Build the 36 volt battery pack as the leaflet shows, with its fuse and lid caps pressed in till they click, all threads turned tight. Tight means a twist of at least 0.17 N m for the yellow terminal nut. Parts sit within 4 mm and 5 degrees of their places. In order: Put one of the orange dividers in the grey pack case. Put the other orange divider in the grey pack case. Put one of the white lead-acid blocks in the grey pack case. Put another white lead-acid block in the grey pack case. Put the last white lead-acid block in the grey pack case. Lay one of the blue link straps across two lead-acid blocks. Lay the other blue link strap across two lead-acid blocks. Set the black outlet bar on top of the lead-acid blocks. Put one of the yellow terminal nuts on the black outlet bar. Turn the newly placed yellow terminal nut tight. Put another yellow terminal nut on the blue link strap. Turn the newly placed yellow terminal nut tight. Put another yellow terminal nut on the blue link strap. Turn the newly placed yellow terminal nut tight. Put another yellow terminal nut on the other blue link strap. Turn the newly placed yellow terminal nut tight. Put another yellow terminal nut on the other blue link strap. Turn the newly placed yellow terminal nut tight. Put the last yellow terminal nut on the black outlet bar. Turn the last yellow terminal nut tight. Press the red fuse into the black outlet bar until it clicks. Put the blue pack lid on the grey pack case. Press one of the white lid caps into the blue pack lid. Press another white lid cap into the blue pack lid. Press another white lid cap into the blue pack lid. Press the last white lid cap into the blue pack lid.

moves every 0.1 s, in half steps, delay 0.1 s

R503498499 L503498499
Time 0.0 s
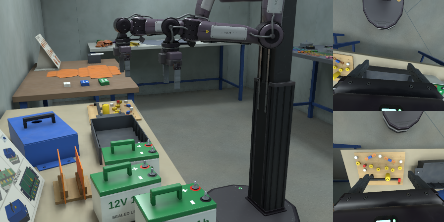C516 R452570642500600500533500405110e538518671 L505569572500600500533500405110e595523573

R510502503502494501500 L508498490499502502500
R521506507505484503500 L514496478494504506500
R540516515512466507500 L530494453490510510500
R558526523518448510500 L548492426484516516500
R571532528520436513500 L561492406482520520500
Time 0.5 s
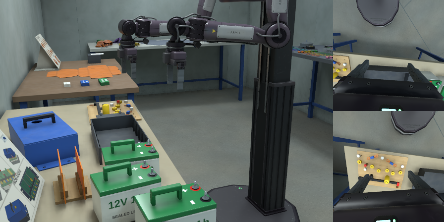C516 R458573644496600506550508414110e542520675 L509568564494600495527496404110e601523570

R572530526518432517500 L566490397480522519500
R560526519515444515500 L565492394481524514500
R541520513508464511500 L565494394483524511500
R519512506503482506500 L565496394484522507500
L566494392485520503500
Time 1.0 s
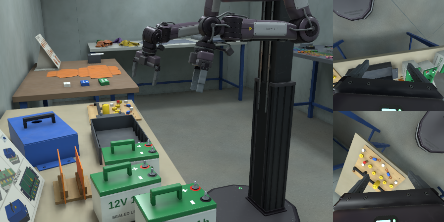C516 R473580649478597514582526449110e555520698 L527566536477596481507482402110e625519571

R499498502500498500500 L570494393483520498500
L572496394483520493500
L575496393482520490500
L576496391481518485500
L574496394480516482500
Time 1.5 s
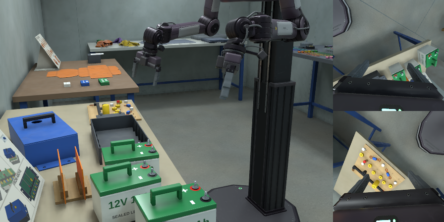C516 R473580649477596513583526451110e555520699 L546565506477593472486468406110e622519584

L568496401480514482500
L556498423484512484500
L539498450488508489500
L521496475
R501500503
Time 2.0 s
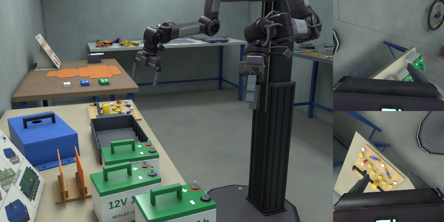C516 R473580649477596514583526451110e555520699 L561565485486591461471458414110e628518572

L501498503498500499500
hold
L502498501
hold
hold
hold
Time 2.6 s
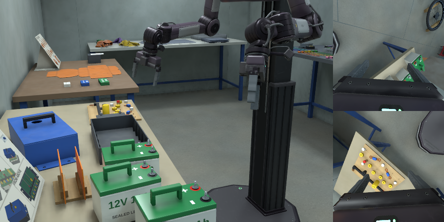C516 R473580649477596514583526451110e555520699 L561565484486591460470458414110e629517571

R503498504 L503496504
hold
hold
hold
B502501500
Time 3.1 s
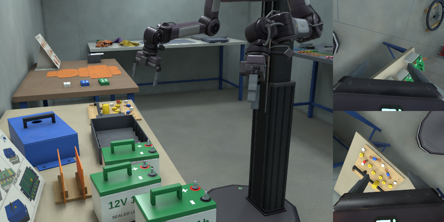C516 R473580649477596514583526451110e555520699 L561564485486591460470457414110e629517571

B506505502
L500500500 B513510504
B520515505
B526519506
B532524508
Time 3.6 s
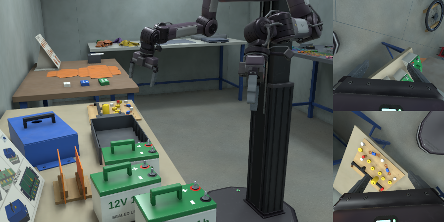C516 R469580642477596513583526451110e551520693 L558564478486590459471457414110e626517566

B537528509
B541531510
B545534512
B548537513
B551539513
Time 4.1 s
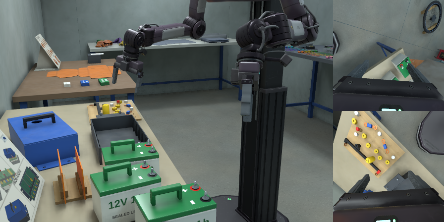C516 R453580613477596512585526455110e534520670 L549564453488590459475457413110e613517545

B553540513
B554541514
B555542514
B555542514
B554541514
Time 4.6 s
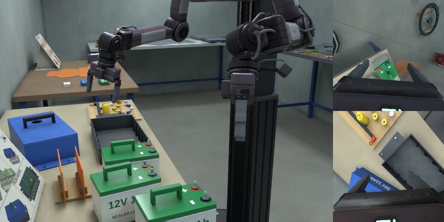C516 R434580573476596511588526459110e512520635 L538564418490591459479458412110e598517515

B553540514
B550538513
B547535512
B543532511
B539529510
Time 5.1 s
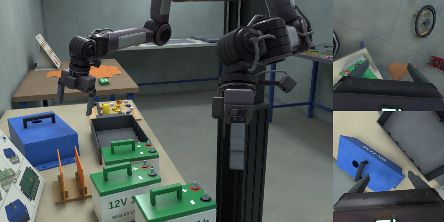C516 R418580535476596510589526464110e492520601 L529565386493591458484458411110e584517485

B534526508
B528522507
B523517506
B517512504
B510507502
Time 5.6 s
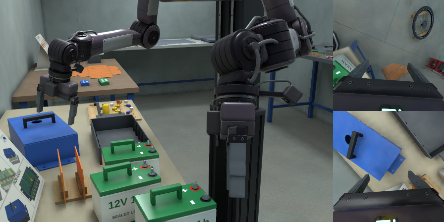C516 R409580513475596509590526467110e481520579 L525565367494591458487458410110e577517466

hold
hold
hold
hold
hold
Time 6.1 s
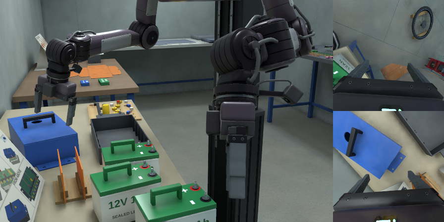C516 R409580512475596509590526467110e480520576 L525564367494590458487457411110e576517464

hold
hold
hold
hold
hold
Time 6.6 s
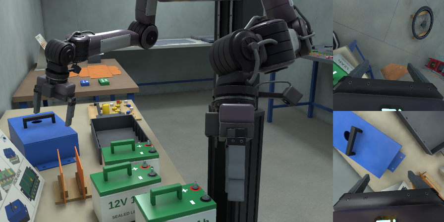C516 R408580511475596509591526467110e480520576 L525565366494591458487458410110e575517463

hold
hold
Re486498499
Re476496498
Re475496495
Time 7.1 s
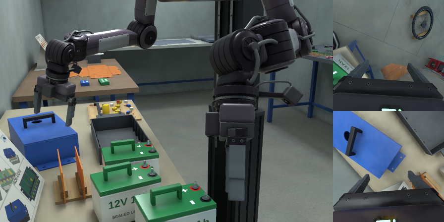C516 R408580511475596509590527467110e478520576 L525565366494591458487458410110e575517463

Re477496494
Re474494494
Re471494494
Re465492495
Re463488495
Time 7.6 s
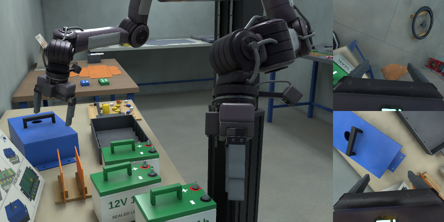C516 R409580512475596509590527467110e471518575 L525565366494591458487458410110e576517463

Re458486497
R502500501e452482499
Re446476502
R502498501e444470506
Re442466507
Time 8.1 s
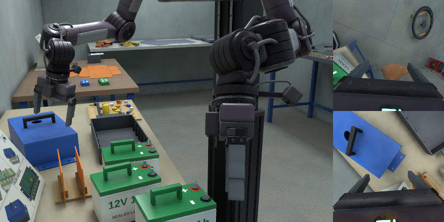C516 R408580511475596509590527467110e459513576 L525564366494591458487458410110e575517463

Re442462507
Re442458504
Re443454503
Re447452498
Re451452496
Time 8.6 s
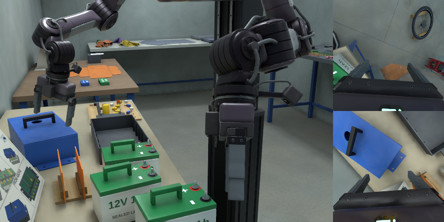C516 R408580511475596509590527467110e443502578 L525564366494591458487457410110e575517463

Re454452493
Re455452489
Re459452487
hold
hold
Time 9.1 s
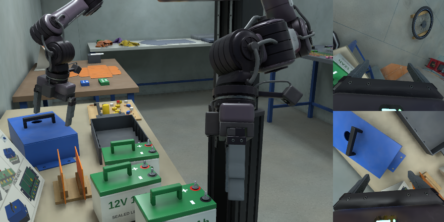C516 R408580511475596509590527467110e431489576 L525564366494591458487458410110e576517463

R503500503
hold
hold
R513502485500492497460e495498488
R525506463498482493460
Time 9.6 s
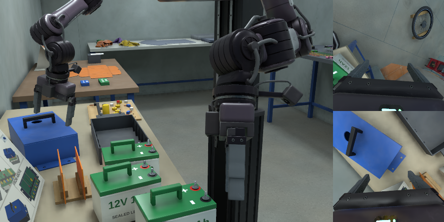C516 R409580511476597509591526467110e430488576 L525564366494591458487457410110e576517463

R545510433496470489460
R564516410497458485500
R573518395498450483460
R577518390500448482460
R576516394501450480460
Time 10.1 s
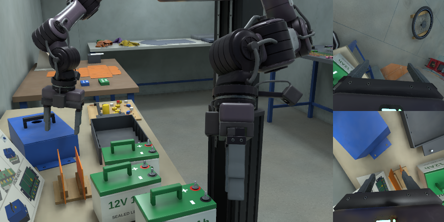C516 R424584488487599500599513502070e430492562 L525564366494591458487457410110e576517463

R570516405502454481462e515504396
R553512432502464488500
R531504459501478493500
R516500484
hold
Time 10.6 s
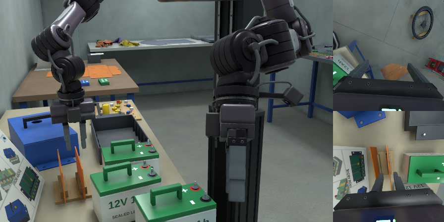C516 R438588468500600500594500535028e434494539 L525565365494591458487458410110e575517463

R499500504500500500500
hold
hold
R500514503
R499530507
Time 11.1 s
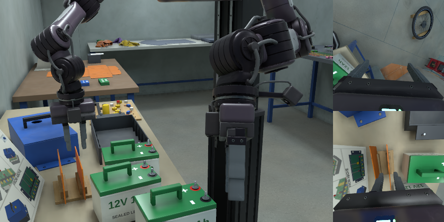C516 R438588468500600500594500535028e435494538 L525565366494591458487458410110e575517463

R501540508497498500500
R501542506
R499538504500500500500
R500530503500500500472
R502518501
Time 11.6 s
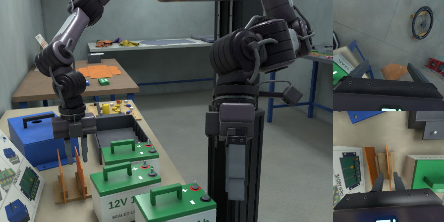C516 R438599469500600500593500536028e438496537 L525564366494591458487458410110e575517463

hold
hold
hold
hold
hold
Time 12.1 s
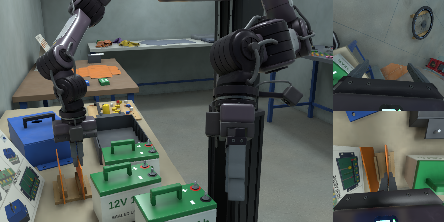C516 R438601469500600500593500536002e438497537 L525565366494591458487458410110e575517463

hold
hold
hold
hold
hold
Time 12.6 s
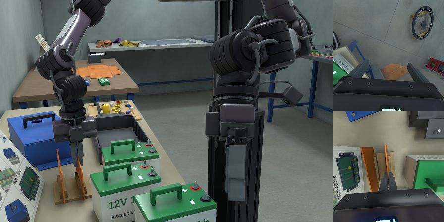C516 R438601469500600500593500536002e438497536 L525565366494591458487458410110e575517463

R502482501
R500464503
R501442511500496500500
R504426524500490500500
R505420553500478500500
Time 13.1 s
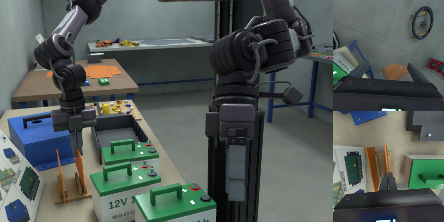C516 R438591470500600499593500538002e436495539 L525565366494591458487458410110e575517463

R511422581500466500500e459462575
R512432595500458500500e455444577
R512448595503458500500e457434568
R510470576501466498500e472450552
R508490556501474498500
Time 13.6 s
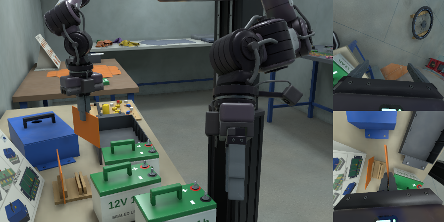C516 R440573492499600499575501566002e425483559 L525564366494591458487457410110e576517463

R508500556501476498500
R509504567500470500500
R512508593500458500500
R516510616500450500500
R518512626500446500500
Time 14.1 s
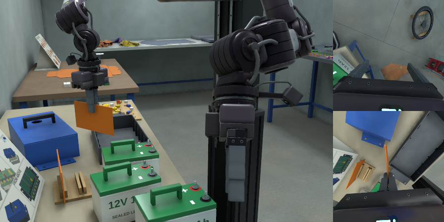C516 R443574512500600500550500586002e424477575 L525565366494591458487458410110e575517463

R517512628500444500500
R515512626500442500500
R518512623500442500500
R516512619500444500500
R515514614500446500500
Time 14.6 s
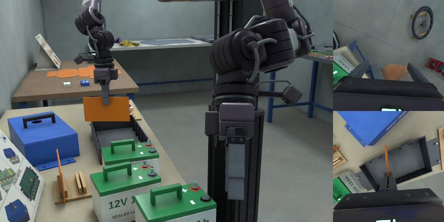C516 R447578546500600500499500600002e436466605 L525564366494591458487457410110e575517463

R513520588499458502500
R509528559499472502500
R503532528500486500500
R501532508
R501518498
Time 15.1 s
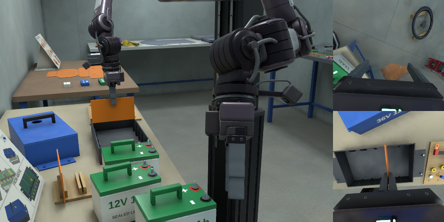C516 R449585564500600500472500596002e446459617 L525564366494590458487457410110e575517463

hold
hold
hold
R502500501500498500500
hold
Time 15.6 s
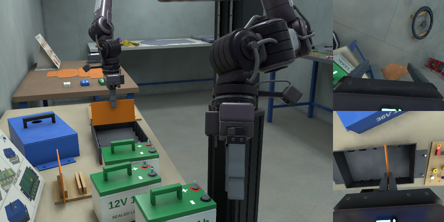C516 R449586564500600500472500596002e445460616 L525564366494590458487457411110e575517463

R503498500
R507498504
R511500506
R509504505
R506508502
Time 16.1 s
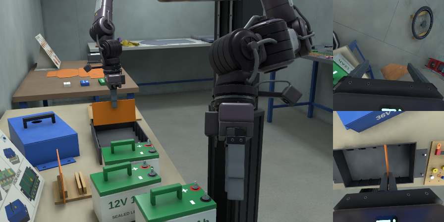C516 R450587565500600500471500596002e445460616 L525564366494591458487457410110e575517463

R502510501
R502510501
R503510500
R503510500
R504510501
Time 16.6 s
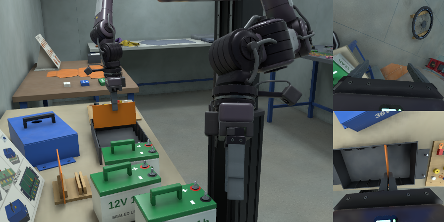C516 R450590565500600500471500596002e444462615 L525564366494591458487458410110e575517463

R502510501
R502510501
R500510500
R500510500
R503510500
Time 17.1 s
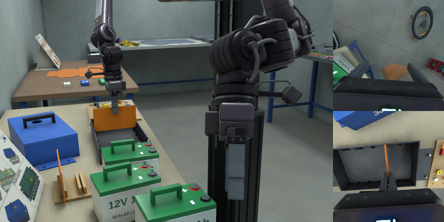C516 R450593565500600500471500596002e443464614 L525564366494591458487457410110e575517463

R503510500
R502510501
R502510501
R502510501
R502510501
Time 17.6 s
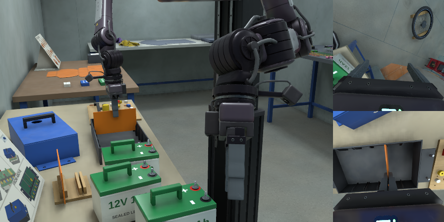C516 R450596565500600500471500596002e442466612 L525564366494591458487457410110e575517463

R502510501
R503510500
R503510500
R500510500
R500510500
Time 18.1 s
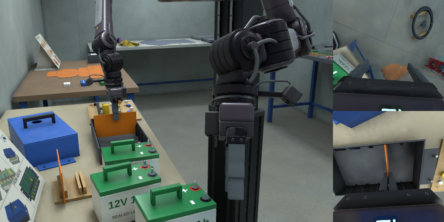C516 R451599565500600500471500596002e441468611 L525564366494591458487457410110e575517463

R503508500
R503508500
R502508501
hold
hold
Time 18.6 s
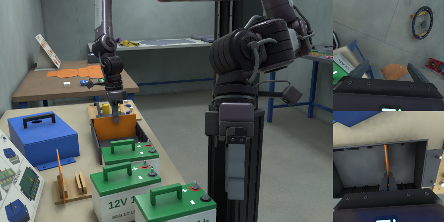C516 R450602565500600500471500596002e441470609 L525564366494591458487457410110e575517463

R503502500500500500518
hold
hold
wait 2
R502498501
hold
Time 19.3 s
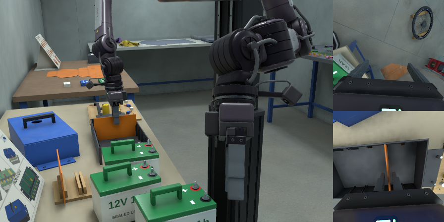C516 R451602565500600500471500596020e441470609 L525564366494591458487457410110e575517463

R502486501
R500470500
R499452494500502500500
R498438483500508500508
R491450454500520500500
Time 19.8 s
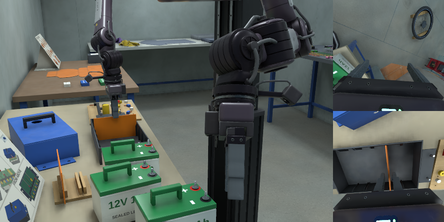C516 R450594564500600500472500596020e442466612 L525564366494590458487457410110e575517463

R482474421500534500500e468520463
R475490394500546500500e452542435
R470496379502552501500
R472498376500554500500
R474496375500556500500
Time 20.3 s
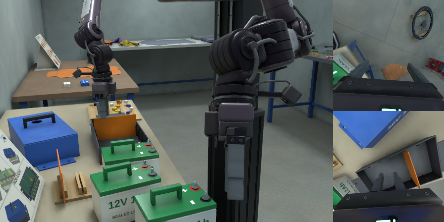C516 R444589538500600500510501599028e434472601 L525564366494591458487458410110e575517463

R475496376500556500500
R473494375500556500500
R472496376500556500500
R469496377500556500500e492530387
R469496377500556500500
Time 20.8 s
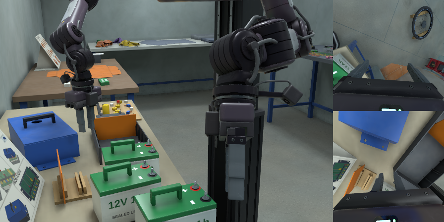C516 R436588503500600500560500580028e428486574 L525564366494591458487457410110e575517463

R471494375500556500500
R474496380500554500500
R475496389499550502500
R479496415499538502500
R486496447499526502500
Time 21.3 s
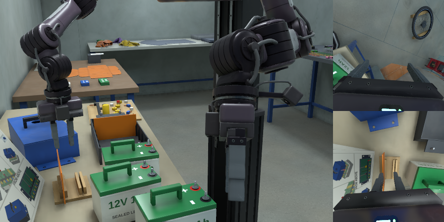C516 R428587470500600500591500542028e431491542 L525565366494591458487458410110e575517463

R493498476499514502500
hold
R499498504500500500500
R500500503
hold
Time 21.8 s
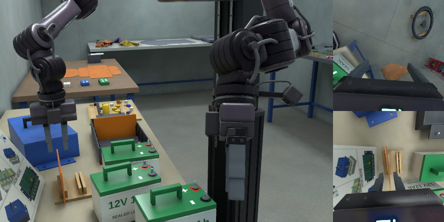C516 R426587465500600500594500533028e434491534 L525564366494591458487458410110e576517464

hold
R499508502500498500500
R497524500500496500500
R499536502
R500542503499498502500
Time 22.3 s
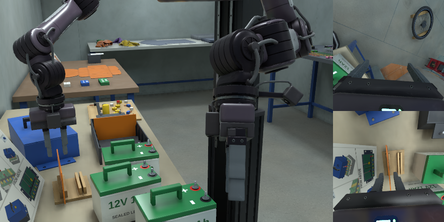C516 R426591464500600500594500535028e435491532 L525565366494591458487458410110e575517463

R500542503
R500534503500500500472
R502522501
hold
R500500503
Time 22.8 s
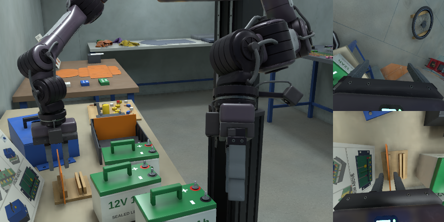C516 R426600464500600500593500536028e440494528 L525565366494591458487458410110e575517464

hold
R502498504
hold
hold
hold
R500482503
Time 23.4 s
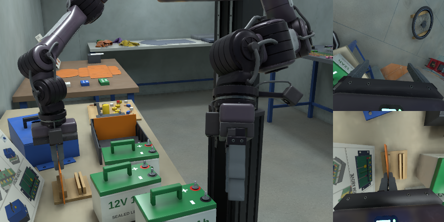C516 R426600464500600500593500536002e440494528 L525565366494591458487458410110e575517464

R502462504
R504442511499496502500
R511428525500488500500
R521424553500472500500
R532426581500456500500e457472587
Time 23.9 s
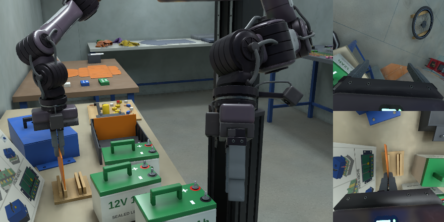C516 R427589467499600500592501539002e434491536 L525565366494591458487458410110e575517464

R539436594501446498500e459462588
R541446595501446498500e464454579
R536468582501456498500e478464565
R528486564501466498500
R522496552501470498500
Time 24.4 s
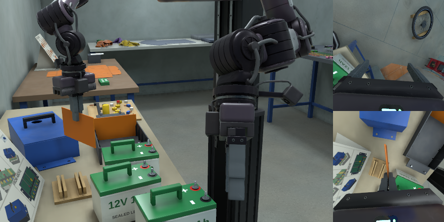C516 R436573489499600499566501575002e424482559 L525564366494591458487457410110e576517463

R524502553500470500500
R533506574500458500500
R541510598500446500500
R548514612500438500500
R551516617500436500500
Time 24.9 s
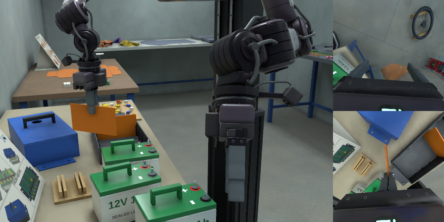C516 R444574508500600500533500594002e425479575 L525565366494591458487458410110e576517463

R548516615500436500500
R546516605500440500500
R536522579500452500500
R525530552501468498500
R511534525500484500500
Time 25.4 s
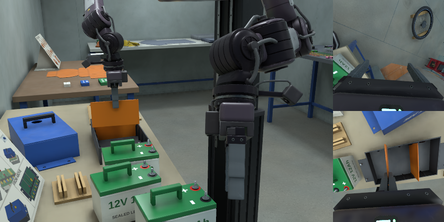C516 R457579536500600500478500598002e433472599 L525564366494590458487457411110e576517463

R504532508
R502518501
hold
hold
hold
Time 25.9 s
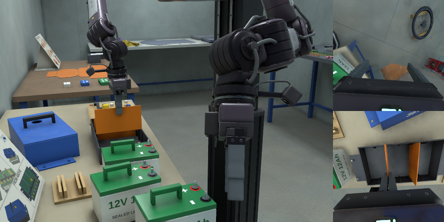C516 R458586540500600500472500596002e434473600 L525564366494591458487458410110e576517463

hold
R500500500
hold
R501498498
hold
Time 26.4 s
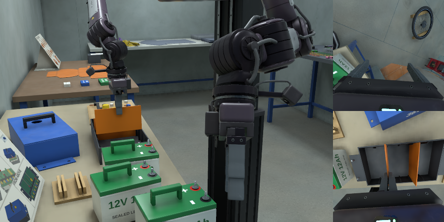C516 R458586540500600500472500596002e434474600 L525564366494591458487458410110e576517463

hold
hold
R502502501
R503506503
R503510503
R503510503
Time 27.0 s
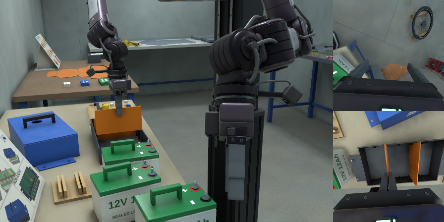C516 R458586539500600500472500596002e434474599 L525564366494591458487457410110e576517463

R503510503
R503510503500498500500
R503510503
R502510501
R502510501
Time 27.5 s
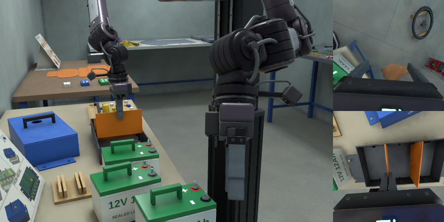C516 R458590540500600500471500596002e434475599 L525564366494591458487458410110e576517463

R502510501
R502510501
R502510501
R502510501
R502510501
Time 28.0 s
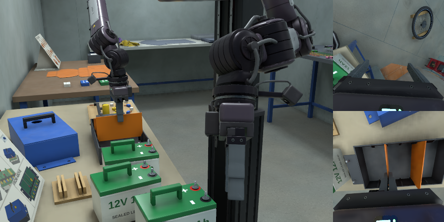C516 R458593540500600500471500596002e434477598 L525564366494591458487458410110e576517463

R502510501
R502510501
R502510501
R502510501
R502510501
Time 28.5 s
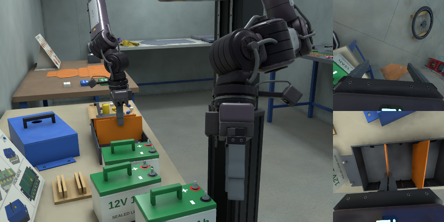C516 R458596540500600500471500596002e434478596 L525564366494591458487458410110e576517463

R502510501
R502510501
R502510501
R502510501
R502510501
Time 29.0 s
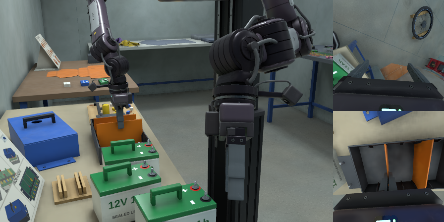C516 R458599540500600500471500596002e435480595 L525564366494591458487458410110e576517463

R502510501
R502510501
R502510501
R502508501
R502500501
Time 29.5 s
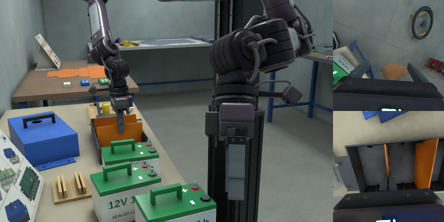C516 R458602540500600500471500596002e435482594 L525564366494591458487457410110e576517463

R502498501
hold
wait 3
R502498501500500500518
hold
hold
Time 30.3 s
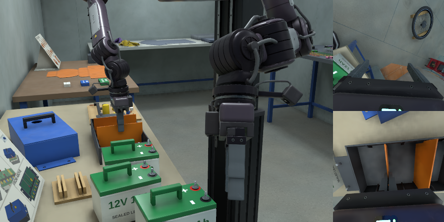C516 R458601540500600500471500596002e435482594 L525564366494591458487457410110e576517463

hold
hold
R500488500
R500474500
R501456498498500499500
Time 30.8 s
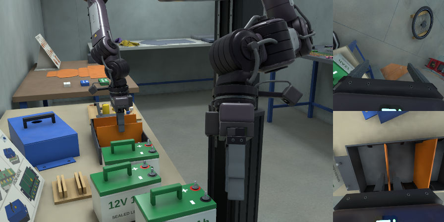C516 R458600540500600500471500596020e435481595 L525564366494591458487458410110e576517463

R505440491494500498503
R509450464481500495500
R517472429463502488500
R523488397446502484500
R525492375434500482500
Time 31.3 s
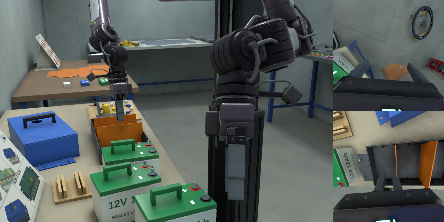C516 R460589531505599485472516595021e436475601 L525564366494591458487457410110e576517463

R524492367428500480500
R525488365427502479500e506546471
R526488374428502480500e507558459
R524488385434500482500
R518488412449500487500
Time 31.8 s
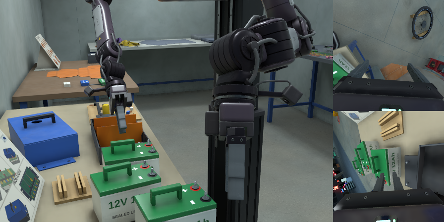C516 R467587496521568429482574565023e438485596 L525564366494591458487458410110e576517463

R514492445466502491500
R507496472483502496500
R505498491493500499500
hold
hold
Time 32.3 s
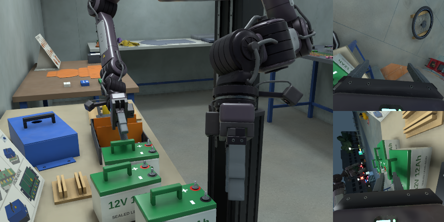C516 R469585482525544413488590542023e442495589 L525564366494591458487458410110e576517463

hold
hold
R502500501
hold
R502500501
R502500501
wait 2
R507504495
R512508489
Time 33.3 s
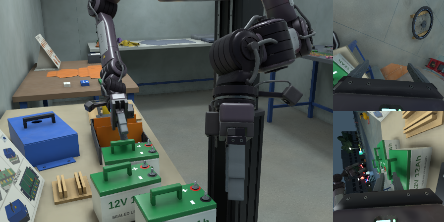C516 R469585482525544413488590542023e442495589 L525564366494591458487458410110e576517463

R514512480502502501500
R512516476
R511514478500500500500
R507508482500500500477
R503504490
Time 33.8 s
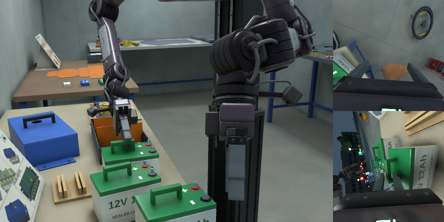C516 R472589476524544413488590542023e443499584 L525565366494591458487458410110e576517463

hold
hold
hold
hold
hold
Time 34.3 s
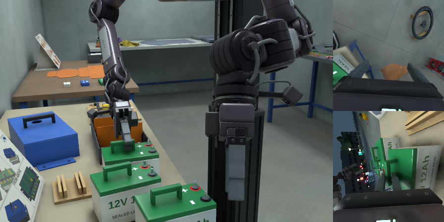C516 R473589475524544414488590543017e444500583 L525565366494591458487458410110e576517463

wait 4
R500496503
hold
hold
R501490498
R504482493
R506472487
R508458481
R507438485
R501420498
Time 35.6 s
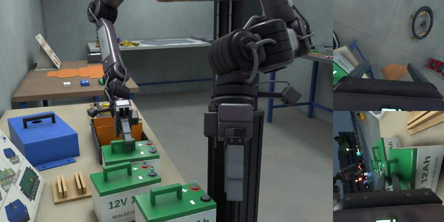C516 R473587473524546414488589545016e443500583 L524565366494591458487458410110e576517463

R497416526
R492400553e481438554
R489404576497498497500
R486414587
R485430594
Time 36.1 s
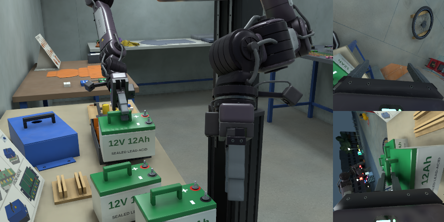C516 R470568485524545414487589544016e439486596 L525564366494591458487458410110e576517463

R488436596497498497500
R488440594
R488444591496498499500
R491450578496498499500
R495460560
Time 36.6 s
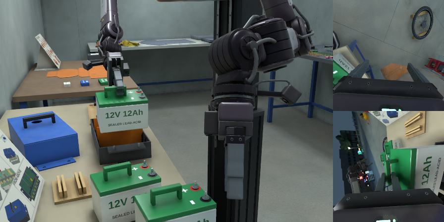C516 R464557511525545414487589543016e445465615 L525564366494590458487457411110e576517463

R500482538
R504502524
R507510511
R507504501
R506494499
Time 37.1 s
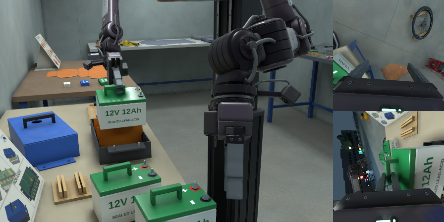C516 R463559519525544414487590542015e448460618 L524564366494590458487457411110e576517463

R506486502
hold
hold
hold
hold
R507480498
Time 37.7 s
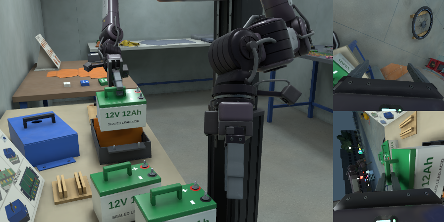C516 R463560519525544414487590542015e448461618 L524564366494590458487457411110e576517463

R509478495
R509478495
hold
hold
hold
R508482496
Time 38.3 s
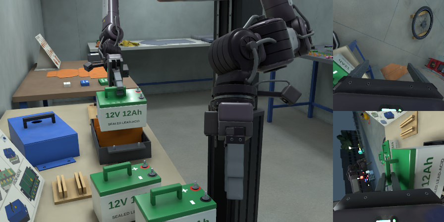C516 R463560519525544414487590542015e447462617 L524564366494590458487457411110e576517463

R509486492498498499500
R510486488
R509486489500498500500
R507490495
R504496501
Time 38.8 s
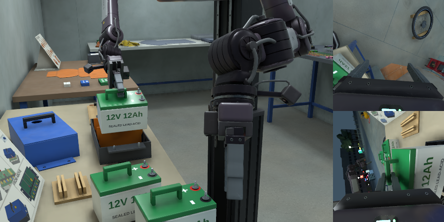C516 R464561516526544414486590542015e447464616 L524564366494591458487457410110e576517463

R505500504
R505502504
R504504501
R504506501
R505504504
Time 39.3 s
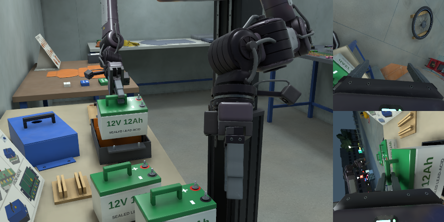C516 R464567516526544414487590542015e445468614 L524564366494590458487457411110e576517463

R503502505
R502502507
R502500510e493506489
R499502520e495506491
R496506527e501506496
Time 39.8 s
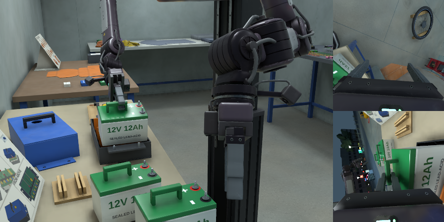C516 R464573518526544414487590542015e444471612 L524564366494590458487457411110e576517463

R495510525e503508497
R497510516e501514493
R500510510e502518491
R501510508504500501500e501514493
R500510510515500504500e500504497
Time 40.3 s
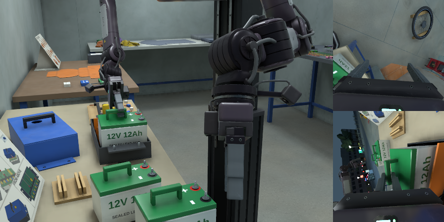C516 R462580521526544414487590542016e444475609 L524564366494590458487457410110e576517463

R498508509523502506500
R497502510528502507500
R500500510528500507500
R500498510525500508500
R500498510522500505500
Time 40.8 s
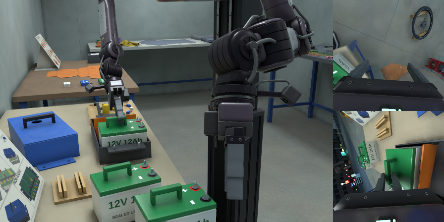C516 R462587522522564426481577561018e443474609 L524564366494590458487457411110e576517463

R502496510522500505500
R504504511526500509500
R505510507532500508500
R507514504536500509500
R510516500536500509500
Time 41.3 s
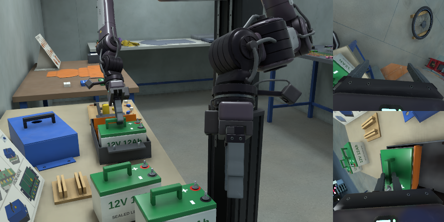C516 R460589525516581444477558578018e441472609 L525564367494590458487457411110e576517463

R510516500536500509500
R510516500536500509500
R510516500536500509500
R510514500535500508500
R510512500533500507500
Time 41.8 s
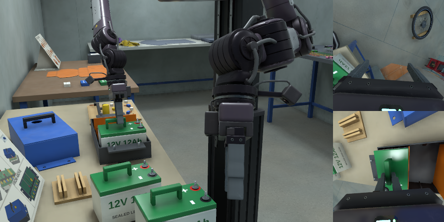C516 R460590526506597475472526593017e437475602 L525564366494590458487457411110e576517463

R510510500535500508500
R510510500532500508500
R510508498519500502500
hold
hold
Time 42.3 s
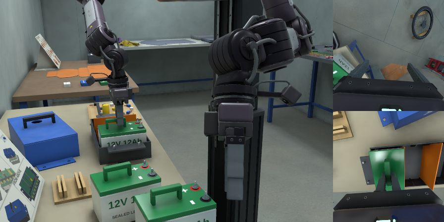C516 R460591527499600500471500596014e432484587 L524564366494590458487457411110e576517463

R511506496501500498500
R511506496
hold
R511502496
R508476494
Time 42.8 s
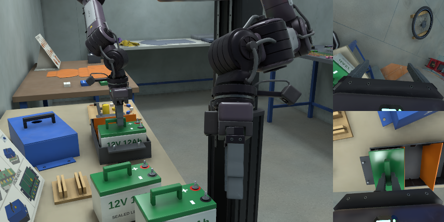C516 R460591527499600500471500596014e432484587 L525564366494590458487457411110e576517463

R505450491
R504444493
R501456498e494484501
R504470501e497490500
Re499490502
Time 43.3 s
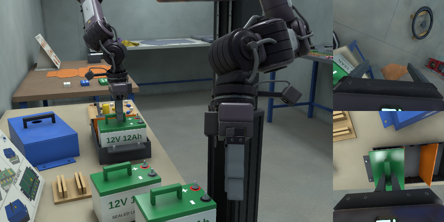C516 R460586525500600501472499596014e431483587 L525564366494591458487457410110e575517463

hold
hold
hold
hold
R504480501
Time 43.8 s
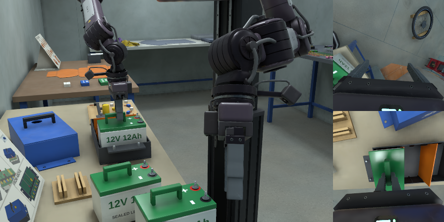C516 R460586526500600501472499596014e431483587 L524564366494591458487457410110e576517463

R502482504
R501482506
hold
hold
hold
R504478498
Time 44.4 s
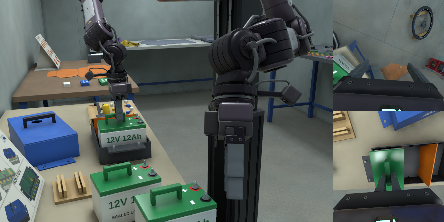C516 R460586526500600500472500596014e432482588 L524564366494590458487457411110e576517463

R505478497
hold
R504480498
R503496500e499502492
R504514501e501508486
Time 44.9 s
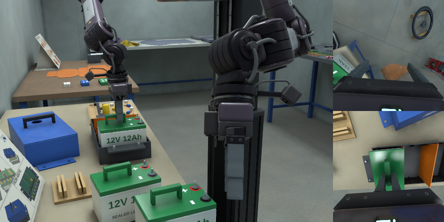C516 R460587526500600500471500596014e432483588 L524564366494591458487457410110e576517463

R503512503e503508487
R504500501e502504491
R503502503e503506490
Re502504491
hold
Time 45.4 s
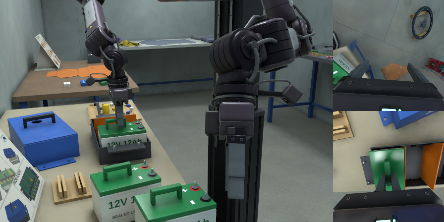C516 R460591526500600500472500596014e432484587 L525564366494590458487457411110e576517463

hold
R500476500
hold
hold
R504478498
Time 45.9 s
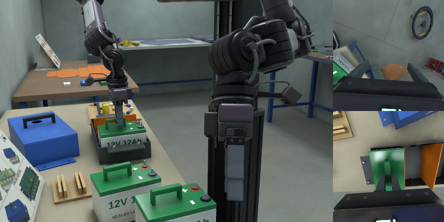C516 R460591526500600501472500596014e432484587 L524565366494591458487458410110e575517463

R504474501500500500500
hold
hold
hold
R504476498500500500514
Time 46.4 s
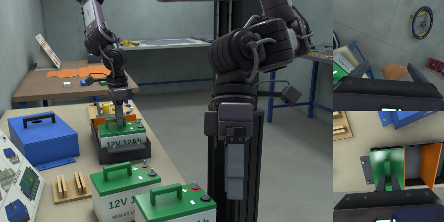C516 R460590526500600501472499596014e432484587 L524564366494590458487457410110e575517463

R506500499
hold
hold
L501500498
hold
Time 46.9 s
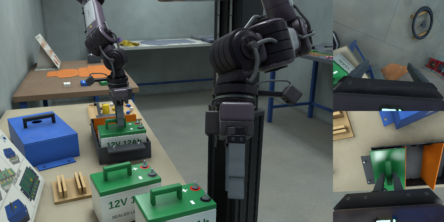C516 R460590526500600500471500596028e432484586 L525564366494590458487457411110e576517463

hold
R501500506500500500500
R503498505
R503476503
R503444500498500499495
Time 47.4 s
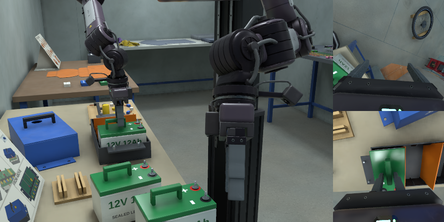C516 R460590526500600500472500596028e432484587 L525565366494591458487458410110e576517463

R504442480491498498500
R505464453483498496500
R511488421472496490500
R513502389459494487500
R516510373453494485500
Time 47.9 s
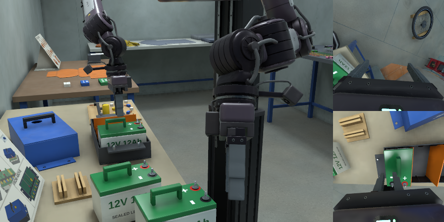C516 R462580515504599487470513594023e431481589 L525564366494591458487457410110e576517463

R515512368451494483500e503528474
R515512368450494482500e504534464
R515510368450494482500
R515508368450494482500
R517506369448496481500
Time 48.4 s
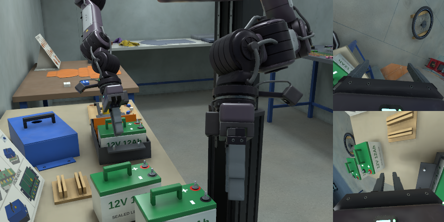C516 R466584480521582447471557577023e433490580 L525565366494591458487458410110e575518463

R516506376451496481500
R514504385456494482500
R512504409465496486500
R509502442476498491500
R506500471488500495500
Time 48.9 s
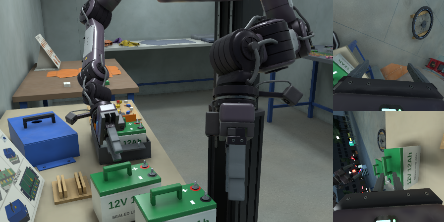C516 R469585447536549421480587545023e441504562 L525565366494591458487458410110e575518463

R502498491496500499500
hold
hold
hold
hold
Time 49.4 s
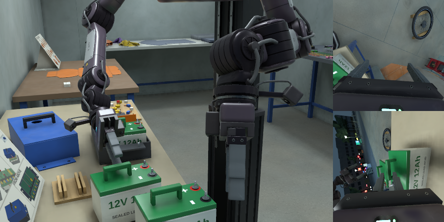C516 R470585443537544418482590540023e442505559 L525565366494591458487458410110e575518463

hold
R499498504
R499496504
hold
hold
R502500501
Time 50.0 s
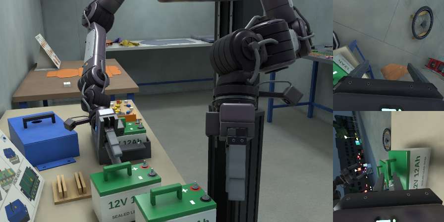C516 R470585443537544418482590540023e442505559 L525565366494591458487458410110e575518463

R507504498
R515506491498500499500
R518510484
R518514478
R514512480
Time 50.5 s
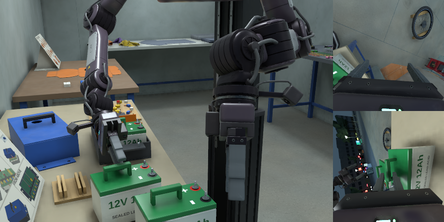C516 R473587440537544418482590540023e444507557 L525564366494591458487458410110e575518463

R510508485
hold
hold
R500498503500500500477
R500500500
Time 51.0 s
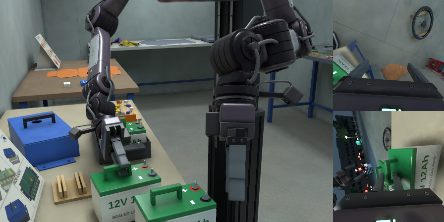C516 R474589437537544418482590540023e446508553 L525565366494591458487458410110e575518463

hold
hold
hold
hold
hold
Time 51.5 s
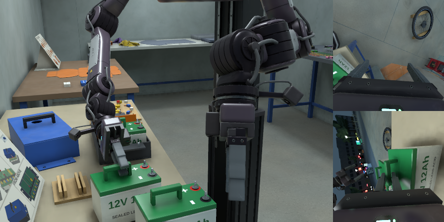C516 R474589437538544418482590540017e447509552 L525565366494591458487458410110e575518463

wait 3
R499498504
hold
hold
R503490500
R504484495
R508472491
R509462489
R506450505
R500442528494500498500
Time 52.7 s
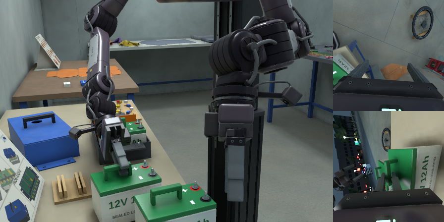C516 R475589436537546419481589542017e446508552 L525565365494591458487458410110e575518464

R491438558e466470563
R487420582496502499500
R486416592
R488420591495502496500
R490426590
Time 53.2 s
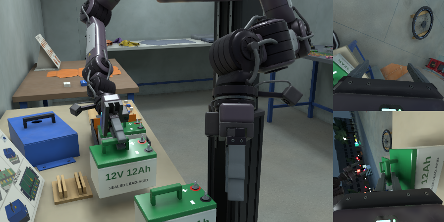C516 R471576453535546418482589542016e439500572 L525564366494591458487458410110e575518464

R492424589494502498500
R492426589494502498500
R489428592496502499500
R491428593497502497500
R491430593497502497500
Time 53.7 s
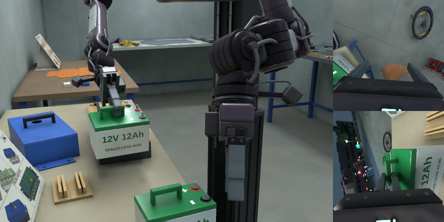C516 R466562479532545417483589542016e438485597 L525565366494591458487458410110e575518464

R492432595497502497500
R492436595497502497500
R491442596496502499500
R490452598496502499500
R490460600498502499500
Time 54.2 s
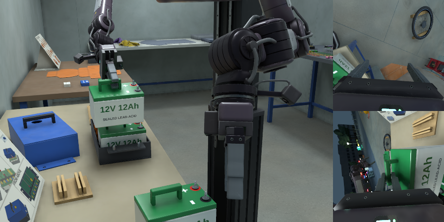C516 R461550505530545416485589542016e447462617 L525564366494590458487457410110e575518464

R490468603498504499500
R490486603
R490504600497502497500
R492514592500502497500
R493520577500504497500
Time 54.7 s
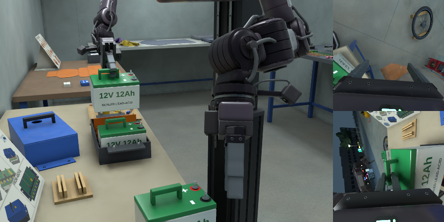C516 R456548533527544415486590542016e455446624 L525564366494590458487457411110e575518463

R498526553
R504528529
R508518512
R507508504
R509496502
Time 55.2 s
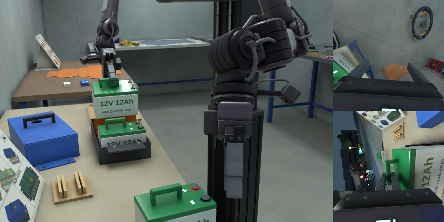C516 R454559545526544414487590542015e454450623 L524564366494590458487457411110e575518463

hold
hold
hold
R506484499
R507486495
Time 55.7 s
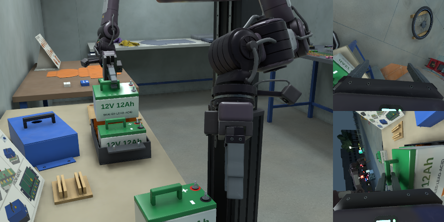C516 R454560545526544414487590542015e453452623 L525564366494590458487457411110e575518463

R508486491
R509484492
R509484492
R509486495
R507490498500498500500
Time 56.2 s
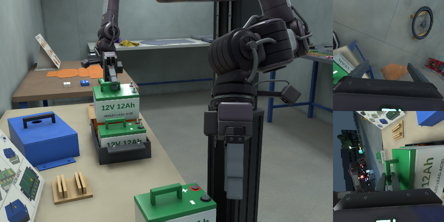C516 R455561543526544414487590542015e453453622 L524564366494590458487457411110e575518463

R504496501
R503500503
R504502501
R507502498
R505500497
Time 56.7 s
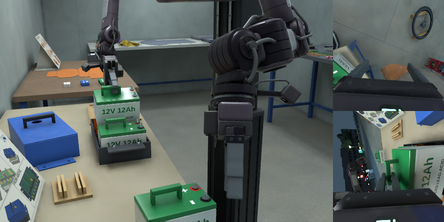C516 R456565543526544414487590542015e451457621 L524564366494590458487457411110e575518463

R505500497
R505500504
R502504517
R497508526
R495512525e489516488
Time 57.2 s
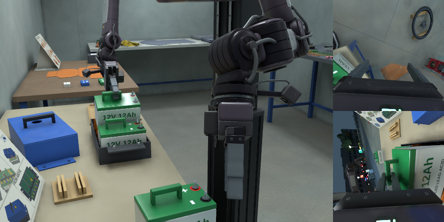C516 R456570543527543414487590541015e450461620 L524564366494590458487457411110e575518463

R499512517e492522488
R499512514
R500512513
R501510511503502500500
R500510510504502501500
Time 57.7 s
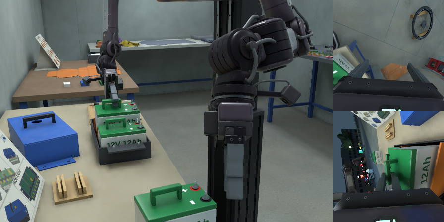C516 R454578546527543414487590541016e448468617 L524564366494590458487457410110e575517463

R500510510513502503500
R498508509525502508500
R500504510529500508500
R501500508526500506500
R502498510523500506500
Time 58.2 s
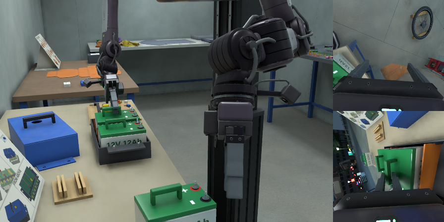C516 R454585548523558422484581556018e448467616 L524564366494590458487457411110e575517463

R502498510522500508500
R502502507523500506500
R505506504526500506500
R506512502532500508500
R507518501534500509500
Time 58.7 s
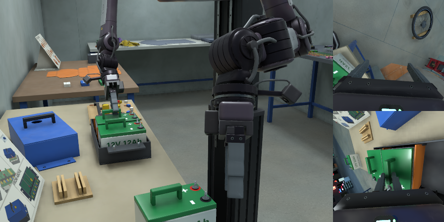C516 R453588550518575437479566572019e448463618 L525564366494590458487457411110e575517463

R505516507535500511500
R505518507538500510500
R504518508538500510500
R504518508538500510500
R502516510538500510500
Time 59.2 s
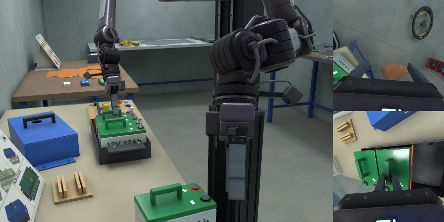C516 R453590550510593464474537589018e447463617 L525564366494590458487457411110e576517463

R504514511536500509500
R504514511535500508500e472534464
R502512510532500508500
R502510510520500504500
R502508507507500501500
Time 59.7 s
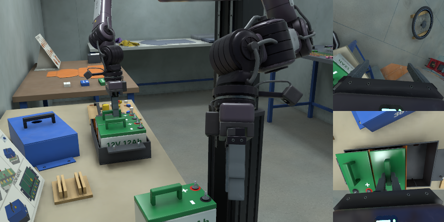C516 R453591551500600497472503596014e441470609 L525565366494591458487457410110e576517463

hold
hold
R502478501500500500500
hold
hold
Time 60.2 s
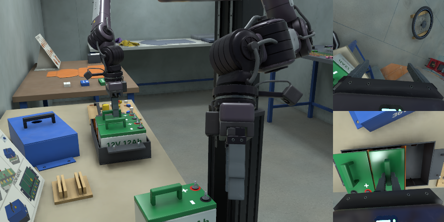C516 R453591551500600499472501596014e441471609 L525565366494591458487458410110e576517463

hold
hold
R506474499
hold
hold
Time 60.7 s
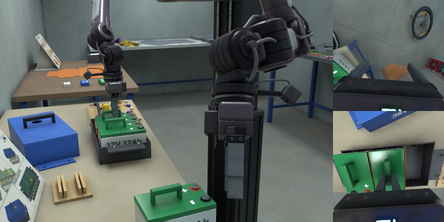C516 R452591551500600499472500596014e441471609 L525564366494590458487457411110e575517463

hold
hold
R505500497500500500514
hold
hold
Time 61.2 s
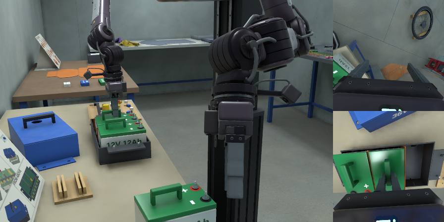C516 R452591551499600500472500596014e441471609 L525564366494590458487457411110e575517463

hold
hold
R502500504
R502500507
R502498510
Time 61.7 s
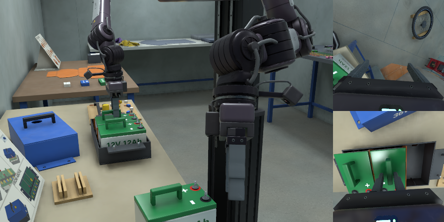C516 R453590550500600499472501596028e441471608 L525565366494591458487458410110e576517463

R502480510501500498500
R501446508501502498500
R489424520500518500500
R473426548502546501500
R458432574502570501500
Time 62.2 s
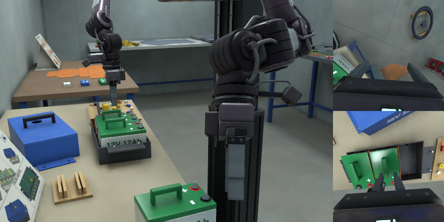C516 R451578555500600500482500598028e443464614 L525564366494591458487457410110e576517463

R446436591500586500500
R441438597500592500500
R443442595500588500500
R454450578500574500500e559454523
R470464553500552500500e541476513
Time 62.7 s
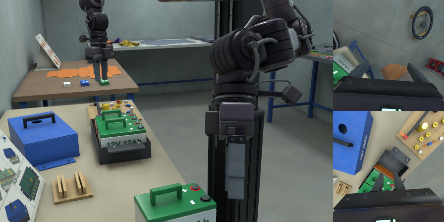C516 R436562579500600500558500581028e460442626 L525564366494590458487457411110e576517463

R483480530500530500500e519488505
R494492513501512498500e506498502
hold
hold
hold
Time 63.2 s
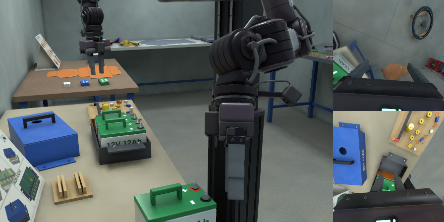C516 R432558585501600500573500568028e466438628 L525564366494591458487457410110e575517463

hold
hold
R505498497
hold
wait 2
L488508508503508500460
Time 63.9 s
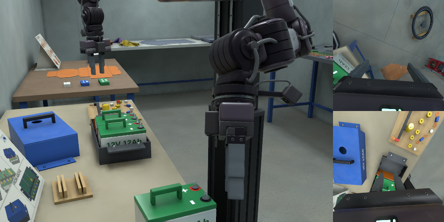C516 R433558584501600500573500568028e466438628 L525564366494591458487457410110e575517463

L472518518506518499460
L446532534510534498460
L424546549514548496500
L416552555516552493460
L420548553515552491460
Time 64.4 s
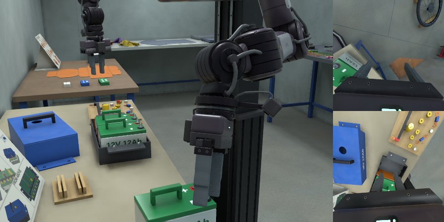C516 R433558584501600500573500569028e466438628 L513571373487593467464464414085e572519461

L441536540509540495460
L467522525507524498500
L485508511
L497502503
L503500500500500500500
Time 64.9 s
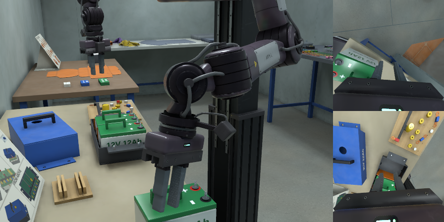C516 R433558584501600500573500569028e466438628 L499580382483597480438474426030e567520455

hold
hold
Le510496482
Le524488458
L503500500e534482443
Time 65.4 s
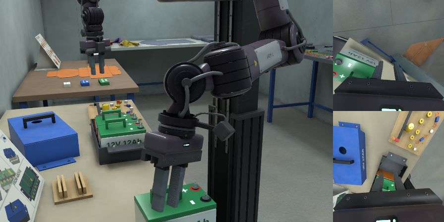C516 R433558585501600500573500569028e466438628 L499580382483596480438474426030e568520453

Le535476438
Le535470435
Le532464433
Le529460430
Le526454431
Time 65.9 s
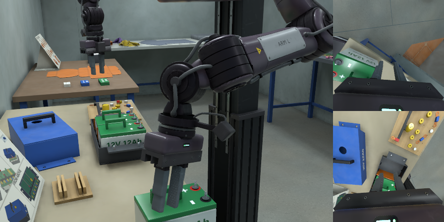C516 R433558584501600500573500569028e466438628 L499580382484597480438474426030e578512437

Le520450431
Le515448432
Le508446434
Le502442434
Le497442438
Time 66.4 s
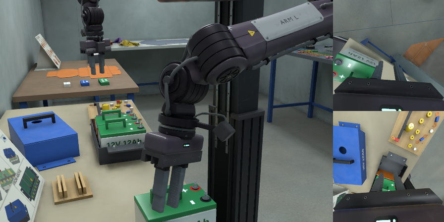C516 R433558584501600500573500569028e466438628 L499580382483597480438474426030e583498418

Le492444444
Le487446450
Le483450455
Le481454461
L502498501e481458466
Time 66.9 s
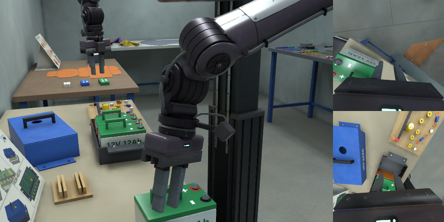C516 R433558584501600500573500569028e466438628 L499580382483597480438474426030e581483403

Le483468476
hold
hold
hold
L502500504496514505493
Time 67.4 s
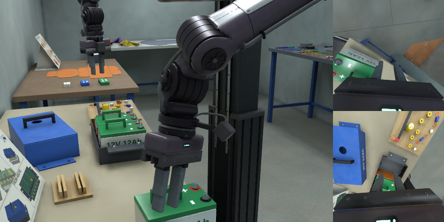C516 R433558584501600500573500569028e466438628 L499580382483597480438474426030e578476398

L501502508492530509500
L501506514487550515500
L501506521485568524500
L500506526485578531500
L500506528488580534500
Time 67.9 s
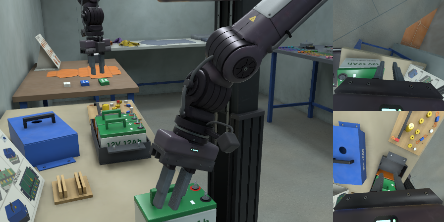C516 R433558584501600500573500569028e466438628 L498582386461591483418458462023e581468397

L501506530495580535500
L502506533499580536500
L505506535505580535500
L508506538510580532500
L509504536513576529500
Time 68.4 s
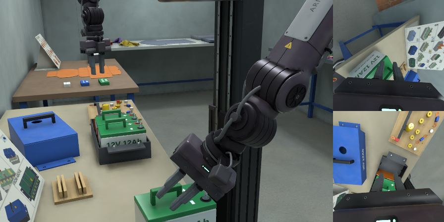C516 R433558584501600500573500569028e466438628 L499584395435573524431431524023e583467397

R502500501 L514502537517572527500
L512500533518562522500
L510498526516550516500
L509500523515544510500
L511500522514542509500
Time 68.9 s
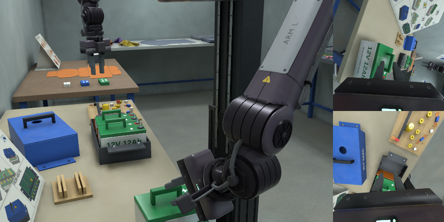C516 R433558584501600500573500569028e466438628 L502585403449553568468415542023e567481396

L510498519512538507500e379526502
L510498513511532506500e394522509
L503498505506520502500
hold
hold
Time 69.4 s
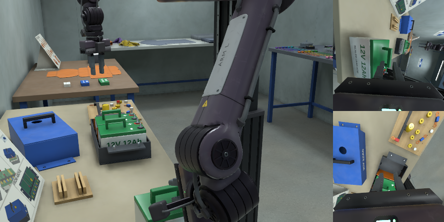C516 R433558584501600500573500569028e466438628 L503585406467544584484410541023e541487396

L506500502
hold
hold
hold
hold
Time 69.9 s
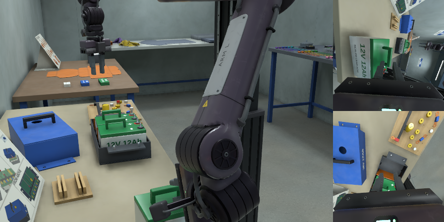C516 R433558584501600500573500569028e466438628 L504585406467544584484410541023e541487396

hold
hold
L500502513
L497506526500502503500
L495510535
L492512538
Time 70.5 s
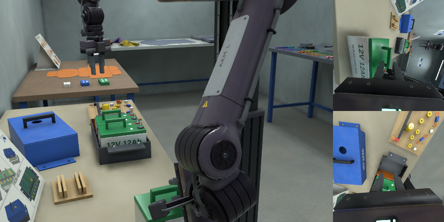C516 R433558584501600500573500569028e466438628 L503586408468543584485410541023e542487396

L492512532
L492510525498500499477
L496506515
L501502506500500500500
hold
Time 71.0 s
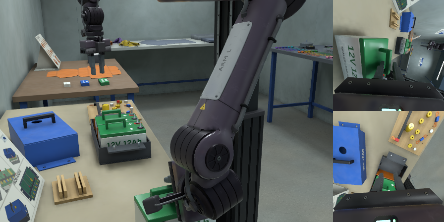C516 R433558584501600500573500569028e466438628 L501589416468544584485410541023e544489397

hold
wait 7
L500496503
hold
hold
L499490507
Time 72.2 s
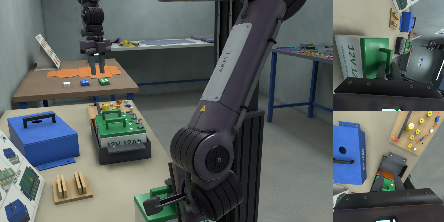C516 R433558584501600500573500569028e466438628 L501589416468544584485410541017e544489397

L497482513
L495470519
L495458519
L498438512503498503500
L505408497503494503500
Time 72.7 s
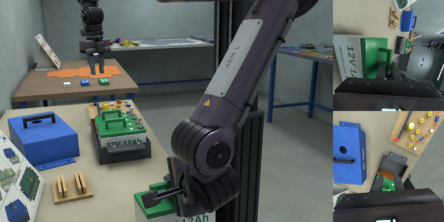C516 R433558583501600500573499569028e467438628 L500587419469545584484411542016e550487396

L520398482503486503500
L534400471502476501500
L545404467501472498500
L546400466503472500500
L541404469502474501500
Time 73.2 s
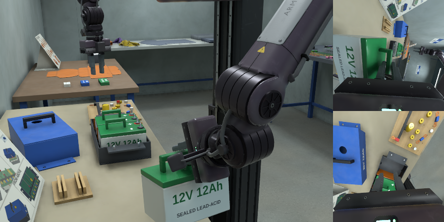C516 R433558584501600500573499569028e467438628 L507567413455544577478410539016e574469393

L534410474502478501500
L531414479502480501500
L529418480502480501500
L531424481502482501500
L526442488502488501500
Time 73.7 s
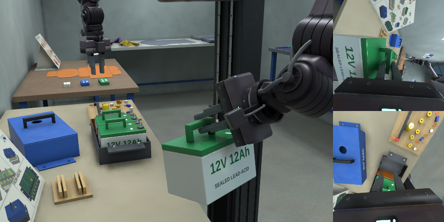C516 R433558584501600500573499568028e467438628 L516548405438544564469410532015e582441394

L516460493500494503500
L508474499
hold
hold
hold
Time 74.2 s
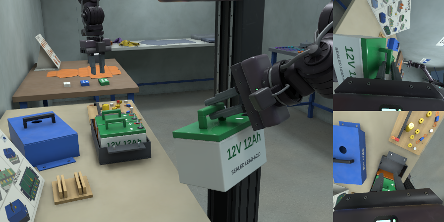C516 R433558584501600500573499568028e466438628 L520542403433544560468410530015e583435396

hold
hold
L505482507
hold
L502482507503500500500
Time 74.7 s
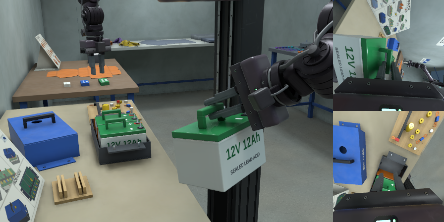C516 R433558584501600500573500569028e467438628 L520542403433544560468410530015e583435396

hold
hold
hold
B500499499
B499495497
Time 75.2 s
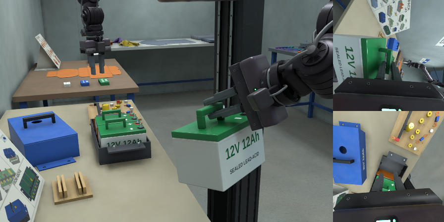C516 R433558584501600500573499569028e467438628 L520542403433544560468410529015e583435396

B499489492
B498482486
B497476481
L499478512 B495469477
B495464473
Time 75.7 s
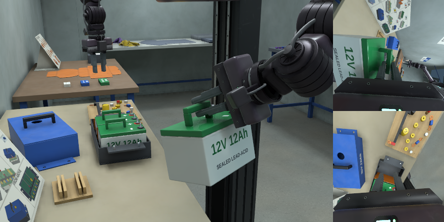C516 R433558594501600500575499566028e468438638 L513542410436544563468410530015e576435401

B494459469
B493454465
B492449462
B491446459
B490443456
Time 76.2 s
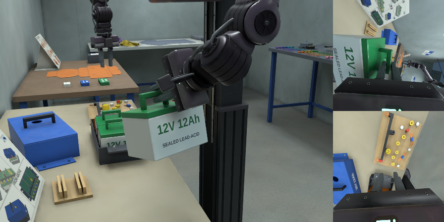C516 R435558629501600500583499556028e476438668 L491542436444543571473410534015e553435419

B490440454
B490437452
B489436451
B489435450
B489435450
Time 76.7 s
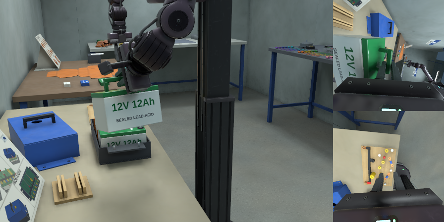C516 R446558678501600500592499540028e493438708 L467542478458543580479410538015e525435450

B489435450
B489436451
B489438453
B490440454
B491443456
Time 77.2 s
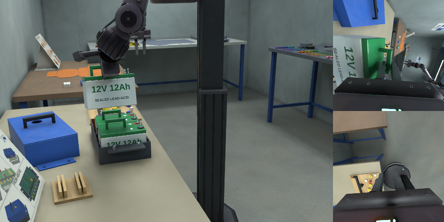C516 R468558726501600500598499522028e520438747 L450542527473543586487410541015e501436487

B492446459
B492450462
B493454465
B494460469
B495465473
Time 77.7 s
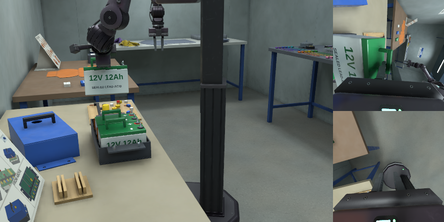C516 R492558762501600500600500506028e546438775 L443542568487543589494410543015e487436521

B495471478
B496476482
B498483487
B499489492
B500495497
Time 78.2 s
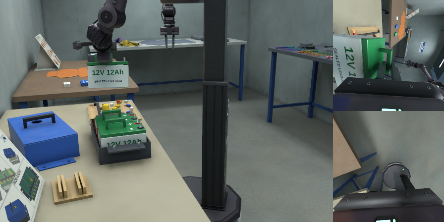C516 R507558779500600499600500498028e561438787 L443541590494543590497410543015e483436539

hold
hold
hold
hold
hold
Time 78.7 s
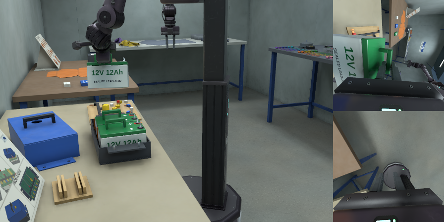C516 R507558780501600500600499498028e562438788 L442542590495543590497410543015e482436541

hold
hold
hold
hold
L506484497
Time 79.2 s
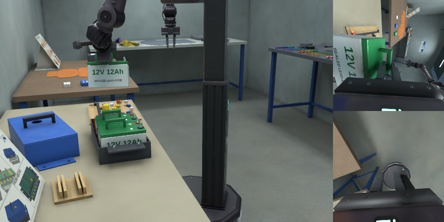C516 R507558780501600500600499498028e562438788 L442542591495543590497410543015e482436541

R506510503e498512502 L506492499e502500502
R507526505e498528502 L506506501e502516502
R505540506e496540502 L506522501e502530500
R504546504e490542505 L504528502e500536500
R502544502e492540505 L504526500e500534500
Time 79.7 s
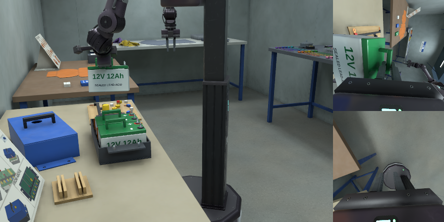C516 R508563780501600500600499498028e562443788 L443547591495543590497410543015e482441541

R504536502e496538502 L504518500e502526502
R504530504e500536500 L506512499e502520502
R506522503e504532498 L506502499e504512504
hold
hold
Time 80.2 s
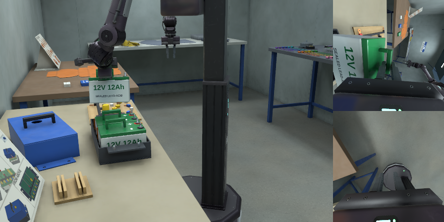C516 R507573780501600500600499498028e562453788 L442557591495543590497410543015e482450541

hold
hold
hold
L505480493500494500500
L509476487500486500500
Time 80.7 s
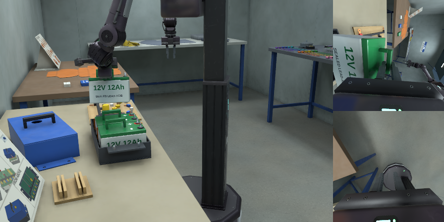C516 R507573780501600500600499498028e562453788 L442557591495543590497410543015e482450541

L512472479500478498500
L514474475500474498500
L512490479500480500500
L509506487500490500500
L504508496500496500500
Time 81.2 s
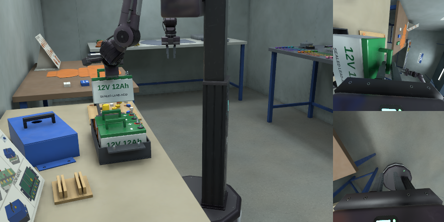C516 R508573780500600500600500498028e562453788 L444556585477544587488410542015e485449540

L500502500
L502492500500500502500
hold
hold
hold
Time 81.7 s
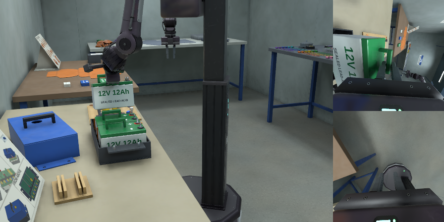C516 R507573780501600500600499498028e562453788 L444560585476543587488410542015e484453540

hold
hold
L500482500
L500480500
hold
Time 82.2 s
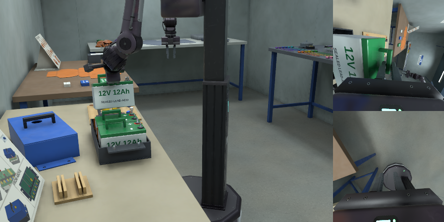C516 R507573780501600500600499498028e562453788 L444560585476544587488410542015e484453540

hold
hold
L502484502
L501484506
L501484508
L501486506
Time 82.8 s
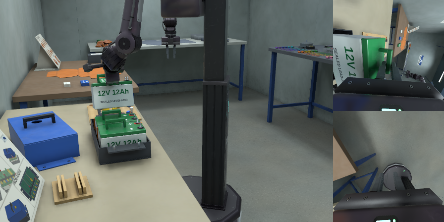C516 R507573780500600500600500498028e562453788 L443560585476544587488410542015e484453540

L502490504
L504496500
L506500499
L506504497
L504504500
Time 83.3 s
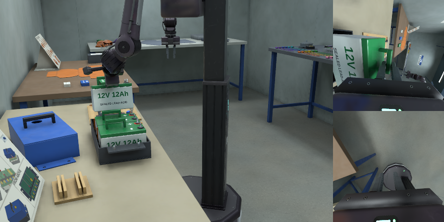C516 R507573780501600500600499498028e562453788 L443563586476543587488410542015e484456540

L504504500
L506504497
L508502495
L507500493
L507500491
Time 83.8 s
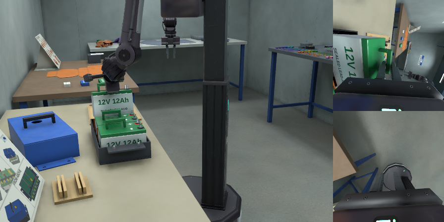C516 R507573780501600500600499498028e562453788 L443570586476543587488410542015e482462540

L510502481
L512506473
L510510475
L507510483
L505510491
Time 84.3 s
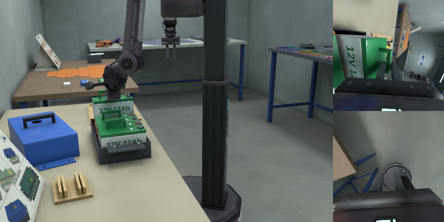C516 R507573780501600500600499498028e562453788 L444576581476543587488410541016e482470540

L505508493496500500500
L503506492486498497500
L503504490475498494500
L503500492471498493500
L505498493473498492500
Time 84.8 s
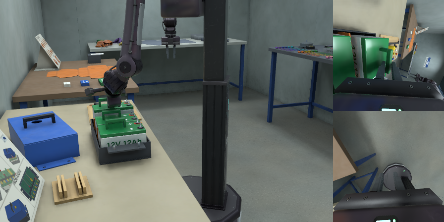C516 R507573780501600500600499498028e562453788 L444584580477552582485415550017e481470540

L507496491477500492500
L507492489479500494500
L505492493477500494500
L504498498475500492500
L502506502469500491500
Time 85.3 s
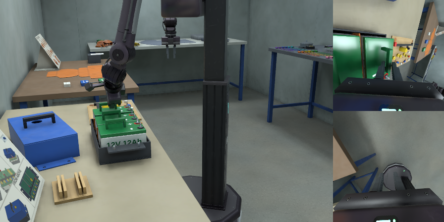C516 R508573780500600500600500498028e562453788 L445588578481572567480430569018e482462540

L503510506465500489500
L503510508465500489500
L503512508467500489500
L503512508467500489500
L503512508465500489500
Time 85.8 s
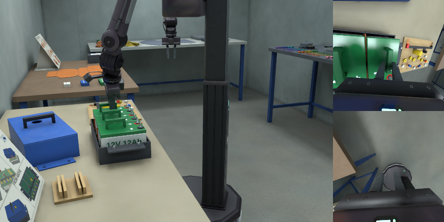C516 R508573780500600500600500498028e562453789 L445589577488590541474457587018e483456540

L501510508467500489500
L501510510469500491500
L501508510469500491500
L501506510471500491500
L499506512484500495500
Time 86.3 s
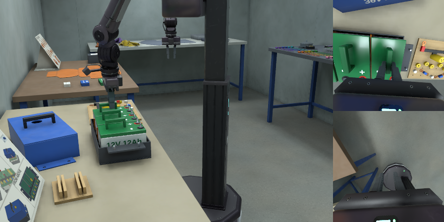C516 R508573780500600500600500498028e562453789 L446590576498600507471492596015e481462540

hold
hold
hold
L497476510
L495452509
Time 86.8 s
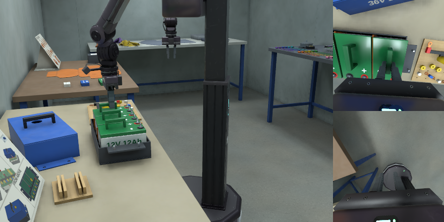C516 R508573780500600500600500498028e562453789 L446590576500600500471500596014e480465540

L496444502
L504450500
L504462498498500504500
hold
L502474498
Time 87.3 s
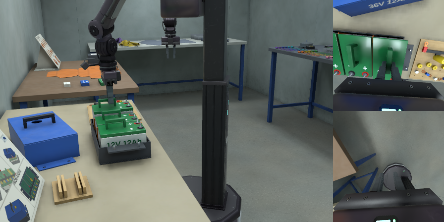C516 R508573780500600500600500498028e563453788 L445585577500600501471499596014e481461540

hold
hold
hold
L502474502
hold
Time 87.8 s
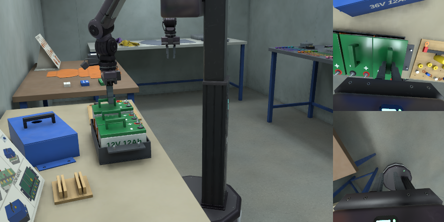C516 R507573780501600500600499498028e562453788 L445585576501600500471500596014e481460540

L502478502
L502496502
L504516502
L504514504
L504500504
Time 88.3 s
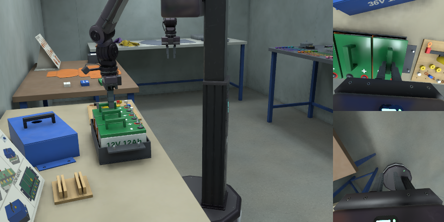C516 R507573780500600500600500498028e562453788 L445590576500600500472500596014e480464540

L504500504
hold
hold
hold
L502476500
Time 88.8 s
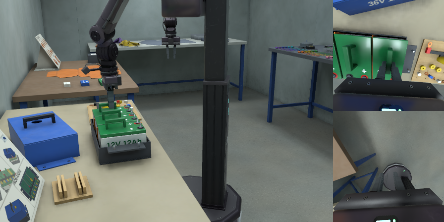C516 R508573780500600500600500498028e562453789 L445590576500600500472500596014e480464540

hold
hold
L502476502500500500500
L504472504
hold
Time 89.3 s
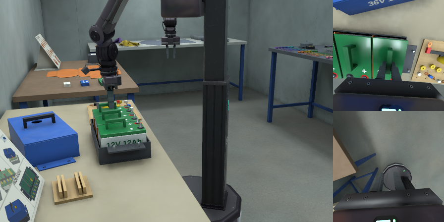C516 R507573780500600500600500498028e562453788 L445590576500600500472500596014e480464540

hold
hold
L504474504500500500514
L504498504
hold
hold
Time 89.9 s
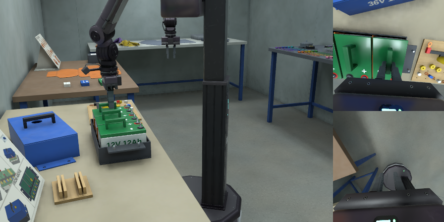C516 R508573780500600500600500498028e562453788 L445590576500600500472500596014e480464540

hold
L504500498500500500500
L504496498
L504474502500498500500
L505442508500496500500
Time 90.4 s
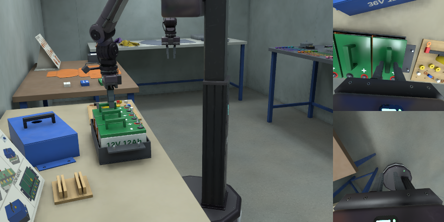C516 R507573781500600500600500498028e562453789 L445589576500600500472500596028e480463540

L507444530500486500500
L512476561500472500500
L512508589500458500500
R500498500 L514534607500450500500
L515548617500446500500
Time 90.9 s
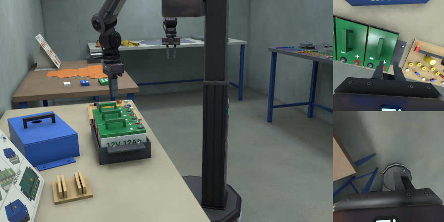C516 R508573781500600500600500498028e562453789 L447581589500600500453500588028e479464540

L515554617500444500500
L517554617500444500500
L519554617500444500500
L516554613500446500500
L514550607500448500500e477592582
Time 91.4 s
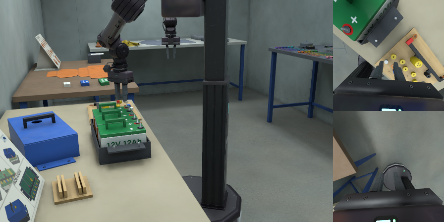C516 R508573781500600500600500498028e562453788 L451596621500600500415500552028e469498554

L512540585500458500500
L509526555500472500500
L507512530502486500500
L503502508502494502500
L502500498
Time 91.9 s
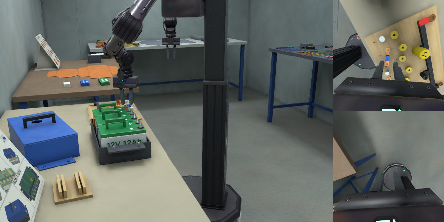C516 R508573781500600499600500498028e562453788 L453606642500600500402500521028e466514570

hold
hold
hold
hold
L499502494
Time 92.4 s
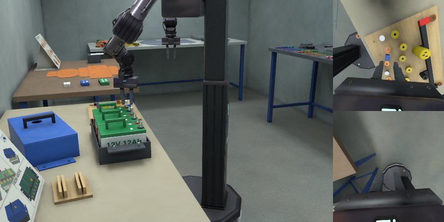C516 R508573781500600499600500498028e562453788 L453606642500600500402500521028e467514570

hold
hold
hold
L503508494
L505518489
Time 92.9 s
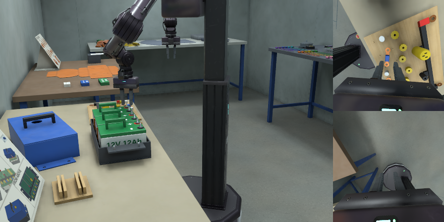C516 R508573781500600499600500498028e562453788 L453606641500600500402500521028e467514569

L505526489500500498500
L503532492
L501530494
L502522498
L502512500
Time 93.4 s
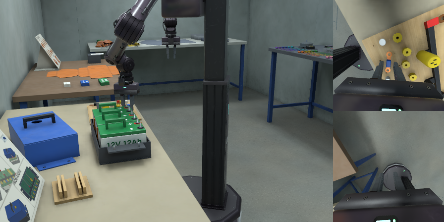C516 R508573781500600499600500498028e562453788 L454614639501600500402501521028e468515570

hold
hold
L502498496500500500472
hold
L500500498
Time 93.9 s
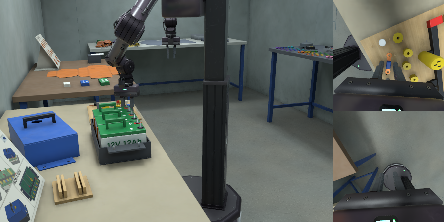C516 R508573781500600499600500498028e562453788 L454615639501600500402501521028e468515570

hold
L502500500
hold
hold
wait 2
L502484498
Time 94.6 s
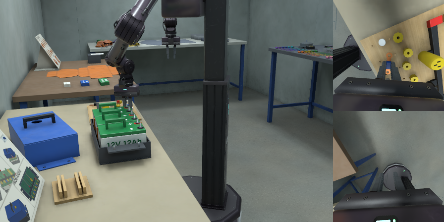C516 R508573781500600499600500498028e562453788 L454615639501600500402501521013e468515570

L502466496
L502448482500496502500
L507434463500494500500
L512432433500490500500
L518438406500486500500
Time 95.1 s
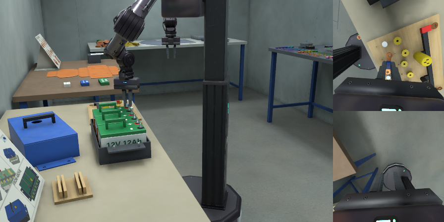C516 R508573781500600499600500498028e562453788 L454604636500600500402500518013e469511565

L521440396500486500500
L520440394500486500500
L522442392500484498500
L522448392502484498500
L522460388500484500500
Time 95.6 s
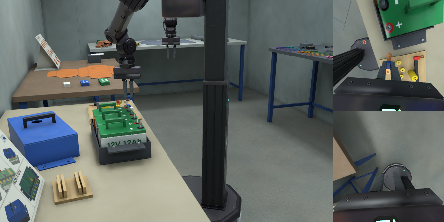C516 R508573781500600500600500498028e562453788 L460588608500600500400500504013e476482544

L521474382500482500500
L523484377500482500500
L523490375500482502500e523400510
L523492377500482502500e521422512
L523492377500482500500
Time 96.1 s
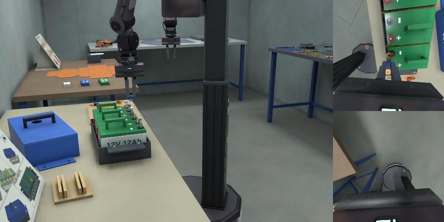C516 R508573781500600499600500498028e562453788 L466581576500600500401500488013e483446541

L523492381500482500500
L520494392500484500500
L517506418498488500500
L513520445498492500500
L508528473
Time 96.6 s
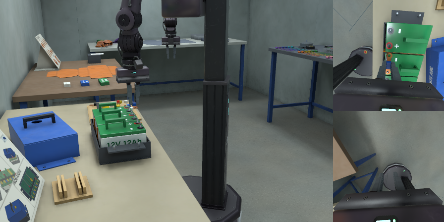C516 R508573781500600500600500498028e562453788 L471580546500600500404500473013e485436544

L503528492
L502518502
L502506502
hold
hold
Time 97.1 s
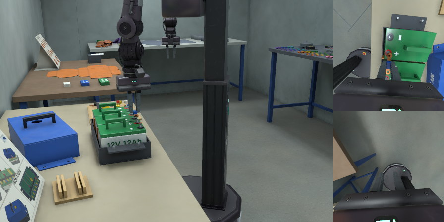C516 R508573781500600500600500498028e562453788 L471586543500600500404500471013e484441542

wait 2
L502504500
L504508500
L506510501
L506510501
L504510500
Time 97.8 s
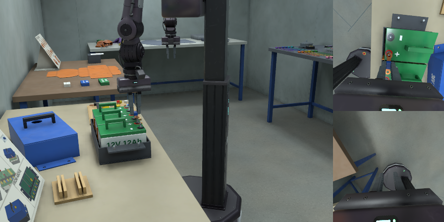C516 R508573781500600500600500498028e562453788 L472587543500600500404500471013e484443542

L502510500
L502510500
L502510500
L502510500
L502510500
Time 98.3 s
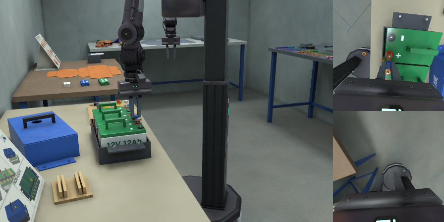C516 R508573781500600500600500498028e562453788 L472590543500600500404500471013e483446541

L502508500
L502500500
hold
hold
hold
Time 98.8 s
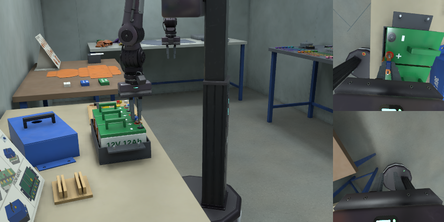C516 R508573781500600500600500498028e562453788 L472591543500600500404500471013e483447541

hold
hold
L502500500500500500511
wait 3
L502498500
L502486502
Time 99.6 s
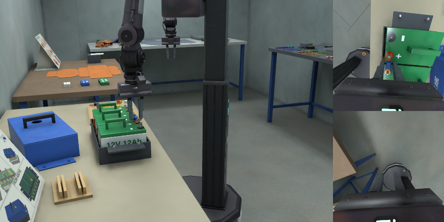C516 R508573781500600500600500498028e562453788 L472591543500600500404500471024e483447541

L502470504500502500504
L498464520500512500500
L494466545500528500500
L489478575500546500500
L485492602502564500500
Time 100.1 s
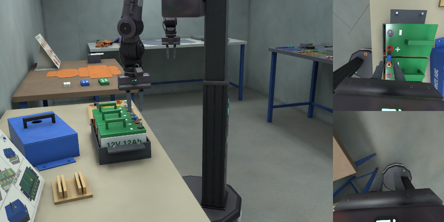C516 R508573781500600500600500498028e562453788 L471585548500600500402500482028e484441543

L483500618502572500500
L481502620500574500500
L481504620500576500500
L481506622500576502500
L481512620500574502500
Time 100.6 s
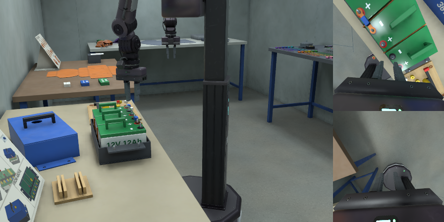C516 R508573781500600500600500498028e562453788 L466584579501600500412501547028e481451541

L481520618500574500500
L479528618500574500500
L481532618500574500500
L483532618500572500500e464638568
L485532618500572500500e455618582
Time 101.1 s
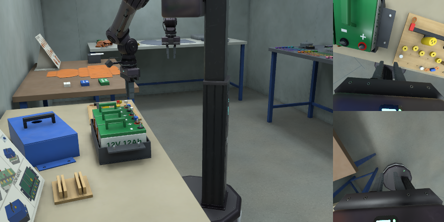C516 R508573781500600500600500498028e562453788 L460590612500600500465500594028e476488546

L483530618500572500500
L483532618500572500500
L483532618502574500500
L482530616502574500500
L484528610500568500500
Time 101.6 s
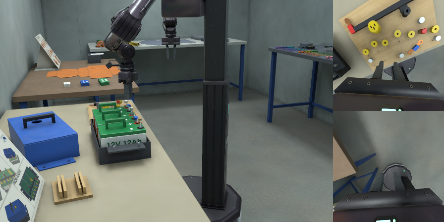C516 R508573781500600499600500498028e562453788 L455599645500600500534500594028e464514573

L485526602500562500500
L489520577502548500500
L494512549502532500500
L498506522502516500500
hold
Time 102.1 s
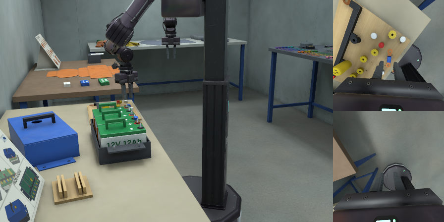C516 R508573781500600499600500498028e562453788 L451606670501600499576500565028e455520597

hold
hold
hold
hold
L504508496
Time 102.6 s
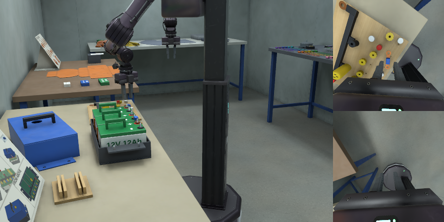C516 R508573781500600499600500498028e562453788 L450606671501600500577500563028e455520597

L505518491500498502500
L505528489
L503532492
L502530496
L500522498
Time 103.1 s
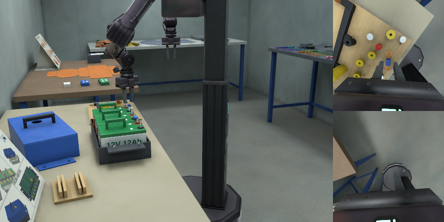C516 R508573781500600499600500498028e562453788 L451612669500600500577500564028e456521596

L500510498
L502502498
hold
L502500498500498500472
hold
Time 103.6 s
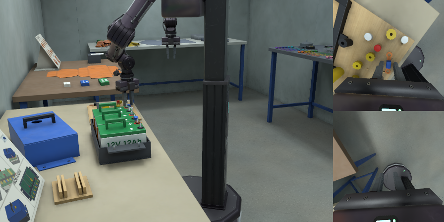C516 R508573781500600499600500498028e562453788 L451615669500600500577500564028e457521597

hold
L502500498
hold
hold
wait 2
L502484498
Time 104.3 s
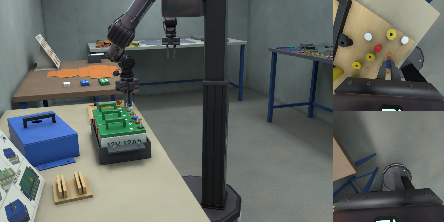C516 R508573781500600499600500498028e562453788 L451615669500600500576500565013e457521597

L501466494
L502448480500486500500
L506440459500468500500
L511446425500444500500
L515456396500422500500
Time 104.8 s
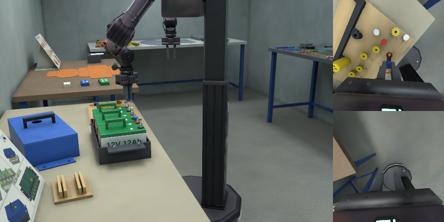C516 R508573781500600499600500498028e562453788 L452605665500600500568500573013e457520591

L517462382500410500500
L517462378500408500500
L517462378500408500500
L517462380500408498500
L517462382500408500500
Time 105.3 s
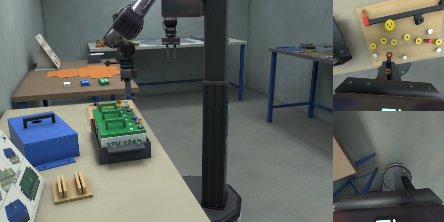C516 R508573781500600500600500498028e562453788 L456594634499600500493500600013e469508562

L517462382500408500500
L517462382500408500500
L517466380500408500500
L517472380500408500500
L515478380500408500500
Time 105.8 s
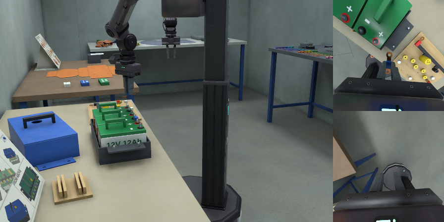C516 R508573781500600499600500498028e562453788 L461584602500600500418500558013e479472541

L515482382500410500500
L514488390500416500500
L510500415500434500500
L509516439500456500500
L505526467500478502500
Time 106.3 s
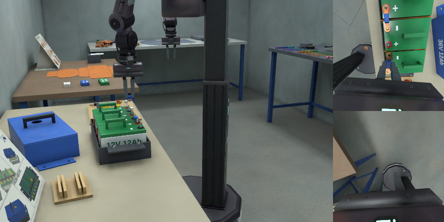C516 R508573781500600499600500498028e562453788 L464580572500600500402500482013e480443543

L503530490
L502520500
hold
L502498502500500500500
hold
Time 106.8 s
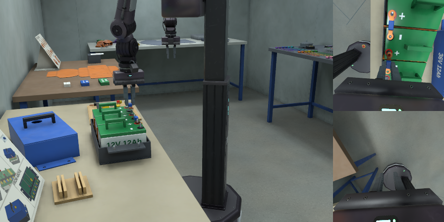C516 R508573781500600500600500498028e562453788 L464586568499600500404500473013e480446542

L502500500
L502504500500498500500
L504508500
L504510500
L502510498500498500500
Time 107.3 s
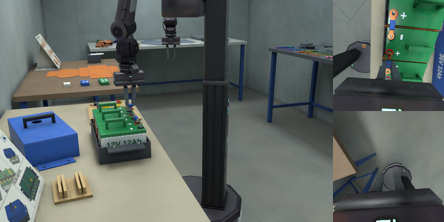C516 R508573781500600500600500498028e562453788 L465587568500600500404500472013e480447542

L502510498
L502510500
L502510500
L502510500
L502510500
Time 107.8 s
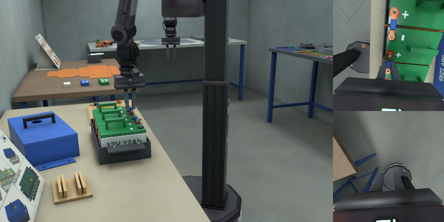C516 R508573781500600500600500498028e562453788 L465590568500600500404500471013e480451541

L502510500
L502508500
L502500500
hold
hold
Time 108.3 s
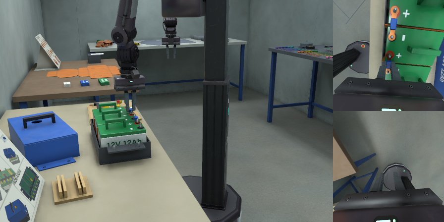C516 R508573781500600500600500498028e562453788 L465591568500600500404500471013e480452541

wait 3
L502500500500500500511
hold
L500500500
hold
hold
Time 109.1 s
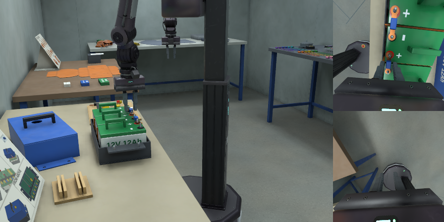C516 R508573781500600500600500498028e562453788 L465591568500600500404500471024e480453541

L502488500
L502472502500502500504
L493460515500518500500
L481456534500542500500
L469466553500566500500
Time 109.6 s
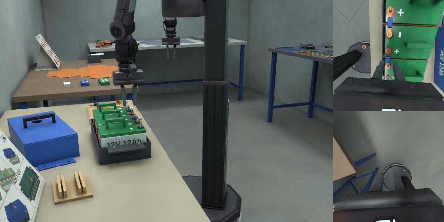C516 R508573781500600500600500498028e562453788 L463585571500600500402500480028e480448542

L460480564500582500500
L456494570500588500500
L456504572500590500500
L458514572500590500500
L458520570500590502500
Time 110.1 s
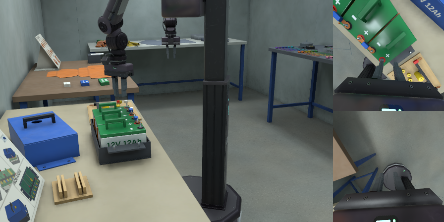C516 R508573781500600500600500498028e562453788 L452582589500600500418500557028e479459541

L456522572500590502500
L456522572500590500500
L458522572500590500500
L458524572500590500500
L458524572500592500500
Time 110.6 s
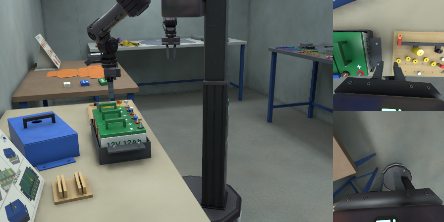C516 R508573781500600500600500498028e562453788 L440588609500600501490499599028e475490547

L456522572500592502500
L456522572500590502500
L458522570500590502500
L458522570500590502500
L456522570500590500500
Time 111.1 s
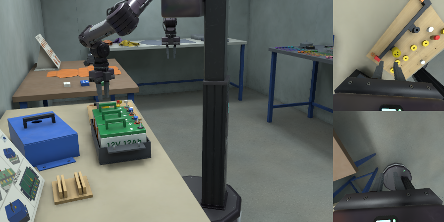C516 R508573781500600500600500498028e562453788 L427595630500600500570500572028e463506565

L463528560500578500500
L474534545500558502500
L486536523500534502500
L495532507
L500522498502502500500
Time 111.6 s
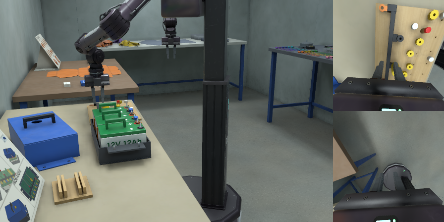C516 R508573781500600499600500498028e562453788 L419604643500600499597500525028e454511580

hold
hold
hold
L502508500
L502520500
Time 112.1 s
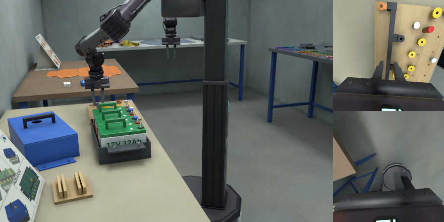C516 R508573781500600499600500498028e562453788 L419606643500600500597500525028e454512581

L502530498
L502532498
L502530498498502500500
L502522498500502500472
L502512498
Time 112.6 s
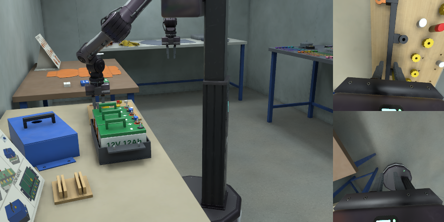C516 R508573781500600499600500498028e562453788 L419614643500600499597500524028e454514583

hold
L502500498
hold
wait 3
L500482498
L502464496500496502500
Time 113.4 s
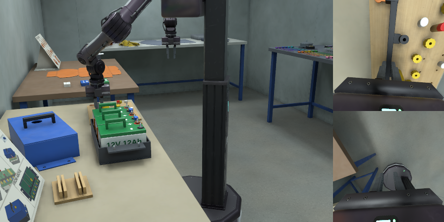C516 R508573781500600499600500498028e562453788 L419615643500600500597500524013e455514584

L507444485500484500500
L515432470500470500500
L522438456500454500500
L527454445500444500500
L529460439500438498500
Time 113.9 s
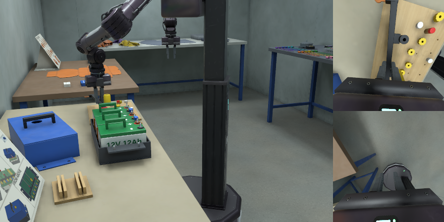C516 R508573781500600499600500498028e562453788 L422601637499600500589501545013e457510574

L529462441500436498500
L529462441500438500500
L529464441500438500500
L529466441500438500500
L529468441500438500500
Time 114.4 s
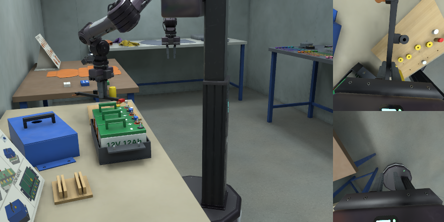C516 R508573781500600499600500498028e562453788 L430591621500600500548500588013e466502559

L529472441500436500500
L527476441500436500500
L527476441500438500500
L529478443500438500500
L529480443500438500500
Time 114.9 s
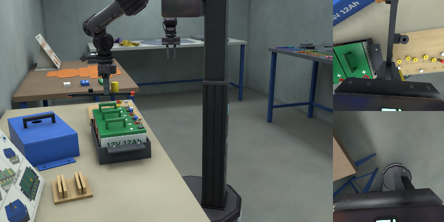C516 R508573781500600499600500498028e562453788 L437583605500600499490500599013e474487547

L529480441502438500500
L529482441502436500500
L529486443500438500500
L529490443500438500500
L529494441500438500500
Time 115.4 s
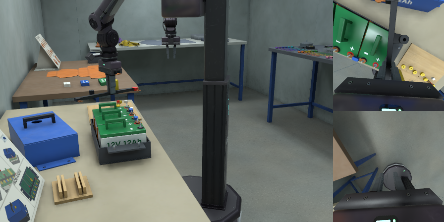C516 R508573781500600500600500498028e562453788 L445579589500600500435500576013e479464541

L529496441500438500500
L529498441500438500500
L529498441500438500500
L529498441500438500500
L529498441500438502500
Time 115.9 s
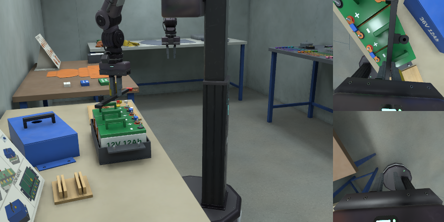C516 R508573781500600500600500498028e562453788 L452578573500600500403500526013e480446542

L529500443498438502500
L524514452500448500500
L519528464500462500500
L512534481500478500500
L503532494
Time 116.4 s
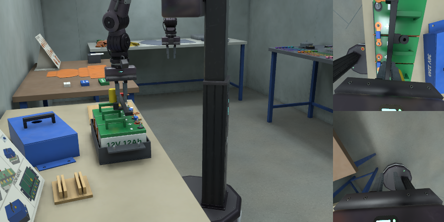C516 R508573781500600500600500498028e562453788 L459581559500600500403500475013e482442543

L502518500
hold
hold
hold
hold
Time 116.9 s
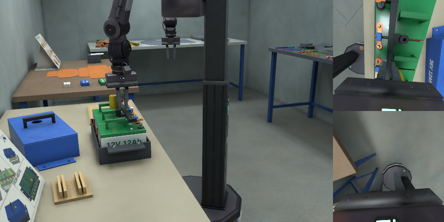C516 R508573781500600500600500498028e562453788 L459586559500600500404500471013e481446542

L500502500
L500506500
L502508500500502500500
L502510498
L502510498
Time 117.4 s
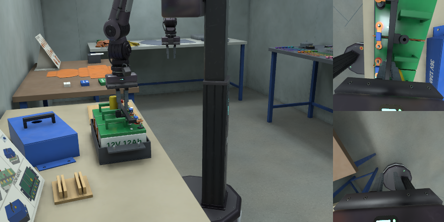C516 R508573781500600500600500498028e562453788 L459587559500600500404500472013e481447542

L502510500
L502510500
L502510502
L502512502
L502498500500500500500
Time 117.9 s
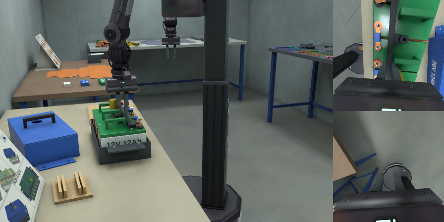C516 R508573781500600500600500498028e562453788 L459590558500600501404500472013e481450541

L502494500500500500500
hold
hold
L502498500
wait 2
L500498502498498500500
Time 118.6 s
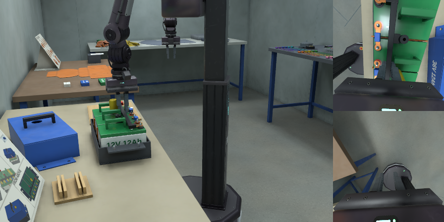C516 R508573781500600500600500498028e562453788 L459590558500600501404500472013e481450541

L502500502498494500500
L502502500
L500502500500502502500
L502500498498506500500
L504500498498508500500
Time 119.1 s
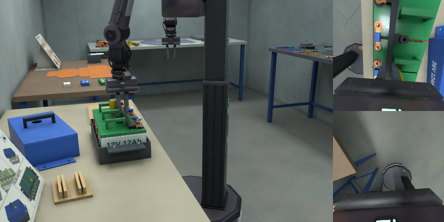C516 R508573781500600500600500498028e562453788 L459590558500600501404500472013e481450541

L504500496
L503500494
L503500492498502500500
L503500492498498500500
L503500492498494500500
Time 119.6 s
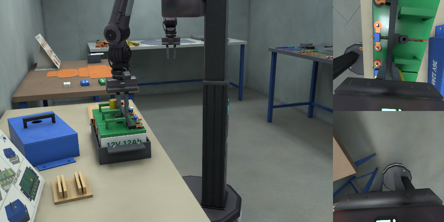C516 R508573781500600499600500498028e562453788 L459590558500600501404500473013e481450541

L503498492498494500500
L505498489498494500500
L507498487
L507500487498498500500
L507500487498504498500
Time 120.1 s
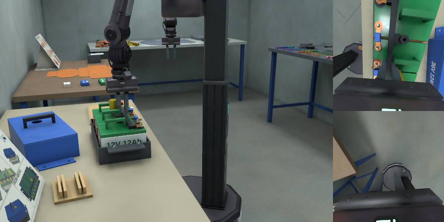C516 R508573781500600499600500498028e562453788 L459590558499600501405499470013e481450541

L507500487498508498500
L505500486498510500500
L505500486
hold
L503500486498502500500
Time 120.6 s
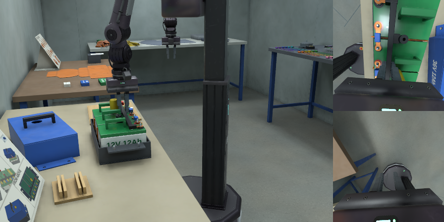C516 R508573781500600499600500498028e562453788 L459590558500600501404500474013e481450541

L503500484496498500500
L505500486496494500500
L507500487498494498500
L505500491
L506500495498502498500
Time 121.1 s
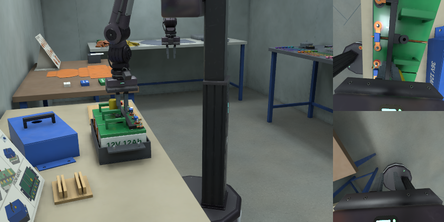C516 R508573781500600499600500498028e562453788 L459590558499600501404500470013e481450541

L506500499
L502500504498502500500
hold
hold
hold
hold
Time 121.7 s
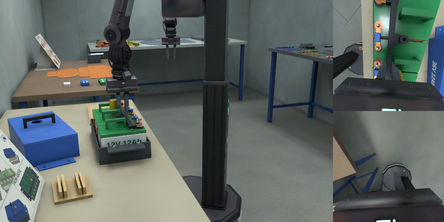C516 R508573781500600500600500498028e562453788 L459590558500600500404500472013e481450541

hold
L500498504500500500500
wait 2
L502500504
L502506504
L502510504
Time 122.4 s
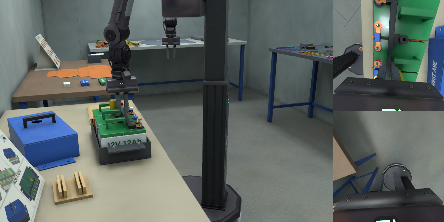C516 R508573781500600500600500498028e562453788 L459591558500600500404500472013e481451541

L500510504
L500510504
L501510506
L502498500500500500500
L502498502502500500500
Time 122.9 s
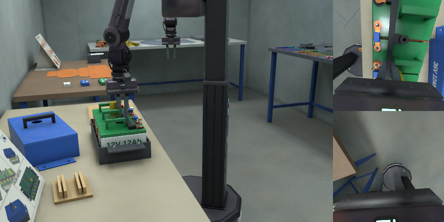C516 R508573781500600500600500498028e562453788 L459592558500600498404500472013e481453541

hold
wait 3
L500500504502500502512
hold
hold
hold
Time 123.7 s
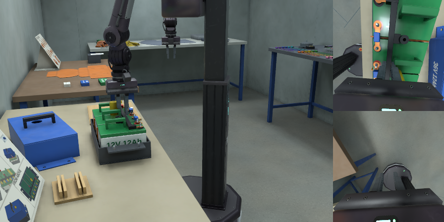C516 R508573781500600500600500498028e562453788 L459592558500600498404500472013e481453541

hold
hold
L504496500
L504484500
L502468500
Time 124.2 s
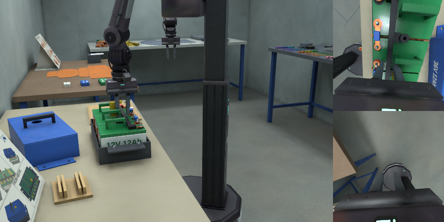C516 R508573781500600500600500498028e562453788 L459592559500600499404500472025e481452541

L502444498
L502428502502498500510
L498436522500492500500
L492458547500484500500
L485482576500472500500
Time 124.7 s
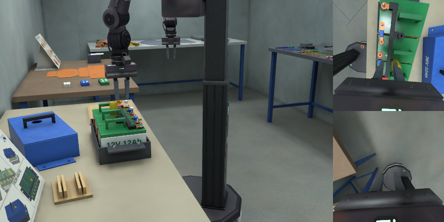C516 R508573781500600500600500498028e562453788 L458577562500600499405500468025e482439544

L481500596500464500500
L482510590500466500500
L486514570500474500500
L491516553502480500500
L492518547502482500500
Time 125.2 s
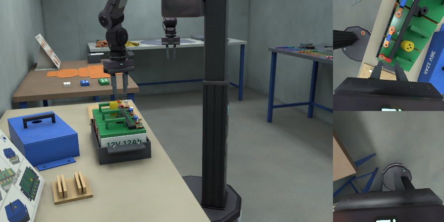C516 R508573781500600500600500498028e562453788 L454578584500600500418500443035e481451541

L489534559500476500500
L485554580500470500500
L482568592500466500500
L480574594500464502500
L484574592500466502500
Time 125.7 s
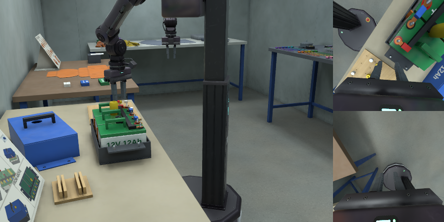C516 R508573781500600500600500498028e562453788 L449591605500600500436500423035e477481544

L488568583500470500500
L490548563500478500500
L495530539500486500500
L499514516500492500500
hold
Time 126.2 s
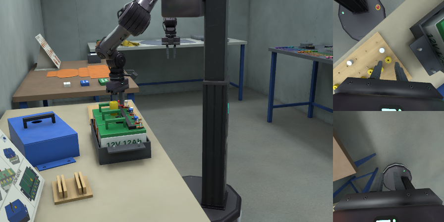C516 R508573781500600499600500498028e562453788 L446606622500600500455500411035e474506557

hold
hold
L502500500
hold
L500508498
L500524498
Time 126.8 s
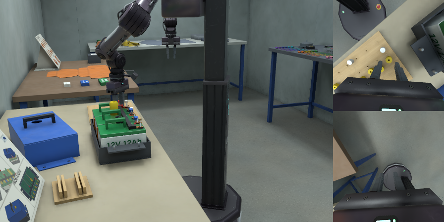C516 R508573781500600499600500498028e562453788 L446606622500600500455500411035e474507558

L502536498502502502500
L502538498
L502530498500500500465
L502516500
hold
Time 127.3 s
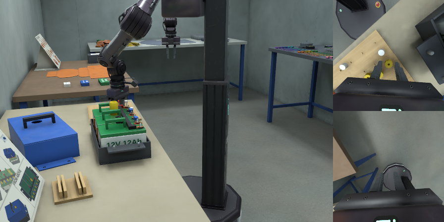C516 R508573781500600499600500498028e562453788 L446614622500600500455500411035e475510560

hold
hold
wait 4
L502500496
L501500494
hold
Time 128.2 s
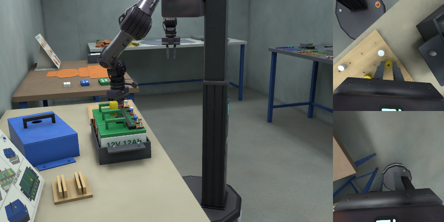C516 R508573781500600499600500498028e562453788 L446615622500600500455500411023e475510560

hold
hold
L502484498
L503464494500498502500
L510444473500492500500e499458468
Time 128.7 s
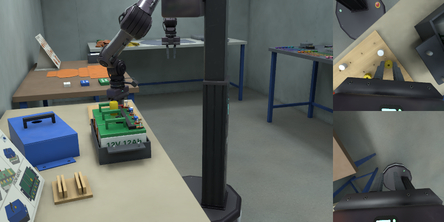C516 R508573781500600499600500498028e562453788 L446612621500600500455500411023e475509559

L518428450500484500500
L524418430500476500500
L530418415500472500500
L532420407502470500500
L534426405502468498500
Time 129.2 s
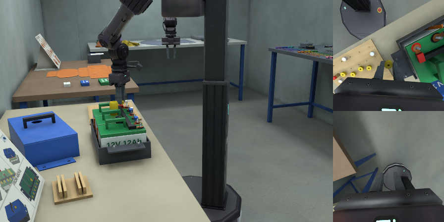C516 R508573781500600499600500498028e562453788 L452592604499600500474500404023e478488546

L535444398500466498500
L536464388500464500500
L537482382502462500500
L539492380500460500500e508408517
L539494378500460502500
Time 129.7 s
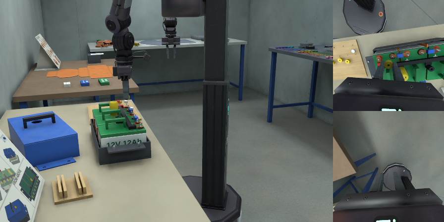C516 R508573781500600499600500498028e562453789 L462581574500600500508500400023e479447542

L539494378500460502500
L541496378500460500500
L539496380500460500500
L538496384500462500500
L536498392500464500500
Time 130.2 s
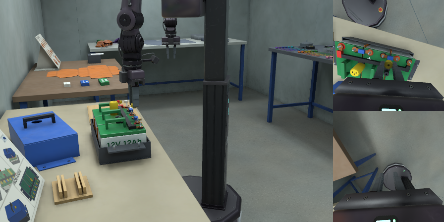C516 R508573781500600500600500498028e562453788 L472579541499600501545501411023e481435546

L531508417498472500500
L519522446498482500500
L510530473498490500500
L503530494
L502518502500500500500
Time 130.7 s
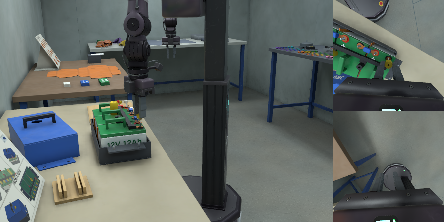C516 R508573781500600500600500498028e562453788 L477584525499600500562500421023e482440543

hold
hold
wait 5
L502500502
L502506502
L502510502
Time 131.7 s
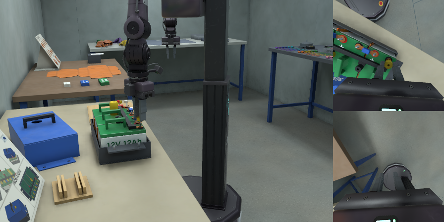C516 R508573781500600500600500498028e562453788 L477586525500600500561500421023e482443543

L502510500
L502510498
L502500500
hold
hold
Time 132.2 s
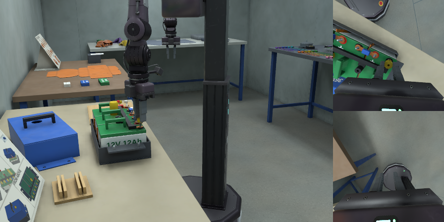C516 R508573781500600499600500498028e562453788 L477587525500600500561500421023e482444542

hold
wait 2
L502500498
L500500498
L500502498
L502502498
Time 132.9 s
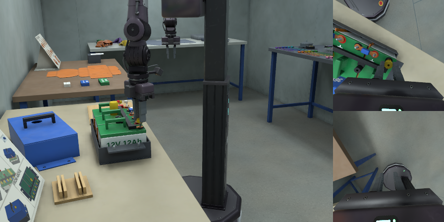C516 R508573781500600500600500498028e562453788 L477587525500600500561500421023e482444542

hold
L504498500
L504500502
L504502502
L502502504
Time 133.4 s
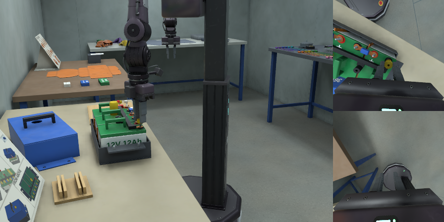C516 R508573781500600500600500498028e562453788 L477588525500600500561500421023e482444542

L502502502
L500502502
hold
hold
L500500500
L500500498
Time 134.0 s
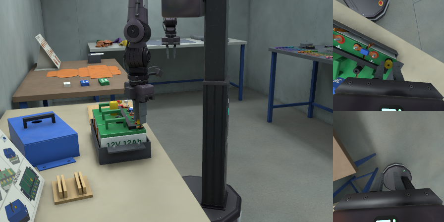C516 R508573781500600500600500498028e562453788 L477588525500600500561500421023e482445542

L502500498
hold
L504500500
L504500502
L502500502
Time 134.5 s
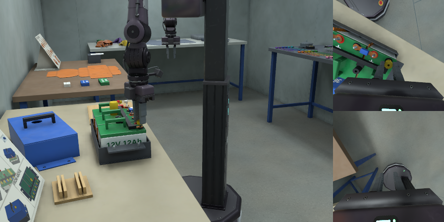C516 R508573781500600500600500498028e562453788 L477589525500600500561500421023e482445542

hold
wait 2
L502502500
L502506500
L502508500
L502498500
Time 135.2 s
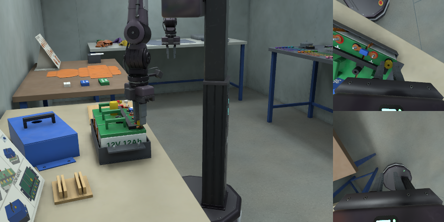C516 R508573781500600500600500498028e562453788 L477589525500600500561500421023e482446542

hold
hold
hold
hold
hold
L502498502500546500500
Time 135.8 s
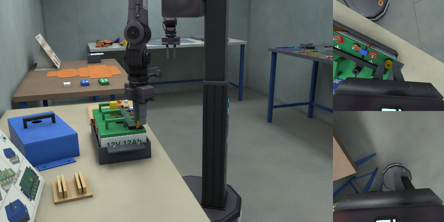C516 R508573781500600500600500498028e562453788 L477589525500600500561500421023e482446542

L502498502500592500500
L502498500500606500500
L502498500500608500500
L502498500500608502500
L502498500500608502500
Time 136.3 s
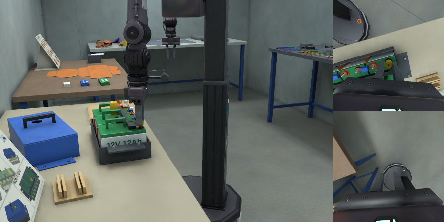C516 R508573781500600500600500498028e562453788 L477590525500600500480500402023e480446542

L502498500498610500500
L502498500498610500500
L502498500500608500500
L502498498500608502500
L502498498498608502500
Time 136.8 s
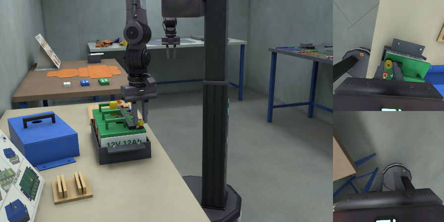C516 R508573781500600500600500498028e562453788 L477590525500600501406500467023e477446543

L502498498498608502500
L500498498498608502500
L500498498498608502500
L500498498500608502500
L500498498500608502500
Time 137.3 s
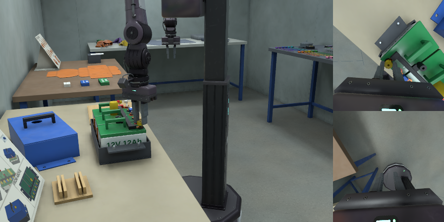C516 R508573781500600500600500498028e562453788 L478590525500600500423500564023e474447544

L500498498500608502500e481504508
L500498500500608502500
L500498500500608502500
L500498500500610502500
L500498500500610502500
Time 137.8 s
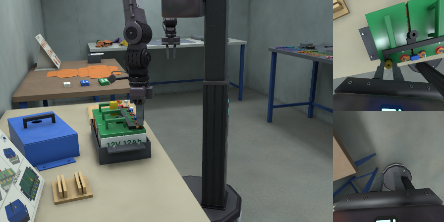C516 R508573781500600500600500498028e562453788 L478590525500600500516500599023e469448546

L500498500500608502500
L500498500500608502500
L500498500500608500500e490502505
L500498502500608500500
L500498502500602502510
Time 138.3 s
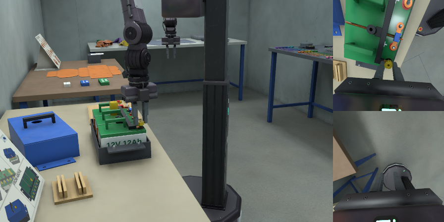C516 R508573781500600500600500498028e562453788 L478590525500600500593500537023e466449548

L500498502500570500507
L500498502500534500500
L500496502500506502500
L502494502500482500500
L506496499500444500500
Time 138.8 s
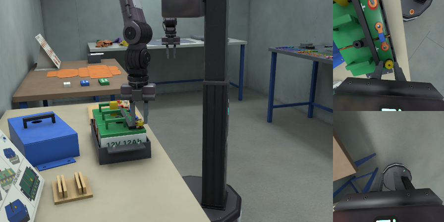C516 R508573781500600500600500498028e562453788 L477589525499600500600501496030e463450549

L504498500500410500500
L504500500502396500500
L504500500502394500500
L502500500500392500500
L500500502500394500500
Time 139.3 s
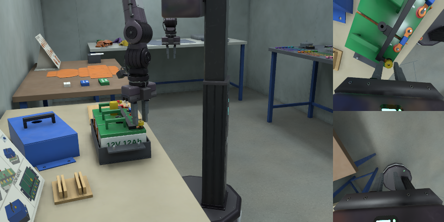C516 R508573781500600500600500498028e562453788 L477589525500600501567500574030e468448547

L502498502500394500500
L502498500500394500500
L502500500500394500500
L502500500500394500500
L502498500500392500500
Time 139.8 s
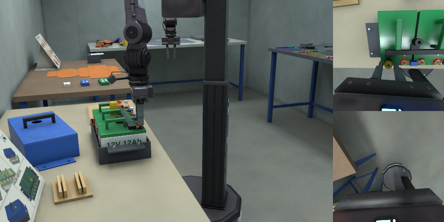C516 R508573781500600500600500498028e562453788 L477589525500600500472500596030e472447545

L502498502500392500500
L502500502502394500500
L502500500502394500500
L502498500500394500500
L502498500500394500500
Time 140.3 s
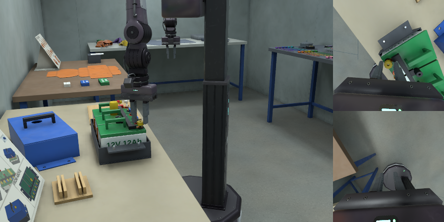C516 R508573781500600500600500498028e562453788 L477589525499600501404499526030e476446544

L502498500500394500500
L502500500500394500500
L502500500500394500500
L502498500500394500500e506502497
L502498500502394500500
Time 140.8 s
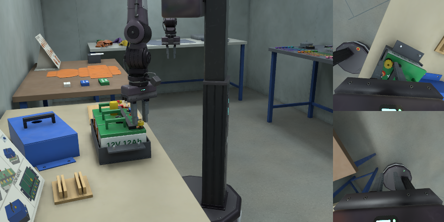C516 R508573781500600500600500498028e562453788 L477589525499600500427499432030e480446543

L504500500502394500500
L502500500500394500500
L502498500500400500470
L500498500500430500500
L502498500500466500500
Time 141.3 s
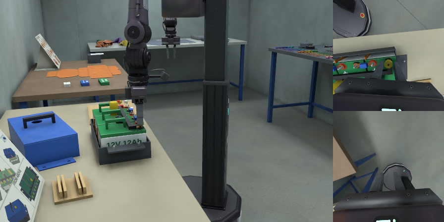C516 R508573781500600500600500498028e562453788 L477589525499600500514500401030e482446542

L502498500500488500500
hold
hold
L502498500500500500500
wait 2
L502498500500546500500
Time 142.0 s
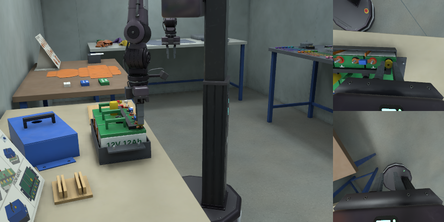C516 R508573781500600500600500498028e562453788 L477589525499600500523500403021e482446542

L502498500500592500500
L502498500500606500500
L502498500500606500500
L502498500500608500500
L502498500498608500500
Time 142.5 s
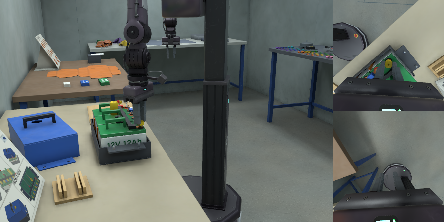C516 R508573781500600500600500498028e562453788 L477589525500600501442500418021e480446542

L502498500498608500500
L502498498500608500500
L502498498500608502500
L502498498498608502500
L502498498498608502500
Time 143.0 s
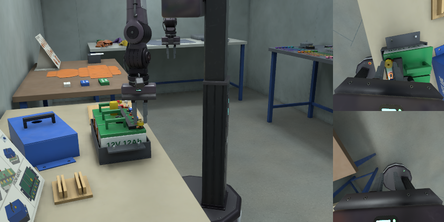C516 R508573781500600500600500498028e562453788 L478589525500600501400500508021e477446543

L500498498500606502500
L500498498498606502500
L500498498498608502500
L500498498500608502500e481502508
L500498498500608502500
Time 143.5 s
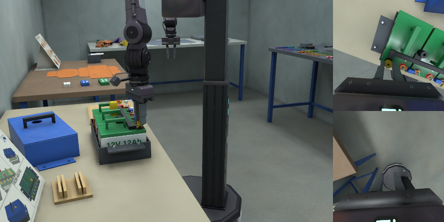C516 R508573781500600500600500498028e562453788 L478589525500600500455500589021e474446544

L500498500500608502500
L498498500500608502500
L498498500500608502500
L500498500500608502500
L500498500500608502500
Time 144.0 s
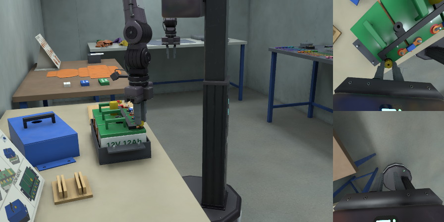C516 R508573781500600500600500498028e562453788 L478589525500600500553500585021e469447546

L500498502500608502500
L500498502500606502500
L500498502500600502510
L500498502500570502508
L500498502500534500500e490502505
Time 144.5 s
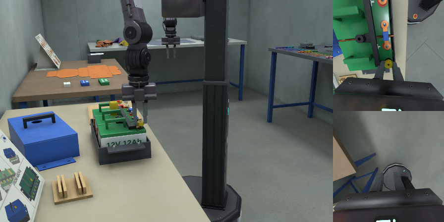C516 R508573781500600500600500498028e562453788 L478589525500600500600500504021e465449548

L500498502502506500500
L502498502502482502500
L504498500500444502500
L504498500500410500500
L504500500500396500500
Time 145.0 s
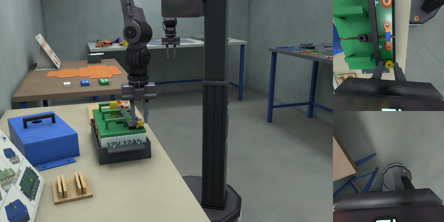C516 R508573781500600500600500498028e562453788 L477589525499600500597501524029e465449548

L504500500500394500500
L502498500500394500500
L502498502500392500500
L502500502502392500500
L502500500502394500500
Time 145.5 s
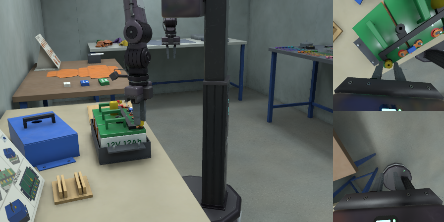C516 R508573781500600500600500498028e562453788 L477589525500600500530500595029e470447546

L502498500500394500500
L502498500500394500500
L502500500500394500500e506498497
L502500500500394500500
L502500500500394500500
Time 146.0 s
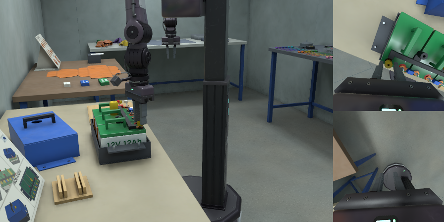C516 R508573781500600500600500498028e562453788 L478589525499600500435499576029e473446545

L502498502500394500500
L502498500500394500500
L502498500500394500500
L502500502502392500500
L502500500502392500500
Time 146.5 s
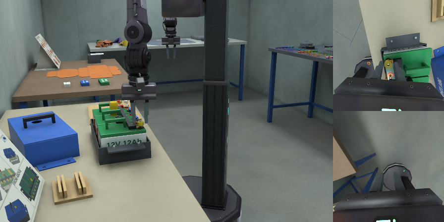C516 R508573781500600500600500498028e562453788 L477589525499600500401499484029e477446543

L502498500500394500500
L502498500500394500500
L502498500500394500500
L502500500502394500500
L502500500502394500500
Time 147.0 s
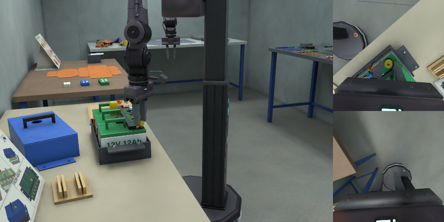C516 R508573781500600500600500498028e562453789 L477589525499600500462500408029e480446542

L502498500500400500471
L502498500500430500500
L502498500500466500500
L502500500500488500500
hold
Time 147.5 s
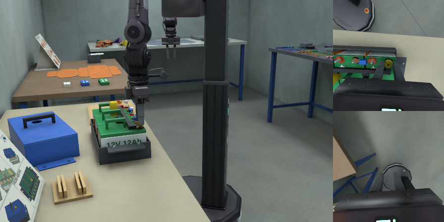C516 R508573781500600500600500498028e562453789 L477589525499600500525500403023e482445542

hold
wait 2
L502500500500546500500
L502500500500592500500
L502500500500606500500
L502500500498608500500
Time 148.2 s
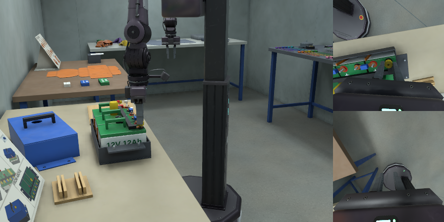C516 R508573781500600500600500498028e562453789 L477589525499600500491500400023e481446542

L502500500498608500500
L502500500500608500500
L502500500500608502500
L502500500498608502500
L502500500498608500500
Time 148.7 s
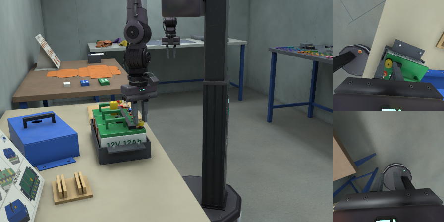C516 R508573781500600500600500498028e562453789 L477589525500600501410500456023e478446543

L502498500498608502500
L500498500500608502500
L500498500500608500500
L500498500500608502500
L500498500500608502500
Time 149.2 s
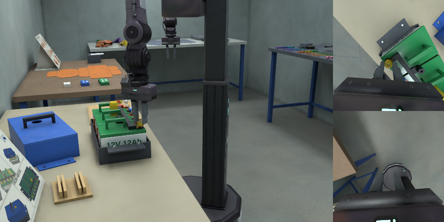C516 R508573781500600500600500498028e562453789 L478589525500600500416500555023e475446544

L500498500500610502500e481504508
L500498500500608502500
L500498500500608502500
L500498500500608502500
L500498500500608502500
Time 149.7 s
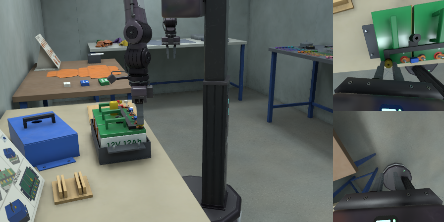C516 R508573781500600500600500498028e562453788 L478589525500600500504500600023e471447546

L500498500500608500500
L500498500500608500500
L500498500500608502500
L500498500500608502500
L500498502500602500510
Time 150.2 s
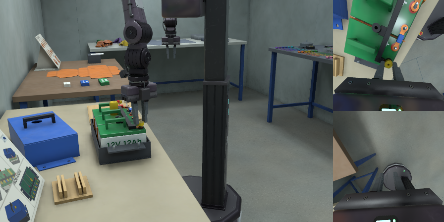C516 R508573781500600500600500498028e562453788 L478589525500600500588500548023e467448547

L500498502500570500507
L500498502500534502500
L500498502500506502500
L506500499500482500500e498502500
L506500499500444500500
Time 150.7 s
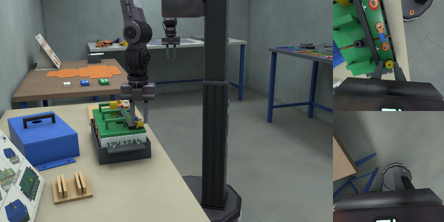C516 R508573781500600500600500498028e562453788 L477589525499600500600501496030e464449549

L504500500500410500500
L502500500500396500500
L504500500500394500500
L504498500502394500500
L502498502502394500500
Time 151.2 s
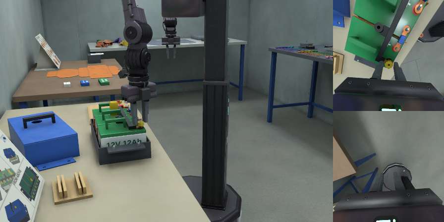C516 R508573781500600500600500498028e562453788 L477589525499600500573501568030e468448547

L502500500500394500500
L502500500500392500500
L502498500500392500500
L502498500500394500500
L502500502500394500500
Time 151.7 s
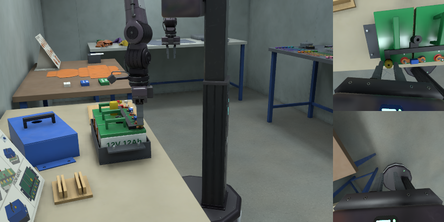C516 R508573781500600500600500498028e562453788 L477589525499600500480500598030e472447545

L502500502502394500500
L502498500502394500500
L502498500500394500500
L502500500500394500500
L500500500500394500500
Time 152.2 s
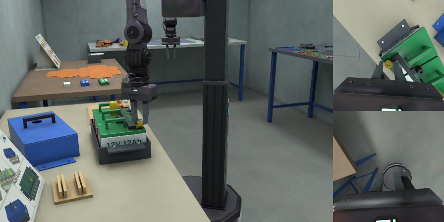C516 R508573781500600500600500498028e562453788 L478589525499600500406499534030e476446544

L502498500500394500500
L504498500500394500500
L502498500502394500500
L502500500502394500500
L502500500500394500500
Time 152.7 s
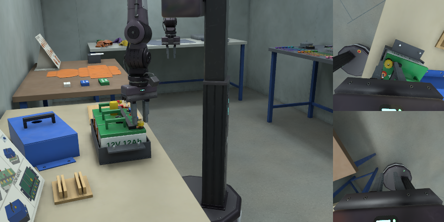C516 R508573781500600500600500498028e562453788 L477589525499600500421500438030e479446542

L502498500500394498500
L502498500502394500500
L502498500500400500471
L502500502500430500500
L502500500500464500500
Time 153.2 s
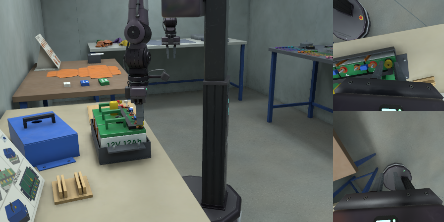C516 R508573781500600500600500498028e562453789 L477589525500600500509500400030e482446542

hold
hold
L502498500500500500500
hold
hold
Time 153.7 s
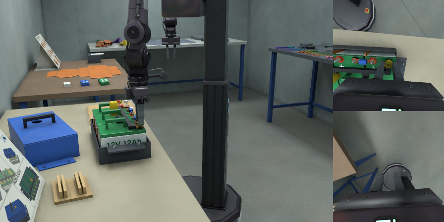C516 R508573781500600500600500498028e562453788 L477589525500600500525500403022e483446541

hold
L502498500500546500500
L502498500500592500500
L502498500500608502500
L502498500500610502500
L502498500498610500500
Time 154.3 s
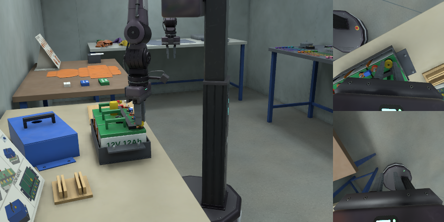C516 R508573781500600500600500498028e562453788 L477589525499600501461500408022e481446542

L502498500498608500500
L502498500500608500500
L502498500500610502500e482502506
L502498500498610502500
L500498500498608502500
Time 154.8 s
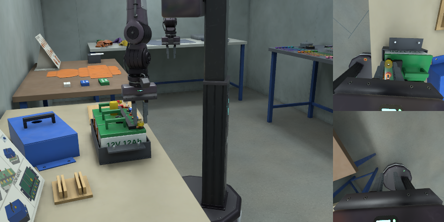C516 R508573781500600500600500498028e562453788 L478589525500600501401500488022e478446543

L500498500500608502500
L500498500500610502500
L500498500500610502500
L500498500500608502500
L500498500500608502500
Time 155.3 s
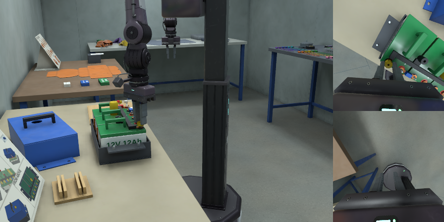C516 R508573781500600500600500498028e562453788 L478589525500600500439500579022e474447544

L500498500500610502500
L500498500500610502500
L500498500500610502500
L500498500500608500500
L500498500500610500500e477504510
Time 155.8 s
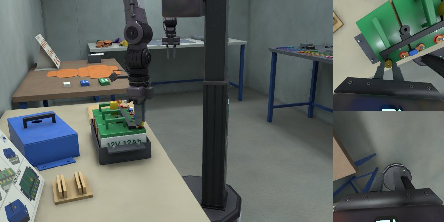C516 R508573781500600500600500498028e562453788 L478590525500600500537500593022e471447546

L500498500500612502500
L502500500500462500500
hold
hold
hold
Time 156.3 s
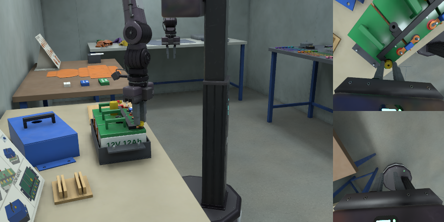C516 R508573781500600500600500498028e562453788 L477589525500600500551500586023e469448546

hold
L504500500500536500500
L504500500500576500500
L502500500500592500500
L502498500500586500510
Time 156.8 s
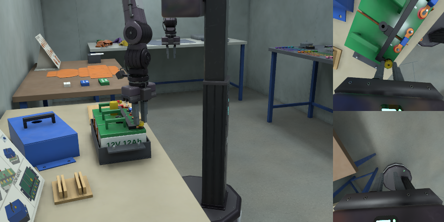C516 R508573781500600500600500498028e562453788 L477590525500600500578500563022e468448547

L502498500500562500509
L502498500500534500500
L502498500500516500500
hold
hold
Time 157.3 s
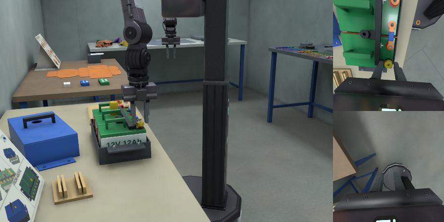C516 R508573781500600500600500498028e562453788 L478589525500600500596500528031e466449548

hold
hold
L502482502500498500500
L499466508500494500505
L489462533500474500500
L481466560500448500500
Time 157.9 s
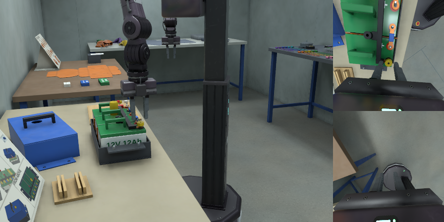C516 R508573781500600500600500498028e562453788 L477585526500600500595500532031e464446549

L472476585500426500500
L465488604500412500500
L464494610500406500500
L464496610500404500500
L464502610500404500500
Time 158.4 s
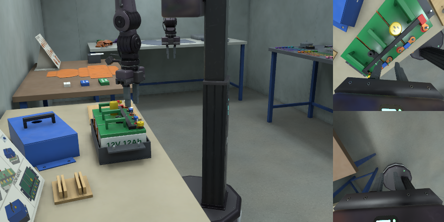C516 R508573781500600500600500498028e562453788 L468580552500600500546500589036e464435553

L462508610500406500500
L462510608500406500500
L463510606500406500500
L467510597500412500500
L470512587500422500500
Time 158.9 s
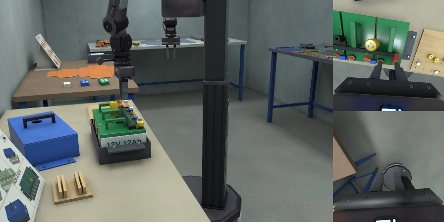C516 R508573781500600500600500498028e562453788 L457583583500600500459500591036e472447545

L473516579500426500500
L475524575500430500500e545662504
L477532576500432500500e521654530
L472544587500428500500e503652554
L467558597500418500500e495652579
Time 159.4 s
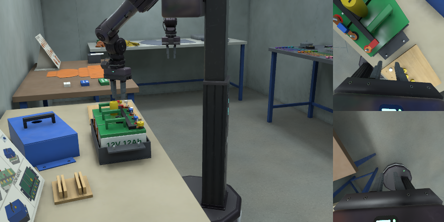C516 R508573781500600500600500498028e562453788 L448589605499600500410499544036e483486543

L467564603500414500500
L471560599500416500500
L477548578500432500500
L487530551500456500500
L494516527500476502500
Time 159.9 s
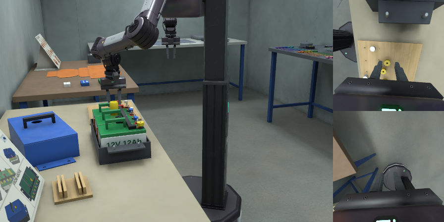C516 R508573781500600499600500498028e562453788 L440605629500600499403500474036e481519566

hold
hold
L502498498502500500500
hold
L500500498
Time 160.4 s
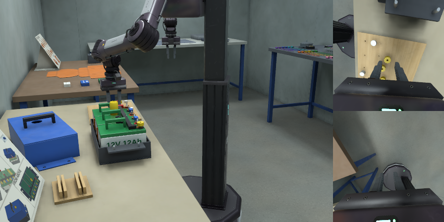C516 R508573781500600499600500498028e562453788 L439606632500600500405500467036e481522570

L502506498
L504512498500502500500
L506522499
L506530501502502500500
L504530500
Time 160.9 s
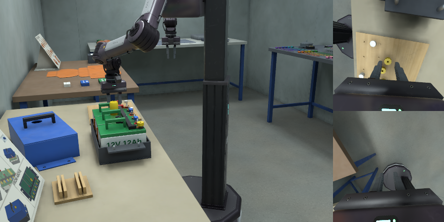C516 R508573781500600499600500498028e562453788 L440610632500600500405500468036e481522570

L502524498
L502514498
hold
hold
L500500498500500500465
L500502498
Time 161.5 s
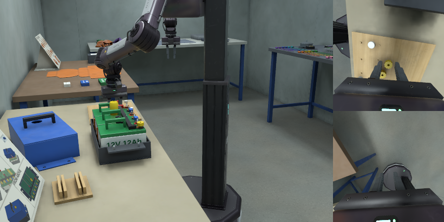C516 R508573781500600499600500498028e562453788 L440614632500600500405500469036e481522570

hold
hold
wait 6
L502500498
L502500496
hold
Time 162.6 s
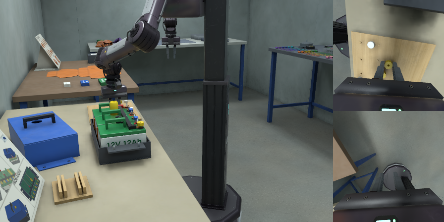C516 R508573781500600499600500498028e562453788 L440615632500600500405500469022e481522571

hold
L500498498
L502484498
L503466492500498500500
L513450467500488500500
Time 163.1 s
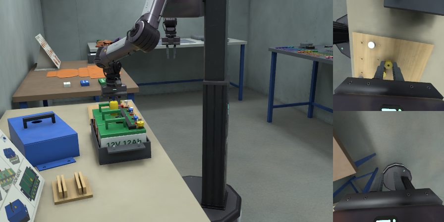C516 R508573781500600499600500498028e562453788 L440612631500600500405500469022e481522570

L523438440500476500500
L531434417500466500500
L537436400500458500500
L539438396500456500500
L535442400500460498500
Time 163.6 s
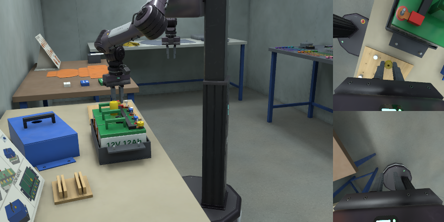C516 R508573781500600499600500498028e562453788 L447595611499600500418499442022e488509554

L526458429502472498500
L514474461502484500500
L510482473500488500500
L510484473498488500500
L510486477500490500500e463424491
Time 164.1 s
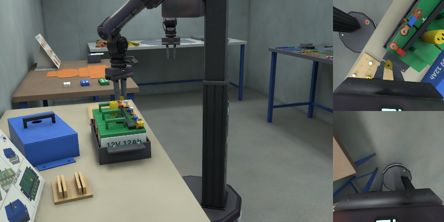C516 R508573781500600499600500498028e562453788 L452586597500600500433500426022e490484541

L510486483502492500500e422390503
L512484475500490500500e407376520
L511482469500488500500e430390526
L516478454500482500500e451394533
L526472431500474500500e471392535
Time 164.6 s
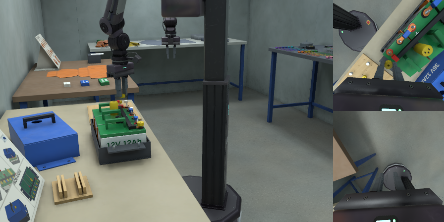C516 R507573781500600500600500498028e562453788 L455582590500600500441501419022e472456543

L526474431500474500500
L519484448500480502500
L521492446500478500500
L526494429500470500500
L534498409500462500500
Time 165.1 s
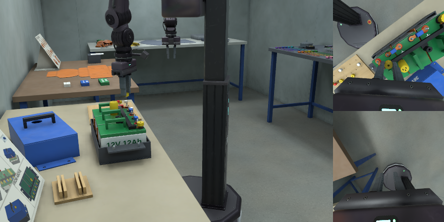C516 R508573781500600500600500498028e562453788 L461577573500600500462500408022e469436550

L542504390500454500500
L544506384500452500500
L544508384500452500500
L536516406500460500500e507520487
L526526437500474500500
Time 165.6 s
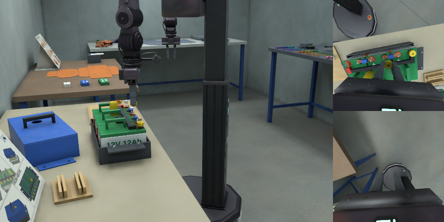C516 R508573781500600500600500498028e562453788 L472578543500600501504501400022e472433550

L515530467498486500500
L507532487
L504522498
L502508500
L502500502500500500500
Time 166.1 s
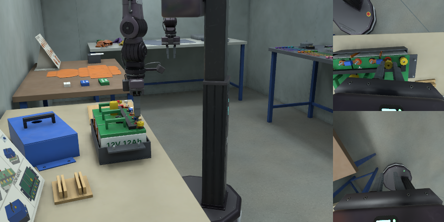C516 R508573781500600500600500498028e562453788 L474586536500600500514500401022e474441546

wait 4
L500498502
hold
hold
hold
L502504500
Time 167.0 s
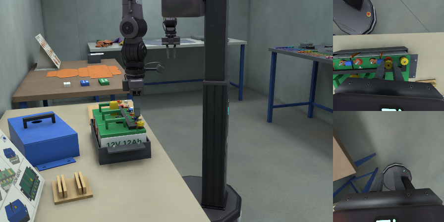C516 R508573781500600500600500498028e562453788 L474586537500600500514500401022e474441546

L504508500
L504510502
L502510500
L502510500
L502510500
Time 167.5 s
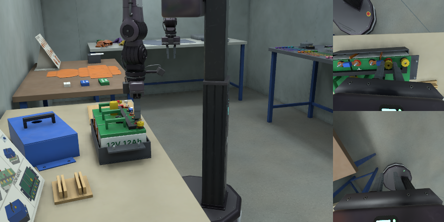C516 R508573781500600500600500498028e562453788 L474588537500600500514500401022e474443545

L502510500
L502508502
L502498500
hold
hold
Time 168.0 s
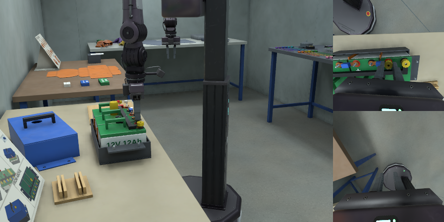C516 R508573781500600500600500498028e562453788 L474589537500600500514500401022e475445545

hold
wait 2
L504500500500546500500
L504500500500592500500
L504498500500606500500
L504498500500606500500
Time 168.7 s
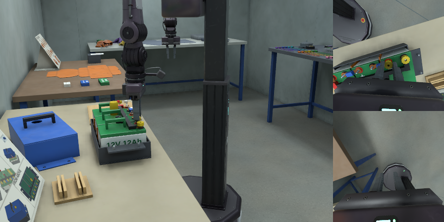C516 R508573781500600500600500498028e562453788 L474589537500600500479500402022e474445545

L504498502500608500500
L504498502500608500500e483502508
L504498502500608500500
L504498502500608500500
L504498502500608500500e479504510
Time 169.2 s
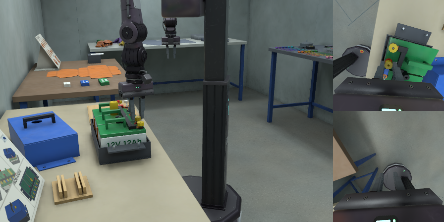C516 R508573781500600500600500498028e562453788 L474589537500600500406500467022e470445547

L504498502500608500500
L504498502500608500500
L504498502500608500500
L504498502502608500500
L504498502502608500500
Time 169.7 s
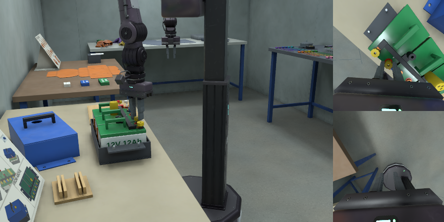C516 R508573781500600500600500498028e562453788 L474589537500600500423500564022e464446549

L504498502500606500500e492502505
L504498502500608500500e500500500
L504498502502608500500e504498498
L504498500502608500500
L504498500500608500500e500500500
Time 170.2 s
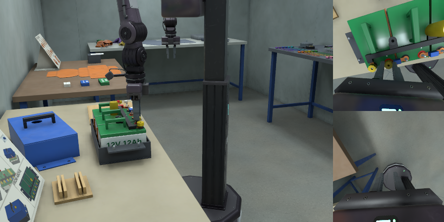C516 R508573781500600500600500498028e562453788 L474589537500600500515500599022e463446550

L504498500500608500500
L504498500500606500500e506496497
L504498500500606500500
L504498500500608500500e496500502
L504498500500602500510
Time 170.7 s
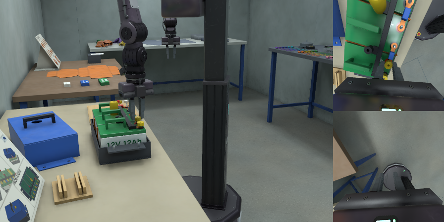C516 R508573781500600500600500498028e562453788 L474590537500600500592500539022e463446550

L504498500500570500507
L504498500500534500500e496500502
L504496500500506500500
L502496500500482500500
L500498500500446500500
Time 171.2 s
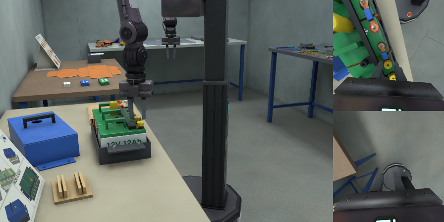C516 R508573781500600500600500498028e562453788 L475589537500600500599500486032e461447551

L500498500500414500500
L500498500500400500500
L502500502500398500500
L502500502500396500500
L502498500500396500500
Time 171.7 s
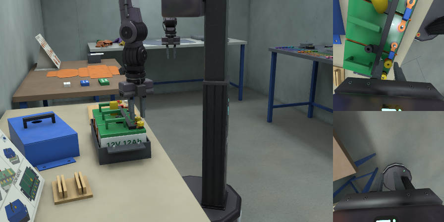C516 R508573781500600500600500498028e562453788 L474589537500600500581500558029e466445548

L502500500500398500500
L502500500500398500500
L502498500500398500500
L502498500500398500500
L502500500500396500500
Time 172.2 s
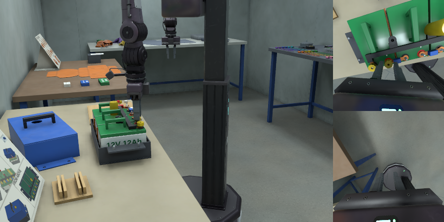C516 R508573781500600500600500498028e562453788 L474589537500600501496499600029e471444546

L502500500500396500500
L502500500500398500500
L500498502500398500500
L502498500500396498500
L502500500500398498500
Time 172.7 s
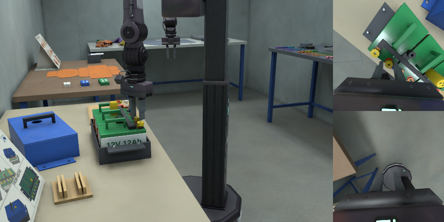C516 R508573781500600500600500498028e562453788 L474589537500600501415499552029e475444544

L502500500500398500500
L502498500500396500500
L502498500500396500500
L502500500500398500500
L502500500500398498500
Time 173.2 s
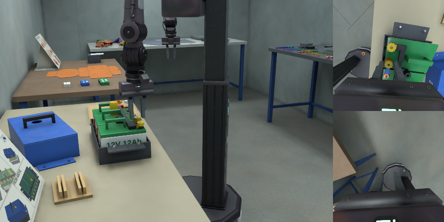C516 R508573781500600500600500498028e562453788 L474589537500600501410500457029e479444543

L502500500500398498500
L502498500500396500500
L502498500500396500500
L502498500500398500500
L502500502500398500500
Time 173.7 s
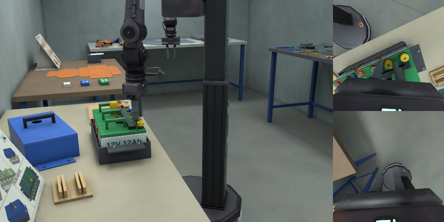C516 R508573781500600500600500498028e562453789 L474589537500600500486501401029e482444542

L502500502500396500500
L500500500500402500471
L502500500500434500500
L504498500500468500500
L502498500500488500500
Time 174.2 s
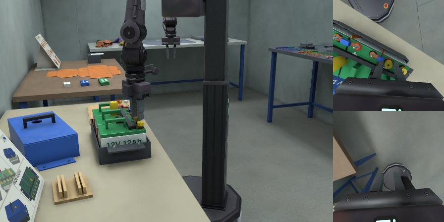C516 R508573781500600500600500498028e562453789 L474589537500600500566500425029e484445541

hold
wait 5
L504500498
hold
hold
L504500498500542500500
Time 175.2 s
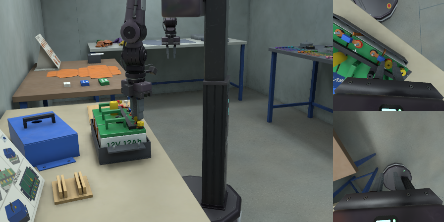C516 R508573781500600500600500498028e562453789 L474589537500600500570500429021e484445541

L502500498500586500500
L502500498500602500500
L502500498500604500500
L502500498500602500500
L502500500500602502500
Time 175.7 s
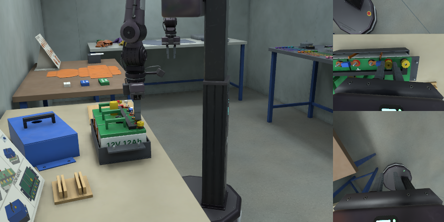C516 R508573781500600500600500498028e562453788 L474589537500600500506500400021e482444542

L502500500500602502500
L502500500500604500500e482500506
L502500500500604500500
L502500500500602500500
L502500502500602500500
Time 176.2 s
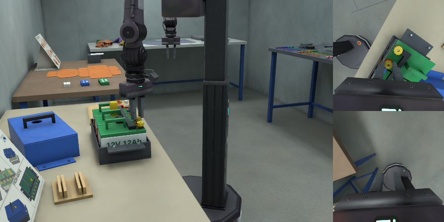C516 R508573781500600500600500498028e562453788 L474589537500600500420500440021e479444543

L504500502500602502500
L504500502500602502500
L504500502500604500500
L504500502500604500500
L504498502500602500500
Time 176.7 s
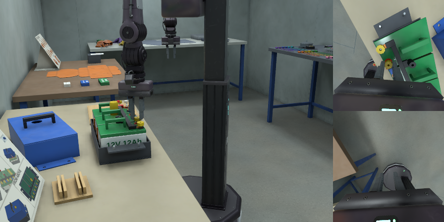C516 R508573781500600500600500498028e562453788 L474589537500600500405500533021e476444544

L506498501502602500500
L506498501502602500500
L506498501500602500500
L506498499500602500500
L506498499502602500500
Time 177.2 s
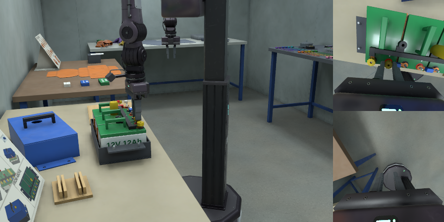C516 R508573781500600500600500498028e562453788 L474589537500600500474500597021e472444546

L506498499500602500500
L506498499500604500500e479504510
L506498497500604500500
L506498497500602500500
L506498497500602500500
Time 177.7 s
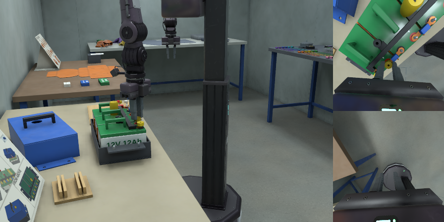C516 R508573781500600500600500498028e562453788 L474589537500600500566500575021e468445548

L506498497500602500500
L506498497500596500510
L506498497500568500508
L504498498500532500500
L504498498500504500500
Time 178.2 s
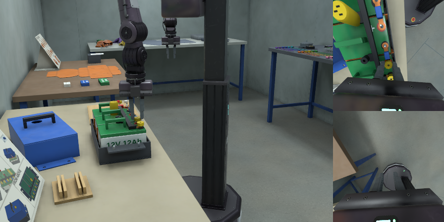C516 R508573781500600500600500498028e562453788 L474589537500600501600500498021e463446550

L502500498500482500500
L502500498500446500500
L502500500500410500500
L500500502500396500500
L502498500500394500500e510496495
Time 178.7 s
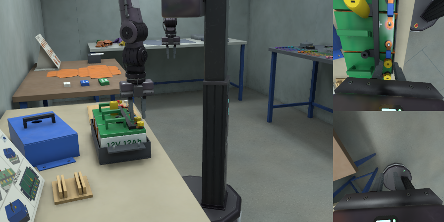C516 R508573781500600500600500498028e562453788 L474589537500600501594500533029e466446549

L502498500500394500500
L502500500500394500500
L502500500500392500500
L502498500500394500500
L502498500500394498500
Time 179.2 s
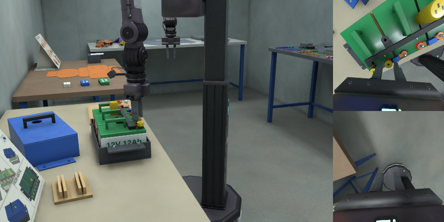C516 R508573781500600500600500498028e562453788 L474589537500600501521499598029e470445547

L502500500500394498500
L500500500500394500500
L502500500500394500500
L502498500500394500500
L502498500498394500500
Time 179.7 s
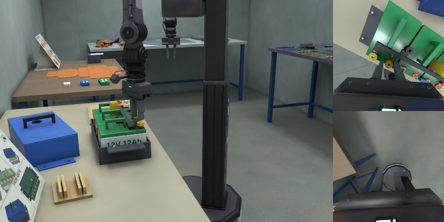C516 R508573781500600500600500498028e562453788 L474589537500600501428499570029e474444545

L502500500500394500500
L502500502500394500500
L502498500500392498500
L502498500500392500500
L502500500500394500500
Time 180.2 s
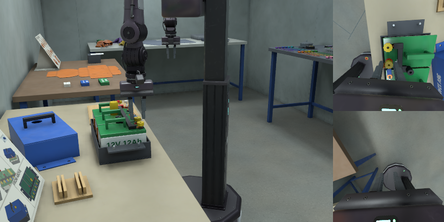C516 R508573781500600500600500498028e562453788 L474589537500600500403500475029e478444543

L502500502500394500500
L500500500500394500500
L502498500500394500500
L502498500500394500500
L500500500500400500471
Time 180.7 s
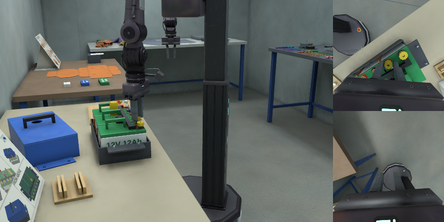C516 R508573781500600500600500498028e562453788 L474589537500600500470500405029e481444542

L502500500502430500500
L504498500500466500500
L502498500500488500500
hold
hold
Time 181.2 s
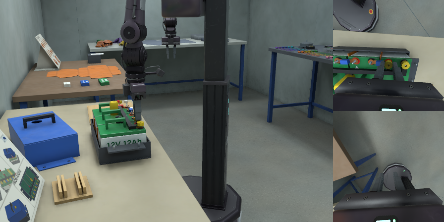C516 R508573781500600500600500498028e562453789 L474589537500600501524501403023e483445542

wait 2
L502498498500546500500
L502498498500592500500
L502498500500606500500
L502498500500608502500
L502498500500608502500
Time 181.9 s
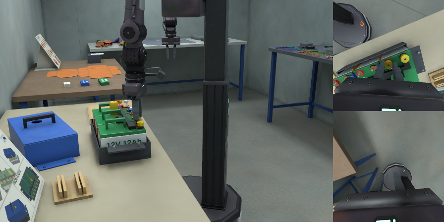C516 R508573781500600500600500498028e562453788 L474589537500600501470501405023e481444542

L502498500500608500500
L502498500500608500500
L502498502500608502500
L504498502500608502500
L504498502500608500500
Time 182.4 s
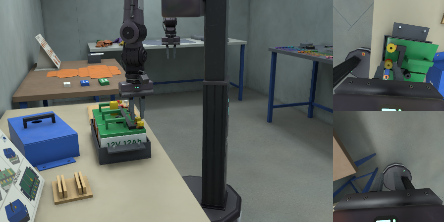C516 R508573781500600500600500498028e562453788 L474589537500600501403500477023e478444543

L504498502500608500500
L504498502500608502500e481500508
L504498502500608502500
L506498501500608500500
L506498501500608500500
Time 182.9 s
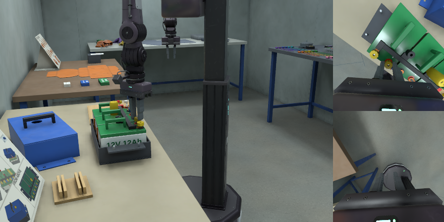C516 R508573781500600500600500498028e562453788 L474589537500600500430500572023e474444545

L506498499502608502500
L506498499502610500500
L506498499500608500500
L506498499500608500500
L506498499500608500500
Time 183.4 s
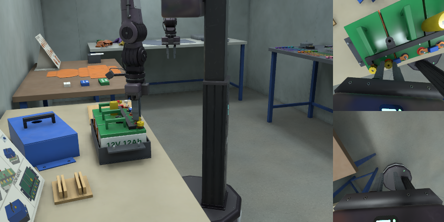C516 R508573781500600500600500498028e562453788 L474589537500600500526500597023e470445547

L506498497500608500500
L506498497500608500500
L506498497500608500500e475504512
L506498497498602500510
L506498497498570500507
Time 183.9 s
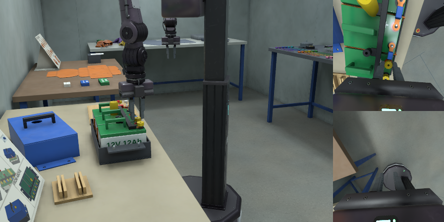C516 R508573781500600500600500498028e562453788 L474589537499600501596500527023e465446549

L504498498500534498500
L504498498500506500500
L502498498498482500500
L502498500500444500500
L502498500500410500500
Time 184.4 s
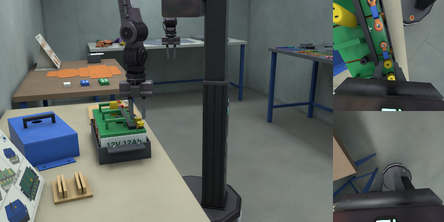C516 R508573781500600500600500498028e562453788 L474589537500600500600500500030e463446550

L502500500500396500500
L502500500500394500500
L502500500500394500500
L502500502500394500500
L502498500500394500500
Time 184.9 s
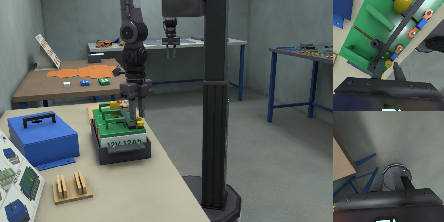C516 R508573781500600500600500498028e562453788 L474589537500600501559500581030e469445547

L502498500500394500500
L502500500500394500500
L502500500500394500500
L500498500500392500500
L502498500500394498500
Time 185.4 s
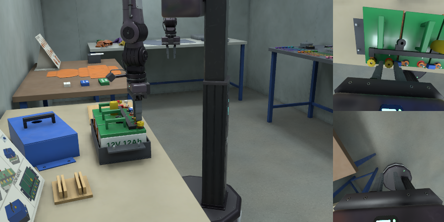C516 R508573781500600500600500498028e562453788 L474589537500600500462499593030e473445545

L502500502500394498500
L502500500500394500500
L502498500500394500500
L502498500500394500500
L502500500500392500500
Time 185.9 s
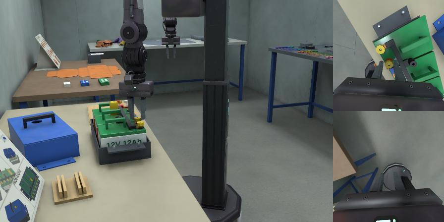C516 R508573781500600500600500498028e562453788 L474589537500600501401500517030e477444544

L502500500500392500500
L502498500500394500500
L500498502500394500500
L500500500500394500500
L502500500500394498500
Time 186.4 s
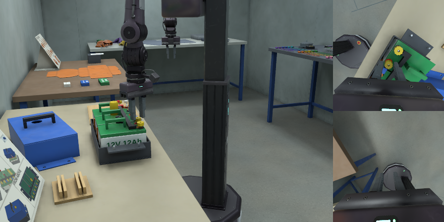C516 R508573781500600500600500498028e562453788 L474589537500600500434500425030e480444543

L502500500500394500500
L502498500500400500471
L504498500500430500500
L502498500500466500500
L502500502500488500500
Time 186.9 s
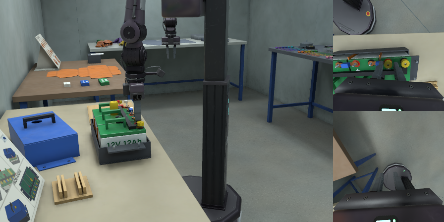C516 R508573781500600500600500498028e562453788 L474589537500600500518500402030e483444542

L502500498
hold
L502500498500500500500
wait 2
L502500498500546500500
L502500498500590500500e482496506
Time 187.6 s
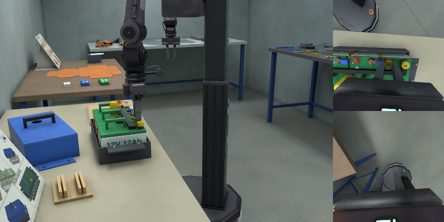C516 R508573781500600500600500498028e562453788 L474589537500600500523500403023e483445542

L502500498500604502500
L502500500500606502500
L502500500500606500500
L502500500500600500500
L502500500500576500500
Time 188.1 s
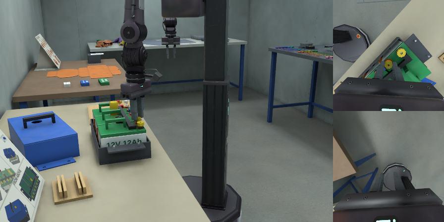C516 R508573781500600500600500498028e562453788 L474589537500600500435500424023e479444543

L502500500500484500500
hold
hold
hold
hold
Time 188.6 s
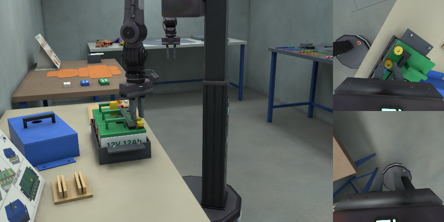C516 R508573781500600500600500498028e562453788 L474589537500600500427500432023e479444543

L502500500500542500500
L502500500500584500500
L502500500500598500500
L502498500500598500500
L502498500500598502500
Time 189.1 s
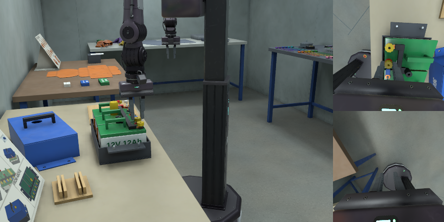C516 R508573781500600500600500498028e562453788 L474589536500600500401500485023e477444544

L504498502500598502500
L504498502500598500500
L504498502500600500500
L504498502500600502500
L504498500500598500500
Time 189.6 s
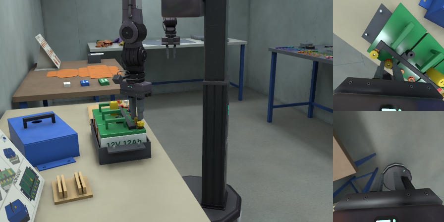C516 R508573781500600500600500498028e562453788 L474589537500600500430500571023e474444545

L506498499502598500500
L506498499502598500500
L506498499500598500500
L506498499500600500500
L506498497500600500500e479502510
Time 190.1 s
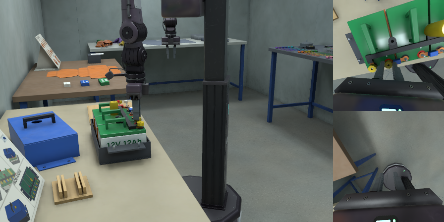C516 R508573781500600500600500498028e562453788 L474589537499600500516500599023e471445546

L506498497500600500500
L504498498500602500500
L500498500500594500500
L502498500500558500500
L502498502500522500500
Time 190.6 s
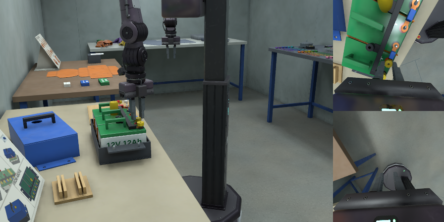C516 R508573781500600500600500498028e562453788 L474589536500600500585500552022e466445548

L502498500500496500500
hold
hold
hold
hold
L502498502500536500500
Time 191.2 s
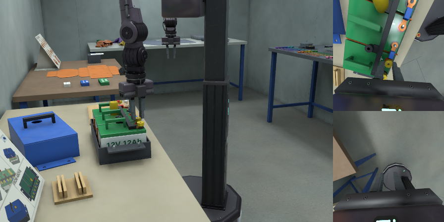C516 R508573781500600500600500498028e562453788 L474589536500600500586500551021e466445548

L502498502500576500500
L502498502500594500500
L502498502500590500510
L502498500500564500507
L504498500500536500500
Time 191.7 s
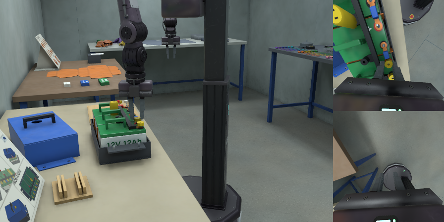C516 R508573781500600500600500498028e562453788 L474589537500600500599500488023e463446550

L504498500500516500500
hold
L500500500
hold
hold
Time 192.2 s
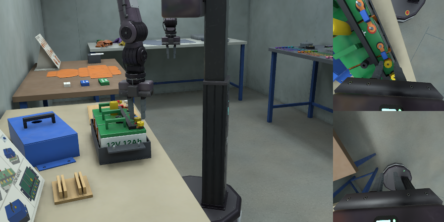C516 R508573781500600500600500498028e562453788 L474589537500600500598500478030e462446551

hold
L502484500
L501468506500496502505
L493458529500474502500
L485458554500450500500
L477466576500430500500e492454525
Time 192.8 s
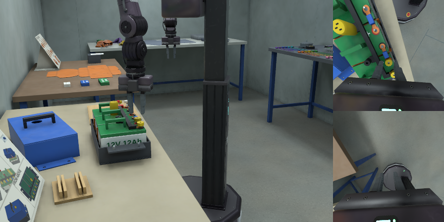C516 R508573781500600500600500498028e562453788 L473583539499600500599501486030e460441554

L474474591500416500500
L473482597502410500500
L470488595502408500500
L470500593500408500500
L470510593500410500500
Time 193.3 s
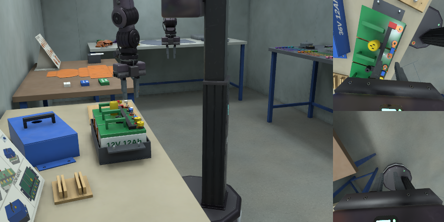C516 R508573781500600500600500498028e562453788 L466577563499600500580500560035e462432556

L470518595500410500500e520560460
L472520591502412500500
L480518570500430500500
L486512549500452500500
L490510541500460500500
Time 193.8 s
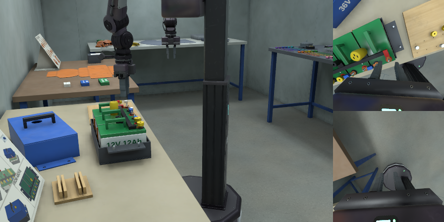C516 R508573781500600499600500498028e562453788 L458581588499600500514500599035e469449546

L487510537500462500500
L489514537500458500500
L488518545500452500500e575650503
L485522556500448500500e545644528
L482526562500444500500e522632546
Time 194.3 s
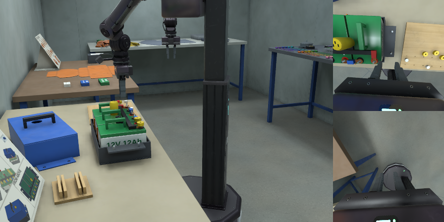C516 R508573781500600500600500498028e562453788 L454585599499600500472500596035e486481541

L477536576500432500500e502626564
L474544591500418500500e470606573
L471546597500412500500e447580575
L470546595500410500500e457572580
L472544591502412502500e478572586
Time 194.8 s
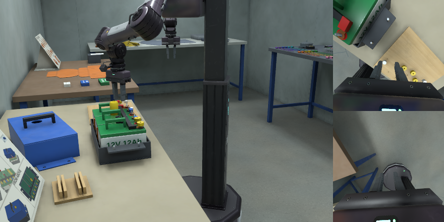C516 R508573781500600500600500498028e562453788 L447596622500600499417500556035e483512558

L475540583502420502500e492564585
L483528560500440500500
L489516537500462500500
L495508516500482502500
hold
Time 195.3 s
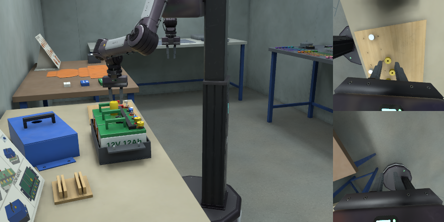C516 R508573781500600499600500498028e563453788 L440605641500600499400500496035e480526578

L502500496502500500500
hold
hold
L504508498
L506518497
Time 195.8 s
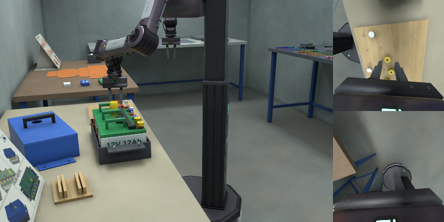C516 R508573781500600499600500498028e563453788 L440605642500600500400500493035e480526578

L506528497500502500500
L504532496
L502528498
L502522498500500500465
L502512498
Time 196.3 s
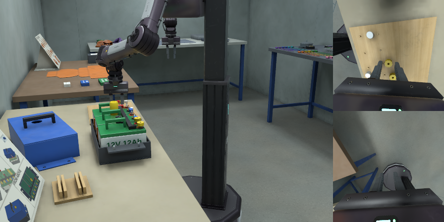C516 R508573781500600499600500498028e563453788 L441613641500600500400500494035e481526577

L502504498
hold
L500500498
hold
hold
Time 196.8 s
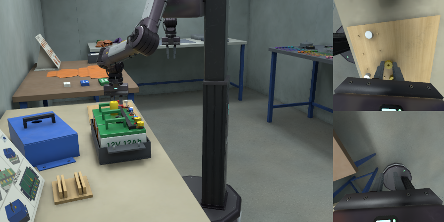C516 R508573781500600499600500498028e563453788 L441614642500600500400500494023e480526578

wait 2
L502482498
L503464490502498502500
L513450463500492500500
L522440434500486500500
L530438409500478500500e527450423
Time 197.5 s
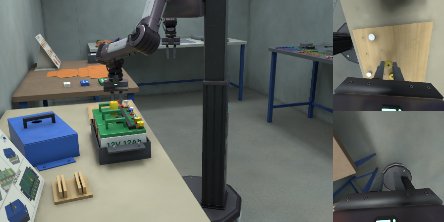C516 R508573781500600499600500498028e563453788 L442607638500600500400500491023e482525574

L536440392500474498500e519420402
L538442386500474498500e519398398
L536446390500474498500
L528456415500480500500
L521468440500486500500
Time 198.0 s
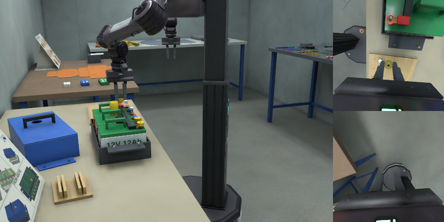C516 R508573781500600500600500498028e562453788 L451591610500600500405500469023e489502549

L515476448500488500500
L515476448500486500500
L516480454500488500500
L515486465502492500500
L511490469502494500500
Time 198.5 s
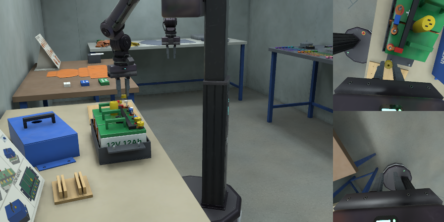C516 R508573781500600500600500498028e562453788 L456584596500600500410500457023e482471540

L511492467500494500500
L511492465500492500500
L513492463500492500500
L513492463500492502500
L516492456500490500500
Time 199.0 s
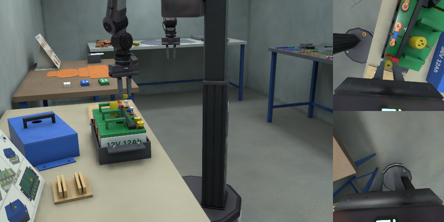C516 R508573781500600499600500498028e562453788 L458582587500600500413500451023e467448547

L525492423500482500500
L534490390500474500500
L539490378500470500500
L538494384500472500500
L530506409500478500500
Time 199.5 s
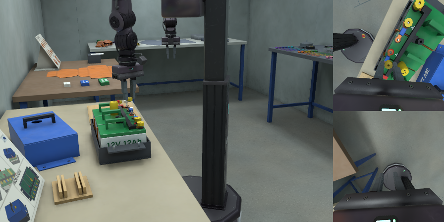C516 R508573781500600499600500498028e562453788 L465579564500600500424500435023e466435552

L521520440498486500500
L511530471498494500500
L505530491
L502516502
L502504502
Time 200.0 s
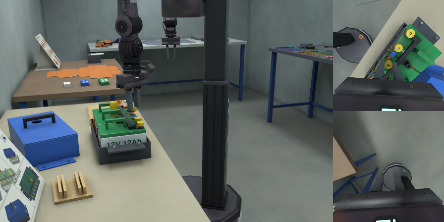C516 R508573781500600500600500498028e562453788 L470585549500600500432500426023e469440549

hold
hold
L502500500
L504504500
L504508500
L504510502
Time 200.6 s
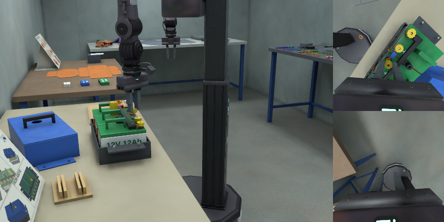C516 R508573781500600500600500498028e562453788 L470586550500600500432500426023e469441548

L502510502
L502510500
L502510498
L502510500
L502506500
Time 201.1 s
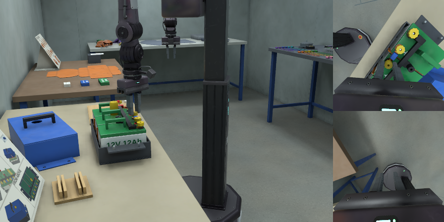C516 R508573781500600500600500498028e562453788 L470589550500600500432500426023e470444547

L502500500
hold
hold
hold
hold
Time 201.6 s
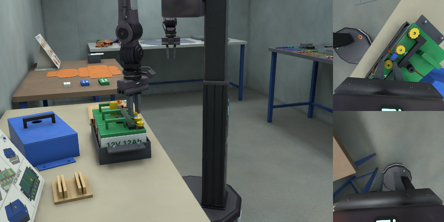C516 R508573781500600500600500498028e562453788 L470589550500600500432500426023e470444547

hold
L502500500500544500500
L502500500500590500500
L502500500500606500500
L502500500500608502500
L502498500500608502500e473502514
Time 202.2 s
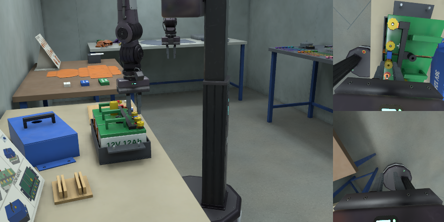C516 R508573781500600500600500498028e562453788 L470589550500600500402500482023e468444548

L502498500500608500500
L504498500500608500500
L504498500500608502500
L504498500500608500500
L504498500500608500500e489502507
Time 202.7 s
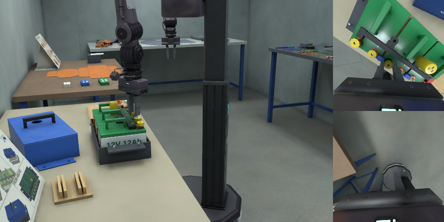C516 R508573781500600500600500498028e562453788 L470589550500600500434500575023e462445551

L504498500500608500500
L504498500500608500500e496500502
L504498500500608500500e508498495
L504498500500608500500
L504498500500608500500e502500500
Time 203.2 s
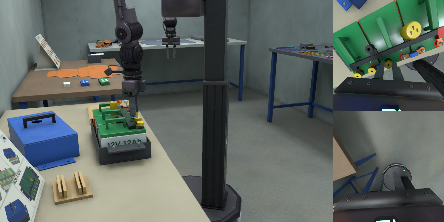C516 R508573781500600500600500498028e562453788 L470589550500600500530500595023e461445552

L504498500500608500500
L504498500500608500500e500500500
L504498500500608500500
L504498500500606500500e500498500
L504498500500600500510
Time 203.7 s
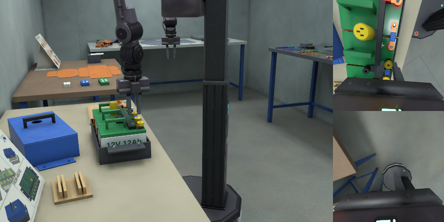C516 R508573781500600500600500498028e562453788 L470589550500600500597500523023e460445552

L504498500500570500506
L504498500500534500500
L502496500500506500500
L502492500500482500500
L500494500500446500500
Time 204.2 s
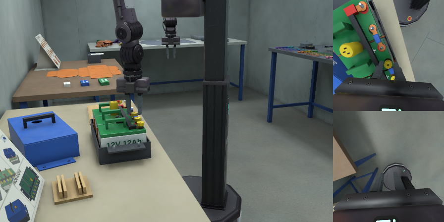C516 R508573781500600500600500498028e562453788 L470589550500600500599500483029e458445553

L500498500500414500500
L502500500500400500500
L502500500500396500500
L502500500500396500500
L502500500500398500500
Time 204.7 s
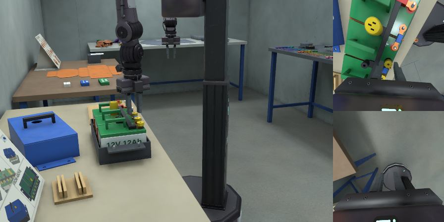C516 R508573781500600500600500498028e562453788 L470589550500600500578500563029e464444550

L502500500500398500500
L502498500500398500500
L500498498500396500500
L502500500500396500500
L502500500500398500500
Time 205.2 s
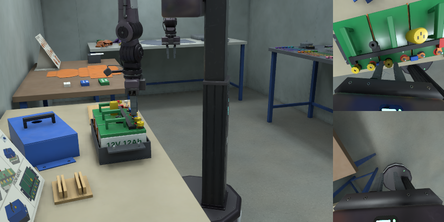C516 R508573781500600500600500498028e562453788 L470588550500600501491499600029e470443547

L502498500500398500500
L502498500500398500500
L502500500500396500500
L502500500500396500500
L500500500500398500500
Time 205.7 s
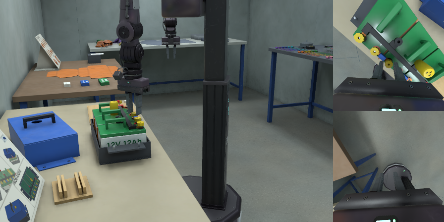C516 R508573781500600500600500498028e562453788 L471589550500600501412499548029e474443545

L502500500500398500500
L502498500500396500500
L502498500500396500500e502500500
L502500500500398500500
L502500500500398500500
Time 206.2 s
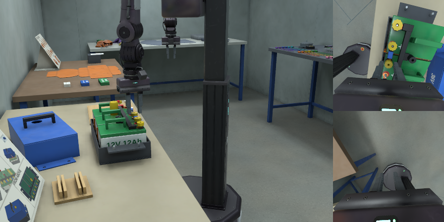C516 R508573781500600500600500498028e562453788 L471589550499600500412500453029e477444544

L500498500502396500500
L502498500502396500500
L502500500500398500500
L502500500500398500500
L502500500500398500500
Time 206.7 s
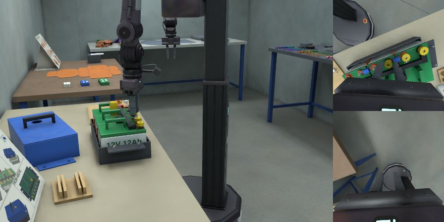C516 R508573781500600500600500498028e562453788 L470589550499600500490500401029e480444543

L502500500502396500500
L502498502502402500471
L502498500500434500500
L502500500500466500500
hold
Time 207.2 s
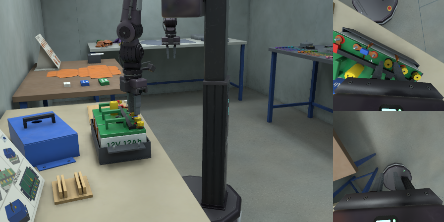C516 R508573781500600500600500498028e562453788 L470588550499600500564500423029e482444542

L502500500500498500500
hold
hold
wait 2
L502498498500542500500
L502498498500586500500
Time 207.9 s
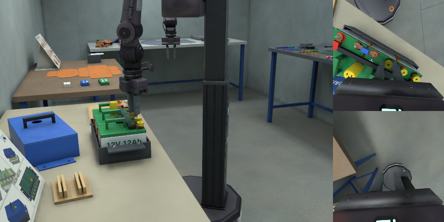C516 R508573781500600500600500498028e562453788 L470589550500600501566501425022e482445542

L502498498498602500500
L502498500498604500500
L502498500500604500500
L502498500500602500500
L502498500498602502500
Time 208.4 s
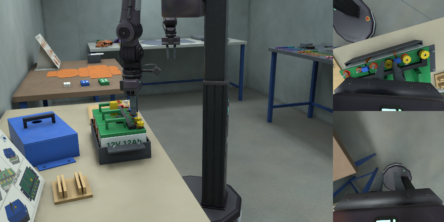C516 R508573781500600500600500498028e562453788 L470589550500600501481501402022e480444543

L502498500498604502500
L502498500500604500500
L502498500500602500500
L502498500500602502500
L502498500500604502500
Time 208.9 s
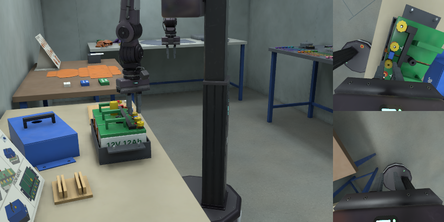C516 R508573781500600500600500498028e562453788 L470589550500600500408500461022e477444544

L502498500500604502500
L502498502500602502500
L502498502500602502500
L504498502500604502500e481498508
L504498502500604502500
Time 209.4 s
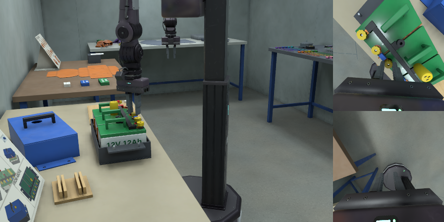C516 R508573781500600500600500498028e562453788 L470589550500600500417500555022e474444545

L504498500500602500500
L504498500500602500500
L504498500500604500500
L504498500500602500500
L504498500500602500500
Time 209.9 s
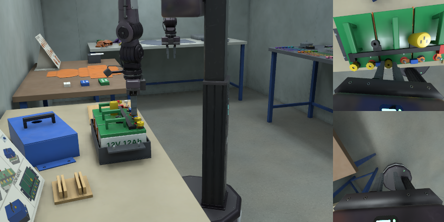C516 R508573781500600500600500498028e562453788 L470589550499600500500500600022e470444547

L504498500500604498500
L504498500500604500500e475500514
L504498498500602500500
L504496498498602500500
L504496498498604500500
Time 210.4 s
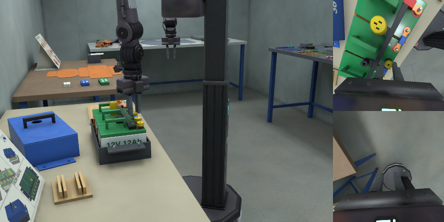C516 R508573781500600500600500498028e562453788 L470589550500600501583500555022e464444550

L504496498498598500510
L504496498500566500507
L504496498500532500500
L502498498498506500500
L500502500500482500500
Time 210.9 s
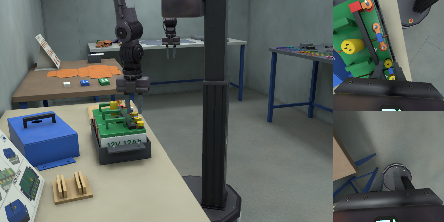C516 R508573781500600500600500498028e562453788 L471589550500600501599500487032e460444552

L500502502500446500500
L502500500500414500500e515498491
L502500500500400500500
L502500500500396500500
L500498500500396502500
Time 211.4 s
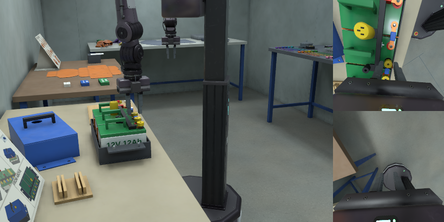C516 R508573781500600500600500498028e562453788 L471589550500600500590500543029e464444550

L502498500500398500500
L502500500500398500500
L502500498500396500500
L502500500500396500500
L502500500500398500500
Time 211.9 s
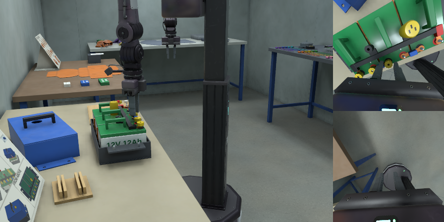C516 R508573781500600500600500498028e562453788 L470589550500600500514500599029e470444547

L502498500500398500500
L502498500500398500500
L502498500500398500500
L502500500500396500500
L502500500500396500500
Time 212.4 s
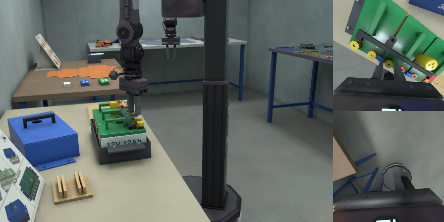C516 R508573781500600500600500498028e562453788 L470589550500600500425500566029e474444545

L502500500500398500500
L502498500500398500500
L502498500502396500500e506500497
L502500500502396500500
L502500500500398500500
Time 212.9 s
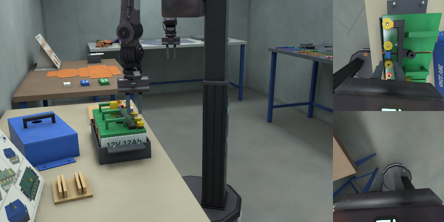C516 R508573781500600500600500498028e562453788 L470589550500600500403500474029e477444544

L500500500500398500500
L502498500500396500500
L502498500500396500500
L502500500500398500500
L502500500502398500500
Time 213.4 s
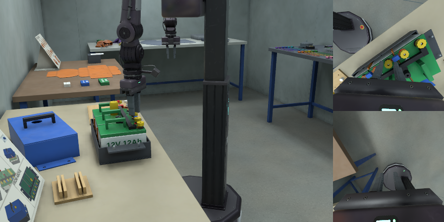C516 R508573781500600500600500498028e562453788 L470589550499600500469500405029e480444543

L502500500502398500500
L500498500500396500500
L502498500500402500471
L502500500500434500500
L502500500500466500500
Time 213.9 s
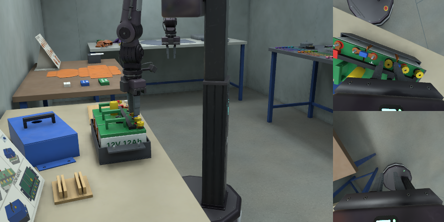C516 R508573781500600500600500498028e562453788 L470589550499600500560500420029e482445542

hold
L502498500500498500500
hold
hold
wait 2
L502498500500544500500
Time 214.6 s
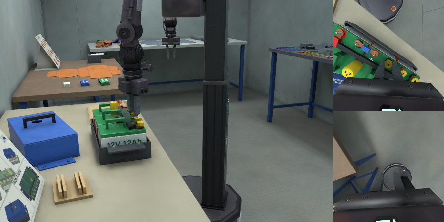C516 R508573781500600500600500498028e562453788 L470589550500600500572500430022e483445542

L502498500500588500500
L502498500500602500500
L502498500500604500500
L502498500500604500500
L502498500500604500500
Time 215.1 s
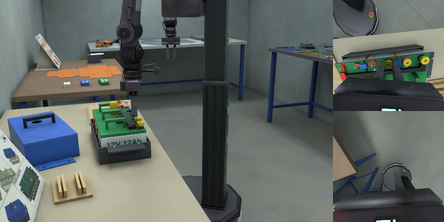C516 R508573781500600500600500498028e562453788 L470589550500600500497500400022e481445542

L502498500500604500500
L502498500500606500500
L502498500500606502500
L502498500500604502500
L502498500498604500500e483496508
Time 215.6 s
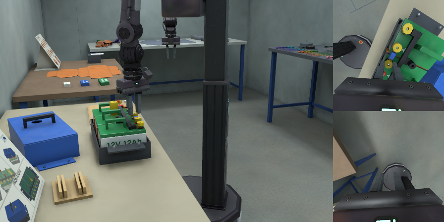C516 R508573781500600500600500498028e562453788 L470589550500600501414500448022e478444543

L502498500498604500500
L502498500500604500500
L502498500500604500500
L504498500500604502500
L504498500500604502500
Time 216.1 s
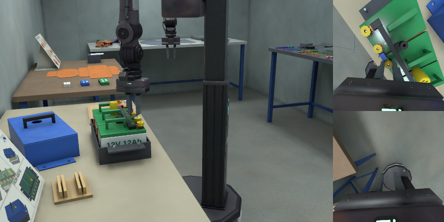C516 R508573781500600500600500498028e562453788 L470589550500600500410500543022e475444545

L504498500500606500500
L504498500500604500500
L504498500500604500500
L504498500500604500500
L504498500500604500500
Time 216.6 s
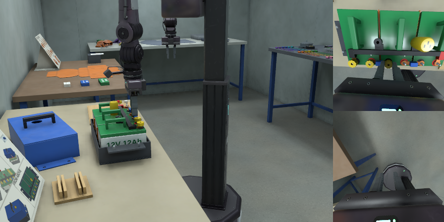C516 R508573781500600500600500498028e562453788 L470589550500600500488500599022e471444546

L504498500500604500500
L504498500500604500500e475498512
L504496500500604500500
L504496500498606500500
L504496500498604500500
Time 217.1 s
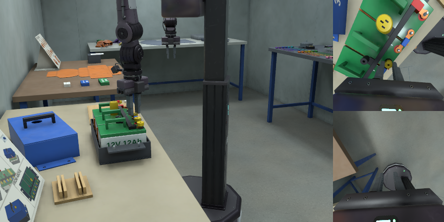C516 R508573781500600500600500498028e562453788 L470589550500600501577500564022e466444549

L504496498500604500500
L504496498500598500510
L504496498498568500508
L502496500500534500500
L502498500500506500500
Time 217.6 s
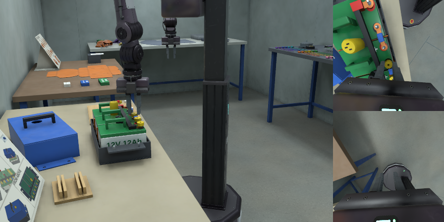C516 R508573781500600500600500498028e562453788 L470589550500600500599500489021e461445552

L502498498500482500500
L502498500500444500500
L500500500500410500500e515498491
L500500500500396500500
L502500500500394500500
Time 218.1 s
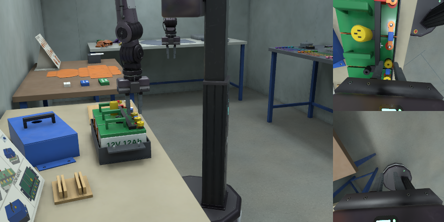C516 R508573781500600500600500498028e562453788 L470589550500600500593500536030e463444551

L502500500500394500500
L502500500500394500500
L502498500500394500500
L502498500500394500500
L502500500500392500500
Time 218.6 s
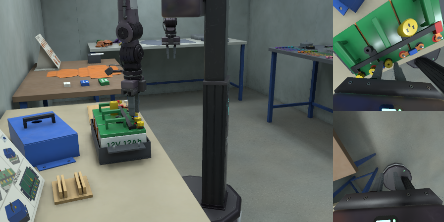C516 R508573781500600500600500498028e562453788 L470589550500600501519499598030e469444547

L500500500500394500500
L502498500500394500500
L502498500500394500500
L502500500500394500500
L502500500500392500500
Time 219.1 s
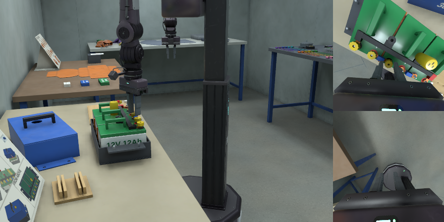C516 R508573781500600500600500498028e562453788 L470589550499600501426499568030e474444545

L502500500500394500500
L502498500500394500500
L502498500500394500500
L502500500502394500500
L502500500502394500500
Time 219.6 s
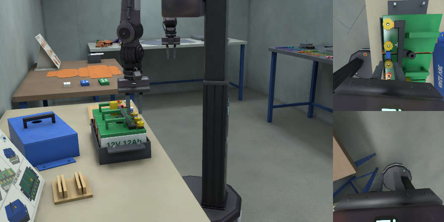C516 R508573781500600500600500498028e562453788 L470589550499600500404499473030e477444544

L502500500500394498500
L502500500500394498500
L500498500500394500500
L502498500500392500500
L502498500500400500471
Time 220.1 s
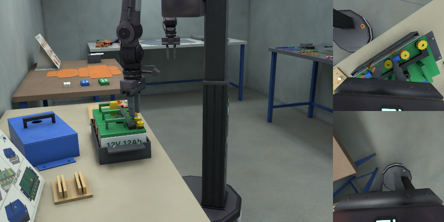C516 R508573781500600500600500498028e562453788 L470589550500600500473500404030e480445543

L502500500500432500500
L502500500500466500500
L502500500500486500500
hold
hold
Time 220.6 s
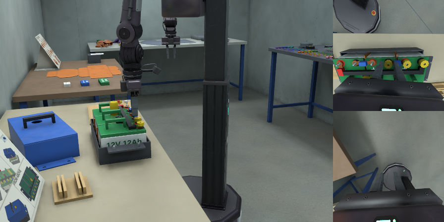C516 R508573781500600500600500498028e562453788 L470589550500600500518500402027e481445542

hold
hold
hold
L502498500500548500500
L502498500500594502500e486496505
L502498500500608502500
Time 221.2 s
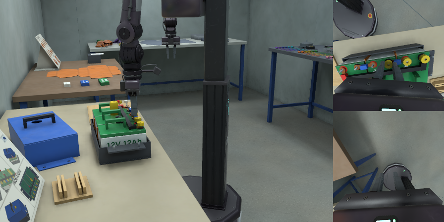C516 R508573781500600500600500498028e562453788 L470589550500600500492500400022e481445542

L502498500500608500500
L502498500500608500500
L502498500500608500500
L502498500500610500500
L502498500500610500500
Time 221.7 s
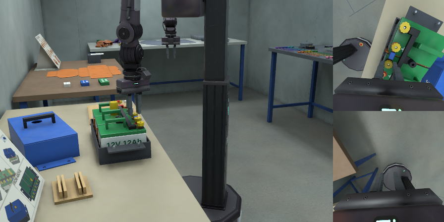C516 R508573781500600500600500498028e562453788 L470589550500600500410500455022e478444543

L502498502500610500500
L502498502500610502500
L502498502500608502500
L502498502500608500500
L504498502500610502500
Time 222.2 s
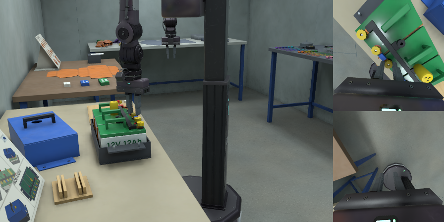C516 R508573781500600500600500498028e562453788 L470589550500600500416500555022e475444545

L504498502500610502500e479498510
L504498500500608500500
L504498500500608500500
L504498500500610500500
L504498500500610500500
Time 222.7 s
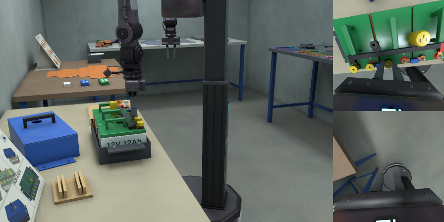C516 R508573781500600500600500498028e562453788 L470589550500600500505500600022e470444547

L504498500500610500500
L502498500500610500500
L500498500500610500500
L502498502500604500500
L502498500500496500500
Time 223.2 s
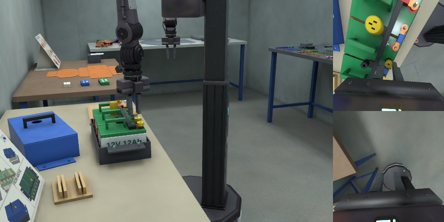C516 R508573781500600500600500498028e562453788 L470589550500600500588500548021e466444549

hold
hold
hold
hold
L502498500500534500500
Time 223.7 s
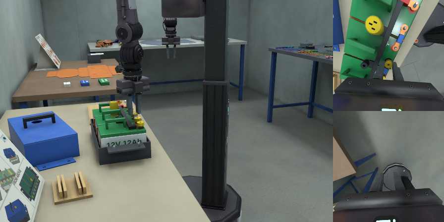C516 R508573781500600500600500498028e562453788 L470589550500600500583500556021e466444549

L502498500500574500500
L502498500500592500500
L502498502500592500510e475502514
L502498502500566500507
L502498502500536500500
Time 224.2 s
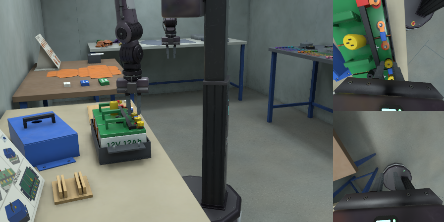C516 R508573781500600500600500498028e562453788 L470589550500600500600500495023e462444551

L502498500500516500500
L502500500
hold
hold
hold
hold
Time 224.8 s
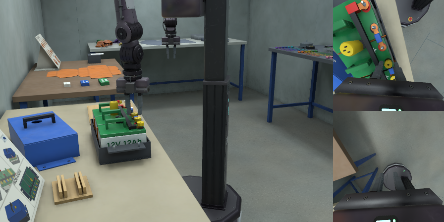C516 R508573781500600500600500498028e562453788 L470589550500600500599500485030e461445552

L502480500
L502466502500498500500
L500476502e507476505
L502492502e529488485
Le536494479
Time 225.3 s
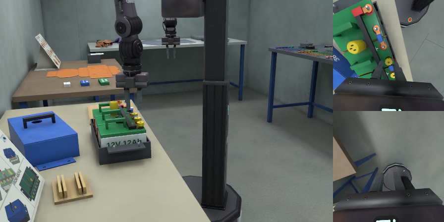C516 R508573781500600499600500498028e562453788 L470585550500600500599500485030e461440553

Le538496478
Le536498481
Le535500483
Le535500483
Le533502485
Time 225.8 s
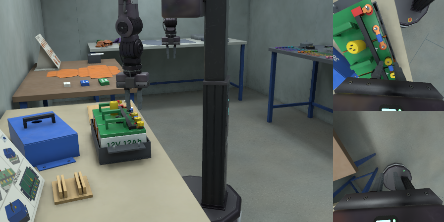C516 R508573781500600500600500498028e562453788 L470585550500600500599500485030e471439548

Le529502487
Le529504487
Le531504487
Le529504489
L502500500500500500505e529504489
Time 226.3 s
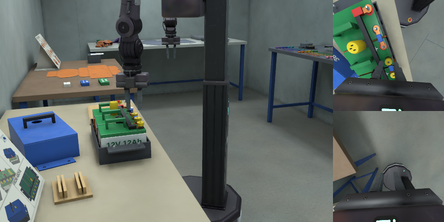C516 R508573781500600500600500498028e562453788 L470585550500600500599500485030e479440544

L494484521500486500500e524494496
L483462552500462502500
L472458585500440500500
L464468610500422500500
L459490620500414500500
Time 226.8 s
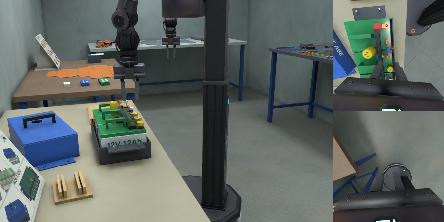C516 R508573781500600500600500498028e562453788 L465578564500600500598500520035e485438543

L459512620500412500500
L459528620502412500500
L458536616500412500500
L460542614500414500500
L460544616500414502500
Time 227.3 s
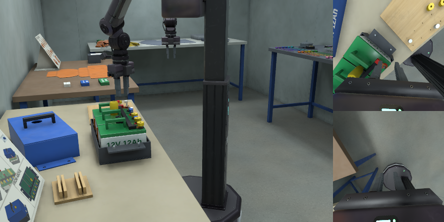C516 R508573781500600500600500498028e562453788 L453584597500600500552500586035e479466541

L462544618500414500500e450642565
L462544618500416500500e445624581
L461544618500416500500e450610593
L463546618500416500500
L462544614500418500500
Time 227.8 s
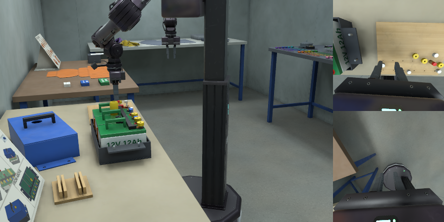C516 R508573781500600500600500498028e562453788 L442596629500600500474500596035e466502559

L466540608500422502500
L474530587500436502500
L483520556502458502500
L490510527502478502500
L499504508500492500500
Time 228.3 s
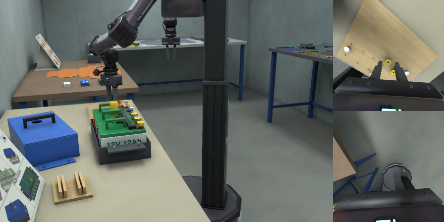C516 R508573781500600499600500498028e563453788 L434605653500600500426500567035e460519583

L502500498500498500500
hold
hold
hold
L506508499502502500500
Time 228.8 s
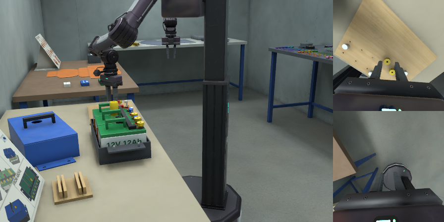C516 R508573781500600499600500498028e562453788 L434605653500600500424500565035e460520585

L508518501
L508526501500502500500
L508532501500502500500
L506530499502502500500
L502522498
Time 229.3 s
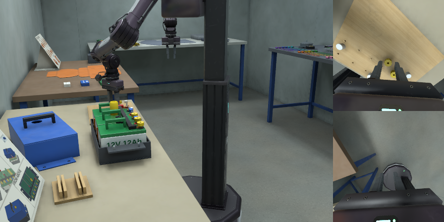C516 R508573781500600499600500498028e562453788 L436612654500600500425500567035e461521585

L500510498
L502502498
hold
L502498498500500500465
L500500498
hold
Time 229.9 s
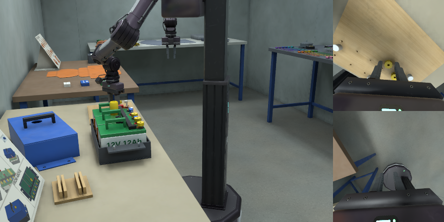C516 R508573781500600499600500498028e562453788 L436614654500600501426500567035e462521586

hold
hold
L502500498
hold
hold
L502484498
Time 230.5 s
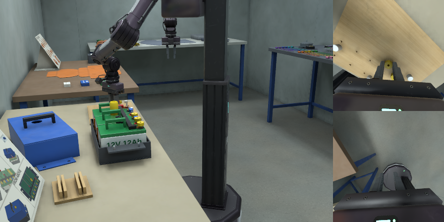C516 R508573781500600499600500498028e562453788 L435614654500600501426500567023e462521586

L503466492500494500500
L511454467500472500500
L523448440500450500500
L530450415500428500500
L535454398500414498500
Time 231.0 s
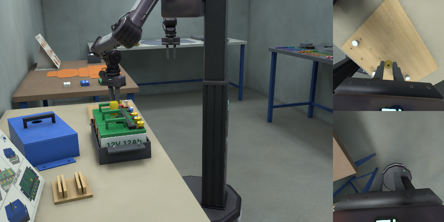C516 R508573781500600499600500498028e562453788 L439604645500600501410499544023e465519578

L537456394500410498500
L535458394500410498500
L535458396500408498500
L535458396500408500500
L535458398500410500500
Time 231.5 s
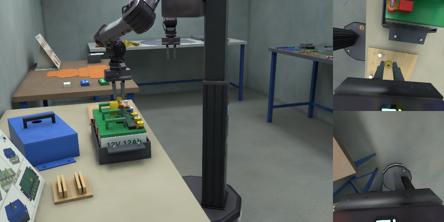C516 R508573781500600499600500498028e562453788 L448591616500600501408500460023e478504554

L535458400500412500500
L533464403500414500500
L534470407502418498500e463324493
L534476405502416498500e469344515
L531482397500410500500
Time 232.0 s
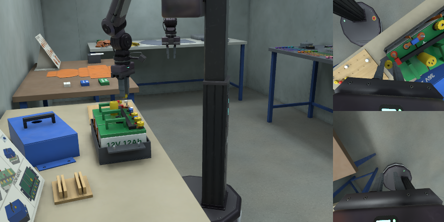C516 R508573781500600500600500498028e562453788 L457582590501600501467501406023e478462541

L535486396500410500500
L535490396500412500500
L528500413498426500500
L520514438498446502500
L513526467500470500500
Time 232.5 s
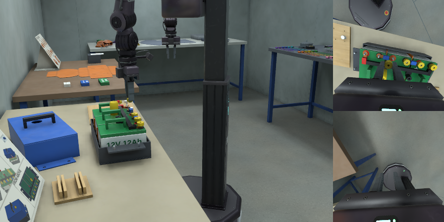C516 R508573781500600500600500498028e562453788 L466580564500600501543500410023e476438546

L505532488500488500500
L502524498
hold
hold
hold
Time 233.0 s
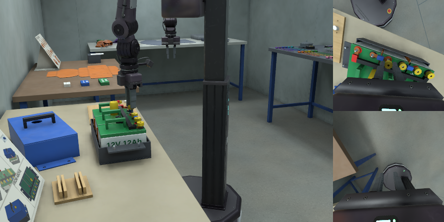C516 R508573781500600500600500498028e562453788 L467586561500600500551500414023e477443544

hold
L502500500
L502504500
L504510502
L504510502
L502510502
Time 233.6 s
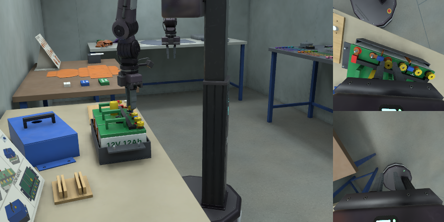C516 R508573781500600500600500498028e562453788 L467587562500600500551500414023e477444544

L502510502
L502510500
L502510500
L502500500
hold
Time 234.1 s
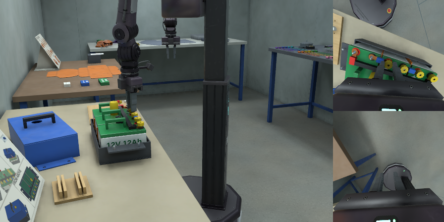C516 R508573781500600500600500498028e562453788 L467589562500600500551500414023e477447543

hold
hold
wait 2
L502500500500508500500
L504500500500546500500
L504500500500588500500
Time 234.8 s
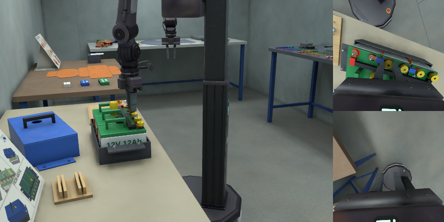C516 R508573781500600500600500498028e562453788 L467589562500600500545500411023e477447543

L502500500500606500500
L502500500502608500500
L502500500502608500500
L502498500500608502500
L502498500500610500500
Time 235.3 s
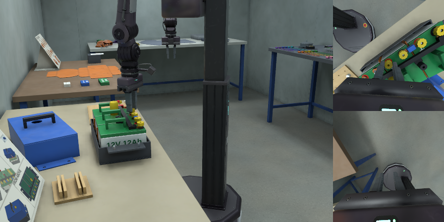C516 R508573781500600500600500498028e562453788 L467589562500600500449500414023e475446544

L502498500500610500500
L504498500502610500500e485496507
L504498500500610500500
L504498502500608500500
L504498502500608500500
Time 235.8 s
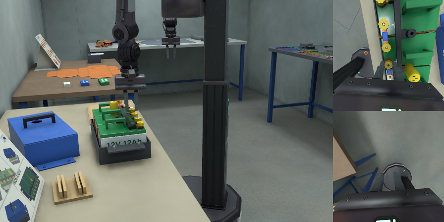C516 R508573781500600500600500498028e562453788 L467589562500600500400500501023e472446545

L504498502500610500500e481496510
L504498502500610500500
L504498500502608500500
L504498500502608500500
L504498500500610502500e477498514
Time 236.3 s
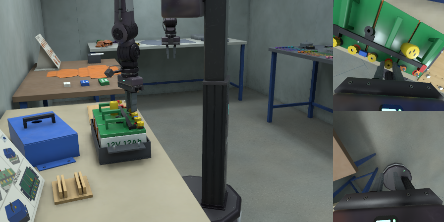C516 R508573781500600500600500498028e562453788 L467589562500600500450500587023e468445548

L504498500500610502500
L504498500502610500500
L504498500500610500500
L504498500500608500500e468498521
L504498500502608500500e479498514
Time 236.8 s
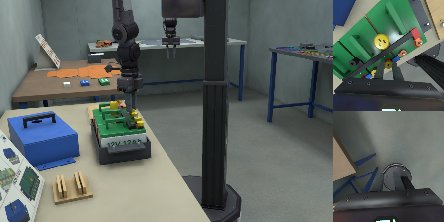C516 R508573781500600500600500498028e563453788 L467589562500600500550500586023e462445551

L504498500500610500500e494498505
L504498500500610500500e504498498
L504498500500608500500
L504498500500602500510
L504498500500572500506
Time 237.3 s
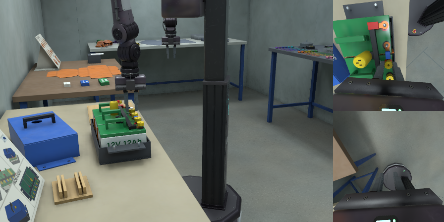C516 R508573781500600500600500498028e563453788 L467589562500600500600500501023e459445553

L504498500500534500500
L504496500500506500500
L502494498500482500500
L500496498500444500500
L500498500500410500500e523498484
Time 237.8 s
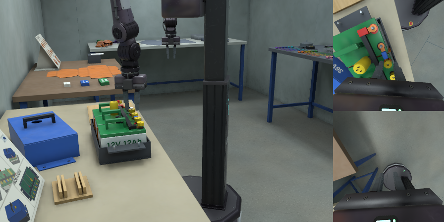C516 R508573781500600500600500498028e563453788 L467589562500600500599500489029e457444555

L500500500500396500500
L502500500500394500500
L502500500500394500500
L502498500500394500500
L502498498500394500500e517500490
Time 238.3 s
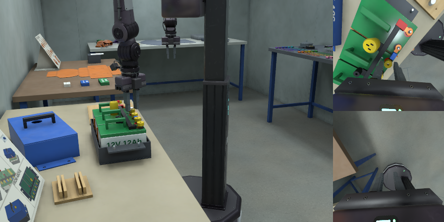C516 R508573781500600500600500498028e562453788 L467589562500600501564500577029e464444550

L502500500500394500500
L502500500500394500500
L502500500500394500500
L502500500500394500500
L502498498500394498500
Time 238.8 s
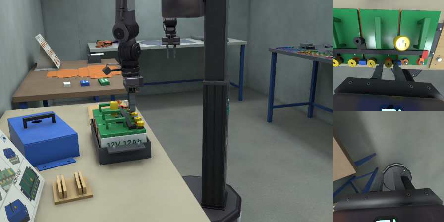C516 R508573781500600500600500498028e562453788 L467589562500600501469499595029e469445547

L502498500500394498500
L502500500500394500500
L500500500500392500500
L502500500500394500500
L502500500500394500500
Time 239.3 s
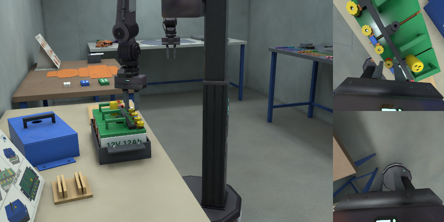C516 R508573781500600500600500498028e562453788 L467589562500600501403500523029e474445545

L502498500500394500500
L502498500500394498500
L502500500500394498500e504502498
L500500500500394500500
L502500500500392500500
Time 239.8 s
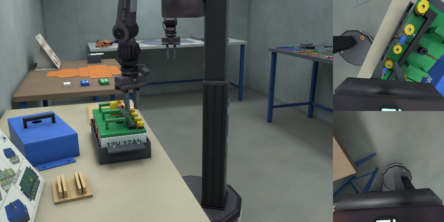C516 R508573781500600500600500498028e562453788 L467589562500600500429500430029e476446544

L502498500500392500500
L502498498500400500471
L502500500500432500500
L502500500500466500500
L502500500500486500500
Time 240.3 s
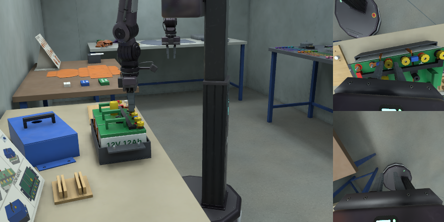C516 R508573781500600500600500498028e562453788 L467589562500600500504500400029e478447543

hold
hold
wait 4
L502498500500546500500
L502498500500592500500
L502498500500608500500
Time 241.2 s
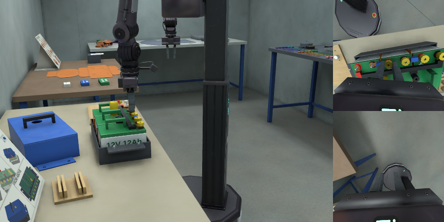C516 R508573781500600500600500498028e562453788 L467589562500600500493500400022e478447543

L502498500500608500500
L502498500500608502500
L502498502502608502500
L502498502500608500500
L502498502500608500500e485498507
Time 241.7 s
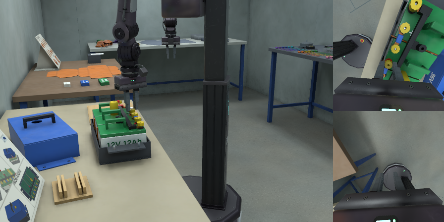C516 R508573781500600500600500498028e562453788 L467589561500600501411500454022e476446544

L502498502500606502500
L504498502500606502500
L504498502500608500500
L504498502502608500500
L504498502502608500500
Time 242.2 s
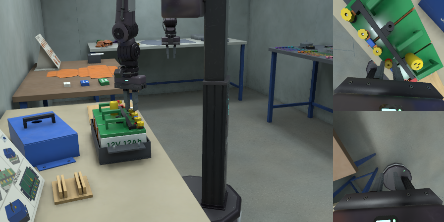C516 R508573781500600500600500498028e563453788 L467589561500600500415500552022e473445545

L506498501500608500500
L506498501500608500500e481498510
L506498501502608500500
L506498499502608500500
L506498499500608500500
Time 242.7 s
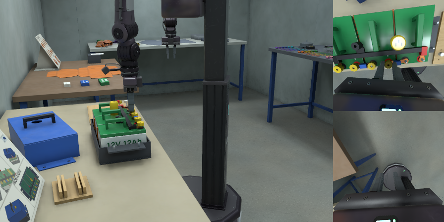C516 R508573781500600500600500498028e563453788 L466589562500600500501500600022e468445547

L506498499500608500500e475496514
L506498499500608500500
L506498497500608500500
L506498497500608500500
L506498497498608500500e470498521
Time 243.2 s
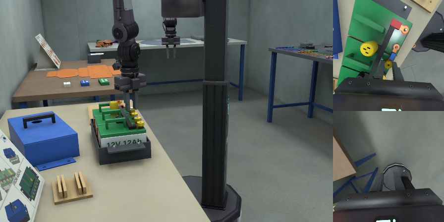C516 R508573781500600500600500498028e562453788 L467589562500600501586500550022e462444551

L504498498498602500510
L504498498500570500507
L504498498500534500500
L504498498500504500500
L502500498500482500500
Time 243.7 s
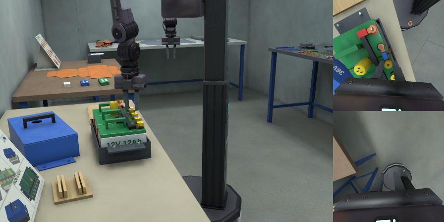C516 R508573781500600500600500498028e563453788 L467589562500600501598500479032e457444555

L500502498500444500500e511502491
L500500500500410500500
L500500500498396500500
L502500500500394500500
L502500498500394500500
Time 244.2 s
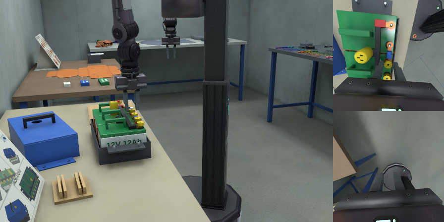C516 R508573781500600500600500498028e562453788 L467589562500600500593500537029e461444552

L502498498500394498500
L502498500500394500500
L502500500500394500500
L502500500500394500500e513502493
L500500500500394500500
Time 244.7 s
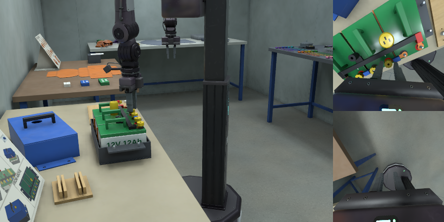C516 R508573781500600500600500498028e562453788 L467589562500600501517499599029e468445547

L502498500500394498500
L502498500500394498500
L502500500500394500500
L502500500500394500500
L502500500500394500500
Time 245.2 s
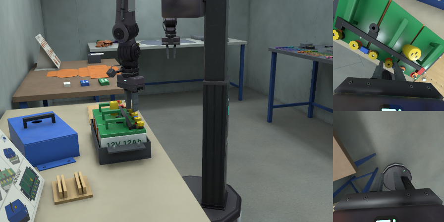C516 R508573781500600500600500498028e563453788 L467589562500600501425499566029e472445545

L502500500500392498500
L502498500500392498500
L502498500500394500500
L502500500500394500500
L502500500500394498500
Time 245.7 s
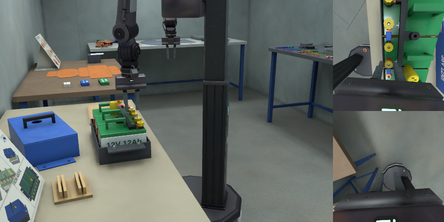C516 R508573781500600500600500498028e563453788 L467589562500600501404500471029e476446544

L502500498500394498500
L502500498500394500500
L500498500500394500500
L502498502500400500471e500500500
L502500500500430500500
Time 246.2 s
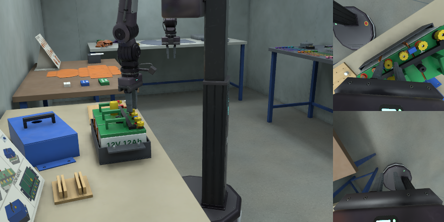C516 R508573781500600500600500498028e563453788 L467589562500600501474501403029e478447543

L502500500500464500500
hold
L502498500500498500500
hold
hold
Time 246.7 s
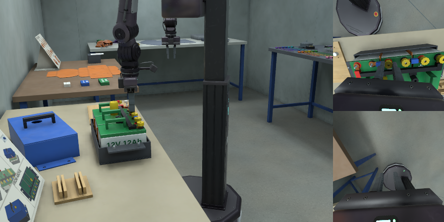C516 R508573781500600500600500498028e562453788 L467589562500600501508501400022e478447543

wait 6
L502498500500546500500
L502498500500592500500
L502498502500606500500
L502498502500606502500
L502498502500608502500
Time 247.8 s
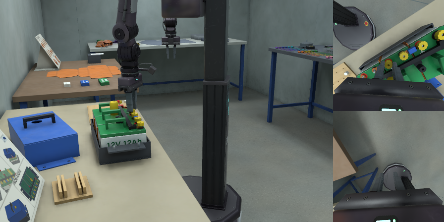C516 R508573781500600500600500498028e562453788 L467589562500600500455501411022e477447543

L502498502500608500500
L502498502500608500500
L502498502500608502500
L502498504500608502500
L504498502500608500500
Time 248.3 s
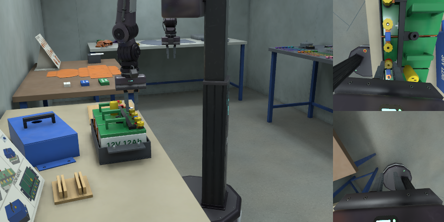C516 R508573781500600500600500498028e562453788 L467589562500600500400500492022e475446544

L504498502500608500500
L504498502500608500500e479496510
L504496502500608500500
L504496502502608500500
L504496502502608500500
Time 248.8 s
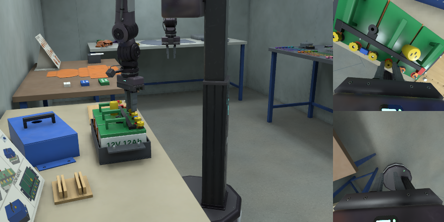C516 R508573781500600500600500498028e563453788 L467589562500600500442500582022e471445546

L504496502500608500500
L506496501500608502500
L506496501500608502500
L506496499500608500500
L504496500500608498500e473496516
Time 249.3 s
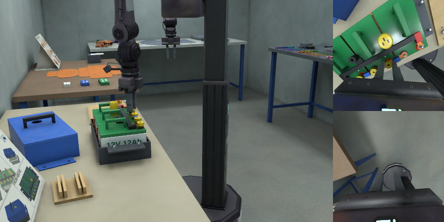C516 R508573781500600500600500498028e563453788 L467589562499600500540500592021e467445548

L504496500500608498500
L504496500500608500500
L504496500500608500500
L504496500500602500510e466500525
L504496500500570500508
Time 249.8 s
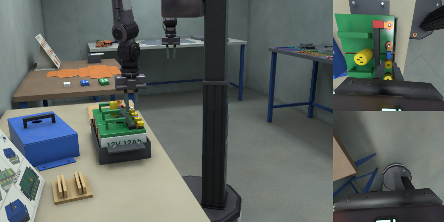C516 R508573781500600500600500498028e562453788 L467589562500600501599500513021e460445552

L504496500500534500500
L504496500500506500500
L504498500500482500500
L500500500500444500500
L500500498500410500500
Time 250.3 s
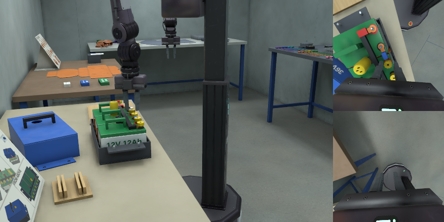C516 R508573781500600500600500498028e563453788 L467589562500600501599500485029e457445555

L500500498500396500500
L502500500500394500500
L502498500500394500500
L502498500500394498500e517500490
L502500500500394498500
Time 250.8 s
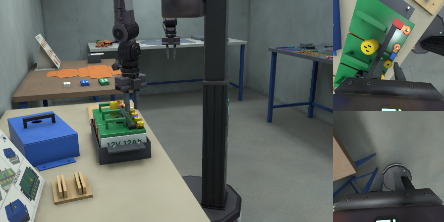C516 R508573781500600500600500498028e562453788 L467589562500600501570500571029e465445549

L500500500500394500500
L500500500500394500500
L502500500500394500500
L504498498498394498500
L502498500500392498500
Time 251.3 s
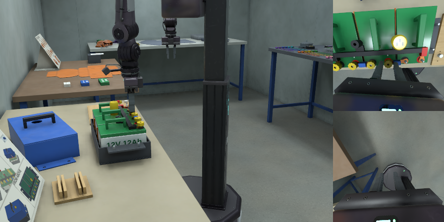C516 R508573781500600500600500498028e563453788 L467589562500600501477499597029e470445546

L502500500500392500500
L502500500500394500500
L502498500500394500500
L502498500500394500500
L502500500500394500500e504502498
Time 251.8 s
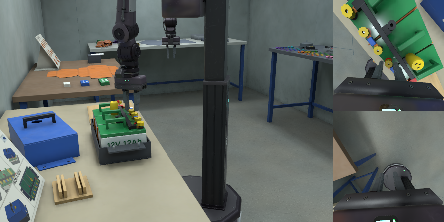C516 R508573781500600500600500498028e563453788 L467589562500600501405500531029e474446545

L502500500500394498500
L502500500500394498500
L500500500500394500500
L500498500500394500500
L502498500500392500500
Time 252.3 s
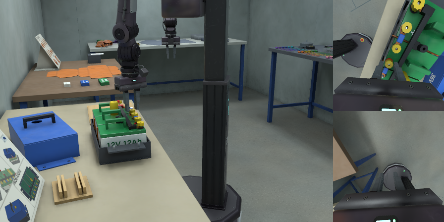C516 R508573781500600500600500498028e562453788 L467589562500600501424500436029e476447543

L502500500500394500500
L502500500500400500471
L502500498500430498500
L502498500500466500500
L502498500500488500500
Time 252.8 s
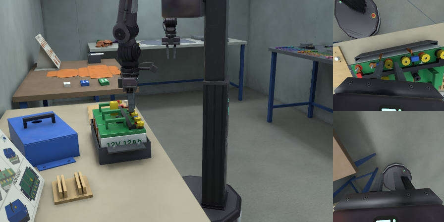C516 R508573781500600500600500498028e562453788 L467589562500600500503500400029e479447543

L502500500500496500500
hold
hold
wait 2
L500500500500546500500
L500500500502592502500
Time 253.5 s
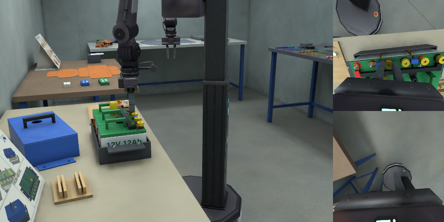C516 R508573781500600500600500498028e562453788 L467589562500600500509500400023e479447543

L500500500502608502500
L500500502500608500500
L500500502500608500500
L502500502502608502500
L502500504502608502500
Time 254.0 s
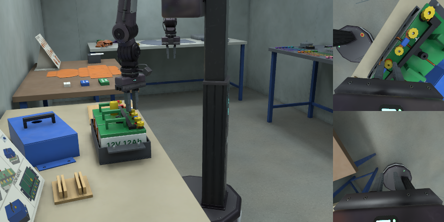C516 R508573781500600500600500498028e562453788 L467589562500600500423500436023e477447543

L502500504500608500500e486498505
L502500504500608500500
L502500504502608500500
L504500504502608500500
L504498504502608500500
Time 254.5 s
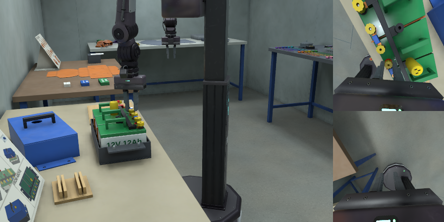C516 R508573781500600500600500498028e562453788 L467589561500600500405500532023e474446545

L504498504502608500500
L506498503502610500500e481496510
L506498503502610500500
L506498501502608500500
L506498501502608500500
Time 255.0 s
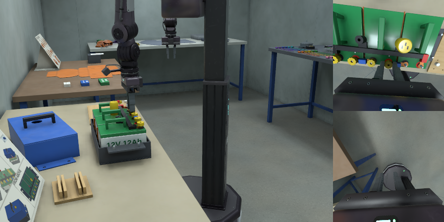C516 R508573781500600500600500498028e563453788 L466589562500600500480500598023e470445547

L506498501502608500500
L506498499500608500500e475498514
L506498499500608500500
L504498500500610500500
L502498502502602500500
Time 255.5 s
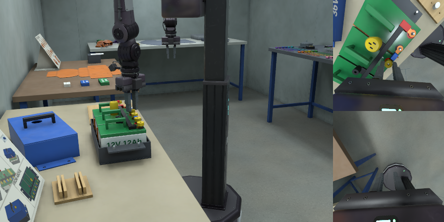C516 R508573781500600500600500498028e562453788 L467589562500600500573500568022e464445550

L502498500500476500500
hold
hold
hold
hold
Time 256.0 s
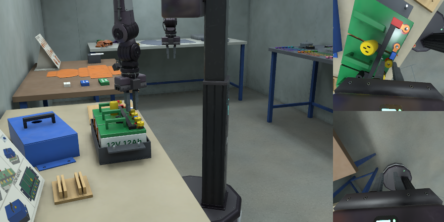C516 R508573781500600500600500498028e563453788 L467589562500600500580500560021e464445550

L502498500500538500500
L502498500500576500500e479502514
L502498500500592500500
L502498500500590500510
L502498500500566500509
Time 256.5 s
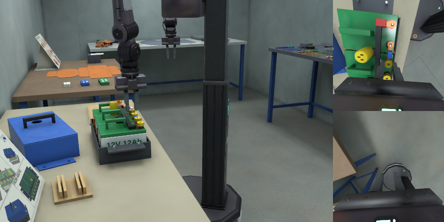C516 R508573781500600500600500498028e562453788 L467589562500600500598500521022e461445552

L502498500500536500500
L504500500500516500500
L502500500
hold
hold
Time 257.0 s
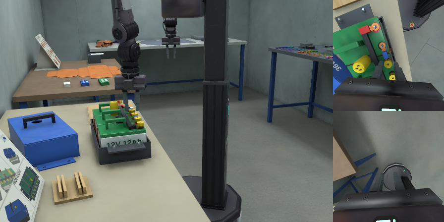C516 R508573781500600500600500498028e563453788 L467589562500600500599500489031e459445553

hold
hold
L502482502e487484515
L502468502e486468521
L500476502e510476501
Le534492479
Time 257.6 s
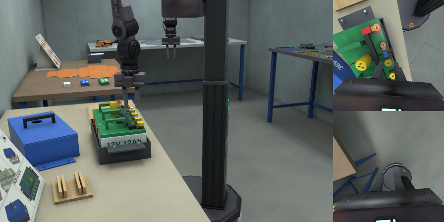C516 R508573781500600500600500498028e562453788 L467586562500600500599500489031e457441556

Le543500470
L504500498e544502472
Le542502474
Le538504478
Le534506481
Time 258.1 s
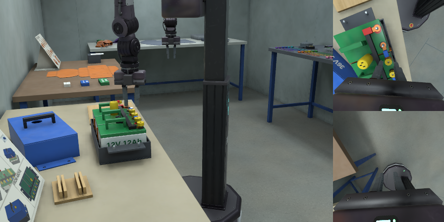C516 R508573781500600500600500498028e562453788 L467585562500600500599500489031e468440549

Le533506483
Le531508485
Le533508485
Le529508487
Le529508487
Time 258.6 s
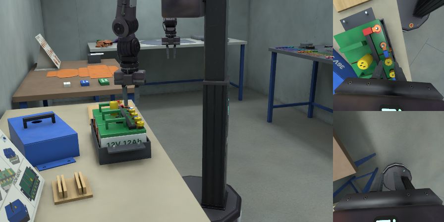C516 R508573781500600500600500498028e562453788 L467585562500600500599500489031e477442544

Le527510489
Le527506489
Le523508492
Le525510492
Le525510492
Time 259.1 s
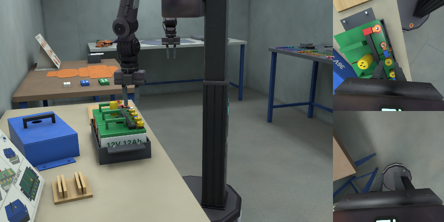C516 R508573781500600500600500498028e562453788 L467585562500600500599500489031e484444542

Le525508492
Le522512494
Le524510494
L501492506500494500505
L496476520500482500500
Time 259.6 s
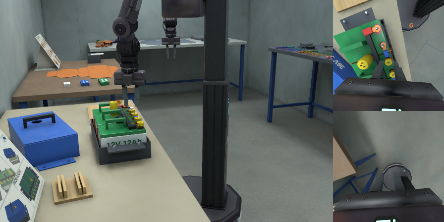C516 R508573781500600500600500498028e562453788 L467585562500600500599500489031e491447540

L493468535500474500500
L490474541500468502500
L485488556500456502500
L479504582500436500500
L471516603500420500500
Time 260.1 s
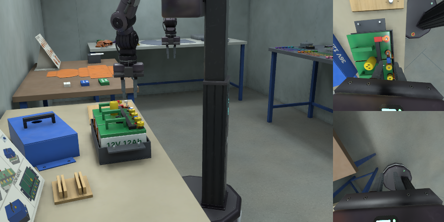C516 R508573781500600500600500498028e562453788 L464579572499600500599501517031e492447539

L468524611500412500500
L468528613500410500500
L468532615500408500500
L467534620500406500500
L469534619500406500500e418606568
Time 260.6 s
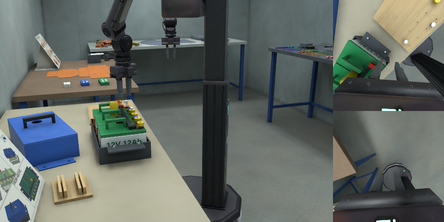C516 R507573781500600500600500498028e562453788 L455586603500600500555500583036e474474543

L470536617500406500500e425596581
L468536617500406502500e436590592
L469536619500406502500e443580600
L469536619502406500500
L468534617502408500500
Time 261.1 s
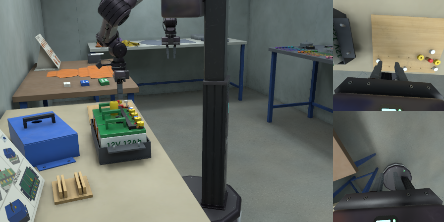C516 R508573781500600500600500498028e563453788 L446596636500600499470500595036e455500566

L472534609500414500500
L476530595500424502500
L484520568502444502500
L491510537502468500500
L495502514500486500500
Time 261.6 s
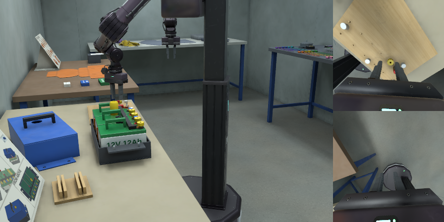C516 R508573781500600499600500498028e563453788 L438605663500600500413500550036e451515592

L500500502
hold
hold
hold
hold
L500500496
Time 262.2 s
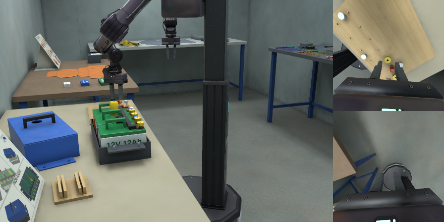C516 R508573781500600499600500498028e563453788 L438605665500600499410500545036e451516595

hold
hold
L506516497502500502500
L508532497
L506538497
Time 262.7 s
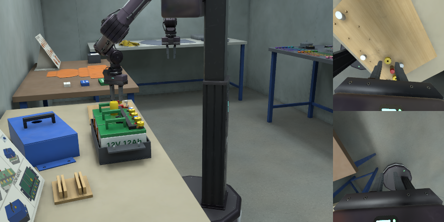C516 R508573781500600499600500498028e563453788 L438608665499600500411499545036e451516594

L502534498
L502520498
hold
hold
L502498498502500500465
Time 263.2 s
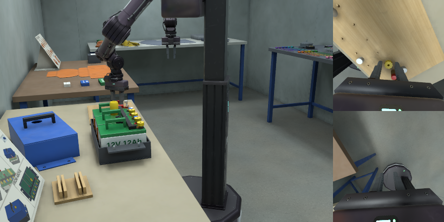C516 R508573781500600499600500498028e563453788 L438614665499600500411499545036e453518595

L502500498
hold
hold
hold
hold
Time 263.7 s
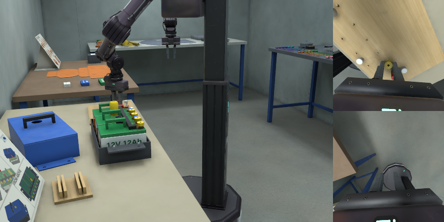C516 R508573781500600499600500498028e563453788 L438614665499600501411499545022e453518595

hold
L500500498
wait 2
L502484496
L503466490500494500500
L509454467500474500500
L518450436500452500500
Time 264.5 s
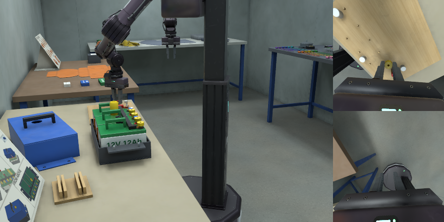C516 R508573781500600499600500498028e563453788 L439609664499600501409499541022e453517593

L528454407500432498500
L532458389500418498500
L533458380500410498500e545454394
L533458380500410498500
L534460382500410498500
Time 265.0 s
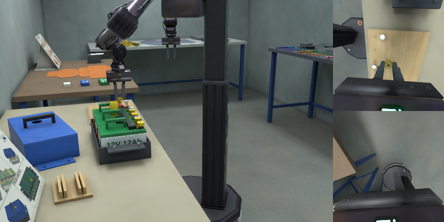C516 R508573781500600500600500498028e563453788 L446597636499600501405500470022e462510568

L534460382500410500500
L534460384500410500500
L534460384502410500500
L534460382502410498500
L532462383500410498500
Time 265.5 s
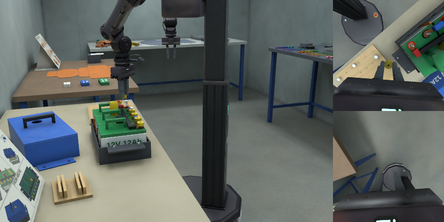C516 R508573781500600499600500498028e563453788 L455586604499600501461501408022e476482544

L532470385500412500500
L530480391500416500500
L524496413500434500500e517430507
L517514440500456500500
L507526469500478500500
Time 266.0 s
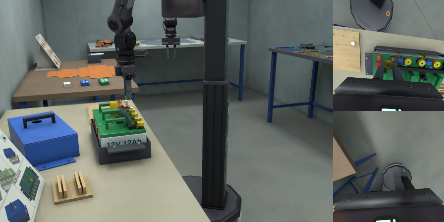C516 R508573781500600499600500498028e562453788 L463581577500600501533501405022e482448541

L503530488
L502518500
hold
L502500500
hold
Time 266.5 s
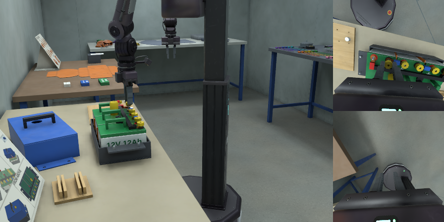C516 R508573781500600500600500498028e562453788 L463586575500600501538501408022e482451541

hold
L502504500
L502508500
L502510500
L502510500
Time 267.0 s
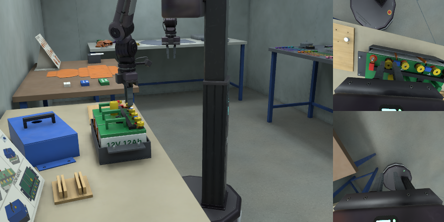C516 R508573781500600500600500498028e563453788 L463587575500600501538501408022e482452541

L502510500
L502510500
L502510500
L502500500
hold
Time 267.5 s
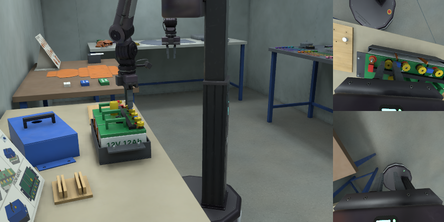C516 R508573781500600499600500498028e562453788 L463589575500600500538500408022e481454540

hold
hold
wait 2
L502500500500544500500
L502500500500590500500
L502500500500606502500
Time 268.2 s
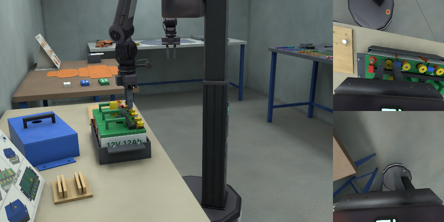C516 R508573781500600500600500498028e563453788 L463589575500600500525500403022e481454541

L502500500500608502500
L502500500500608500500
L502500500500606500500
L502498500500606502500
L502498500500608502500
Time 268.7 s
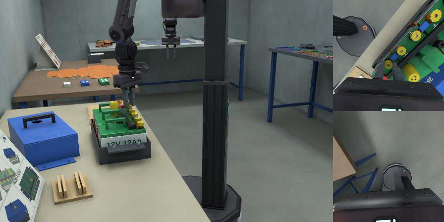C516 R508573781500600500600500498028e563453788 L463589574500600501431500428022e480453541

L502498500500608500500
L502498500500608502500
L504498502500608502500
L504498502498606502500
L504498502500606502500
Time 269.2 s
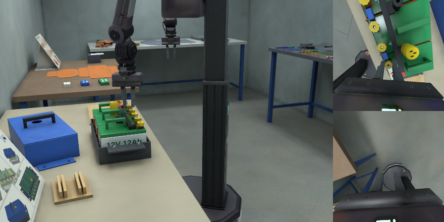C516 R508573781500600500600500498028e563453788 L463589574500600501402500522022e479453541

L504498502500608500500
L504498502500608500500
L504498500502608500500
L504498500502608500500
L504498500500606502500
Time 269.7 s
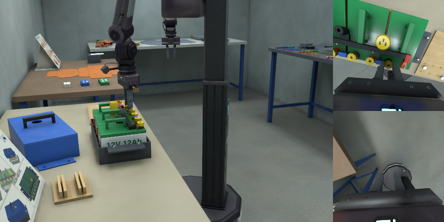C516 R508573781500600500600500498028e563453788 L463589574500600500468500595022e478453542

L504498500500606502500
L504498500500608500500
L504498500500608500500
L504498500500608500500
L504498500500608500500
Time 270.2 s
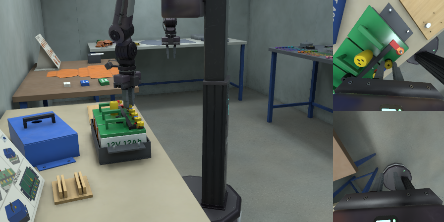C516 R508573781500600500600500498028e563453788 L463589575499600501564500577021e477452542

L504498498500608500500
L504498498498606502500
L504498498498600502510
L504498498500570502508
L504498498500534500500
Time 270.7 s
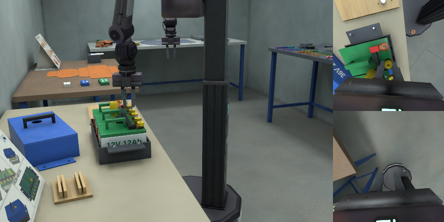C516 R508573781500600500600500498028e563453788 L463589575500600500599500487021e476452543

L502498498500506500500
L504498498500482500500
L500498500500444502500
L500500500500410500500
L500500500500396500500
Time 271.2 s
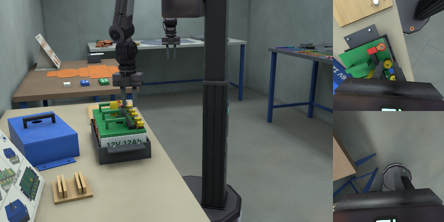C516 R508573781500600500600500498028e563453788 L463589574500600501600500492030e476451543

L500498500500394500500
L502498500500394500500
L502500500500394500500
L502500500500394500500
L502500500502394500500
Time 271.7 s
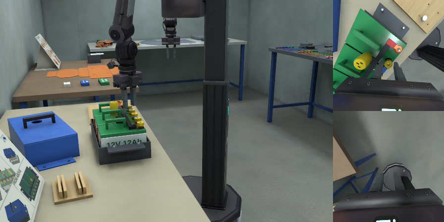C516 R508573781500600500600500498028e563453788 L463589575500600500560500580030e477452542

L502500500502392500500
L502498500500394500500
L502498498500394498500
L502500500500392498500
L502500500500394500500
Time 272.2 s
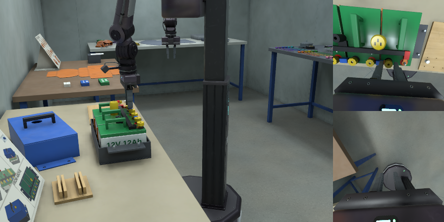C516 R508573781500600500600500498028e563453788 L463589575500600501463499593030e478452542

L502500498500394500500
L500498498500394500500
L502498500500394500500
L502500500500394500500
L502500500502392500500
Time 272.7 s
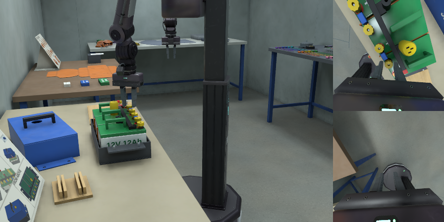C516 R508573781500600500600500498028e563453788 L463589574499600500402499518030e479453541

L502500500502392498500
L500498500500394498500
L502500500500394500500
L502500500500394500500
L502498500500394500500
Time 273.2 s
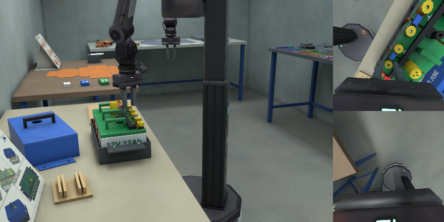C516 R508573781500600500600500498028e563453788 L463589575500600500433500425030e480453541

L502498500500400500471
L502500500502430500500
L502500500502466500500
L502500498500488500500
L502500500500496500500
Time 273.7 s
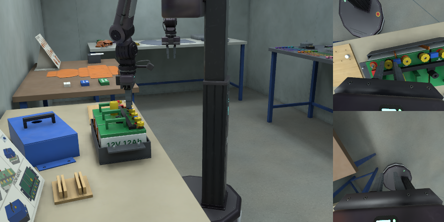C516 R508573781500600500600500498028e563453788 L463589575500600501501501400023e481454541

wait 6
L502500502
hold
hold
L502500502500546500500
L502500502500592500500
L502500502500608500500
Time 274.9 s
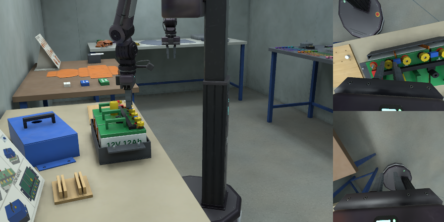C516 R508573781500600500600500498028e562453788 L463589575500600501489501401023e481454541

L502500502500608502500
L502500502500608502500
L502500502500610500500
L502500504500610502500
L502500504500610502500
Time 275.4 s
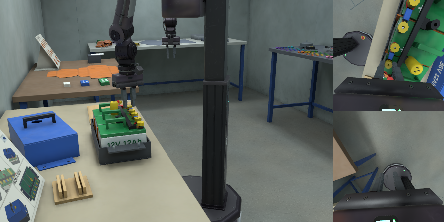C516 R508573781500600500600500498028e562453788 L463589574500600501409501458023e480453541

L502500504500610502500
L504500504500608502500
L504500504500608502500
L504500504500610502500
L504500504500610502500
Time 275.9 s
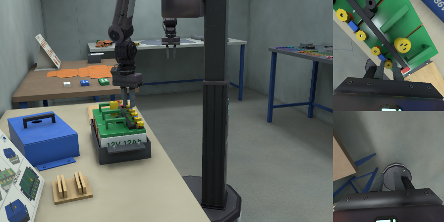C516 R508573781500600500600500498028e563453788 L463589574500600500417500556023e479453541

L504500504502610502500
L506500503502610500500
L506500501502608500500
L506500501502608500500
L506500501502610500500
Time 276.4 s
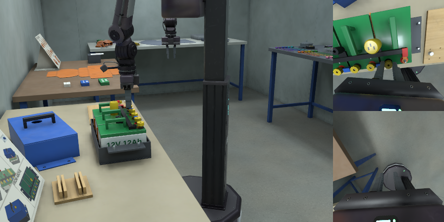C516 R508573781500600500600500498028e563453788 L463589575500600500506500600023e478453542

L506500501502610500500
L506500501502608500500
L506498499500608500500
L506498499500610500500
L504498500500610500500
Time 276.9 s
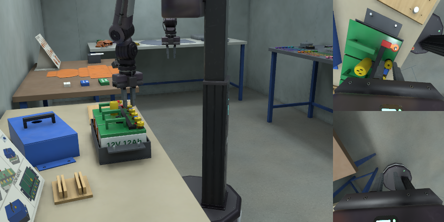C516 R508573781500600500600500498028e563453788 L463589575499600500588501547023e477452542

L504498500500602500510
L504498500500570500507
L504498500500534500500
L504498500500506500500
L502498500500482500500
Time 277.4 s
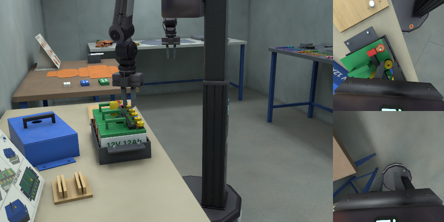C516 R508573781500600500600500498028e563453788 L463589575500600501596501474025e475451543

L500498498500444500500
L502498498500410500500
L502500500500396500500
L500500500500394500500
L502500500500394500500
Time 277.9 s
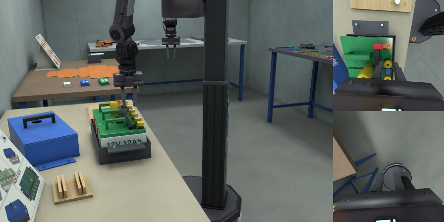C516 R508573781500600500600500498028e563453788 L463589575500600501595500532030e476452542

L502500500500394500500
L502500500502394498500
L500498500502392500500
L502498498500394500500
L502500498500394500500
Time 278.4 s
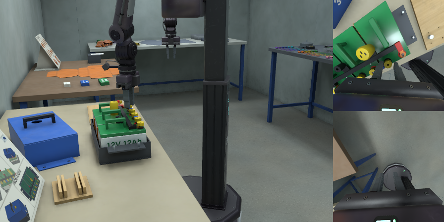C516 R508573781500600500600500498028e563453788 L463589575500600501522499597030e478452542

L502500500500392498500
L502500500500394498500
L502500500500394500500
L502498500500394500500
L502498500500394500500
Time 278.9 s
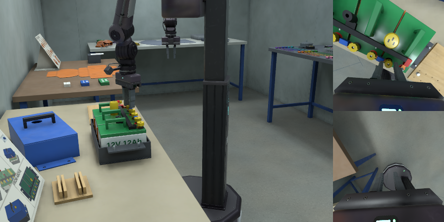C516 R508573781500600500600500498028e563453788 L463589575500600501429499570030e479453541

L502500498500394500500
L502500500500394500500
L500498500502392500500
L502500500502392498500
L502500498500394498500
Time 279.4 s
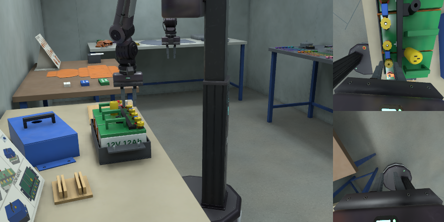C516 R508573781500600500600500498028e563453788 L463589575499600501403500476030e480453541

L502500500500394500500
L502500500500394500500
L502498500500394500500
L502498500500400500471
L502500500502432500500
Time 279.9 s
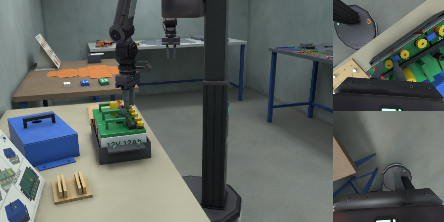C516 R508573781500600500600500498028e563453788 L463589575500600500469500405030e481454541

L502500500502466500500
L502500500500486500500
hold
hold
hold
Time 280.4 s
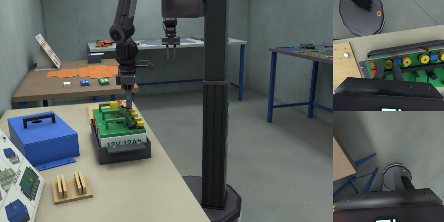C516 R508573781500600500600500498028e563453788 L463589575499600500503500400023e481454541

hold
L502500502500546500500
L502500502500592500500
L502498502500608500500
L502498502500610500500
L502498502500610502500
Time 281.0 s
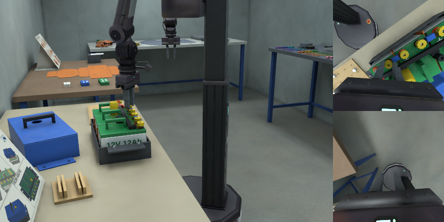C516 R508573781500600500600500498028e562453788 L463589574500600501451500413023e480453541

L502498502500610502500
L502498504500610500500
L502498504500608502500
L502498504500608502500
L504498504500610502500
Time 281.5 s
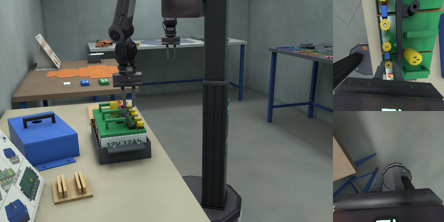C516 R508573781500600500600500498028e563453788 L463589574500600500400500497023e479453541

L504498504500610502500
L504498504500610500500
L504498504502610500500
L506498503502610500500
L506498503500610500500
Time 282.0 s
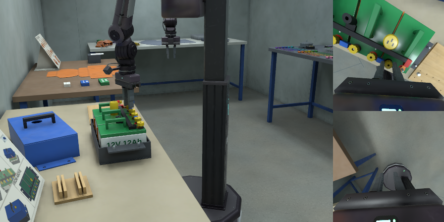C516 R508573781500600500600500498028e563453788 L463589574500600500447500585023e478453542

L506498501502610500500
L506498501502610500500
L506498501500610500500
L506498501500608500500
L506498499500608500500
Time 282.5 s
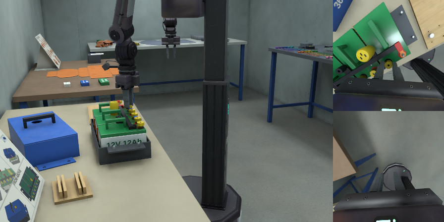C516 R508573781500600500600500498028e563453788 L463589575499600500546500589023e477452542

L506498499500610500500
L506498499500610500500
L504498500500610500500
L504498500500604500510
L504498500500572500507
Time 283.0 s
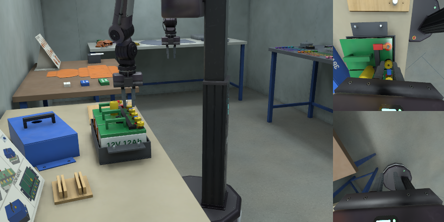C516 R508573781500600500600500498028e563453788 L463589575500600501600500507023e476452543

L504498500500534502500
L504496500500506500500
L504496500500482500500
L500498498500444502500
L500500498500410500500
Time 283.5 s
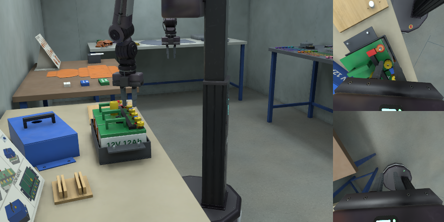C516 R508573781500600500600500498028e563453788 L463589575500600501598500479030e475451543

L500500500500396500500
L502500500500394500500
L502498500500394500500
L502498500500394500500
L502500500502394500500
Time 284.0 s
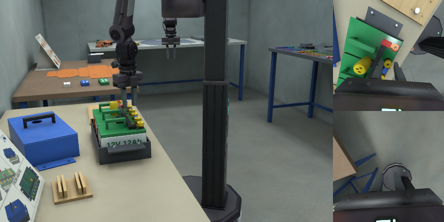C516 R508573781500600500600500498028e563453788 L463589575499600500575500567030e477452542

L502500500502392500500
L502500500500394498500
L502500500500394498500
L502498498500394500500
L502498498500394500500
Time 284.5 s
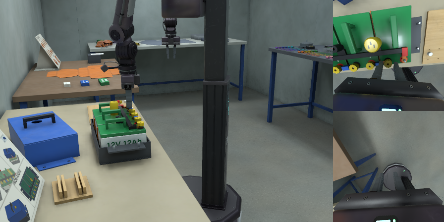C516 R508573781500600500600500498028e563453788 L463589575500600501483499598030e478453542

L502500500500394500500
L500500500500392500500
L502498500500392500500
L502498500500394500500
L502500498502394498500
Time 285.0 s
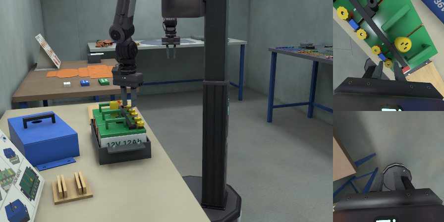C516 R508573781500600500600500498028e563453788 L463589575499600500407499537030e479453541

L502500498502394498500
L502500500500394500500
L502500500500394500500
L500498500500392500500
L502498500500392498500
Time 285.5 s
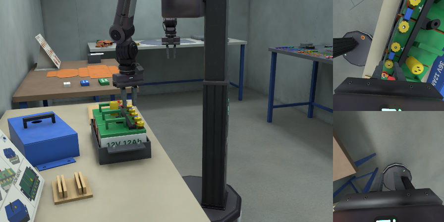C516 R508573781500600500600500498028e563453788 L463589575499600501420500440030e480453541

L502500500500394498500
L502500500500400500471
L502500500500432500500
L502500500500466500500
L502500500500486500500
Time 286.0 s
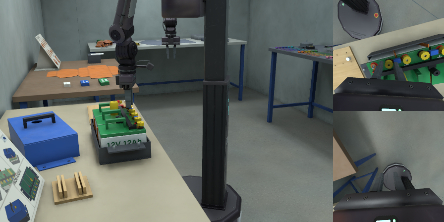C516 R508573781500600500600500498028e563453788 L463589575500600500497500400026e481454541

hold
hold
hold
hold
L502500502502548500500
L502500502502594500500
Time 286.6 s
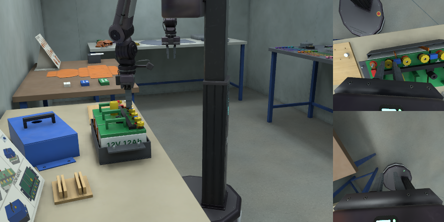C516 R508573781500600500600500498028e562453788 L463589575500600500498500400021e481454541

L502500502500608502500
L502500502500610502500
L502500502500610500500
L502498502500610500500
L502498502500610502500
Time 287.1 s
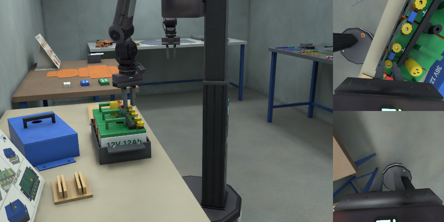C516 R508573781500600500600500498028e562453788 L463589574500600500414500450021e480453541

L504498502500606502500
L504498502500580500500
L504498502500552500500
L504498502502540502500
L504498502502538500500
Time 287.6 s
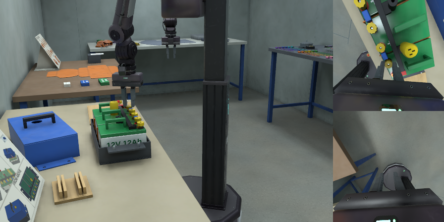C516 R508573781500600500600500498028e563453788 L463589574500600500402500522021e479453541

L504498502500538500500
L504498502500542502500
L504498502500566500500
L504498502500594500500
L504498502502608500500
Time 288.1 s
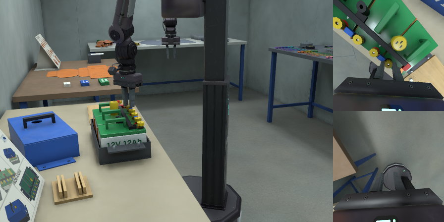C516 R508573781500600500600500498028e563453788 L463589575500600500426500567021e479453541

L504498502500606500500
L504498502500580500500
L504498502502552500500
L504498502500540500500
L504498502500536500500
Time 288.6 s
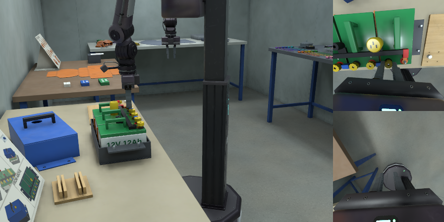C516 R508573781500600500600500498028e563453788 L463589575500600500491500600021e478452542

L504498502502536500500
L504498502500542500500
L504498502500568500500
L504498502500590500500
L504498502500578500500
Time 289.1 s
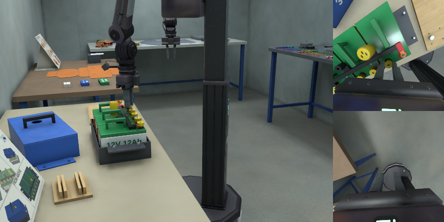C516 R508573781500600500600500498028e563453788 L463589575500600501540500592021e477452542

L504498502500554500500
L504498502500542500500
L502498500500496500500
hold
hold
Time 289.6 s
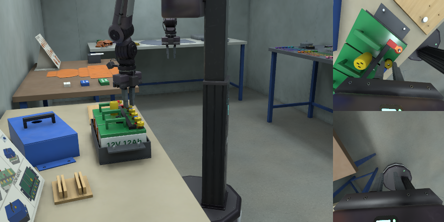C516 R508573781500600500600500498028e563453788 L463589575500600500564500577021e477452542

hold
hold
L502498500500538500500
L502498500500580500500
L502498500500598500500
L502498500500594500510
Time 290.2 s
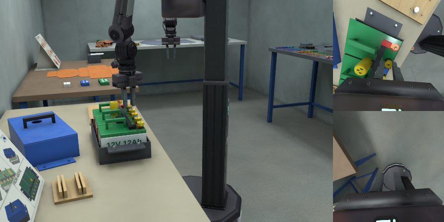C516 R508573781500600500600500498028e563453788 L463589575500600500587500549022e476452542

L502498500500566500508
L502498500500536500500
L502498500500518500500
L502500500
hold
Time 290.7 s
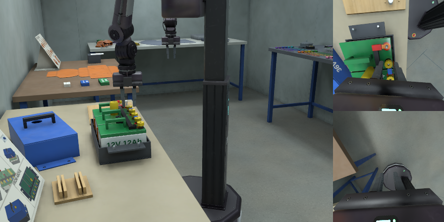C516 R508573781500600500600500498028e563453788 L463589575500600500600500509030e476452543

hold
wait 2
L502484500
L501470506500496500505
L494468527500482502500
L489476551500466502500
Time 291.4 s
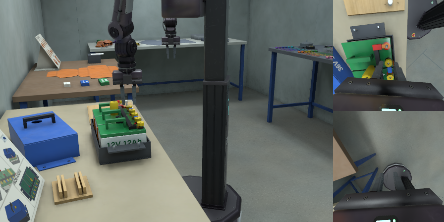C516 R508573781500600500600500498028e563453788 L463586575500600500600500510030e475448544

L483492580500446500500
L477506600500430500500
L476516609500424500500
L474520609500424500500
L474524609500424500500
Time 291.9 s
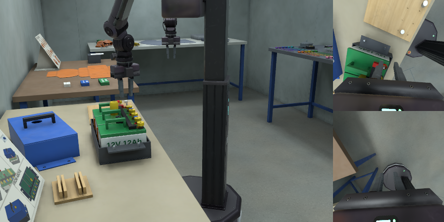C516 R508573781500600500600500498028e563453788 L457585598500600500580500559030e480471541

L476526613500422500500
L478526616500422500500e466630587
L477526619500422500500e434588594
L474526615500422500500e422562597
L474528613500422500500e423542599
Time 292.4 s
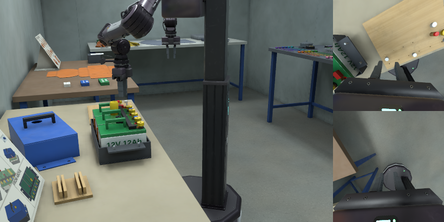C516 R508573781500600500600500498028e562453788 L450592630499600500519500598035e474510560

L476526613500420500500e423526601
L476524613502420500500e427514605
L474526611502422500500e436504608
L474526611500422500500e458508612
L475524605500426502500e484518608
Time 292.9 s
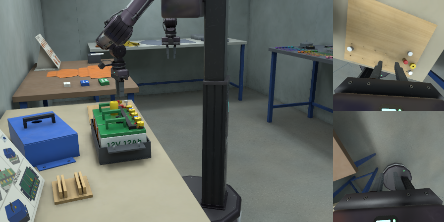C516 R508573781500600499600500498028e563453788 L442600661500600500448500585035e454517589

L480522594502432502500
L484514570502450500500
L492508541502470500500
L497504516500484502500
L500500502
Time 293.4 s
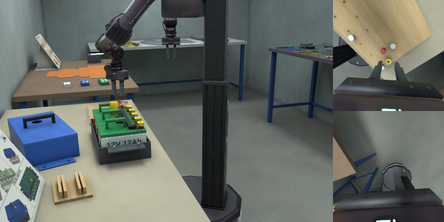C516 R508573781500600499600500498028e563453788 L437605684500600500411500546035e453521612

L502498498502500500500
hold
hold
L502506500
L504516500500502500500
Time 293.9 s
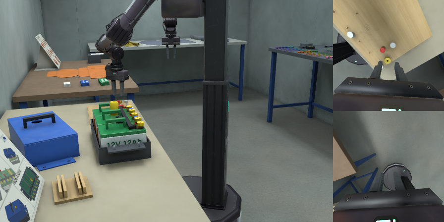C516 R508573781500600499600500498028e563453788 L437605685500600500410500544035e453521612

L506526499
L506532499502502500500
L504530498
L502522496
L502510498
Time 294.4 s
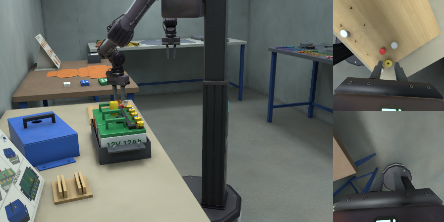C516 R508573781500600499600500498028e563453788 L438613685500600500411500545035e454522613

L502502498
hold
L502500498500500500465
hold
hold
hold
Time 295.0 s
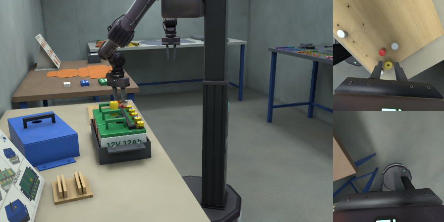C516 R508573781500600499600500498028e563453788 L438614685500600500411500545035e455522613

hold
hold
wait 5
L500498496
hold
hold
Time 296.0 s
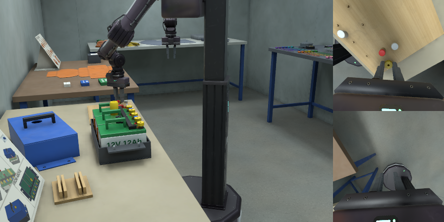C516 R508573781500600499600500498028e563453788 L438614685500600500411500545022e454522613

hold
L502482498
L502464498
L503446490500494500500
L506434475500484500500
L513444441500464500500e499494448
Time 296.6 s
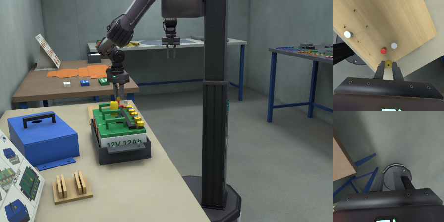C516 R508573781500600499600500498028e563453788 L438607684500600501410499544022e454522611

L522462408500442498500e494482416
L526470387500428498500e489464397
L527472379500420498500e486446389
L529472375500418498500e490432386
L531472377500418498500e508430389
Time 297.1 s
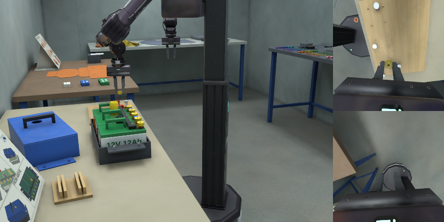C516 R508573781500600499600500498028e563453788 L443596660499600501401500490022e452514587

L531472377500418498500e534436390
L529472377500418498500e553436393
L529472377500418498500
L529472379500420498500
L527472379500420500500
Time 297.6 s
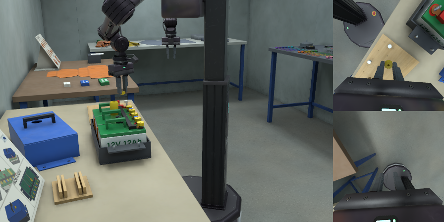C516 R508573781500600499600500498028e563453788 L451588626500600500437500422022e463495556

L527472379500420500500
L527472381500422500500
L524476389500428500500
L518492414500444500500
L513510443500462500500
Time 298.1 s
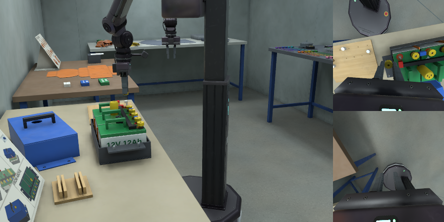C516 R508573781500600500600500498028e563453788 L458580594500600501506501400022e481463540

L507524469500480500500
L503530490
L502520498
hold
L504498500
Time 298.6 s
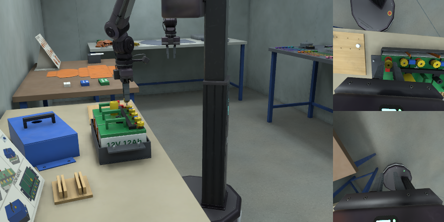C516 R508573781500600500600500498028e563454788 L459586586500600501525501403022e482460540

hold
hold
hold
L500500500
L500500502
hold
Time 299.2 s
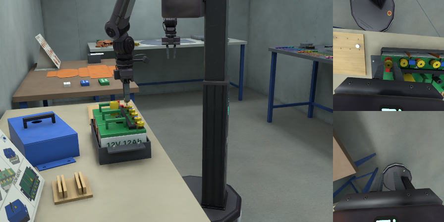C516 R508573781500600500600500498028e563454788 L460586586500600501524501403022e482460540

hold
hold
L502502500
L502506500
L502510498
L502512498
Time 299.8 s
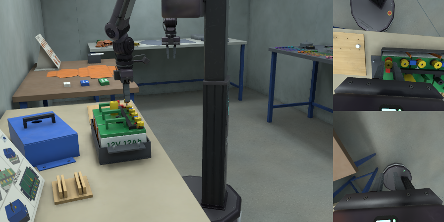C516 R508573781500600500600500498028e563454788 L460587587500600501524501403022e482461540

L502510498
L502510500
L502510500
L502508500
L502500500
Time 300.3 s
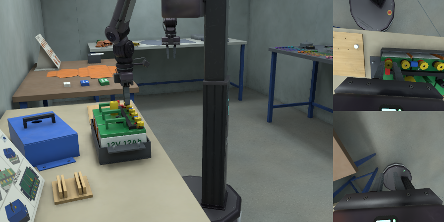C516 R508573781500600500600500498028e563453788 L459589587500600500524500403022e481463540

hold
hold
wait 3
L504500500500546500500
L504500500500590500500
L504500500500604500500
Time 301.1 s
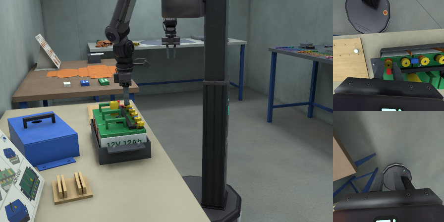C516 R508573781500600500600500498028e563454788 L459589587500600500501500400022e481463540

L504500500500606500500
L504500500500606500500
L504498500500606500500
L504498500502606502500
L504498500502608502500
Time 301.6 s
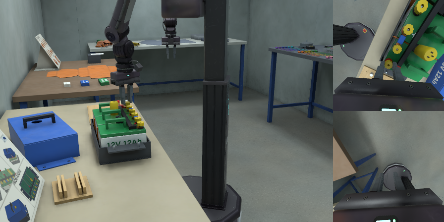C516 R508573781500600500600500498028e563453788 L459589587500600500416500446022e481463540

L504498500500608500500
L504498500500606500500
L504498500500606500500
L504498500500606500500
L504498500500606502500
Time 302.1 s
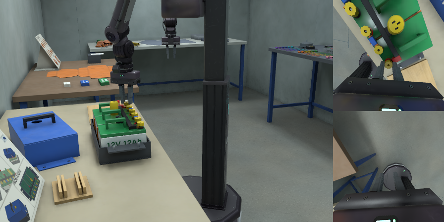C516 R508573781500600500600500498028e563453788 L459589587500600501410500543022e481463540

L504498500500606502500
L502498500500606502500
L502498500500606500500
L502498500502608500500
L504498500502608502500
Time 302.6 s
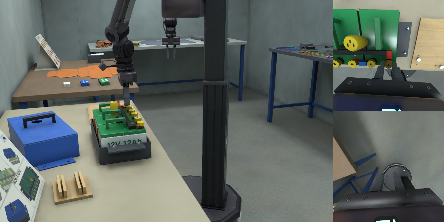C516 R508573781500600500600500498028e563453788 L459589587500600500489500599022e480463540

L504498500500606502500
L504498500502606500500
L504498500502606500500
L504498500500606500500
L504498500500606500500
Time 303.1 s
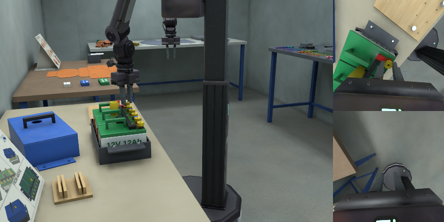C516 R508573781500600500600500498028e563453788 L459589587500600500579500562022e480463540

L504498500500606500500
L502498500500606500500
L504498500500600500510
L504498500500570500507
L504498500500534500500
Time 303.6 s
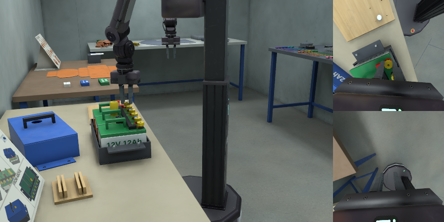C516 R508573781500600500600500498028e563453788 L459589587500600500596500472022e480463540

L504496500500506500500
L500496500500482500500
L498498500500444500500
L500500498500410500500
L502500498500396500500
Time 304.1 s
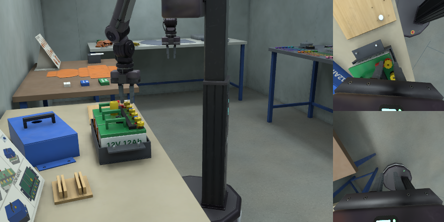C516 R508573781500600500600500498028e563453788 L460589587500600500600500492029e480463540

L502500498500394500500
L502500500500394500500
L502498500500394500500
L502498500500394500500
L502500500500394500500
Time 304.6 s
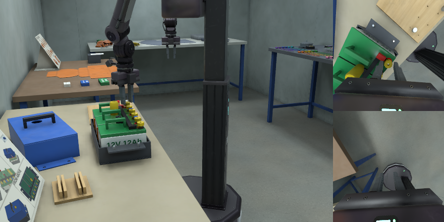C516 R508573781500600500600500498028e563454788 L460589587500600501560499580029e480463540

L502500500500394500500
L502500498500394500500
L502500498500394498500
L502500500500392498500
L500498500500394500500
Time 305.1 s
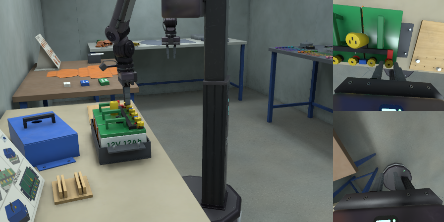C516 R508573781500600500600500498028e563454788 L460589587501600501463500593029e480463540

L502498500500394500500
L502500500500394500500
L502500500500392500500
L502500498500394498500
L502498498500394498500
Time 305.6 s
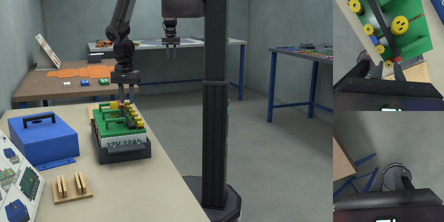C516 R508573781500600500600500498028e563454788 L460589587500600501401500517029e480462540

L500498500500394500500
L502500500500394500500
L502500500500392500500
L502500500500394498500
L502498500500394498500
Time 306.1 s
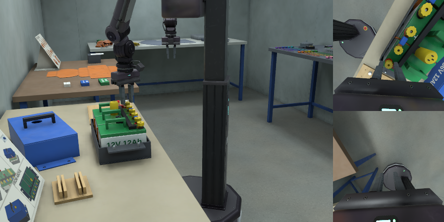C516 R508573781500600500600500498028e563454788 L460589587500600501434501425029e480462540

L500498500500400500471
L500500498500430500500
L502500498500464500500
hold
L502498500500498500500
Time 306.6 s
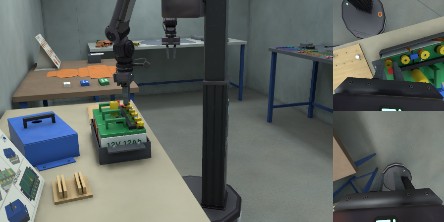C516 R508573781500600500600500498028e563454788 L460589587500600501492501400023e480463540

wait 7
L504498500
hold
hold
L504498500500546500500
L504498500500592500500
L504498500500606500500
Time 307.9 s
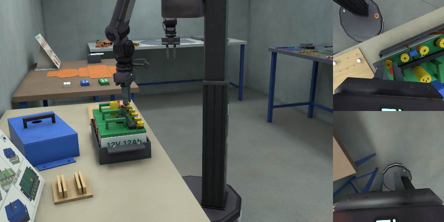C516 R508573781500600500600500498028e563453788 L460589587500600501469501405023e480462540

L504498500500606502500
L504498500500608502500
L504498500500608500500
L504498502500608500500
L504498502500608502500
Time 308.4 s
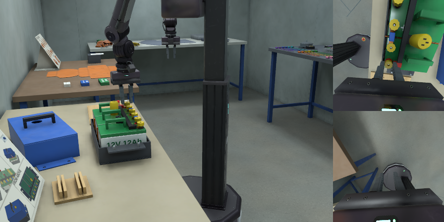C516 R508573781500600500600500498028e563453788 L459589586500600501403501477023e480462540

L504498502500608502500
L504498502500608502500
L504498502500608502500
L504498502502608502500
L504498502502608500500
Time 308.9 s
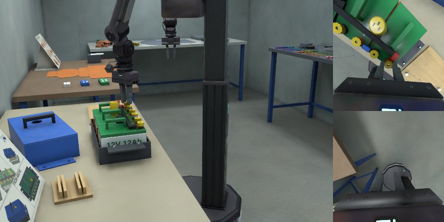C516 R508573781500600500600500498028e563453788 L459589586500600500430500572023e480463540

L504496502502608500500
L504496500502610502500
L504496500502610500500
L506496499502608500500
L506496499502608500500
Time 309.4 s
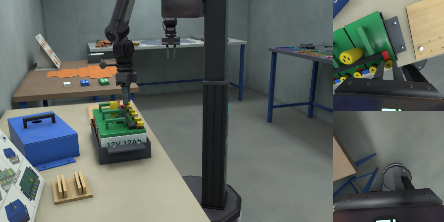C516 R508573781500600500600500498028e563453788 L459589587500600500526500596023e480463540

L504496500502608500500
L504496500502608500500
L504496500502608500500
L504496500500608500500
L504496500500608500500
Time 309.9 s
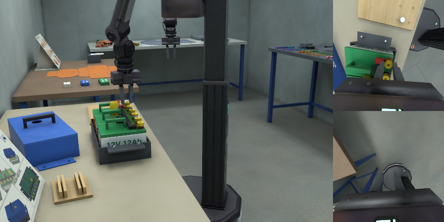C516 R508573781500600500600500498028e563453788 L459589587499600501596500527023e480462540

L504496500500602498510
L504496500500570500506
L504496500500534500500
L504496500500506498500
L500498500500482500500
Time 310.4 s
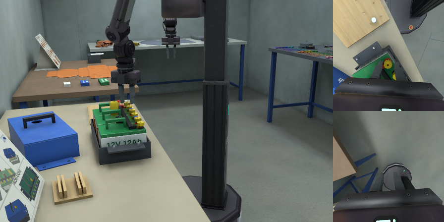C516 R508573781500600500600500498028e563453788 L460589587500600501593500464030e480462540

L500500498500446500500
L500500498500414500500
L500500498500398500500
L502498500500396500500
L502498500500398500500
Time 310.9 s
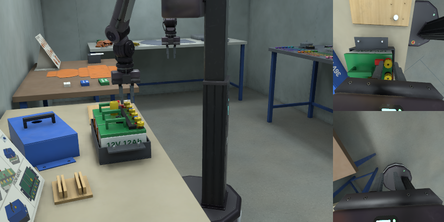C516 R508573781500600500600500498028e563454788 L460589587500600501595500531029e480462540

L502500500500398500500
L502500500500396498500
L502500500500396498500
L502500498500398500500
L502500498500398500500
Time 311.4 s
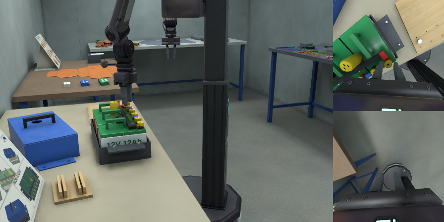C516 R508573781500600500600500498028e563454788 L460589587500600501527499596029e480462540

L502498500500396500500
L502498500500396500500
L502498500500398498500
L502500500500398498500
L500500500498396500500
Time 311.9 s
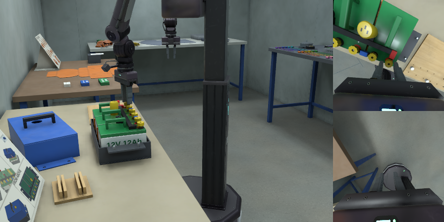C516 R508573781500600500600500498028e563454788 L460589587500600501435500576029e480462540

L500500498498396500500
L502498500500398500500
L502498500500398500500
L502500500500396500500
L502500498500396498500
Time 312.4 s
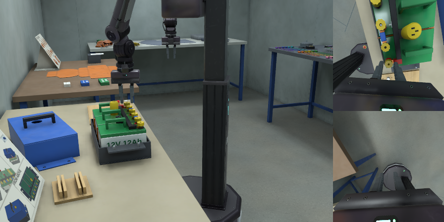C516 R508573781500600500600500498028e563454788 L460589587500600500401500488029e480462540

L502500498500398498500
L502500500500398500500
L504500500500396500500
L502498500500396500500
L502498500500398500500
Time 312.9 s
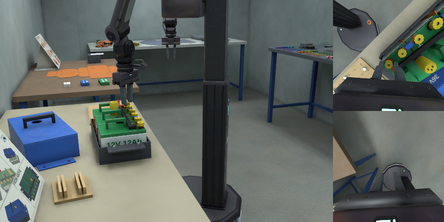C516 R508573781500600500600500498028e563454788 L460589587500600500456501410029e480462540

L502500498500398500500
L500500498500398500500
L500498500500402500471
L502498500500432500500
L502500500500466500500
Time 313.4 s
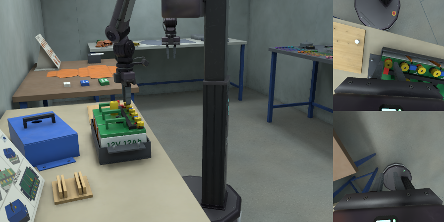C516 R508573781500600500600500498028e563454788 L460589587500600500545500411029e480462540

L502500500500488500500
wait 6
L502502498
hold
hold
L502502498500544500500
L502502498500588500500
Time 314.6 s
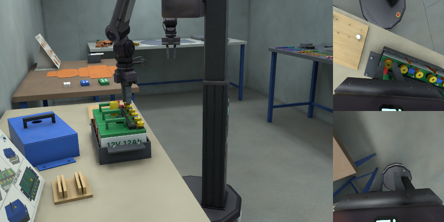C516 R508573781500600499600500498028e563454788 L460589587500600500549500413023e480462540

L502502498500604500500
L502502498500606500500
L502502498502606500500
L502502500502606500500
L502502500500606502500
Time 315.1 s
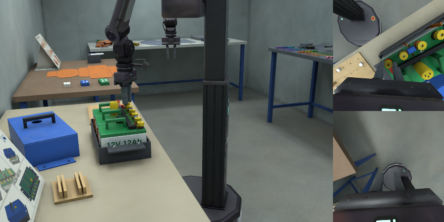C516 R508573781500600499600500498028e563454788 L460589586500600500455501411023e480462540

L502502500502606500500
L502502500502606500500
L502502502500608502500
L504502502500608500500
L504502502502606500500
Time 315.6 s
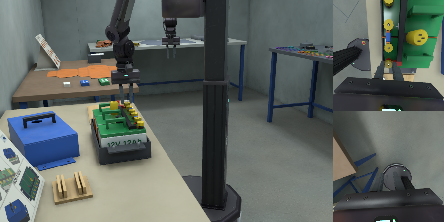C516 R508573781500600500600500498028e563454788 L460589586500600500401500490023e480462540

L504502502502606500500
L504502502500606500500
L504502502500606500500
L506500501502608500500
L506500501502606500500
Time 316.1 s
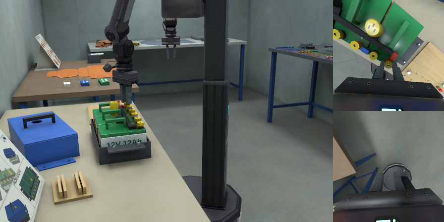C516 R508573781500600500600500498028e563453788 L459589586500600500437500578023e480462540

L506500501502606500500
L506500499502606500500
L506500499502608500500
L506500499502608500500
L506500499502606500500
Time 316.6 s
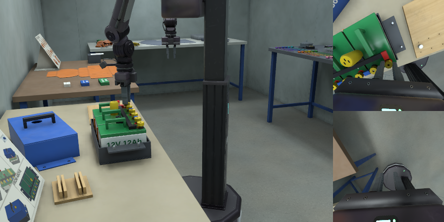C516 R508573781500600499600500498028e563453788 L459589587500600500532500595023e479462540

L506500497500606500500
L506500497500606500500
L506500497500606498500
L506500497500606500500
L506500497500606500500
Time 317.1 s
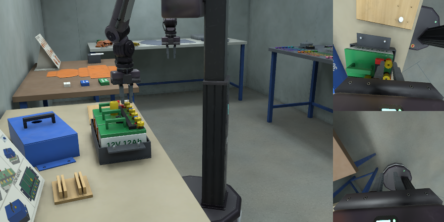C516 R508573781500600499600500498028e563453788 L459589587500600501597500524023e479462541

L504500496500600500510
L504500496500570500507
L504500496498534500500
L504500496498506500500
L502500500500482500500
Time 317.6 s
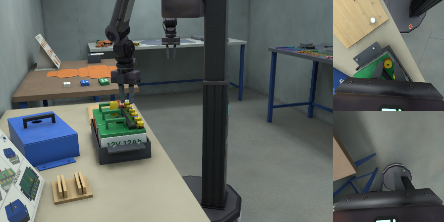C516 R508573781500600499600500498028e563453788 L460589586500600500592500462030e479462541

L500500500500446500500
L500500500500414500500
L500498500500402500500
L502498500500400500500
L502500500500398500500
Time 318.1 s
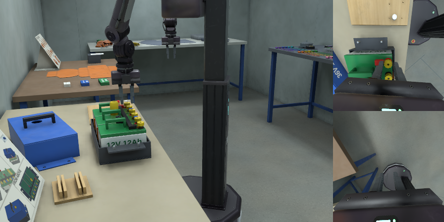C516 R508573781500600500600500498028e563454788 L460589587500600500596500527030e479462541

L502500500500398500500
L502500498500398500500
L502500498500398500500
L502498500500400500500
L502498500500400500500
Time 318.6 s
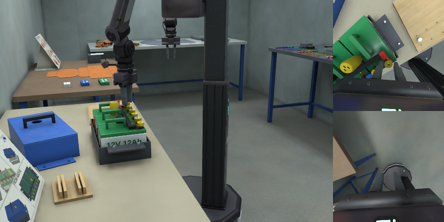C516 R508573781500600500600500498028e563454788 L460589586500600501532499595030e479462540

L502500500500398500500
L502500498500398498500
L502500498500400498500
L502500500500400500500
L502500500500398500500
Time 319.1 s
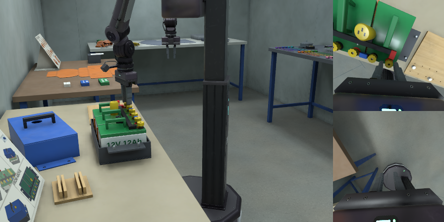C516 R508573781500600500600500498028e563454788 L460589586500600501441500581030e479462540

L502498500500398500500
L500498498500398498500
L502500498500398498500
L502500500498400500500
L502498500498400500500
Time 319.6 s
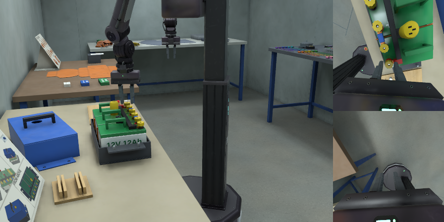C516 R508573781500600500600500498028e563454788 L460589586500600501400500496030e480462540

L502498500500398500500
L502500500500404500471
L502500500500434500500
L502500500500466500500
hold
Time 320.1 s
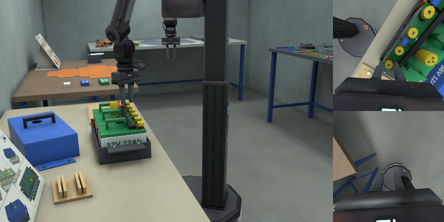C516 R508573781500600500600500498028e563454788 L460589587500600500432500427026e480462540

L502500500502498500500
hold
hold
hold
hold
L502500500500544500500
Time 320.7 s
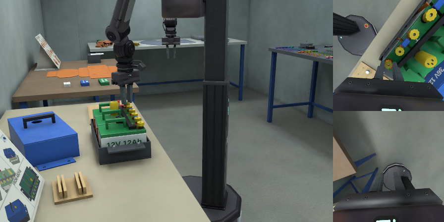C516 R508573781500600500600500498028e563454788 L460589586500600500434500425022e480462540

L502500500500590500500
L502500500502606500500
L504500502500606500500
L504500502500606500500
L504500502500606500500
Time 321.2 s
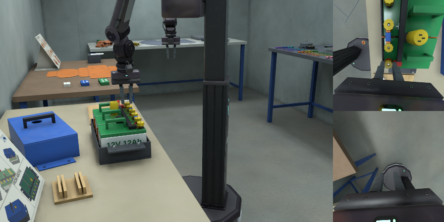C516 R508573781500600500600500498028e563454788 L460589586500600500401500489022e479462540

L504500502502608500500
L504500502502608500500
L506498501500606500500
L506498501500600500510
L506498499502570500508
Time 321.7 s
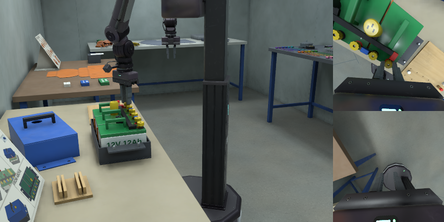C516 R508573781500600500600500498028e563453788 L459589586500600500439500579022e479462540

L506498499502534500500
L506498499500506500500
L502500500500482500500
L500500500500446500500
L500500498500412500500
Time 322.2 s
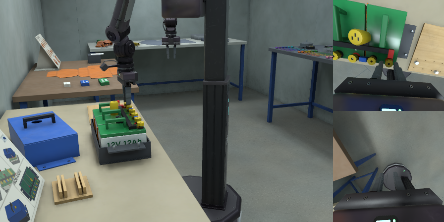C516 R508573781500600500600500498028e563453788 L460589587500600501462500593030e479462540

L500500498500398500500
L502498500500398500500
L502498500500398500500
L502500500500396498500
L502500498500396498500
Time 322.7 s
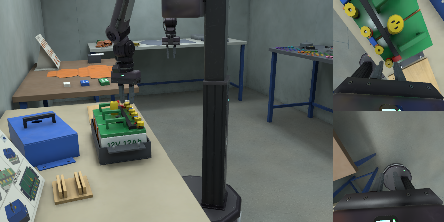C516 R508573781500600500600500498028e563454788 L460589587500600501404500527030e479462540

L502500498500396500500
L502500500500396500500
L502498500500396500500
L502498500500398498500
L502500500500404498470
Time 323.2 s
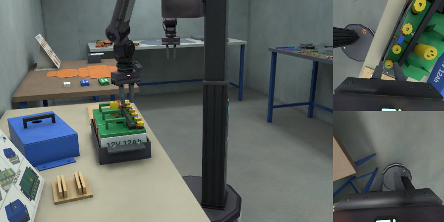C516 R508573781500600500600500498028e563454788 L460589587500600501425500433030e480462540

L500500500500432500500
L500500498500466500500
L502500498500488500500
hold
hold
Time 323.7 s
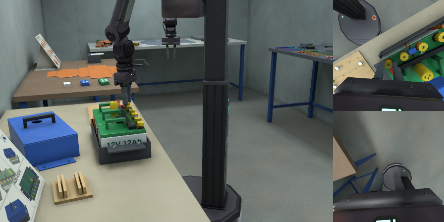C516 R508573781500600500600500498028e563454788 L460589587500600501469501405022e480462540

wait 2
L502500500500542500500
L502500500500584500500
L502500500500600502500
L502500500500600502500
L502498500500600500500
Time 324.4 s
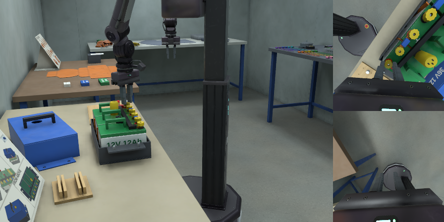C516 R508573781500600500600500498028e563454788 L460589586500600501427500432022e479462540

L502498500500596500500
L504498500500572502500
L504498502500548500500
L504498502500536500500
L504498502502534500500
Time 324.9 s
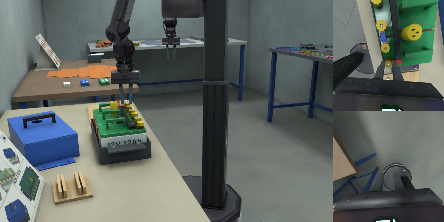C516 R508573781500600500600500498028e563453788 L459589586500600500400500500022e479462540

L504498502502534500500
L504498502500540500500
L504498500500564500500
L502498500500486500500
hold
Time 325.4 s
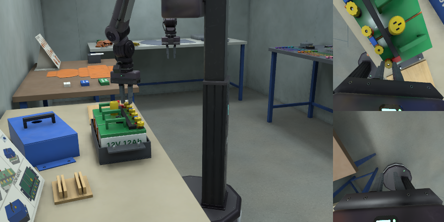C516 R508573781500600500600500498028e563453788 L459589586500600501408500539021e479462540

hold
hold
hold
L502498500500538500500
L502498500500576500500
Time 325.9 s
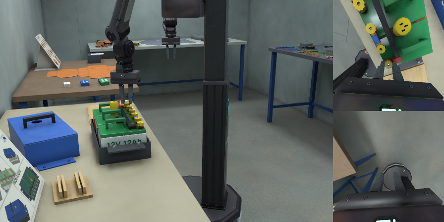C516 R508573781500600500600500498028e563453788 L459589586500600501403500524021e479462541

L502498500500592502500
L502498500500590502510
L502500500500564500509
L502500498500536500500
hold
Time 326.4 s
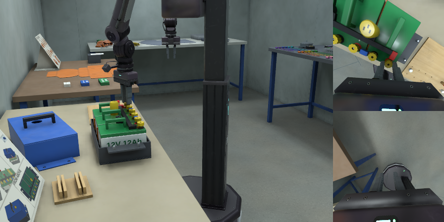C516 R508573781500600500600500498028e563453788 L460589587500600501440500580030e479462541

L502498498500506500500
L502498500
hold
hold
hold
L502484500
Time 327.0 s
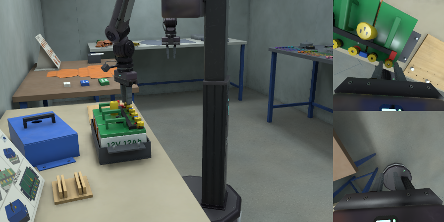C516 R508573781500600500600500498028e563454788 L459589586500600501444500583030e479462541

L501470506500504500497
L494472527500522500500
L489484553500542500500
L479504582500564500500
L473520603500580500500
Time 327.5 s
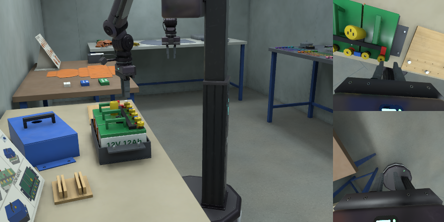C516 R508573781500600500600500498028e563454788 L457584595500600501464500593027e479463541

L470526613500588502500
L470526617498592502500
L473524619498592500500
L473524621500592500500e428586597
L473526621500592500500e403542599
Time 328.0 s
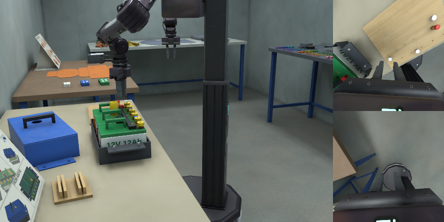C516 R508573781500600500600500498028e563454788 L449591627500600500547500588027e473503555

L470526617500592502500e397516606
L470524615500592502500e416512610
L470524613500592500500e438516614
L476522609500586500500e454514611
L477520599502578500500
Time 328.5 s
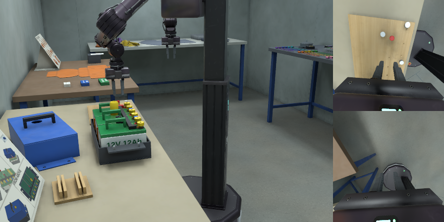C516 R508573781500600499600500498028e563453788 L440599660500600499598500519027e450511585

L482514572502558500500
L490508543502536502500
L496502518502518502500
L500500502
hold
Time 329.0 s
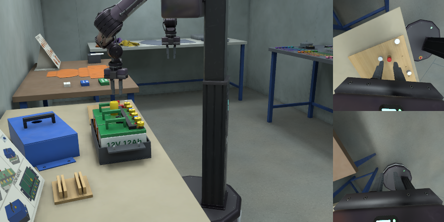C516 R508573781500600499600500498028e563453788 L437602674499600500598501480027e444511603

hold
L504508500500500498500
L504520500
L506530497
L506534497
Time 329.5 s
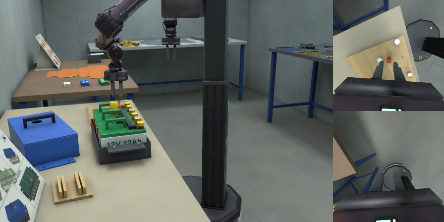C516 R508573781500600499600500498028e563453788 L437605674500600500598500480027e445512603

L504530498500500500500
L500522498
hold
L502502498
hold
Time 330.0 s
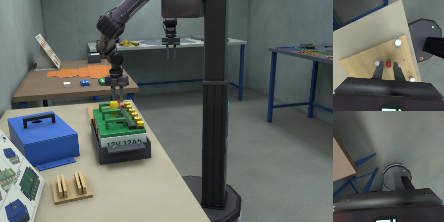C516 R508573781500600499600500498028e563453788 L438611674500600500598500480027e446514605

L502500496500500500473
hold
L502500498
hold
hold
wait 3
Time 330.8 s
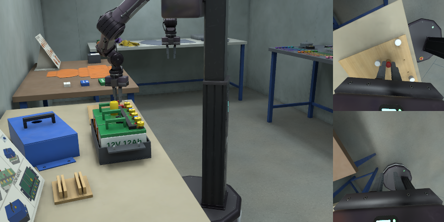C516 R508573781500600499600500498028e563453788 L438611674500600500598500480014e446514605

L502484498
L502466496500498500500
L501446486500492500500
L503436468500482500500
L510446435500460500500e498476434
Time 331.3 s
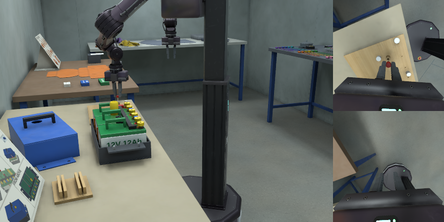C516 R508573781500600499600500498028e563453788 L438603672500600500599500484014e445512602

L515460402500438500500e506468409
L518466384500428500500e510456395
L521466380500424498500e524456391
L521464382500422498500e543456394
L519464380498422500500
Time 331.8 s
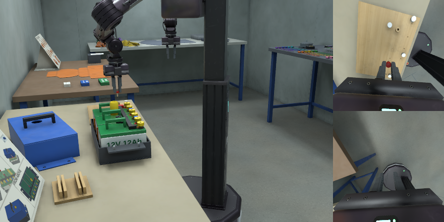C516 R508573781500600499600500498028e563453788 L442591644500600500589499545014e448502576

L517466380498424500500
L519466382500424500500
L519466380500424500500
L519466380500424500500
L517466380500422500500
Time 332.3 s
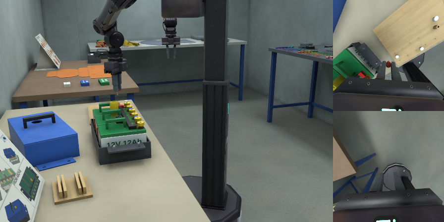C516 R508573781500600499600500498028e563453788 L447582611500600500536500593014e466484549

L519466380500422500500
L517464380500424500500
L517466382500426500500
L518472390498430500500
L515480402498438500500
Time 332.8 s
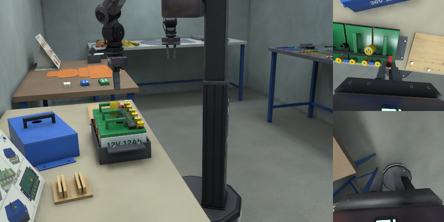C516 R508573781500600500600500498028e563453788 L452572579500600500464500593014e487454539

L512490429500456500500
L509496449500470500500
L509500445500464500500e520488502
L512504429500454500500
L516510408500442500500
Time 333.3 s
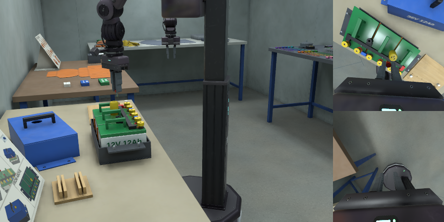C516 R508573781500600500600500498028e562453788 L454571560500600500428500570014e496443540

L519516396498434500500
L514524414498446500500
L511530445500464500500
L506534473500482500500
L501530494
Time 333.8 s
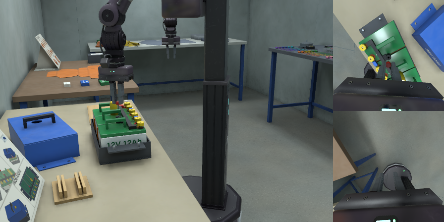C516 R508573781500600500600500498028e562453788 L458577539500600500405500530014e497443540

L502518500
hold
hold
hold
hold
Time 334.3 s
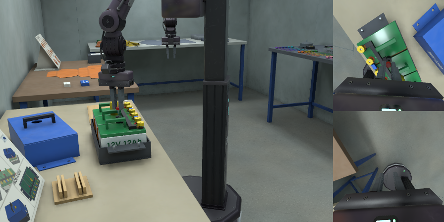C516 R508573781500600500600500498028e562453788 L458581539500600500404500530014e495446539

hold
L500498502
hold
L502498502
hold
hold
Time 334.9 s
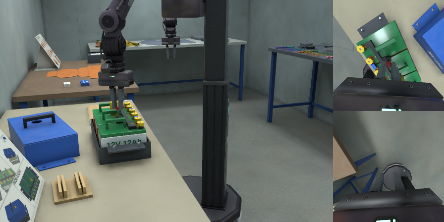C516 R508573781500600500600500498028e562453788 L457580539500600500404500530014e495446539

hold
L502504500
L502508500
L502510500
L500510500
L500510500
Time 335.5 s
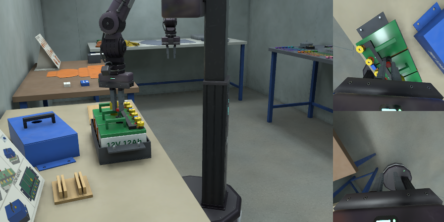C516 R508573781500600500600500498028e562453788 L457582539501600500405501530014e494447539

L502506500
hold
hold
L502506502
L502512500
L502518500
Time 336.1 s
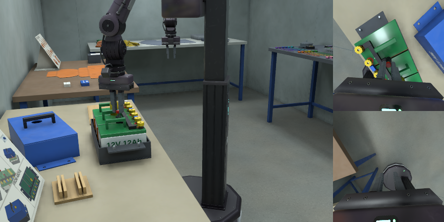C516 R508573781500600500600500498028e562453788 L457584539500600500404500530014e493448539

L502520500
L502520500
L502522500
hold
hold
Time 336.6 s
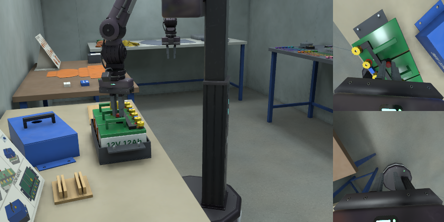C516 R508573781500600499600500498028e562453788 L457587539500600500404500530014e491451539

hold
L502506500
L502496500
L502492500
hold
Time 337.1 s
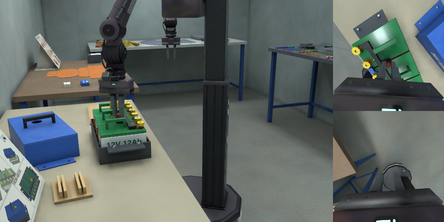C516 R508573781500600500600500498028e562454788 L457587539500600500404500530014e492450539

hold
hold
L502498502
hold
hold
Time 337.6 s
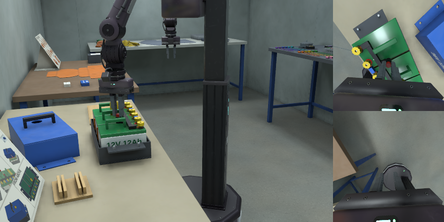C516 R508573781500600500600500498028e563453788 L457587539500600500404500530014e491450539

hold
L502498502500500500512
hold
hold
hold
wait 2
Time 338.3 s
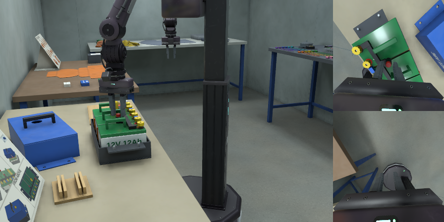C516 R508573781500600500600500498028e562453788 L457587539500600500404501530026e492450539

hold
L502488500
L502474498
L489462495500502500500
L473458492500508500500
L453470486500514500500
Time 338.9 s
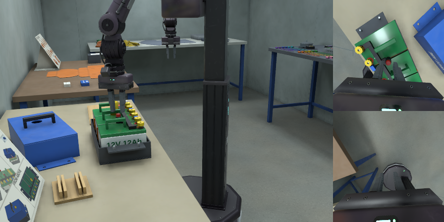C516 R508573781500600500600500498028e562453788 L456582539500600500405501530026e494447539

L436486480500516500500
L442496481500514500500
L463498487500510500500
L483498493
L498498498500502500500
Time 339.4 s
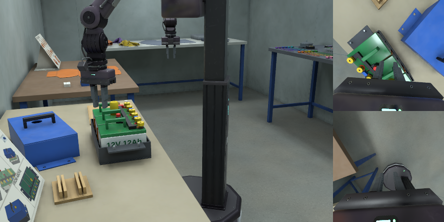C516 R507573781500600500600500498028e562453788 L442578534501600500409501542026e490450539

hold
hold
hold
B498502492
B494507477
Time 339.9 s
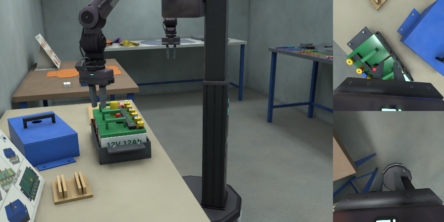C516 R508573781500600500600500498028e563453788 L442578534501600500410501543026e490451539

B489513460
B486517447
B484519440
B484519440
B486517446
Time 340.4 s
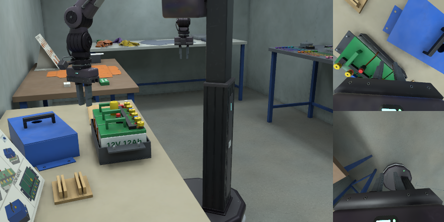C516 R531573775500600499598500482028e586453773 L427578542500600500417501556026e475451539

B490513458
B494507475
hold
hold
hold
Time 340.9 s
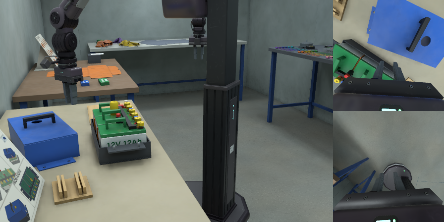C516 R548573766500600500595500469028e603453758 L414578549501600500426501567026e462451541

hold
hold
hold
hold
hold
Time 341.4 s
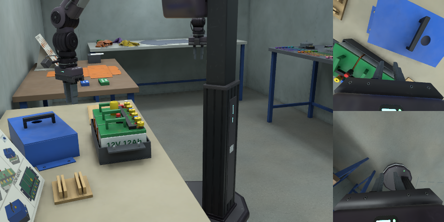C516 R548573767500600500595500469028e603453759 L415578550501600500425501567026e462451541

hold
L487500501500504500524
L465502499500510500500
L432506497500516500500
L403508496501524502500
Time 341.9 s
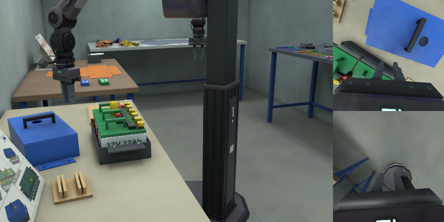C516 R548573767500600499595500469028e603453759 L411578550501600500428501569027e460453541

L393508496501528502500
L399508495500526500500
L428506497500518500500
L456502498501512502500
L481498497499506503500
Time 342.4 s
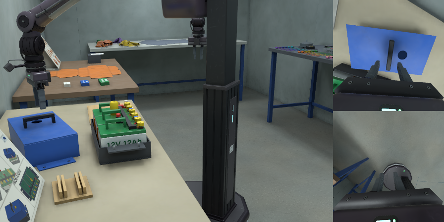C516 R548573767500600500595500469028e603453759 L385581549501600501445500583050e448472549

L497496499
hold
hold
L504510499
L507522497500498500500
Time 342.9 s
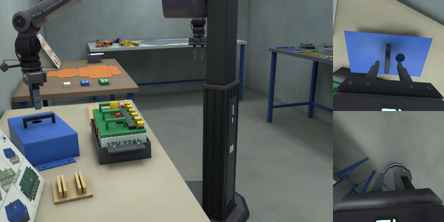C516 R548573767500600500595500469028e603453759 L382581549500600500447500585050e447473550

L508530499
L506536498
L504538500
L504536499
L502532499
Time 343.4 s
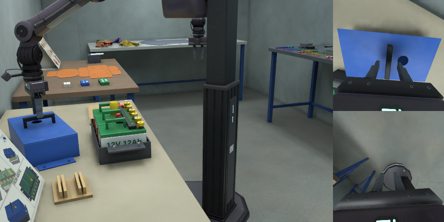C516 R548573767500600500595500469028e603453759 L383589548500600500446500584050e445478553

L503524501
L503512501
hold
hold
L502498499500500500460
L502498499500500500460
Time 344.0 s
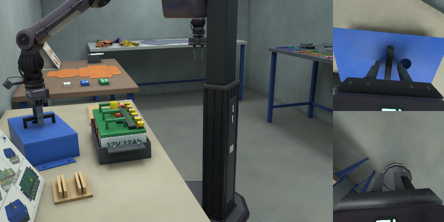C516 R548573767500600500595500469028e603453759 L383595548500600500446500584050e444482555

L503500501500500500460
hold
hold
L502498499500500500465
hold
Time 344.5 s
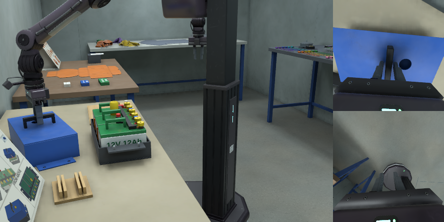C516 R548573767500600500595500469028e603453759 L383596548500600500446500584020e444482555

hold
hold
hold
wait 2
L503484501
L504468500
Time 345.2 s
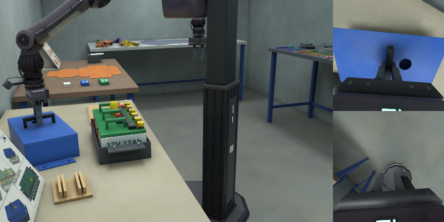C516 R548573767500600499595500469028e603453759 L383595548500600500446500584016e444482555

L517440500501502502500
L536412503501504502500
L555394504500504500500
L569386505500506500500
L575386504500508500500e568402464
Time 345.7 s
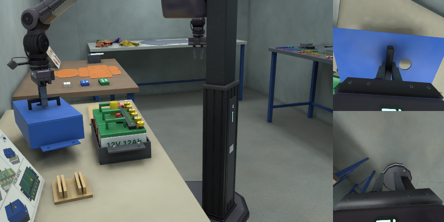C516 R548573767500600500595500469028e603453759 L392576549500600500449500586016e452466546

L576390506500508500500e572410476
L575412509500508500500
L576438506499508498500
L560464504502506499500
L546482503502504499500
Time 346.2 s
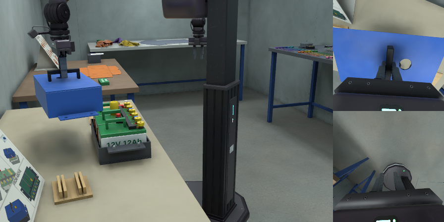C516 R548573767500600499595500469028e603454759 L411553550500600500456500590016e471442540

L546492503500504500500
L558492505500506500500
L586492504499510498500
L613492507499512498500
L627494510500512500500e576456513
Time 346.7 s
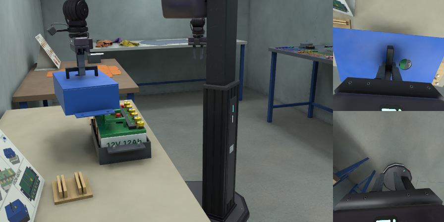C516 R548573767500600500595500469028e603454759 L429552551500600500462500593016e481433540

L627494510500512500500
L611498507499510498500
L587504506499508498500
L553520504
L526536500501502497500
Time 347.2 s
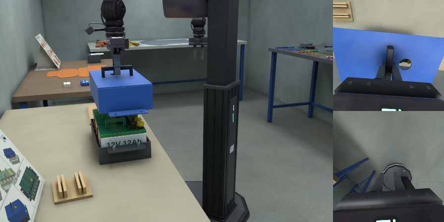C516 R549573767500600499595500469028e603453759 L458553554500600500472500596016e499422545

L508546499
L502548499500500500500e475538480
L502540499
L502526499
L504510500
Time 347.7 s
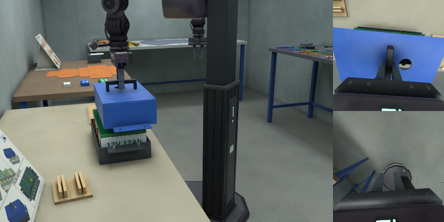C516 R548573767500600500595500469028e603454759 L459566553500600500472500596016e493430540

hold
hold
hold
L502496499
L497498497
L492498497
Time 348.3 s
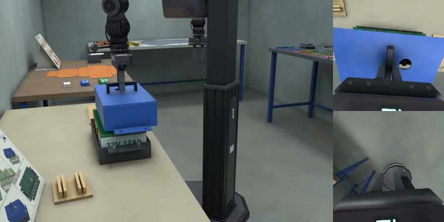C516 R548573767500600500595500469028e603454759 L459567554500600500472500596016e492431540

L490498497
L492498497
L492498497
L492498497
L490498497
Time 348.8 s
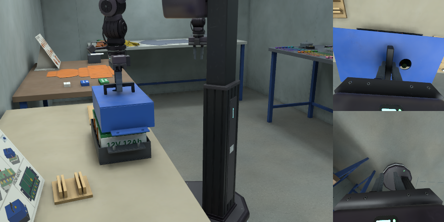C516 R548573767500600500595500469028e603454759 L457568553501600500472500596016e490432539

L490500497
L492500497
L493500494
L496500495
L500504500
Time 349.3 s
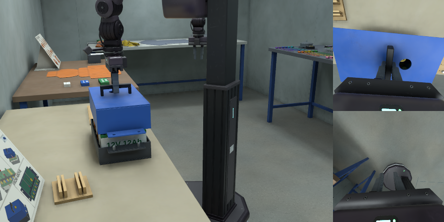C516 R548573767500600499595500469028e603454759 L454569551500600500472500596016e488434539

L503506501
L503506501
L500506500
L502508499
L502508499
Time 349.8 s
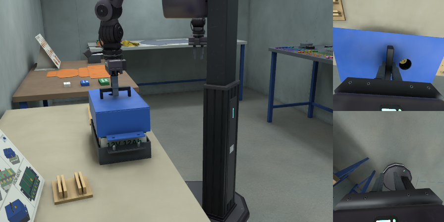C516 R548573767500600499595500469028e603454759 L454572551500600500472500596016e486436538

L503508501
L502506499
L502506499
L502506499
L503506501
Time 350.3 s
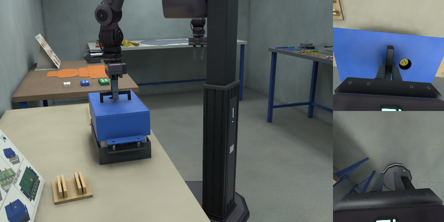C516 R548573767500600500595500469028e603454759 L454575551500600500472500596016e484438538

L503506501
L503506501
L502506499
L502506499
L502506499e499512496
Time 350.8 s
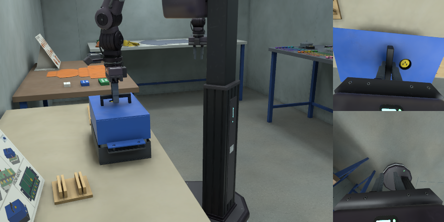C516 R548573767500600500595500469028e603454759 L454578551500600500472500596016e482440537

L503508501
L503508501
L504506499
L502496499
hold
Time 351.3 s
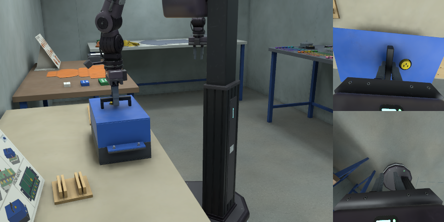C516 R548573767500600499595500469028e603453759 L454581552500600500472500596016e480442537

hold
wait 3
L502498499500500500518
hold
hold
hold
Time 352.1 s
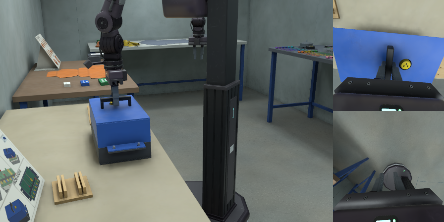C516 R548573767500600499595500469028e603453759 L454581551500600500472500596016e480442537

hold
hold
L502498499
L502484499
L503466501
L504446505500502500500
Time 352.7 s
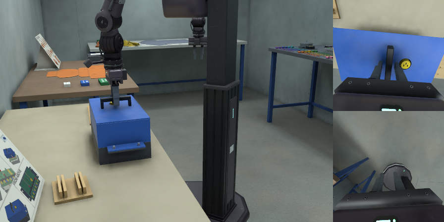C516 R548573767500600499595500469028e603453759 L453579551500600500472500596034e481441537

L501436514501506502496
L503458544500518500500
L504492576500530500500e486510497
L503514604500542500500e458536493
L501524620500550500500e434552492
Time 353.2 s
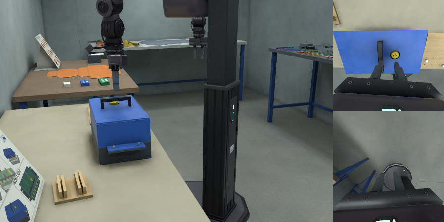C516 R549573767500600499595500469028e603453759 L454568561500600500485500599030e486435538

L503526626500552500500
L504526628500552500500
L507534624500550500500
L504544619502548499500
L504568602500542500500
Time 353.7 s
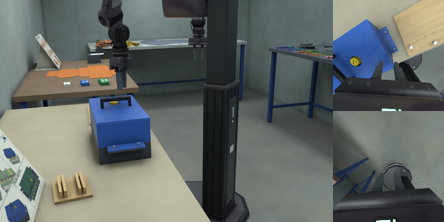C516 R548573767500600499595500469028e603453759 L455576596500600500533500594030e462456540

L505590588500534500500
L506598575502530499500
L505592567503526501500
L504570548500520500500e470564559
L503544529500512500500e478536543
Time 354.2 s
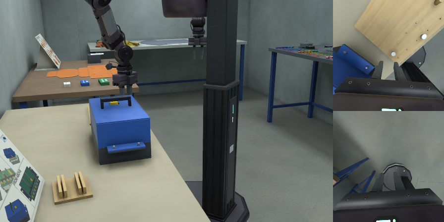C516 R548573767500600499595500469028e603453759 L455599620500600500562500578030e442485558

L501520514503506501500e492516518
hold
L501498497500500500500
hold
hold
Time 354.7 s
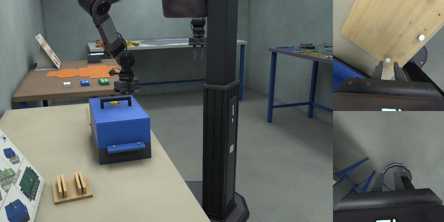C516 R548573767500600499595500469028e603453759 L456606624500600500567500574030e440490564

hold
hold
L501500497
L500500496
hold
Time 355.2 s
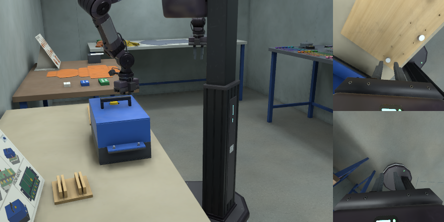C516 R548573767500600499595500469028e603453759 L456606624500600500567500574030e440491564

hold
hold
L501510497
L503520497
L504530499
L501534497
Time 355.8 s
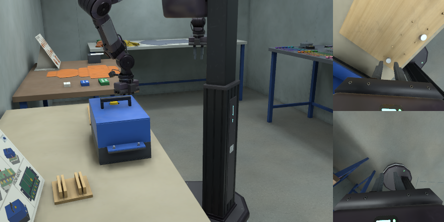C516 R548573767500600499595500469028e603453759 L456608623500600500567500574030e440492564

L499530498
L502522499500500500470
L502512499
L501506497
hold
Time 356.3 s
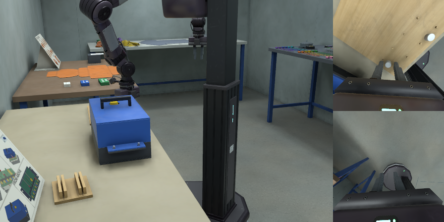C516 R548573767500600499595500469028e603453759 L456615623500600500567500574030e440495567

hold
L500498500
hold
hold
hold
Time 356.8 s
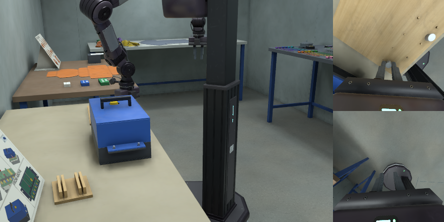C516 R548573767500600499595500469028e603453759 L456615623500600500567500574017e440496567

L501482497
L503462492502498499500
L514436477500488500500
L527416459500476500500
L535404443500466500500
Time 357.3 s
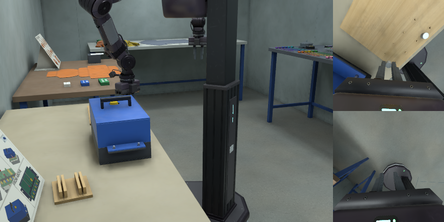C516 R548573767500600499595500469028e603453759 L458604621500600500562500579017e441490562

L540400434500460500500
L544402426500456500500
L546410417500452500500
L547438402500440500500
L545466387499430498500e589374469
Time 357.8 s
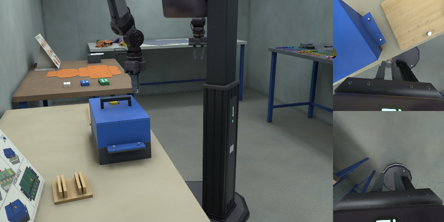C516 R548573767500600499595500469028e603453759 L469579601500600501525499597017e456463543

L542482378500424500500e582392489
L534490374500422500500e567408501
L522492371500422500500e558426509
L511492371500422500500e549442510
L502492370500422500500e544460508
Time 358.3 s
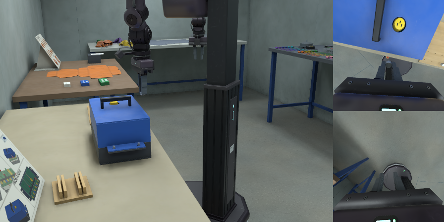C516 R548573767500600499595500469028e603453759 L478575567500600500453500588017e476435540

L493494369500422500500e536476505
L478498371497422499500e528494500
L469502374499422498500e523506493
L458504379500424500500e514520488
L449506383500428500500e502534484
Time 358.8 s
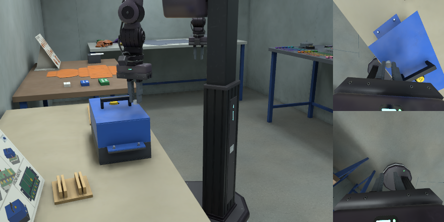C516 R548573767500600499595500469028e603453759 L472574532500600501405500532017e486430541

L442508387500432500500e493540483
L443508396497436499500e487546484
L455516421497450499500
L471528449498468501500
L486540475498484501500
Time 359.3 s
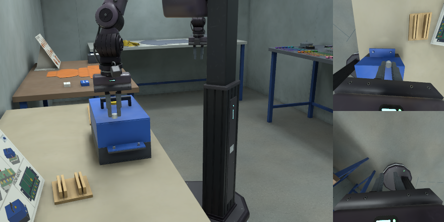C516 R548573767500600500595500469028e603453759 L458578505500600501403500476017e484441536

L497548493
L500552500
L501552502
L500544500
L499532498e447528513
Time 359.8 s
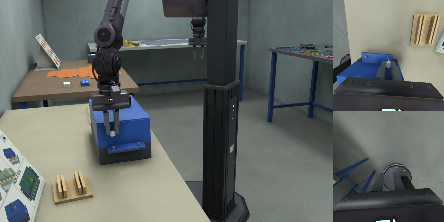C516 R548573767500600499595500469028e603453759 L457592503500600500404500472017e476453535

L503518501e448516514
Le477506507
hold
hold
hold
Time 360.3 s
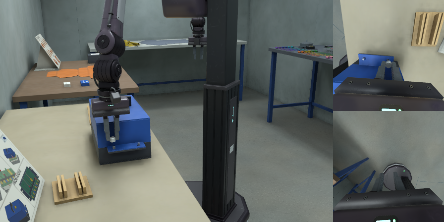C516 R548573767500600500595500469028e603453759 L457595503500600500404500472017e468457537

hold
hold
L503498503
L503498503
hold
hold
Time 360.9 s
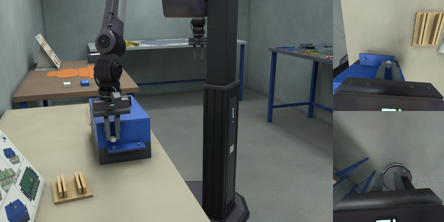C516 R548573767500600500595500469028e603453759 L457595504500600500404500472017e468457537

L500502500
L500506500e487506505
L501510502e476510510
L501510502e476512510
L500510500e478514509
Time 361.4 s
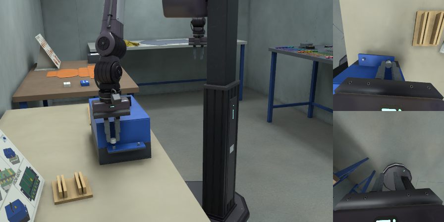C516 R548573767500600500595500469028e603453759 L457597504500600500404500472017e466458538

L502510499e478514511
L503510501e480516510
L503510501
L502510499
L503510501
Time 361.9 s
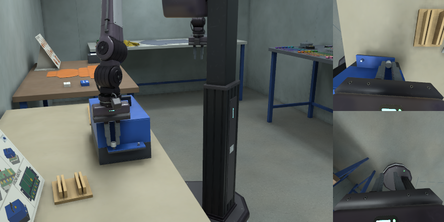C516 R548573767500600500595500469028e603453759 L457600504500600500404501472017e460463541

L501510502
hold
L500502500
L500500500
hold
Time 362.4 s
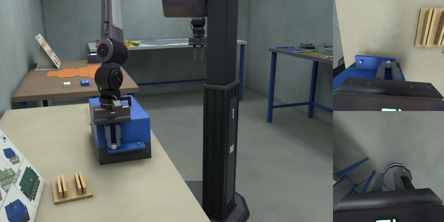C516 R548573767500600499595500469028e603453759 L457601504500600500404500472017e458465542

hold
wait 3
L500504500
L500510500
L500516500
L501520502
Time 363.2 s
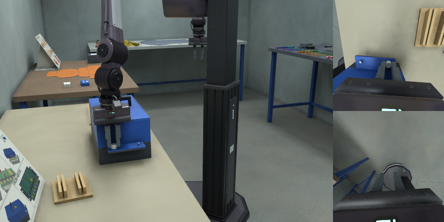C516 R548573767500600499595500469028e603453759 L457601504500600500404500472017e457466542

hold
hold
hold
L501508502
L501500502
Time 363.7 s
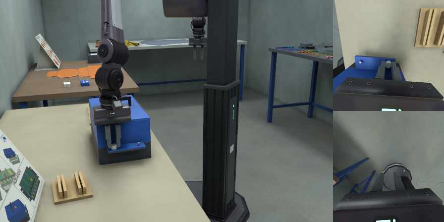C516 R549573768500600499595500469028e603453759 L458602504500600500404500472017e457467543

L500498500
hold
hold
L500498500500500500510
L500498500500500500508
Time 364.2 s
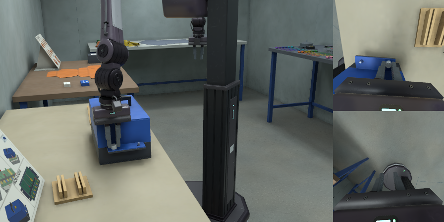C516 R548573767500600500595500469028e603453759 L458602504500600500404500472017e458465542

hold
hold
hold
hold
L503496501
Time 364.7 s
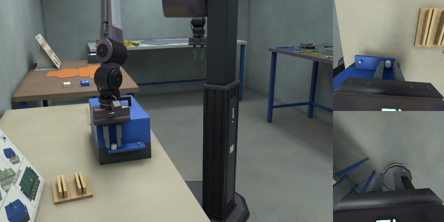C516 R548573767500600500595500469028e603453759 L457601504500600500404500472025e458465542

L504482500
Re498500501 L503462501e518458491
L503438501e521434494
L502420499e528420495
L500414504501504502500
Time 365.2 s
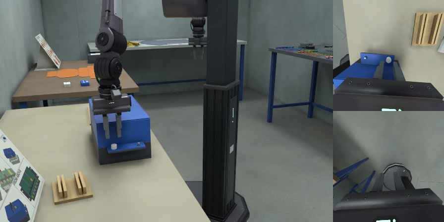C516 R548573767500600500595500469028e603453759 L457591504501600500404500472025e461456540

L502418516501510502505
L501436547502532499500
L500454582502556499500
L500466608500574500500
L501470622500584500500
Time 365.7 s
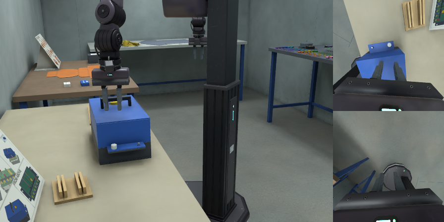C516 R548573767500600500595500469028e603453759 L457573517500600500400500503030e468434543

L502474629500588500500
L503480630500590500500
L501490631502590499500
L501498631502590499500
L502506629502590499500
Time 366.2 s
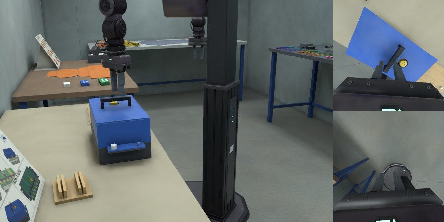C516 R548573767500600499595500469028e603453759 L457568553500600500437500578030e464423551

L502514629502590499500
L501522627503590501500
L501528627501588502500
L501530627500588500500
L500534625500586500500
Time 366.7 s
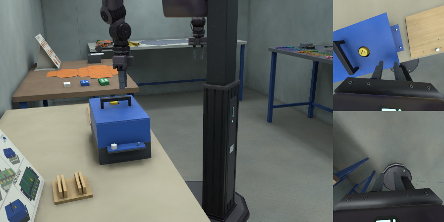C516 R548573767500600499595500469028e603453759 L457573589500600500518500598030e456436548

L498542619500582500500
L500548614500580500500
L501556611500578500500e493686542
L502562613502578499500e493666569
L502564618502580499500
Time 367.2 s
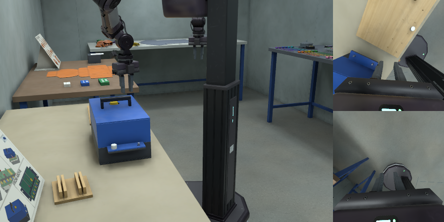C516 R548573767500600499595500469028e603453759 L456587621500600500582500557030e452484549

L505564614500580500500
L505560610501576502500
L504556602500570500500
L502540575500552500500
L501524545503532501500
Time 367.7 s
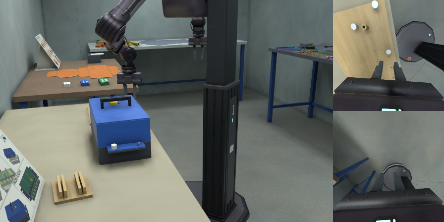C516 R548573768500600499595500469028e603453759 L456604651500600499599500490030e450515576

L501512519503516501500
hold
hold
hold
hold
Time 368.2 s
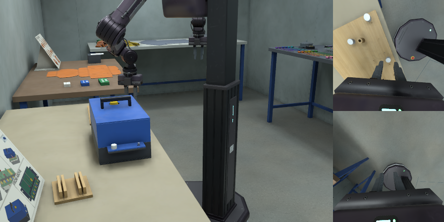C516 R548573767500600499595500469028e603453759 L457606655500600500598500479030e449517582

hold
hold
L500500496
hold
hold
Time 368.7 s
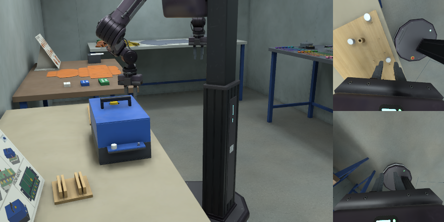C516 R548573767500600499595500469028e603453759 L456606655500600500598500479030e449517582

hold
L499508498
L499520498499500498500
L499528498
L499532498
L501530497
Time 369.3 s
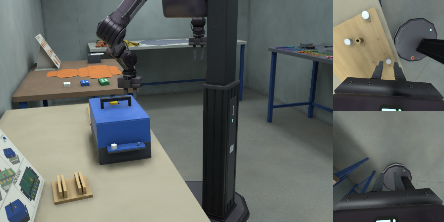C516 R548573767500600499595500469028e603453759 L456610655501600500598499479030e449518583

L501522497500500500470
L501512497
hold
L501500497
hold
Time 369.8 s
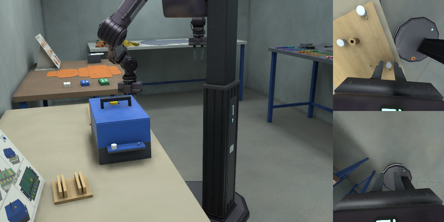C516 R548573767500600499595500469028e603453759 L456615655501600499598499479024e450519584

hold
hold
hold
L500482496
L506466489502494499500
L523458465500474500500
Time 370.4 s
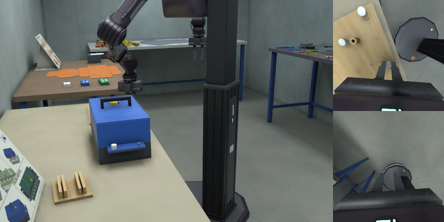C516 R548573768500600499595500469028e603453759 L456612655501600500598499480016e450518583

L542456438500454500500
L556460415501436502500
L565464399500424500500
L566466390500418500500
L563466389500418500500
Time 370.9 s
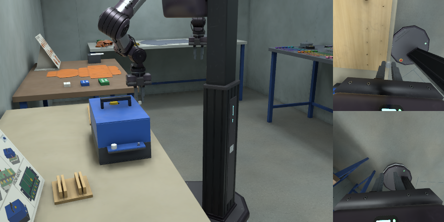C516 R548573767500600499595500469028e603453759 L470601634500600500594499534016e455510564

L556466387500416500500
L550468383500414500500
L545468381500412500500
L538466379500412500500
L529466379500412500500
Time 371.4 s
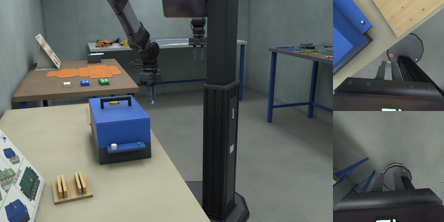C516 R548573767500600499595500469028e603453759 L485592602501600500538500592016e457478544

L520466378501412502500
L512466374499412503500
L508466374498412501500
L500466375500412500500
L493468376501412502500
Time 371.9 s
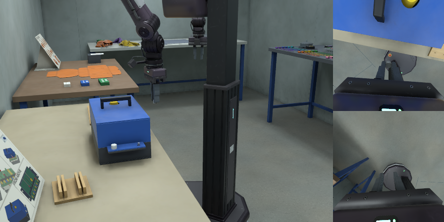C516 R548573767500600499595500469028e603453759 L489583568501600500456500590016e450452548

L490470373498412501500
L486472372498414501500
L477480373500414500500
L469490374500414500500
L464498379498418501500
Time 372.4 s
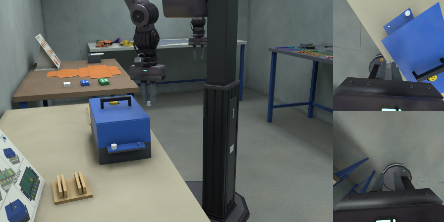C516 R548573767500600499595500469028e603453759 L484575533501600500404500528016e448443552

L465502387498424501500
L474514413500440500500
L483526442500460500500
L491540473498480501500
L499548492498492501500
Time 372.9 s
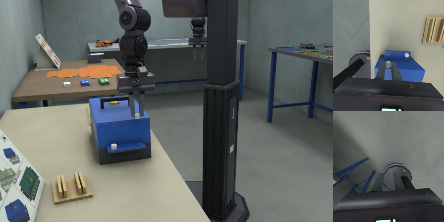C516 R548573767500600500595500469028e603453759 L476579509501600501404501473016e452449547

L503552501
L503550501
L502546499
L500536500
L501520502
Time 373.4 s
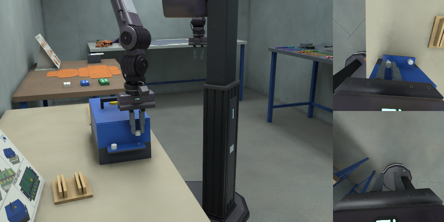C516 R548573767500600499595500469028e603453759 L476593509500600500404500472016e455459544

hold
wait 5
L503498501
hold
hold
hold
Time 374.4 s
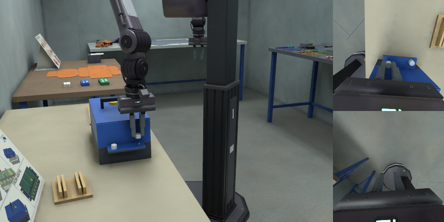C516 R548573767500600500595500469028e603453759 L477595509500600500404500472016e455461543

L502502499
L502506499
L503510501
L503510501
L503510501
L503510501
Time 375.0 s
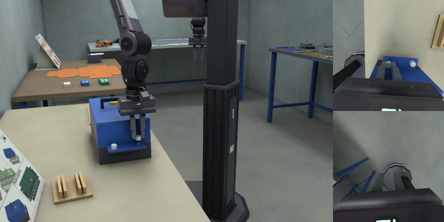C516 R548573767500600500595500469028e603453759 L477596509500600500404500472016e456463543

L501510502
L501510502
L503512501
L502512499
L502510499
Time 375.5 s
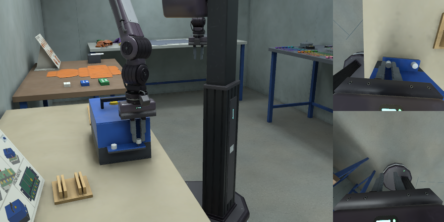C516 R548573767500600500595500469028e603453759 L477600509500600500404500472016e457466543

L502506499
hold
L502500499
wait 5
L503504501
L503510501
L503514501
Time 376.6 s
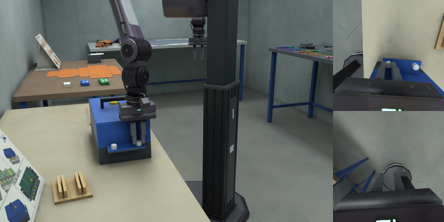C516 R548573767500600499595500469028e603453759 L477601509500600500404500472016e457467542

L503518501
L503520501
hold
hold
L502506499
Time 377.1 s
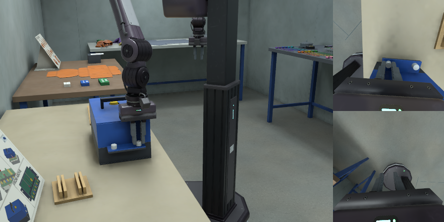C516 R548573768500600499595500469028e603453759 L477601509500600500404500472016e457467542

L502494499
L503492501
hold
hold
hold
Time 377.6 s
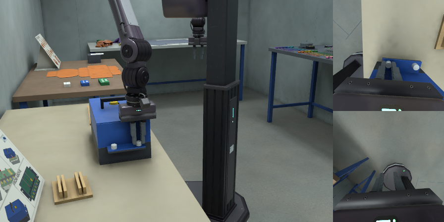C516 R548573767500600500595500469028e603453759 L477601509500600500404500472016e457467542

L503496503500500500500
hold
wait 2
L503498501500500500500
hold
hold
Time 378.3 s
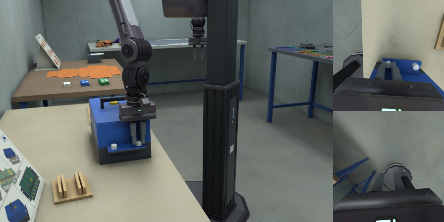C516 R548573767500600500595500469028e603453759 L477601509500600500404500471016e457467542

hold
hold
hold
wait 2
L503498501500500500510
L503498501500500500509
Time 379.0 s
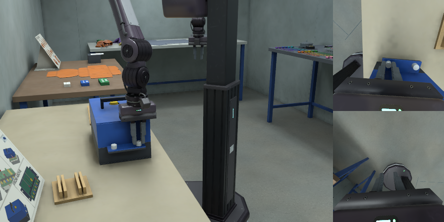C516 R548573767500600500595500469028e603453759 L477601509500600500404500471016e457467542

hold
hold
L500498500
L499482498
L499462498
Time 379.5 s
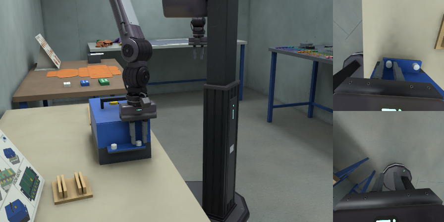C516 R548573767500600500595500469028e603453759 L477601509500600500404500471025e457467542

L500438500499502498500
L501422502
L501416504
L504422509502502499505
L505444535503514501500
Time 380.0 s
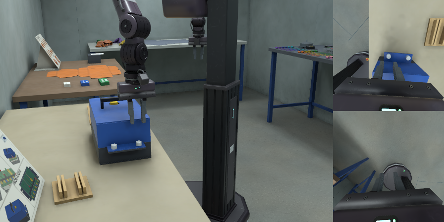C516 R548573767500600500595500469028e603453759 L477582510501600499404501473025e453452546

L509468565501528502500
L513488596500538500500
L514498617500546500500
L514500628502552499500
L513500629502552499500
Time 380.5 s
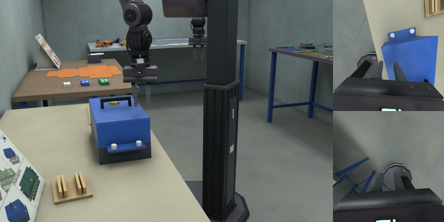C516 R548573767500600500595500469028e603453759 L480576534500600500400500505030e449441552

L506502627500552500500
L498504626500554500500
L494504625502554499500
L492506626502554499500
L487512624502554499500
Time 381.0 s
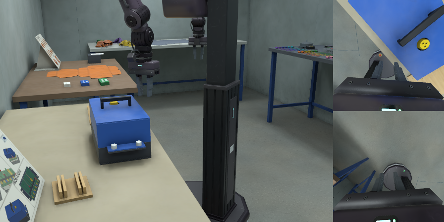C516 R548573767500600499595500469028e603453759 L479576569501600500416501554030e447439554

L480520622502554499500
L474526618500554500500
L469530616500554500500
L464532614500552500500
L461532613500552500500
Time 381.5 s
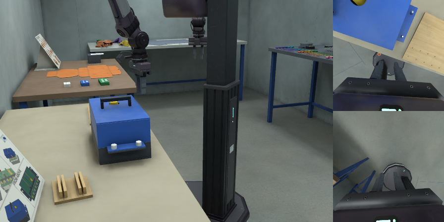C516 R548573767500600499595500469028e603453759 L472583603501600500454500589030e452460546

L457532612500554500500
L451532610500554500500
L449532609500552500500
L449532609500552500500e472596604
L445532604500552500500e451558608
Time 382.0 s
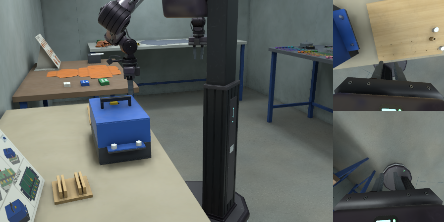C516 R548573767500600499595500469028e603453759 L458592634500600500502500600030e457505558

L435532601500552500500e442532607
L429532597500550500500e454522605
L426532594502548499500
L430530588502546499500
L433528581501542502500
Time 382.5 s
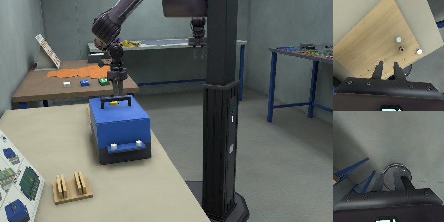C516 R548573768500600499595500469028e603453759 L439602662501600500549500587030e444515587

L450520559501532502500
L468512534503520501500
L486506514503510501500
L496500501
hold
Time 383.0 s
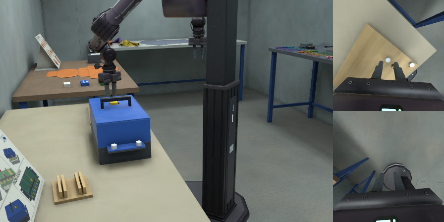C516 R548573767500600499595500469028e603453759 L429606675501600500567500574030e440515603

hold
hold
hold
hold
L500500496
hold
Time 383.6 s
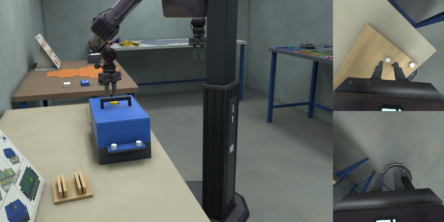C516 R548573768500600499595500469028e603453759 L429606674500600500567500574030e440515603

hold
hold
L501510497
L501520497
L501528497
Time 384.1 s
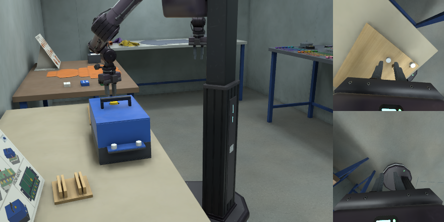C516 R548573767500600499595500469028e603453759 L429608674500600500567500574030e441515603

L499532498
L501528497
L501520497
L501510497
L501504497
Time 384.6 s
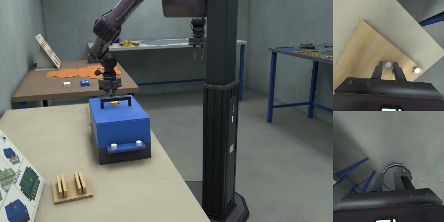C516 R548573767500600499595500469028e603453759 L429615674500600500567500574030e442517605

hold
L499498498500500500470
L499498498
L501500497
hold
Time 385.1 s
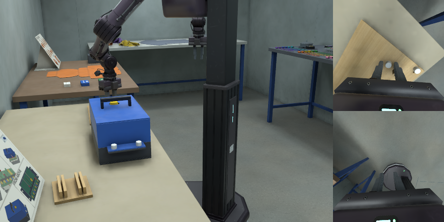C516 R548573767500600499595500469028e603453759 L429615674500600500567500574030e442517605

L501500497
hold
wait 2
L500482496
L500466489500502500500
L500460461500508500500
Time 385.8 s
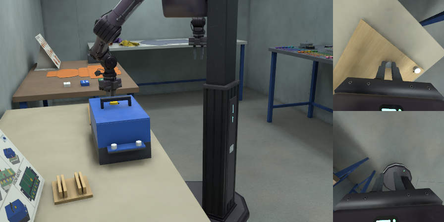C516 R548573768500600499595500469028e603453759 L429614674500600500567500574016e442517605

L502458430500514500500
L504462402500518500500
L504466382500522500500
L504468376501524497500
L505470377501524497500
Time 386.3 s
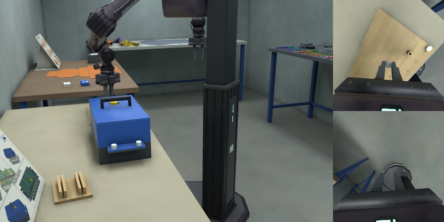C516 R548573767500600499595500469028e603453759 L429603654499600500577501564016e440509584

L503470378500524500500
L503468378500524500500
L505468377500524500500
L505470377500524500500
L504470382500522500500
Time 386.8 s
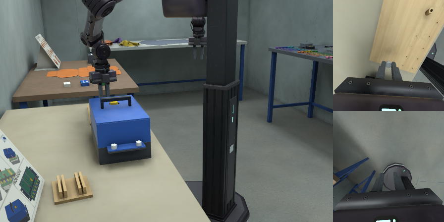C516 R548573767500600499595500469028e603453759 L430595620500600500589500545016e445488556

L504474391500520500500
L503490415500516500500
L501508444500512500500
L501524471
L501528491
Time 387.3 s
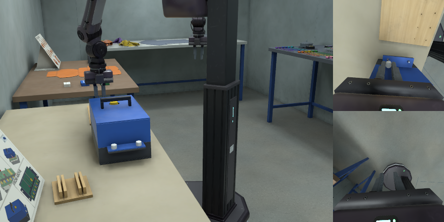C516 R548573767500600499595500469028e603453759 L431591594500600500596500528016e452468546

L501518497
L502506499
L502500499500500500500
hold
hold
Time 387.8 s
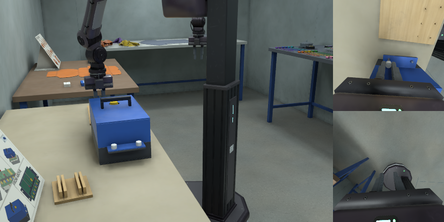C516 R548573767500600499595500469028e603453759 L431595593500600500596500528016e451470546

L502504499
L502508499
L502510499
L502510499
L502512499
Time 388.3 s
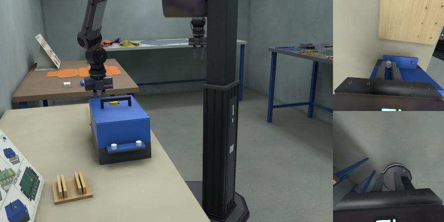C516 R548573767500600499595500469028e603453759 L431596593500600500596500528016e451471547

L502512499
L502510499
L502510499
L502510499
L504510499
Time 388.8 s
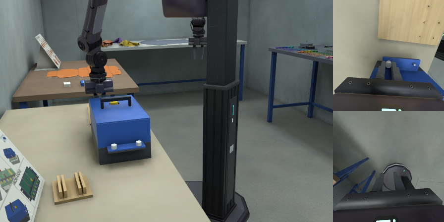C516 R548573767500600499595500469028e603453759 L431600594500600500596500528016e451474547

L504508499
L501504497
L502500499
hold
hold
hold
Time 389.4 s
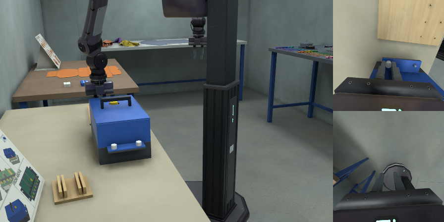C516 R548573767500600499595500469028e603453759 L431601594500600500596500528016e451475548

hold
hold
L501504497
L501510497
L501514497
L501518497
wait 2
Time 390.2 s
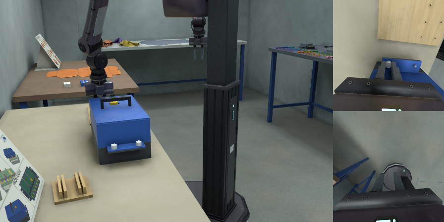C516 R549573768500600499595500469028e603453759 L431601594500600500596500528016e451475548

L503518497
hold
L503516497
L503506497
L503496497
L503494497
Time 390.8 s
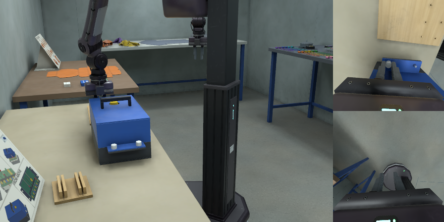C516 R548573767500600499595500469028e603453759 L431601594500600500596500528016e451475548

hold
hold
hold
L502498499500500500500
hold
hold
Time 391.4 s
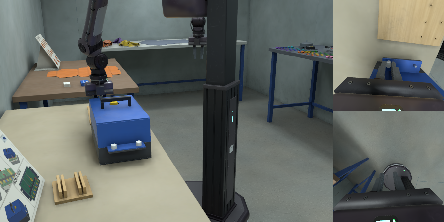C516 R548573767500600499595500469028e603453759 L431601594500600500596500528016e451475548

hold
L502500499500500500500
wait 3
L502500499500500500510
L502500499500500500509
hold
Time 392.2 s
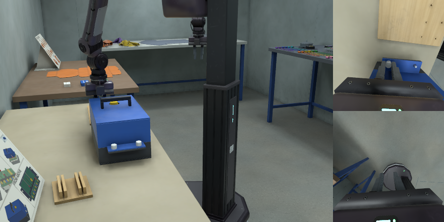C516 R548573767500600499595500469028e603453759 L431601594499600500596501528016e451475548

hold
hold
L502486499501500497500
L502466499501502497504
L504462516500504500500
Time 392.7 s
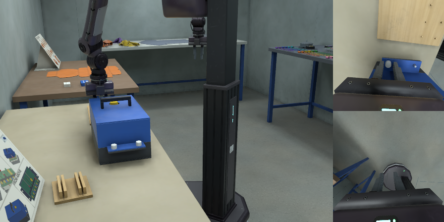C516 R548573767500600499595500469028e603453759 L431600594500600500596500528026e451474547

L508470542500510500500
L513486575500518500500
L516504604500524500500
L520516621500528500500
L521516627500528500500
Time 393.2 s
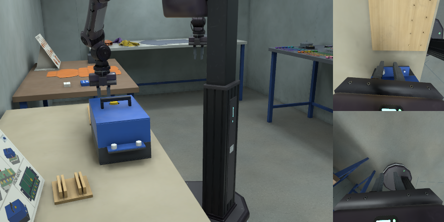C516 R548573767500600499595500469028e603453759 L434595609500600501599500515025e448480551

L521516627498530501500
L521516627500530500500
L523516627500528500500
L522516625500528500500
L520516626500530500500
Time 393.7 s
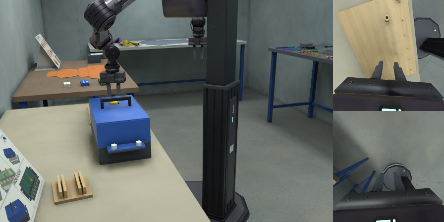C516 R548573767500600499595500469028e603453759 L439600645501600500599499488030e442505575

L520516626500530500500
L521514623503528501500
L521514617503526501500
L517512590500522500500
L510506558500514500500
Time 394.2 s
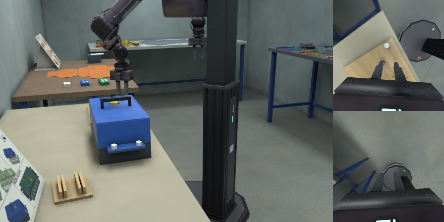C516 R548573768500600499595500469028e603453759 L444605680500600500592500461030e440515608

L505502528503506501500
L503500507
hold
L501498497500500500500
hold
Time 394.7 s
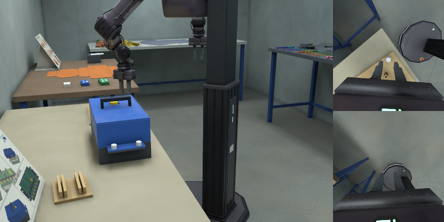C516 R548573767500600499595500469028e603453759 L446606688500600500589500455030e441515616

hold
L499506498
L499516498
L501526497
L501532497
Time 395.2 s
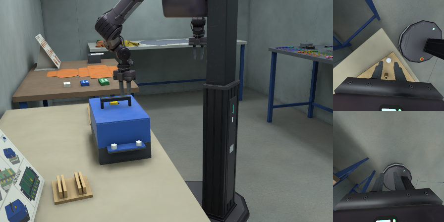C516 R548573768500600499595500469028e603453759 L446607688500600500589500455030e442516617

L502530499
L502526499500502500470
L501516497
L501506497
L501502497
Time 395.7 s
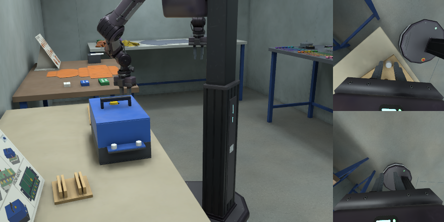C516 R548573768500600499595500469028e603453759 L446615689500600499589500454030e443517619

hold
hold
hold
hold
L500486496
L500470489500498500500
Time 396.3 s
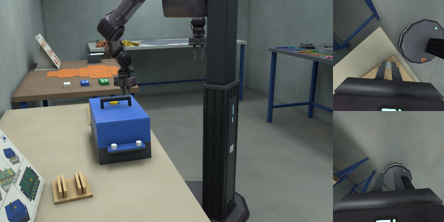C516 R548573767500600499595500469028e603453759 L446615689500600499589499454017e443517619

L501460465500492500500
L503458438502484499500
L505464410500478500500
L505470388500474500500
L506474379500472500500
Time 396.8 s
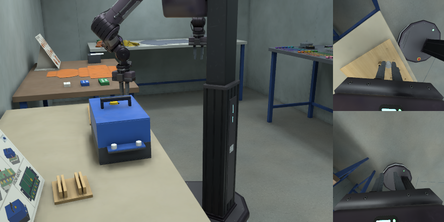C516 R548573767500600499595500469028e603453759 L447605673500600500594500466017e440515604

L506472381500470500500
L506472381499470498500
L506474381499472498500
L506474381500472500500
L506474381500472500500
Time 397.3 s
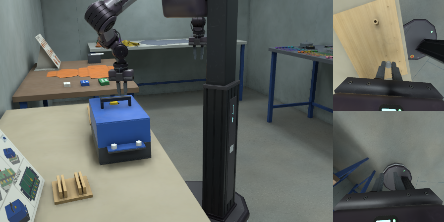C516 R548573767500600499595500469028e603453759 L448597640500600500600500494017e442504573

L506474381500472500500
L504474382500472500500
L505474388500472500500
L506478396500474500500
L505494421500482500500
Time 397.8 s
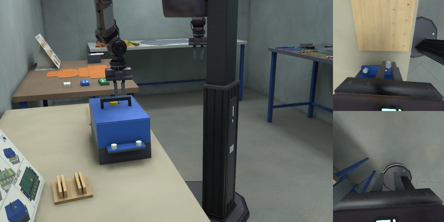C516 R548573767500600499595500469028e603453759 L449590609500600500598500521017e450478549

L503512447500488500500
L500526474
L501528491
L502518499
L502506499
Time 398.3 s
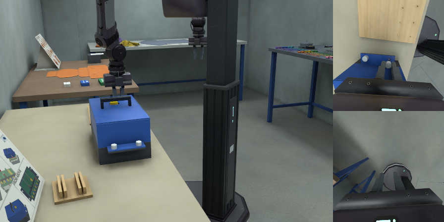C516 R548573767500600499595500469028e603453759 L450595599500600500596500528017e452470546

hold
hold
hold
hold
L502504499
L502508499
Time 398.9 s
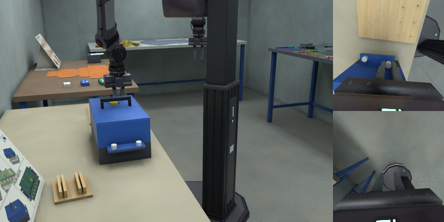C516 R548573767500600499595500469028e603453759 L450595599500600500596500528017e452471546

L504510499
L503512501
L502512499
L502510499
L502510499
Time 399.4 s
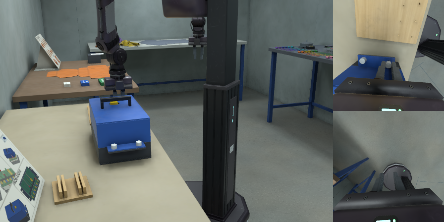C516 R548573767500600499595500469028e603453759 L450598600500600500596500528017e452473546

L502510499
L502510499
L501510497
L501508497
L502504499
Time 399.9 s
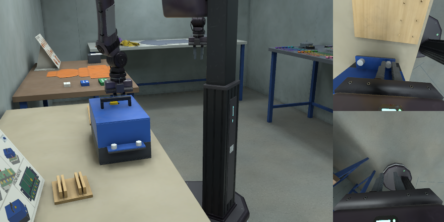C516 R548573767500600499595500469028e603453759 L450601600500600500596500528017e452476547

L502500499
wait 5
L500506500
L500512500
L501516497
L502520499
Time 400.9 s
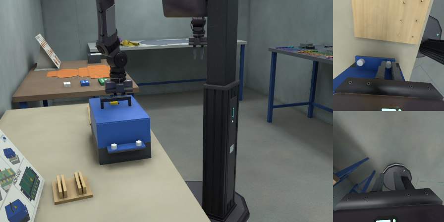C516 R548573767500600499595500469028e603453759 L450601600500600500596500528017e452476547

hold
hold
hold
L502510499
L502500499
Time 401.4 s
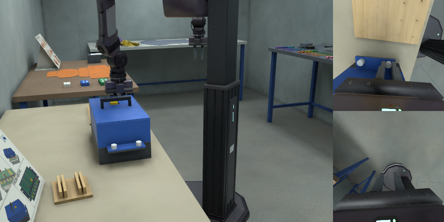C516 R549573767500600499595500469028e602453759 L450601600500600499596501528017e452476547

L502498499
L502496499
hold
hold
L502498499
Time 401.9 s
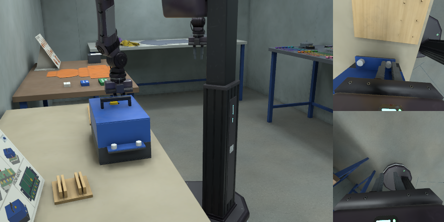C516 R548573767500600499595500469028e603453759 L450601600500600500596500528017e452476547

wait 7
L502500499500500500510
L502500499500500500508
hold
hold
hold
hold
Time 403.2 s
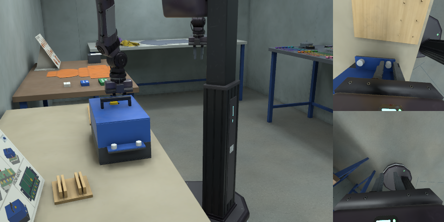C516 R548573767500600499595500469028e603453759 L450601600500600500596500528025e452476547

hold
L501488497
L501468497
L500446500
L500426500
L499416498
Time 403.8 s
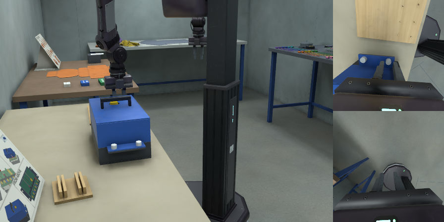C516 R548573767500600499595500469028e603453759 L450595600500600500596500528025e452471546

L498414494
L480418478
L459424452
L442428437
L436432431
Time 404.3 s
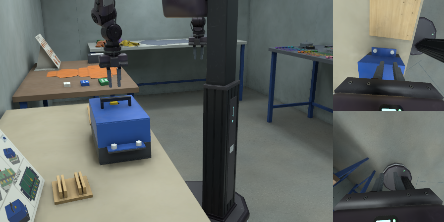C516 R548573767500600499595500469028e603453759 L445572595500600500596500528025e458449543

L447446442
L465464460
L481480480
L493492492
Le503506497
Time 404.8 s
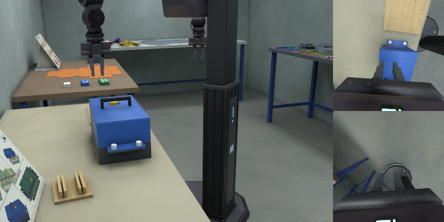C516 R548573767500600499595500469028e603453759 L433559582500600500596500528025e466434544

hold
hold
hold
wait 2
L504500499
hold
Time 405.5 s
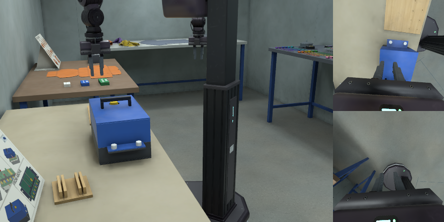C516 R548573767500600499595500469028e603453759 L433559582500600500596500528025e466435543

hold
L502500499
hold
hold
hold
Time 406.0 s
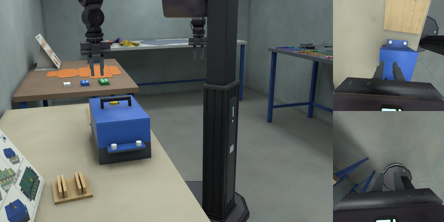C516 R548573767500600499595500469028e603453759 L433559582500600500596500528025e466435543

hold
hold
hold
hold
hold
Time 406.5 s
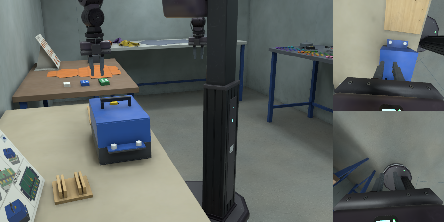C516 R548573767500600499595500469028e603453759 L433559582500600500596500528025e466435543

done
